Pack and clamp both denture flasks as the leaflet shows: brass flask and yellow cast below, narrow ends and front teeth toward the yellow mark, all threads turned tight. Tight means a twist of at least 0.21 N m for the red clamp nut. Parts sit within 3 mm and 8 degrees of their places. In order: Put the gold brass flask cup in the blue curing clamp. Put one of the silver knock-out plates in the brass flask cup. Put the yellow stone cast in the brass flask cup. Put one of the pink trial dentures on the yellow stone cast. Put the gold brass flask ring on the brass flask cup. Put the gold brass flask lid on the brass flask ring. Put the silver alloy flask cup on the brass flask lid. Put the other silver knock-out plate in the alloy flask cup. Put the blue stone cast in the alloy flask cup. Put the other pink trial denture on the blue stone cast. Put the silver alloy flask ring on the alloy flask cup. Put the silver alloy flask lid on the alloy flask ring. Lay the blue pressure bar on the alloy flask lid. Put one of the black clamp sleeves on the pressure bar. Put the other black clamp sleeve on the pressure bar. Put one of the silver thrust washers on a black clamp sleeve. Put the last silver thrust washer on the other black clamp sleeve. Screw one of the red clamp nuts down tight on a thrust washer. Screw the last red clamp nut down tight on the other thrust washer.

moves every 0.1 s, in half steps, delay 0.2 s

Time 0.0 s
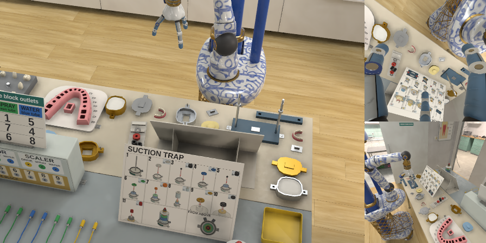C545 R494776655501600500599499485142t500418647i571541647m429541647e542733718

hold
R500494500
R500482500e500482500
R500468500e500464500
R500456500e500456500
R500446500e500456497
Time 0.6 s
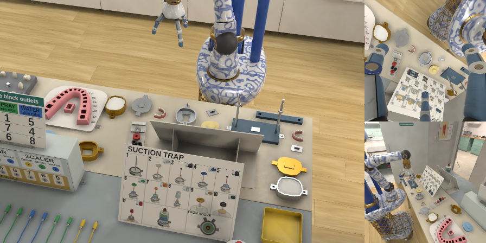C545 R494772655501600500599499485142t500418647i571541647m429541647e542729718

R501448498e500456497
R500454500e501456498
R500458500e500458500
R500460500e500460500
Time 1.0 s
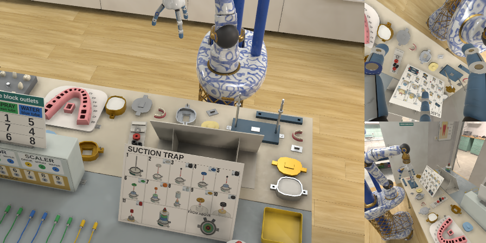C545 R494760655501600500599499485142t500418647i571541647m429541647e542719717

R500462500e500460500
R500470500e500460503
R500482500e499470504
hold
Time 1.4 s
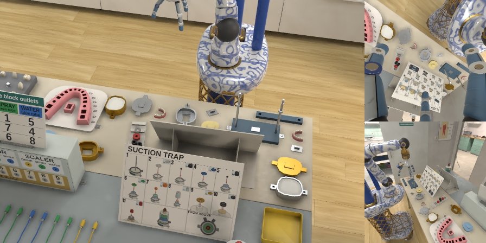C545 R494753655501600500599499485142t500418647i571541647m429541647e542711717

hold
hold
hold
hold
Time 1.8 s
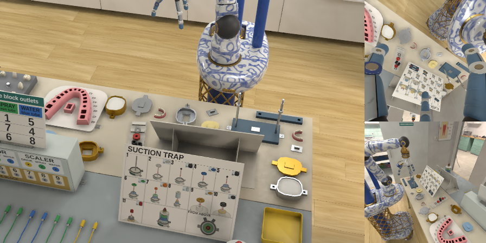C545 R494753655501600500599499485142t500418647i571541647m429541647e542709718

B500498500
B499493499
B499487498
B498481498
B498475497
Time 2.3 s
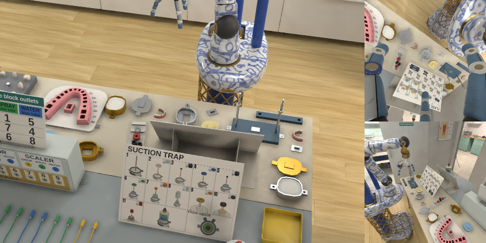C545 R491753656500600500599500485142t500418647i571541647m429541647e539709718

B497469497
B497464496
B496460495
B496455495
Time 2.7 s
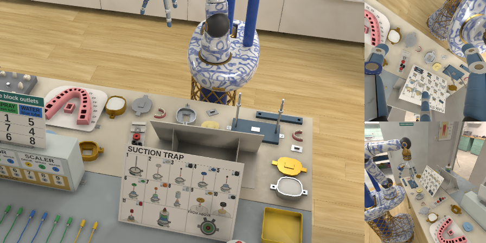C545 R478753659501600500599499484142t500418647i571541647m429541647e527709722

B496452495
B496451494
B495450494
B495447494
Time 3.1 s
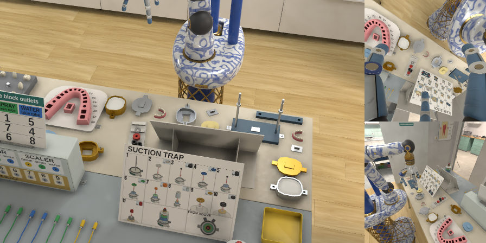C545 R455753666501600500598499482142t500418647i571541647m429541647e507709727

B495448494
B495450495
B496451495
B496453495
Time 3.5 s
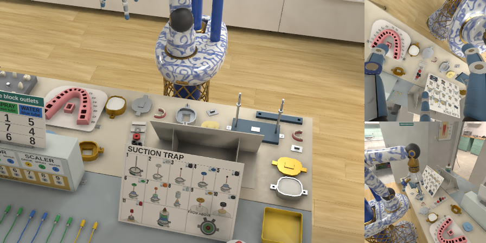C545 R436753672501600500598499481142t500418647i571541647m429541647e486709733

B496456495
B496461495
B497465496
B497470497
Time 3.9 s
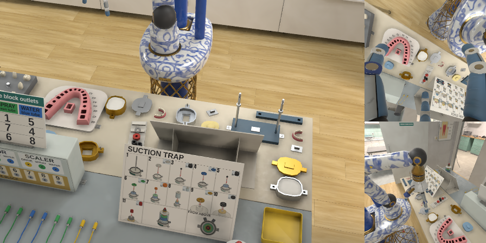C545 R417753678501600500598499479142t500418647i571541647m429541647e468709738

B498476497
B499482498
B499488499
B499494499
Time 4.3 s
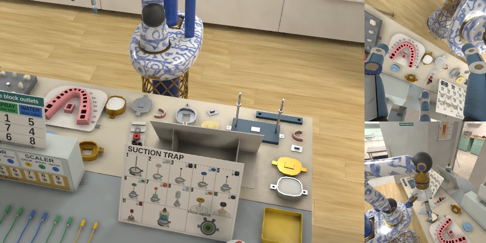C545 R406753682501600500598499479142t500418647i571541647m429541647e458709741

hold
hold
hold
hold
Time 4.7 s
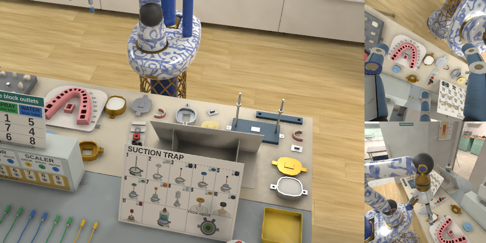C545 R404753682501600500598499478142t500418647i571541647m429541647e456709742

hold
hold
R500474490t500504500i496498500m504498500
R500454474500502500500t500510500i492495500m508495500
R500478436500504500500t500512500i490494500m510494500
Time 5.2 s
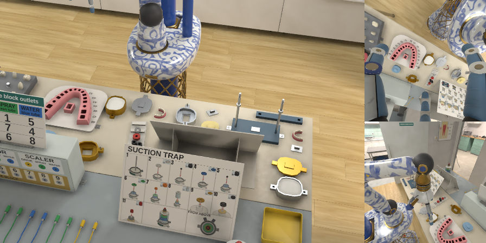C545 R404751682501600500598499478142t500419647i570540647m430540647e456709741

R501516398500506500500t500510500i491495500m509495500
R500544382500506500500t500507500i492496500m508496500
R500556382500508500500t500505500i497498500m503498500
R501560385497510500500t500502500i501500500m499500500
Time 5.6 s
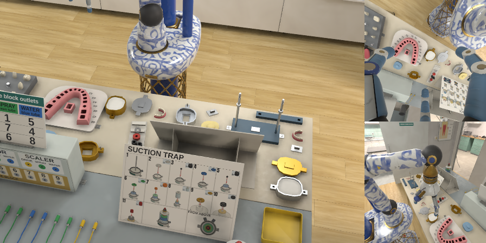C545 R404752663501600500597499475118t500433647i558533647m442533647e458705722

R499562383497510500500t500501501i492495501m508495501
R499562383499510502500t500497500i499500500m501500500
R498564385499510502500t500500499i499500500m501500500
R499562386496512502500t500511500i489494500m511494500
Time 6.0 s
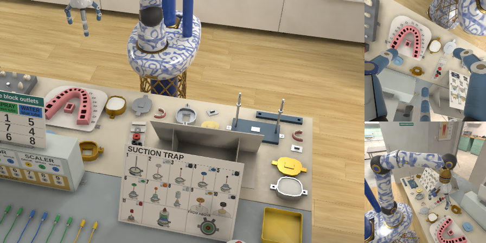C545 R404764639501600501595500468109t500435648i553531648m447531648e464707693

R499562386496512502500t500502499i501500499m499500499
R499562386497510500500t500505500i496497500m504497500e494554400
R499562386497510500500t500496499i506504499m494504499e489560406
R498560388497512500500t500497500e481566415
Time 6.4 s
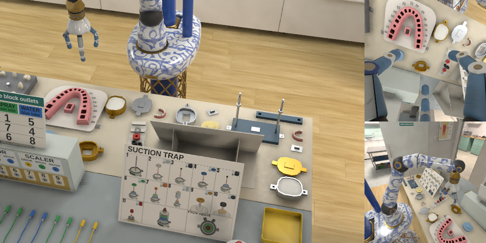C545 R404776617500600500592500461102t500440647i550529647m450529647e463717670

R499562386496512499500e471574418
R499564386496510499500
R499566386497510500500i501500500m499500500
R498570391496510502500
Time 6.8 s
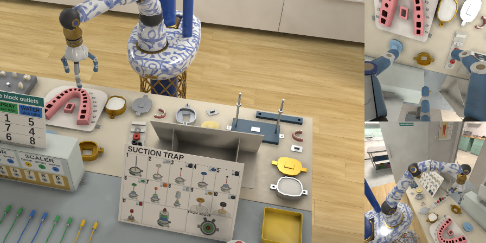C545 R404790590500600500589500454110t500436647i554532647m446532647e457733651

R498578401494508501500
R498596429496506499500
R497614459
R498624480
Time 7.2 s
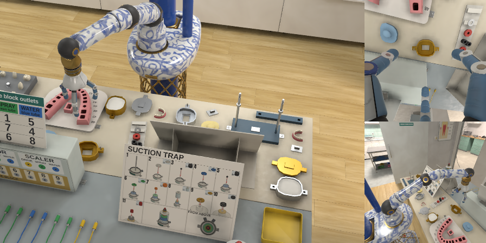C545 R404804571499600500586501449111t500436647i555532647m445532647e445755640

R501624493497502500500e526530480
R498616499
R500606500
R499582502
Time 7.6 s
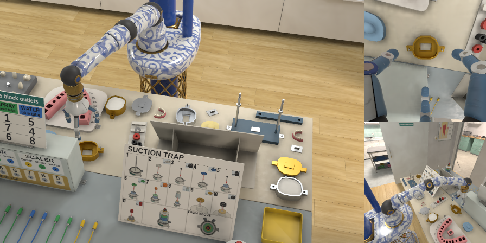C545 R404830567499600499585500448111t500436647i555532647m445532647e448764636

R500560500
R500532500
hold
hold
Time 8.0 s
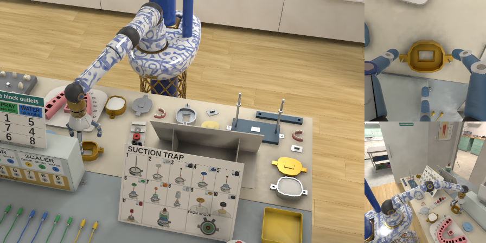C545 R404847567499600499585500448111t500436647i555532647m445532647e449769634

hold
R503514500
R504530498500500497500
R504538498
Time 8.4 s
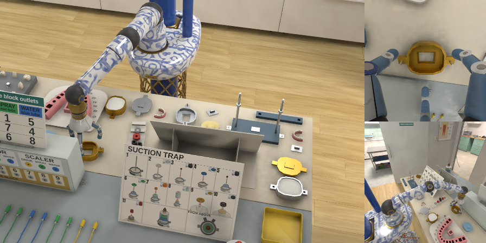C545 R404848567499600498585500448111t500436647i555532647m445532647e449769634

R500538500
R500532500
R500524500
R500516500
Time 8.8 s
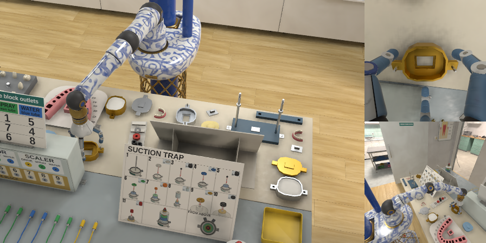C545 R404856567500600499585499448111t500436647i555532647m445532647e448773634

R500508500
hold
hold
R500500500
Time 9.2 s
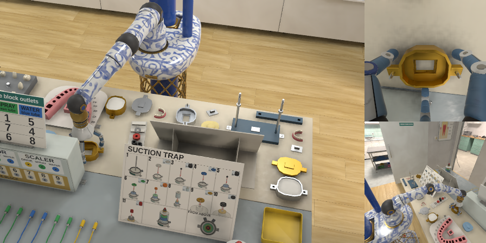C545 R404858567500600498585499448111t500436647i555532647m445532647e448775633

hold
Rt500504500i498499500m502499500
Rt500506500i496498500m504498500
hold
Ri496498500m504498500
Ri496497500m504497500
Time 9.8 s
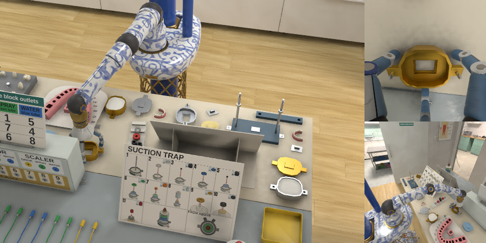C545 R404858567500600498585499448102t500442647i552530647m448530647e448775633

Rt500501500i496497500m504497500
Rt500502500i496497500m504497500
Rt500503500i496498500m504498500
Rt500503500i499500500m505498500
Rt500503500m505498500
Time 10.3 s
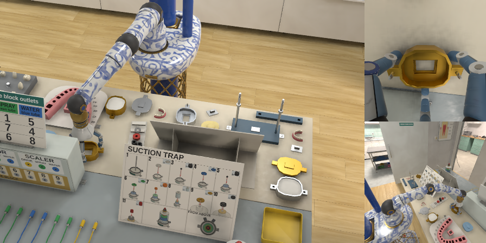C545 R404858567500600498585499448095t500443647i548527647m453527647e448775633

Ri494497500m505497500
Rt500512499i481489498m517490498
Rt500522498i470483494m528484494
Rt500525497i468482492m531482492
hold
hold
Rt500523496
hold
R499498502
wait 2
R499468502
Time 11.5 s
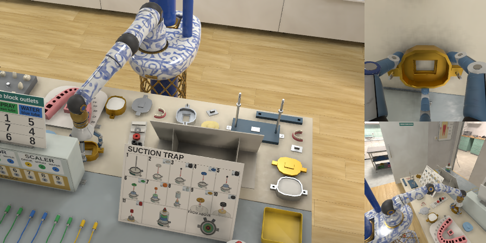C545 R404859567500600498585499448089t500447646i546527647m456526647e448774633

R505438504500502500500
R531414520e548426508
R557404538500502500500
R577412552502504501500
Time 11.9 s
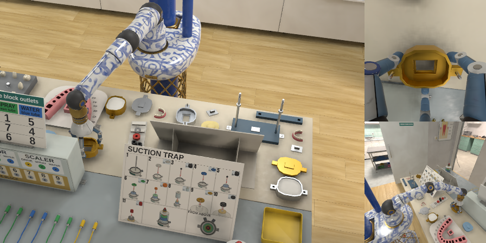C545 R408846570500600498585499447089t500447646i545526647m455525647e452766634

R586426559502506501500
R592436564500506500500
R594438565503506500500e583418557
R595438567503506500500e578428563
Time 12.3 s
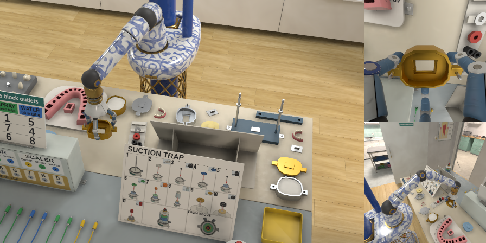C545 R426832582500600497582498443089t500447646i545526647m455525647e471743643

R594438565503506500500i469481492m532483492e567432570
R592440567503506500500
R594438565501506498500
R592440564501506498500
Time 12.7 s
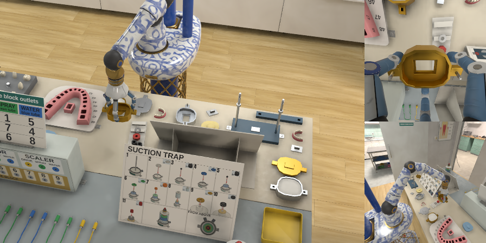C545 R444821595500600497580498440089t500447646i546526647m456526647e486728659

R594440565503506500500e534450592
R592440567503506500500e527456594
R591442563503506500500e509458594
R583444559e494462590
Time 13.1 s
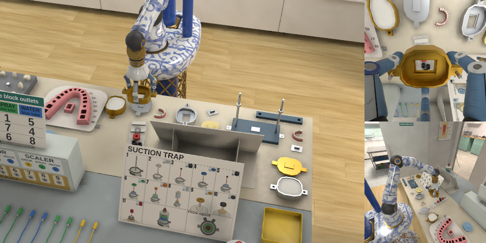C545 R464810608501600497577498436089t500447646i546526647m456526647e493716679

R573450553500504500500
R559460542
R545470531i468483492m530482492
R523482516503500500500
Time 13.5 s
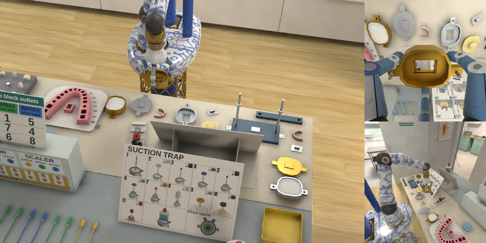C545 R480801619501600497575497434089t500447646i546526647m456526647e489709697

hold
hold
R502494501
R502494501 B500502500
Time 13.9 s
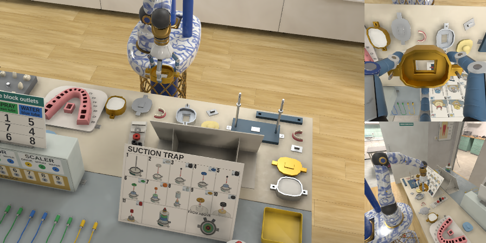C545 R483799621501600498575498434089t500447646i546526647m456525647e488708699

B500507500
B500513500
B500519500
B500523500
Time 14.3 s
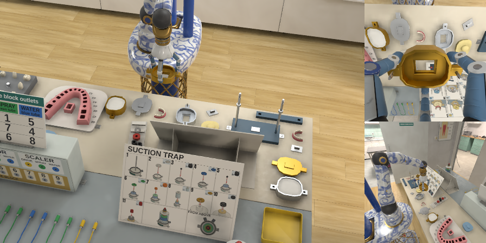C545 R486799621501600498575498434089t500447646i546526647m456525647e491708698

B500528500
B500533500
B500537500
B500541500
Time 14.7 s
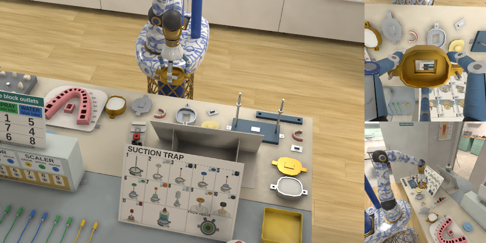C545 R497799618501600498575498434089t500447646i546526647m456525647e503708696

B500544500
B501546500
B501550500
B500551500
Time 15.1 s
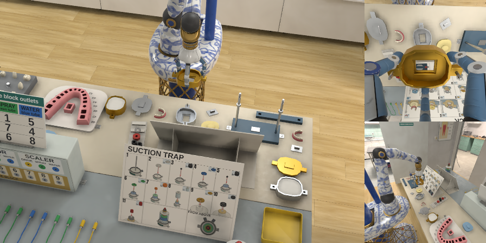C545 R515799614501600498575498434089t500447646i546526647m456525647e521708692

B500552500
B500552500
B500552500
B500551500
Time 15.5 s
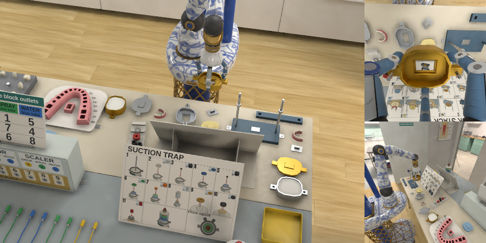C545 R537799610501600498575498434089t500447646i546526647m456525647e542708687

B501550500
B501548500
B500544500
B500541500
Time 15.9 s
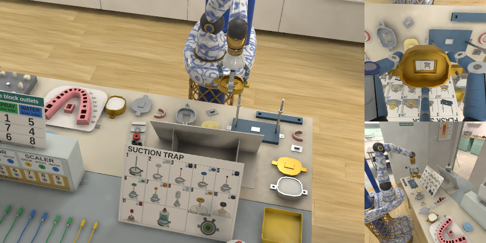C545 R558799605501600498575498434089t500447646i546526647m456525647e564708682

B500538500
B500535500
B500530500
B500525500
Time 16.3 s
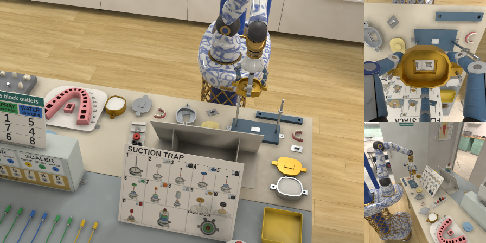C545 R575799601501600498575498434089t500447646i546526647m456525647e580708679

B500520500
B500515500
B500510500
hold
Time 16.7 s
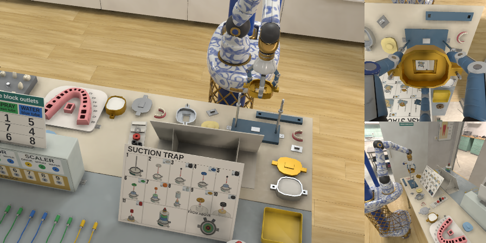C545 R584799599501600498575498434089t500447646i546526647m456525647e589708677

hold
hold
hold
hold
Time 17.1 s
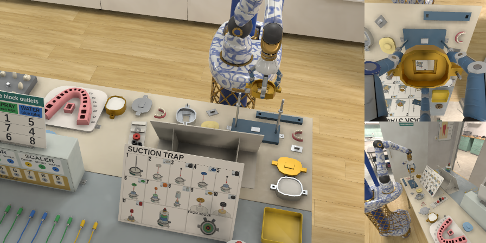C545 R584799599501600498575498434089t500447646i546526647m456525647e590708677

hold
R499520502500502500500
R500550503498504499500
R499580502
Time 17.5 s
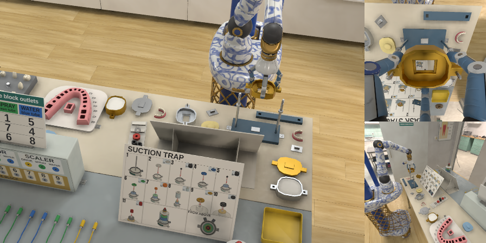C545 R584803600501600498574498433089t500447646i546526647m456525647e591708676

R499604502
R500620500e550538438
R500626500e547546430
R499620502e532546428
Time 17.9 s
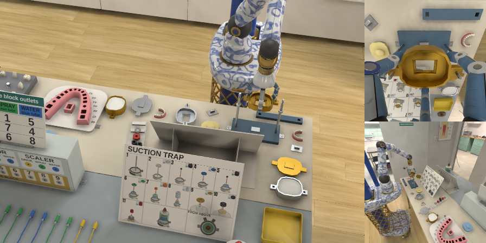C545 R585823600501600498574498433089t500447646i546526647m456525647e599714666

R499602502e519542435
R500580503e509534448
R500556503498500499500e502526463
R499526502
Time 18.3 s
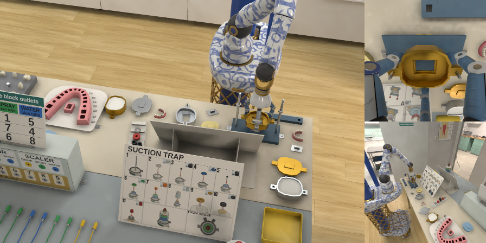C545 R584847599500600498574498433089t500447646i546526647m456525647e605724651

R499504502
hold
hold
hold
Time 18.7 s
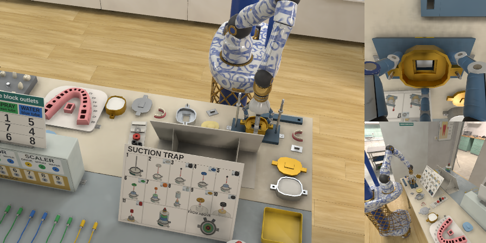C545 R584851600501600497574498433089t500447646i546526647m456525647e605726649

Rm531483491
hold
R502494501
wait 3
R497496500
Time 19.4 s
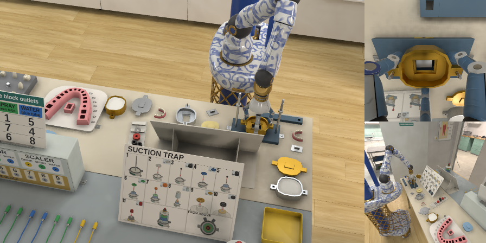C545 R585851600501600497574497433089t500447646i546526647m456525647e605726649

R496500499
R494502498
R496502499
R499502502497500500500
R500502503
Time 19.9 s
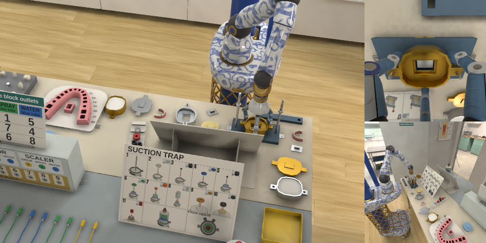C545 R584852599501600497574497433089t500447646i546526647m456525647e605726647

R500502500
R500502500
R500502500
R500502500
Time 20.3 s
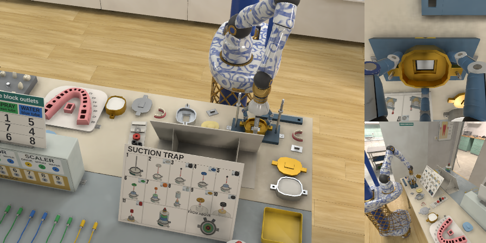C545 R584854599501600496574497433089t500447646i546526647m456525647e604727647

R500502500
R500494500
hold
hold
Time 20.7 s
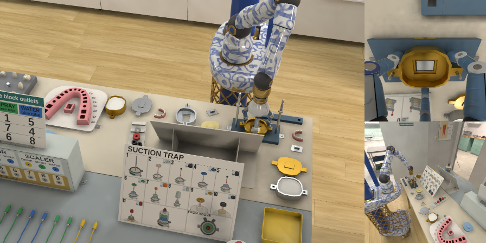C545 R584854599500600497574497433089t500447646i546526647m456525647e605727646

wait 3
R499500502t500520498i472485494m526485493
Rt500508500i488494499m511494499
R500498500t500499500i501500500m500500501
Rt500499500i501500500m499500500
Rt500498500i501500500m499501500
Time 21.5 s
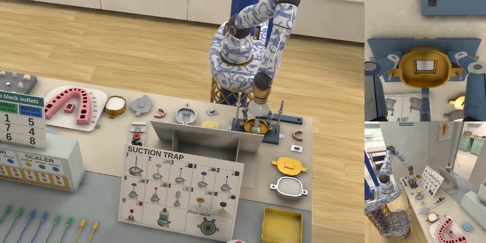C545 R584854599501600496574497433094t500444646i548527647m454527647e605727646

Rt500498500i501501500m499501500
Rt500496500i503502500m496502500
Rt500495500i505503500m494503500
Rt500497500i504502500
Ri502501500
hold
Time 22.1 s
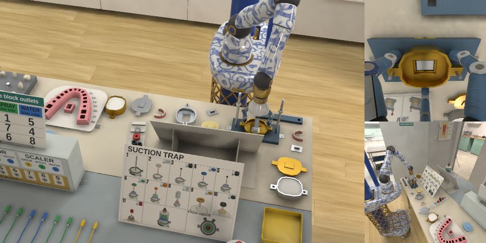C545 R584854599501600496574497433104t500440646i552530647m449529647e604727646

hold
R499496502
R499474502
R500452500
R500458500
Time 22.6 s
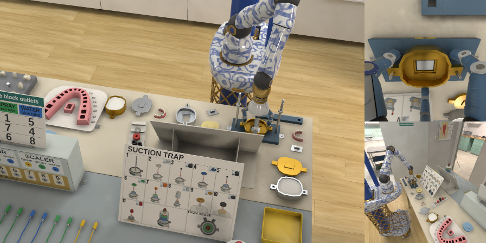C545 R584851599501600496574497433104t500440646i552530647m448530647e604726648

hold
R498498499
hold
R500496500t500504500i499500500
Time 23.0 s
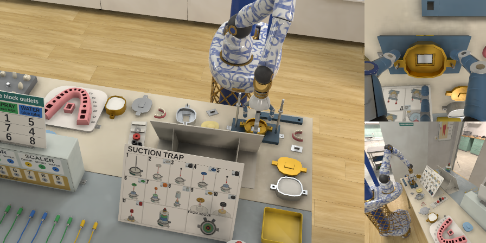C545 R584847599501600496574497433104t500440646i552530647m448530647e603723651

R500472500t500509500i494497500m505497499
R500440500502498501500t500513500i490494500m509495499
R500406500t500509500i490494500m510495500e489464558
R498382499502498501500t500505500i490494500m511494500e479458570
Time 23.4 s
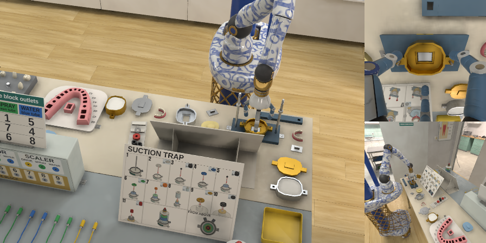C545 R584841599501600496574497433092t500448647i547527647m452527646e602720655

R491370505502498501500t500503500i489494500m511494500e460454575
R479370514502498501500t500506500i489494500m510494500e442456574
R453386529502496501500t500511500i489494500m510494500e418456573
R428408547t500512500i489494500m510494500e369458576
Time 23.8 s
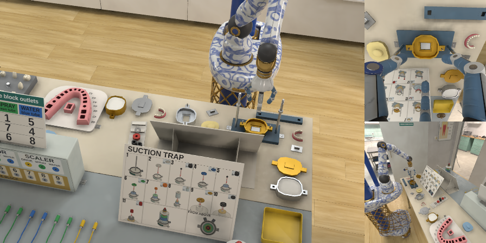C545 R582814601501600496575497434068t500455647i535520647m465521647e594710672

R413448560504498501500t500512500i489494500m510494500e312474567
R406480563504498501500t500512500i491495500m510494500e300498560
R403496560502498504500t500511500i495497500m504497500
R399510568502498504500t500505500i497498500m504498500
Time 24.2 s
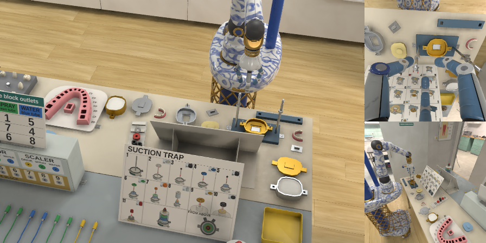C545 R563802614502600498577497436036t500472647i521513647m478513647e557705687

R401532569503498503500i498499499
R410566561503496503500t500504498i493496497m507496497e457514534
R434594544t500501500i499499500m501499500e482506493
R461616525503496503500t500503499i496498499m504498499e485504452
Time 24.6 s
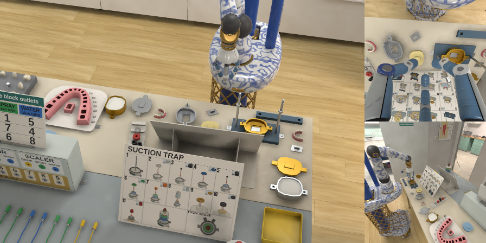C545 R545810626501600499578498438029t500476646i518511646m481511646e540709699

R483624512t500506498i494496497m506496497e470512422
R493618502t500500501i503501501m499501501e457522414
R500604500499498502500i505503502
R503582500m495503502
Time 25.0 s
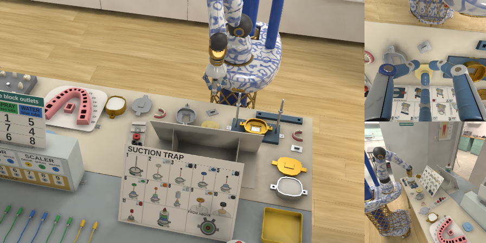C545 R540835630501600501580499439018t500481645i514508644m486508644e532713684

R502554501
R502526501
hold
hold
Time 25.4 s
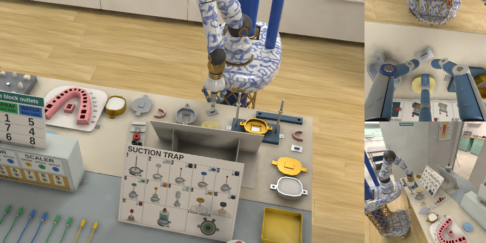C545 R540848630501600500580499440028t500478647i519511647m481511646e526718674

R502514504499504502500
R504528508499506502500
R503536505499504502500e484520469
R503538503e470528470
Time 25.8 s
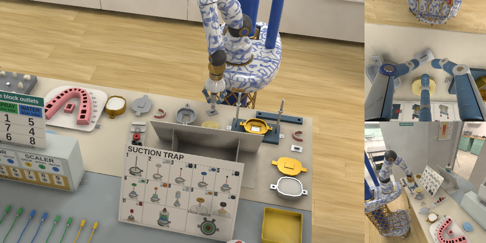C545 R541852631500600500578500438029t500478647i519511647m481511646e527718671

R500532500e470528476
R500524500e480522484
R500516500e483516492
R500508500e487512497
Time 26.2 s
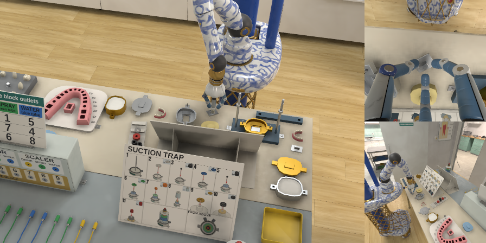C545 R541859631500600500578500438029t500478647i519511647m481511646e521724666

Re493506499
hold
hold
R500500500t500504500i497498500m502499500
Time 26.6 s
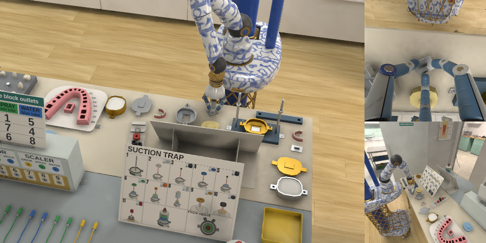C545 R541859631500600500578500438029t500478647i519511647m481511646e519726665

Rt500506500i495497500m504498500
Rt500506500
Rt500506500i495497500m504498500
Rt500506500i495497500m504498500
Rt500506500i495497500m504498500
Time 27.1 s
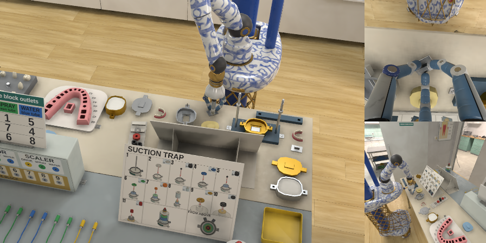C545 R541859631500600500578500438018t500485647i515508647m484509646e519726665

Rt500506500i495497500m504497500
Rt500502499i498499499m501499500
Rt500505497i494496496m505497497
Rt500508495i490494493m510494494
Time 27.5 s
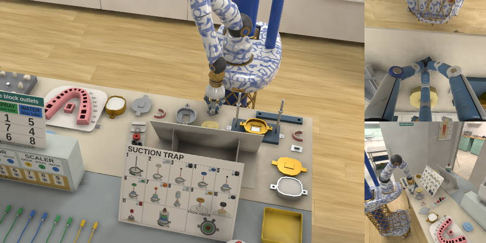C545 R541859631500600500578500438011t500489648i511507648m487508647e519726665

Rt500510495i488493493m512493493
Rt500509495
hold
Ri490494494
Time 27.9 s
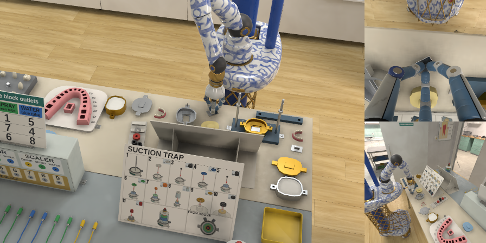C545 R541859631500600500578500438008t500490646i510506646m488508646e519726665

hold
R500494500
R500466500
R502432501500504500500
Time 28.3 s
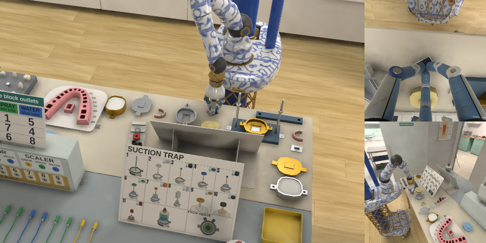C545 R541858631500600500578500438008t500490646i509506646m488508646e519725666

R506400502500508500500
R517380501500514500500m510492494
R540382501501518498500
R561396501501518498500
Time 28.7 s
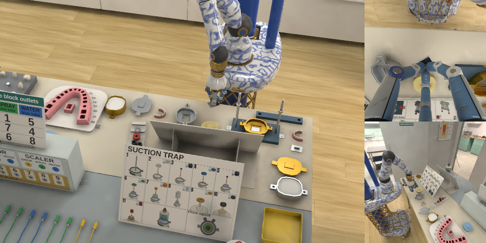C545 R542839631499600499574500433007t500490646i509506646m488508646e529714682

R565428496501520498500
R563458489503524497500
R579464469501524496500
R595462453500524497500
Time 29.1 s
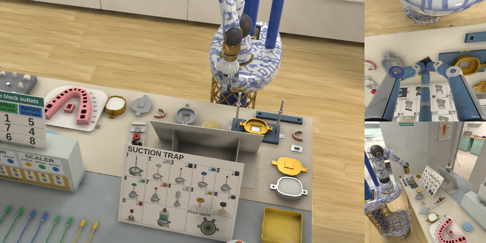C545 R555823630498600500563501422007t500490646i509506646m488508646e543708691

R581470447500520497500
R553480450500514497500e567494464
R537482451498510496500e525502466
R536482449497510497500i491495495m511491493e477510458
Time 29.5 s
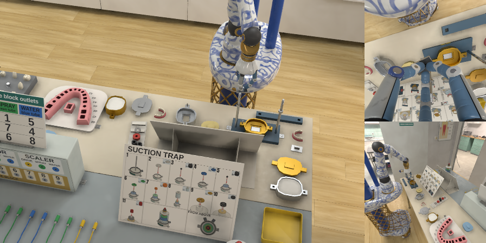C545 R571817620499600500551501414007t500490646i509505646m488508646e558705683

R542492439498514499500e435524427
R553512422498518499500e435540393
R552550423498520499500
R537592448498518499500e469560385
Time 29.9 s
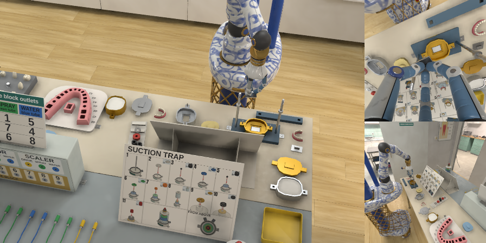C545 R581817604499600500541501409007t500490646i509506646m488507646e549710668

R519614474497514500500e459570398
R506610489496508499500e455572415
R503594497496504499500e458568435
R500572500e464560453
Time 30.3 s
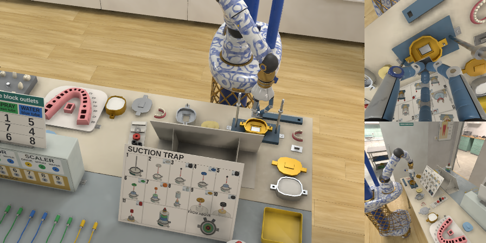C545 R585841599499600501533501405007t500490646i509506646m488507646e541725644

R500546500e473544470
R500518500
R500502500498500499500
R499498502
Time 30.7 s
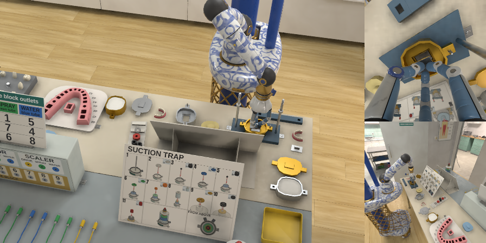C545 R585849599499600500532500405007t500490646i509506646m488507646e535735637

hold
R502500501t499509496i492495496
R503504503500500503500e499508494
R505506504499500504500e498512490
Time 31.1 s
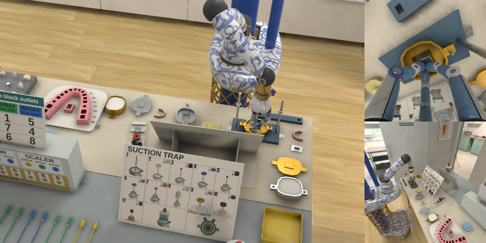C545 R585849599499600500532500405007t500490646i509506646m488507646e535734637

R505506504499500504500e498512490
R503508505e499512489
R503508505500500503500e499512489
R503506505499500504500e498514490
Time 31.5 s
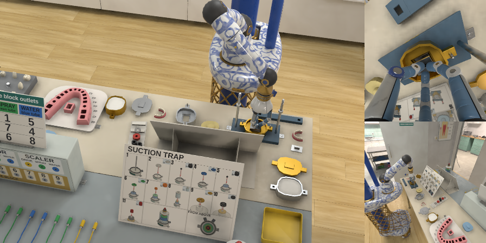C545 R586851600497600499533500405007t500490647i509506646m488507646e534737635

R503506503e493516492
R500508500
R498508499
R500508500
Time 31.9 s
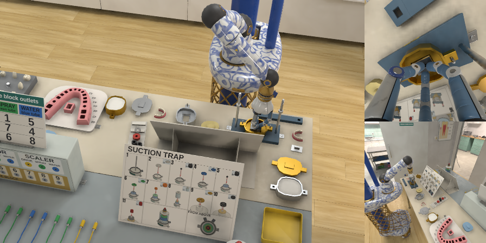C545 R586853601495600499533501405007t500490647i509506646m488507646e533740633

R500506500
R500506500
R500506500
R500506500t499509495i493494496
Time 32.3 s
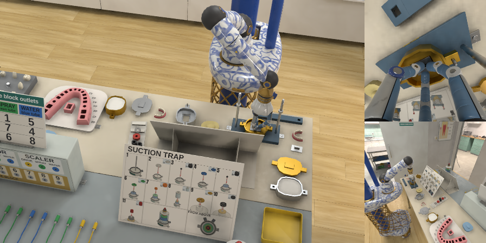C545 R586855600495600499533501405007t500490647i509506646m488507646e534741632

R500498500
R500498500
hold
hold
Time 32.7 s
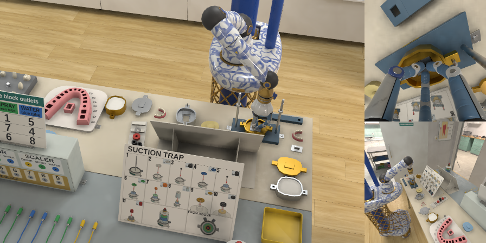C545 R586855600495600499533501405007t500490646i509505646m488507646e534741632

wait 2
Rt499507496i495496497m509492494
Rt500503499i498499499m504497498
Rt500499500i501500500m499500500
Rt500499500i501501500m499501500
Rt500498500i502501500m499501500
Rt500498500i502501500m498501500
Rt500494500i505503500m495502500
Rt500489500i509505500m491505500
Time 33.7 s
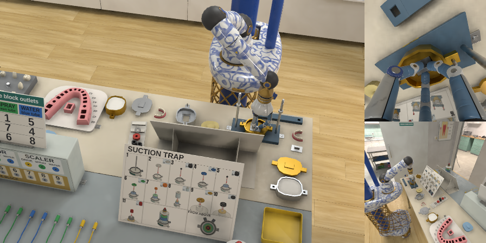C545 R586855600495600499533501405013t500487647i512507646m485509646e534741632

Rt500485500i513508500m487507500
Rt500487500i512507500m489507500
Ri512507501m494504500
Rt500496500i512507502m498501501
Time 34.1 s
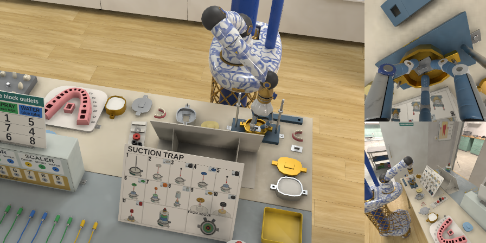C545 R586855601495600499533501405037t500472647i519511645m474515646e533741632

Ri512507502
Ri512507502m500499500
Ri513507503
Ri513507503
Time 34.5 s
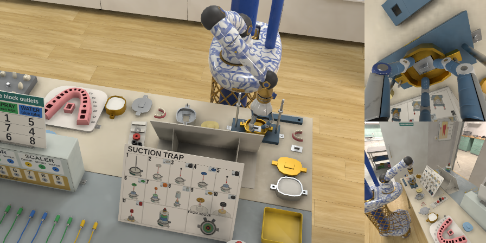C545 R586854601495600499532501405044t500468647i523513645m472516647e533741632

R506496499i514507503
R506474499i515508503
R504446501
R503414500i510507501
R499390502i497499500
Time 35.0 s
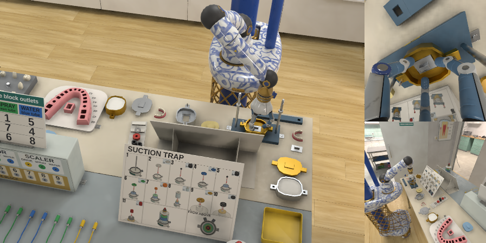C545 R586851601495600499533500405051t500468647i532517647m472515647e533738635

R499378502i492496499
R499378502i491495499
R487378503503500500500
R471386505
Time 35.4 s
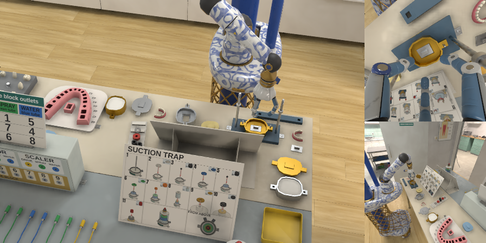C545 R586827600495600498533500405051t500468647i532518647m472515647e532727648

R436410502e465486562
R402438503503500500500e447502563
R381464504e441512563
R375484505501502498500e444518560
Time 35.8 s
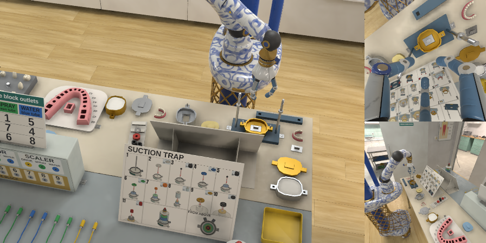C545 R577805601496600499532500405048t500468647i528516647m472515647e525723662

R375504505501502498500e444524553
R378522504e449528541
R395556503e453536526
R422588501501502498500
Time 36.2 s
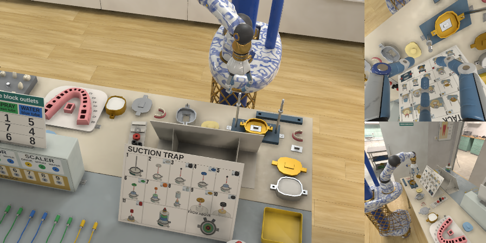C545 R548804602498600499532500405048t500468647i528516647m472515647e512728674

R453608501
R477618500
R493612499500500500500e477542468
R498602499e478544467
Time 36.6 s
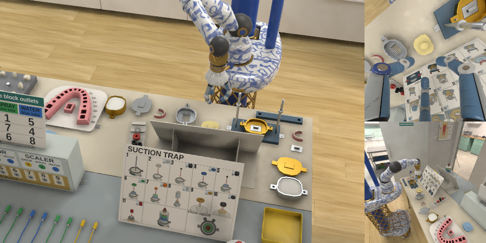C545 R536826602500600501531501405048t500468647i528516647m472515647e505737672

R500582500
R502562501
R502534501
hold
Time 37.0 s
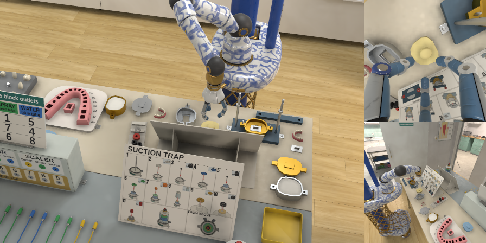C545 R536844602500600501531501405048t500468647i528516647m472515647e501745666

hold
R500500500
hold
hold
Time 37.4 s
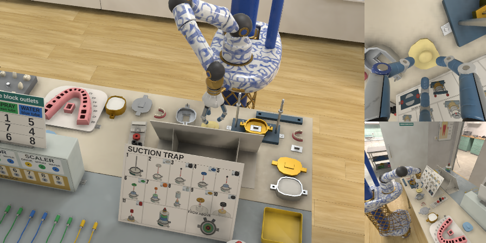C545 R536846602500600500531500405048t500468647i528516647m472515647e501746666

hold
R500502500
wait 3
R502512501
R506526502
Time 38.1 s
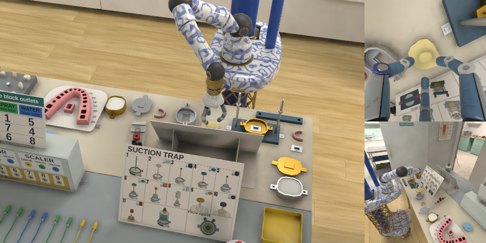C545 R536846602500600500531500405048t500468647i528516647m472515647e501746665

R504536501
R500536500
R500530500
R500524500
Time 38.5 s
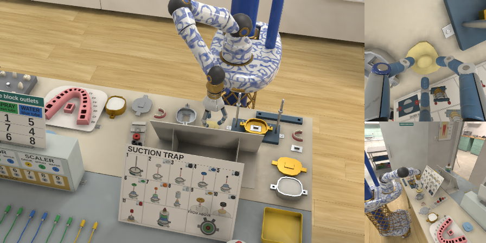C545 R537854603500600501531501405048t500468647i528516647m472515647e500749663

R500516500
R500508500
R500502500
hold
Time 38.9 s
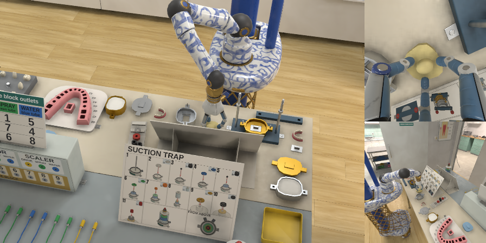C545 R537857603500600501531500405048t500468647i528516647m472515647e500751661

hold
R500500500
R500502500
R500504500
R500504500
R500504500
R500504500
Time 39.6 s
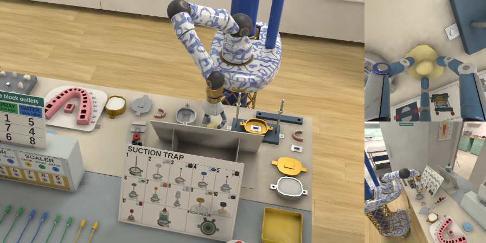C545 R537857603500600501531500405048t500468647i528516647m472515647e500751661

R500504500
hold
R500500500
Ri499500500
hold
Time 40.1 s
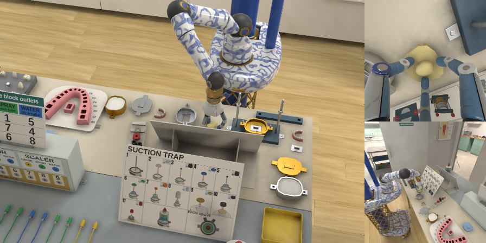C545 R537858603500600500531500405048t500468647i528516647m472515647e500752661

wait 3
Rt500503500i497499500m503499500
Rt500506500i495498500m504498500
Rm504498500
Rt500506500i496497500m504498500
Rt500505500i496497500m504498500
Rt500505500i496497500m504498500
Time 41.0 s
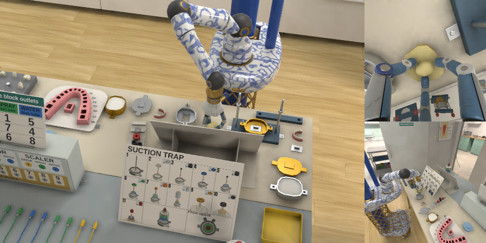C545 R537858603500600501531500405037t500474647i523514647m476513647e500752661

Rt500505500i495498500m504498500
Rt500503499i497498499m503498499
Rt500508496i490494495m511494495
Rt500514493i483490491m517490491
Rt500516493i481489490m519489490
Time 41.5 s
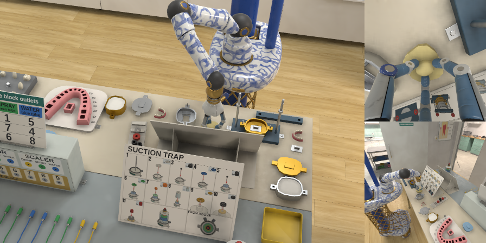C545 R537858603500600501531501405031t500478647i521512647m479512647e500752661

Rt500515493
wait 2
R500466500498502499500
R500432503498506499500
R500402503500516500500
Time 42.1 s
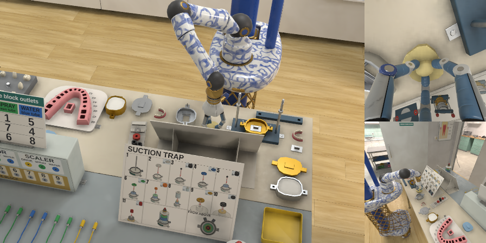C545 R537857603500600501531500405029t500479646i519511646m480512646e500750662

R502382501500528500500
R502372501500538500500
R503370503501544498500
R513374503501546498500e542442537
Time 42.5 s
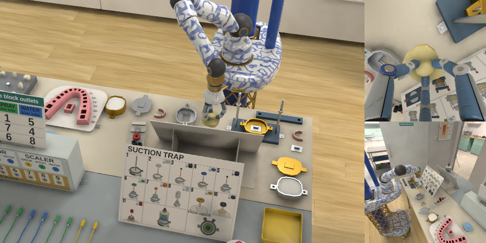C545 R537831603500600499512499401029t500479646i519511646m480512646e506736671

R528376500501550498500e550444527
R557392497501554498500e562442509
R587416494501556498500e573444492
R613448491501558498500e580450477
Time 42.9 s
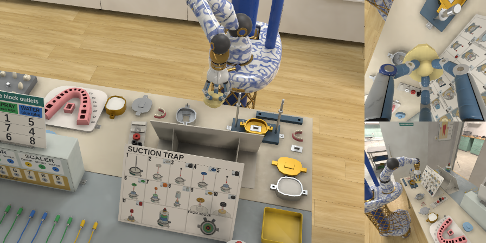C545 R541808603500600499480499402029t500479646i519511646m480512646e517724677

R626478491501558498500e583458467
R626508491501556498500e580468459
R618532490500554497500e570482451
R597566491500554497500e552496445
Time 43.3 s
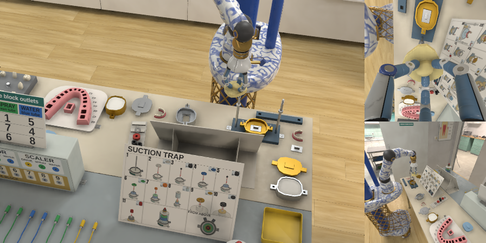C545 R565799601500600500441500419029t500479646i519511646m480512646e534714671

R570596493500552497500e536510436
R538614495497548497500m518488490e519522435
R515622497497544497500
R504614498498536499500e490542433
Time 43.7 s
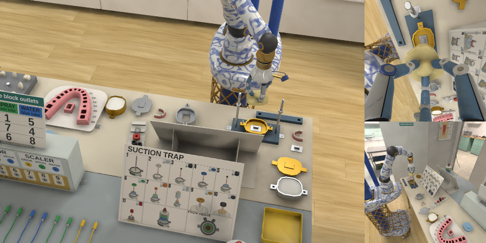C545 R583816599500600501415500448029t500479646i519511646m480512646e543716657

R500602500498528499500e472554433
R500582500498516499500e470554445
R500562500498506499500e476544460
R502534501e486526479
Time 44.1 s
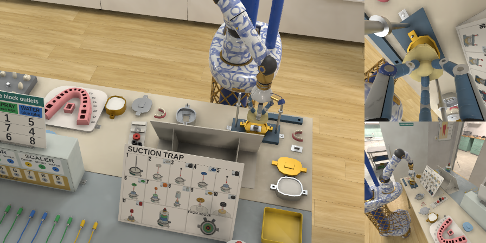C545 R584841599500600500405500470029t500479646i519511646m480512646e539727643

hold
R499500502
hold
hold
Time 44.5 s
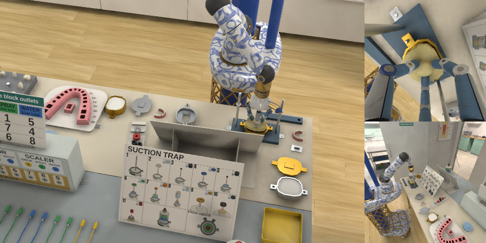C545 R584846599500600500404500471029t500479646i519511646m480512646e537730640

R501500498500498500500
R503500497e491512492
R501502496500498500500e485518490
R500506497e486516491
R500508500
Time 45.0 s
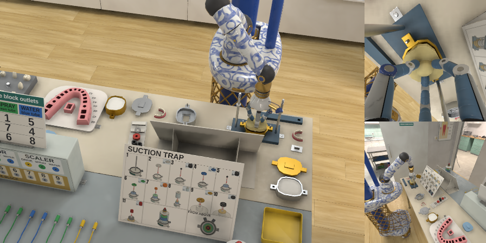C545 R585846598500600500405500469029t500479646i519511646m480512646e535732639

R500508500
R500508500e495510493
R500508500e491516492
R500510500e489518491
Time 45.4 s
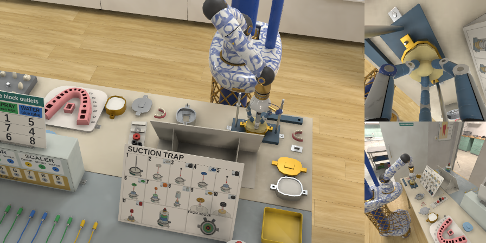C545 R585848598500600500405500469029t500479646i519511646m479511646e534734637

R500508500e491516492
R500508500
R498508499
R500506500
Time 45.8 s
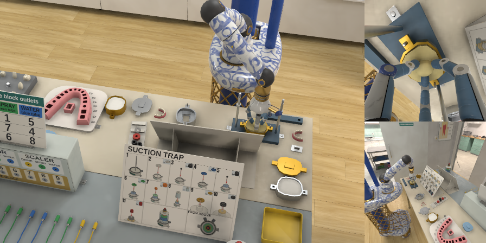C545 R585850598500600500405500469029t500479646i519511646m480511646e532737636

R500504500
R500504500
R500498500
hold
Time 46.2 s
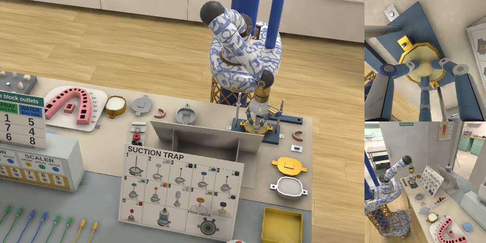C545 R585851598500600500405500469029t500479646i519511646m480511646e532738635

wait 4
R500500500t500513495i485490492m516490492
Rt500506498i493495497m508495497
Rt500499500i500501500m500500501
Ri501501500m499500500
Rt500499500i501501500m499501500
R500500500t500498499i501501499m498501499
Rt500496500i503502500m497502500
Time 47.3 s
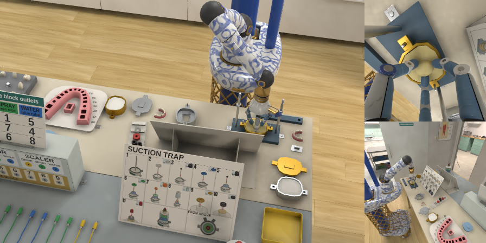C545 R585851598500600500405500469033t500476647i521512647m478513646e532738635

Rt500490500i508504500m491505500
Rt500485500i512507500m487507500
Rt500483500i515509500m484509500
Rt500486500i513507500m483510500
Rm486509500
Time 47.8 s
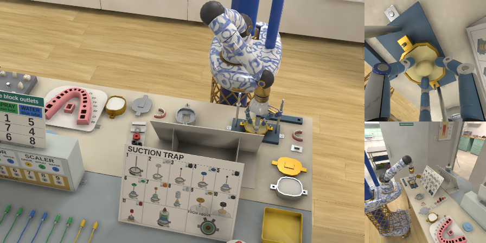C545 R585851598500600500405500469056t500464647i530517646m468518646e532738635

Ri504502500m490507500
Rm496503500
Rm503498500
Rm506496500
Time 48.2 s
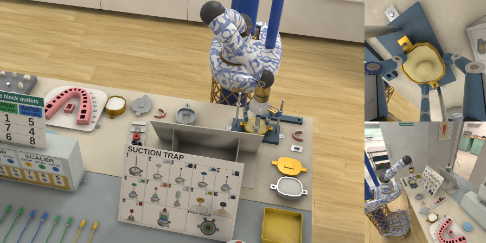C545 R585851598500600500405500469083t500453647i540523646m453528646e532738635

R500496500
R500476500m504497500
R500448500
R499418502500502500500m501499500
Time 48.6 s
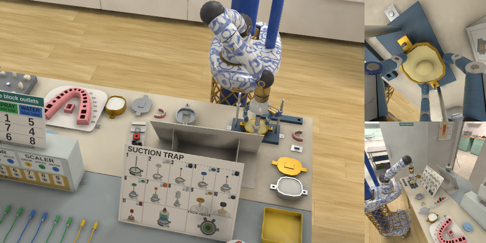C545 R585850598500600500405500469079t500453647i540523646m457525646e532737636

R500392503502506501500
R500378503502510501500
R500374503503512500500
R495372503503512500500e502462558
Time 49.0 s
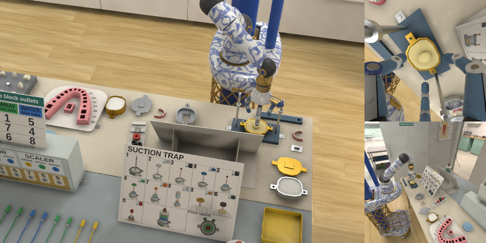C545 R585831598500600499404500472078t500453647i540523646m459523646e532726648

R489374504502514501500e502466558
R461396510502514501500
R427426521503516500500
R398468528503516500500e462494572
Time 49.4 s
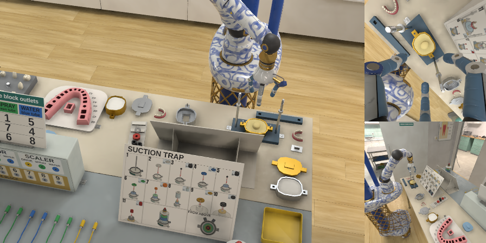C545 R583804599500600499402500481078t500453647i540523646m459523646e532718662

R385510531502516501500e453506565
R381536530502518501500e452514559
R384546529502518501500e459516554
R382548531502518501500e463518552
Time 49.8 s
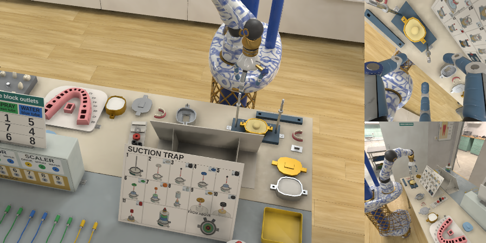C545 R561800605501600499400501493078t500453647i540523646m459523646e523719677

R381548533502518501500e464520548
R385546531500518503500e466520545
R385548531500518503500e470522540
R384548532500518503500e470526537
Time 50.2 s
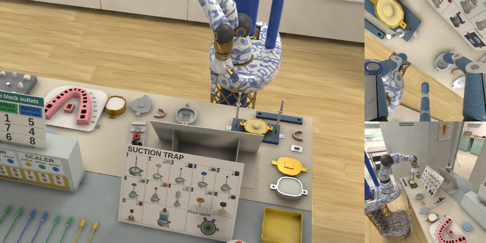C545 R537810611501600500400501507078t500453647i540523646m459523646e515723688

R385546531500516503500
R382548531500516503500
R382550531500516503500
R388554530499514502500e464542522
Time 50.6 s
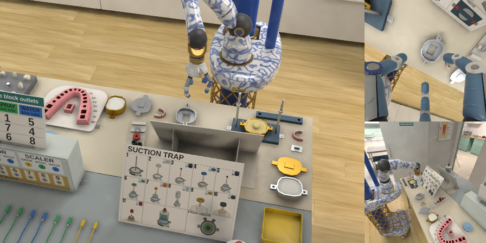C545 R512821618501600500402501519078t500453647i540523646m459523646e508730695

R392560529499514502500e462548518
R409570524500512503500e464550507
R432578517500510503500
R460574509500506503500
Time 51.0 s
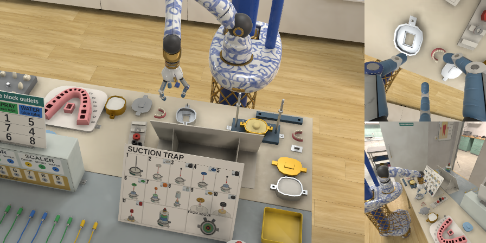C545 R489833625501600500404501530078t500453647i540523646m459523646e500740699

R481562505500504503500
R494540501
hold
R500502500
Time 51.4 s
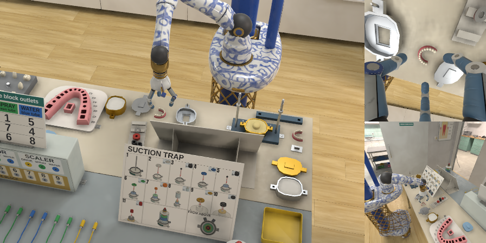C545 R481848627500600501406500533078t500453647i540523646m459523646e495747697

hold
R500500500
R503510497
R507524495498502499500
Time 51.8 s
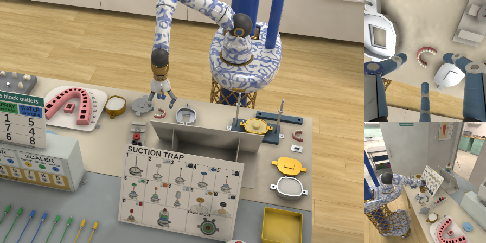C545 R481849627500600500406500533078t500453647i540523646m459523646e495747697

R507536495
R503540497
R501536498
R500528500
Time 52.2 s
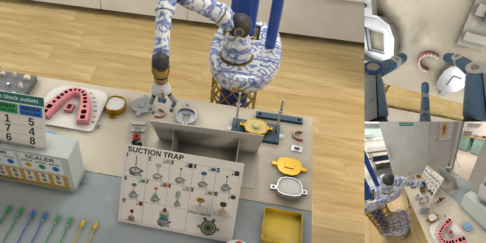C545 R482857626500600500406500534078t500453647i540523646m459523646e493750695

R499518502
R500510500
R500504500
hold
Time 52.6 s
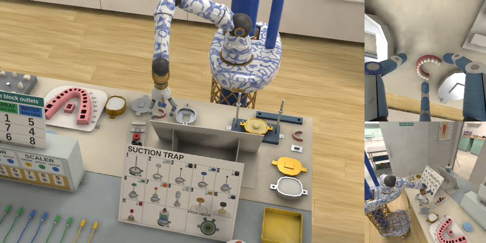C545 R482860626500600500406500534078t500453647i540523646m459523646e492753694

hold
Rt500501500i499500500m501500500
Rt500505500i496498500m504498500
hold
Rt500505500i496497500m504498500
Rt500505500i496498500m504498500
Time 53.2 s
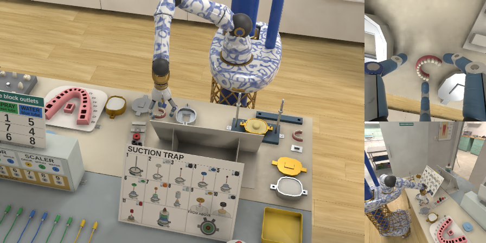C545 R482860626500600500406500534074t500455647i539522646m461523646e492753694

Rt500505500i496498500m504498500
Rt500505500i496498500m504498500
Rt500505500i496497500m504498500
Rt500505500i496497500m504498500
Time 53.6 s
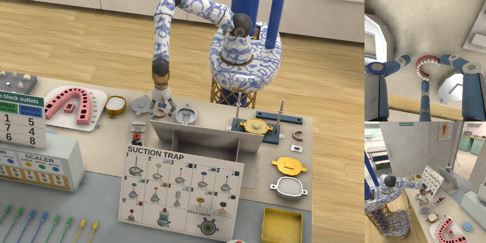C545 R482860626500600500406500534063t500461647i534520647m465520646e492753694

Rt500505500i496498500m504497500
Rt500505500i500501500m499500500
Rt500505500m499501500
Rt500505500
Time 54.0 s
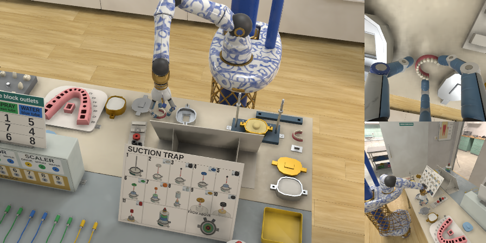C545 R482860626500600500406500534054t500469647i532518647m467518647e492753694

Rt500505500
Rt500505500
Rt500505500
Rt500505500
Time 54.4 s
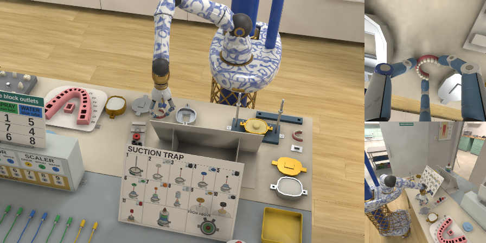C545 R482860626500600500406500534052t500474647i532519647m466519647e492753694

Rt500502499i497498499m503498499
Rt500504498i492495498m508495498
Rt500507496i487493496m513493496
hold
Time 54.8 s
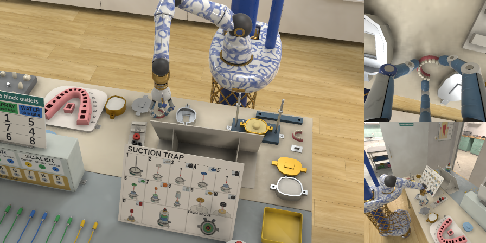C545 R482860626500600500406500534049t500478646i532519646m467519646e492753694

Rm512494497
hold
hold
R501468498
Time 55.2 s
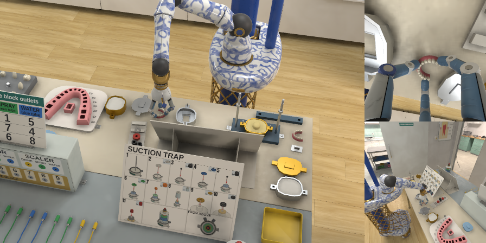C545 R482860626500600500406500534046t500479645i531517646m468518646e492753694

R504434498500498500500
R520408498500488500500
R536396493500478500500
R563398486503472500500e534448512
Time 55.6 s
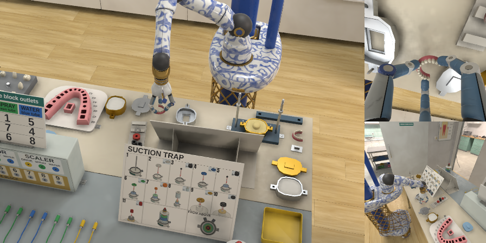C545 R484848625500600499405500531046t500479645i531517646m468518646e496746696

R585412481503468500500
R601426476501464498500
R610440476501462498500
R617446473501460498500e522472476
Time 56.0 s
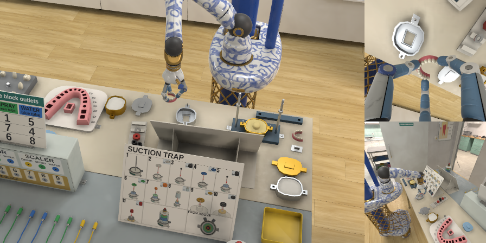C545 R500829622499600499400499508046t500479645i531517646m468518646e504735697

R617448473501460498500e517480473
R619448473503458497500e516484467
R618448475503456497500e517486460
R617450473501454498500e516486454
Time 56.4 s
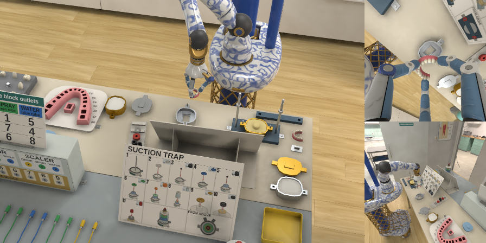C545 R525817616499600500402499478046t500479645i531517646m468518646e509729692

R617448473501454498500e517488447
R617448473501456498500e519490441
R618450475503454497500e524490435
R618450472501454496500e531492430
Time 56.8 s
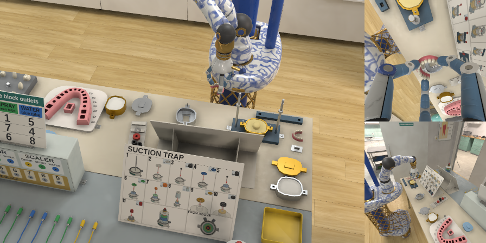C545 R552804610498600500417499444046t500479645i531517646m468518646e513725681

R618458472500456497500e538494428
R614488474501458498500e540500419
R604524476501458498500e538512415
R573570482500460497500e519526423
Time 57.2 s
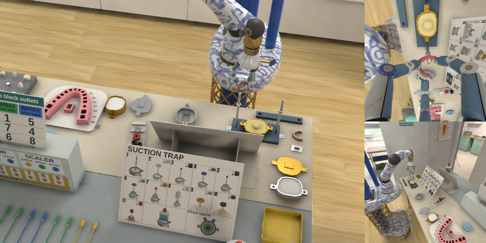C545 R574798604499600501437500423046t500479645i531517646m468518646e522724664

R539606490500464497500e499540435
R514624496500466497500e488550442
R503628497498468499500e486554447
R500616497498472499500t500506498i488495497m512495497e486550453
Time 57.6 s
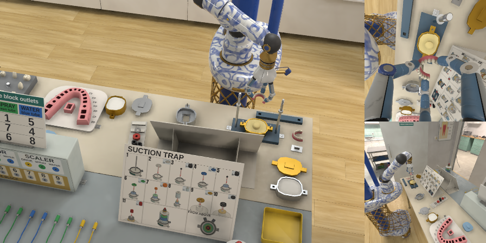C545 R585822602499600502464502407046t500479645i531517646m468518646e524732648

R498602499498478499500e493548458
R497584500498486499500
R499564502498492499500
R499534502
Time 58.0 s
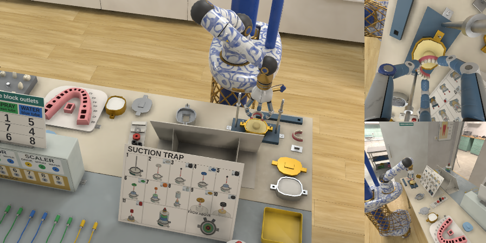C545 R585841602499600502477502403046t500479646i531517646m468518646e523742639

hold
hold
hold
R502500501498500499500
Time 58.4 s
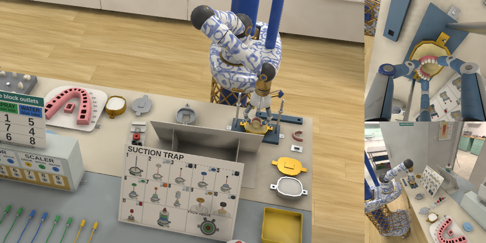C545 R585845602499600502478501402046t500479646i531517646m468518646e523744637

R503500503494500498500
R503502503494500498500
R500506503496500499500
R500510500
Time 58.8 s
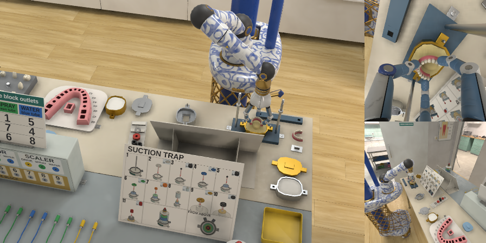C545 R586845602501600499478499402046t500479646i531517646m468518646e523743638

R500510500t500505498i487496497
R500510500
R500510500
R500510500
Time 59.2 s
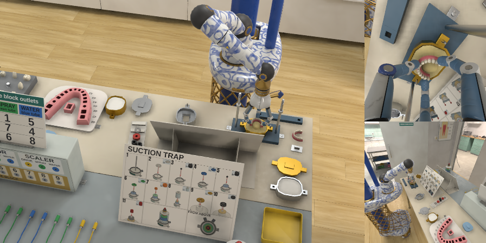C545 R586847602501600498478498402046t500479646i530518646m468518646e523744637

R500510500
R500510500
R500508500
R500506500
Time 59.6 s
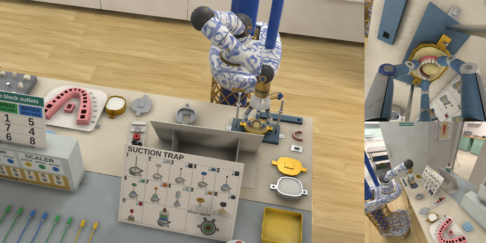C545 R586850602501600498478498402046t500479646i530518646m468518646e523745636

R500500500
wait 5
Rt500503499i493497498m507497498
Rt500501500i499500500m501500500
Rt500499500i501500500m499500500
Rt500498500i501501500m499501500
R500500500t500498500i502501500m498501500
Rt500497500i502502500
Rt500488500i507504500m493504500
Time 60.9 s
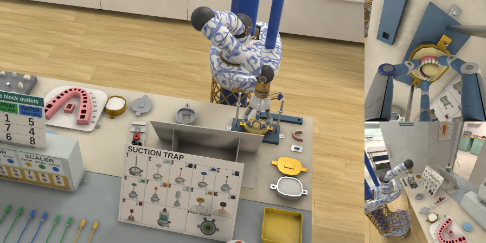C545 R586850602501600498478498402051t500477646i533519646m465519646e523745636

Rt500480501i511506500m489507500
Rt500477501i514508500m486509500
Rt500478500i515509500m485510500
Rt500480500i516509500m484510500
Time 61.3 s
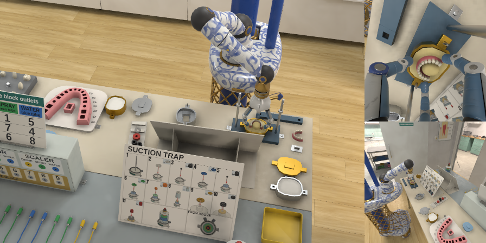C545 R586850602501600498478498402079t500458647i542524647m456525646e523745636

Rt500483500i515509500m485509500
Rt500489500i509505500m491505500
Ri503501500m497501500
Ri498499500m502499500
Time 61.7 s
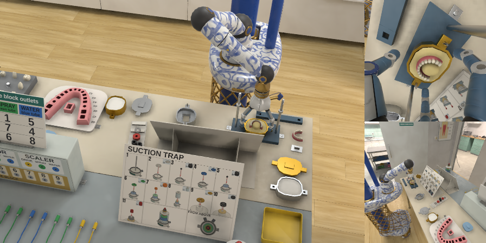C545 R586850602501600498478498402123t500434647i560535647m438536647e523745636

Rm503498500
Rm504498500
R500498500
R499484502
R499456502
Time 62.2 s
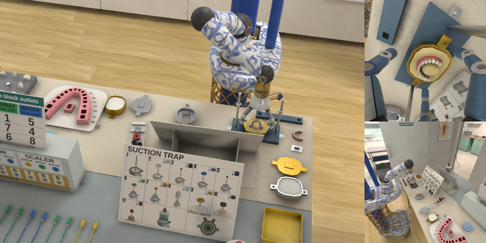C545 R586850602501600498478498402119t500433647i559534647m441534647e523745636

R500424500
R500398500502498501500
R499380502502494501500e494460549
R497372503502492501500e492466548
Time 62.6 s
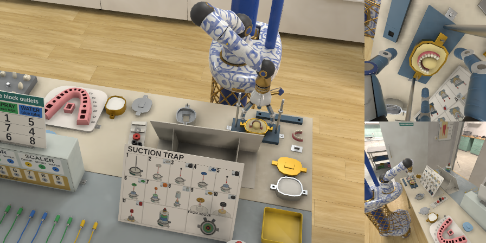C545 R586838602501600497478498402118t500433647i558534647m442534647e523737643

R488376506503492500500e488470550
R468384508503492500500e482476555
R437406514502492501500e465490562
R404442520502490501500e446510570
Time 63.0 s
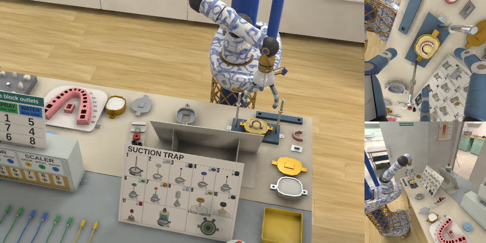C545 R582808603501600498484498401118t500433647i558534647m442534647e520731655

R382482523502490501500e435526574
R372510525503490503500e435538574
R373524526503490503500e441542573
R376526526502490501500e447544573
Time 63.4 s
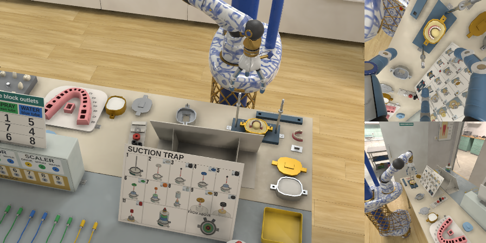C545 R563801607501600498491498400118t500433647i558534647m442534647e507735671

R373528526500488503500e453546570
R373528526502488504500e462548567
R376528526502488504500e470546563
R376530526502488504500e477542561
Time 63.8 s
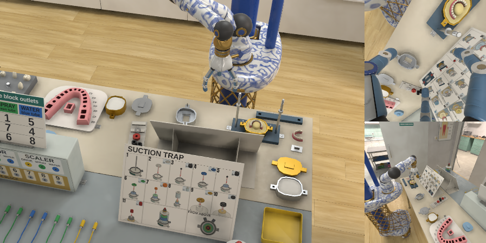C545 R533808613501600498501498400118t500433647i558534647m442534647e496746687

R372530528500490503500e480542556
R373528526502490501500e494520552
R373528526502488501500e500510544
R376528526502488504500
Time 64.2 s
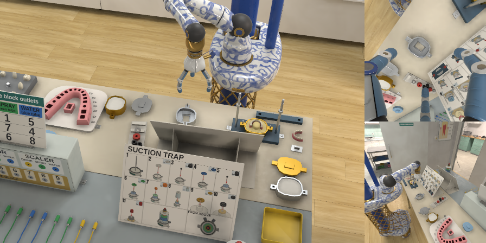C545 R510813618502600499508499400118t500433647i558534647m442534647e492754700

R375530527502488504500e500506526
R373530526500490503500e499508517
R375528527500490503500e494516508
R375528527500490503500e495510496
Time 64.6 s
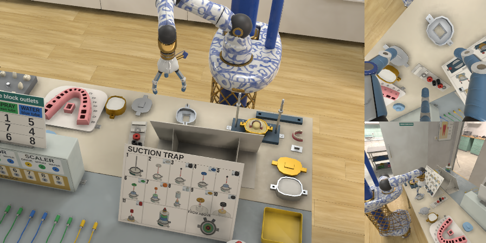C545 R483819623501600500518500402118t500433647i558534647m442534647e492756705

R375530527500490503500e493514489
R376530526500490503500e491520480
R376534526500490503500e490520468
R380540524499492504500e487526462
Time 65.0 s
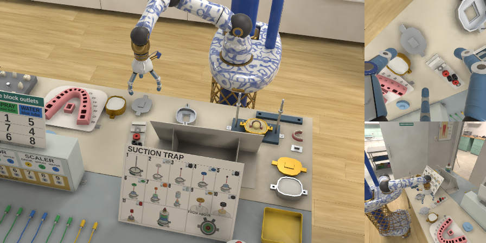C545 R457825629502600500525499403118t500433647i558534647m442534647e490761702

R393552521501492506500e487532456
R414568518502494504500e491532454
R442572512502496504500e492532465
R469564506e495524481
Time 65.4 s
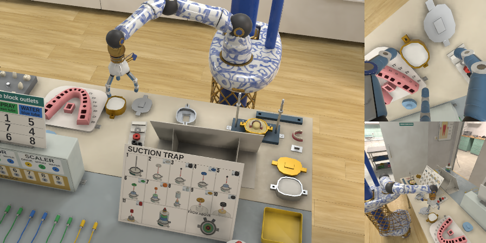C545 R431837634502600500532500405118t500433647i558534647m442534647e487767692

R487548503500498503500e498514490
R496524502
hold
hold
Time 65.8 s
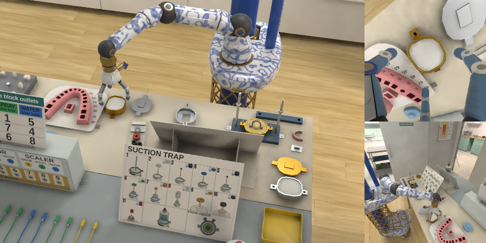C545 R427847635501600500533500406118t500433647i558534647m442534647e486771689

hold
R503516503499500502500
R506534502
R506542502
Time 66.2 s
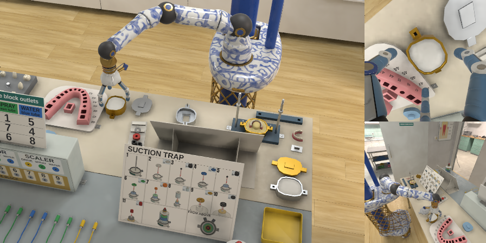C545 R427847635500600500533500406118t500433647i558534647m442534647e486771690

R503542500
R500536500e499508494
R500526500e499500489
R500516500
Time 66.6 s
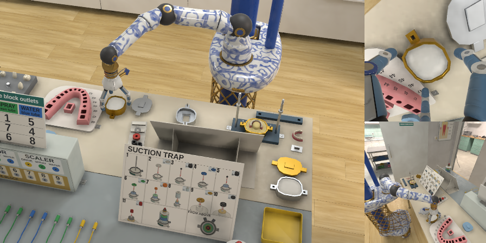C545 R428856636500600500533500406118t500433647i558534647m442534647e485775690

R500510500
R500504500
hold
hold
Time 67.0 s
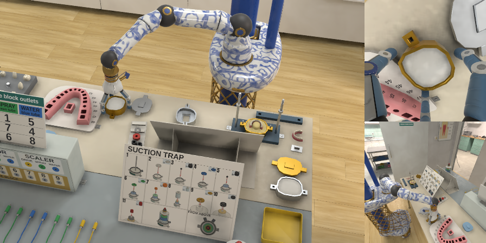C545 R428860636500600500533500406118t500433647i558534647m442534647e485775690

Rt500503500i497498500m504498500
hold
Rt500503500i497498500m504498500
Rt500502500i497498500m504497500
Rt500502500i496498500m504497500
Rt500503500m504497500
Rt500503500i496498500m504498500
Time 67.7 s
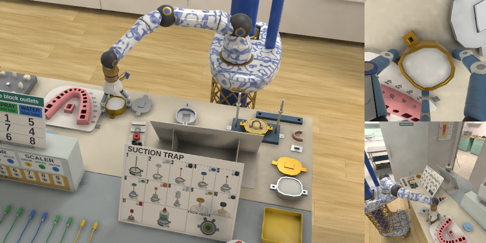C545 R428860636500600500533500406107t500437647i554531647m448530647e485775690

Rt500503500i496498500m504498500
Rt500503500i496498500m504498500
Rt500503500i496498500m500501500
R500500500502500501500t500504500i501500500m499500500
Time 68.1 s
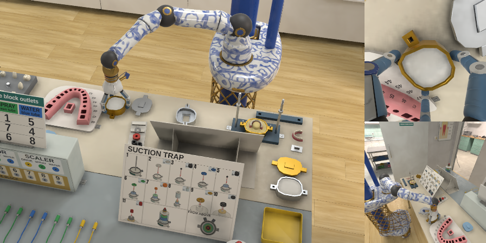C545 R428860636500600500533500406100t500441647i550529647m451528647e485775690

hold
Rt500502500i496497500m505497500
Rt500510500i484491499m515491499
Rt500518499i474485497m525486497
Rt500522498i472484496m528484496
hold
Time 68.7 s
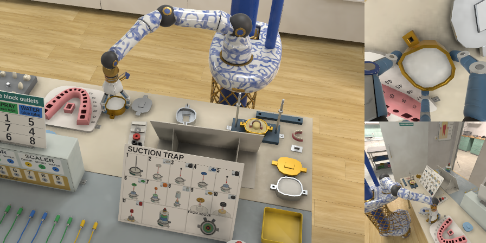C545 R428860636499600501533501406095t500444647i549528647m452527646e485775689

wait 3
R503466500500498500500
R511432499500496500500
R544412490499488502500
R580410480498480499500
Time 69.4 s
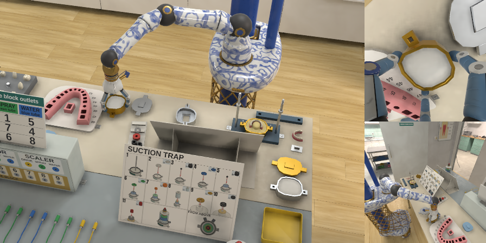C545 R429853635499600501534501406095t500444647i549528647m452527647e486771690

R605422475500476500500
R618436472501472498500
R624446471500468497500
R625448470500466497500
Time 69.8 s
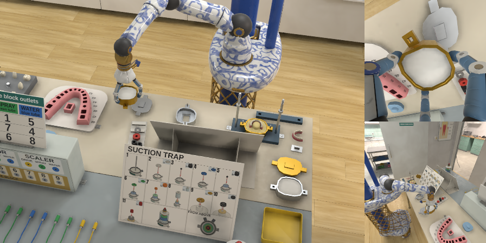C545 R449838631498600500549501413095t500444647i549528647m452527647e492754698

R625448470500466497500
R625448470500466497500
R624448471500464497500
R625448470501462498500
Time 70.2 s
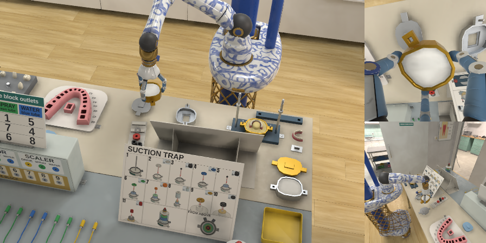C545 R476827624498600499569501428095t500444647i549528647m452527647e498742700

R625450470501460498500
R625450470500460497500
R626448471500460497500
R624448471500460497500
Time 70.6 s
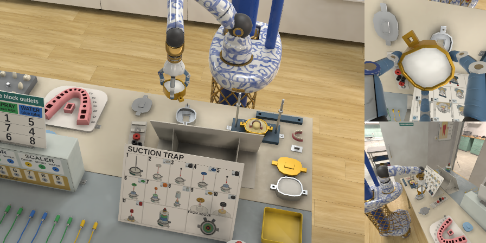C545 R502817618498600499587501451095t500444647i549528647m452527647e505734698

R625450470501460496500
R628448469500460497500e515484456
R628448469500460497500e517486450
R624448471500462497500e522484444
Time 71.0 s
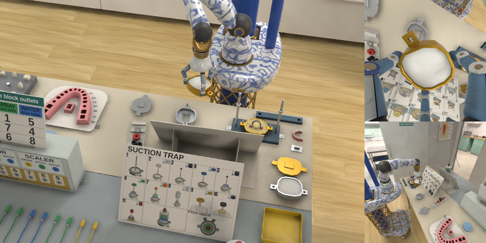C545 R532805611499600499598501481095t500444647i549528647m452527647e509728690

R626448471500464497500e530484437
R625448470500466497500e536484434
R626450471500468497500e542484429
R625460473500470497500e548484428
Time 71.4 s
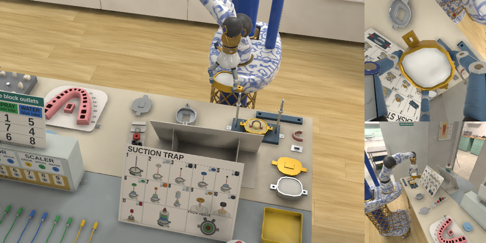C545 R558795605499600499600501507095t500444647i549528647m452527647e516724677

R621490472500472497500i473484496m526484496e549492424
R609526473498474499500e544504423
R573574482498480499500e523518434
R532610492498488499500
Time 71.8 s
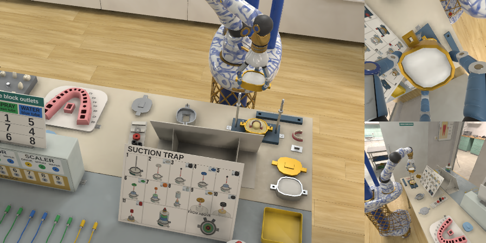C545 R582797599499600499596501527095t500444647i548528647m452527647e527723660

R508626496
R501628498
R501620498
R500608500
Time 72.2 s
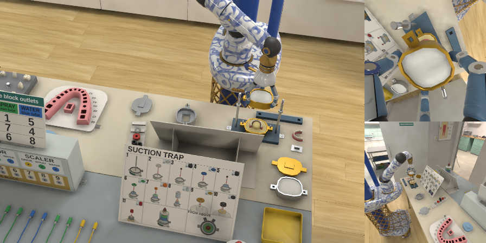C545 R585821599499600499595501530095t500444647i548528647m452527647e528729649

R498584499
R500562500
R500532500498500499500
R499508502
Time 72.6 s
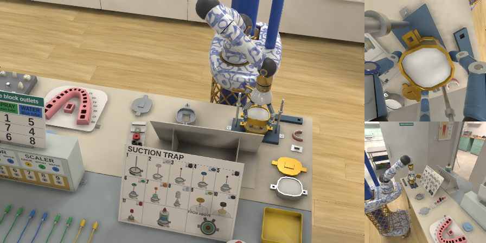C545 R585842599500600499595501531095t500444647i548528647m452527647e528736640

hold
hold
Ri474483495m527484495
R500498500500502497500
R498500499
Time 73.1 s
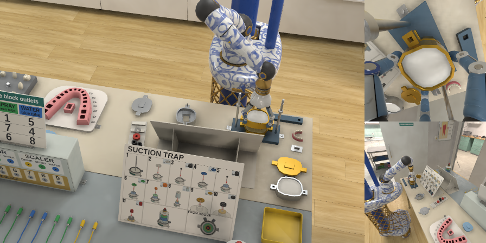C545 R585843599500600499595500530095t500444647i548528647m452527647e528737640

R498502499
R500506500
R502506501
R499506502
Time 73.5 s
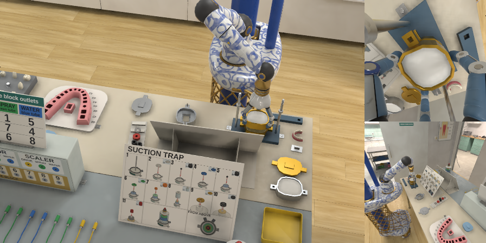C545 R584844599501600499595499530095t500444647i548527647m452527647e527738639

R499506502
R500506500
R500508500
R499494502
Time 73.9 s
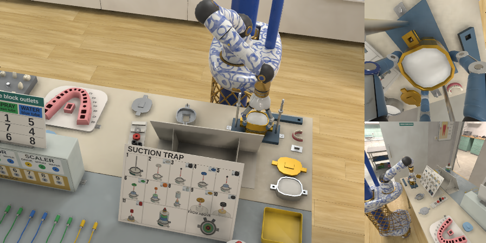C545 R585846599501600499595500530095t500444647i548528647m452527647e527738638

hold
R499492502
hold
hold
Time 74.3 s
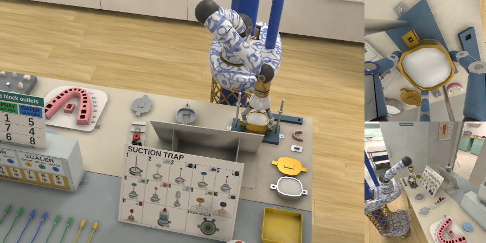C545 R585846599501600498595499530095t500444647i548528647m452527647e527738639

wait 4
R497500500
R497504500
R499506502
R499506502
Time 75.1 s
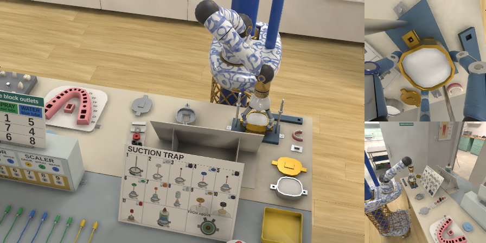C545 R585847599501600498595499530095t500444647i548528647m452527647e527739638

R499506502
R499506502
R497506500
R497504500
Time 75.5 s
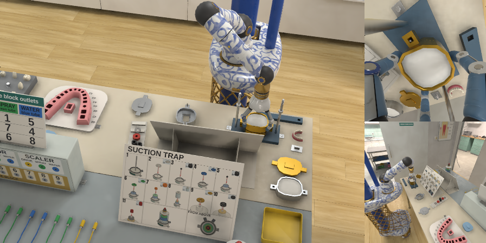C545 R585848599501600499595499530095t500444647i548528647m452527647e528740637

R499502502
R499496502
Ri475482496
hold
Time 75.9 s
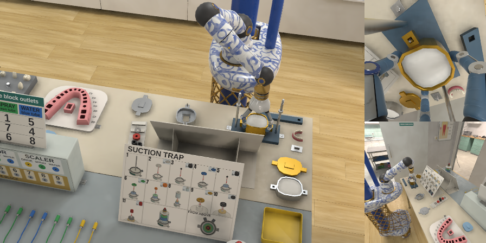C545 R585849599501600499595500530095t500444647i548528647m452527647e528740637

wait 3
R499500502t500513500i484489499m516490499
Rt500502500i497498500m503498500
R497498500t500499500i501500500m499500500
Rt500499500i501501500m499501500
Rt500498500i502500500m499501500
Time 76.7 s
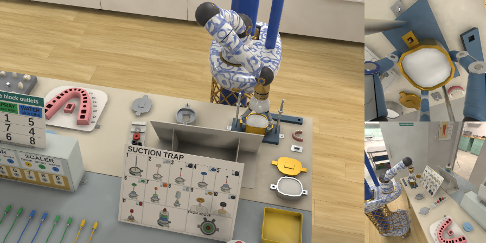C545 R584849599501600499595500530098t500443647i549529647m450528647e528740637

Rt500497500i502501500m499500500
Rt500494500i506503500m495503500
Ri504503500
Rm497502500
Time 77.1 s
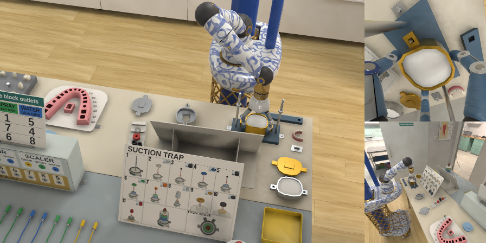C545 R584849599501600499595500530103t500441647i551529647m448529647e527740637

hold
hold
R502498501
R502488501
R500464500499500502500
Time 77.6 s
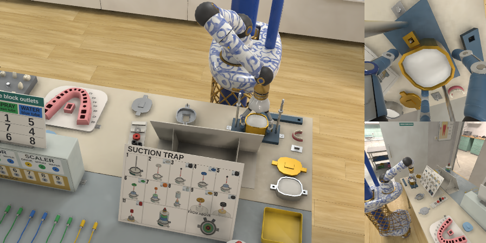C545 R584848599501600499595499530111t500437647i555532647m445531647e527740637

R499436502
R500408503
R500388503
R500378503
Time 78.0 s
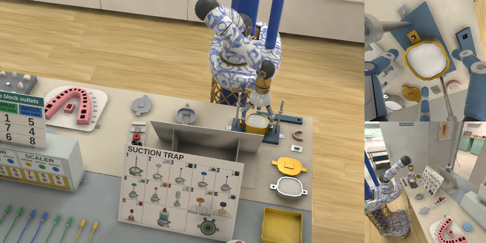C545 R584832599500600497596500530111t500437647i555532647m445531647e527734644

R500376503503500500500
R500380503
R502390501
R502406501
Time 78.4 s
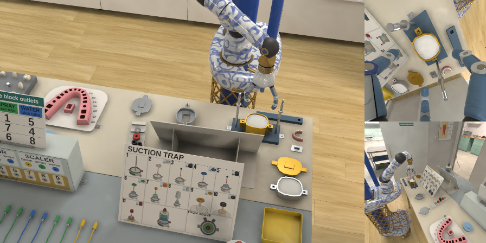C545 R584809599501600498596500529111t500437647i555532647m445531647e527725655

R500432500
R500464500
hold
hold
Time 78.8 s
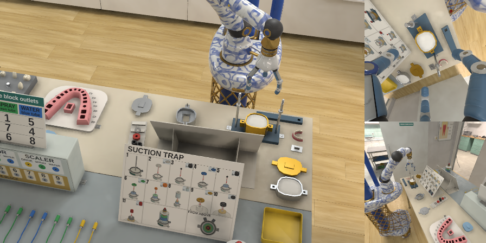C545 R584795599501600498596500529111t500437647i555532647m445531647e529722659

hold
R498496499
R497486497497502500500
R493470497493504499500
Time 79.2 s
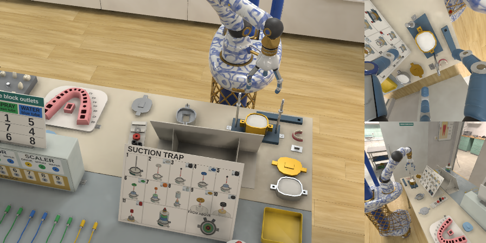C545 R584794599500600498596500529111t500437647i555532647m445531647e529722659

R491452495488506498500e504480537
R489438494486506499500e512474548
R491426495483508499500e522468559
R493418499482508501500e530464565
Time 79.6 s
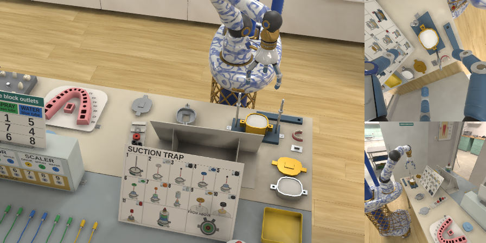C545 R582783597501599489597502525111t500437647i555532647m445531647e530718666

R497414500479508504500e543462568
R506416502479506506500e557464567
R517420504481506508500e572466561
R530430501484504510500e585468551
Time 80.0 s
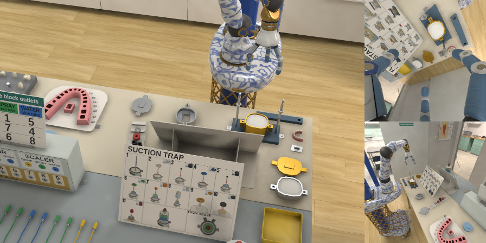C545 R582766597498597475598507519111t500437647i555532647m445531647e539710681

R539448496487502513500e596472534
R548470488493500515500e601480518
R555494480499498514500e603488496
R555518470504498511500e599496477
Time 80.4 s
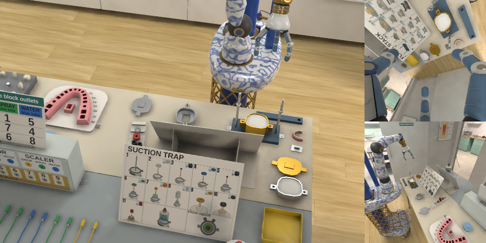C545 R589754596489593466597517516111t500437647i555532647m445531647e558705689

R551540462509498508500e588504458
R545558457513498506500e575512442
R538572453517498501500e561518431
R528580453519498495500e542522423
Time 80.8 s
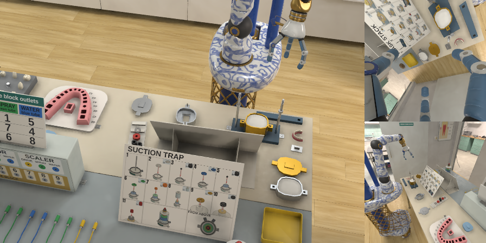C545 R600762588483594472595523519111t500437647i555532647m445531647e578705680

R518582455520498491500e526524423
R511582458520500488500e513526423
R507576462518500487500e501526429
R502566468517502485500e492526437
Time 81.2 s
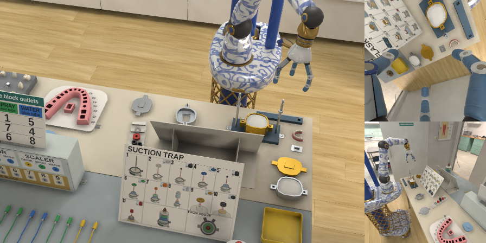C545 R605779579488598487596515523111t500436647i555532647m445531647e585711663

R499556476514502486500e487522449
R498544480510502488500e486518460
R499530486506502489500e487514472
R498518493503502493500e490508484
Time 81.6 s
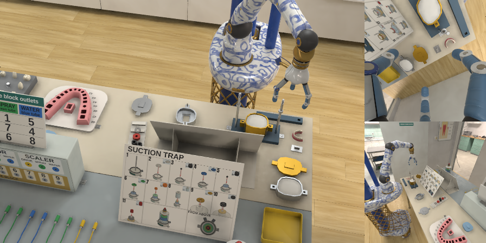C545 R606793573498600499597503522111t500436647i555532647m445531647e583716651

R498508499503500497500
R500502500
hold
hold
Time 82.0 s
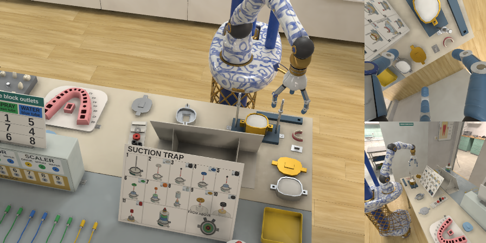C545 R606795573500600500598500522111t500436647i555532647m445531647e582717649

R500496500
R502482494
R504478485
R508522471
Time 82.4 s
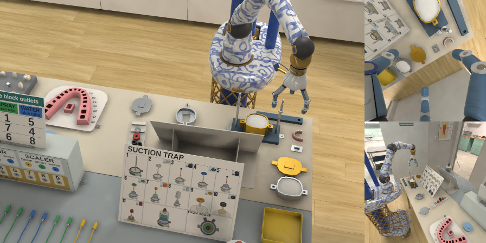C545 R606793572500600500598500522111t500436647i555532647m445531647e582718648

R514574457
R516600451
R516606451498500499500
R516610454
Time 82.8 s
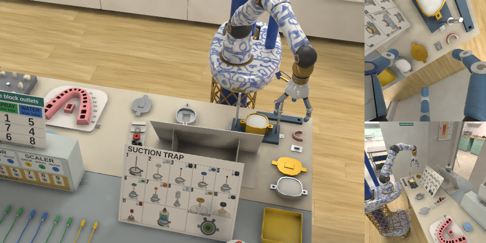C545 R609808563499600501597500522111t500436647i555532647m445531647e585725639

R516608454
R515610456
R513608459
R510600465
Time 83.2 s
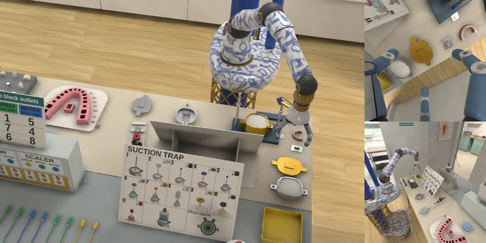C545 R612828554499600501597500522111t500436647i555532647m445531647e588739627

R509588473497502497500
R505570484
R502554494
R501528498
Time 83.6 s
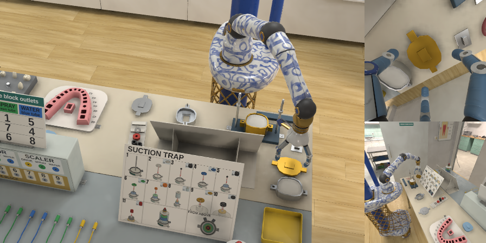C545 R614847549500600501598500522111t500436647i555532647m445531647e590752619

R500508500
hold
hold
R496512499499498502500
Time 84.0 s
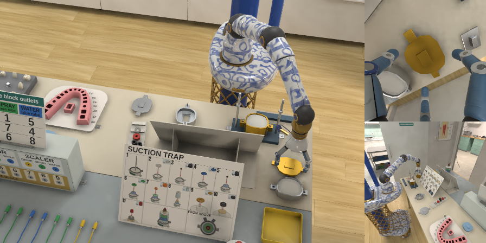C545 R614851548500600500598500522111t500436647i555532647m445531647e590754618

R493526497
R494534498500498500500
R497536500
R500528500
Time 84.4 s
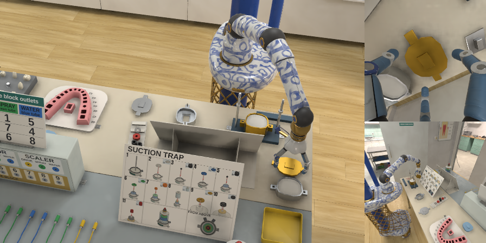C545 R613856548500600500597500523111t500436647i555532647m445531647e590756617

R500522500
R500514500
R500508500
hold
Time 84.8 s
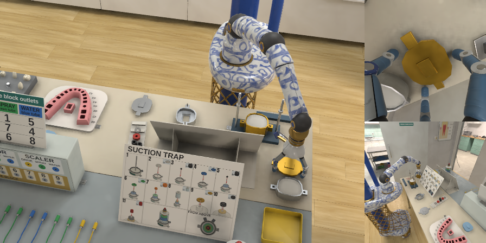C545 R613861548500600500597500523111t500436647i555532647m445531647e591759616

hold
Rt500507500i496497500m504498500
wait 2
Rt500503500i495498500m504498500
Rt500501500i495498500m504498500
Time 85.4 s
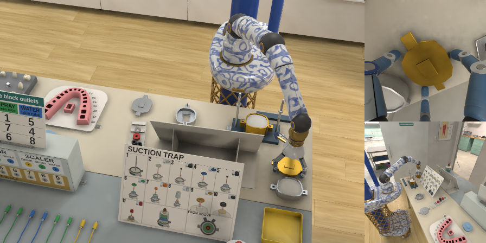C545 R613861548500600500597500523102t500442647i552530646m448529647e591760616

Rt500501500i495498500m504498500
Rt500502500i495497500m504498500
Rt500503500i495497500m504498500
Rt500504500i500499500m504498500
Rt500504500m505498500
Rm505498500
Rt500503500m504498500
Rt500499500i498499500m501499500
Rt500508500i487493500m512493499
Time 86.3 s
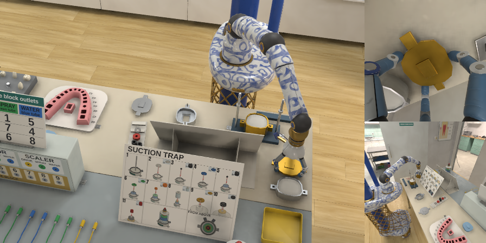C545 R613861548500600499597500523091t500447647i548527646m455526646e591760616

Rt500517498i476486497m523487496
Rt500524497i468482494m531482493
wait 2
R499468502500504500500
R499434502500510500500
R500404500500532500500e508452525
R500390500500556500500
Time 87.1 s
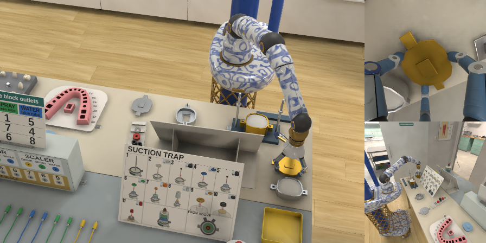C545 R613858548500600500598500521089t500448647i547527647m456525647e590756617

R500392500502566501500
R499402502502570501500
R498414506500570500500
R497420510500568500500
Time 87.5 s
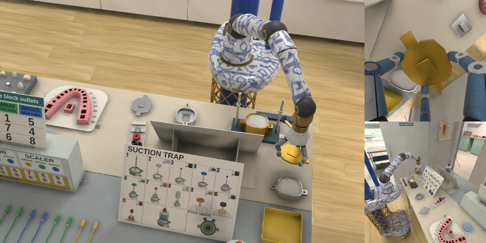C545 R613835548500600500597500474089t500447647i547527647m456525647e592747623

R491426518503568500500
R488432524503568500500
R483438530500568500500
R481444536500568500500
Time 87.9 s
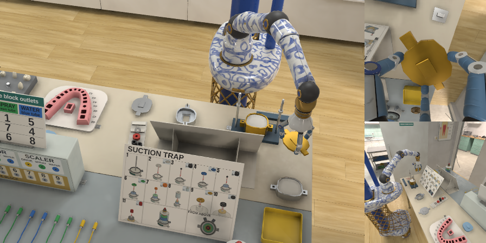C545 R611820551500600500571500430089t500447647i547527647m456525647e593739629

R478452544502568501500
R475458547502568501500i471482493m530484492
R473466550502568501500
R472470554503568500500
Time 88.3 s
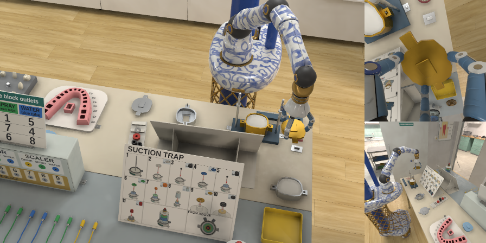C545 R607811559500600499533500406089t500447647i547527647m456525647e592728638

R470474556502568501500e500460551
R469476557502568501500e500462554
R471478559500568500500
R468478559500568500500
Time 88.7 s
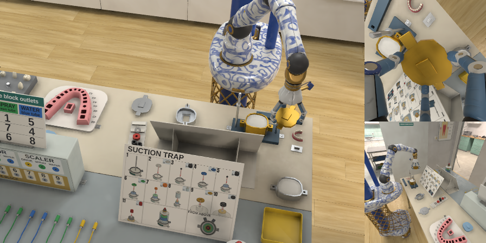C545 R600806572500600500476500403089t500447647i547526647m456525647e592719649

R465476562502568501500
R466476565502568501500
R463480571502568501500
R459488573502568501500
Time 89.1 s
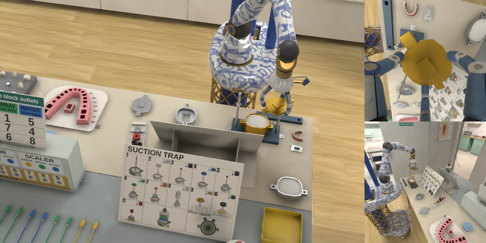C545 R593802585500600499431500427089t500447647i547526647m456525647e588712662

R462514569503562500500
R468550559503552500500
R484588533502530501500
R494612511
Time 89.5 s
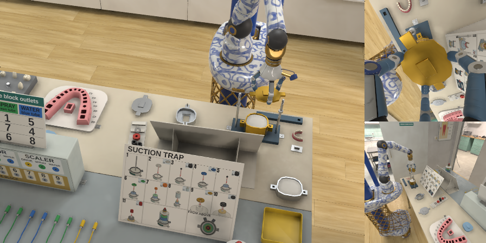C545 R586805598501600500408501461089t500447647i547526647m456525647e581707672

R500614500500500500500
R500606500i470484493
R499582502
R500558500e523526462
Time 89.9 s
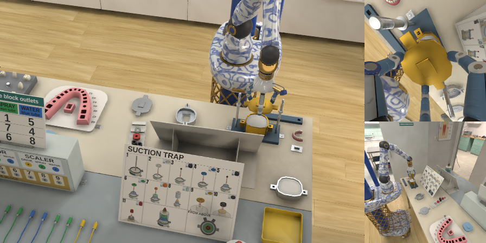C545 R585832601500600501405500470089t500447647i547526647m456525647e589713660

R502528501
hold
R500494500
hold
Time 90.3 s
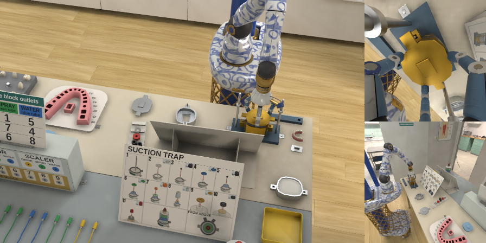C545 R585840601500600500405500470089t500448647i547527647m456525647e592717654

hold
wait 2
R498494499
R497494497499498502500
R495496496
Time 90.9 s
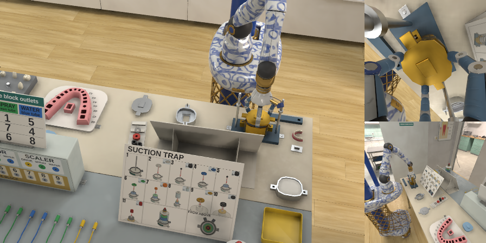C545 R585840601500600500405500469089t500448647i547527647m456525647e592717654

R497498497499500502500
R498502499
R500504500
R499504502
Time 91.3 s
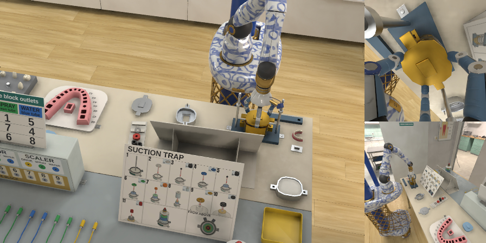C545 R584841600499600500405499469089t500448647i547527647m456525647e593717654

R499504502
R500502500
R500500500
R502502501
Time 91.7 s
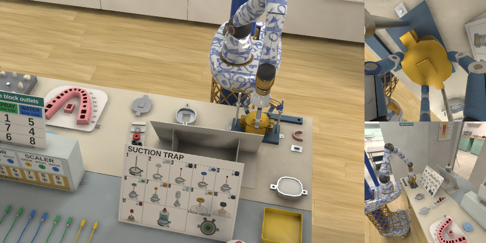C545 R584843600499600500405499469089t500448647i547527647m456525647e593718652

R502500501
R500494500
hold
hold
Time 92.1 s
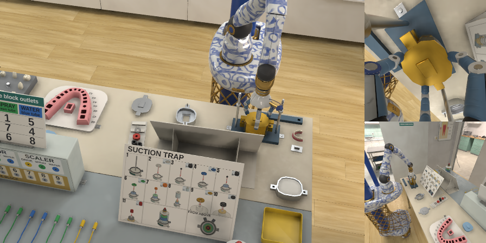C545 R584843600499600499405499469089t500448647i547527647m456525647e593718652

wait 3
R502500501t500513499i482489498m519490497
Rt500502500i497498500m503498500
Rt500499500i501500500m499500500
R500498500t500498500i501500500m499500500
Rt500498500i501500500m499500500
Rt500498500i502501500m498501500
Rt500493500i506504500m493504500
Rt500492500i507504500m491505500
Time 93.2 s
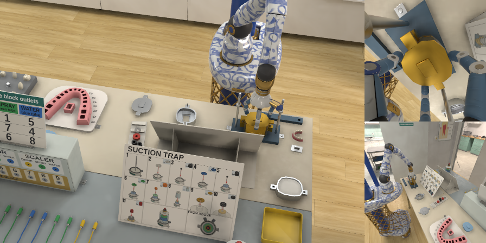C545 R584843600499600499405499469096t500444647i550529647m453527647e593718652

Ri504502500m493504500
Rm497502500
hold
hold
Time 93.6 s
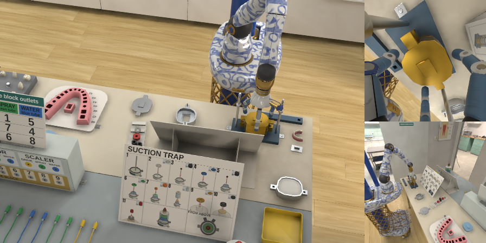C545 R584843600499600499405499469111t500437647i555532647m445531647e593718652

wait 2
R500488500
R500460500
R500430500500498500500
R499404502502494501500
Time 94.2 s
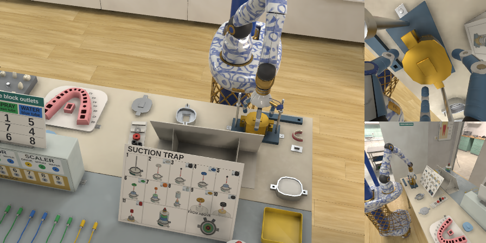C545 R584839600499600499405499469111t500437647i555532647m445532647e592716655

R493386502502490501500
R482378503502486501500
R458392510502484501500
R427424518502482501500
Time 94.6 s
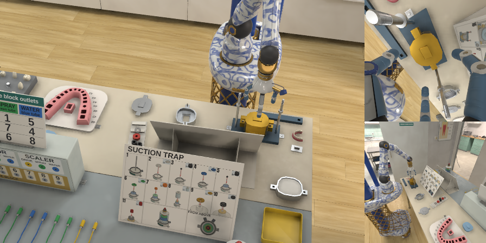C545 R583816601499600499407499462111t500437647i555532647m445532647e584709669

R399458524502480501500
R384494529502478501500
R381520530502478501500
R381530530502478501500
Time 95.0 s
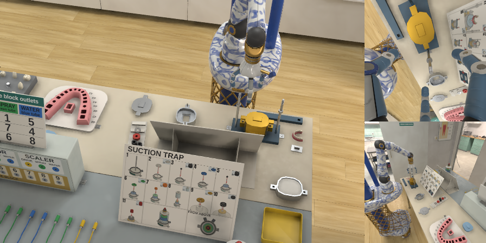C545 R564807606499600499414499449111t500437647i555532647m445532647e573705677

R384532529502478501500
R382532531502476501500
R384536529500478500500
R386548526500478500500e492520434
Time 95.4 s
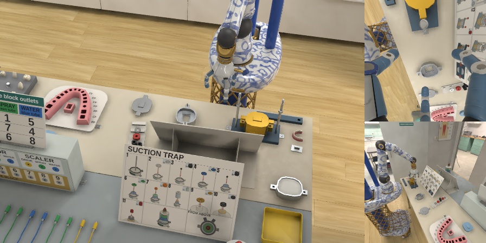C545 R535814613500600500425500434111t500437647i555532647m445532647e570706673

R399562524502480501500
R414582521500480503500
R437596518499482502500
R462600513499486502500
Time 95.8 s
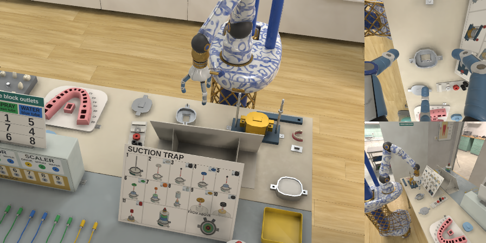C545 R517826618500600500435501424111t500437647i555532647m445532647e566712657

R482592506499490502500
R494572501
R500548500
R502524501
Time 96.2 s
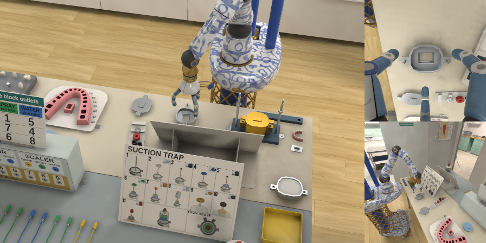C545 R511845619500600501441500419111t500437647i555532647m445532647e557720644

R502508501498500499500
hold
hold
R490512497
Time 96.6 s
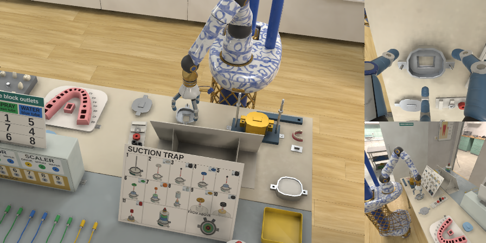C545 R512848620500600500441500419111t500437647i555532647m445532647e556722643

R483526496
R487534497
R496534499
R499530502
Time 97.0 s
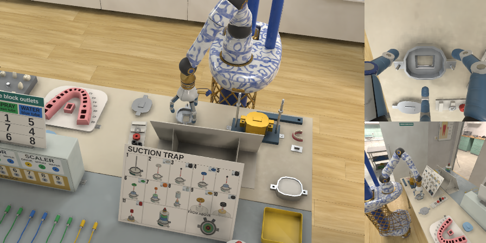C545 R509853619500600500441500419111t500437647i555532647m445532647e552725640

R500522500
R500514500
R500508500
hold
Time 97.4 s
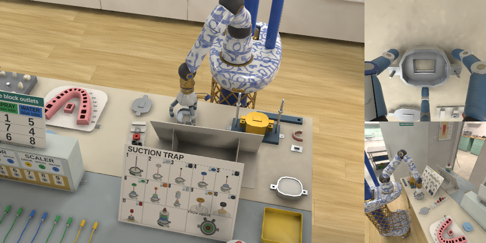C545 R509858619500600500441500419111t500437647i555532647m445532647e549728637

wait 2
Rt500507500i496498500m503498500
hold
Rt500505500i496498500m504498500
Rt500501500i496498500m504498500
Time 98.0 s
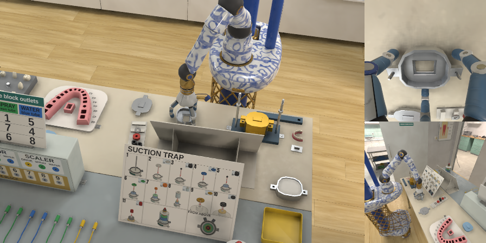C545 R509859619500600500441500419106t500440647i553531647m446531647e549728637

Ri496498500m504498500
Rt500501500i496498500m504498500
Rt500502500i496497500m504498500
Rt500503500i496497500m504498500
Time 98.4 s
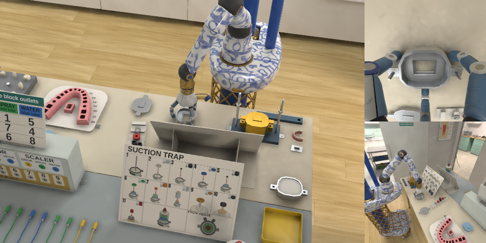C545 R509859619500600500441500419098t500443647i549528647m451528647e549728637

Rt500503500i496497500m504498500
Rt500499500i499499500m501499500
Rt500507499i489494499m511494499
Rt500516499i479488497m521488497
Rt500522497i472484494m527484494
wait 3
R500466500500498500500
R500430500502494501500
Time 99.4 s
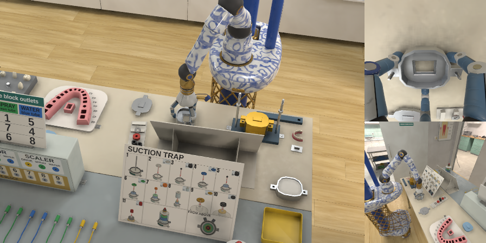C545 R509859619500600500441500419089t500446646i545526646m455526647e549728637

R500396503502482501500
R502376501500472500500
R504364498500462500500e543442581
R513366497502456501500
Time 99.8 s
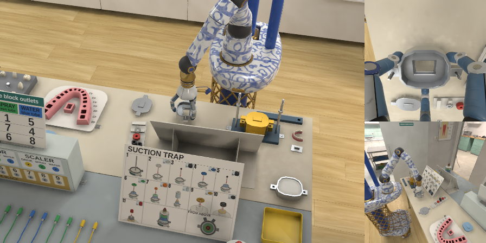C545 R509839619500600500451500413089t500446646i545526646m455526647e557717649

R539376490503450500500
R564390485503448500500
R590414478502446501500
R612436472501446498500
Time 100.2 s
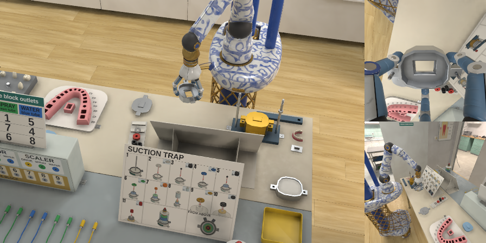C545 R515816618500600500480500402089t500446646i545526646m455526647e564708668

R625454470501444498500
R626466468501444498500
R628470469501444498500
R628472469501446498500
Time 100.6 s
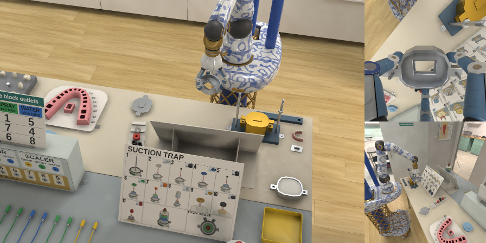C545 R539803612499600500520500402089t500446646i545526646m455526647e567705679

R629474468500450497500
R629482468500452497500
R623508468500456497500
R608542474500462497500
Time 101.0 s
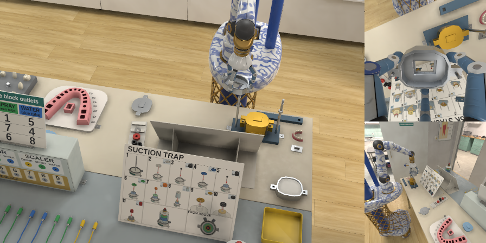C545 R566798604499600500555501417089t500446646i545526646m455526647e571705679

R569584484500476497500
R531614494500488497500
R504620498
R500608500e528526443
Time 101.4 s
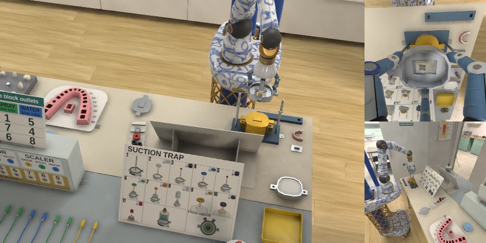C545 R584811600499600501573501432089t500446646i545526646m455526647e577708668

R502586501
R500564503
R497532500
R497510500
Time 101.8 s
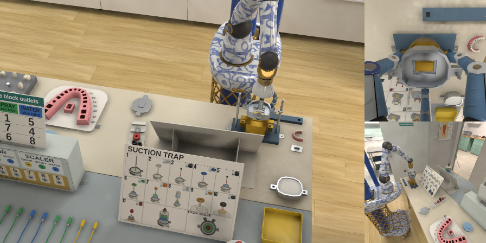C545 R585832600500600501574501432089t500446646i545526646m455526647e582713657

hold
hold
hold
R500500500
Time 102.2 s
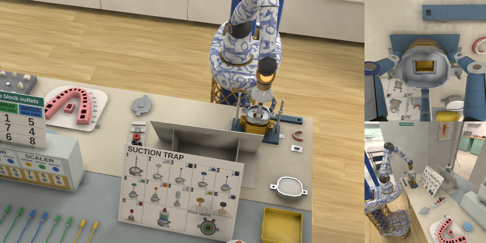C545 R584835600500600500574500432089t500446646i545526646m455526647e582714656

R500504500498500499500
R500506500t500520498i474484494m527486495
R500506500
R500508500
R500508500
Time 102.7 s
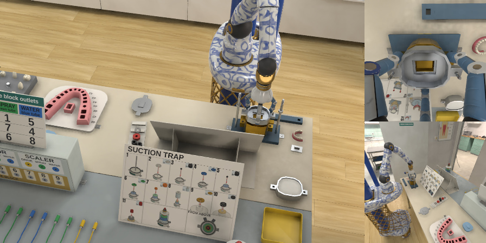C545 R584836600501600500574499432089t500446647i545526646m455526647e582714655

R500506500
R499506502
R499506502
R500504500
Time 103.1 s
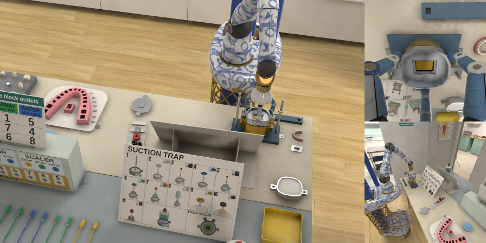C545 R585838600501600500574499432089t500446647i545525646m455526647e583715654

R500498500
hold
hold
hold
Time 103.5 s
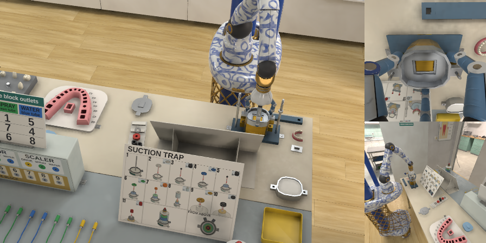C545 R584838600501600500574500432089t500446647i545525646m455526647e583715653

hold
Rm526485495
Rt500519498i474485495m524485495
R500500500t500509500i487493499m512493499
Rt500499500i500500501m500501500
Ri501500500m499501500
Rt500499500i501501500m499501500
Rt500498500i501501500m499501500
Rt500497500i502501500m498501500
Rt500494500i506503500m494503500
Rt500497500i505503500m495503500
hold
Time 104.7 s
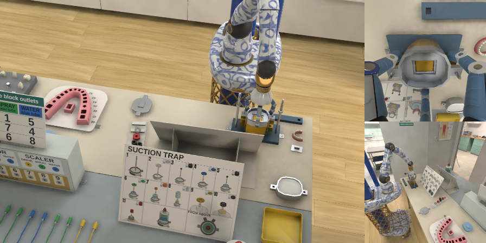C545 R585838600501600500574499432097t500442647i548527647m452528647e583715653

hold
R500498500
hold
R499480502
R499454502
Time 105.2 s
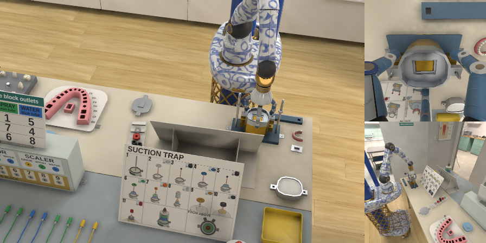C545 R585838600501600500574499432105t500439647i552530647m448531647e583715654

R499454502
R500478500
hold
hold
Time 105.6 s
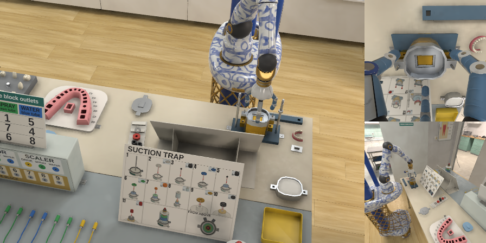C545 R584831600501600500573499432105t500439647i552530647m448531647e581712659

R500496500t500503500
R500474500t500509500i495498500m505497500
R501448498500498500500t500514500i491495500m510494500
R505422497500494500500t500510500i490495500m510494500
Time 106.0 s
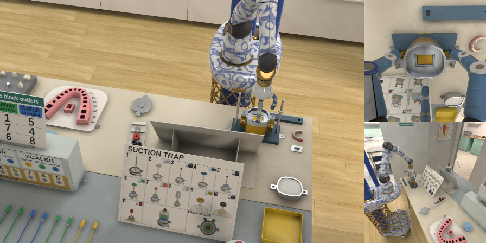C545 R585827600501600500574499432098t500445647i550529647m450529647e581711660

R515408491502492501500i490494500m510494500
R536408478502488501500t500502500i490494500m510494500
R557420464502486501500t500505500i490494500m510494500
R575446452500484500500t500510500i489494500m510494500
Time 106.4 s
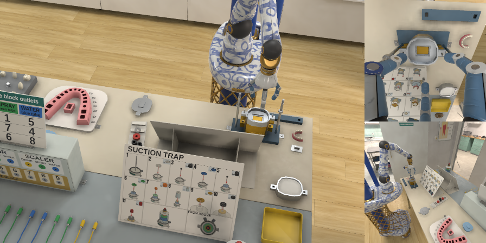C545 R588811597501600500577499437076t500453647i539523647m461523647e578708668

R585472445501484498500t500512500i489494500m511494500
R593494442501482498500t500512500i489493500m511494500
R593512442500482500500t500512500i489494500m511494500
R587536447498482499500t500512500i495497500m505497500
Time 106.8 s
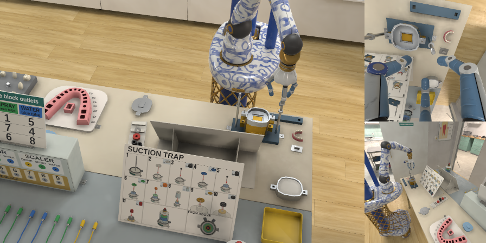C545 R606803586500600501585500447048t500466647i527516647m474516647e585713659

R577560452498482499500t500505500i496498500m504497500e551548443
R556584466498484499500i498498499m502499499
R536602478498484499500t500503498i493496497m507496497
R516608490497486497500t500503500i499499500m501499500
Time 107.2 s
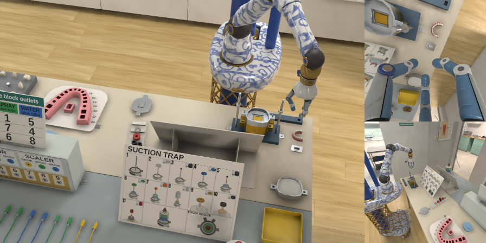C545 R622815576499600501591501458032t500475647i520512647m480512647e595723646

R505608497497486497500t500503499i497498499m503498499
R502598501498488499500t500505499i494497498m505497498
R499586502498492499500t500500501i502501501m498501501
R500568500498496499500
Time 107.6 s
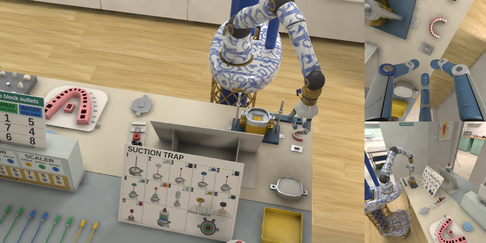C545 R624837574500600501595500468022t500479646i516509645m484509645e599731638

R499550502
R499526502500498500500t500499500
R499510502
hold
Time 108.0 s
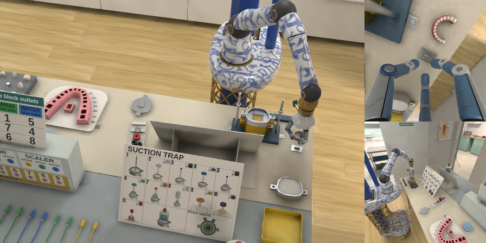C545 R624848574500600500595500470028t500478647i519511647m481511647e600736634

hold
R503514500
R503528500
R503538500
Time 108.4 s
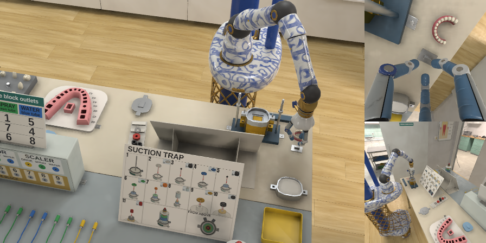C545 R624849575500600500595500470028t500478647i519511647m481511647e601736634

R500538500
R499534502
R500526500
R500516500
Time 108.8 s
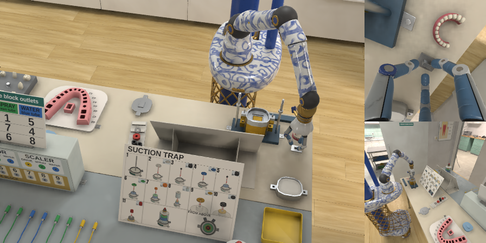C545 R624857574500600500595500470028t500478647i519511647m481511647e602741631

R500508500
hold
hold
Rt500503500i497498500m503498500
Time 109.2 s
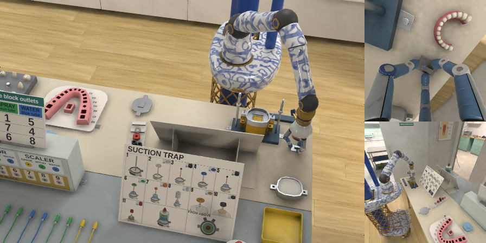C545 R624859575500600500595500470028t500478647i519511647m481511647e602742630

Rt500505500i495497500m505497500
Rt500505500i495497500
Rt500505500i495497500m505497500
Rt500505500i495497500m505497500
Rt500505500i495497500m505497500
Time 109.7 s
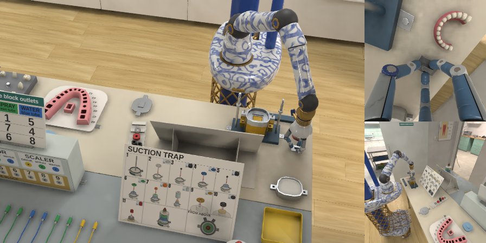C545 R624859575500600500595500470018t500483647i515508647m485509647e602742630

Rt500505500i494497500m505497500
Rt500502499i497498498m503499498
Rt500505497i492496495m507496496
Rt500508495i488493492m511494493
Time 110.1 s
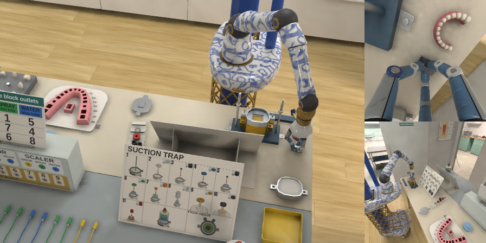C545 R624859575500600500595500470010t500487647i512506648m489506648e602742630

Rt500509495i487493492m512493493
Rm512494493
Ri488494493
hold
hold
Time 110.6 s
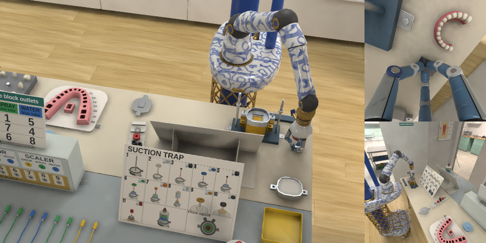C545 R624860575500600500595500470008t500488646i511506646m490506646e602742630

R500466500e500480516
R500430500e495462529
R499396502500498500500e485448537
R497378500e479444542
R498370499500498500500e478448544
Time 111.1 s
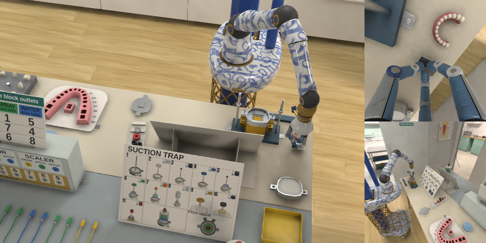C545 R624850575500600500595500470008t500488646i511506646m490506646e601735635

R497366500e477454541
R488366506502498501500e474454541
R472372516502496501500e469454545
R445394530
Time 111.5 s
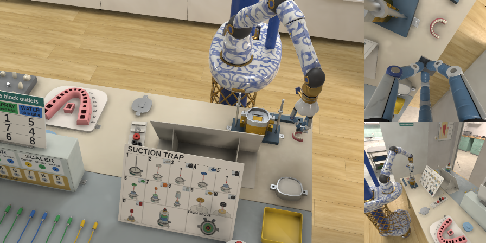C545 R623818575500600500596499472008t500488646i511506646m490506646e595724645

R419416546502498501500
R399444558502498501500
R392472564502496501500
R390502566
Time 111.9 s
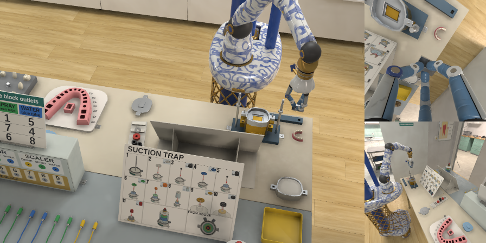C545 R611801582501600499596499474008t500488646i511506646m490506646e585713659

R396530562503498503500
R417568549503498503500
R444600532
R471612517502498501500
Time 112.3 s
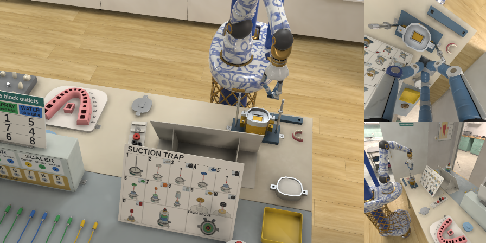C545 R587807597501600500597499476008t500488646i511506646m490506646e576708669

R489606507
R497586503
R499564502
R500532500
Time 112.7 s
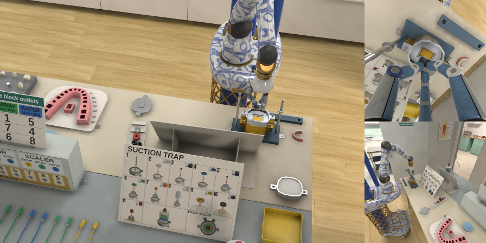C545 R583827600500600501597500477008t500488646i511506646m490506646e578711659

R502510501
hold
hold
R498500499500498500500
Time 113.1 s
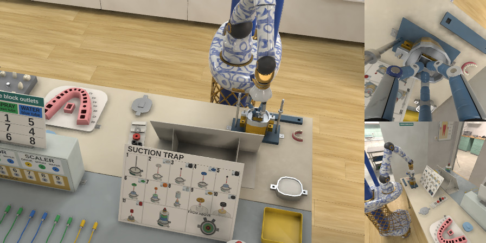C545 R583833600500600501597500477008t500488646i511506646m490506646e579713656

R498502499498496499500
R500506500
R500508500498498499500
R501508498m513495493
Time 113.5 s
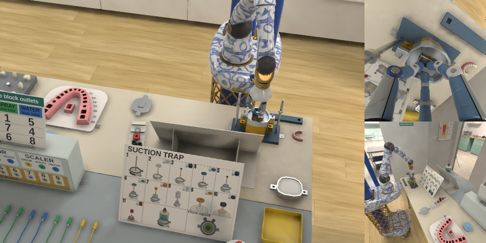C545 R583834600500600500598500478008t500488646i511506646m490506646e578713656

R500508500e507504495
R500508500e508504493
R500508500e505504494
R500508500
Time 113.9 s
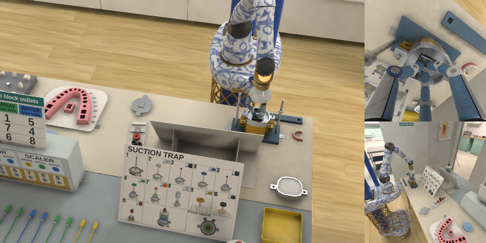C545 R583836599501600500598499479008t500488646i511506646m490506646e579714655

R499508502
R500508500
R500506500
R500506500
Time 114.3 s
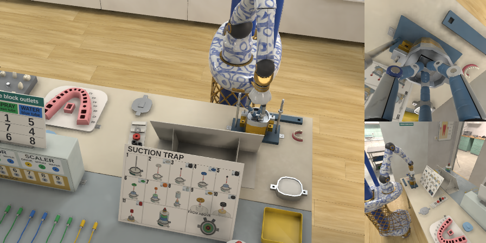C545 R583837599501600500598499479008t500488646i511506646m490506646e580714653

hold
R500498500i488495494
hold
hold
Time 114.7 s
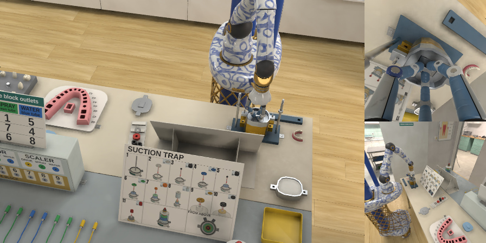C545 R583838599501600500598499479008t500488646i511506646m490506646e580714653

hold
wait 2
R499500502t500505497i490496495m509496495
Rt500502499i497499498m503499498
Rt500499500i501500500m499500500
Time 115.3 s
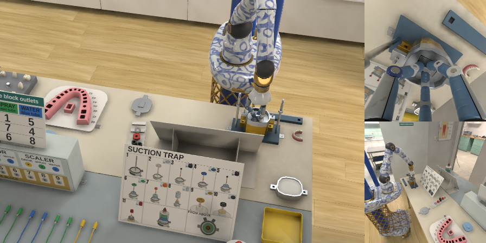C545 R583838599501600500598499479008t500488646i511506646m490506646e580714653

Rt500499500i501501500m499501500
Rt500498500i502501500m499501500
Rt500498500i502501500m498501500
Rt500496500i504503500m496503500
Rt500496500m495503500
Rm497502500
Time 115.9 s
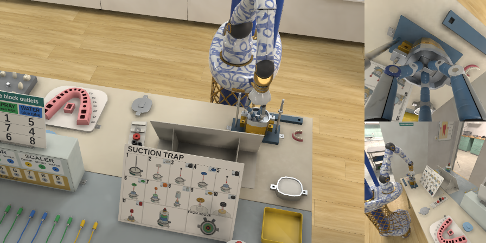C545 R583838599501600500598499479015t500485646i514508646m486507646e580714653

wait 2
R500498500t500499500
R500494500
R500474500
R500450500
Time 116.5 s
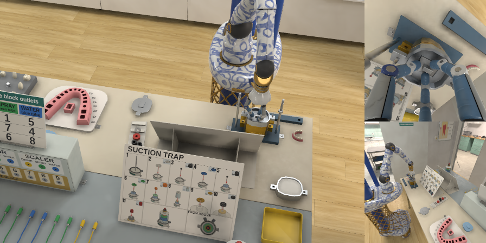C545 R583838599501600500598499479022t500482646i516509646m484509646e580714654

R500420500
R498400499
R498392499
R498396499
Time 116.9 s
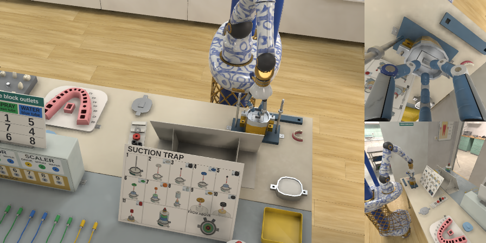C545 R583822599501600499598499479022t500481646i516510646m484509646e577709664

R500408500
R500426500
R498458499
hold
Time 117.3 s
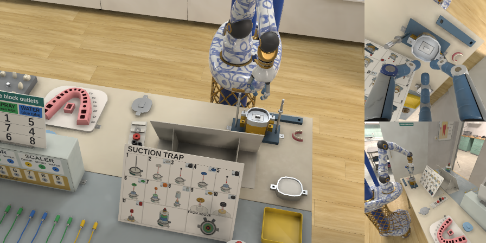C545 R583804599501600499598499479022t500481646i516510646m484509646e574706673

R500498500
hold
hold
hold
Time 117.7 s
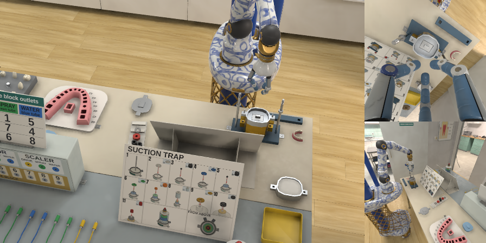C545 R583800599501600500598499479022t500481646i516510646m484509646e573706674

B500499500
B500494500
B500488500
B500482500
B500476500
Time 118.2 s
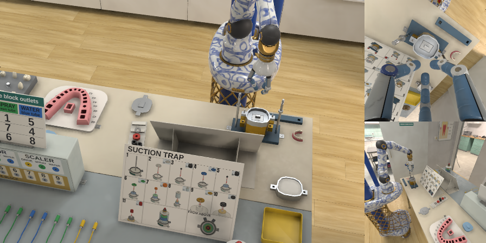C545 R581800600501600500598499479022t500481646i516510646m484509646e571706674

B500469500
B499464500
B499459500
B500454500
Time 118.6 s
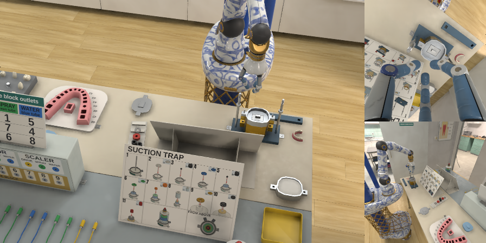C545 R570800602501600500598499479022t500481646i516510646m484509646e559706677

B500450499
B499447499
B499444500
B500441500
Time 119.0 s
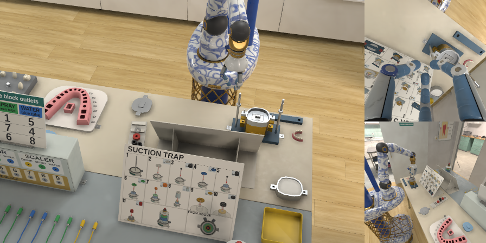C545 R550800606501600500598499479022t500481646i516510646m484509646e538706682

B500439500
B500438500
B499438500
B499439499
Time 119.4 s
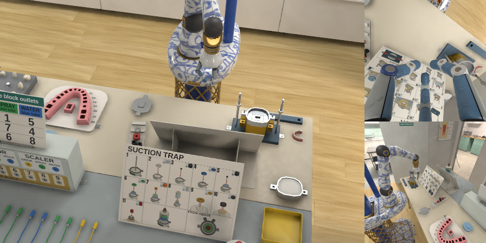C545 R521800613501600500598499479022t500481646i516510646m484509646e512706687

B499439500
B500441500
B500444499
B500446500
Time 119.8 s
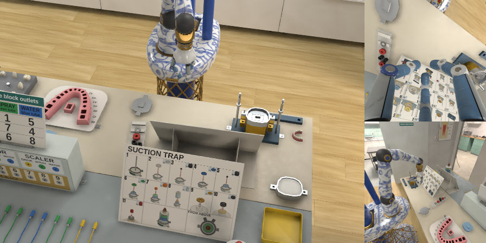C545 R499800618501600500598499479022t500481646i516510646m484509646e487706693

B499451500
B499455500
B500460500
B500465500
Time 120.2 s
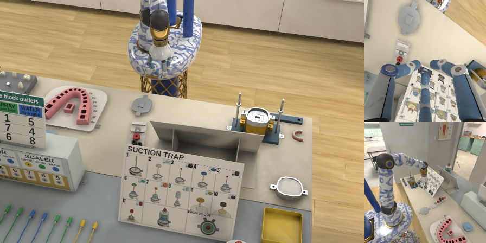C545 R477800623501600500598499479022t500481646i516510646m484509646e466706698

B500469500
B500475499
B500483499
B500489500
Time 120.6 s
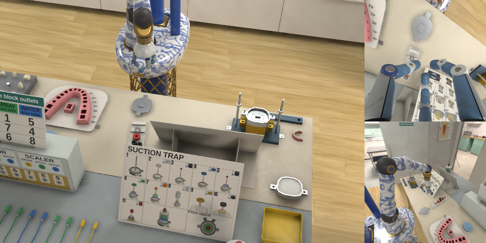C545 R461800626501600500598499478022t500481646i516510646m484509646e453706701

hold
hold
hold
hold
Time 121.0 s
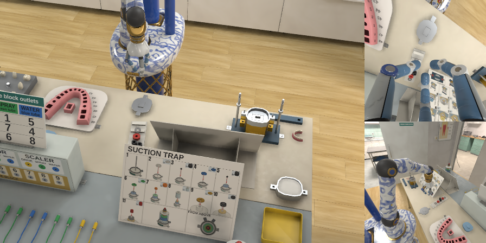C545 R459800627501600500598499478022t500481646i516510646m484509646e450706701

hold
R493474497500502500500t500494500i505503500m495503500
R479452491500506500500t500488500i510506500m490506500
R442470479500514500500t500489500i510506500m490506500
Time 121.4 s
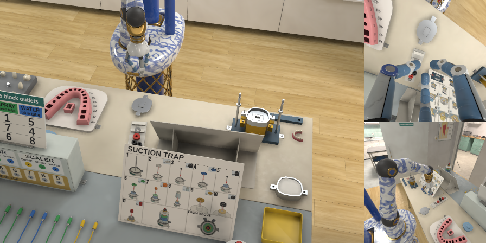C545 R459800627501600500598499478022t500481646i517510646m483509646e450706702

R408506464500520500500
R394532456500526500500
R392542456500530500500
R393548457500534500500
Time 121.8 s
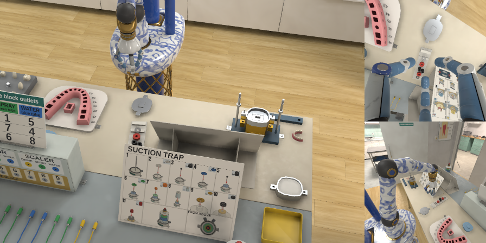C545 R444796621501600500594499467046t500469646i527516646m473515646e448707696

R392550456499536502500
R392552456500538503500
R393550460499540502500
R392550459499540502500
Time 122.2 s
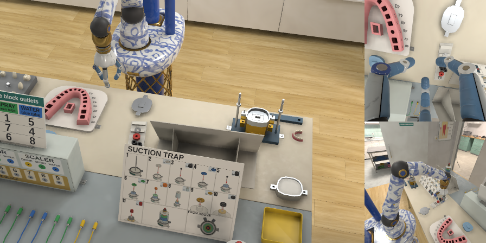C545 R421806612501600500583499445047t500469646i527516647m473516646e444714681

R390550458499540502500t500499501
R393550457499538502500
R393552457499538502500
R393552457499538502500e448576437
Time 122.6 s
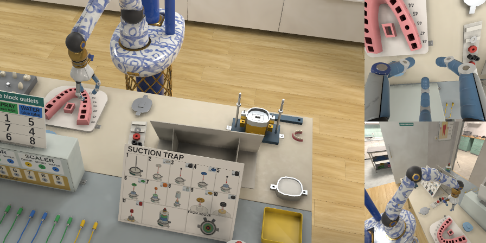C545 R398817603501600501564500423047t500468646i527516647m473516646e435725665

R392552456497538500500e441584442
R395552459497534500500
R398556461499530502500
R414562466497526503500
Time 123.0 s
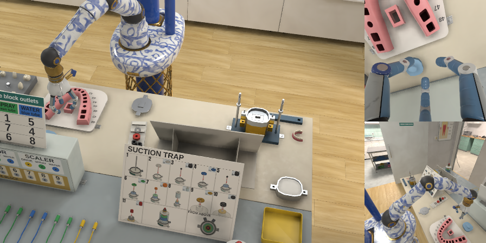C545 R372829593501600501537501407048t500468647i527516647m473516646e421743653

R432566473496522502500
R460560483496514502500
R481552492497506500500
R494530495
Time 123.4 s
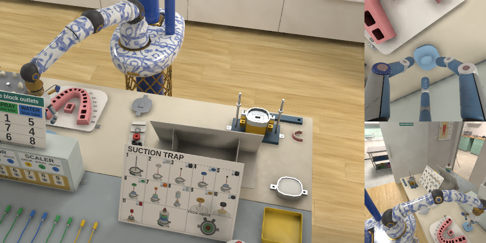C545 R358841588501600501524501403048t500468647i527516647m473516646e409763648

R500510497
hold
hold
R503514490
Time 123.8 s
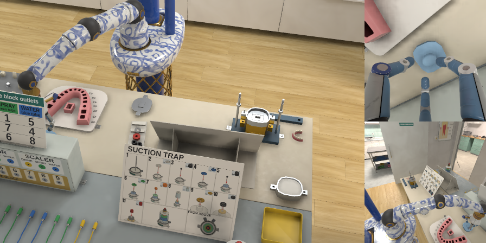C545 R357846587501600500522500403048t500468647i527516647m473516646e408766648

R505528481499500502500
R504536485
R501534496
R500530500
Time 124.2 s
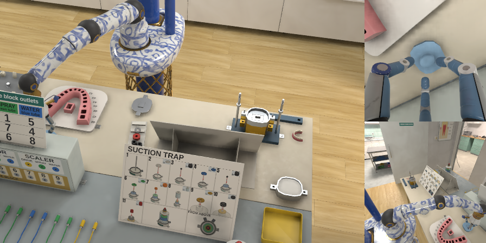C545 R358851585500600500522500403048t500468647i527516647m473516646e407770647

R500524500
R500516500
R500508500
hold
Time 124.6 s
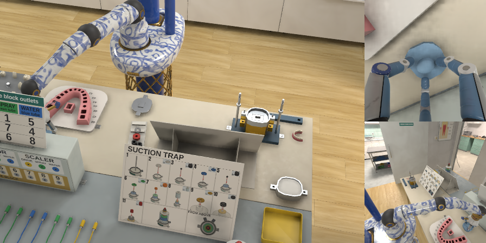C545 R358856585500600500522500403048t500468647i527516647m473516646e407773646

R500504500
hold
R500504500500500500500
Rt500503500i498499500m502499500
Rt500505500i496497500m504498500
hold
Rt500505500i496497500m504498500
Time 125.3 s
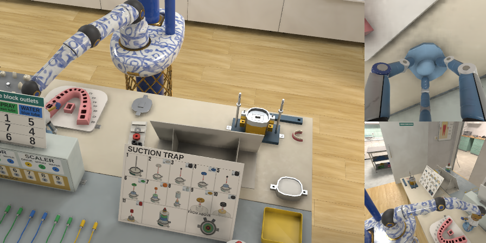C545 R358857585499600500522500403046t500469647i526516646m473515646e407773646

Rt500505500i496498500m504498500
Rt500506500i499500500m504498500
Rt500506500i500501500m504498500
Rt500506500m504498500
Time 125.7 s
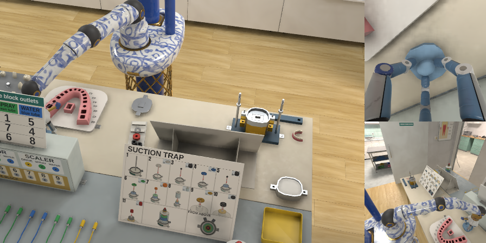C545 R358856585499600500522500403036t500474647i523513647m478513646e407773646

Rt500506500m499500500
Rt500504500m499500500
Rt500506497i492495497m508495497
Rt500510495i484490493m516490493
Rt500515492i479487489m520488489
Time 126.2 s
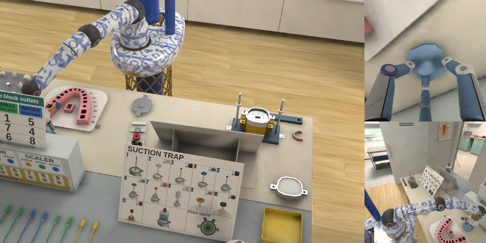C545 R358856585499600500522500403032t500479647i523514647m480512647e407773646

Rt500515493i480489490m519490490
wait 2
R500472500
R505440504500494500500
R525414523500476500500
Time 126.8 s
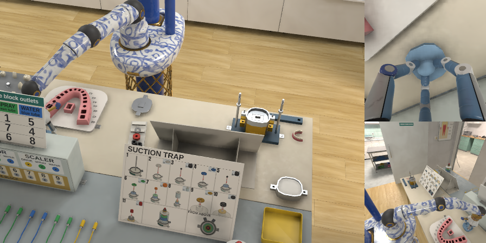C545 R358856585500600500522500403029t500480646i522512646m481511646e407772646

R547406543500458500500
R563412559500446500500e562368537
R570422569500438500500
R571430571503434500500
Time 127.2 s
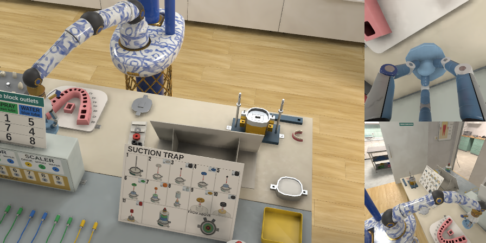C545 R364839591499600499542499409029t500480646i522513646m481511646e417748652

R570434569503432500500
R567440567503432500500
R567442567501434498500
R568440565501432498500
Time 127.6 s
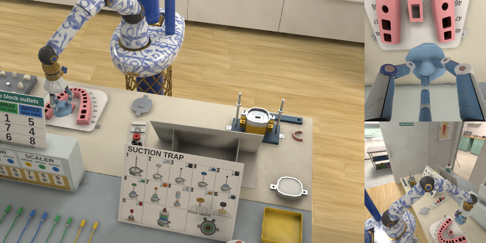C545 R381823607499600499583500444029t500480646i522513646m481511646e427726666

R567440567503434500500
R568438568503434500500m519491491
R571436571503434500500
R567438570503444500500
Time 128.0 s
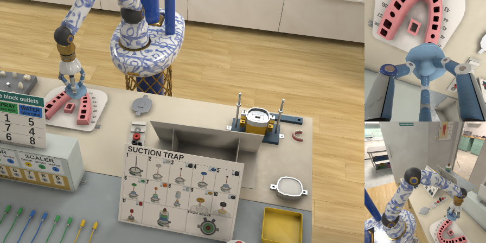C545 R396811622500600499600500491029t500480646i522513646m481511646e434713685

R561444562503454500500
R548456549501466498500
R535466536501478498500
R521482519m520491490
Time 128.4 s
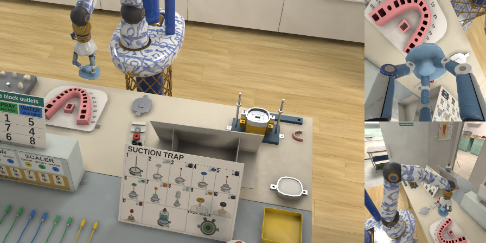C545 R409800635500600499597501525029t500480646i522513646m481511646e440706704

R508494506503496500500
R500498500
hold
hold
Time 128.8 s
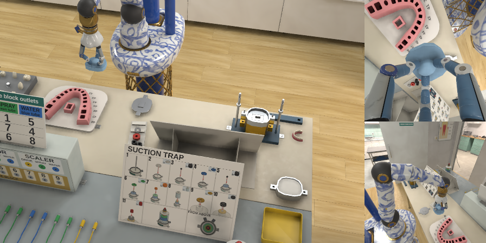C545 R411798637500600500595500530029t500480646i522513646m481511646e441705707

hold
hold
B500503500
B500508500
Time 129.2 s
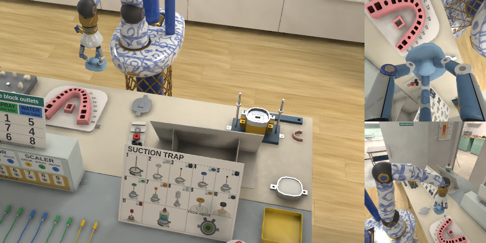C545 R411797637500600500595500530029t500480646i522513646m481511646e441705707

B500512500
B500515500
B500519500
B500523500
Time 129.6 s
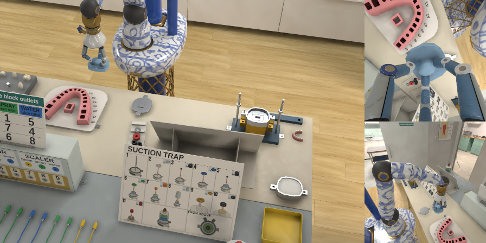C545 R416797636500600500595500530029t500480646i522513646m481511646e446705706

B501527500
B501530500
B500533499
B500536500
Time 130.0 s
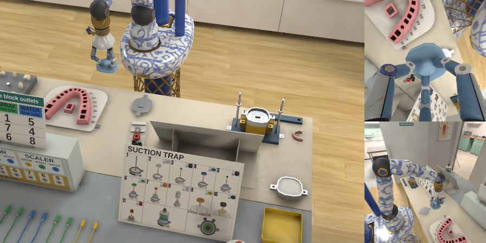C545 R427798634500600500595500530029t500480646i522513646m481511646e457705703

B500540500
B501543500
B501545500
Rt501513494m520492489 B500547499
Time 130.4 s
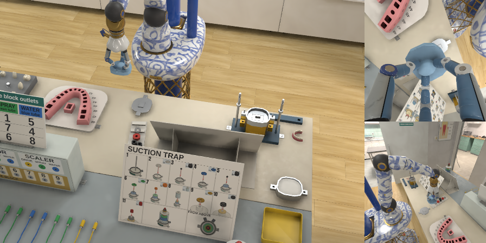C545 R443797630500600500595500530029t500480646i522513646m481511646e473705700

B500550499
B501552500
B501553500
B500554500
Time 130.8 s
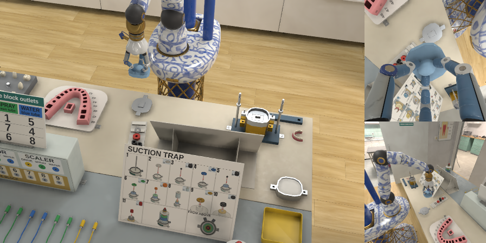C545 R467797625500600500595500530029t500480646i523512646m482511646e494705695

B500556500
B501557500
B501557499
B500559499
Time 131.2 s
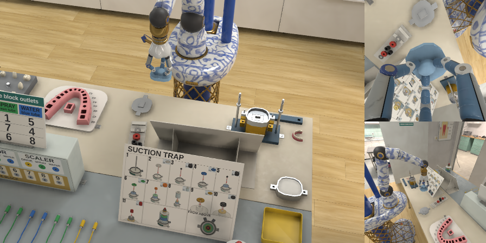C545 R487797620500600500595500530029t500480646i523512646m482511646e517705690

B500557500
B501557500
B501556500
B501556500
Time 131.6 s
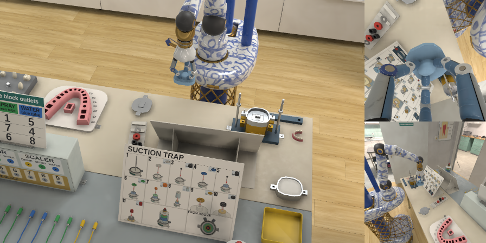C545 R514798614500600500595500530029t500480646i523512646m482511646e541705684

B500555500
B500553499
B501552499
B501550500
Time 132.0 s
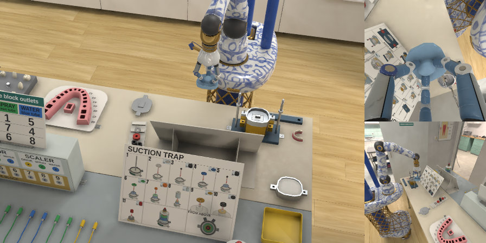C545 R534797609500600500595500530029t500480646i523512646m482511646e564705679

B500547500
Rt501513494i480491491m519491490 B500545500
B501542500
B501541500
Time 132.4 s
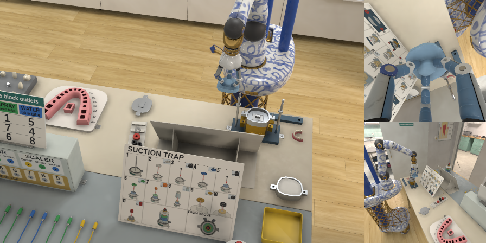C545 R554797605500600500596500530029t500480646i523512646m482511646e584705674

Rt501513494i479490490 B500537500
B500533499
B500530499
B500527500
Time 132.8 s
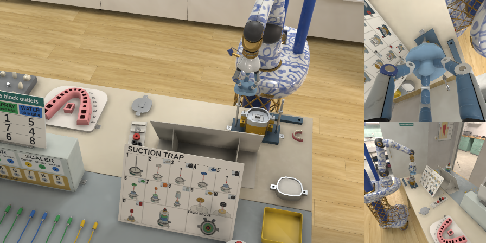C545 R570797601500600500596500530029t500480646i522512646m482511646e600705670

B500524500
B500519500
B500515500
B500512500
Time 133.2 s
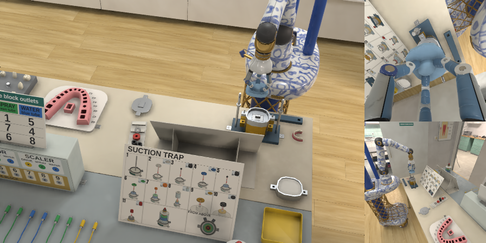C545 R580797599500600500596500529029t500480646i522512646m482511646e610705668

B500508500
Rt501513494
Rt501512494
Rt501512494
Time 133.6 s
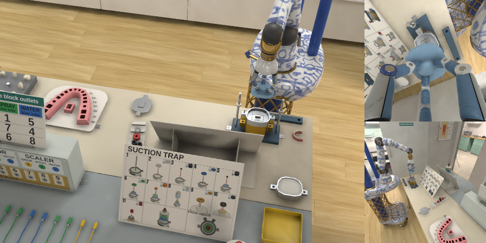C545 R584797598500600500596500530029t500480646i522512646m482511646e614705667

Rt501512495i479491490
hold
hold
R502518501
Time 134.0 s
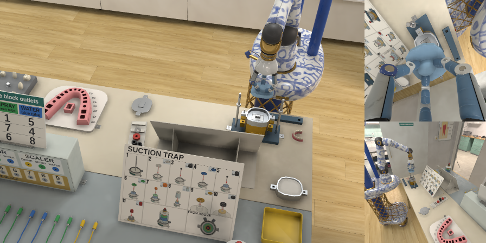C545 R583797598500600500596500530029t500480646i522513646m482511646e614705667

R503540503
R503566500
R500584500498502499500t501512494i478490489
R500588500t501512494
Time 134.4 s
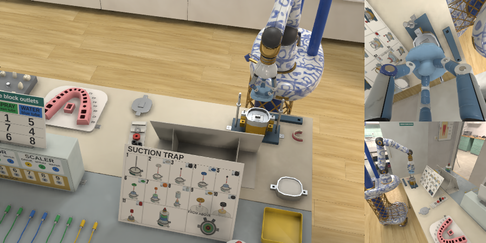C545 R584806598500600500596500530029t500480646i522513646m482511646e613706664

R502580501t501512494
R502566501t501512495
R500550500
R500526500
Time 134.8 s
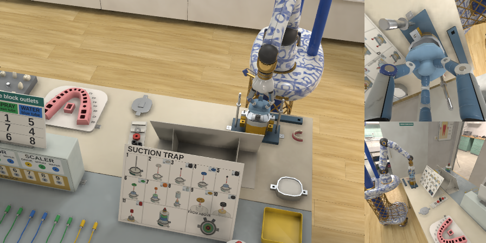C545 R584823598501600500596499529029t500480646i522513646m482511646e610709655

hold
hold
hold
R500500500t501512495i479490490m519492491
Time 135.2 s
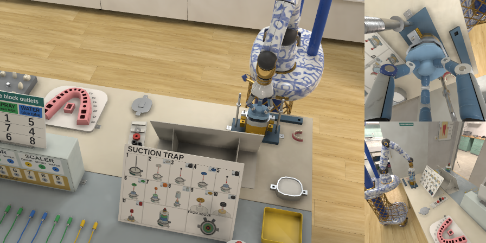C545 R584827598501600499596500529029t500480646i522513646m482511646e609709653

R502502501500498500500t501512495
R502506501502498501500t501512495
R500508500t501512495i478490489m519492490
R500508500t501512495
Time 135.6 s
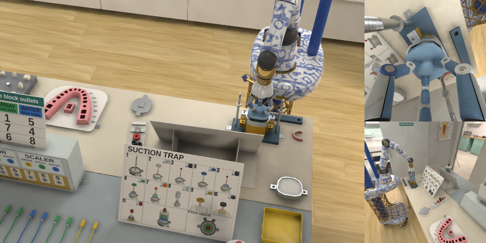C545 R584828598500600500596500530029t500480646i522513646m481511646e609710652

R500508500t501512495
R500510500t501512495
R500510500t501512495
R500508500t501512495i479490489
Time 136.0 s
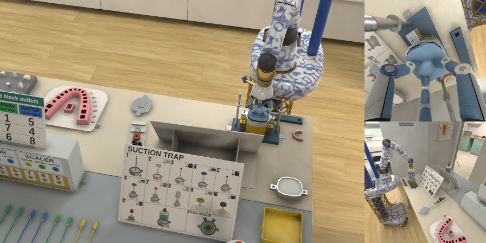C545 R584830598500600500596500530029t500480646i522513646m481511646e609710650

R500508500t501512495
R500510500t501512495
R500510500t501512495i479490490
R499508502t501512495
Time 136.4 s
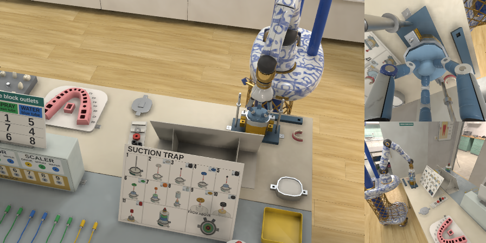C545 R584833598500600500596500530029t500480646i522513646m481511646e609711649

R500506503t501512495
R500506500t501512495
R500504500t501512495
R500498500t501512495i480490491
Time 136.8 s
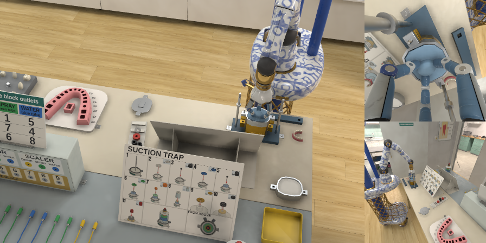C545 R584834598500600500596500530029t500480646i522513646m481511646e608711648

Rt501512495
Rt501512495i479490490
Rt501512494
Rt501512495
Rt501512495
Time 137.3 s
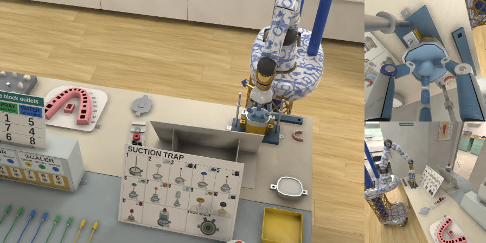C545 R584834598500600500596500530029t500480646i522513646m481511646e608711648

R500500500t501509496i483492492m516494493
Rt500504499i493497498m506498498
Rt500499500i501500500m499500500
Rt500499500i501501500m499501500
Rt500498500i501501500m499501500
Rt500498500i501501500m499501500
Rt500494500i504502500m496503500
Rt500486500i510506500m489506500
Rt500481500i515509500m484509500
Rt500480499i516510499m484509499
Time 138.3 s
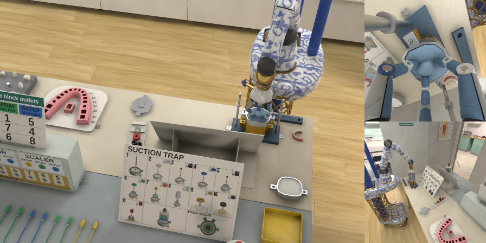C545 R584834598500600500596500530043t500472647i528516646m476515646e608711648

Rt500491499i513508499m487507499
Rt500499500i505503500m494503500
Ri497498501m501499501
Rt500502501i494496501
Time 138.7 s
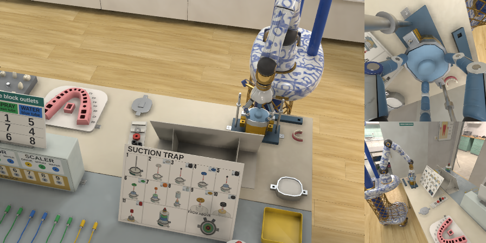C545 R584834598500600500596500530078t500455646i543525646m460523646e608711648

Ri494496500m504498500
R500500500i495497500m503498500
Rm503498500
hold
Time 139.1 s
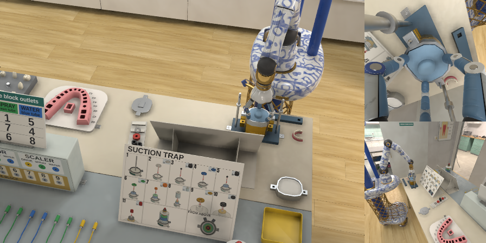C545 R584834598500600500596500530071t500457647i539522647m462522647e608711648

R500494500m501500500
R500470500
R500440500
R506408499500504500500i501501500m499500500
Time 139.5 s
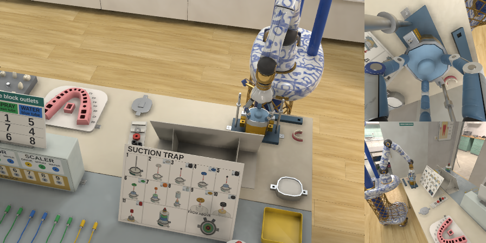C545 R584829598500600500596500529068t500457647i536520647m464521647e609710650

R516386500500510500500
R544390497501516498500
R574406491501520498500
R604438486503522500500
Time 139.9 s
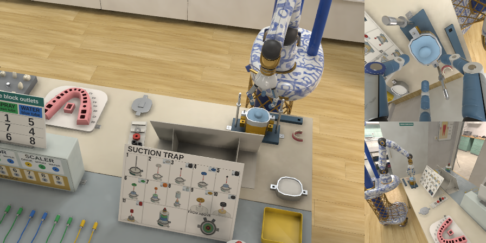C545 R591807598500600499598500521069t500457647i537521647m463521647e613706664

R622472486503524500500
R628506485501524498500
R625532485500524497500
R605566487500524497500
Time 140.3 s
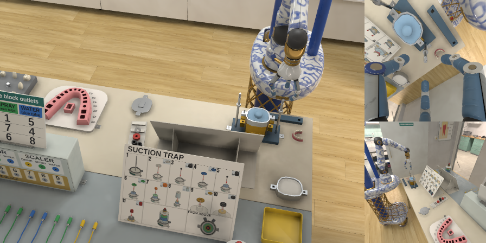C545 R616803594499600500600501503069t500457647i537521647m463521647e618705668

R577596490501522498500
R546618494500520497500
R523626498500518497500
R507624501500512497500
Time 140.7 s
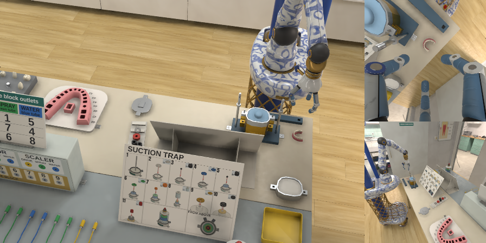C545 R629821592499600500599501489069t500457647i537521647m463521647e621708656

R502612501498506499500
R500590503
R500566503
R502540501
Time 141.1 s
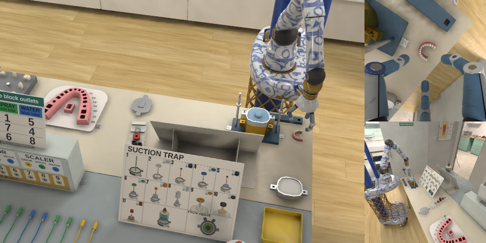C545 R630844592500600501599500484069t500457647i537521647m463521647e622715639

hold
hold
hold
R495516506
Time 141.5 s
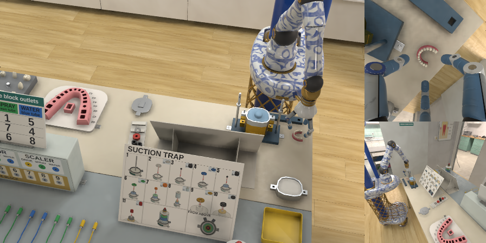C545 R630849592500600500599500484069t500457647i537521647m463521647e623717635

R491530511500502500500
R492538509
R497540503
R500534500
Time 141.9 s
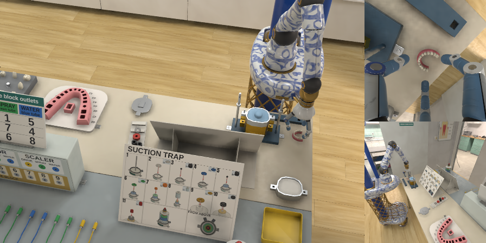C545 R629854594500600500599500483069t500457647i537521647m463521647e623720632

R500526500
R502516501498500499500
R500508500
R499504502
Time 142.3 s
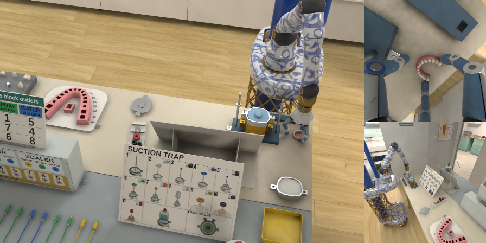C545 R629860594500600500599500483069t500457647i537521647m463521647e623723627

hold
R500500500
hold
Rt500503500i498498500m503499500
Rt500505500i496497500m505498500
Rt500506500i496497500
Rt500506500i495498500m504497500
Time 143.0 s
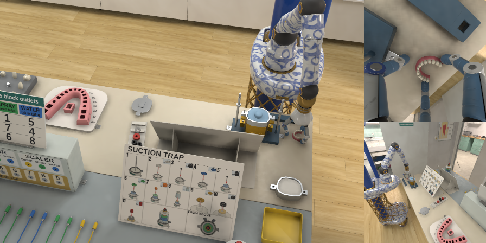C545 R629861594500600500599500483065t500460647i535520647m465520647e623724627

Rt500506500i500501500m500499500
Rt500506500i500501500m500500499
Rt500506500m500501500
Rt500506500
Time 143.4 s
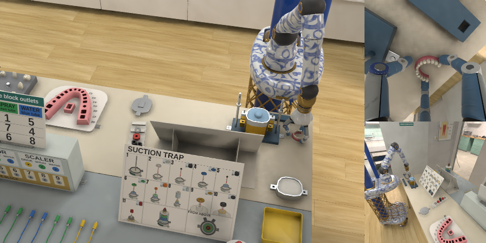C545 R629861594500600500599500483059t500466647i534519647m466519647e623724627

Rt500506500
Rt500506500
Rt500506500
Rt500502499i497498499m503498499
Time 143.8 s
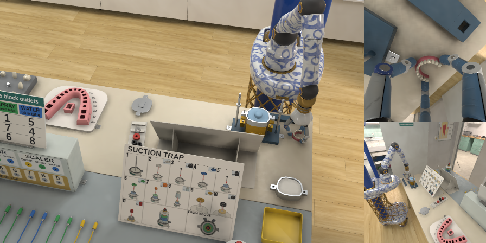C545 R629861594500600500599500483055t500473647i535520647m465520647e623723627

Rt500504498i491495498m509495498
Rt500507496i487492496m513493496
Rt500508496i486493496m513493496
Rt500508497
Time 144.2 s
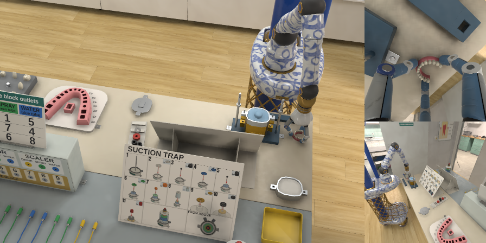C545 R629861594500600500599500483051t500476646i533519646m467518646e623724627

Ri487494497
hold
Rm513495497
R500494500
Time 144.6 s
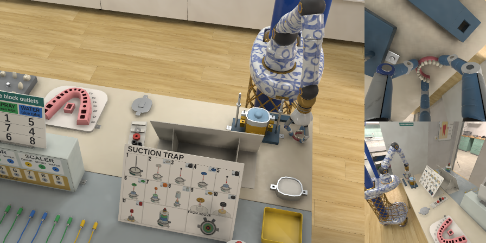C545 R629861594500600500599499483050t500476646i533518646m467518646e623724627

R500468500
R499434502
R499402502e497448577
R499382502502502501500
R500372500502514501500t500507498i486495497
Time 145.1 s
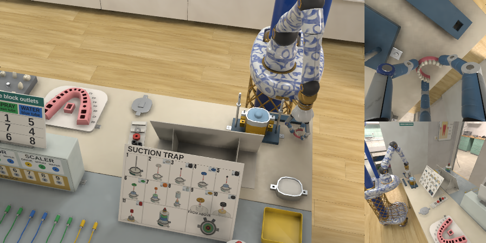C545 R629848594501600499598499483050t500476646i533518646m467519646e622716637

R497372500502528501500
R489374501502546501500
R477380502501560498500
R454400506501566498500
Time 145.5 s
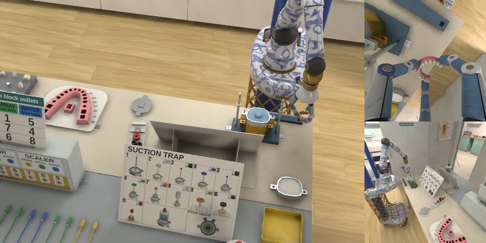C545 R629824594500600499595500468050t500477646i533519647m467519646e621707658

R433422510503568500500
R416446512502568501500
R406468514502568501500
R399490516502568501500
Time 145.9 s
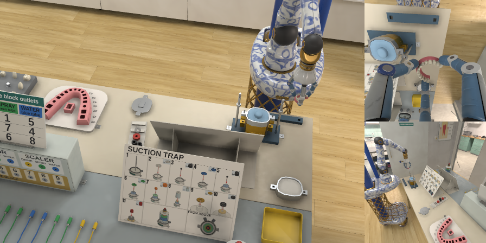C545 R618804596501600499568499427050t500477646i533519647m467519646e618705670

R398510515500568500500
R405540516500568500500
R416564515500566500500
R441584509502558501500
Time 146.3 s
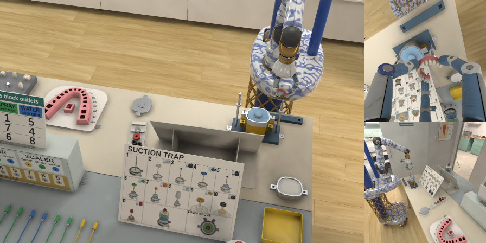C545 R596803600501600498524498403050t500477646i533519647m467519646e615705669

R468594505502548501500t500506497i486495496m514495496
R487584500499532502500
R497562500499516502500
R500534503499506502500
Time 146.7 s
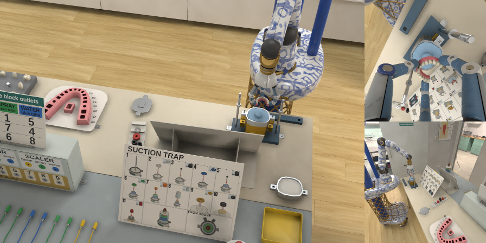C545 R585821602501600500484500401050t500477646i533519647m467519646e612707657

hold
hold
R501500498
hold
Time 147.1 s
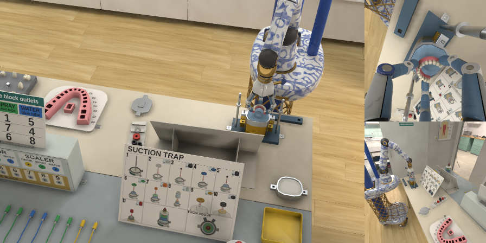C545 R585827602500600499479499402050t500477646i533519646m467519646e612708654

R499504502497500500500
R497506503496500499500
R499508502
R500510500
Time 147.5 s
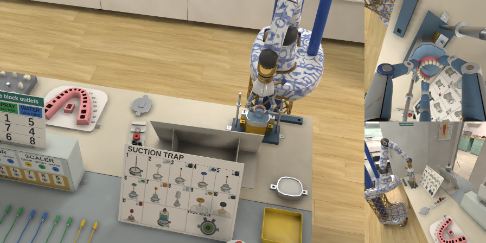C545 R585828602500600498479498402050t500477646i533519646m467519646e612708655

R500510500
R500508500
R500508500t500505498i485495496m515496496
R500510500
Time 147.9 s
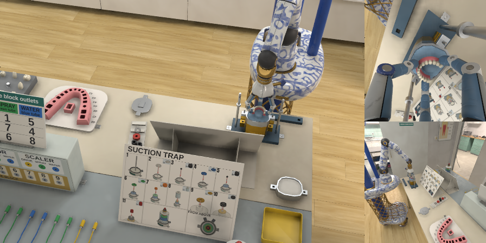C545 R585830602500600497480497402050t500477646i533519646m467519646e611709653

R500510500
R500510500
R500508500
R500508500
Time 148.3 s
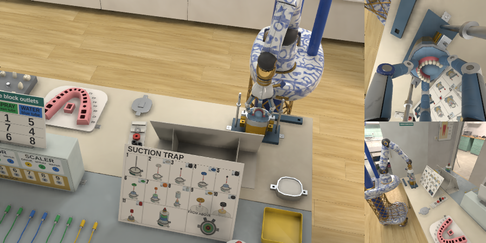C545 R585832602500600497479497402050t500477646i533519646m467519646e611710651

R500508500
R500506500
R502506501
R500500500
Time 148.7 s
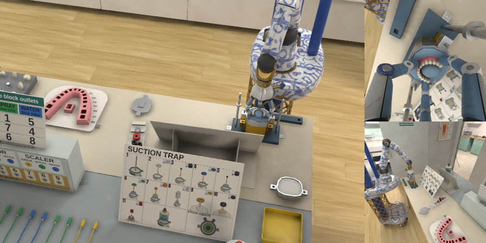C545 R585834602500600497479497402050t500477646i533519646m467519646e610710650

hold
hold
hold
hold
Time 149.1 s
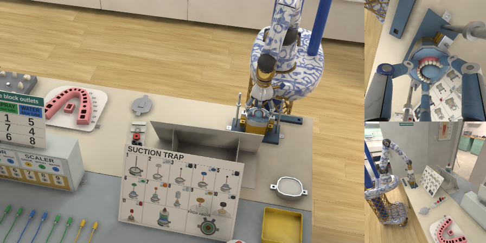C545 R585834602500600497479497402050t500477645i533519646m467519646e610710650

Rt500504499m514496497
Rt500502500i493498499m507498499
Rt500501500i499500500m501500500
R500500500t500499500i501500500m499500500
Rt500498500i501501500m499501500
R500500500t500497500i501501500m499501500
Rt500497500i502502500m498502500
Rt500486500i507504500m492505500
Rt500479501i511506500m488507500
Rt500474500i515508500m485508500
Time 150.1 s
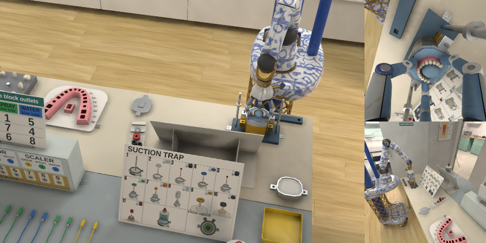C545 R585834602500600497479497402057t500473646i536521647m464521646e610710651

Rt500476500i516509500m484508500
Rt500482500i515508500m485508500
Rt500490500i508505499m492505500
Ri502501499m498502500
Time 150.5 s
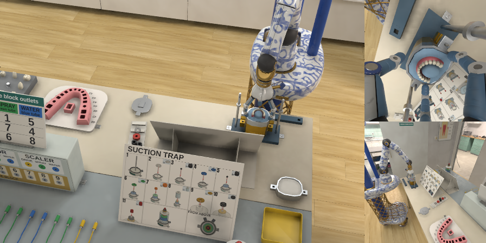C545 R585834602500600497479497402109t500440647i555532647m444532647e610710650

Ri498499500m502499500
Ri497498500m503498500
R500498500i498499500m503498500
R500482500
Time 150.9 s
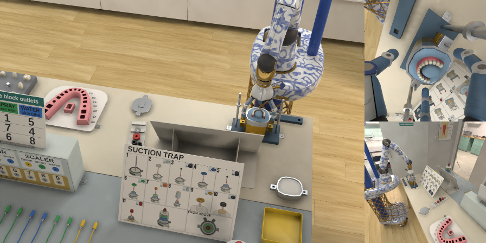C545 R585834602500600497479497402115t500436647i557533647m443533647e610710651

R500454500
R505438484500496500500
R513438452500486500500
R524458416500474500500
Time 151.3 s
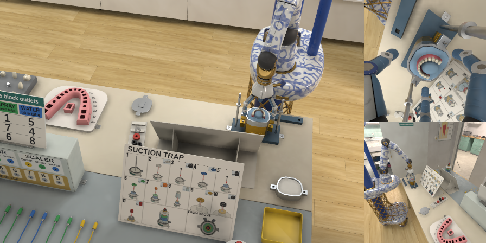C545 R586826601500600497481497402112t500436647i555532647m445532647e612708656

R530492393500466500500
R533516383499462502500
R536526380499458502500
R534530381497454500500
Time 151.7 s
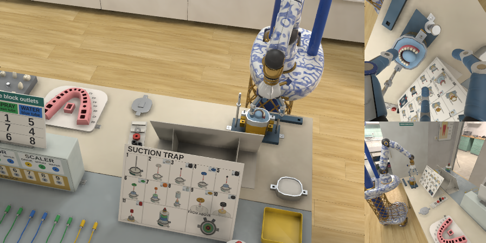C545 R591822579500600497504497400112t500436647i555532647m445532647e612712644

R536532380497450500500
R534532381497450500500
R534530381496452502500
R532532381496454502500
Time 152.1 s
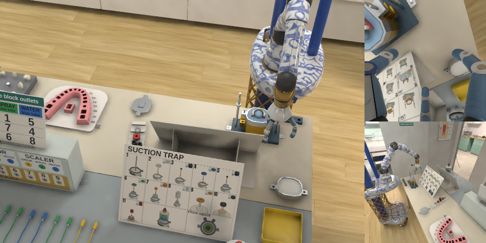C545 R598828554500600498539498408112t500436647i555532647m445532647e611725624

R533536380497456500500
R528542392497462500500
R524550406494470501500
R518554433494478501500
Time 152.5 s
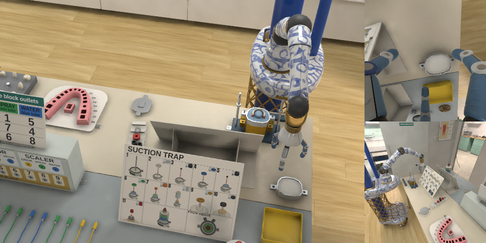C545 R604834532500600498563499423112t500436647i555532647m445532647e611747607

R510556465497488500500
R504544485497494500500
R499520494
hold
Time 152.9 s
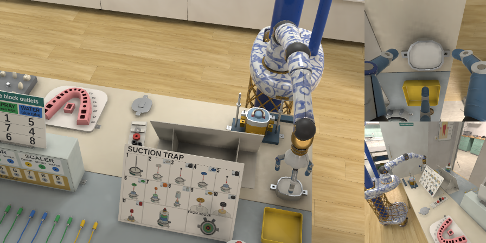C545 R608845520500600498574499432112t500436647i555532647m445532647e612763600

hold
R500500500
R500508503
R502522507
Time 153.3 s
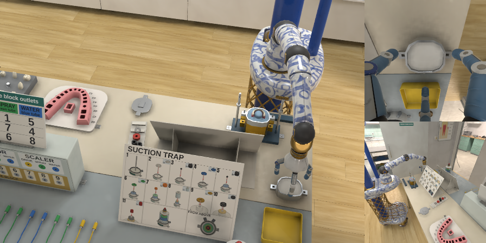C545 R608847519500600496574498433112t500436647i555532647m445532647e612763600

R502534507
R502538504
R502536501
R500530500
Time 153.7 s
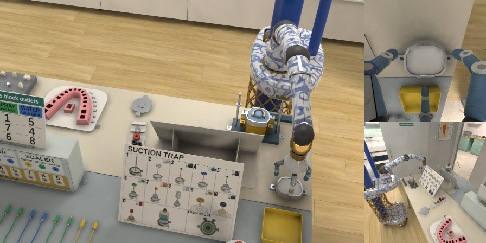C545 R608852520500600496574498433112t500436647i555532647m445532647e612764600

R500522500
R500512500
R500504500
hold
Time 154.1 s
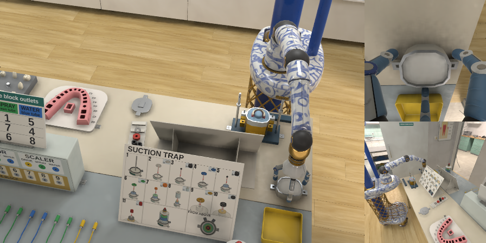C545 R608858520500600496574498433112t500436647i555532647m445532647e612767599

hold
Rt500502500i498499500m502499500
Rt500504500i496497500m504498500
Ri496497500m504498500
Rt500503500i495497500m504498500
Rt500502500i495498500m504497500
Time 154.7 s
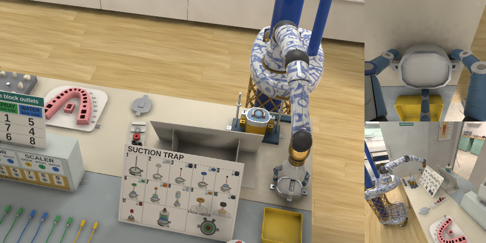C545 R608858520500600496574498433106t500439646i553530647m447531647e612767599

Rt500502500i495498500m504497500
Rt500503500i495497500m504497500
Rt500504500i496497500m504498500
Rt500504500i501500500m504498500
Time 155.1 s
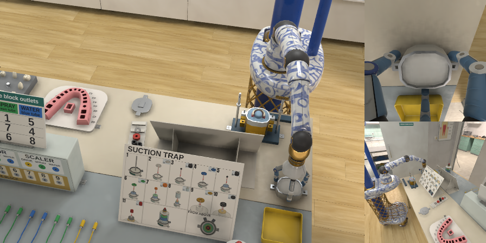C545 R608858520500600496574498433097t500441646i548528646m452528647e612767599

Rt500504500i501501500m501500500
Ri493496500m505497500
Rt500511500i482490498m516491498
Rt500519498i473485495m526485495
Rt500521498i473484494m528484494
hold
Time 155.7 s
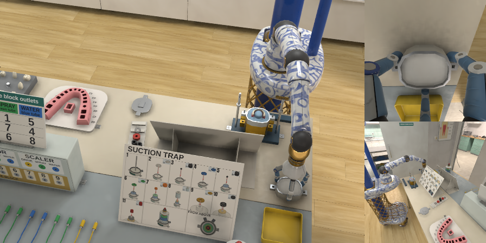C545 R608858520500600496574498433089t500446647i545526646m455526647e612767599

hold
R502470501i473485494
R506438505m526484494
R529416521
R556412542
R576420556
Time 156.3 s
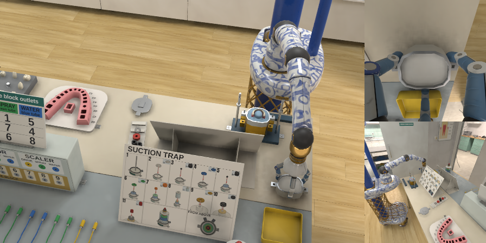C545 R609850521500600496574498433089t500446647i545526646m455525647e613758602

R585432564
R591440569
R593442570
R593444570
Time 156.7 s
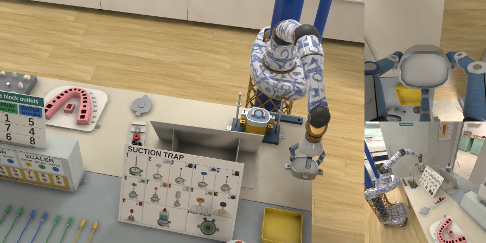C545 R626834533500600495574497433089t500446647i545526646m455525647e622738613

R593444570
R593444570504500498500
R594444571
R593446570
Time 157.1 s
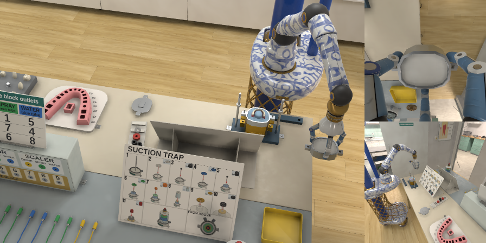C545 R645822548500600495574497432089t500446647i545526646m455525647e629726625

R594444571
R593444570
R590446567
R585450564
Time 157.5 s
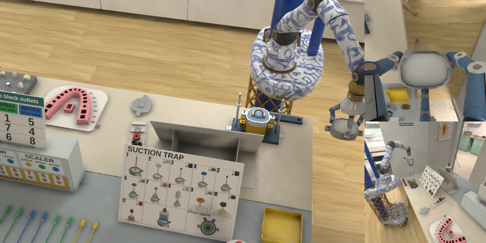C545 R665811563501600496573497432089t500446647i545526646m455525647e635719636

R574454558
R557464544
R542474531
R525484517
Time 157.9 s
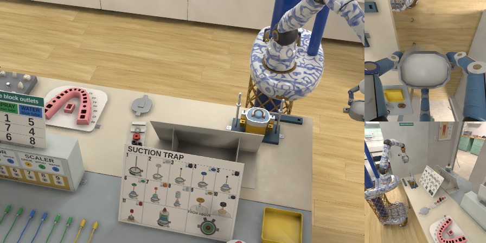C545 R682801575501600496574497432089t500446647i545526646m455525647e639715643

R508494506
hold
hold
hold
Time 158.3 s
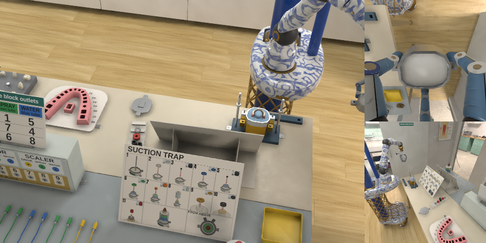C545 R687799579501600497573497432089t500446647i545526646m455525647e639715644

B500496500
B500489500
B500480500
B500472500
B500465500
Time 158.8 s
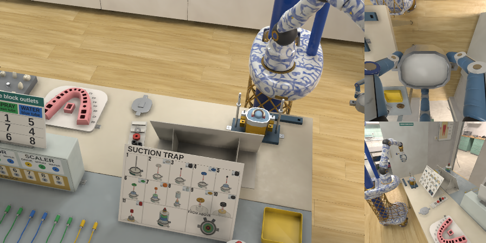C545 R682799579501600497574497432089t500446647i545526646m455525647e635715645

B501458500
B501452500
B500447500
B500442500
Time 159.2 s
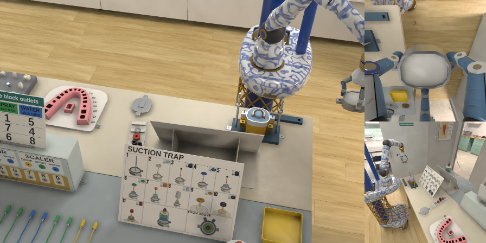C545 R668799583501600497574497432089t500446647i545526646m455525647e618715648

B501439500
B501438500
Rm526483494 B500436500
B500435500
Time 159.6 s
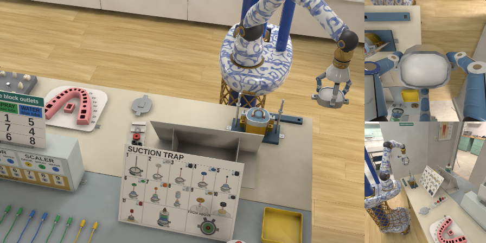C545 R643798588501600497574497432089t500446647i545526646m455525647e593715654

B500437500
B501440499
B501443500
B500448500
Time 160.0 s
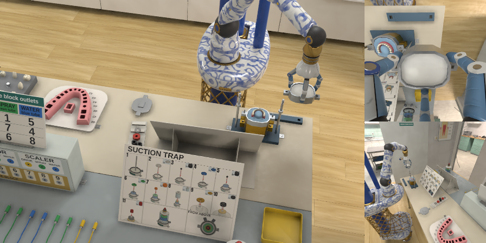C545 R616798594501600497573497432089t500446647i545526646m455525647e566715660

B500452500
B500459500
B500466500
B500473500
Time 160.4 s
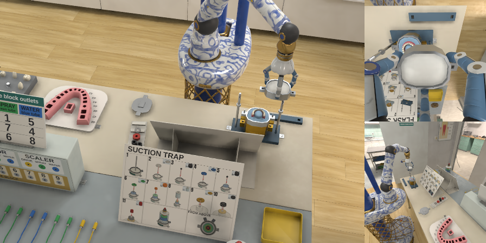C545 R593798599501600497573497432089t500446647i545526646m455525647e546715664

B501481500
B500489500
hold
hold
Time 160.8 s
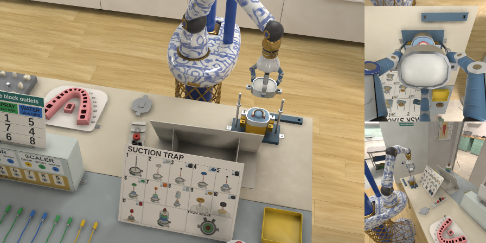C545 R584799600501600497573497432089t500446647i545526646m455525647e537715666

hold
hold
hold
hold
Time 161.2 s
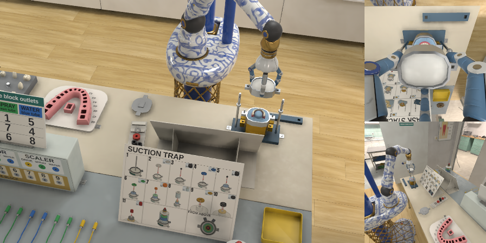C545 R584799601501600497573497432089t500446647i545526646m455525647e537715666

hold
hold
R499514494500498500500t499521497i475484494m526484494
R502534488500498503500
R500556490500498503500
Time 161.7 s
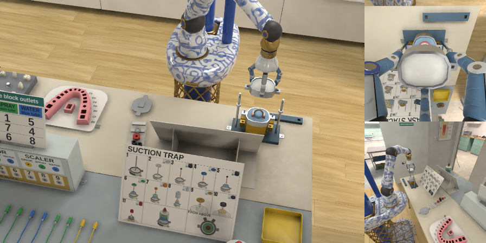C545 R585800600501600497574497433089t500446647i545526646m455525647e538716665

R501572496
R499578502
R502572501
R502560501
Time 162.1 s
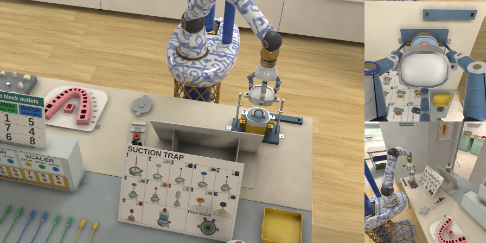C545 R585814599500600497575498433089t500445646i545525646m455525647e540719660

R499546502
R499522502
R499506502
hold
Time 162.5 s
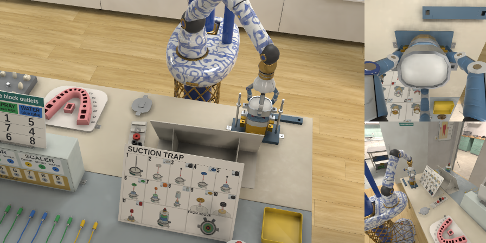C545 R585825599500600497575498433089t500445646i545525646m455525647e542722657

hold
hold
R498502499
R498506499500502497500
R500508500
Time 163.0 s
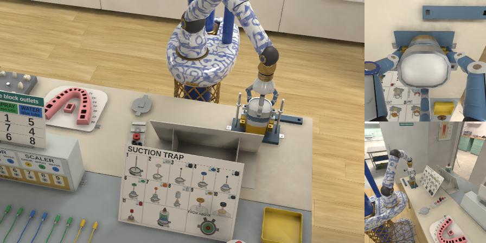C545 R585825599500600497575498433089t500445646i545525646m455525647e542722657

R500508500500500500500
R500508500t499521498i475485495m527484494
R500508500
R499508502
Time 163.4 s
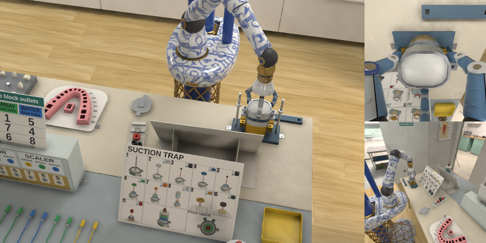C545 R585828599500600497574498433089t500445647i545525646m455525647e543723656

R499508502
R500508500
R500508500
R500508500
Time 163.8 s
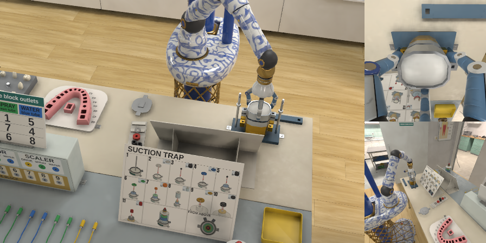C545 R585829599501600497574497433089t500445647i545525646m455525647e543723656

R499508502
R499506502
R500504500
R500504500
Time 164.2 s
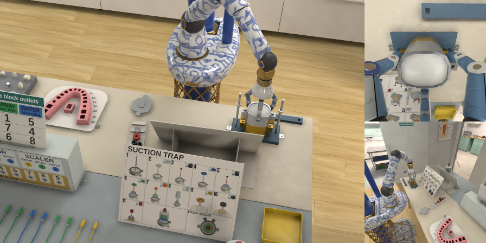C545 R585831599500600497574497433089t500445647i545525646m455525647e543724655

R500498500
hold
hold
Rt499521497i476485495
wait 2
R499500502t499515499i483490498m519488497
Rt500504500i495497500m506496500
Rt500499500i501500500m499500500
Rt500499500i501500500m499500500
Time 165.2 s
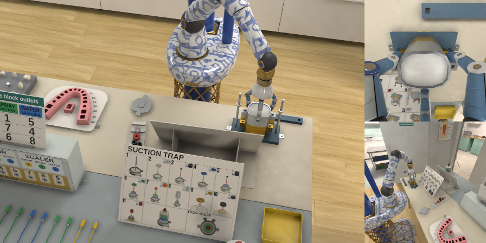C545 R585831599500600497574497433093t500444646i547526647m454526647e543724655

Rt500498500i501501500m499501500
Rt500498500i502501500m498501500
Rt500494500i506504500m494504500
Rt500490500i510506500m489507500
Rt500492500i509506500
Rm495504500
Rt500499500
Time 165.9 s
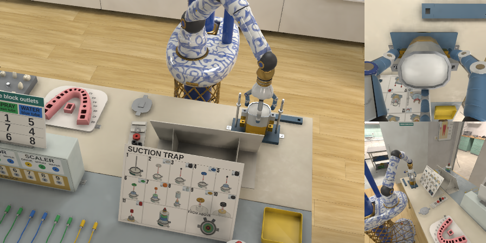C545 R585831599500600497574498433114t500434647i556532647m444532647e543724655

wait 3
R500498500
hold
R500490500
R500464500
R492438501
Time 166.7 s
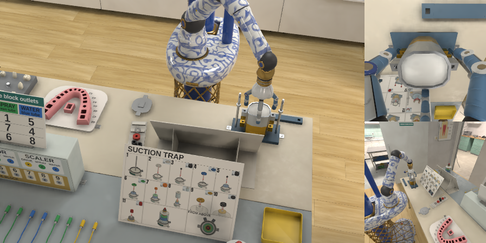C545 R585831599501600497574497433117t500433647i558533647m442534647e543724655

R463428511500496500500
R430438520502494501500
R401472528502492501500
R383504534502488501500
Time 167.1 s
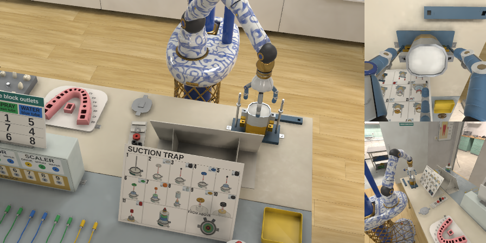C545 R579819600501600496575497434118t500433647i558534647m442534647e536717663

R375520537502486501500
R376524536502486501500
R376526536503486503500
R376526536503486503500
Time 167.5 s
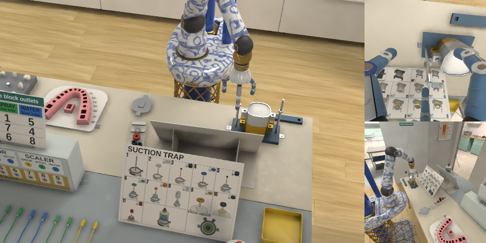C545 R555819608501600497581497441118t500433647i558534647m442534647e525710672

R376528536502484501500
R376528536502484501500
R376526536502484504500
R377526534502484504500
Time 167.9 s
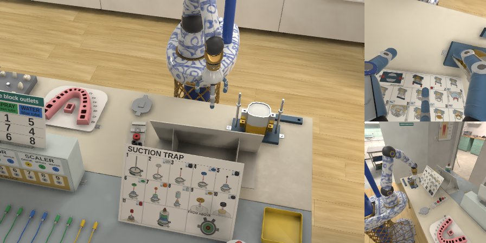C545 R528825616502600498587497451118t500433647i558534647m442534647e517708677

R376526536502484501500
R375526537502484501500
R376526536500486503500
R376528536500486503500
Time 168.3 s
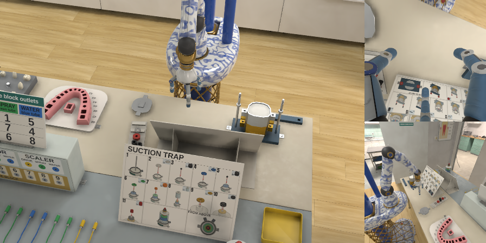C545 R502831624502600499592498462118t500433647i558534647m442534647e510708678

R374530535502486501500
R377534534502488501500
R392542531500490503500
R413550525500492503500
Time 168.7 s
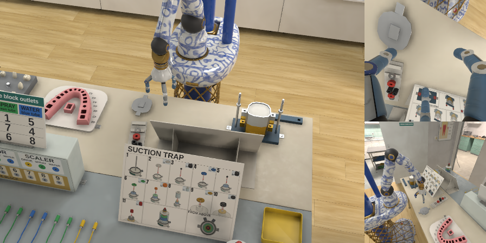C545 R475837632502600500596498472118t500433647i558534647m442534647e499711674

R446554513500494503500
R475550505
R492530501
hold
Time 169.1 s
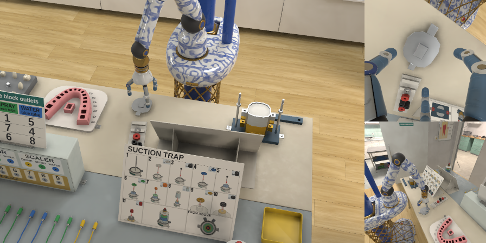C545 R460848637501600500597499478118t500433647i558534647m442534647e488717668

hold
R500502500
R499514504
R500528510499500502500
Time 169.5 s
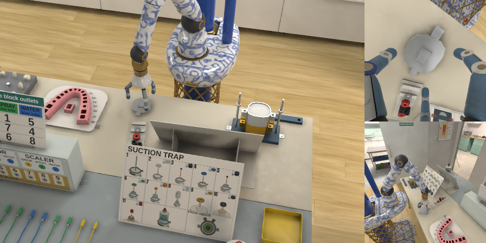C545 R459850637500600500597500477118t500433647i558534647m442534647e487717667

R499536507
R500536503
R500532500
R500524500
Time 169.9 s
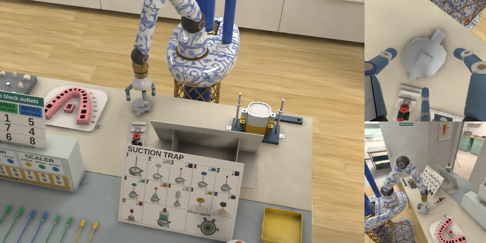C545 R459857639500600500597500478118t500433647i558534647m442534647e483721664

R500516500
R500508500
hold
hold
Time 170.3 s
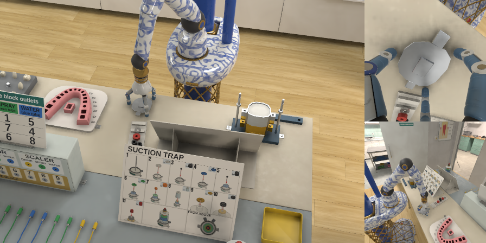C545 R459861639500600500597500478118t500433647i558534647m442534647e481723662

Rt500507500i496497500m504498500
hold
Rt500505500i495497500m504498500
Ri495497500m504497500
Ri495497500m504497500
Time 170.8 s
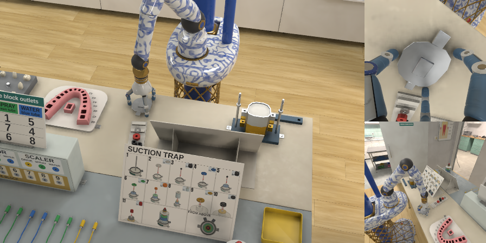C545 R459861639500600500597500478107t500439647i554531646m447531647e481723662

Rt500501500i495497500m504497500
Rt500502500i494497501m504497500
Rt500503500i494497501m505497500
Rt500503500
Rt500501500m505498500
Ri498499500m502499500
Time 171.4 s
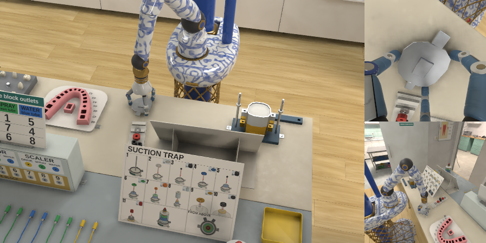C545 R459861639500600500597500478100t500441646i551529646m452528646e481723662

Rt500505500i491495500m508495500
Rt500511500i484491499m515491499
Rt500515500i480488499m519489498
hold
Ri481489499
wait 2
R500470500500502500500e525480510
R504436501500504500500e547460531
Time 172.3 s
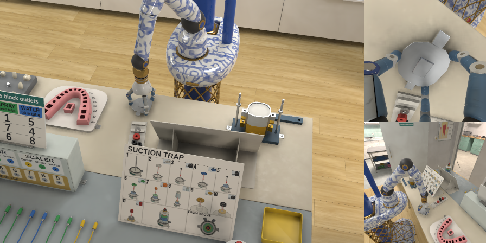C545 R459861639500600500597500478096t500443647i549528646m453527646e481723662

R530408498500512500500e571444549
R555400496502522501500e584444558
R582410491502528501500
R603426491500532500500
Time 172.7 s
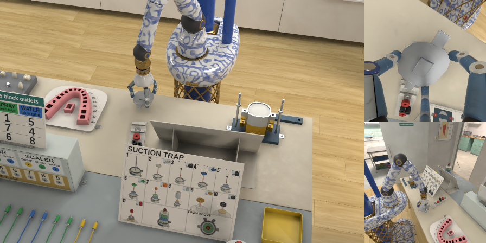C545 R465844638500600500595500469096t500443647i549528646m453526646e495713671

R616440491501534498500
R618446490501538498500
R622450486501540498500
R620452482501542498500
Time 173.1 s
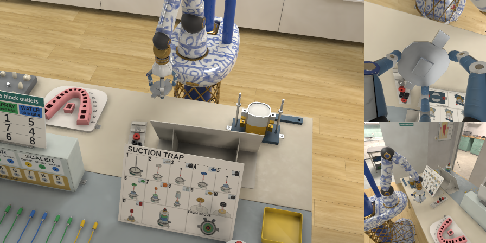C545 R488830636499600500584501445096t500443647i549528646m453526646e510706685

R621452477501544498500
R619452473500544497500
R616452468500544497500
R617452463500544497500
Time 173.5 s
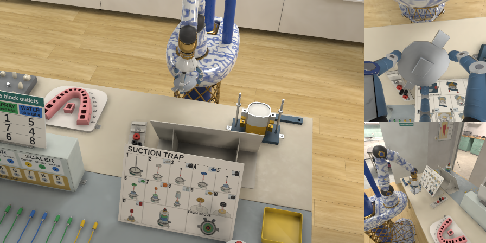C545 R514820631498600500562501422096t500443647i549528646m453526646e516705693

R618452456500546497500
R616454452500544497500
R612456447500542497500
R612456444498542499500
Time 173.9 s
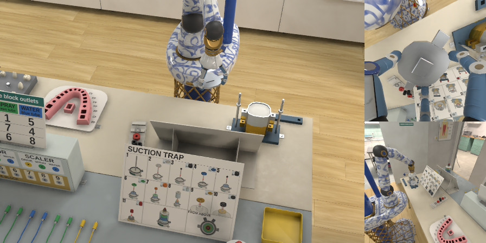C545 R541809620499600500529501404096t500442647i549528646m453526646e519705688

R612458441498542499500
R610458440500540497500
R609464439500536497500
R607476440498532499500
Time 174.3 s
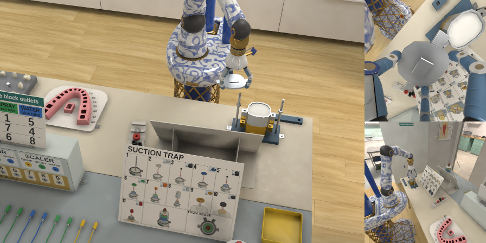C545 R564800608499600501499501400096t500442647i549528646m453526646e526709675

R594516447498528499500
R577556459498524499500
R543584476497514497500
R515594491
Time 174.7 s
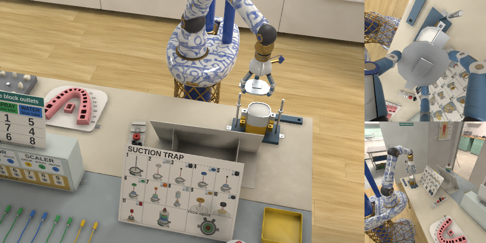C545 R582804598498600501481501402096t500443647i549528646m453526646e537718660

R500582500
R499562502
R499534502
hold
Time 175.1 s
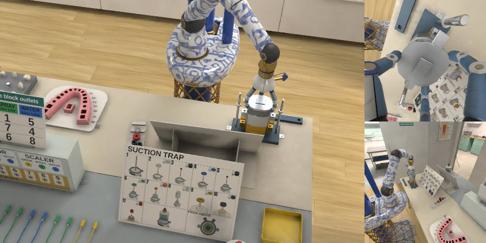C545 R583822597499600500479500402096t500442647i549528646m453526646e540723655

hold
hold
hold
R500502500
R502504501501500498500
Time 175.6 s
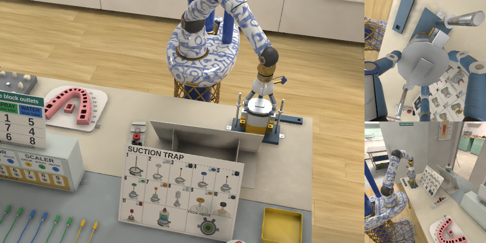C545 R583823597499600499479499402096t500442647i549528646m453526646e540723655

R503506500
R500506500
R500506500
R499506502
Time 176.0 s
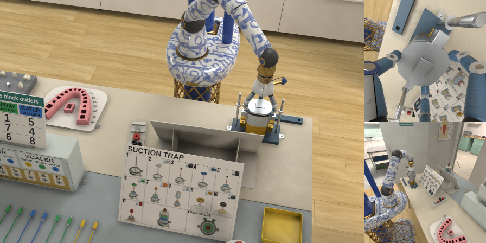C545 R584825597500600500479500402096t500442647i549528646m453526646e540724654

R500506500
R500504500
R500504500
R499504502
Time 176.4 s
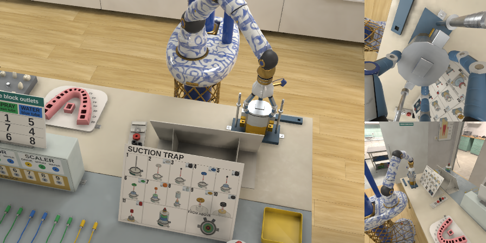C545 R584826597500600500479500402096t500442647i549528646m453526646e541724653

R499504502
R500502500
R500504500
R500498500
hold
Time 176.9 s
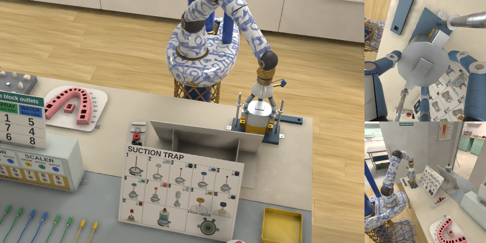C545 R584827597500600500479500402096t500442647i549528646m453526646e541724653

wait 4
R500500500t500509500i488492500m512494500
Rt500502500i497498500m503499500
Rt500499500i501500500m499500500
Rt500499500i501501500m499501500
Rt500498500i501501500m499501500
Rt500498500i502501500m498501500
Rt500494500i505503500m493504500
Rt500496500m494504500
Rt500498500i503502500
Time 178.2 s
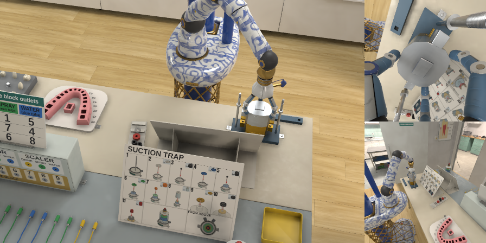C545 R584827597500600500479500402105t500438647i552530647m449529647e541724653

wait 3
R499498502
hold
R500488500
R500464500
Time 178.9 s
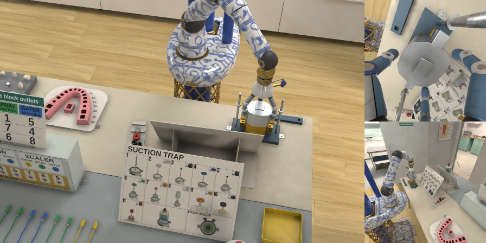C545 R584827597500600500479500402112t500436647i555532647m445531646e541724653

R500452500
R500468500
R498490499
hold
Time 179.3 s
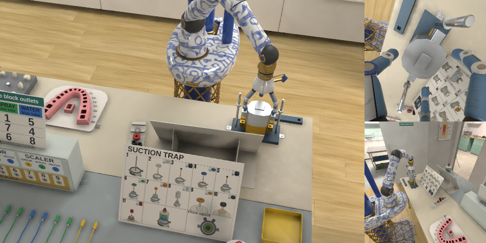C545 R584820597500600500479500402112t500436647i555532647m445531646e540722656

hold
R501468506t500505500i496498500m504498500
R505442519t500510500i492495500m509495500
R513450560t500512500i489494500m511494500
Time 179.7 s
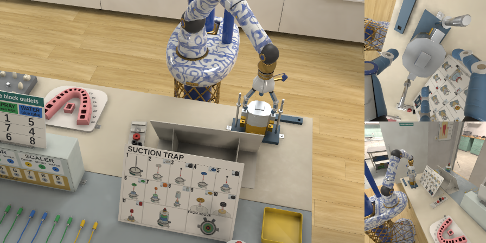C545 R584817597500600500479500402110t500437647i555531647m445531646e539721657

R527478597i489494500m511494500
R557500598t500505500i489494500m511494500
R585514576t500503500i490494500m510495500
R604532537t500505500i496497500m504498500
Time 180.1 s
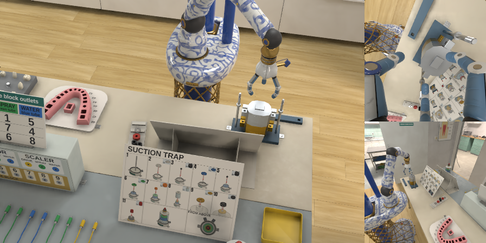C545 R593811616500600499479499402080t500449647i540523647m460523646e539715667

R605550510t500508500i496498500m503498500
R580582500t500501500m502498500
R547612499t500505499i490495498m509494498
R518618499500502497500t500504500i499499500m501499500
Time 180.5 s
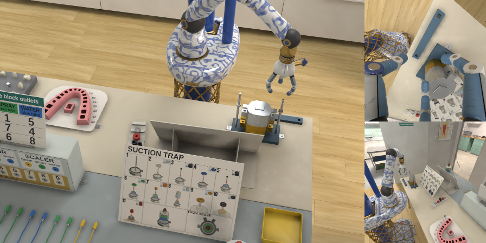C545 R611822618499600500479500402069t500455647i536521647m464521647e552724661

R504608498t500506499i496497499m504498499
R498586499t500502500i504502501m497502501
R498562499
R498534499m497502501
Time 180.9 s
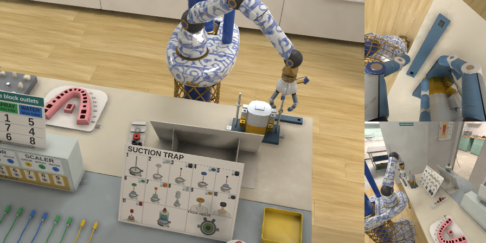C545 R614845618500600500479500402060t500460646i532518646m468518646e560734655

R498512499
hold
hold
R499514502
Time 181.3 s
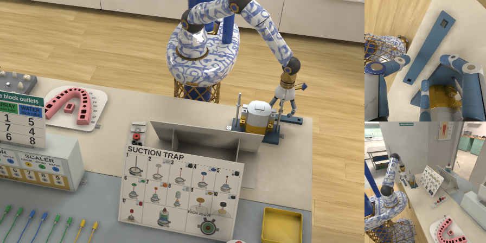C545 R613849618500600500479500402065t500459646i535520647m465520647e561736654

R499528502
R499536502
R500538500
R500532500
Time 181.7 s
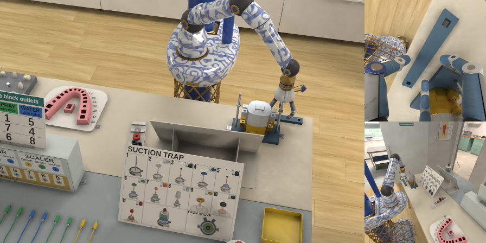C545 R613855618500600500479500402065t500459646i535520647m465520647e563738653

R500524500
R498514499
R498508499
hold
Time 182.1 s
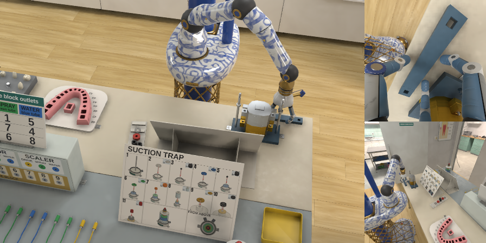C545 R613860618500600500479500402065t500459646i535520647m465520647e564741651

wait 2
Rt500508501i493496500m507496500
hold
Rt500509501i493496500m507496500
Rt500510500i493496500m507496500
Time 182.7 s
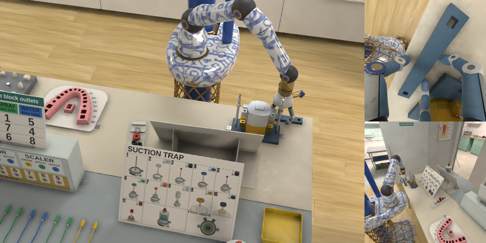C545 R613860618500600500479500402058t500463647i532518647m468518647e564741651

Rt500511499i494497500m507496500
Rt500511499i493496500m506496500
Rt500513497i493495499m507494499
Rt500514496i493493498m507492498
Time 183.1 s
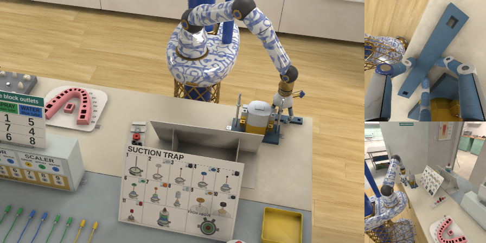C545 R613860618500600500479500402043t500472648i526516647m475516647e564741651

Rt500517494i492490496m508490496
Rt500518492i493488496m506488496
Rt500519492i494487496m506487496
hold
R500496500
R500468500
R498432499
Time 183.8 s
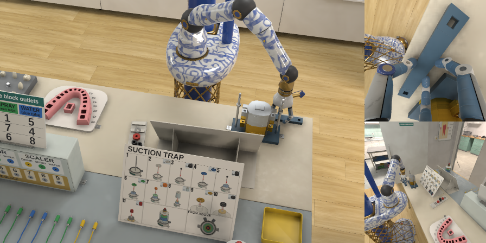C545 R613860618500600500479500402040t500473648i523515647m476516648e564741651

R497394500
R496374499
R486364491
R474364481502500501500
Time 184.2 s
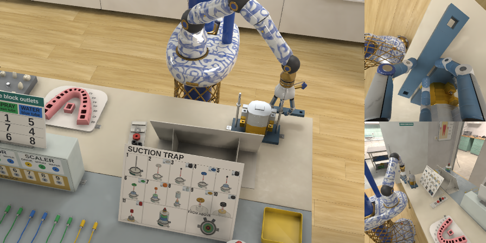C545 R613841618500600500479500402040t500473648i523515647m476516648e558731657

R455374469
R443384459
R431400449
R420412443503500500500
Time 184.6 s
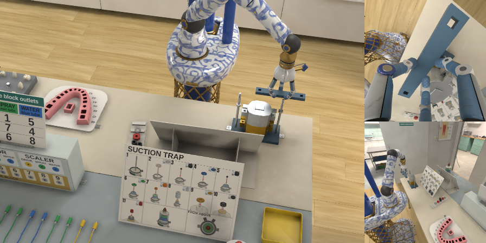C545 R604815612500600500478500402040t500473648i523515647m476516648e547721662

R417430441
R423448446
R449490464
R474522481
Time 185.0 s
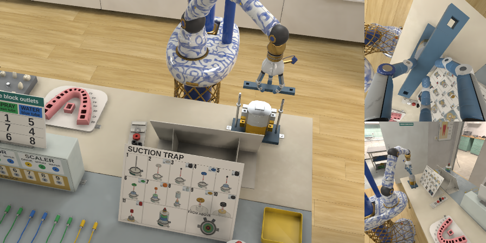C545 R587800600501600501478501402040t500473648i523515647m476516648e538718662

R491524492
R497508497
hold
hold
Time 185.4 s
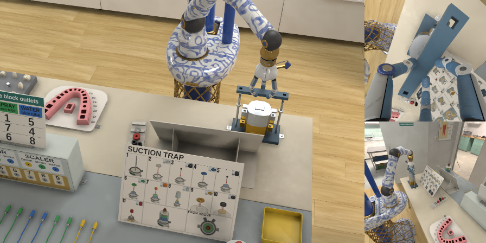C545 R584804597500600501478501402040t500473648i523515647m476516648e538719660

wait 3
R500494503
hold
hold
R499496502
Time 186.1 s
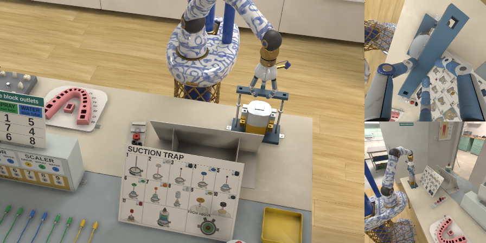C545 R584804597500600501478501402040t500473648i523515647m476516648e538719660

hold
R497498500503500500500
R498500499504502501500
R500502497504502501500
R500504497
R497506500
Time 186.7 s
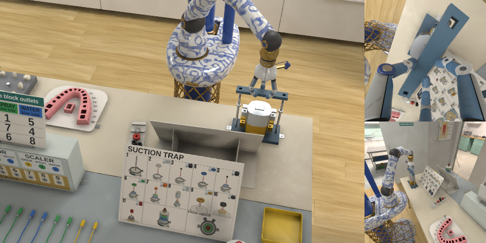C545 R584805597500600504477504403040t500473648i523515647m476516648e538720658

R499508502
R500506500
R500506500
R499506502
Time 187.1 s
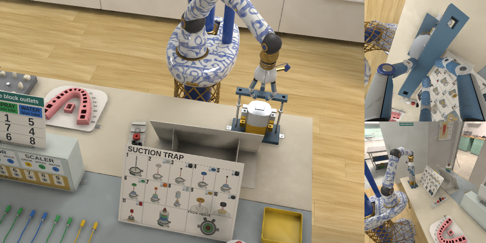C545 R584807597500600504477504403040t500473648i523515647m476516648e539720658

R499506502
R499504502
R500504500
R500506500
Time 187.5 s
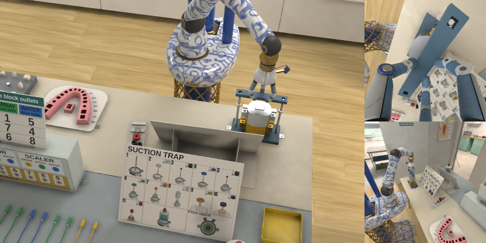C545 R584809597500600504478504403040t500473648i524515647m476516648e539721657

R499506502
R499506502
R500506500
R500506500
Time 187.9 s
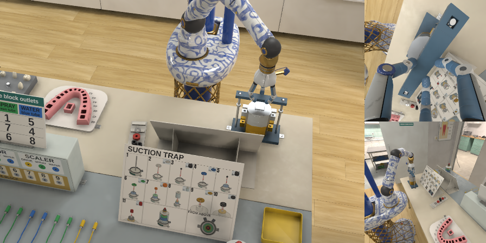C545 R584812597500600504478504403040t500473648i524515647m476516648e539721657

R500506500
R499506502
R499506502
R499506502
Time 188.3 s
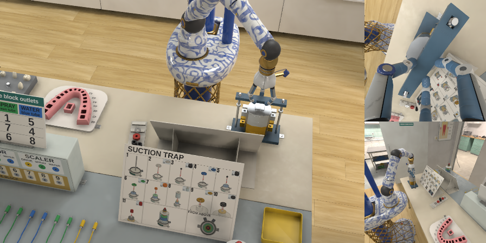C545 R584814597500600504478504403040t500473648i524515647m476516648e539722656

R500506500
R500506500
R500506500
R499504502
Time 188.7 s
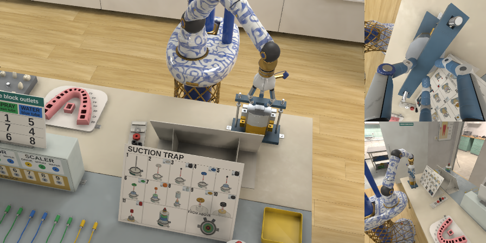C545 R584817597500600504478504403040t500473648i524515647m476516648e540722655

R499504502
R499506502
R500506500
R500506500
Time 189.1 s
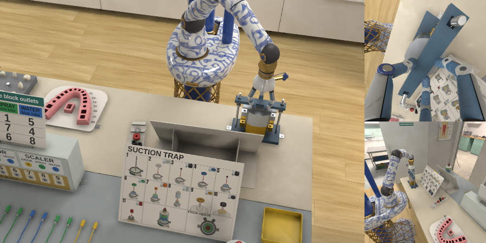C545 R584818597500600504478504403040t500473648i524515647m476516648e540723655

R500506500
R499506502
R499506502
R499506502
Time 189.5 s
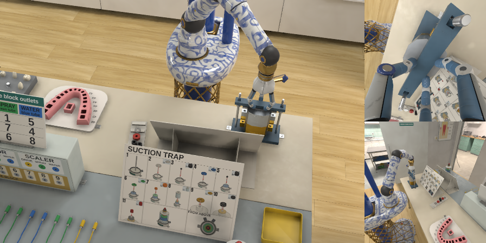C545 R584821597500600504478504403040t500473648i524515647m476516648e540723654

R500504500
R500500500
R500496500
hold
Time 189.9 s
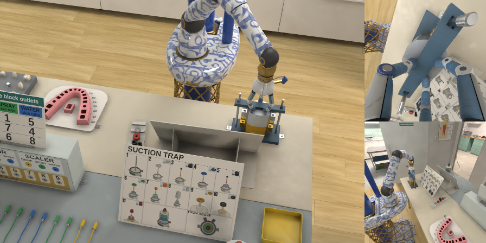C545 R584822597500600504478504403040t500473648i523515647m476516648e541724654

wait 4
R500500500t500510497i497494499m503494499
Rt500499500i499500500m501500500
R500498500i501500500m499500500
Rt500499500i502501500m498501500
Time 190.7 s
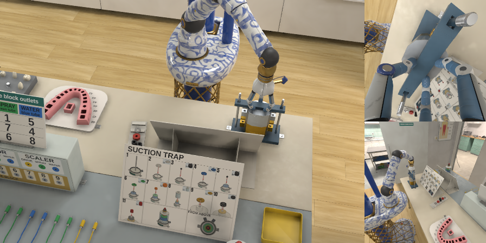C545 R584822597500600504478504403041t500472649i523516648m476516648e541724654

Rt500499500i503501500m497501500
Rt500498500i503501500m497501500
Rt500494498i506502499m495502499
Rt500496498i504501499m496500499
Rt500499498i502500499m499499499
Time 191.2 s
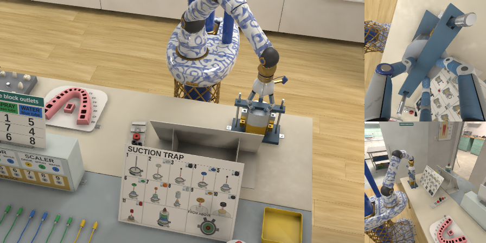C545 R584822597500600504478504403049t500468648i527518647m472518648e541724654

Ri499498500
Rt500501500m501499500
R499498502
R499482502m501499500
R499456502
R499454502
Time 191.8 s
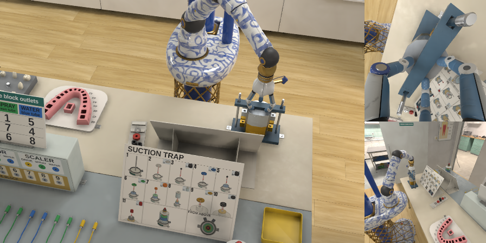C545 R584821597500600504478504403051t500467647i528517647m471517647e540723654

R498474499
hold
hold
hold
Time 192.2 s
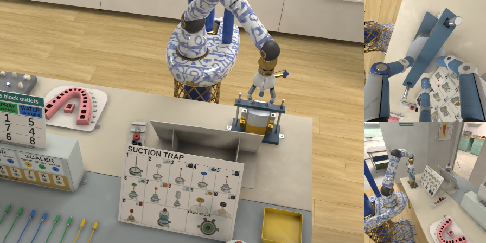C545 R584815597500600504478504403050t500467647i528516647m472517647e539722656

R497470500t500506500i495497500m505497500
R487440497t500511500
R451432491500498500500t500505500i495497500m505497500
R411446482t500505500i495497500m505497500
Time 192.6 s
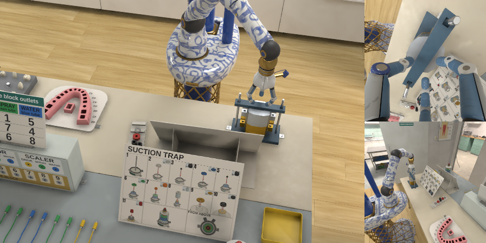C545 R583810597500600504478504403044t500470647i526515647m474515647e538720658

R388472476500498500500t500502499i497498499m503498499
R376496475t500508497i491495496m509495496
R374510475499498502500t500502499i498499499m503498499
R375514473t500505498i493496497m507496497
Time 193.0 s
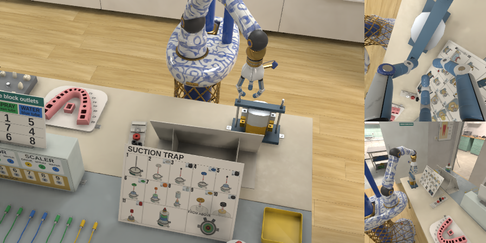C545 R564801593501600503479503402031t500477646i521512646m479512646e528715662

R375514473499498502500t500498502i502501502m498501502
R375516473t500500501i499499500m501499500
R375516476499498502500t500496502i504502502m496502502
R376514475497498500500t500498500
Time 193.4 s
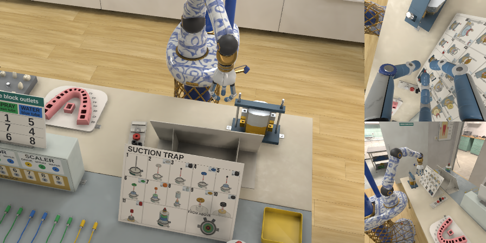C545 R536804588500600503480503402023t500480646i516510645m484510645e520715661

R373516472497496500500t500499500
R372516474
R374516475
R374516475497498500500
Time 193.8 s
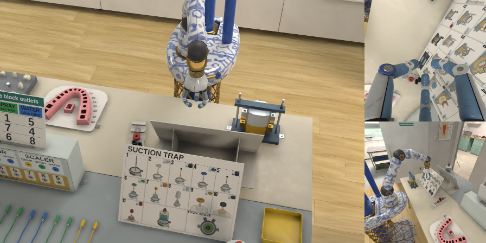C545 R506808582501600502483502402028t500478646i519511646m481511646e511718657

R374516475
R376518475
R376526475499498502500
R384538475
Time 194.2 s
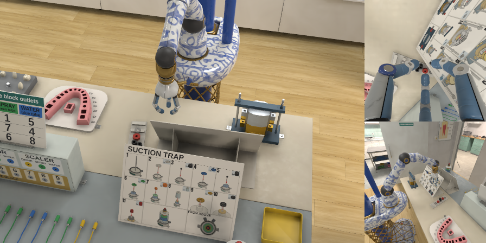C545 R482811577501600501484501401028t500478646i519511646m481511646e500724650

R414568482
R449598490497500500500
R478606495
R496602499
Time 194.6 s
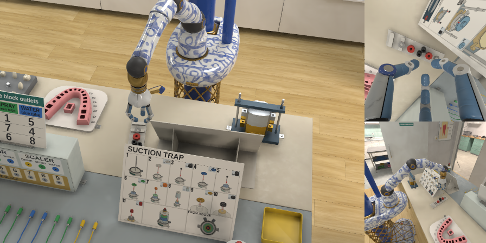C545 R460823573501600501485501401028t500478646i519511646m481511646e489735642

R503584500
R503562500
R503532500
hold
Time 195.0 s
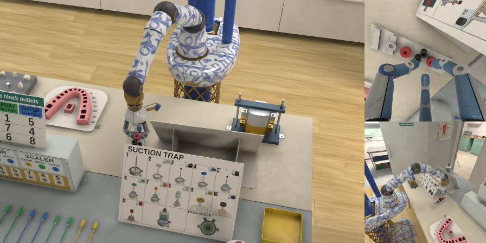C545 R459844573501600501485501401028t500478646i519511646m481511646e487743638

R502500501
hold
R500502500
R501514506
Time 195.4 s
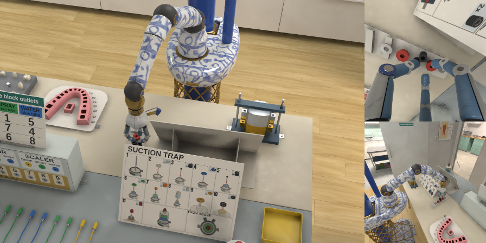C545 R459845573501600500485500401028t500478646i519511646m481511646e487743637

R502526510499502502500
R502534510
R502534504
R500530500
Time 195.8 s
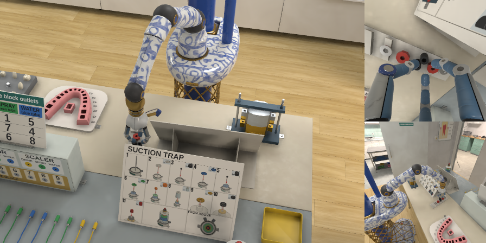C545 R459849574500600500484500401028t500478646i519511646m481511646e487744637

R500524500
R500516500
R500508500
hold
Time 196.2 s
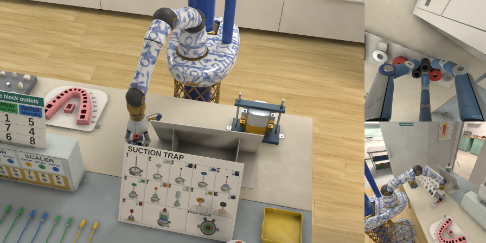C545 R459856574500600500484500401028t500478646i519511646m481511646e486747635

hold
hold
Rt500504500i496498500m504498500
hold
Rt500504500i496498500m504498500
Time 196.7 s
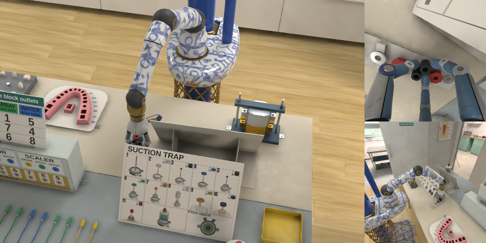C545 R459856574500600500484500401027t500479646i519511646m481511646e486747635

Rt500504500i496498500m504497500
Rt500504500i496498500m504497500
Rt500499500i499500500m501499500
Rt500503498i495497497m506497496
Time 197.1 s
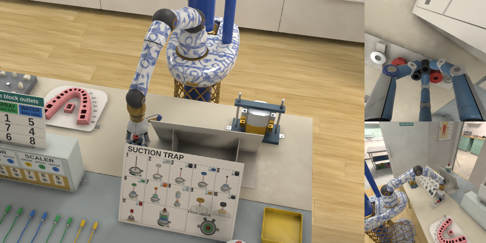C545 R459856574500600500484500401019t500483647i515509647m484509647e486747635

Rt500507497i491495495m510494494
Rt500510496i488493493m513493493
Rt500506497i492496496m508496496
hold
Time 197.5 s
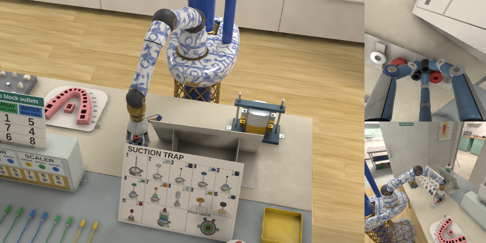C545 R459856574500600500484500401016t500484646i514508646m486508646e486747635

hold
R500468500
R500432500
R500402500
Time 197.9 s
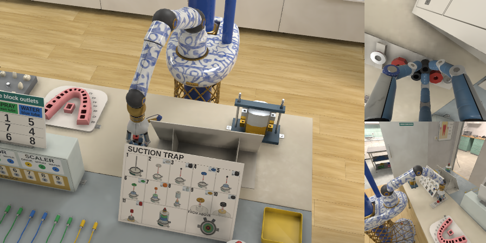C545 R459854574500600500484500401017t500484646i514508646m486508646e486745636

R500384500
R509378502t500507497i490495495m509495495
R525376504t500508497i489494494m511494495
R555390508503498500500
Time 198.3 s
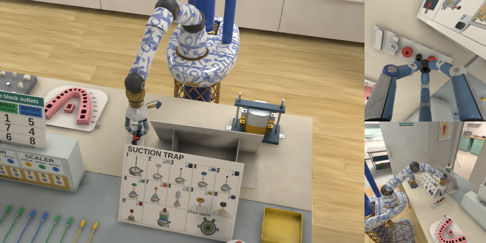C545 R461827574500600499484499401016t500484646i514508646m486508646e490735643

R582410513i489493494
R604436515t500508496m511494494
R617458517
R624474518
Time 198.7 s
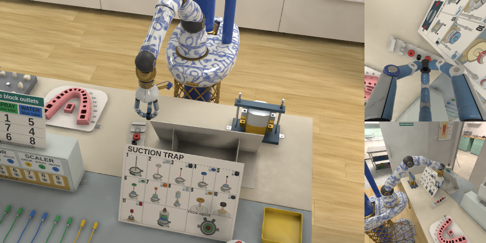C545 R479810577500600499484499401016t500484646i514508646m486508646e499724651

R627480518
R627482518
R624482518
R627482518
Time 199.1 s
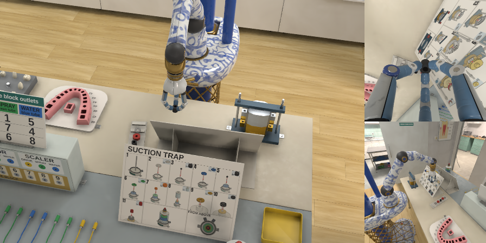C545 R503806580500600499484499401016t500484646i514507646m486508646e510717657

R627482518t500507497i490495495m509496496
R626482519t500505498i492496496m507497497
R626482519
R624480518t500506497i491496496m507496496
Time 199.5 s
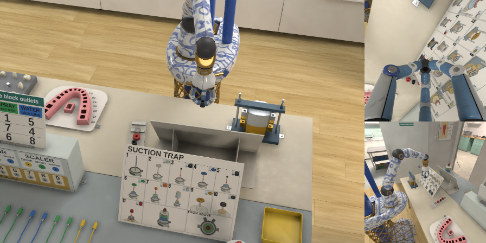C545 R530803584500600500484500401016t500484646i514508646m486508646e519715661

R626480519i492496496
R626482519
R624484518
R623484517t500505498m507496497
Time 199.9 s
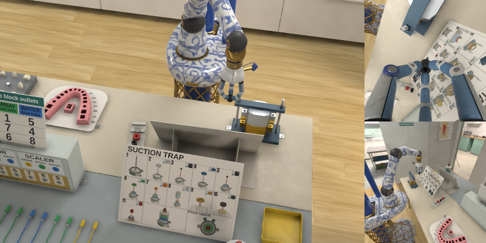C545 R557798588500600500484500401017t500484646i514508646m486508646e528716661

R627482518
R624484518
R623488520t500507497i490494495m509495496
R613502516t500508496i489494494m511494494
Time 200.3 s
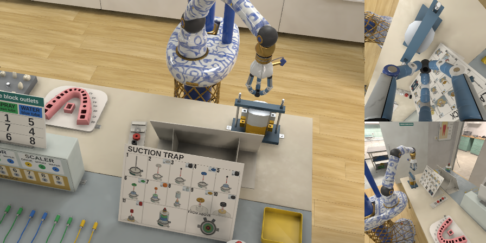C545 R584795591500600500484500401017t500484646i514508646m486508646e539721657

R596516515t500509496
R559532509i488494494
R527540504
R507528501
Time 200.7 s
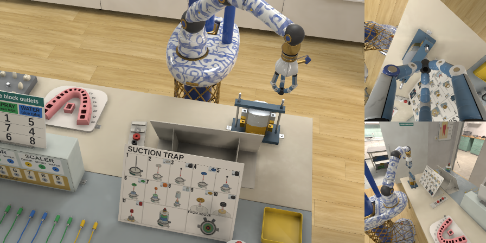C545 R605798594499600500485500401016t500484646i514508646m486508646e550728654

Rt500507497i490494495m509495496
Rt500506498i491495496m508496497
Rt500505498i492495496m507497497
R498500499
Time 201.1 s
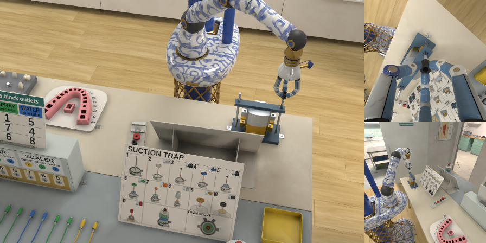C545 R606802594500600499485499401016t500484646i514508646m486508646e551729654

R500502497
R501506498
R500508500
R500510500
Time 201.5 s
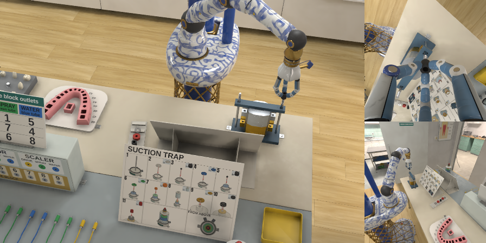C545 R606803594500600499485500401017t500484646i514508646m486508646e551729653

R500510500
R500510500
R500508500
R500508500
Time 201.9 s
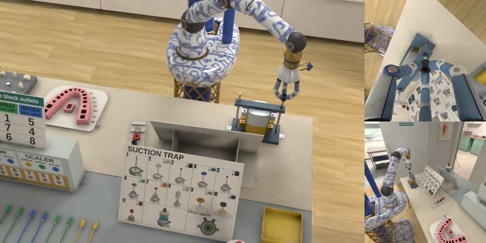C545 R606805594500600500485500401017t500484646i514508646m486508646e551729653

R500510500
R497510500
R497510500
R500510500
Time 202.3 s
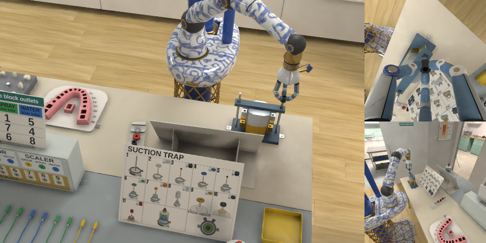C545 R606807594500600499485500401017t500484646i515508646m486508646e551730653

R500510500
R500510500
R498510499
R498510499
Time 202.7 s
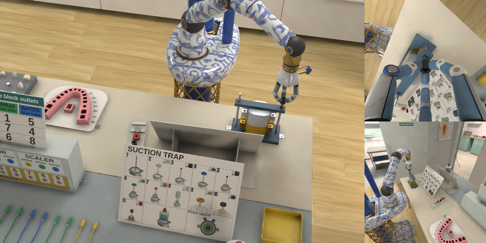C545 R606810594500600499485499401017t500484646i515508646m486508646e551730652

R500510500
R500510500
R500510500
R500510500
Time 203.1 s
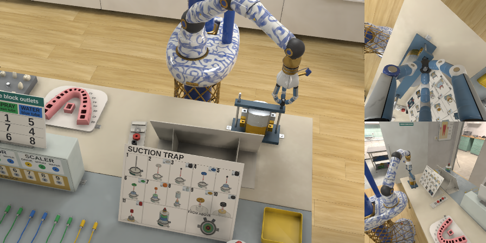C545 R606812594500600500485500401017t500484646i515508646m486508646e552731652

R500510500
R500510500
R498508499
R498508499
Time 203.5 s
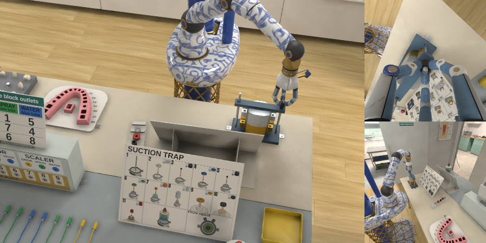C545 R606814594500600500485500401017t500484646i515508646m486508646e552731652

R500510500
R500510500
R500508500
R498506499
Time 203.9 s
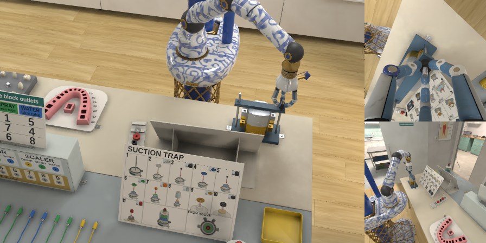C545 R606816594500600499485500401017t500484646i515508646m486508646e552731651

R498506499t501507497i491496496m507496497
R500500500t501508496i489495495m509495496
R500498500t501508496
Rt501508496
Rt501508496
hold
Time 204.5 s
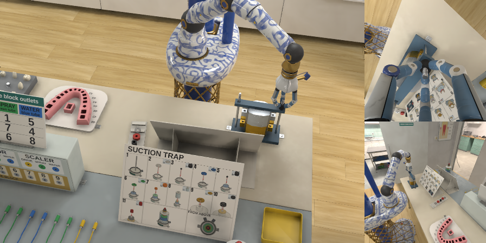C545 R606816594500600499485499401016t500484646i514508646m486508646e552732651

hold
Rt500505498i493497497m505497497
Rt500501500i499499500m501499500
Rt500499500i501500500m499500500
Rt500499500i501501500m499501500
Rt500498500i502501500m498501500
Rt500498500i502502500m498502500
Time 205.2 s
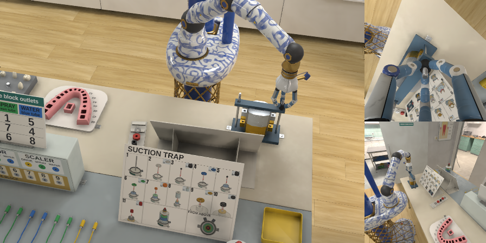C545 R606816594500600499485499401021t500482646i516509646m484509647e552731651

Rt500495500i504502500m496503500
Ri503502500
hold
hold
Ri501501500
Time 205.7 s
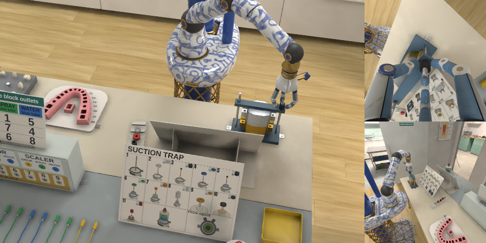C545 R606817594500600499485499401030t500477646i520511647m480511647e552732651

R500498500
R500486500
R498462499
R497452500
R499470502
hold
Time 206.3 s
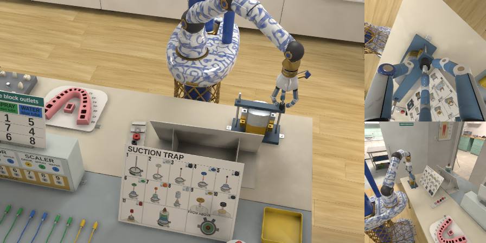C545 R606810594500600499485499401030t500477646i520512647m480511647e551730652

hold
hold
R496470499t500501500i498499499m502499499
R484444497500498500500t500504499i494497498m506497498
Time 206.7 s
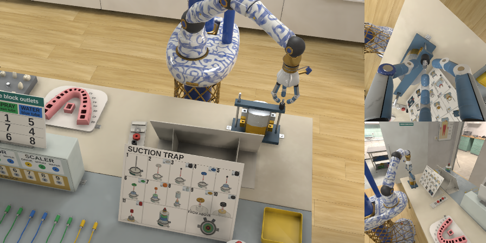C545 R606809594500600499485499401030t500477646i520512647m480511647e551730652

R444450493500494500500t500501500i498499500m502499500
R404476489502490501500t500504499i495497498m505497498
R383500485502488501500t500498501i502501501m497501501
R378516486500486500500t500498501
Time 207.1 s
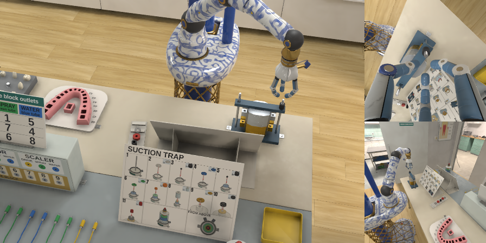C545 R598801593500600499488499401024t500479646i517510646m483510646e544724655

R378524486500486500500
R376526485502484501500
R379526484502484501500
R380526486499482502500
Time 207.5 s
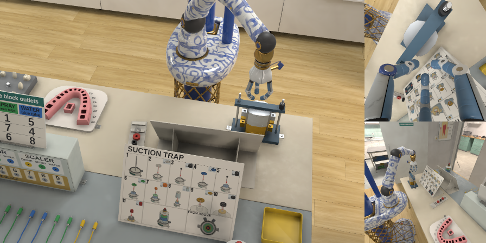C545 R571804590501600500498500400027t500478647i518511646m481510646e531718658

R376526485499482502500
R376526485502482501500
R376526485502482501500
R378526486499480502500
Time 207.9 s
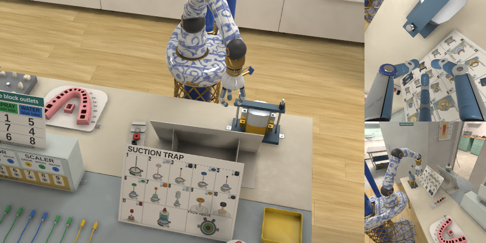C545 R545810587501600500511500401028t500478647i519511646m481511646e521716659

R378526486499480502500
R378528486500482500500
R379528484500482500500
R376526485499482502500
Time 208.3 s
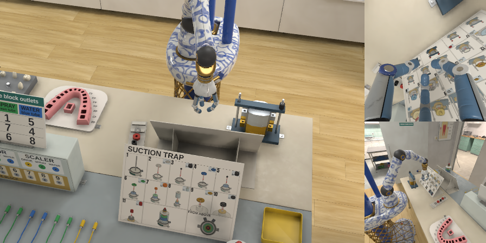C545 R518816584500600500526500403028t500478647i519511646m481511646e511718656

R378526486499482502500
R379526487499482502500
R376526485499484502500
R379528484499484502500
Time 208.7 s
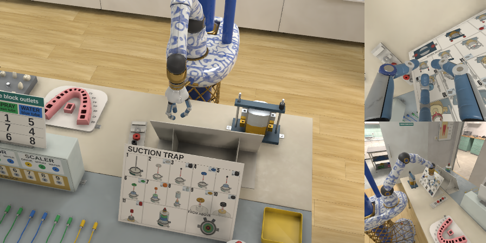C545 R488823581500600500541500409028t500478647i519511646m481511646e500723652

R382536487499486502500
R386546488499488502500
R409558488499488502500
R432568492499490502500
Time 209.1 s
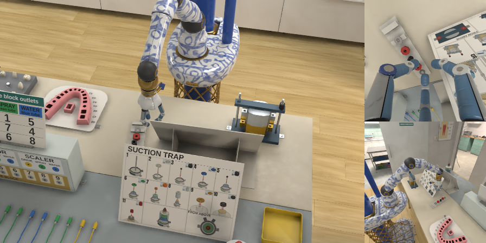C545 R463830578500600501550500414028t500478647i519511646m481511646e487732646

R465566495
R488554498499498502500
R498530499
hold
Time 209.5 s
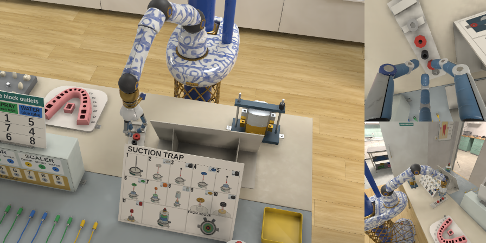C545 R453843577500600501555501416028t500478647i519511646m481511646e480742642

hold
hold
hold
hold
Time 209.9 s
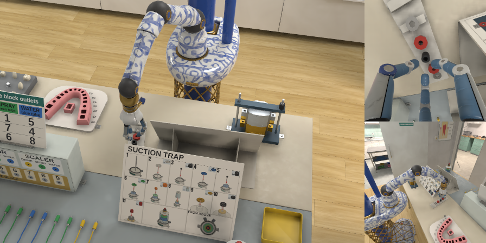C545 R453845577500600500555501416028t500478647i519511646m481511646e480742642

hold
R501500498
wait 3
R500514503498500499500t500498500i503501500m498502500
R500528503
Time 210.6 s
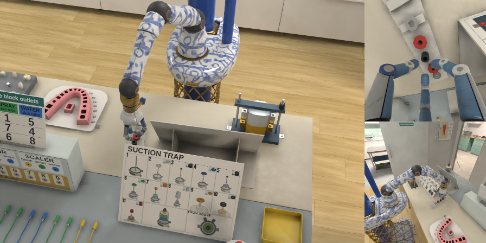C545 R453845577500600500555501416028t500478647i519511646m481511646e480742641

R500536503t500498500i502501500
R499536502
R500532500
R500524500
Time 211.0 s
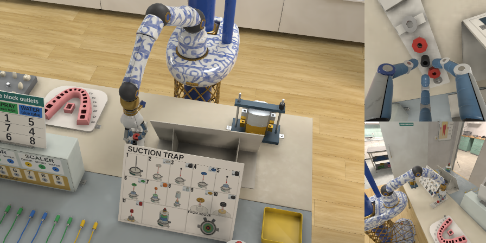C545 R453852577500600500555500416033t500476647i521512646m479512646e479745640

R500516500
R500508500
hold
hold
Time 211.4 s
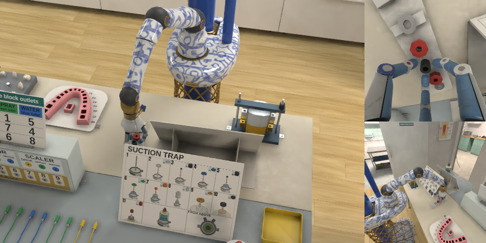C545 R453856577500600500555500416033t500476647i521512646m479512646e479747639

hold
Rt500505500i496498500m504498500
hold
Rt500505500i496498500m504497500
Rt500505500i496498500m504497500
Rt500505500i496498500m504497500
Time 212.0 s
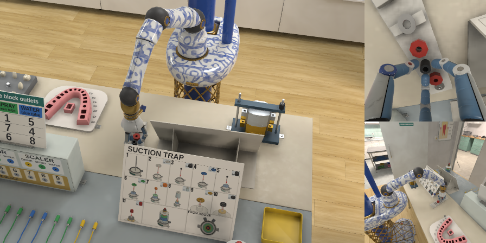C545 R453856577500600500555500416026t500480647i518510646m482511646e479747639

Rt500505500i496498500m504498500
Rt500501499i499500499m501499499
Rt500504497i495497497m506497497
Rt500508495i490494494m510494494
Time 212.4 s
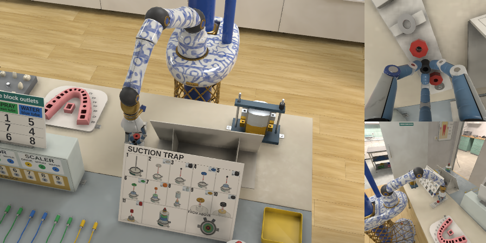C545 R453856577500600500555500416019t500484647i515509647m485509647e479747639

Rt500510495i488493493m513493493
Rt500509496i488493494m512493494
Rm511493494
hold
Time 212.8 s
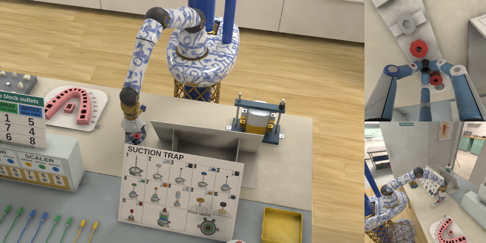C545 R453856577500600500555500416016t500485646i514508645m486509646e479747639

hold
R502468501
R506434502
R535414510
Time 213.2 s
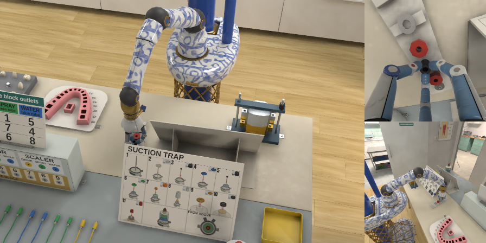C545 R453856577500600500555500416016t500485646i514508646m486508646e479746640

R569412517
R595420523
R608434526
R617442527
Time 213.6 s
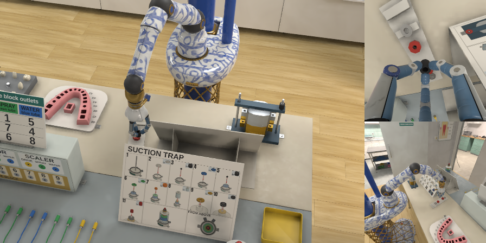C545 R466836580500600499555499416016t500485646i514508646m486508646e488732647

R621446528503498500500
R621448528
R618448529i490493495m511493494
R620448530
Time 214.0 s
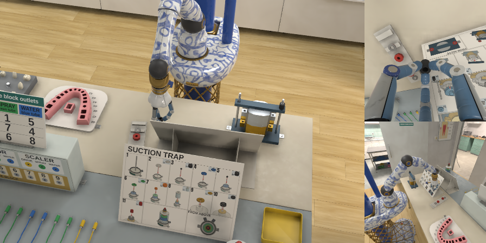C545 R488826585499600499555500417016t500485646i514508646m486508646e501720655

R620446530
R618448529
R618448529
R618448529
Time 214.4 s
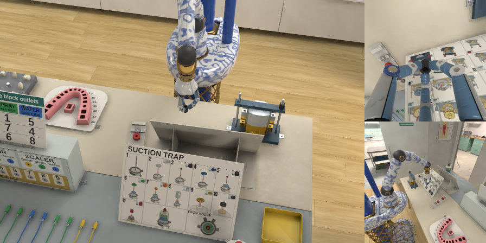C545 R513814591500600499555499416016t500485646i514508646m486508646e511713664

R620446530
R618448529
R615454529
R610466527
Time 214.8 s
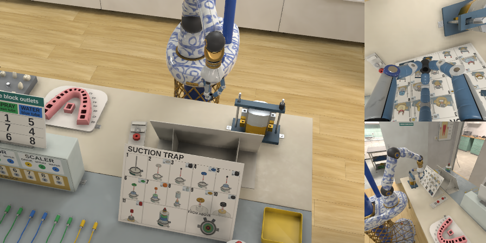C545 R538803597500600499555500416016t500485646i514508646m486508646e519710671

R596484524
R563514515
R531534507501500498500
R510526503
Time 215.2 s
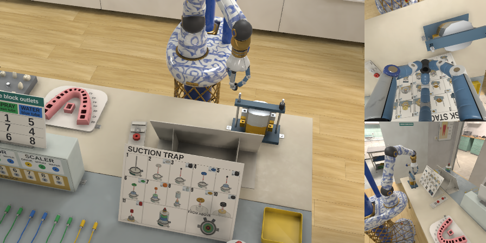C545 R560798602500600499555500417016t500485646i514508646m486508646e524711670

R502510501
hold
Ri489493494m510492494
hold
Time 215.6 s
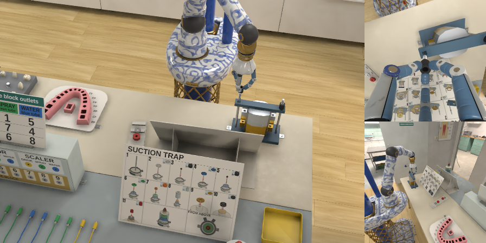C545 R563802603500600500555500416016t500485646i514508646m486508646e524711669

hold
hold
R499504502
R499508502
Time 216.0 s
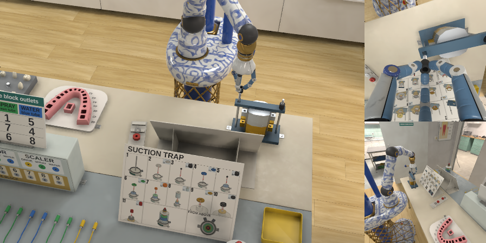C545 R563802603500600500555500416016t500484646i514508646m486508646e524711669

R499508502
R500508500
R500510500
R500510500
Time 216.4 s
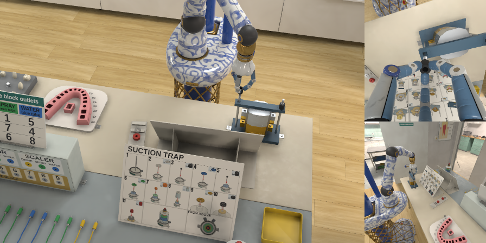C545 R563804603500600500555500416016t500484646i514508646m486508646e524712668

R500510500
R500510500
R500510500
R498510499
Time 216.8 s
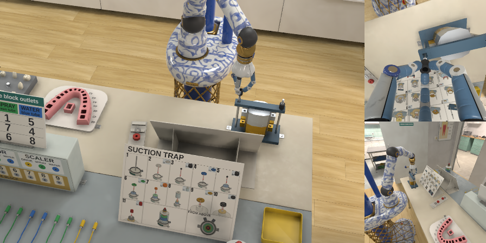C545 R563807603500600500555500416016t500484646i514508646m486508646e525712667

R498510499
R500510500
R500510500
R500508500i490492494
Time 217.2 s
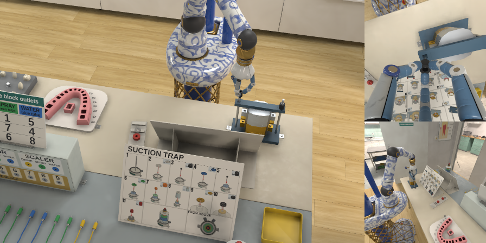C545 R563809603500600500555500416016t500484646i514508646m486508646e525712667

R500510500
R500510500
R500510500
R498510499
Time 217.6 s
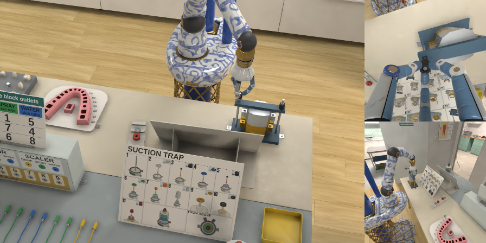C545 R563811603500600500555500416016t500484646i514507646m486508646e525713666

R498510499
R500510500
R500510500
R500510500
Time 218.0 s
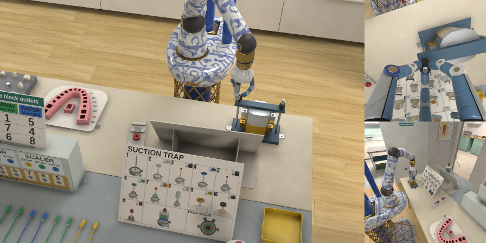C545 R563813603500600500555500416016t500484646i514507646m486507646e525713665

R500510500
R500510500
R500508500
R500508500
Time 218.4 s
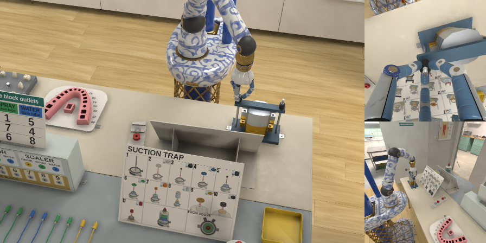C545 R563816603500600500555500417016t500484646i514507646m486507646e525714664

R498508499
R498506499
R500498500
hold
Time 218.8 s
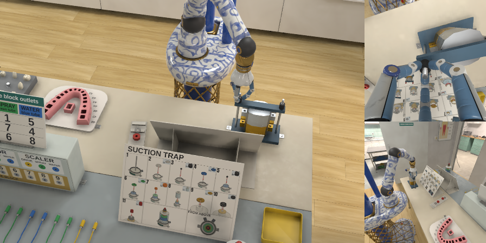C545 R563817603500600500555500417016t500484646i515507646m486507645e526714663

R500500500
Ri489494495m509493496
hold
hold
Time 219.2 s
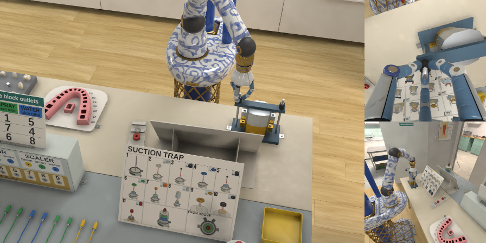C545 R563817603500600500555500417016t500484646i514507646m486507646e526714664

Rt500506498i494496497m505496497
Rt500501500i499499500m501500500
Rt500499500i501500500m499500500
Rt500499500i501501500m499501500
Rt500498499i502501499m498501499
Rt500497499i502501499m498501499
Rt500491500i507504500m493504500
hold
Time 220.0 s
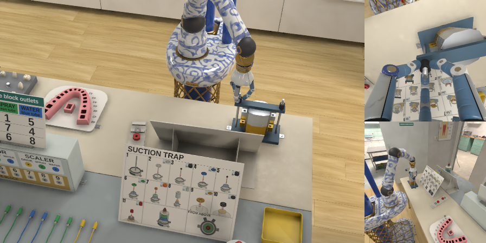C545 R563817603500600500555500417022t500481646i517509646m484509646e525714664

Rm495503501
Rt500499500
Ri501501500
R500498500m499501500
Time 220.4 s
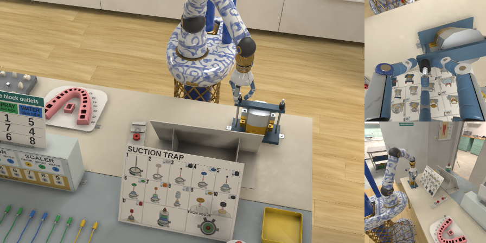C545 R563817603500600500555500417037t500473647i523512646m478512647e526714664

R500484500
R499456502
R487432500500502500500
R466420498
R436438497502506501500
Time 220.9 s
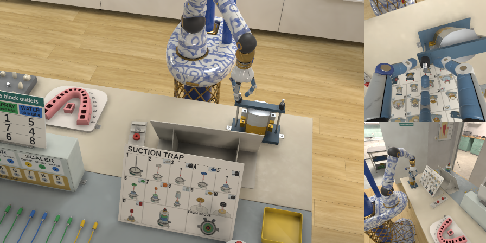C545 R562808603500600500555499416037t500473647i523513646m477513646e524712667

R404484495502510501500
R383522493500512500500
R375540492500514500500
R378544492500514503500
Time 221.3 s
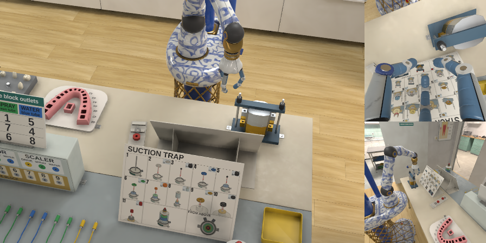C545 R543803602501600500549499413038t500473647i523513646m477513647e519709674

R380544493500516503500
R380544493499516502500
R377544493499516502500
R377546493500518500500
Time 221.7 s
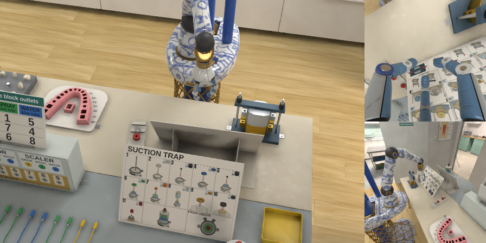C545 R517812601500600500539500408038t500473647i523513646m477513647e513710672

R378546492500518500500
R380546493499516502500
R381544494499516502500
R380544493500516503500
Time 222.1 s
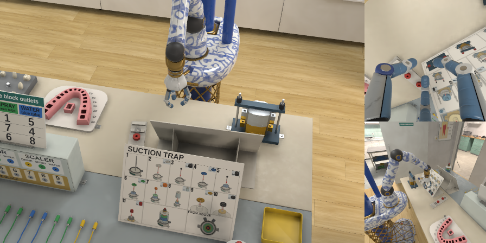C545 R487824600501600500526500403038t500473647i523513646m477513647e504714665

R380548493500514503500
R387554494499512502500
R407560494499510502500
R433560494499508502500
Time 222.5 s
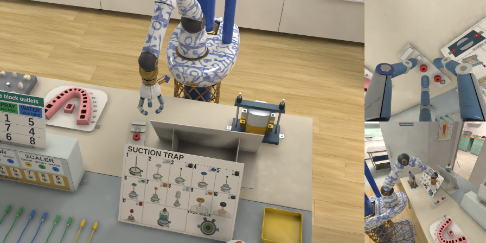C545 R462835598500600501516501401038t500473647i523513646m477513647e492721657

R464556497499506502500
R486544499
R497522500
R500506500
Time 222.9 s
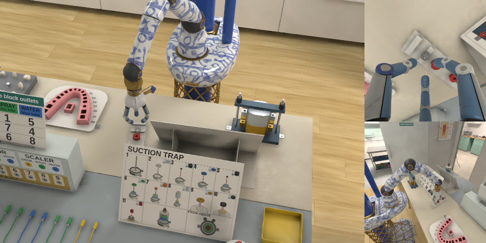C545 R455845598500600501512501401038t500473647i523513646m477513647e485729651

hold
R501498498
hold
R500500500
R501512498
R503528497498500499500
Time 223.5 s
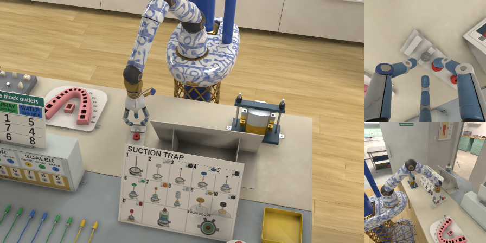C545 R455846598500600500513500401038t500473647i523513646m477513647e485729651

R503536497
R500536500
R500530500
R500524500
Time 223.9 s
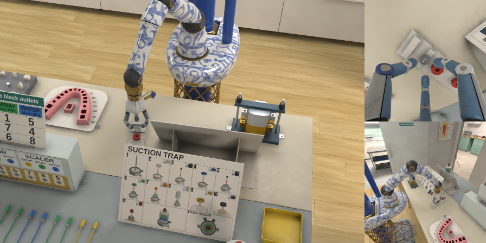C545 R455852598500600500513500401038t500473647i523513646m477513647e483733648

R500514500
hold
hold
hold
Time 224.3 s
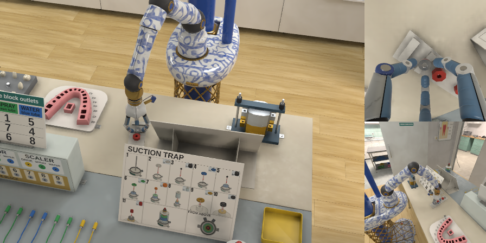C545 R455856597500600500513500401038t500473647i523513646m477513647e483734647

R500500500
R500504500
R500508500
R500508500
R500506500
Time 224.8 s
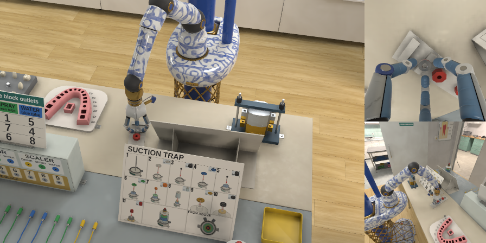C545 R455857598500600500513500401038t500473647i523513646m477513647e482735646

R500506500
R500498500
Ri500501501
hold
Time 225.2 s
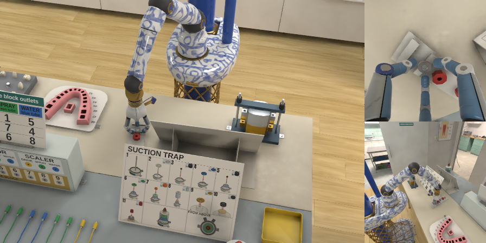C545 R456857598500600500513500401037t500473647i523513646m477513647e482735646

hold
R500500500
hold
Rt500504500i496498500m504498500
Rt500505500
Rt500505500i496498500m504498500
Rt500505500i496497500m504498500
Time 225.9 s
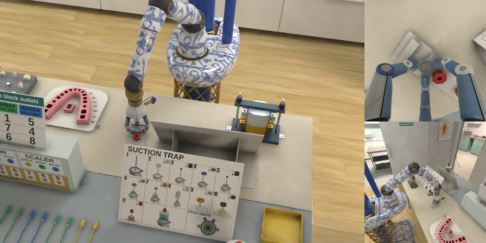C545 R456857598500600500513500401032t500477647i521512646m479512647e482735646

Rt500505500i496498500m504498500
Rt500505500i496498500m504497500
Rt500505500i496498500m504497500
Rt500501500i496497500m502499500
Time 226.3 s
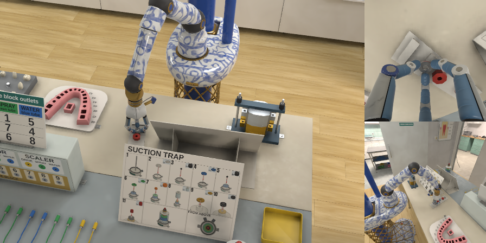C545 R456857598500600500513500401022t500482647i517510647m483510647e482735646

Rt500502498i497498498m504498498
Rt500506497i493496496m507496496
hold
Rm506496497
Rt500503499i494497497m506497497
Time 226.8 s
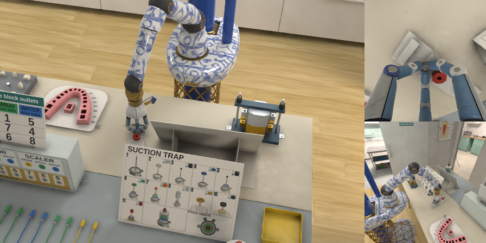C545 R455857597500600500513500401014t500487645i514508645m486508645e482735646

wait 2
R502470501
R506436502
R530412501
R560406499
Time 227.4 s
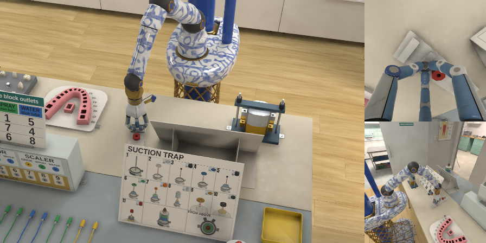C545 R457848598500600499512499401013t500487645i514508645m487507645e484731649

R589416498
R608432500
R619448499
R624456500503498500500
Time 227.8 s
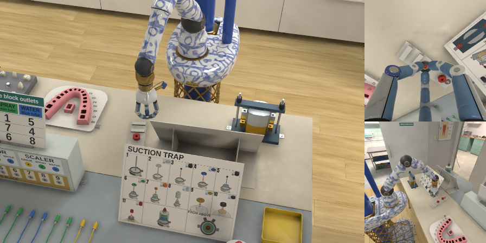C545 R473833597500600499512499401013t500487645i514508645m487507645e496720657

R624460500
R625458498
R627458499
R624460500
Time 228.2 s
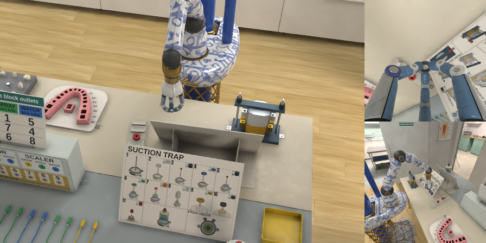C545 R500824597499600499513499401013t500487645i514508645m487507645e508714663

R624460500
R624458500
R622458498
R622460498
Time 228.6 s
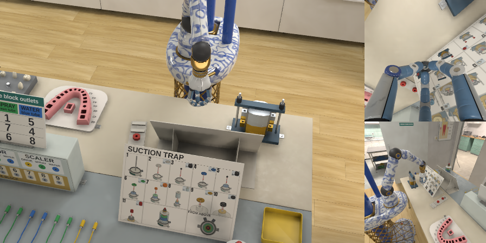C545 R526815596499600499513499401013t500487645i514508645m487507645e517712667

R622460498
R622460498
R622460498
R621460500
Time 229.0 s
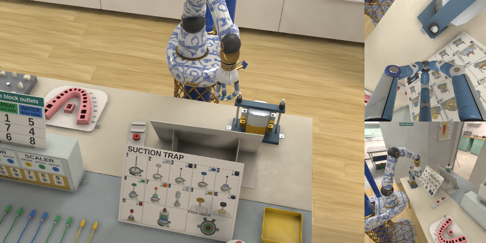C545 R553806596499600500513500401013t500487645i514508645m487507645e525713666

R622458498
R622460498
R622466498
R619476499
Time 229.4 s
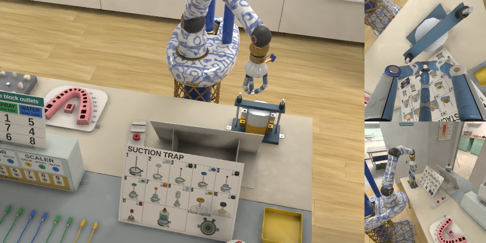C545 R580797595499600500513500401013t500487645i514508645m487507645e535717661

R608500500
R587528498
R551546497
R521550499
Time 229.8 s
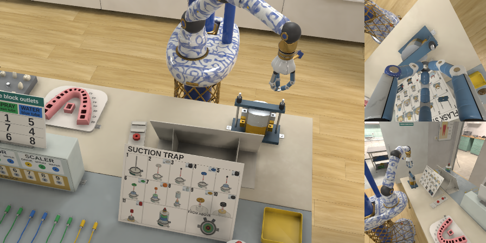C545 R603797595499600500513500401013t500487645i514508645m487507645e548727654

R503532500m506497497
hold
hold
hold
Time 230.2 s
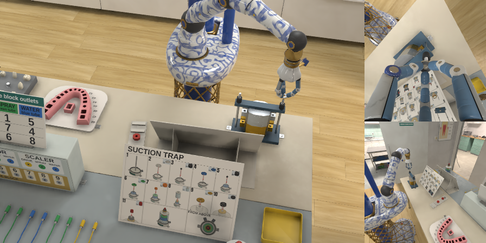C545 R606804595500600499513499401013t500487645i513508645m487507645e550729653

hold
R500504497500502500500
R499506494
R501510496
R500510497
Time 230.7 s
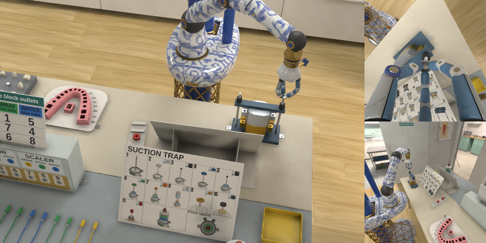C545 R606804594500600499513499401013t500487645i513508645m487507645e550729652

R500510500
R500510500
R500510500
R499510502
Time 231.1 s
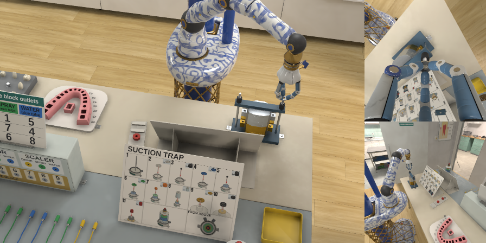C545 R606806594500600499513499401013t500487645i513508645m487507645e550730652

R499512502
R500510500
R500510500
R500510500
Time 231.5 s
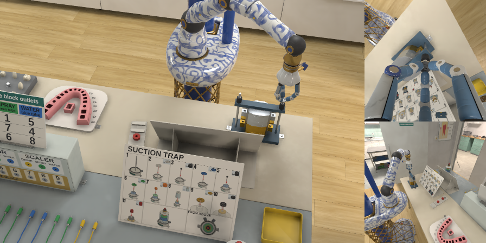C545 R606809594500600499513499401013t500487645i513508645m487507645e550730651

R498510499
R500512500
R500512500
R500510500
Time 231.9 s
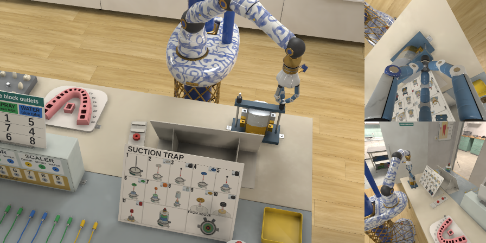C545 R606811594500600499513499401013t500487645i513508645m487507645e551731651

R500508500
R500506500
R498506499
R500500500
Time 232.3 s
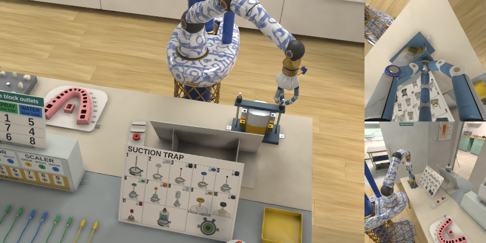C545 R606813594500600499513499401013t500487645i513508645m487507645e551731651

hold
hold
hold
hold
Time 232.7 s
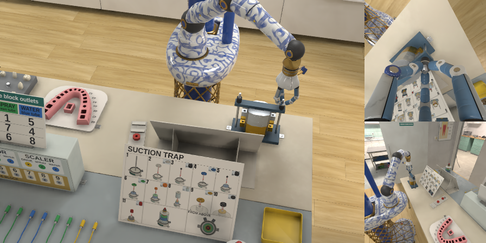C545 R606813594500600499513499401013t500487645i513508645m487507645e551731651

hold
Rt500502499i496498498m505498498
R498498499t500496500i501501500m499501500
Rt500489501i507504501m493505501
Rt500487501i510506501m490506501
Ri508505501
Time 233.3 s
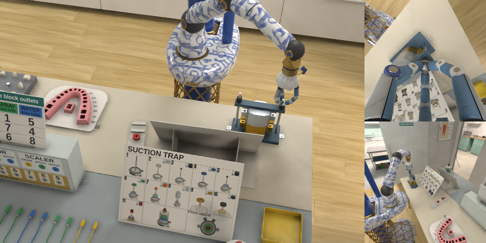C545 R606813594500600499513499401018t500483645i515509645m485508645e551731651

hold
hold
hold
hold
hold
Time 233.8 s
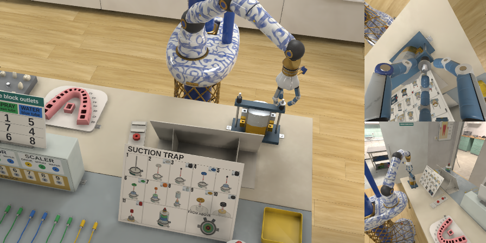C545 R606813594500600499513499401037t500473646i523513646m477513646e551731651

R499480502
R499450502
R479430504
R442430508501496498500
R406446511501492498500
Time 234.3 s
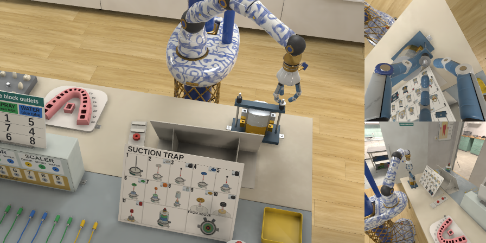C545 R604804594500600499513499401037t500473646i523514646m477513646e549728653

R381472517500488500500
R372494518500486503500
R367504518502486501500
R367506516502486501500
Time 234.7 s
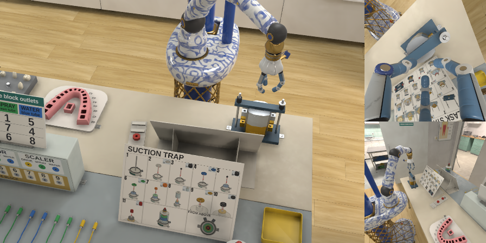C545 R581797597501600499520499402037t500473646i523514646m477513646e534716662

R366506513502486501500
R364508506500484503500
R364508500500484503500
R365508492502484501500
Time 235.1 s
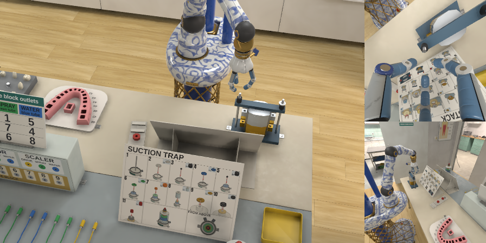C545 R552798600501600499531498405037t500473646i523514646m477513646e523710672

R366508482502482501500
R370508470502482501500
R374508462500482503500
R374506452500482503500
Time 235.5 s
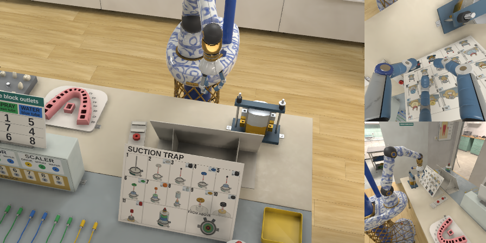C545 R520800596501600500545499410037t500473646i523514646m477513646e516709673

R379506443500484500500
R382508436500484500500
R386508431499482502500
R387508427497482503500
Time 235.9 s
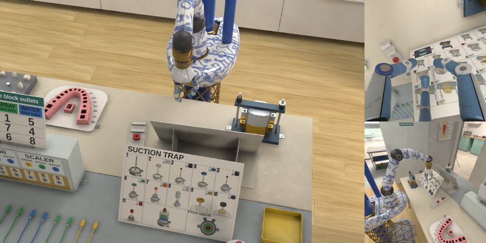C545 R497801585502600501554500416037t500473646i523514646m477513646e507715662

R388508425499484502500
R390512426497484500500
R388520425497484500500
R400544432497486500500
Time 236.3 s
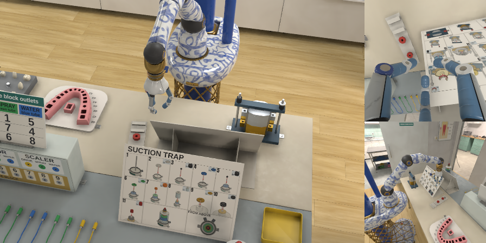C545 R473803570501600501565500424037t500473646i523514646m477513646e495729646

R416576442499486502500
R441602458497488503500
R466622475496488502500
R489624488496488502500
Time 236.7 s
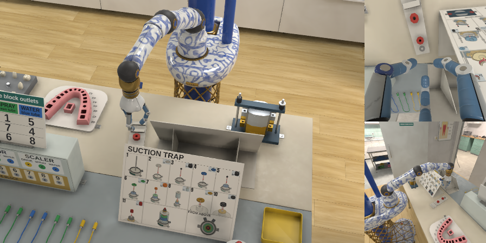C545 R455818558501600502573500432037t500473646i523514646m477513646e484753633

R499618494499490502500
R503602497499494502500
R504580498
R503548500497498500500
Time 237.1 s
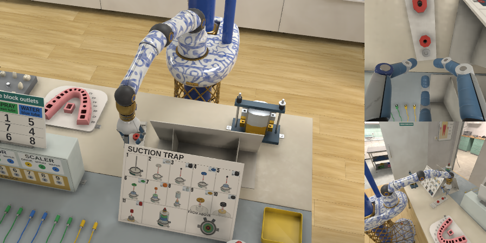C545 R453843556501600501578500437037t500473646i523514646m477513646e482762630

R501520498
R500504500
hold
hold
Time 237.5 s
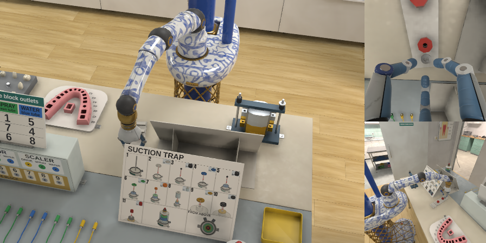C545 R453849556501600500579499438037t500473646i523514646m477513646e482764629

R504512495
R505526494500500503500
R504532495
R501530498
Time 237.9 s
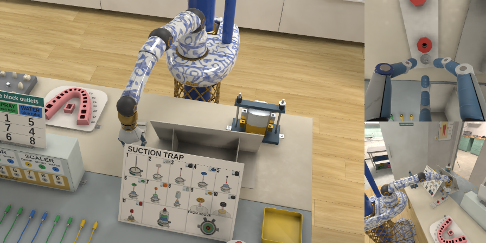C545 R454852556500600500579500438037t500473646i523514646m477513646e482766628

R500526500
R500520500
hold
R500502500
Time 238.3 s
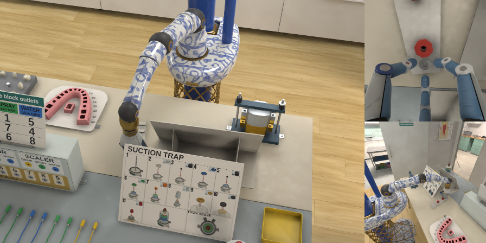C545 R454858556499600500579501438037t500473646i523514646m477513646e482769627

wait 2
R500502500
R500506500
R500508500
R500506500
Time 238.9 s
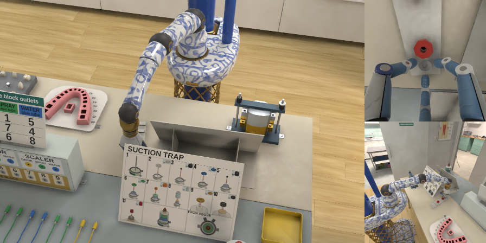C545 R454858556499600500579501438037t500473646i523514646m477513646e482770627

R500506500
R500506500
R500500500
Ri499499500m501499500
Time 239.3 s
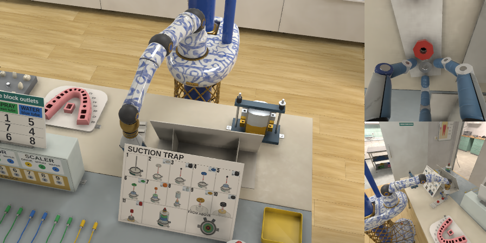C545 R454860555499600500579501438037t500473646i523514646m477513646e482771627

Rt500504499i495496498m506497498
Ri494496498
Rt500504499
Rm503498499
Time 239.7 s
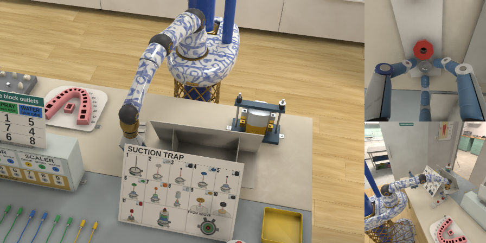C545 R454860555499600500579501438029t500476645i519511645m481511645e482771627

Rt500498501i503502502m497502502
Rt500501501i500500502m500500502
Rt500502501
Rt500503501i497498501m503498501
Rt500504500i496498500m503498500
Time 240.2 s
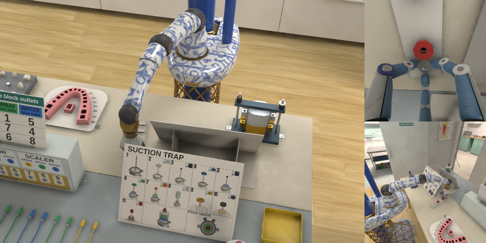C545 R454859555499600500579501438027t500478646i519511646m482511646e482771627

Rt500504500i496498500m504498500
Rt500505500i495497500m504497500
Rt500499500i495497500m499500500
Ri495497500m499500500
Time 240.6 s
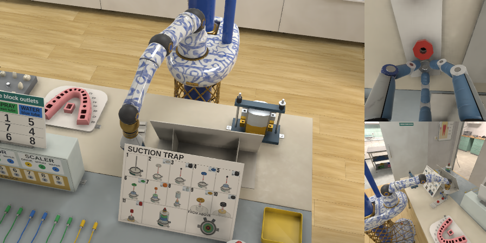C545 R454859555499600500579500438020t500482647i515509647m485509647e482770627

Rt500504499i496498498m505497498
Rt500507497i492496495m509495496
Rt500507498
Rm507496497
Rt500504499i493496497m507496497
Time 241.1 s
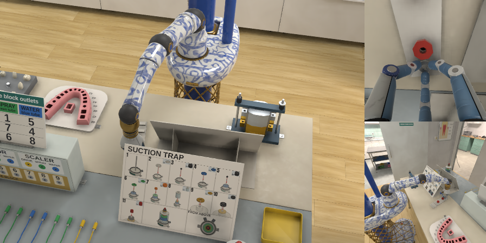C545 R454859555499600500579500438013t500486645i512507646m487507646e482770627

hold
R500502500
R500480500
R499446502
R499406502t500503498i496498497m505498497
R502382501t500502499m505498498
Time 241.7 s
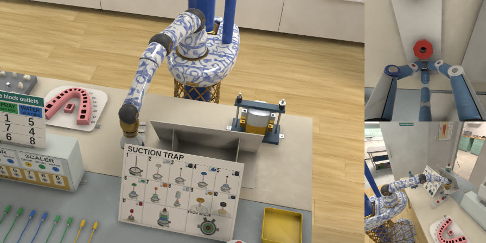C545 R454856555499600500579501438013t500485646i512506646m487507646e482767628

R503370503t500503498i495498497m506497497
R505366504t500504498i494497497
R520372516i493497497m507496496
R541382528
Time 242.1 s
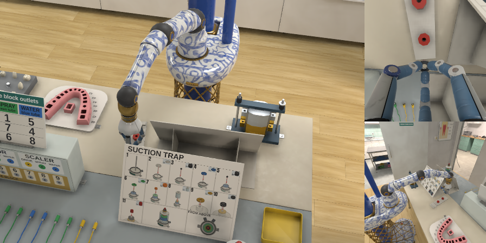C545 R454831556499600499578500438013t500485646i512507646m487507646e484756631

R568404547
R589432562
R604456571
R612474575
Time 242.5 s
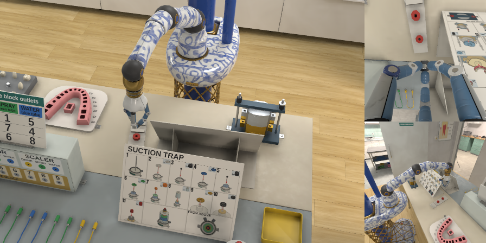C545 R467807565499600499578500438013t500485646i512507646m487507646e492734643

R612482575503498500500
R615484575
R616486570
R619486566
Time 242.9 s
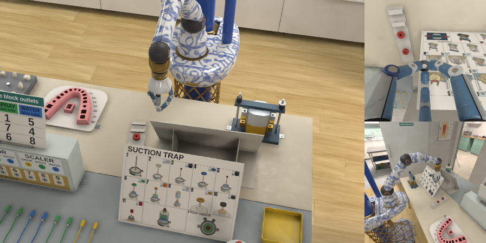C545 R491802581499600499579500438013t500485646i512507646m487507646e503717659

R623484558
R628482552
R627484543
R629484537
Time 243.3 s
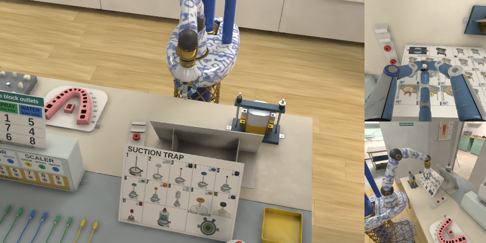C545 R514799592499600499579500438013t500485646i512507646m487507646e513710671

R630484530
R631486526
R626496522
R613510519
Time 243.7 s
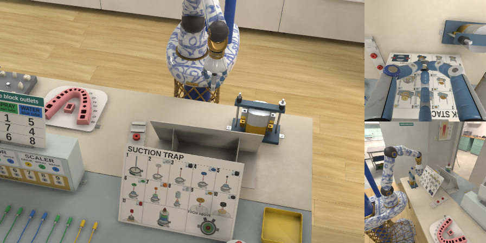C545 R545796600499600499579500438013t500485646i512507646m487507646e520709673

R580528513
R542544508
R515536504
R504514501
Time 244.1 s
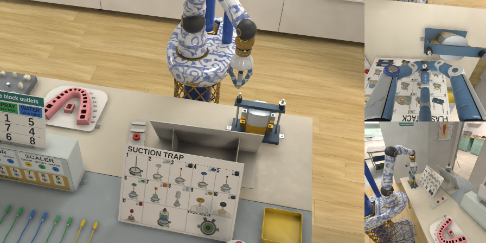C545 R562800603499600500579501438013t500485646i512507646m487507646e525711669

hold
hold
hold
R499502502
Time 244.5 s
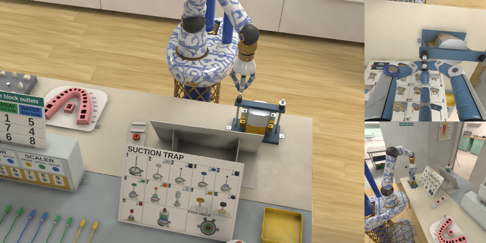C545 R563803603500600500579500438013t500485646i512507646m487507646e525712669

R499506502
R499508502
R499510502
R500510500
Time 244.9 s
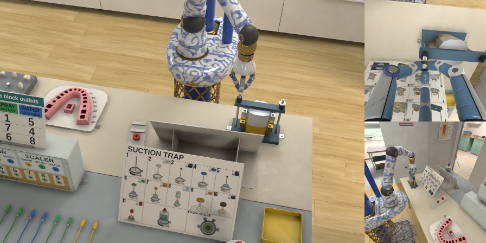C545 R563804603500600500579500438013t500485646i512507646m487507646e525712668

R500510500
R500512500
R500512500
R500510500
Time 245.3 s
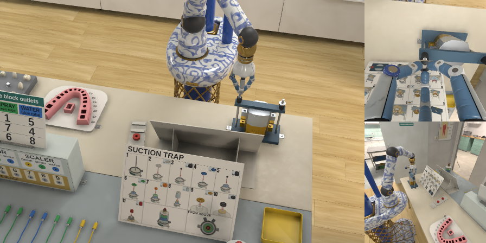C545 R563807603500600500579500438013t500485646i512507646m487507646e525712668

R500510500
R499510502
R500510500
R500510500
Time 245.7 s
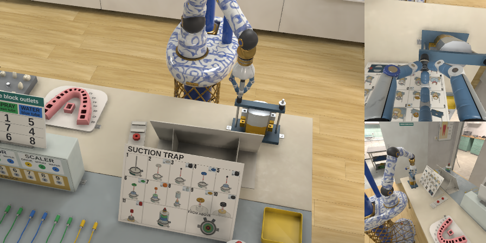C545 R563809603500600500579500438013t500485646i512507646m487507646e525712667

R500510500
R500510500
R500510500
R500510500
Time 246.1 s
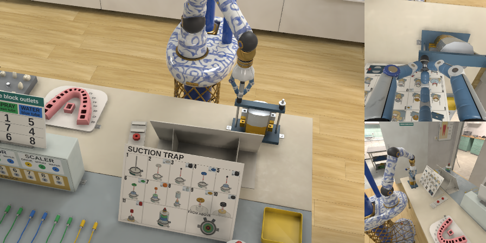C545 R563811603500600500579500438013t500485646i512507646m487507646e525713666

R499508502
R499506502
hold
R500504500
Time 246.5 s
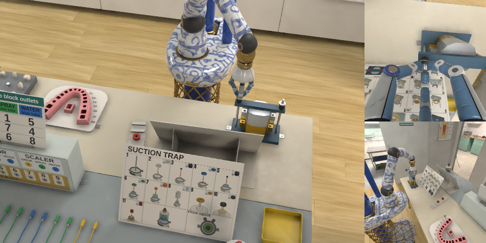C545 R563813603500600500579500438013t500485646i512507646m487507646e526713665

hold
R500500500
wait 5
Ri494497497m507497497
Rt500499499i499500498m501500498
R500498500t500491500i508505500m493505500
Rt500485501i514508501m487508501
Ri513508502
R500500500
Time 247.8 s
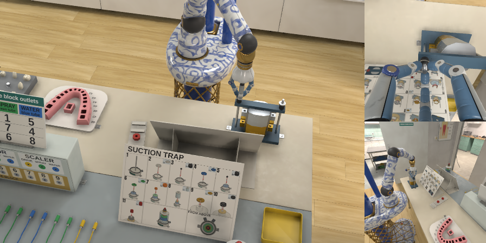C545 R563813603500600500579500438021t500480645i515509645m484509645e526713665

hold
hold
hold
R500498500
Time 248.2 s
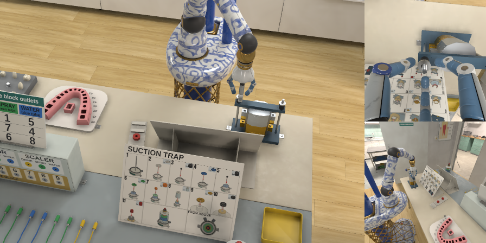C545 R563813603500600500579500438044t500470646i526515647m474515647e526713665

R500490500
R500466500
R490444500
R458442494500498500500
R425458488502496501500
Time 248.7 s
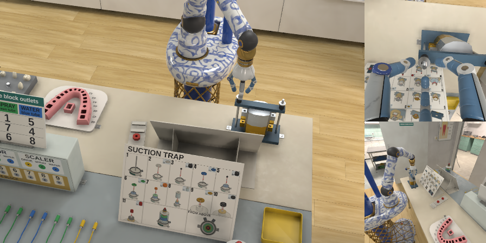C545 R561805603500600499579500438044t500470646i526515647m474515647e525712668

R399492482502496501500
R385524479500496500500
R381540478500496500500
R381544481500494500500
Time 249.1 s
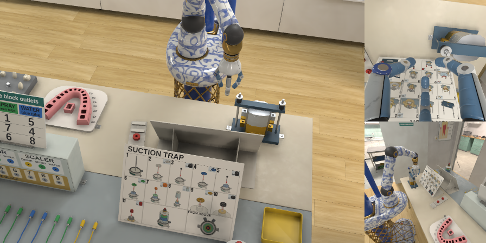C545 R542804600500600500580500441044t500470646i526515647m474515647e519710671

R383546480500494500500
R381546481499494502500
R380546480500494503500
R380544480499494502500
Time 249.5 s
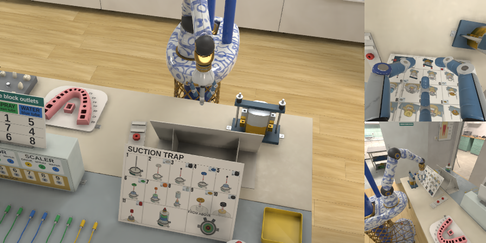C545 R514815596500600500583500445044t500470646i526515647m474515647e511712667

R381544478499494502500
R381544481499494502500
R383546480499494502500
R381546481500494500500
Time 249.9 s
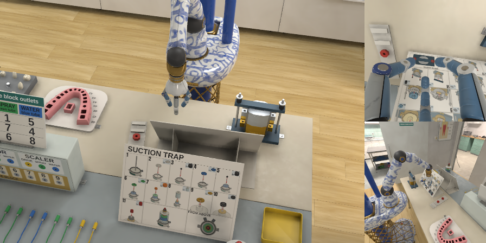C545 R491823592500600501586500448044t500470646i526515647m474515647e501717660

R384548481500494500500
R387552481499496502500
R403558483499496502500
R425560488
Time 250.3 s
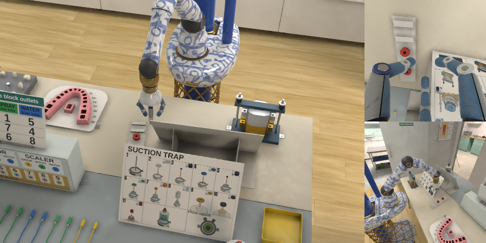C545 R466834588501600501588500452044t500470646i526515647m474515647e488727652

R455558492
R481548495496500502500
R497526497
R500508500499500502500
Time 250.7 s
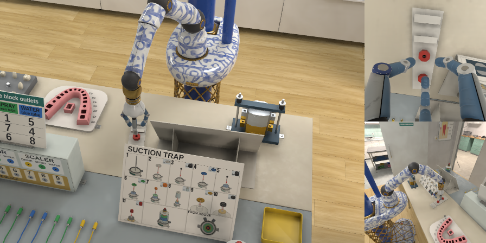C545 R455846586500600501588500453044t500470646i526515647m474515647e481736647

hold
hold
R503514503
R502528504
R500536503498500499500
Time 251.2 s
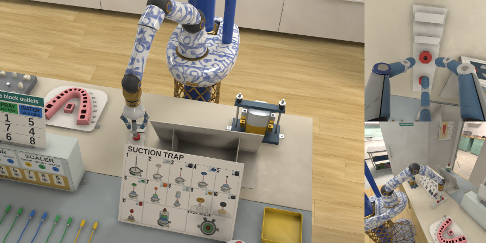C545 R455847586500600500589500453044t500470646i526515647m474515647e480737646

R502538501
R502532501
R500524500
R500516500
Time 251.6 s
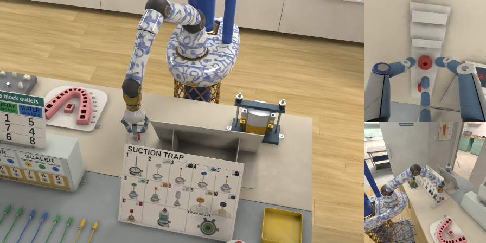C545 R455855587500600500589500454044t500470646i526515647m474515647e479740644

R500510500
hold
hold
hold
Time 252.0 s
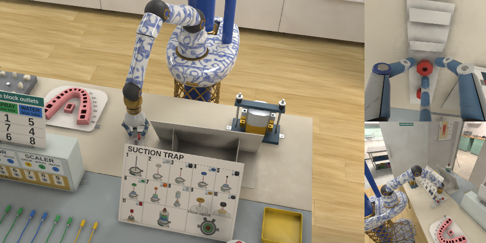C545 R455859587500600500589500454044t500470646i526515647m474515647e478742643

Rt500504500i496497500m504497500
hold
Rt500504500i495497500m504498500
Rt500504500i495497500m505498500
Rt500504500i495497500m505498500
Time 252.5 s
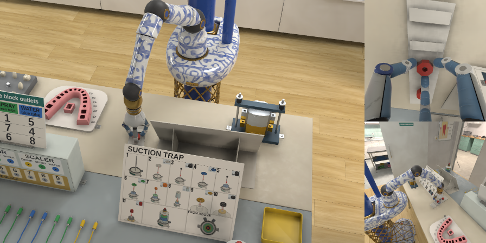C545 R455858587500600500589500454035t500474646i521512647m478512647e478742643

Rt500504500i495497500m505497500
Rt500501500i498499500m501499500
Rt500504498i493496497m506497497
Rt500508496i488493494m511494494
Rt500511495i485491492m514492492
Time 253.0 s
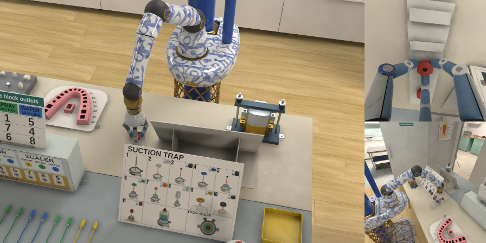C545 R455858587500600500589500454030t500476647i519511648m481511647e478742643

Rm513492493
Ri486493493
hold
hold
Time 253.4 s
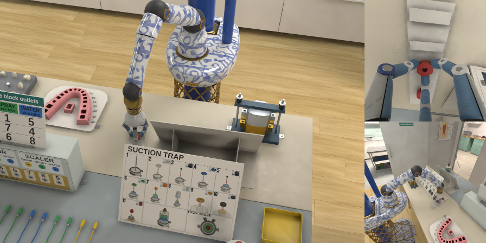C545 R455858587500600500589500454027t500477646i519510647m482510646e478742643

R500468500t500509497i488494494m511494495
R507436501500496500500t500507497i490495495m509495496
R530412504500482500500
R556408504500468500500t500508497i489494495m510494495
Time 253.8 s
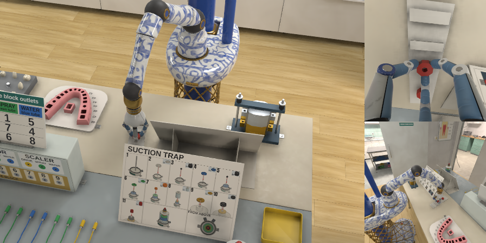C545 R455854587500600500589500454028t500477646i518510647m482510646e480738646

R584420504502460501500t500509497i487493494m512493495
R606438506502454501500t500510496i486493493m513493494
R619452506501448498500
R620458507501444498500
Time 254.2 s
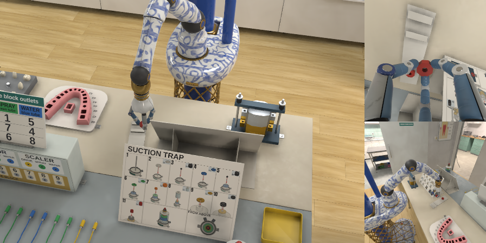C545 R472835588499600499598501481028t500477646i518510646m482510646e489726653

R620462507503442500500t500510496
R623462507501440498500
R623462507501438498500
R623462507500436500500
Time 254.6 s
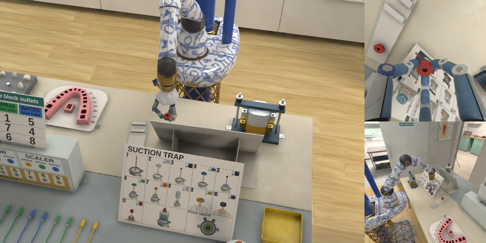C545 R499826589500600500597500524027t500477646i518510646m482510646e498719657

R623464507500436500500
R620464507501436498500
R620462507501436498500
R620462507501434498500
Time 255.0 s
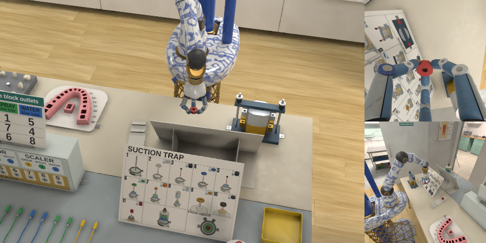C545 R522819590499600500579501561027t500477646i518510646m482510646e505717659

R620462507501434498500
R619462506501438498500
R623462507501438498500
R620464507500440497500
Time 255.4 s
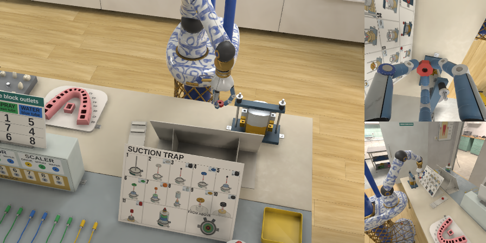C545 R548811591499600500540500592027t500477646i518510646m482510646e512718656

R620464507500442497500
R619464506500446500500
R620466507500450500500
R620470507500454497500
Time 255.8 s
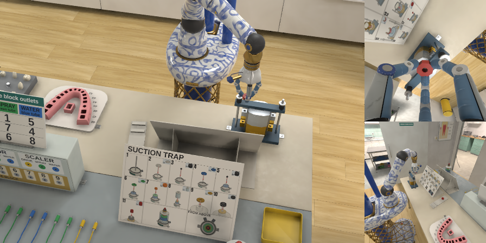C545 R574803593499600501497499600027t500477646i518510646m482510646e522723649

R610482507500460497500
R593500506498468499500
R564524503498480499500
R530538501498490499500
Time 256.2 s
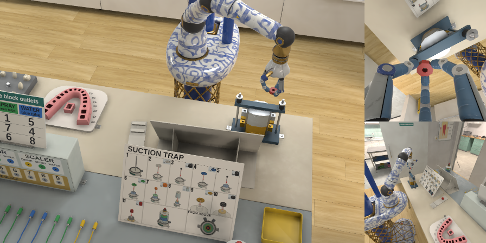C545 R599798594499600501464499593027t500477646i518510646m481510646e537732643

R506526499
R500508500
R500500500501500498500
hold
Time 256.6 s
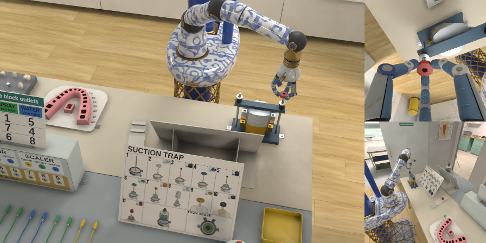C545 R605804594499600500458499591027t500477646i518510646m481510646e540735641

hold
hold
R502502501
R502506501497502500500
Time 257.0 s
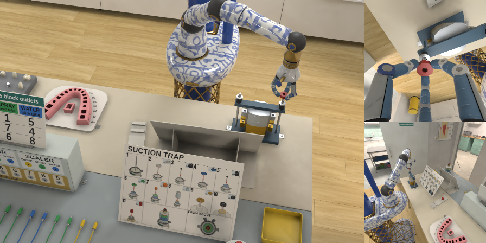C545 R605804594500600501457499590027t500477646i518510646m481510646e540735641

R502508501
R502508501
R500510500
R500510500
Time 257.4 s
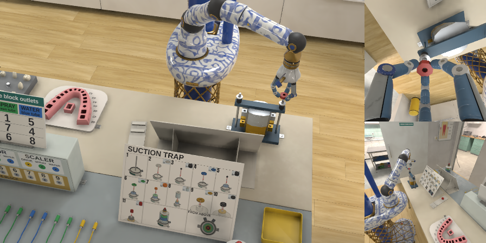C545 R606805594500600500458500591027t500477646i518510646m481510646e540735641

R499510502
R499510502
R498510499
R498510499
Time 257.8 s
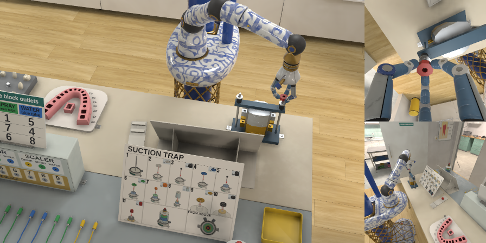C545 R606808595500600500458500591027t500477646i518510646m481510646e540736641

R500510500t500509497i489494495m512494495
R500508500t500507498i492495497m510495496
R500508500
R498506499i491495496
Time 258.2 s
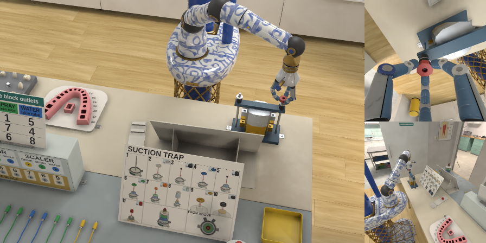C545 R606810594500600500458500591028t500477646i519510647m481511646e540736640

R497506500t500508497i490495495m511494495
Rt500509496i489494494m512493494
R500500500t500510496i487493494m514492493
R498498499
R498500499
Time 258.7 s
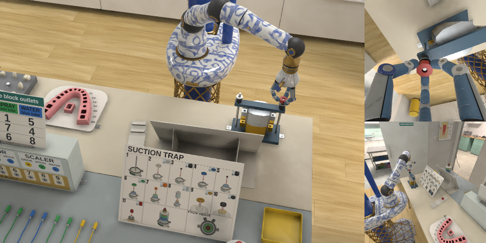C545 R606811594500600500458500591027t500477646i518510646m481510646e540736640

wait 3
R497500500500548500500
R497500500500596500500
R498500499500616500500
R498500499502618501500
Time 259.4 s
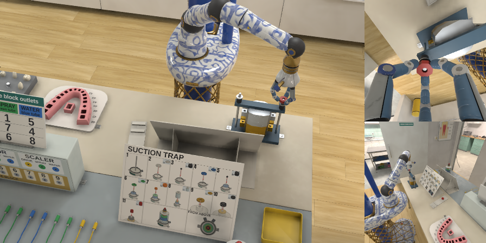C545 R606811595500600500480500598027t500477646i518509646m481510646e541735642

R498500499502616501500
R498502499500618500500
R497502500500616500500
R497502500502618501500
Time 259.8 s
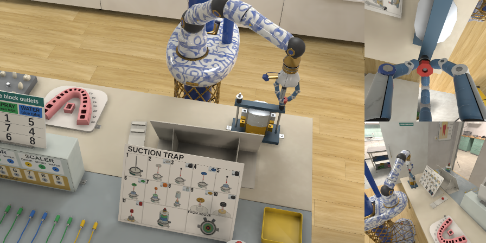C545 R606811594500600500570500572027t500478646i518510646m482511646e544733645

R498502499502618501500i487494494
R497502500500618500500
R499502502500618500500
R499502502502618501500
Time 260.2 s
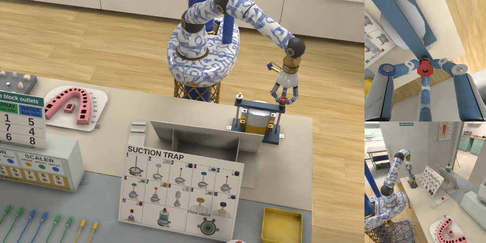C545 R606811594500600500600500504027t500478646i518510646m482512646e547731649

R499502502502614501500i486494494m513489493
R499502502502616501500
R497502500502616501500
R499504502500618500500
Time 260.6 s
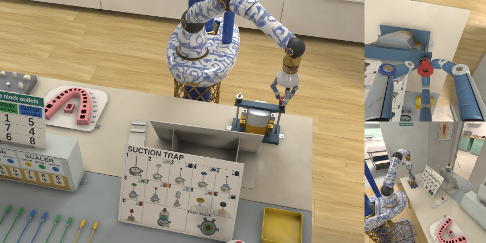C545 R606810594500600500568500427027t500478646i519510646m482512646e551730652

R499504502499618502500i485495494
R499502502502616501500
R499504502502616501500
R497504503500616500500
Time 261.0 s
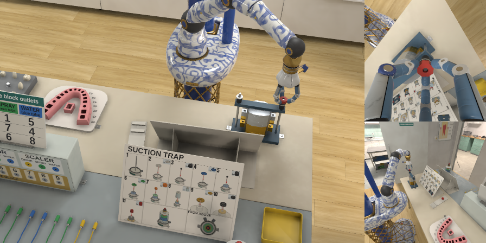C545 R606810594500600499487499401027t500478646i519510646m482512646e555730655

R497504503500616500500
R497504503502616501500
R499504504502618501500
R499504504502616501500i484497494
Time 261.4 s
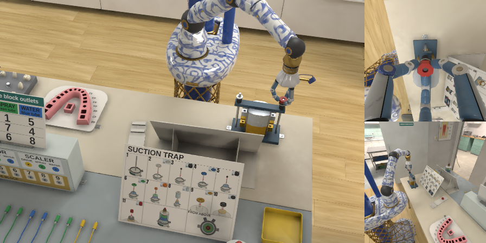C545 R606810594500600499417500445027t500478646i519510646m482511646e558730658

R499504504502616501500
R500506503502618501500
R500506503500616500500
R500504503500608500500
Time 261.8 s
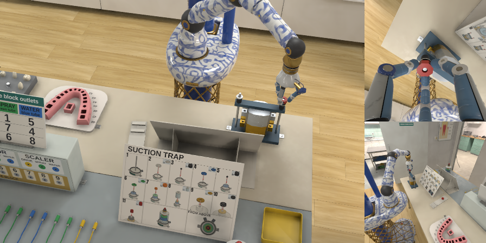C545 R606810594500600500404500528027t500477646i518510646m482511646e562731660

R500504503502568501500
R502506504502526501500
hold
hold
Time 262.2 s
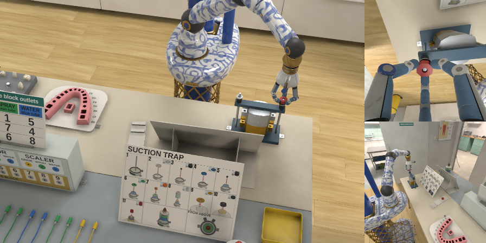C545 R606810594500600500439500579027t500477646i518510646m481510646e564732662

R500500500500500500500
hold
hold
hold
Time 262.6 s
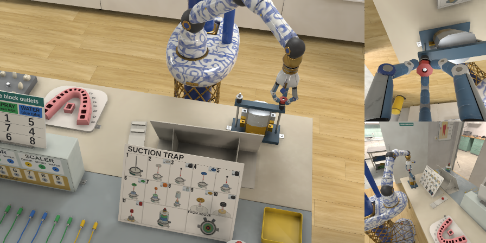C545 R605810594500600500439500579027t500477646i517510646m481510646e564732662

R500500500
hold
Rt500510496i487496495
hold
Rm513492494
R499502502t500505498i494498497m506496497
R500504503t500499500i499500500m500499500
R502506504500496500500i501501500m499500500
R502506504500492500500t500499500i501501500m499501500
R502504501500464500500t500498500i501502500m498502500
R500500500500420500500t500498500i502502500m497502500
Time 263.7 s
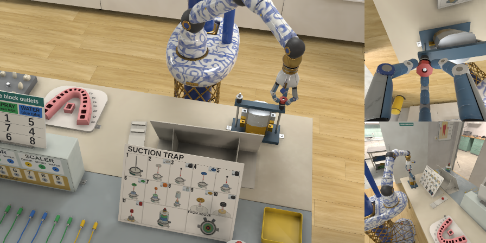C545 R606811594500600499437500578031t500475646i519511647m480510646e564732662

R500498500500392500500t500498500
R500498500500384500500t500500499i502501500
R500498500501382498500t500501500i502501500m499501500
R500498500501382498500
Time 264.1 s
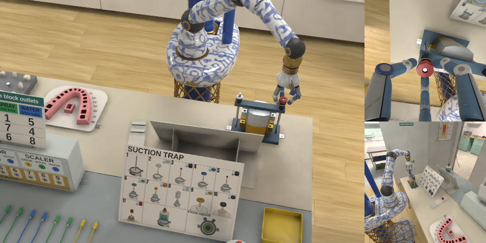C545 R606811594499600499401499517037t500473646i522513647m477512646e561731660

R498498499500384500500t500500501
R497498500500384500500t500499500i501500500
R499500502501382498500t500499500
R500500500501384498500m500501500
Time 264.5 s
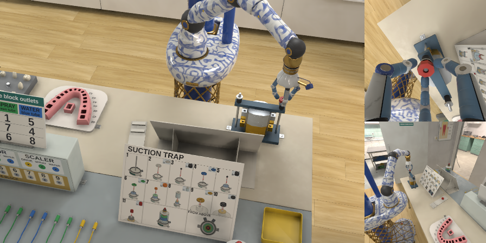C545 R606811594499600500417499444037t500474647i523514647m476513646e557730657

R500498500501384498500
R500498500500382500500
R498500499498382499500
R498500499501382498500
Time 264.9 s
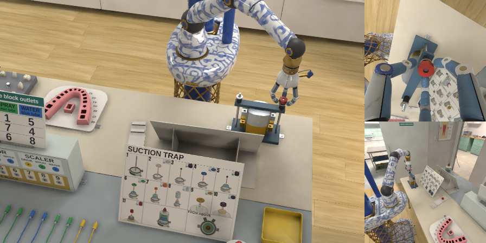C545 R606811594499600500490500400038t500473646i523514647m477514647e554730654

R500498500501384498500
R500500500500384500500
R500500500500384500500
R500500500500384500500
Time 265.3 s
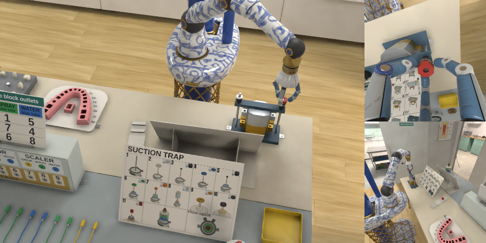C545 R606811594500600500571500429039t500473646i523514647m477514647e550731651

R500498500500382500500
R499498502500384500500
R500500500500384500500
R500500500500384500500
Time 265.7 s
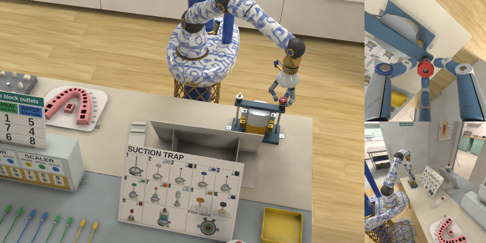C545 R606811594499600500598501520039t500473646i523514647m477514647e546732647

R498498499500382500500
R497498500501384498500
R500500500501412498500
R500500500498458499500
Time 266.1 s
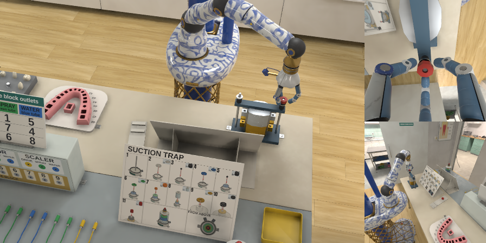C545 R606811594499600500548500588039t500473646i523514647m477514647e543734644

hold
hold
Ri499499500
Rt500505500i495497500m504497500
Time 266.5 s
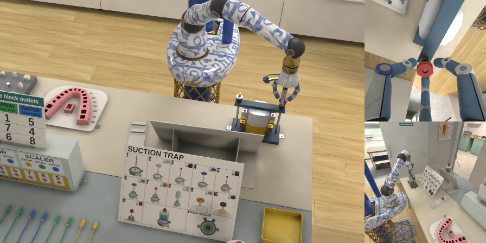C545 R606811594500600500531501595039t500473646i523514647m476514647e542734643

R500500500500502500500
Rt500505500i495497500m504497500
R500500500500504500500t500505500i495497500m501500500
R500500500500506500500t500501500i498499499m501499499
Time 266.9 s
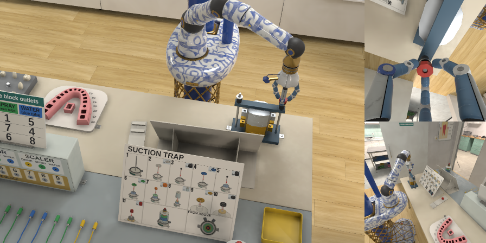C545 R606811594500600500532501595030t500477647i520511647m479512647e542734643

R500500500500516500500t500504498i493496497m507496497
R500500500500554500500t500507496i489494494m512493495
R500500500500596500500t500507497m511493496
R500500500502614501500i488495494m510492495
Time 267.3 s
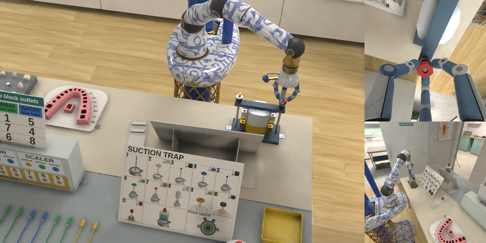C545 R606811594500600499558501581028t500479646i519510647m481512646e543733644

R500500500502616501500t500508497i487495494m511492495
R500500500500618500500t500509496i485494493m512491494
R500500500500620500500m513491494
R498500499500618500500
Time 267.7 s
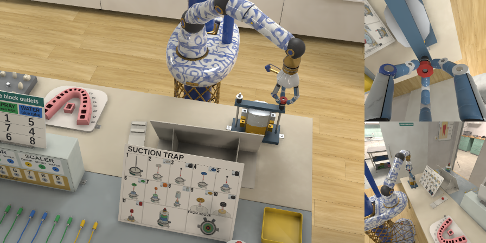C545 R606811595500600500600500507027t500479646i519510646m481512646e547732648

R498500499500618500500
R498500499502618501500t500509496
R498500499502620501500
R497500500500618500500
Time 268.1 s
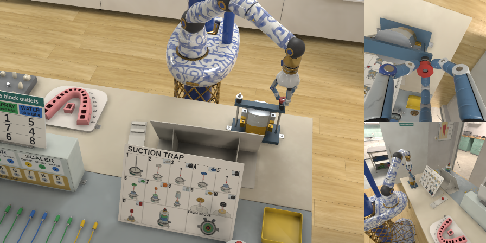C545 R606811594500600500576500435027t500479646i519510646m481512646e550731651

R497500500500618500500
R497502500502618501500
R497502500502618501500i484495493m512490494
R496502502500620500500
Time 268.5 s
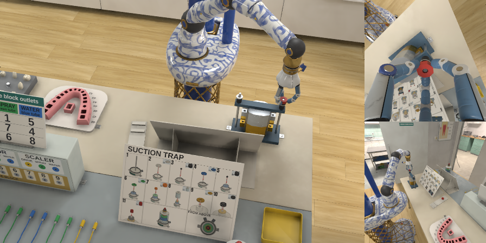C545 R606811594500600500499500400027t500479646i519510646m481512646e554730654

R496502502499620502500
R497502503502618501500
R497502503502616501500
R497502503502616501500
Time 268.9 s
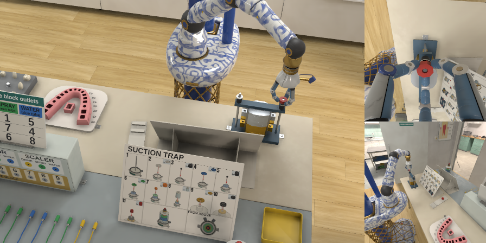C545 R606811594500600500421500438027t500479646i519510646m481512646e558730657

R498502506502620501500
R498502506502618501500
R499504504500614503500
R501504506500600503500
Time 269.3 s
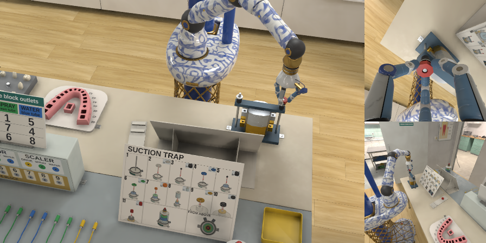C545 R606811594500600500402500522027t500479646i519510646m481511646e561731660

R501502506500586500500
R499504504500574500500e522506518
R501504506502546501500
R502504504502518501500
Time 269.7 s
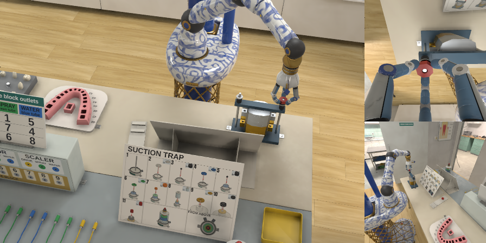C545 R605811594500600499437501577027t500478646i518510646m481511646e565732663

hold
hold
Rt500506498i491498497m507495497
Rt500501500i499500500m501500500
R502504504500494500500t500499500i501500500m499500500
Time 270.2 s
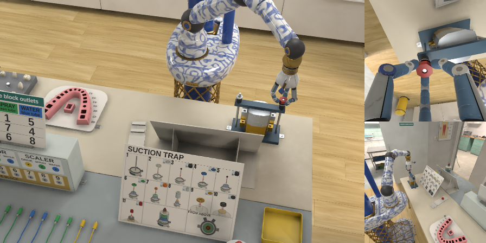C545 R605811594500600500444500583028t500478646i519510647m480511646e566732663

R502504504500484500500t500498500i501501500m499501500
R502504504502448501500t500498500i501501500m498501500
R502502501500408500500t500498500i502502500m497502500
R500500500501390498500t500498499i502501499
R499498502501388498500t500499499
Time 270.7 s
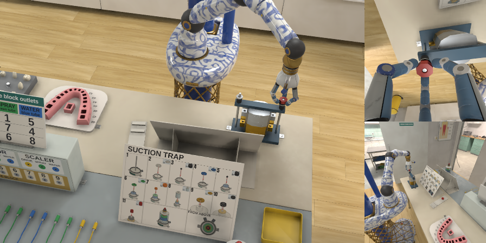C545 R606811594499600500423500564033t500475647i521512647m479512646e564732662

R500498500500388500500i502501500e488496493
R500498500498390499500
R499498502500390500500t500500501
R497498500501388498500t500499501
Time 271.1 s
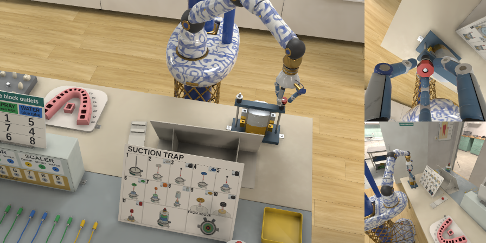C545 R606811594499600500401499486037t500474646i523513646m477513646e561731660

R498500499501386498500i500501500m500501500
R500500500500388500500
R500500500500390500500
R500498500501390498500
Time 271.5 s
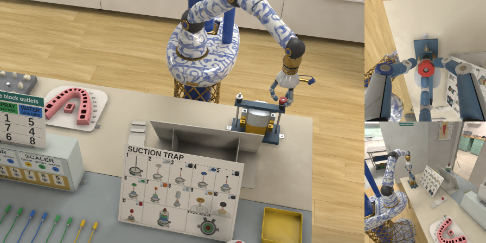C545 R606811594499600500445500417038t500473646i523513646m477513646e557730657

R498498499501388498500
R498498499500388500500
R500500500500386500500
R500500500501388498500
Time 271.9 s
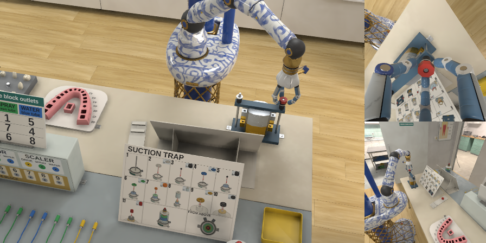C545 R606811594499600500524500403038t500473646i523514646m477514646e554730654

R500500500501390498500
R500500500500390500500
R500500500498388499500
R498498499498386499500
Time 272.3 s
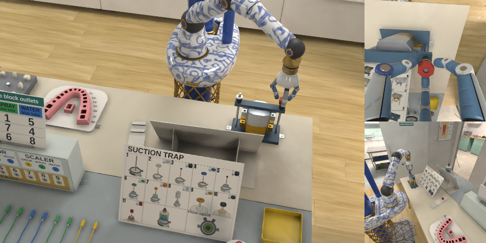C545 R606811594500600500588500453038t500473646i523514646m477514646e550731651

R497498500500386500500
R500498500500388500500
R500500500500388500500
R498500499500388500500
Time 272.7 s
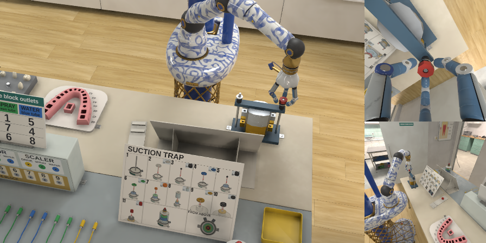C545 R606811594500600500594501535038t500473646i523514646m477514646e547732648

R500498500500390500500
R500498500498396499500
R499500502498434499500
R499500502500476500500
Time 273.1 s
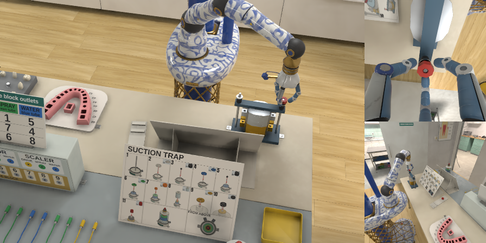C545 R606811594500600500529500596038t500473646i523514646m477514646e543733644

hold
hold
Rt500503500i498499500m502499500
Rt500505500i496497500m504497500
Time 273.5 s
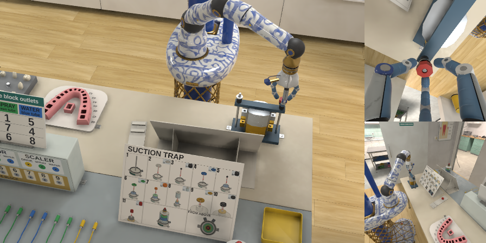C545 R606811594499600500519500598038t500473646i523514646m477514646e543734644

R500500500500502500500
R500500500500504500500t500505500i496497500m504497500
R500500500500506500500t500501500i496498500m499500500
R500500500500516500500i499500500m501499500
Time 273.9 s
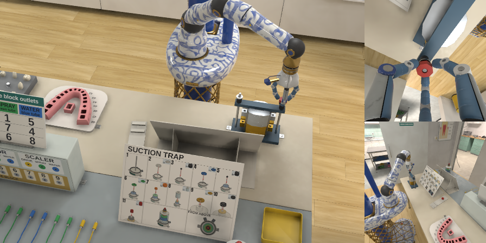C545 R606811594500600500520500598030t500477647i520511647m480512647e543734644

R500500500500552500500t500505498i494497497m507496497
R500500500500590500500t500509496i490495495m511493495
R500500500500608500500i490495495m511492495
R500500500500612500500t500509497i489494495m511491495
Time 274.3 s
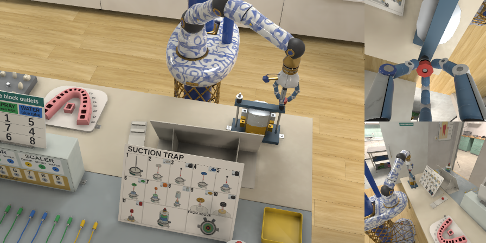C545 R606811594500600500555500584028t500478646i519510646m481512646e545733645

R500500500500614500500t500510496i488493494m512490494
R497500500502612501500i487493494
R497500500502612501500
R497500500500614500500
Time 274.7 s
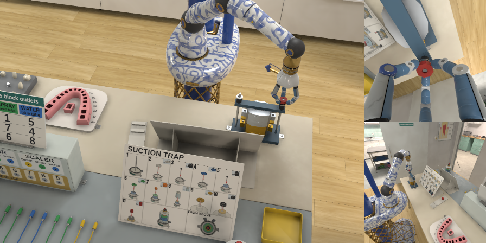C545 R606811594500600500599500515027t500479646i518511646m481512646e548731649

R499500502500614500500
R497500500502614501500
R497500500502610501500
R497500500500612500500m512489494
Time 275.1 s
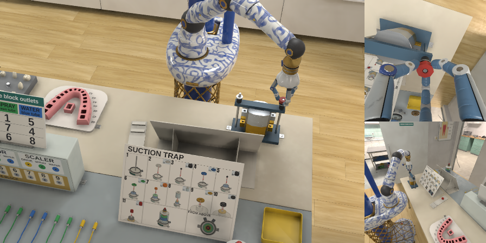C545 R606811594500600500577500436027t500479646i518511646m481513646e551731652

R499500502500612500500
R499502502502612501500
R497502503502612501500
R497502503499612502500
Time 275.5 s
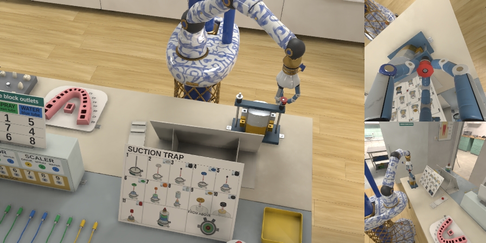C545 R606811594500600500503500400027t500479646i519511646m482512646e555730655

R497502503499614502500m511488494
R497502503502612501500
R497502503502612501500
R499502504500612500500
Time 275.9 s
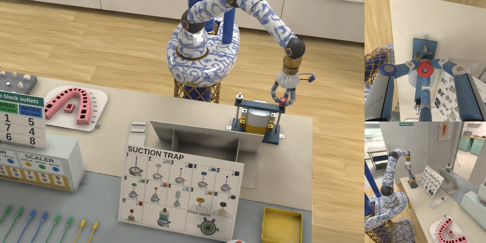C545 R606811594500600500421500439027t500478646i519510646m482512646e559730658

R499502504500612500500
R499502504502612501500i486494494m510488494
R500504503502614501500
R500504503502612501500e525508517
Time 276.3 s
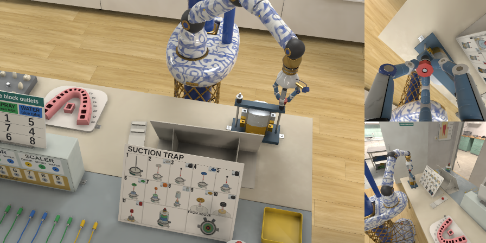C545 R606811594500600500400500508027t500478646i519510646m482511646e562731660

R502504504502598501500
R502504504500582503500
R500504503500570503500e525512517
R502504504500544500500
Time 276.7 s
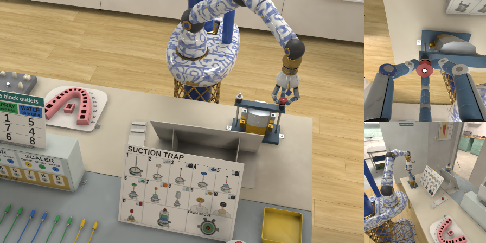C545 R605811594500600500431500572027t500478646i518510646m481511646e566732663

R502504504500516500500
hold
hold
R500500500500500500500
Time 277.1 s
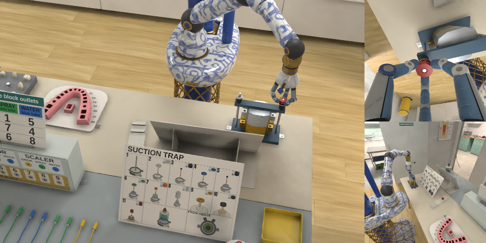C545 R605811594500600499447501585027t500478646i518510646m481510646e568733665

hold
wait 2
R502502501500498500500t500507498i493496497m507494497
R503504503502496501500t500501500i499499500m501499500
R503504503502494501500t500499500i501500500m499500500
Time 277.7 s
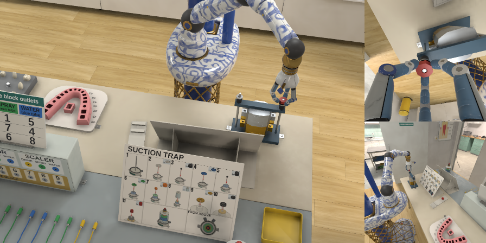C545 R605811594500600499447501585027t500478646i518510646m481510646e568733665

R503504503500486500500t500499500i501501500m499501500
R500504503500450500500t500498500i501501500m498501500
R499500502500410500500t500498500i501501500m497501500
R500500500500392500500t500497499i502500499m497502500
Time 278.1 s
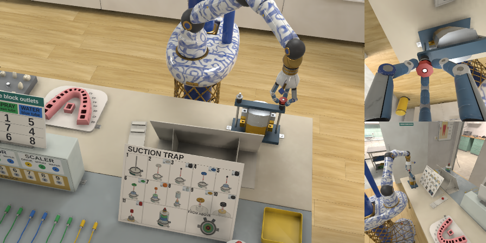C545 R606812594500600499439500579031t500476647i520512647m480511647e568733665

R500498500501390498500i502500499
R498498499501388498500t500499500
R498498499500390500500
R500498500498390499500
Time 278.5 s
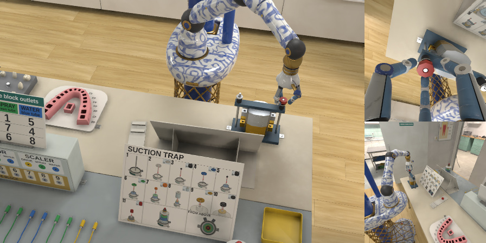C545 R606812594499600500401499512037t500472646i522513646m477513647e564732662

R500498500500390497500i501501500
R498498499501390498500
R498500499500388500500
R500500500500388500500
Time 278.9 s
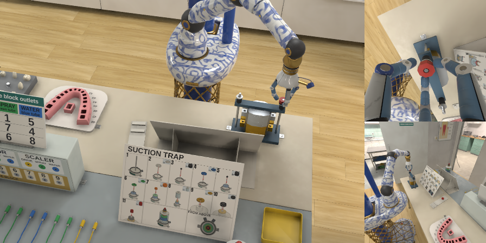C545 R606812594500600500424500435038t500472647i523513646m477513647e560730659

R500498500500390500500i500500501
R500498500500390500500
R500500500501388498500
R500500500501390498500m500501500
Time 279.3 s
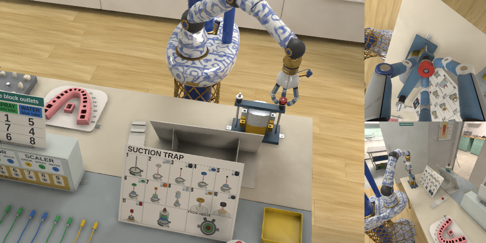C545 R606812594499600499508500400039t500472647i524514647m477513647e556730656

R498500499500390500500
R498500499500390500500e489500491
R500498500500388500500
R500498500500388500500
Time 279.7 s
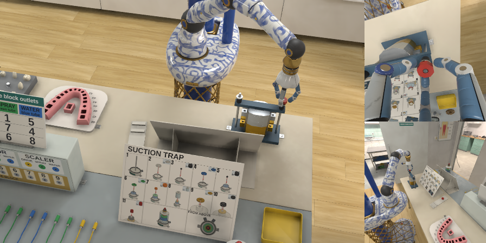C545 R606812594499600500571500430039t500472647i523514647m477514647e553730653

R497500500500388500500
R499500502500388500500
R500498500500390500500
R500498500500390500500
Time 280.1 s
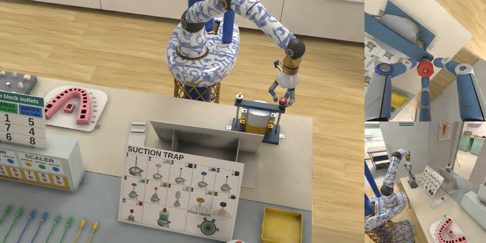C545 R606812594499600500600501507039t500472647i523514647m477514647e550731650

R498498499501390498500
R498500499501390498500
R500500500498398499500
R500500500498436499500
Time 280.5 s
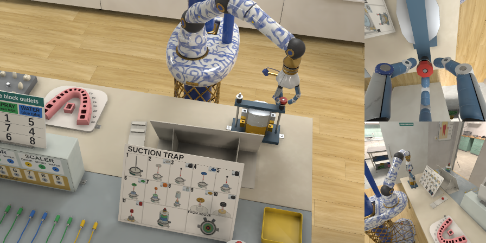C545 R606811594499600500562500578039t500472647i523514647m477514647e546732647

R499498502500476500500
hold
hold
R500500500t500503500i497498500m503498500
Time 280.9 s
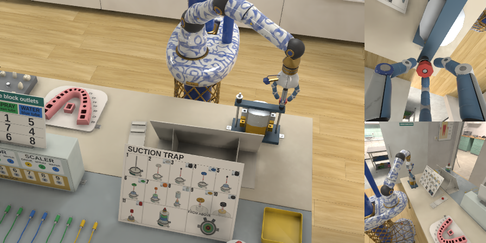C545 R606812594499600500528500596039t500472647i523514647m477514647e545732646

R500500500500502500500t500506500i495497500m505497500
Ri495497500
R500500500500504500500t500506500i495497500m500499500
R500500500500506500500t500501499i495497499
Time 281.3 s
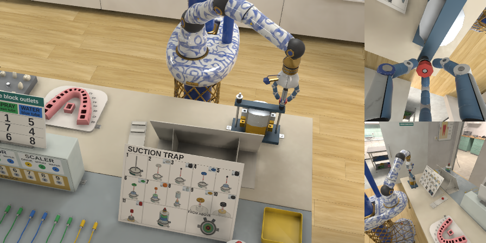C545 R606812594499600500528500596031t500477647i520511647m479512647e545732646

R500500500500516500500t500503498i496498498m505497498
R500500500500552500500t500507497i492495496m511493496
R500500500500590500500t500509497i490495495m512492495
R500500500500610500500t500509497i489494495m512492495
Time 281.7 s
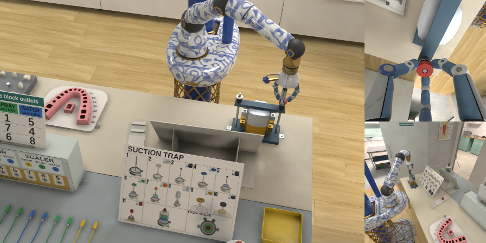C545 R606812594500600500554500584028t500478647i518510647m481512647e546732646

R499500502500614500500t500510496i487494494m512491494
R499500502502612501500t500511495i486493493m513490493
R500500500502612501500i486492493m514490493
R500500500500612500500
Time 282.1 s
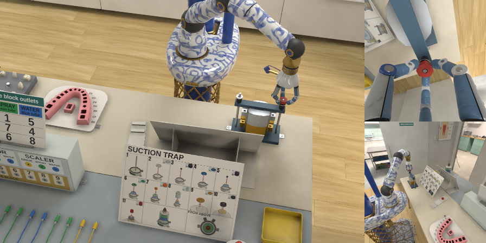C545 R606812594500600500597500526027t500479646i517511647m481512647e549731650

R499500502500614500500
R499500502502612501500
R497500500502612501500
R499500502499614502500
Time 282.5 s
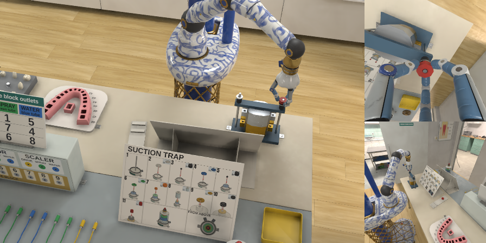C545 R606812594500600500577500437027t500479646i518511647m481513647e552730653

R499500502499612502500
R499502502502612501500m513489493
R497502503502612501500
R497502503500614500500
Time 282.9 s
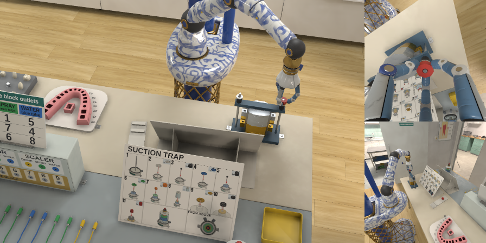C545 R606812594500600500515500401027t500479646i518511647m481513647e556730655

R497502503500614500500
R497502503502612501500e522504518
R497502503502612501500
R499502504500614500500
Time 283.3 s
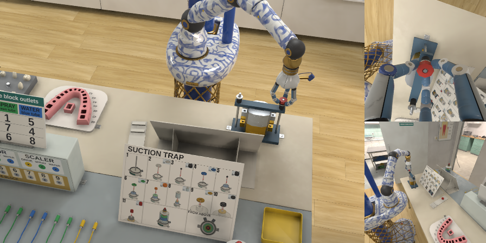C545 R606812594500600500436500423027t500479646i519510647m482512646e560730659

R499502504500614500500t500511496i484493493m512488494
R499502504502614501500
R500502503502610501500
R502504504502610501500
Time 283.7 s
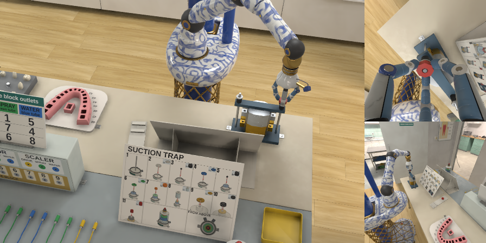C545 R606812594500600500400500497027t500478647i518510647m482512647e564731662

R502504504500608503500
R502504504500590503500
R502504504500566500500
R502504504500554500500e515510510
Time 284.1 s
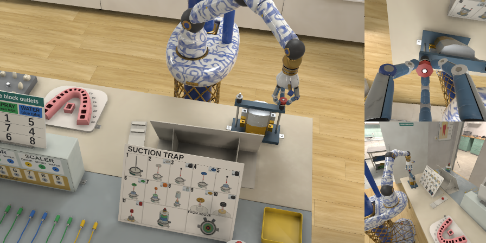C545 R606811594499600499426500567027t500478647i518510647m481511647e567733664

R500506503502550501500e541528523
R502506504502536501500e547532525
Ri487493493m513491493
hold
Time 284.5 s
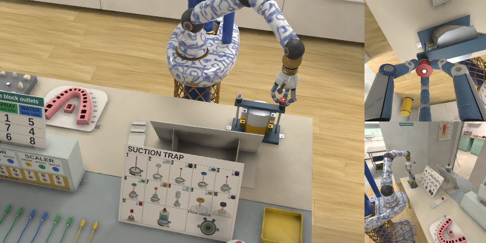C545 R605811594500600499454501589027t500478647i517510647m481510647e573737668

hold
R500500500500500500500
hold
hold
hold
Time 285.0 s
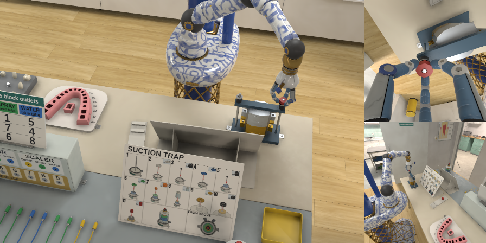C545 R605811594500600499456501590027t500478647i517510646m481511647e574737668

R502502501t500509496i490494495m510492495
R502504504502498501500t500503499i496498499m503497499
R502504504502494501500t500499500i501500500m499500500
R502504501500484500500t500499500i501501500m499501500
R502504501500446500500t500499500i501501500m498502500
R502502501501406498500t500498500i501501500m498502500
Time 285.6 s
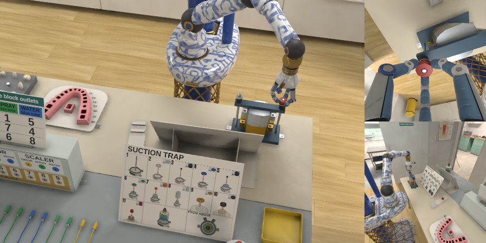C545 R606811594500600500452500588030t500476647i519510647m480511647e574737668

R500500500501388498500t500496500i503501500m496502500
R500498500500384500500i503500499
R500498500500386500500t500499500m498501500
R500498500501382498500i502501500
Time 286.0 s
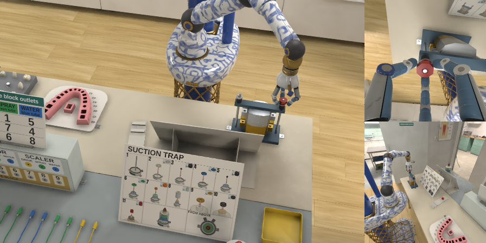C545 R606812594500600500408500538037t500472647i521513647m477513647e570735666

R498498499500382497500
R498500499500384497500e483492492
R499498502500384500500
R500498500500384500500
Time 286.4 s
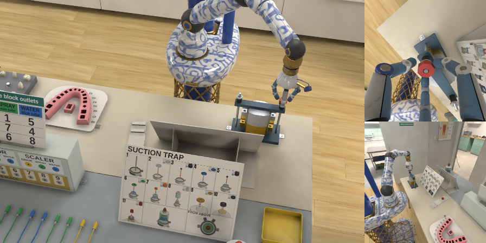C545 R606812594500600500411500454039t500472647i523514647m476514647e566732663

R498498499501384498500
R500500500501382498500
R500498500500384500500
R500498500500384500500
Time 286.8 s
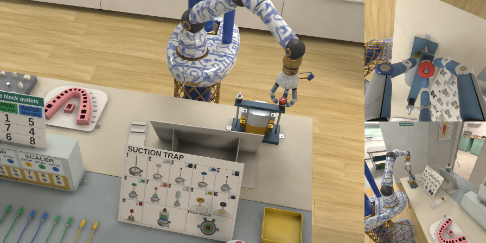C545 R606812594500600500490500401039t500472647i523514647m476514647e562731660

R500498500501382498500
R498500499501384498500
R498500499498384499500
R500500500498384499500
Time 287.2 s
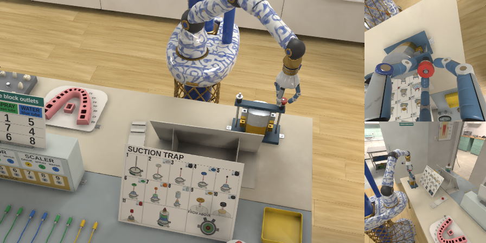C545 R606812594500600500561500421039t500472647i523514647m476514647e558731657

R499498502500384500500e488500490
R498498499500384500500
R500498500500384500500
R500500500500384500500
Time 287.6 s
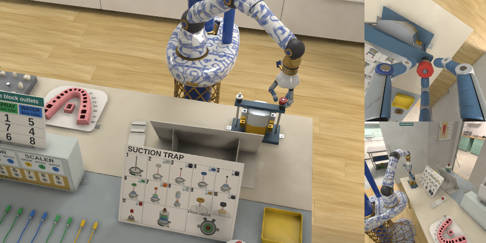C545 R606812594500600500600500496039t500472647i523514647m476514647e554730654

R500500500500384500500
R498500499500390500500
R497500500500432500500
R499498502500476500500
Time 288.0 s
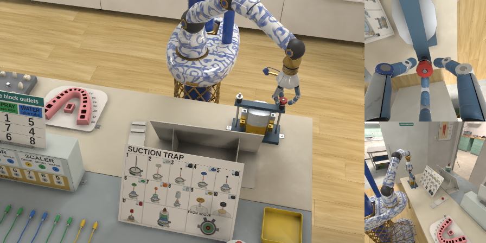C545 R606812594499600500568501573039t500472647i523514647m476514647e551731651

hold
hold
R500500500t500504500i498498500m503499500
Rt500506500i496497500m505498500
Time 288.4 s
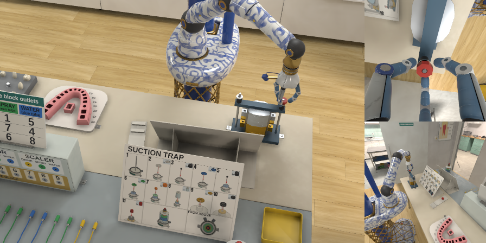C545 R606812594499600500552500585039t500472647i523514647m476514647e550731651

R500500500500502500500t500506500i496497500m505497500
R500500500500504500500t500501500i495498500m505497500
R500500500500506500500t500500499i495498500m500499500
R500500500500514500500i495498500
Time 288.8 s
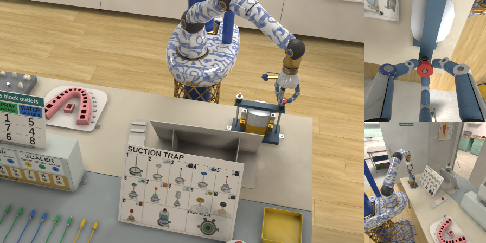C545 R606812594499600500553500585030t500476648i520511647m480512647e550731651

R500500500500550500500t500509497i493496496m509495496
R500500500500586500500t500515495i486492492m516491492
R500500500500604500500t500516494i482491490m520488490
R500500500500606500500t500516493i480491489m520487489
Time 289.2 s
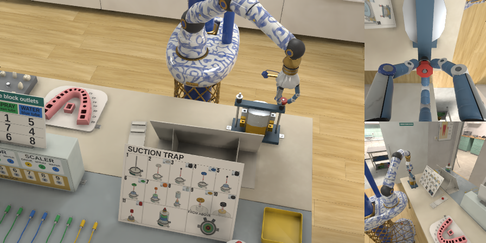C545 R606812594499600500579501561027t500479646i519509646m481512647e552731652

R502500501500606500500t500517492i477490487m522485487e522498518
R500500500500608500500
R500500500500608500500
R500500500502606501500
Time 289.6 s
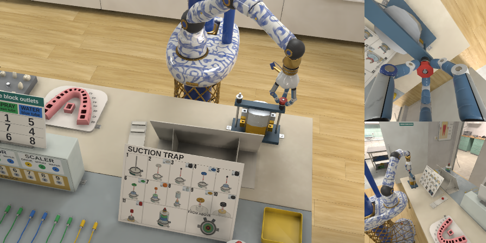C545 R606812594500600500599500485026t500480646i518508646m482512646e555730655

R500500500502606501500
R499502502500606500500
R499502502500606500500i477491488m521484487
R497502500500606500500
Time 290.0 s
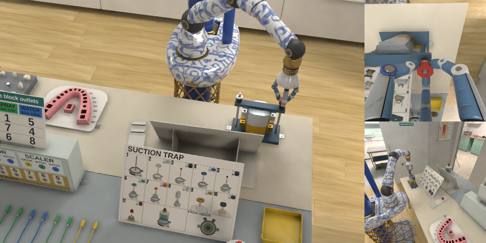C545 R606812594500600500558500419026t500480646i518509646m482513646e559731658

R497502500502606501500
R497502500502606501500i478492488
R499502502500606503500e523506516
R497502503499606502500i477492487
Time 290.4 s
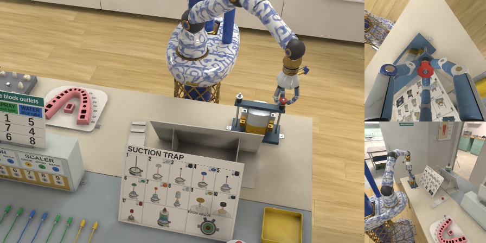C545 R606812594500600500473500404026t500480646i518509646m482513646e562731660

R497502503500608500500
R496502502502602501500
R497502503502580501500i477493488
R496502505500558500500
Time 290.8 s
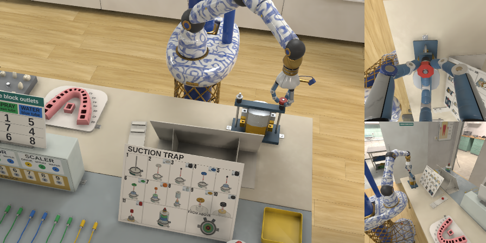C545 R606812594500600500418500442026t500480646i519509646m482513646e566733663

R496502505500546500500
R497502503502544501500
R497502503502544501500i475496488m518482487
R497502503502544501500
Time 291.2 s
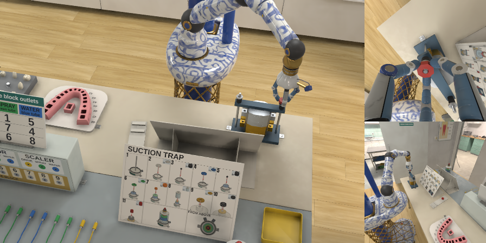C545 R606812594500600500402500482026t500480646i520508646m484514646e567733664

R498504506502544501500
R496502505502542501500t501516492i474497488m518481488
R497502503502532501500
R499502504500522500500t501517492i472499488m516480488
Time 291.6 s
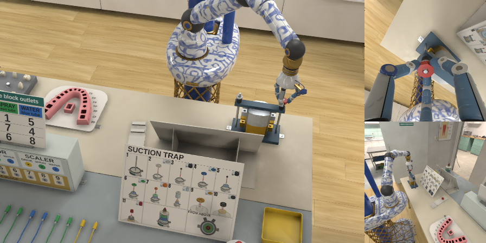C545 R606812594500600500401500513026t500480646i520507646m484514646e569734665

R499502504500516500500e509504508
R500500500500496500500t501516492i472500488m516479488
hold
R499500502t501516492i472500487m516478487
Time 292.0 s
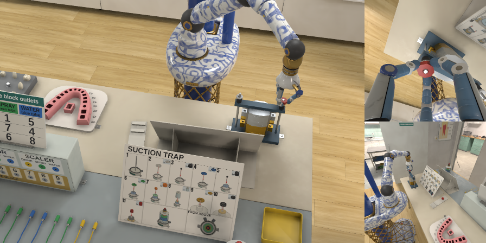C545 R606812594500600499402500518026t500480646i520508646m484514646e570734666

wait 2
Rt501510495i483497493m511487493
R499498502t500502499i497500499m502498499
Rt500499500i500501500m499500500
Rt500499500i501502500m499500500
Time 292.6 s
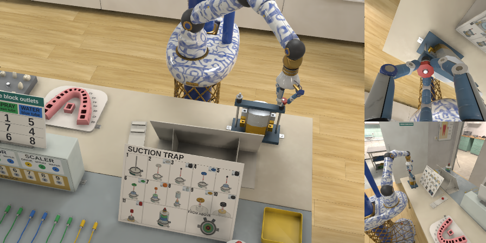C545 R606812594500600499401500516027t500479646i521508646m483514646e570734666

Rt500498500i501502500m498500500
Rt500498500i501502500m498500500
Rt500493500i505505500m493502500
Ri504506500m493501500
Rt500495500
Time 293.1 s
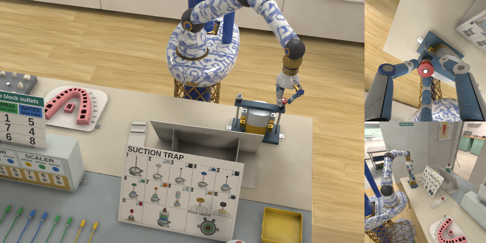C545 R606812594500600499401500516033t500476646i523510647m481515647e570734666

Ri501502500m497499500
hold
hold
R500486500
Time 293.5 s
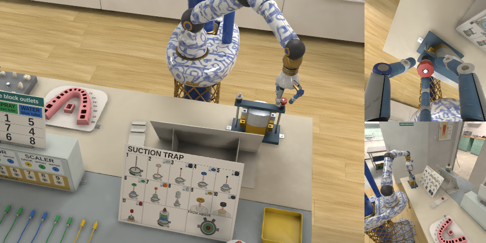C545 R606812594500600499401500516044t500470646i527515647m474515647e570734666

R500458500
R483438499500494500500
R443436500500480500500
R405450500502466501500
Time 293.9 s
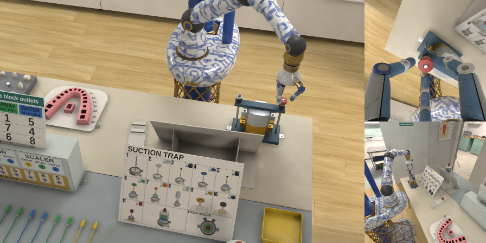C545 R605804594500600499401500515044t500470646i527515647m474515647e568732666

R382476500502456501500
R371500501500450500500
R368510501500446500500
R368510501500442503500
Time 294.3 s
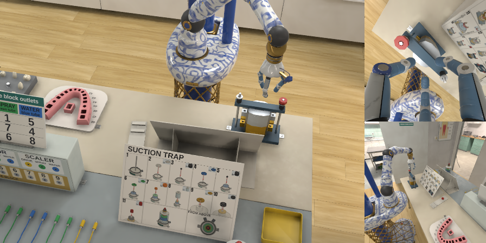C545 R581798594501600500401501484044t500470646i527515647m474515647e554720670

R370512498500438503500
R369514494502436501500
R369512490500436500500
R368512486500432500500
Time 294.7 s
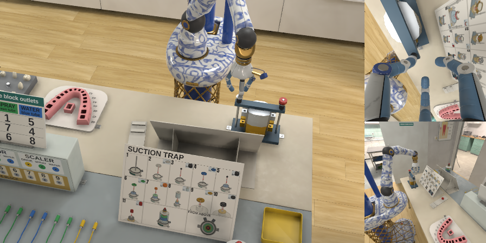C545 R553801594500600500418500443044t500470646i527515647m474515647e541714670

R373514482499432502500
R377514478500432503500
R378512473502430501500
R379512469500432500500
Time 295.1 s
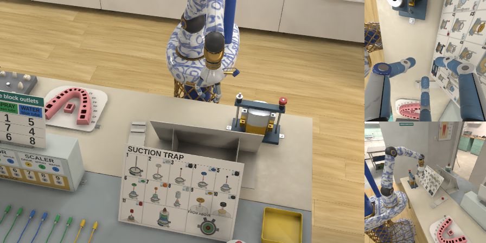C545 R525804591500600500457500410044t500470646i527515647m474515647e530713666

R380514464500432500500
R378514460499430502500
R379514456497430500500
R378514453497432500500
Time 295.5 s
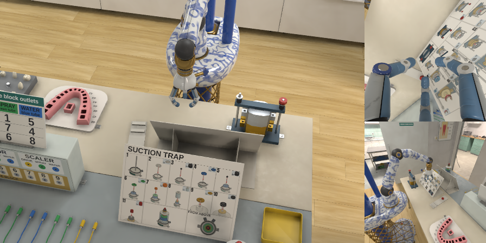C545 R495807582500600501513501401044t500470646i527515647m474515647e520718656

R380514454497436500500
R381522453499436502500
R383540454499438502500e431568442
R399562460497442500500
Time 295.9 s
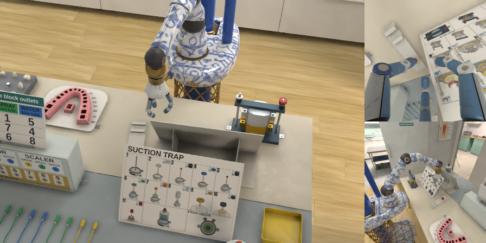C545 R472811574500600501553501415044t500470646i527515647m474515647e506728644

R424590470497446500500
R451608481497450500500
R478612490497458500500
R494602495497468500500
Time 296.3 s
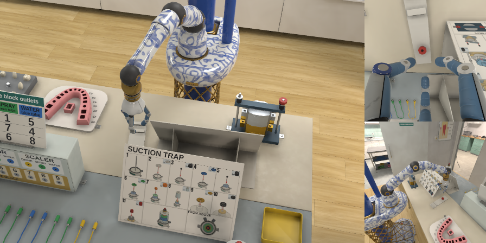C545 R454831567500600502585500447044t500470646i527515647m474515647e493744635

R503582497499480502500
R503554500499490502500
R504526501
hold
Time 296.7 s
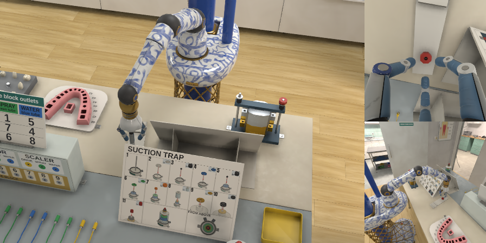C545 R454847567500600501591500459044t500470646i527515647m474515647e490751631

hold
hold
R501512496
R502528491497500500500
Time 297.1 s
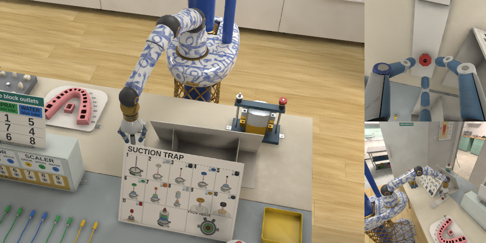C545 R454847567500600501591500459044t500470646i527515647m474515647e490751631

R501538493
R500536500
R500530500
R500524500
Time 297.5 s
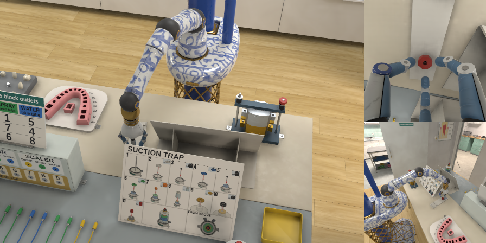C545 R454855566500600500591500459044t500470646i527515647m474515647e489755630

R500516500
R500508500
hold
hold
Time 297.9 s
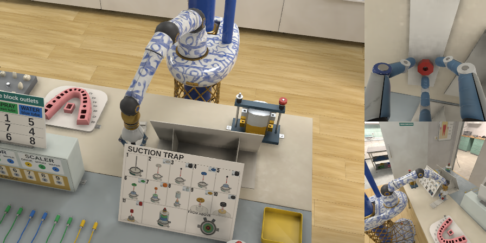C545 R454858565500600500591500459044t500470646i527515647m474515647e488757629

R502500501t500502500i497499500m503499500
Rt500504500i495498500m505497500
R500500500t500504500
Rt500504500i495497500m505497500
Rt500504500i495497500m505497500
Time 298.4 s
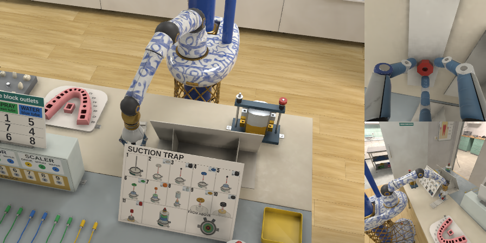C545 R454858566500600500591500459035t500474646i522513647m478513647e489757629

Rt500504500i495497500m505497500
Rt500499500i499500500m505497500
Rt500502499i495497498m504498498
Rt500507497i490494495m509495495
Rt500509497i489494495m509495495
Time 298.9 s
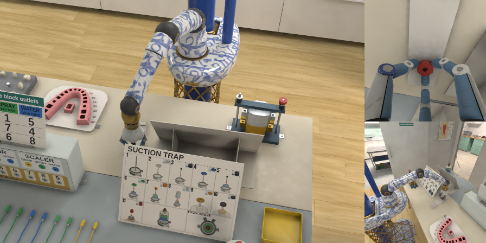C545 R454858565500600500591500459030t500475647i520511647m482510647e489757629

hold
hold
R500468500
R500432500500496500500
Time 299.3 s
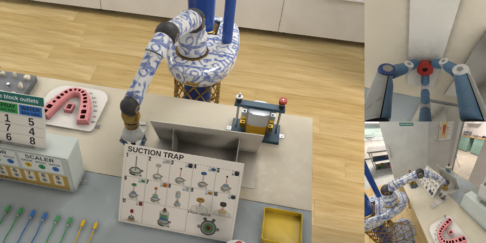C545 R454858566500600500591500459028t500477646i519511647m482510647e489757629

R500400500500482500500e512452520
R502384501500470500500m510494495
R503374503500460500500t500508496i488493494m511493494
R509372508500454500500t500509496i487492493m513493493
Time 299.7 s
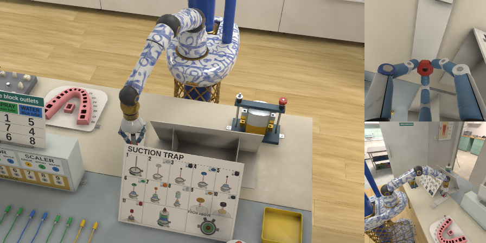C545 R455839565500600499595500470028t500477646i519511647m482510646e490747633

R531378520502450501500t500510496i486492493
R556394532503446500500m513493494
R580420547503442500500
R596446560503442500500
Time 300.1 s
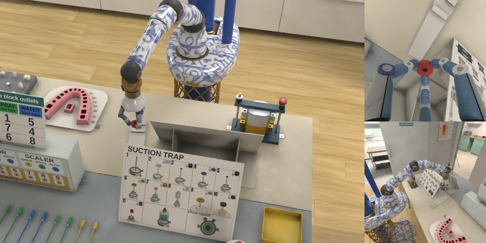C545 R461814569499600499600501506027t500477646i519510646m482510646e494733642

R604466566501440498500
R608478567501438498500
R611482566503436500500
R616482563503436500500
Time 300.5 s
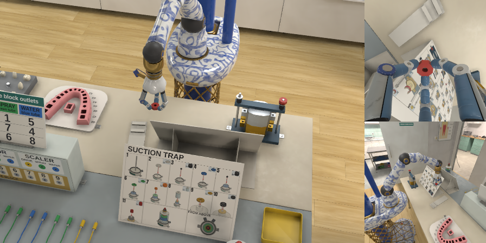C545 R482805583500600499588501548027t500477646i519510646m482510646e503718658

R618482557501436498500
R621484551501436498500
R621484544503438500500
R622482537503442500500
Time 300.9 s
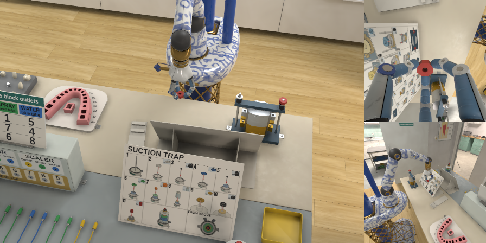C545 R508802595500600499555501583027t500477646i519510646m482510646e511710671

R628482529501442498500
R629482522501446498500
R628482516501450498500
R625486514503452497500
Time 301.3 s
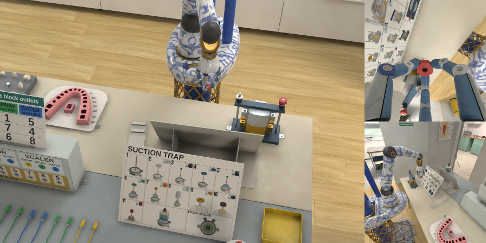C545 R534798601499600500517500599027t500477646i519510646m482510646e517708676

R616500512503460497500e530510478
R599516511500468497500
R565534506500480497500
R527540501500490497500
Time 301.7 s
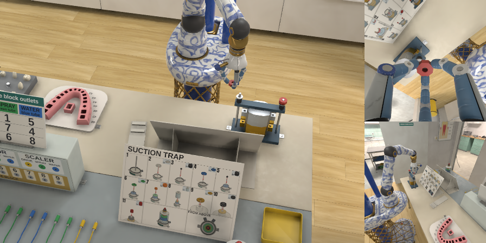C545 R559798604499600501486499599027t500477646i519510646m482510646e523710671

R507528501
R502510501
R500500500500500500500i486494494m513492493
hold
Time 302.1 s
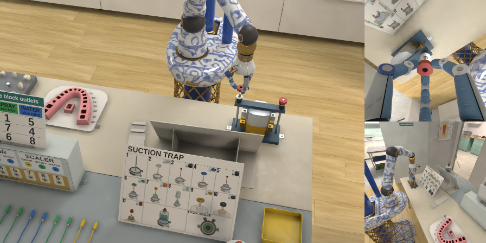C545 R563804604500600501481499598027t500477646i519510646m482510646e524711668

R500500500
hold
R497502500498500499500
R497506497497500500500
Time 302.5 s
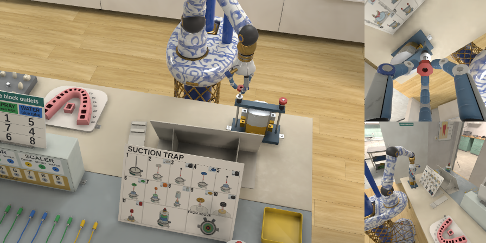C545 R563804604500600501481499598027t500477646i519511646m482510646e524711668

R498508499
R500510500
R497512500
R497512500
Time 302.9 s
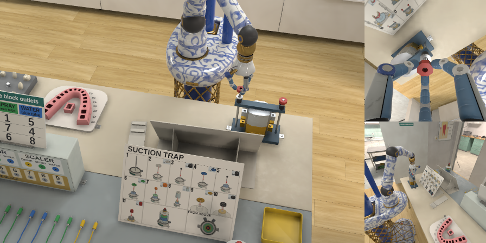C545 R563805604500600500481500598027t500477646i519511646m482510646e524711668

R500510500
R500510500
R500510500
R500510500
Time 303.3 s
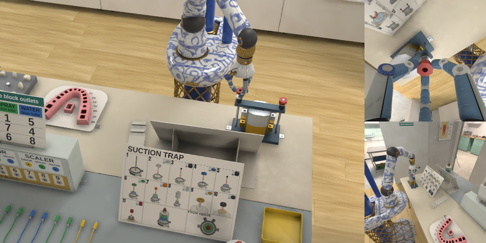C545 R563808604500600500481500598027t500477646i519511646m482510646e524712667

R500510500t500508497i489494495m511494495
R500510500
R500508500
R499506502t500509497i489493495m512493494
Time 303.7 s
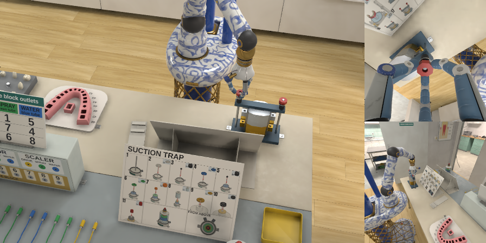C545 R563810604500600500481500598028t500477646i519511646m482510646e525712666

R499508502t500510496i488492494m514492493
R500500500
Ri488493495m513493494
hold
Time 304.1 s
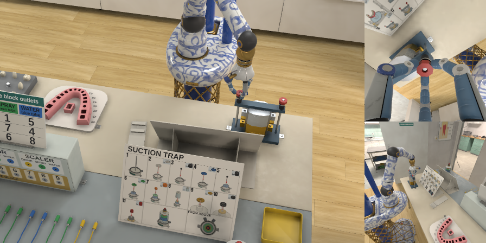C545 R563810604500600499481500598027t500477646i519510646m482510646e524712666

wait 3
R498500499500550500500
R498500499500600500500
R498502499500618500500
R497502500501618498500
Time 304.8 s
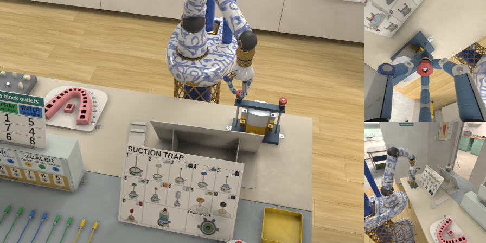C545 R563810604500600499506501600027t500477646i519510646m482510646e526712667

R499500502501618498500
R499502502500620500500
R499502502502620501500
R499502502503622500500
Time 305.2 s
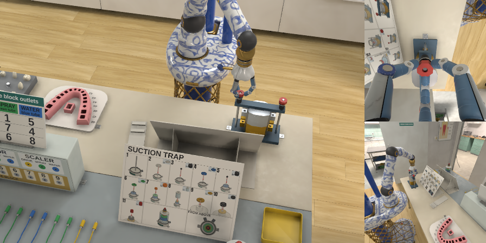C545 R563810604500600499587500550027t500478646i519510646m482511646e528712668

R497502500501618498500
R499502502500618500500i487494494m513491493
R499502502502618501500
R499502502502618501500
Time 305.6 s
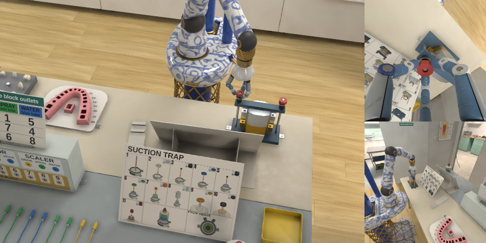C545 R563810603501600499596499473027t500478646i519510646m482511646e531712670

R499502502500618500500
R499502502500620500500e519500508
R499502502501620498500
R499502502501620498500
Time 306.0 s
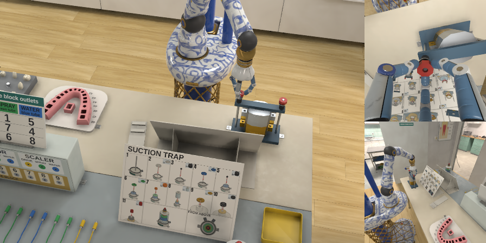C545 R563810603500600499530499405027t500478646i519511646m482511646e534712671

R499502502500618500500
R499502502502618501500
R500502503500618500500
R500502503500618500500i485495494m512491494
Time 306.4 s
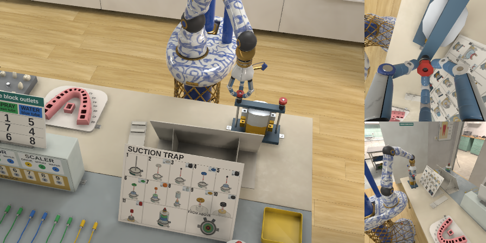C545 R563810603500600499454499411027t500478646i519510646m482511646e537712672

R500502503501618498500
R499502502501620498500e522506508
R499502502502618501500
R500504503502618501500
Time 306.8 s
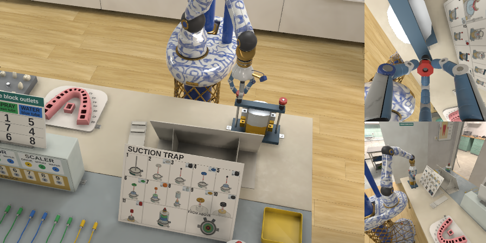C545 R563810603501600499402501480027t500478646i519511646m482510646e541712674

R500504503500618500500
R500502503500618500500
R502504501502614501500
R500504503502608501500e539512509
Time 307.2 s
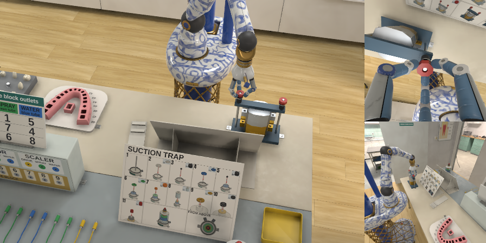C545 R562810603500600499422501563027t500477646i519510646m482510646e545713676

R500504503500574500500e540512511
R502504501500528500500
hold
hold
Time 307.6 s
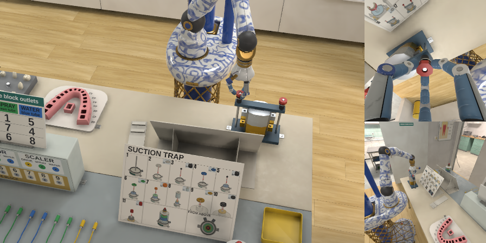C545 R562810604500600499476501597027t500477646i518510646m482510646e551715677

R500500500500500500500
hold
hold
hold
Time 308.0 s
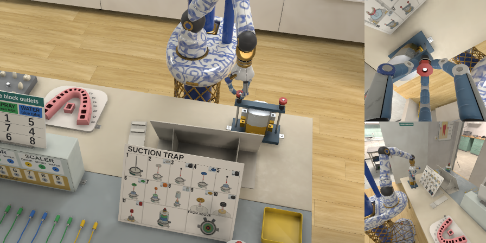C545 R562810603500600499477501597027t500477646i518510646m481510646e551715677

R500500500500500500500
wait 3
R500502500500498500500t500508497i490496496m511494495
R502504501500496500500t500503499i496498499m504498499
R502504501500494500500t500499500i501500500m499500500
R499504502500486500500t500499500i501501500m499501500e509504502
R500504500500446500500t500498500i501501500m498501500
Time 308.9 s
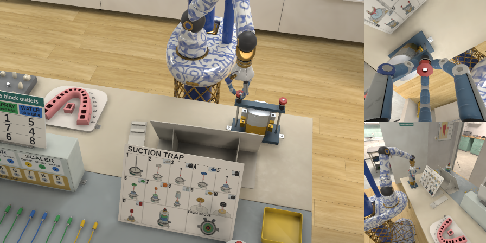C545 R563810603500600499475501597029t500477646i519511646m481510646e551715677

R500502500500404500500t500498500i502501500m498501500
R498498499500386500500i502501500m498501500
R500498500500384500500t500500499
R500498500500382500500t500501500i502501500m498502500
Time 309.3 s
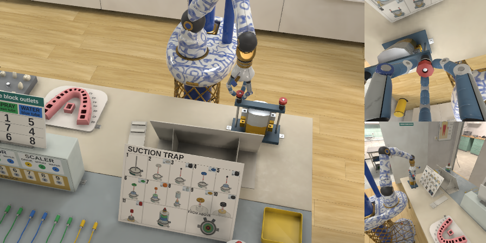C545 R562811604500600500432500573034t500474646i521512647m479511646e548714676

R499498502498382499500t500500501
R499498502498380499500t500499501
R500500500500382500500m499501500
R501500498500382500500t500499500
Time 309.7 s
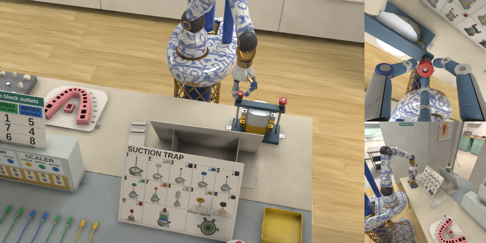C545 R563811604500600499400500494037t500474646i523513647m477513646e543713675

R498500499500382500500
R497498500500382500500
R500498500500382500500i501500500
R500500500500384500500
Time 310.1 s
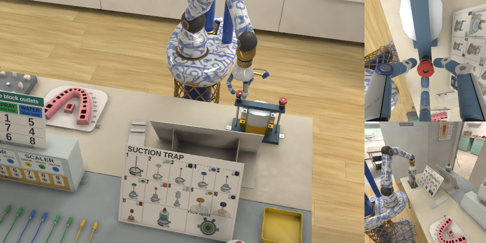C545 R562811604500600499451499413038t500473647i523513647m476513647e539712673

R500500500500384500500
R500500500500382500500
R500498500500380500500e491500495
R500498500500382500500
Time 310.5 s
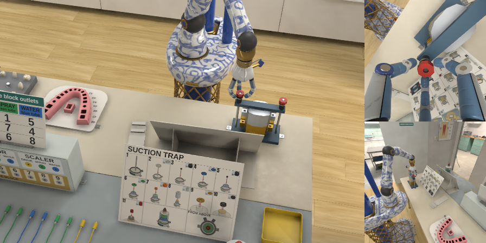C545 R563811604500600499525499403039t500473647i524513647m476513647e535712671

R500500500500382500500
R498500499500380500500
R500500500500380500500
R500500500500382500500
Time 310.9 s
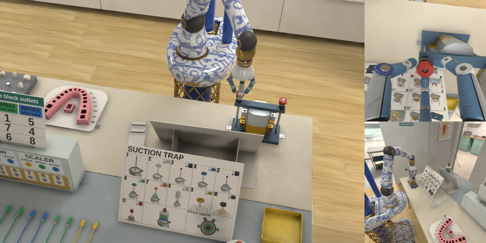C545 R563811604500600499591500458039t500473647i524513647m476513647e533712670

R499500502500390500500
R499500502500430500500
R500498500500476500500
hold
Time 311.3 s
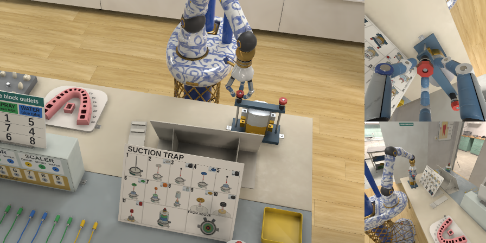C545 R562811604500600500591500541039t500473647i524513647m476513647e530712669

R500500500
hold
hold
Rt500505500i495498500m504498500
hold
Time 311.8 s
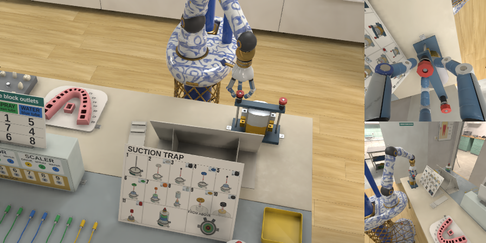C545 R563811604500600500591500542039t500473647i524513647m476513647e530712669

R500500500500502500500t500505500m504498500
R500500500500504500500t500501500i495497500m504498500
R500500500500506500500t500499500m500500499
R500500500500516500500t500503499i498499499m503498499
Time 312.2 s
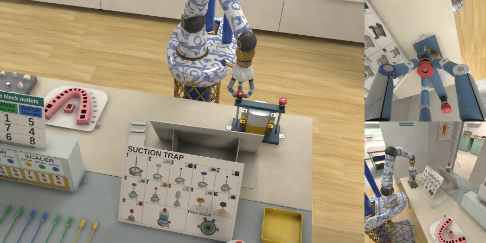C545 R563811604500600500591500541030t500477647i519511647m479512647e530712669

R500500500500554500500t500508498i494497497m507496497
R500500500500594500500t500510497i490495495m511494496
R500500500500614500500i489495495m510493496
R502500501500618500500t500509496i487494494m511492495e521500509
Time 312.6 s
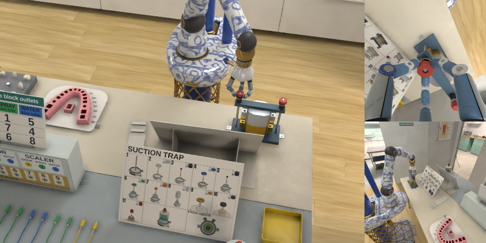C545 R562811604500600500600500503028t500478647i519510647m481512646e531712669

R500500500500618500500t500510495i486494493m512491494
R500500500500618500500t500511495i485494493
R500500500500618500500i486494493
R500500500500618500500m512491494
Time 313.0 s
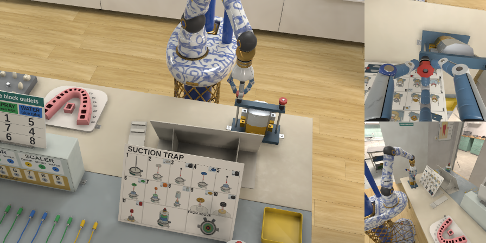C545 R563811604500600499566499425027t500479646i519510646m481512646e535712671

R500500500501618498500
R500500500501620498500
R497500500500618500500
R497500500500618500500
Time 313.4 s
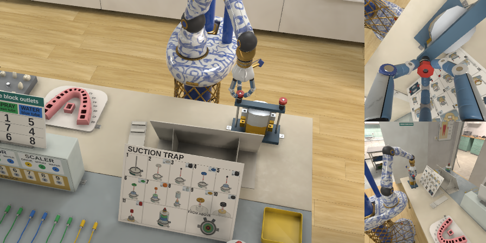C545 R563811604500600500473500404027t500479646i519510646m481512646e538712672

R497500500500620500500
R499500502502618501500e524504509
R499500502500618500500i485495493m511490494
R499500502500620500500
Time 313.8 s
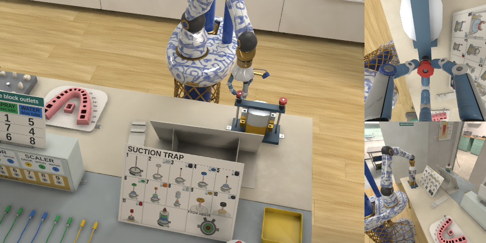C545 R563811603500600500408500460027t500479646i519510646m482512646e541713674

R497500503500616500500
R499500502500618500500
R497500503500618500500
R497502503502620501500e528508510
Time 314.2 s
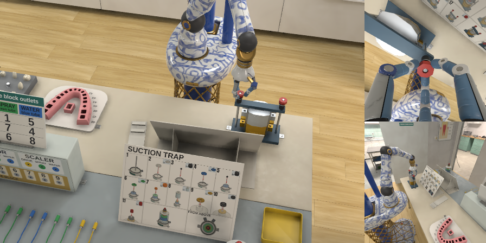C545 R563811603500600499411501545027t500478646i519510646m481511646e545714675

R500502503502618501500
R500502503502616501500e541516513
R499504504502594501500e575532522
R499506504502572501500e617564527
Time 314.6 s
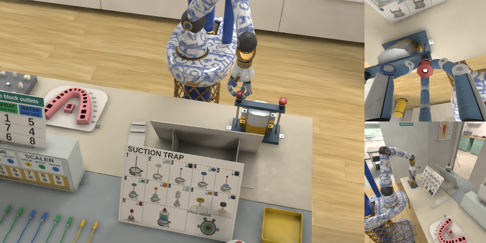C545 R562811603500600500476500597027t500478646i518510646m480510646e552716677

R497508503502564501500i487496494m512493494e648606527
R500506503502554501500e640630515
R502504501502530501500e586592505
R500504503500508500500
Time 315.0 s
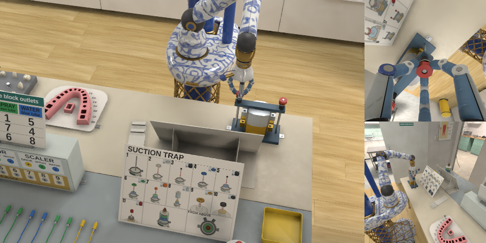C545 R562811603500600499520501598027t500478646i517510645m480510646e579735682

hold
R500504503
R500500500500500500500
hold
hold
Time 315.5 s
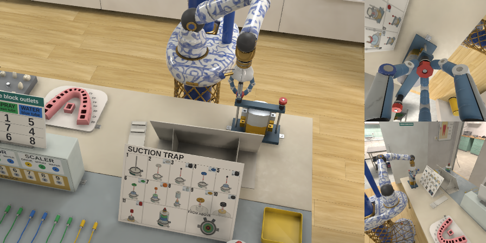C545 R562810603501600498521501598027t500478646i517510645m480510646e582739682

hold
R500500500500500500500
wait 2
Ri488494494m513492494
Rt500510496i490495496m511494495
R500502503t500504498i496498498m505497498
R500504503502498501500t500499500i500501500m499500500
R500504503503494503500t500499500i501501500
R500504503502490501500t500499500i501501500m499501500
R499502502501456498500t500499500i502501500m498502500
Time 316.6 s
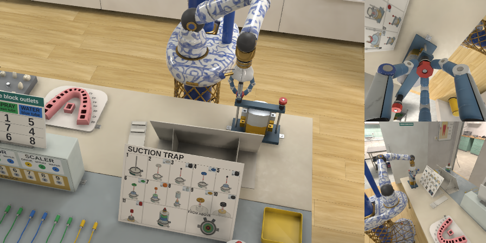C545 R563811603500600499519501598030t500476647i519511646m479510646e582739682

R499500502501412498500t500498500i502502500m498502500
R500500500500388500500i502501500
R500498500498384499500i502501500e466464501
R500496500498386499500i502501500
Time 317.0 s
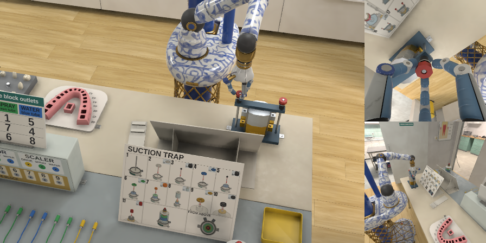C545 R562811604500600500465500594035t500474647i521512646m477512646e577733682

R500498500498384499500
R500498500500384500500t500499500
R500498500500386500500i501501501m500501501
R500498500498384499500e461472494
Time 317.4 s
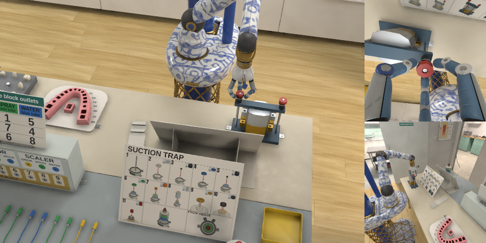C545 R562811604500600500403500524037t500473647i523513646m477513646e568725681

R500498500498384499500
R500498500500382500500
R500498500500382500500
R500498500500384500500e466482491
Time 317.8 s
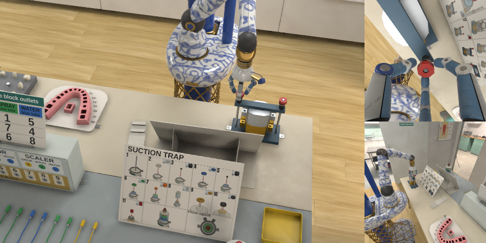C545 R563811604500600500413499450039t500473647i523514647m476514647e560720680

R500498500501386498500
R500500500501386498500
R498498499498384499500
R500498500498382499500e475490493
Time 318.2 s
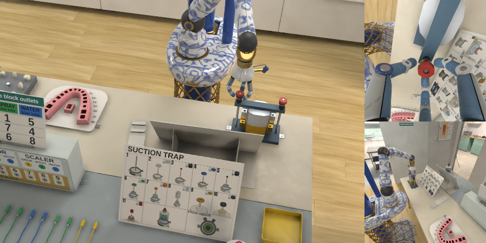C545 R563811604500600500482500402039t500473647i523514647m476514647e552716677

R500498500500384500500
R500500500500384500500
R498500499500384500500
R500498500500384500500
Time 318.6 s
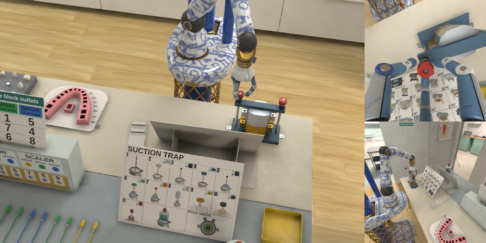C545 R562811604500600499572499431039t500473647i523514647m476514647e546714676

R500498500500384500500e484498495
R500500500500384500500
R500500500500386500500
R500498500500424500500
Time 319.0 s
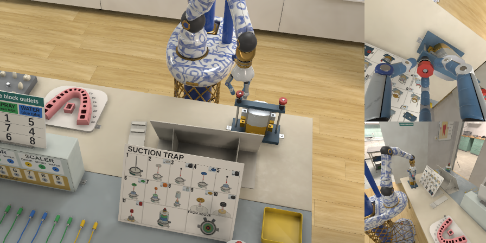C545 R563811604500600500600500500039t500473647i523514647m476514647e542713674

R499498502500468500500
R499500502
hold
hold
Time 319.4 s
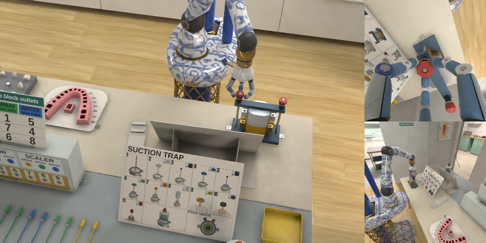C545 R563811604500600500594500534039t500473647i523514647m476514647e540713673

hold
Rt500505500i496497500m505497500
hold
R500500500500502500500t500505500i495497500m505497500
R500500500500504500500t500505500i495497500m501499499
R500500500500506500500t500501500i499499500m502499499
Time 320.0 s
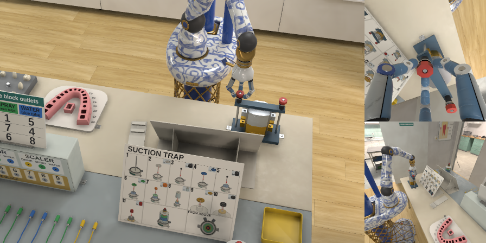C545 R563811604500600500594500533031t500477647i520512647m480512647e540713673

R500500500500516500500t500505498i494497497m508495497
R500500500500554500500t500508496i490494494m513492494
R500500500500594500500i489495495m512492495e519502508
R500500500500614500500i489495495
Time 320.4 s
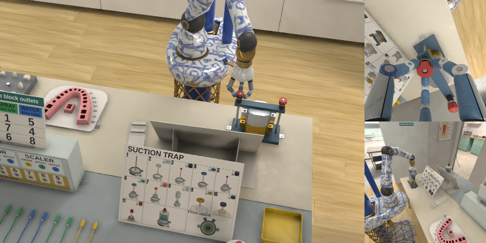C545 R563811604500600500599500513028t500478647i519510647m481512647e541713674

R500500500500620500500t500509496i487495494m512491494
R499500502500620500500t500510496i486494494m514491493
R499500502500618500500i485494493m514490492e525506510
R500500500500618500500t500510496
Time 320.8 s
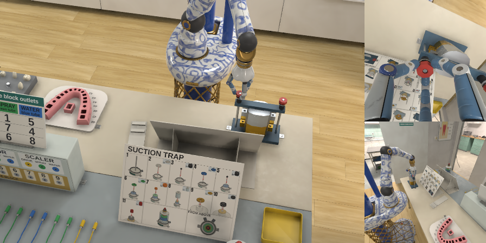C545 R563811604500600499575500433027t500479646i519510646m481512647e545714675

R500500500500620500500m514490493
R497500500500618500500m514490493
R499500502500618500500e532514511
R499500502501620498500
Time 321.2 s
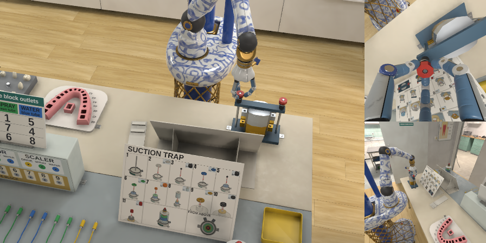C545 R563811603500600499496499400027t500479646i519510646m481512647e551715677

R499500502501618498500
R497502503502616501500e539518509
R497502503502618501500
R497502503502620501500
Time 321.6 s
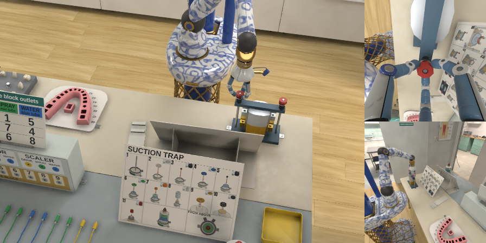C545 R563811603501600499428500431027t500479646i519510646m482512647e558719679

R497502503500618500500e545528511
R499502504502618501500i484496493m512489493
R499502504502618501500
R499504504502618501500
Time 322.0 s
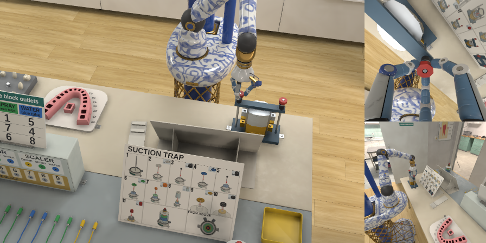C545 R563811603500600499401501513027t500479646i519510646m482511646e568724681

R499504504502618501500e545540505
R500504503502620501500
R500504503502614501500
R500504503502588501500
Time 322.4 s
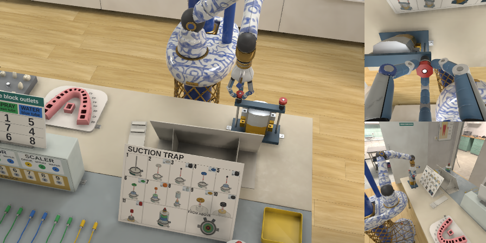C545 R562811603500600499457501590027t500478646i518510646m481510646e576732682

R500504503502564501500
R500504503500552500500e518524499
R499504502502548501500i486495494m514491493e534550496
R499506502503544500500e560600487
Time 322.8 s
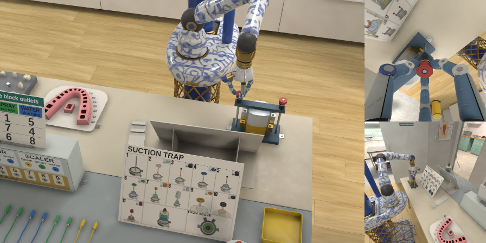C545 R562811603500600499506501600027t500478646i518510646m481510646e581738682

R500506500503526500500e550588486
hold
R499506502
hold
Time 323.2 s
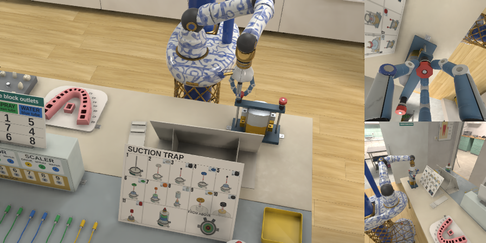C545 R563811603500600499530501595027t500479646i518510646m480510646e589751680

R500500500500500500500m515492493
hold
hold
hold
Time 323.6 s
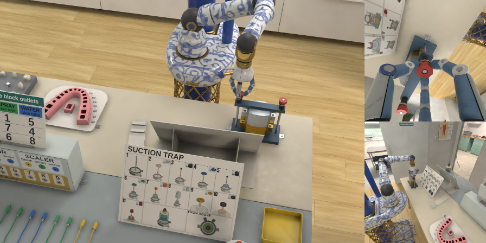C545 R563811603500600499531501595027t500479646i518511646m480510647e589751681

R500504500t500509496i490496496m512493495
R499506502502498501500t500503499i496498499m505497499
R500504503502494501500t500499500i501500500m499500500
R500504503500486500500t500499500i501501500m499501500
R500504500500450500500t500499500i502501500m499501500
R500502500500410500500t500498500i502502500m499502500e486472501
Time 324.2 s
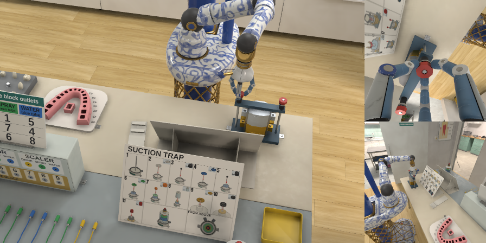C545 R563811604500600499528501596030t500477646i519511646m479510647e589751681

R502500501501392498500t500497500i503502500m497502500
R500500503501388498500
R500498500498388499500i502501500e478462505
R498498499498388499500i502501500m500501500
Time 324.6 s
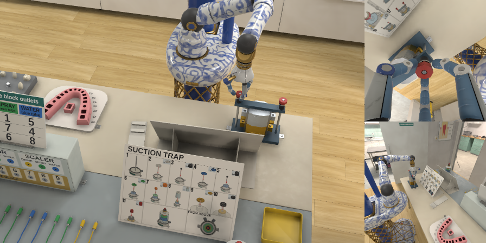C545 R563812604500600500454500589036t500473647i521513646m476513647e585743681

R500498500498388499500
R500498500498388499500e469462503
R500498500498390499500
R500498500500390500500
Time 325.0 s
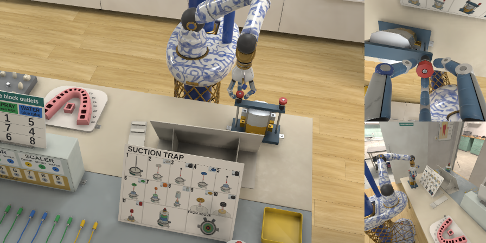C545 R563811604500600500407500536038t500473647i523514646m476513647e579735682

R500498500500390500500e466464498
R500498500498388499500
R500498500498388499500
R500498500500390500500e464472494
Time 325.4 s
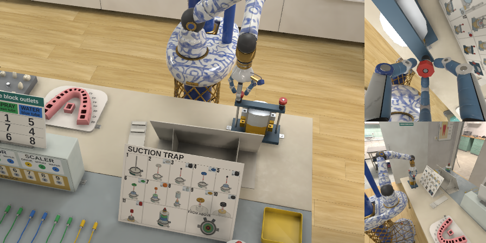C545 R563812604500600500410500455039t500473647i523514646m476514647e571727682

R500498500500390500500
R500498500500388500500
R500498500500388500500e463478491
R500498500500388500500
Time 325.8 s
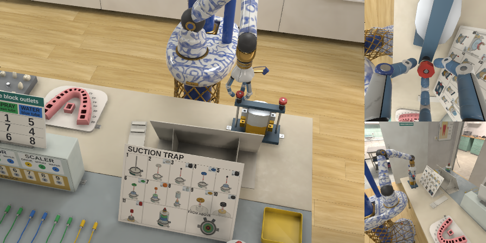C545 R563812604500600500473500404039t500473647i523514646m476514647e562721680

R500500500500390500500
R500498500501390498500e468484489
R498498499501390498500
R500498500500388500500
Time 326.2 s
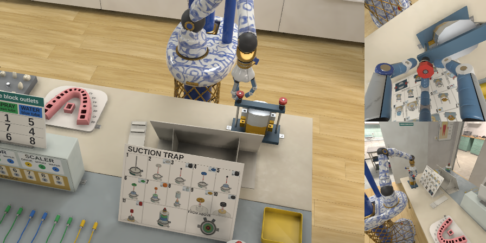C545 R562812604500600499553500415039t500473647i523514646m476514647e555717678

R499500502498390499500e474490494
R500498500498390499500
R500498500500390500500
R500498500500398500500
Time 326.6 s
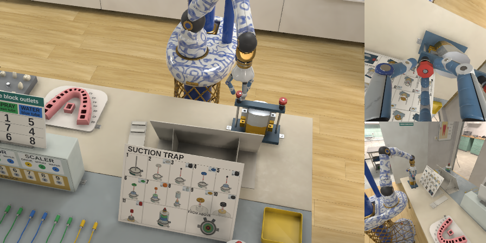C545 R563812604500600499600500492039t500473647i523514646m476514647e549714676

R500500500500436500500
R500500500500476500500
hold
hold
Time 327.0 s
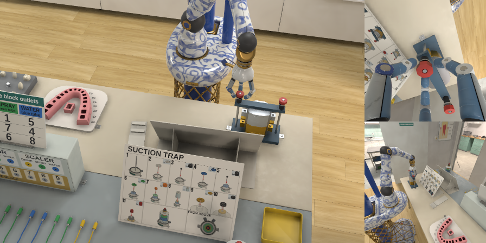C545 R563811604500600500591500541039t500473647i523514646m476514647e545714675

Rt500503500i499499501m504498500
R500500500500502500500t500505500i497498501m506497500
Rt500505500i496497500
R500500500500504500500t500505500i495497500m506497500
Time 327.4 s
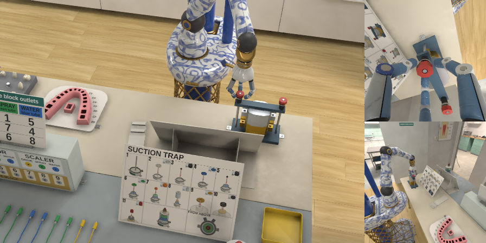C545 R563812604500600500592500540032t500476647i522513647m479512647e545714675

R499500502500506500500t500500499i495497500m501499499
R499500502500516500500t500503499i497498499m504497498
R500500500500554500500t500507497i493496496m510494495e518504507
R500500500500596500500t500511496i488494494m515491493
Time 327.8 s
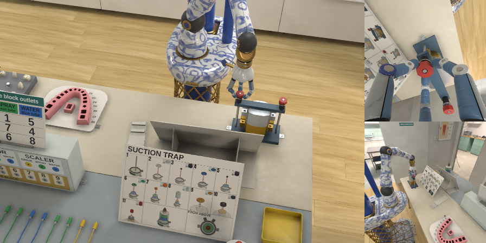C545 R563812604500600500594500535030t500477647i519511647m480512647e546714675

R500500500500614500500t500511496i486493493m516489492
R499500502500618500500t500511495e530512511
R499500502502618501500m514489492
R499500502502618501500
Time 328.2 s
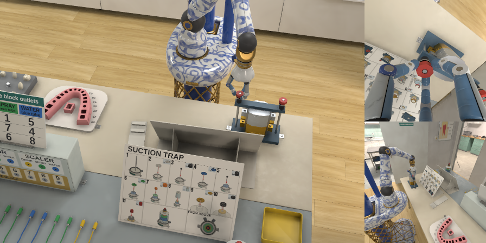C545 R563812604500600499585499448027t500479646i519511646m482512647e551715677

R499500502500616500500t500510496m514488492e534514509
R499500502500620500500
R499500502500620500500e541522510
R497500503502620501500
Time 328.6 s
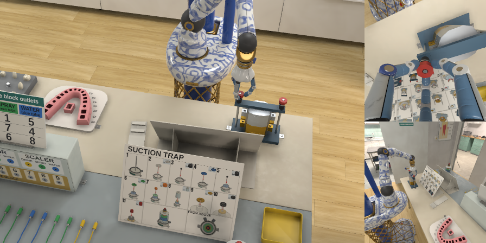C545 R563812603500600499526499403027t500479646i519511646m482512647e558719679

R497502503502618501500m513487492
R497502503500616500500e542530508
R497502503500618500500
R499502504502618501500i485494493m512487493
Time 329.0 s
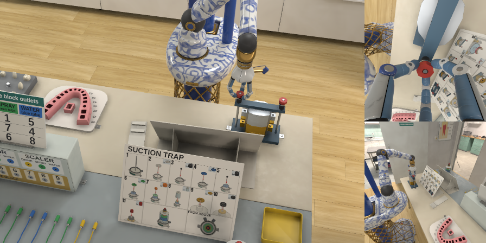C545 R563811603500600499441500419027t500479646i519510646m483512647e567724681

R499502504502618501500e545540505
R499502504502620501500
R499504504502620501500
R497504503500618500500e538544500
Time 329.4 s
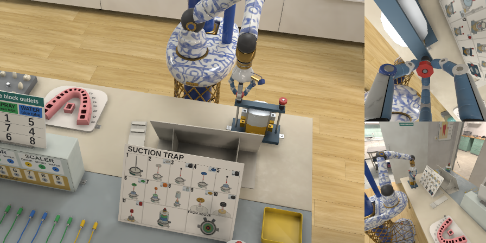C545 R563811603500600499400500505027t500479646i519510646m483512647e576732682

R499504504502618501500i485495494m511487493
R500504503502618501500
R499504502502618501500e531546494
R500504503502618501500
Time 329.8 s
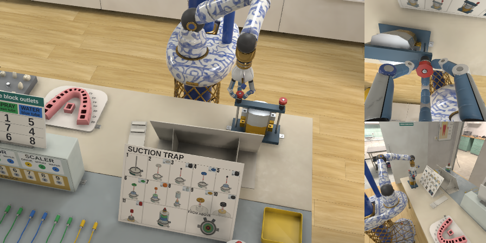C545 R562811603500600499440501580027t500478646i518511646m481510647e583741682

R500504503502620501500
R499504502502610501500i488494494e522544492
R500504500502570501500
R500504500
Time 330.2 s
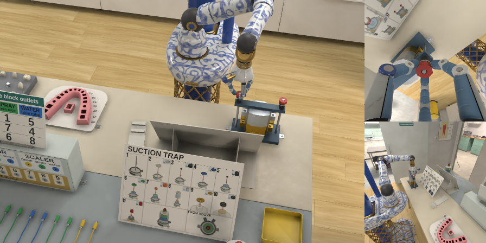C545 R563811604500600499512501599027t500478646i517511646m480510647e589750681

R499504502501504498500
hold
R500504500
R500500500500500500500
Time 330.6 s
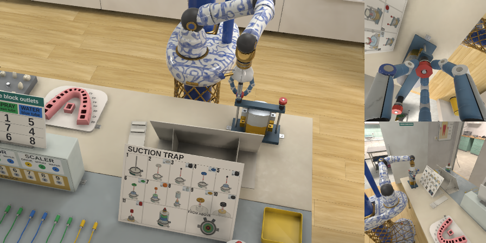C545 R563811604500600499523501597027t500478646i517511646m481510647e589751681

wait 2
Ri489493495m514489493
Rt500510496i491494495m512491494
R500502500t500504498i496498498m505496498
R500504500502498501500t500499500i500501500m499500500
R500504500502494501500t500499500i501501500m499500500
R500504500502490501500t500498500i501501500m498501500
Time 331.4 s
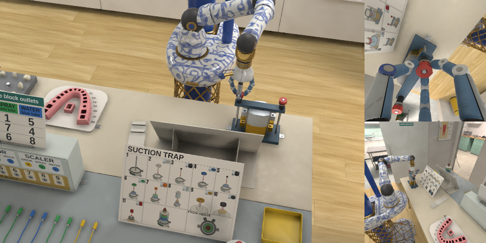C545 R563811604500600499523501597028t500477646i518511646m480510647e589751681

R500502500500456500500t500498500i502501500m498501500
R500500500501414498500t500497500i503502500m497502500
R499498502500390497500e481464505
R500498500498384499500t500498500i502501500
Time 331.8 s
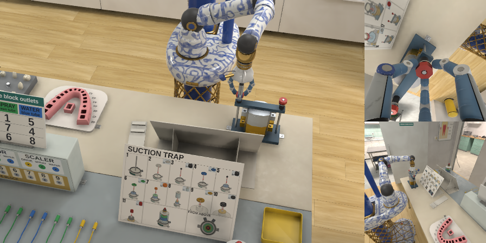C545 R563812604500600500488500599035t500474647i520513646m477512647e587747681

R500500500498382499500t500499500i502500500
R500498500500382500500m500501500e472458503
R500498500500384500500
R500498500498384499500e470462502
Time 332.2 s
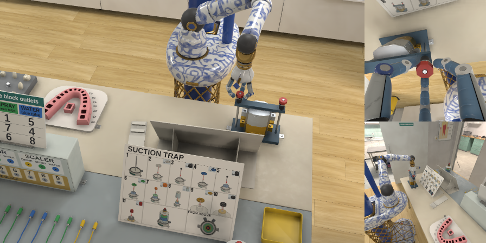C545 R563812604500600500423500564038t500472647i522513646m476513647e582739682

R500498500498382499500i501500500
R500498500498382499500
R500498500500384500500
R500498500500386500500e463468495
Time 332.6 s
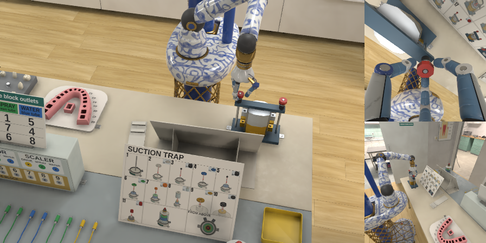C545 R563812604500600499404500471039t500472647i524513646m476513647e574730682

R500498500498386499500
R500498500498382499500
R498498499500384500500e462474490
R498498499500384500500
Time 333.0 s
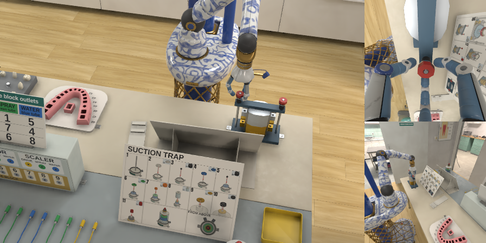C545 R563812604500600499460499408039t500472647i524513646m476513647e565723681

R500498500500384500500
R499498502500384500500e466482491
R500498500500384500500
R503498500500384500500
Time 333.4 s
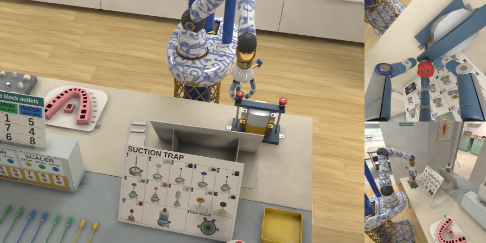C545 R562812604500600499535499406039t500472647i524513646m476513647e557718679

R500498500500384500500e469488490
R497500500500382500500
R500500500500384500500
R500498500500388500500e478492492
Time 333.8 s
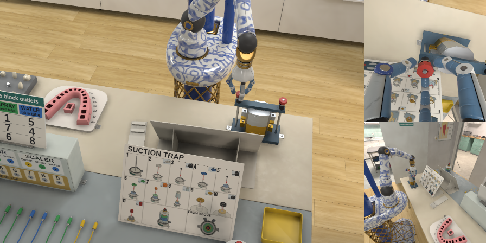C545 R563812604500600499594500466039t500472647i524513646m476513647e550715677

R500498500500424500500
R500500500500470500500
R500500500
hold
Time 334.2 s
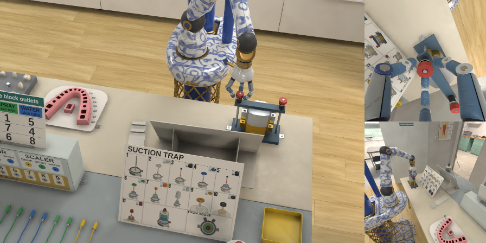C545 R563812604500600500595500533039t500472647i524513646m476513647e547714675

Rt500502500i499500500m503499499
Rt500505500i496498500m506497499
Rt500505500m505497500
R500500500500502500500t500505500i496498500m500499500
R499500502500504500500t500505500i496498500m499500500
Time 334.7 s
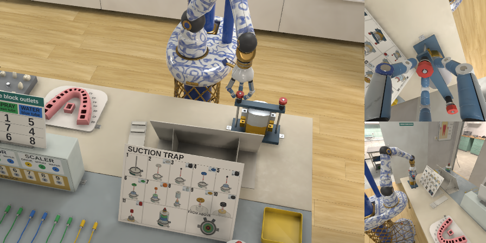C545 R563812604500600499595500532032t500476647i521512646m479512647e547714675

R499500502500506500500t500500499i496498500
R500500500500510500500t500499499i499499500
R500500500500542500500t500507497i494496497m509495496
R500500500500584500500t500514495i487493493m516491492
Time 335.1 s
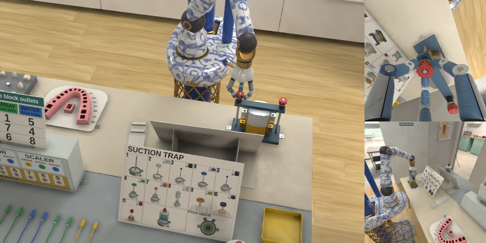C545 R562812604500600499596500529031t500477647i519511647m478513647e547714675

R502500501500608500500t500516494i483491491m519489491e527510509
R502500501500612500500t500516493i481490489m519488490
R502500501500612500500t500517492i479489488m521487489e531512510
R500500500501612498500
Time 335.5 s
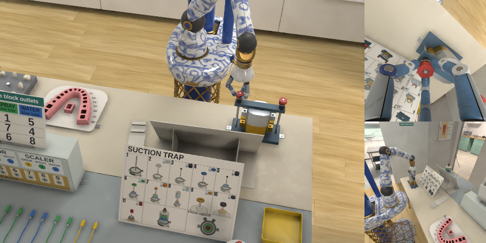C545 R562812604500600499595500468027t500479646i518510646m481512646e551716677

R500500500500610500500i479489488e534514509
R500500500500612500500
R500500500500610500500e538520510
R500502500500610500500
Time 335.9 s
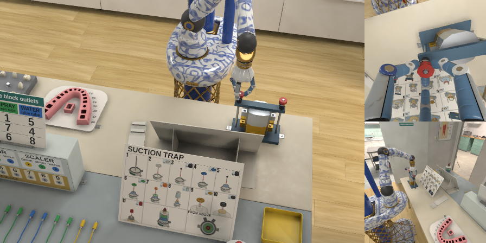C545 R563812604500600499529500404027t500479646i518510646m481511646e559719679

R500502500502612501500
R499502502502612501500e541528507
R497502500500614500500
R499502502500614500500e542534508
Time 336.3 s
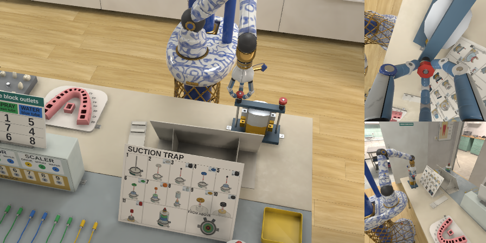C545 R563812603500600500458500409026t500480646i519510646m481512646e567724681

R499502502502612501500
R497502500502610501500i477490488m518487489
R496504502502610501500e539540503
R496504502502610501500
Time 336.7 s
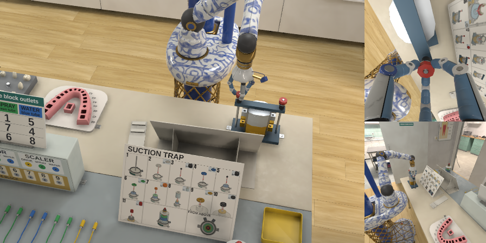C545 R563812603500600500402500481026t500480646i519510646m482512646e575731682

R497504503500590503500
R497504503502564501500
R496504502502548501500i476492488m517486490
R496504502502544501500e514520499
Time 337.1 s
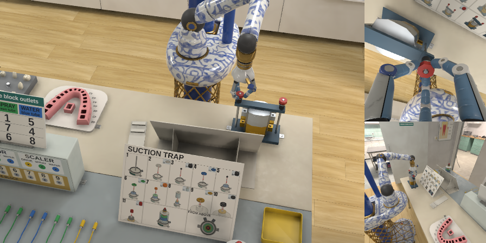C545 R563812603500600499409500541026t500479646i520508646m483512646e581738682

R496504505502544501500i475494487m515484490
R496504505502544501500
R496504505500534500500i474497487m514482490
R497502503500524500500
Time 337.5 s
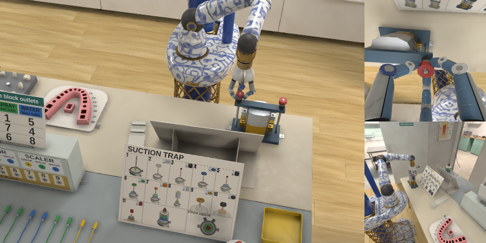C545 R563812603500600499427501568026t500479646i520506645m484514646e584741682

R497502503503518500500t501517492i474499488m513481490
R497502503502516501500
R497502503502514501500t501517492i473500488m513480490
R497502503500514500500
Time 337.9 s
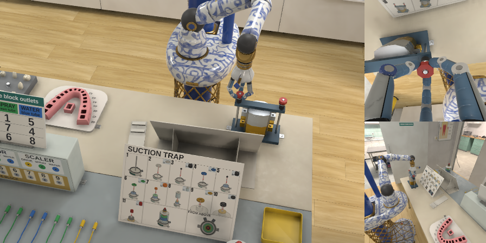C545 R563812603500600499440501580026t500479646i520505645m484514646e584742682

R497504503500516500500t501517492i473502488m512478489
R500500500500498500500
hold
Rt501517492i473502488m513477489
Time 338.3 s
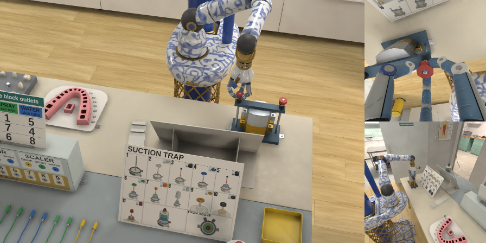C545 R563812603500600499445501584026t500480646i519506645m483514646e584743682

R500500503
Rt501517492i473502488m513476488
R500500500500500500500t501517492i473503488
Rt501517492m513475488
Rt501516493
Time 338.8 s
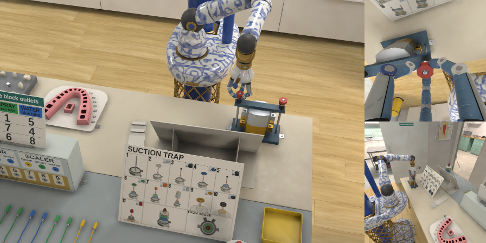C545 R563812603500600499444501583026t500480646i518507645m482513646e584742681

Rt501516493
Rt501516493
Rt501516493e507510501
R500500503500502500500t501516493e517526498
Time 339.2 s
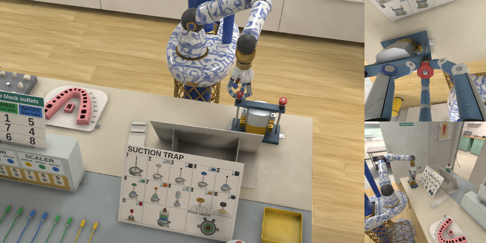C545 R563812603500600499443501582025t500480646i518508645m480511646e584742681

Rt501516492e521536496
Rt501508497i487498495m510491495e517532495
Rt500501500i499500500m501500500
R499500504t500499500i500501500m499500500
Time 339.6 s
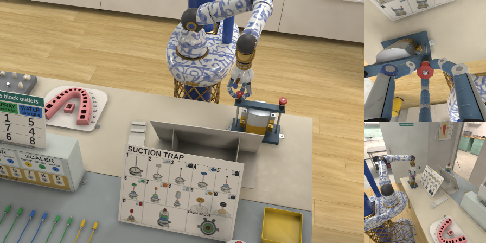C545 R563811603500600499443501582026t500480646i518508645m480511646e588748681

Rt500499500i500502500m498500500
Rt500499499i500502499m497500500
Rt500498499i501502499m497501500
Rt500490499i507507500m493504500
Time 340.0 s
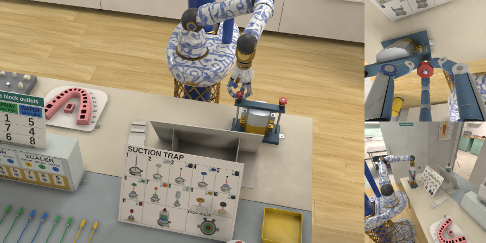C545 R563811603500600499444501583030t500478647i521508646m479512647e588749681

Rt500483500i514511501m489507500
Rt500481500i516511501m486509500
Rt500484500i515510501m485509500
Rm491505500
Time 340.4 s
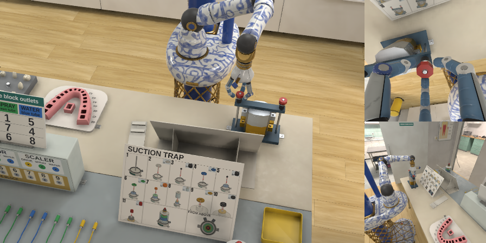C545 R563812603500600499444501583059t500461646i532518646m468519647e588749681

hold
Rm498501500
hold
hold
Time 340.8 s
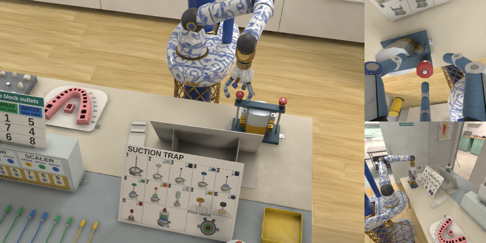C545 R563812603500600499444501583080t500452646i541524647m459524647e588749681

R500498500
R500484500
R500462500
R495440509
R489422527
R476426552502500501500e490468541
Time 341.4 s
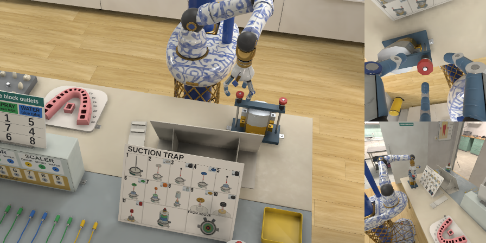C545 R563806603500600499444501583080t500452646i541524647m458524647e586745682

R464446576e496476559
R459464585
R461476579
R469484567503500503500
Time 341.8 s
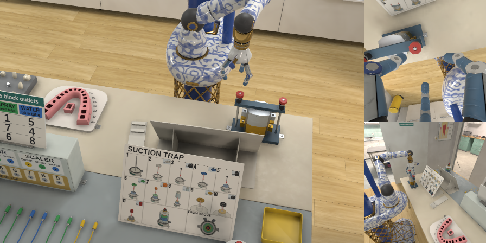C545 R556792618501600498444502583080t500452646i541524647m458524647e584739694

R474488554
R482492535
hold
R497500503
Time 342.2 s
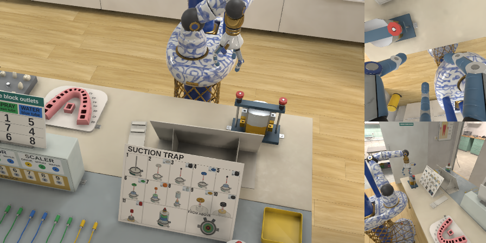C545 R551789629500600499444501583080t500452646i541524647m458524647e584737704

hold
hold
hold
hold
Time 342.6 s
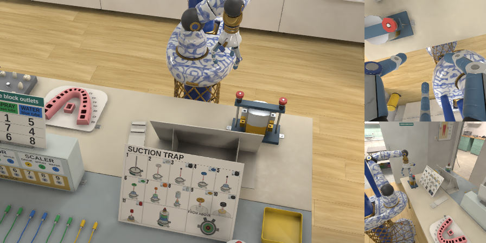C545 R550789630500600500444500583080t500452646i541524647m458524647e584737704

hold
hold
hold
hold
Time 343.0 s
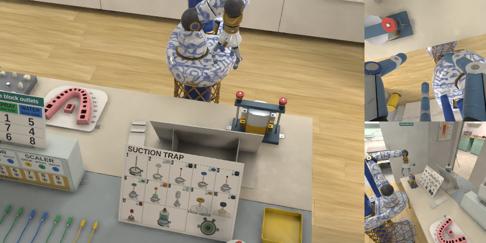C545 R550789630500600500444500583080t500452646i541524647m458524647e584737704

hold
hold
hold
hold
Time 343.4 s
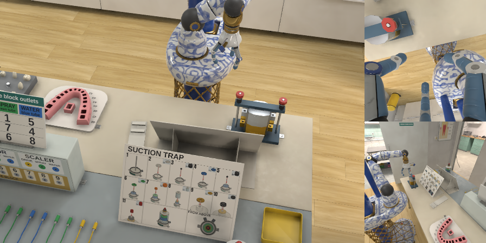C545 R550789630500600500444500583080t500452646i541524647m458524647e584737704

done
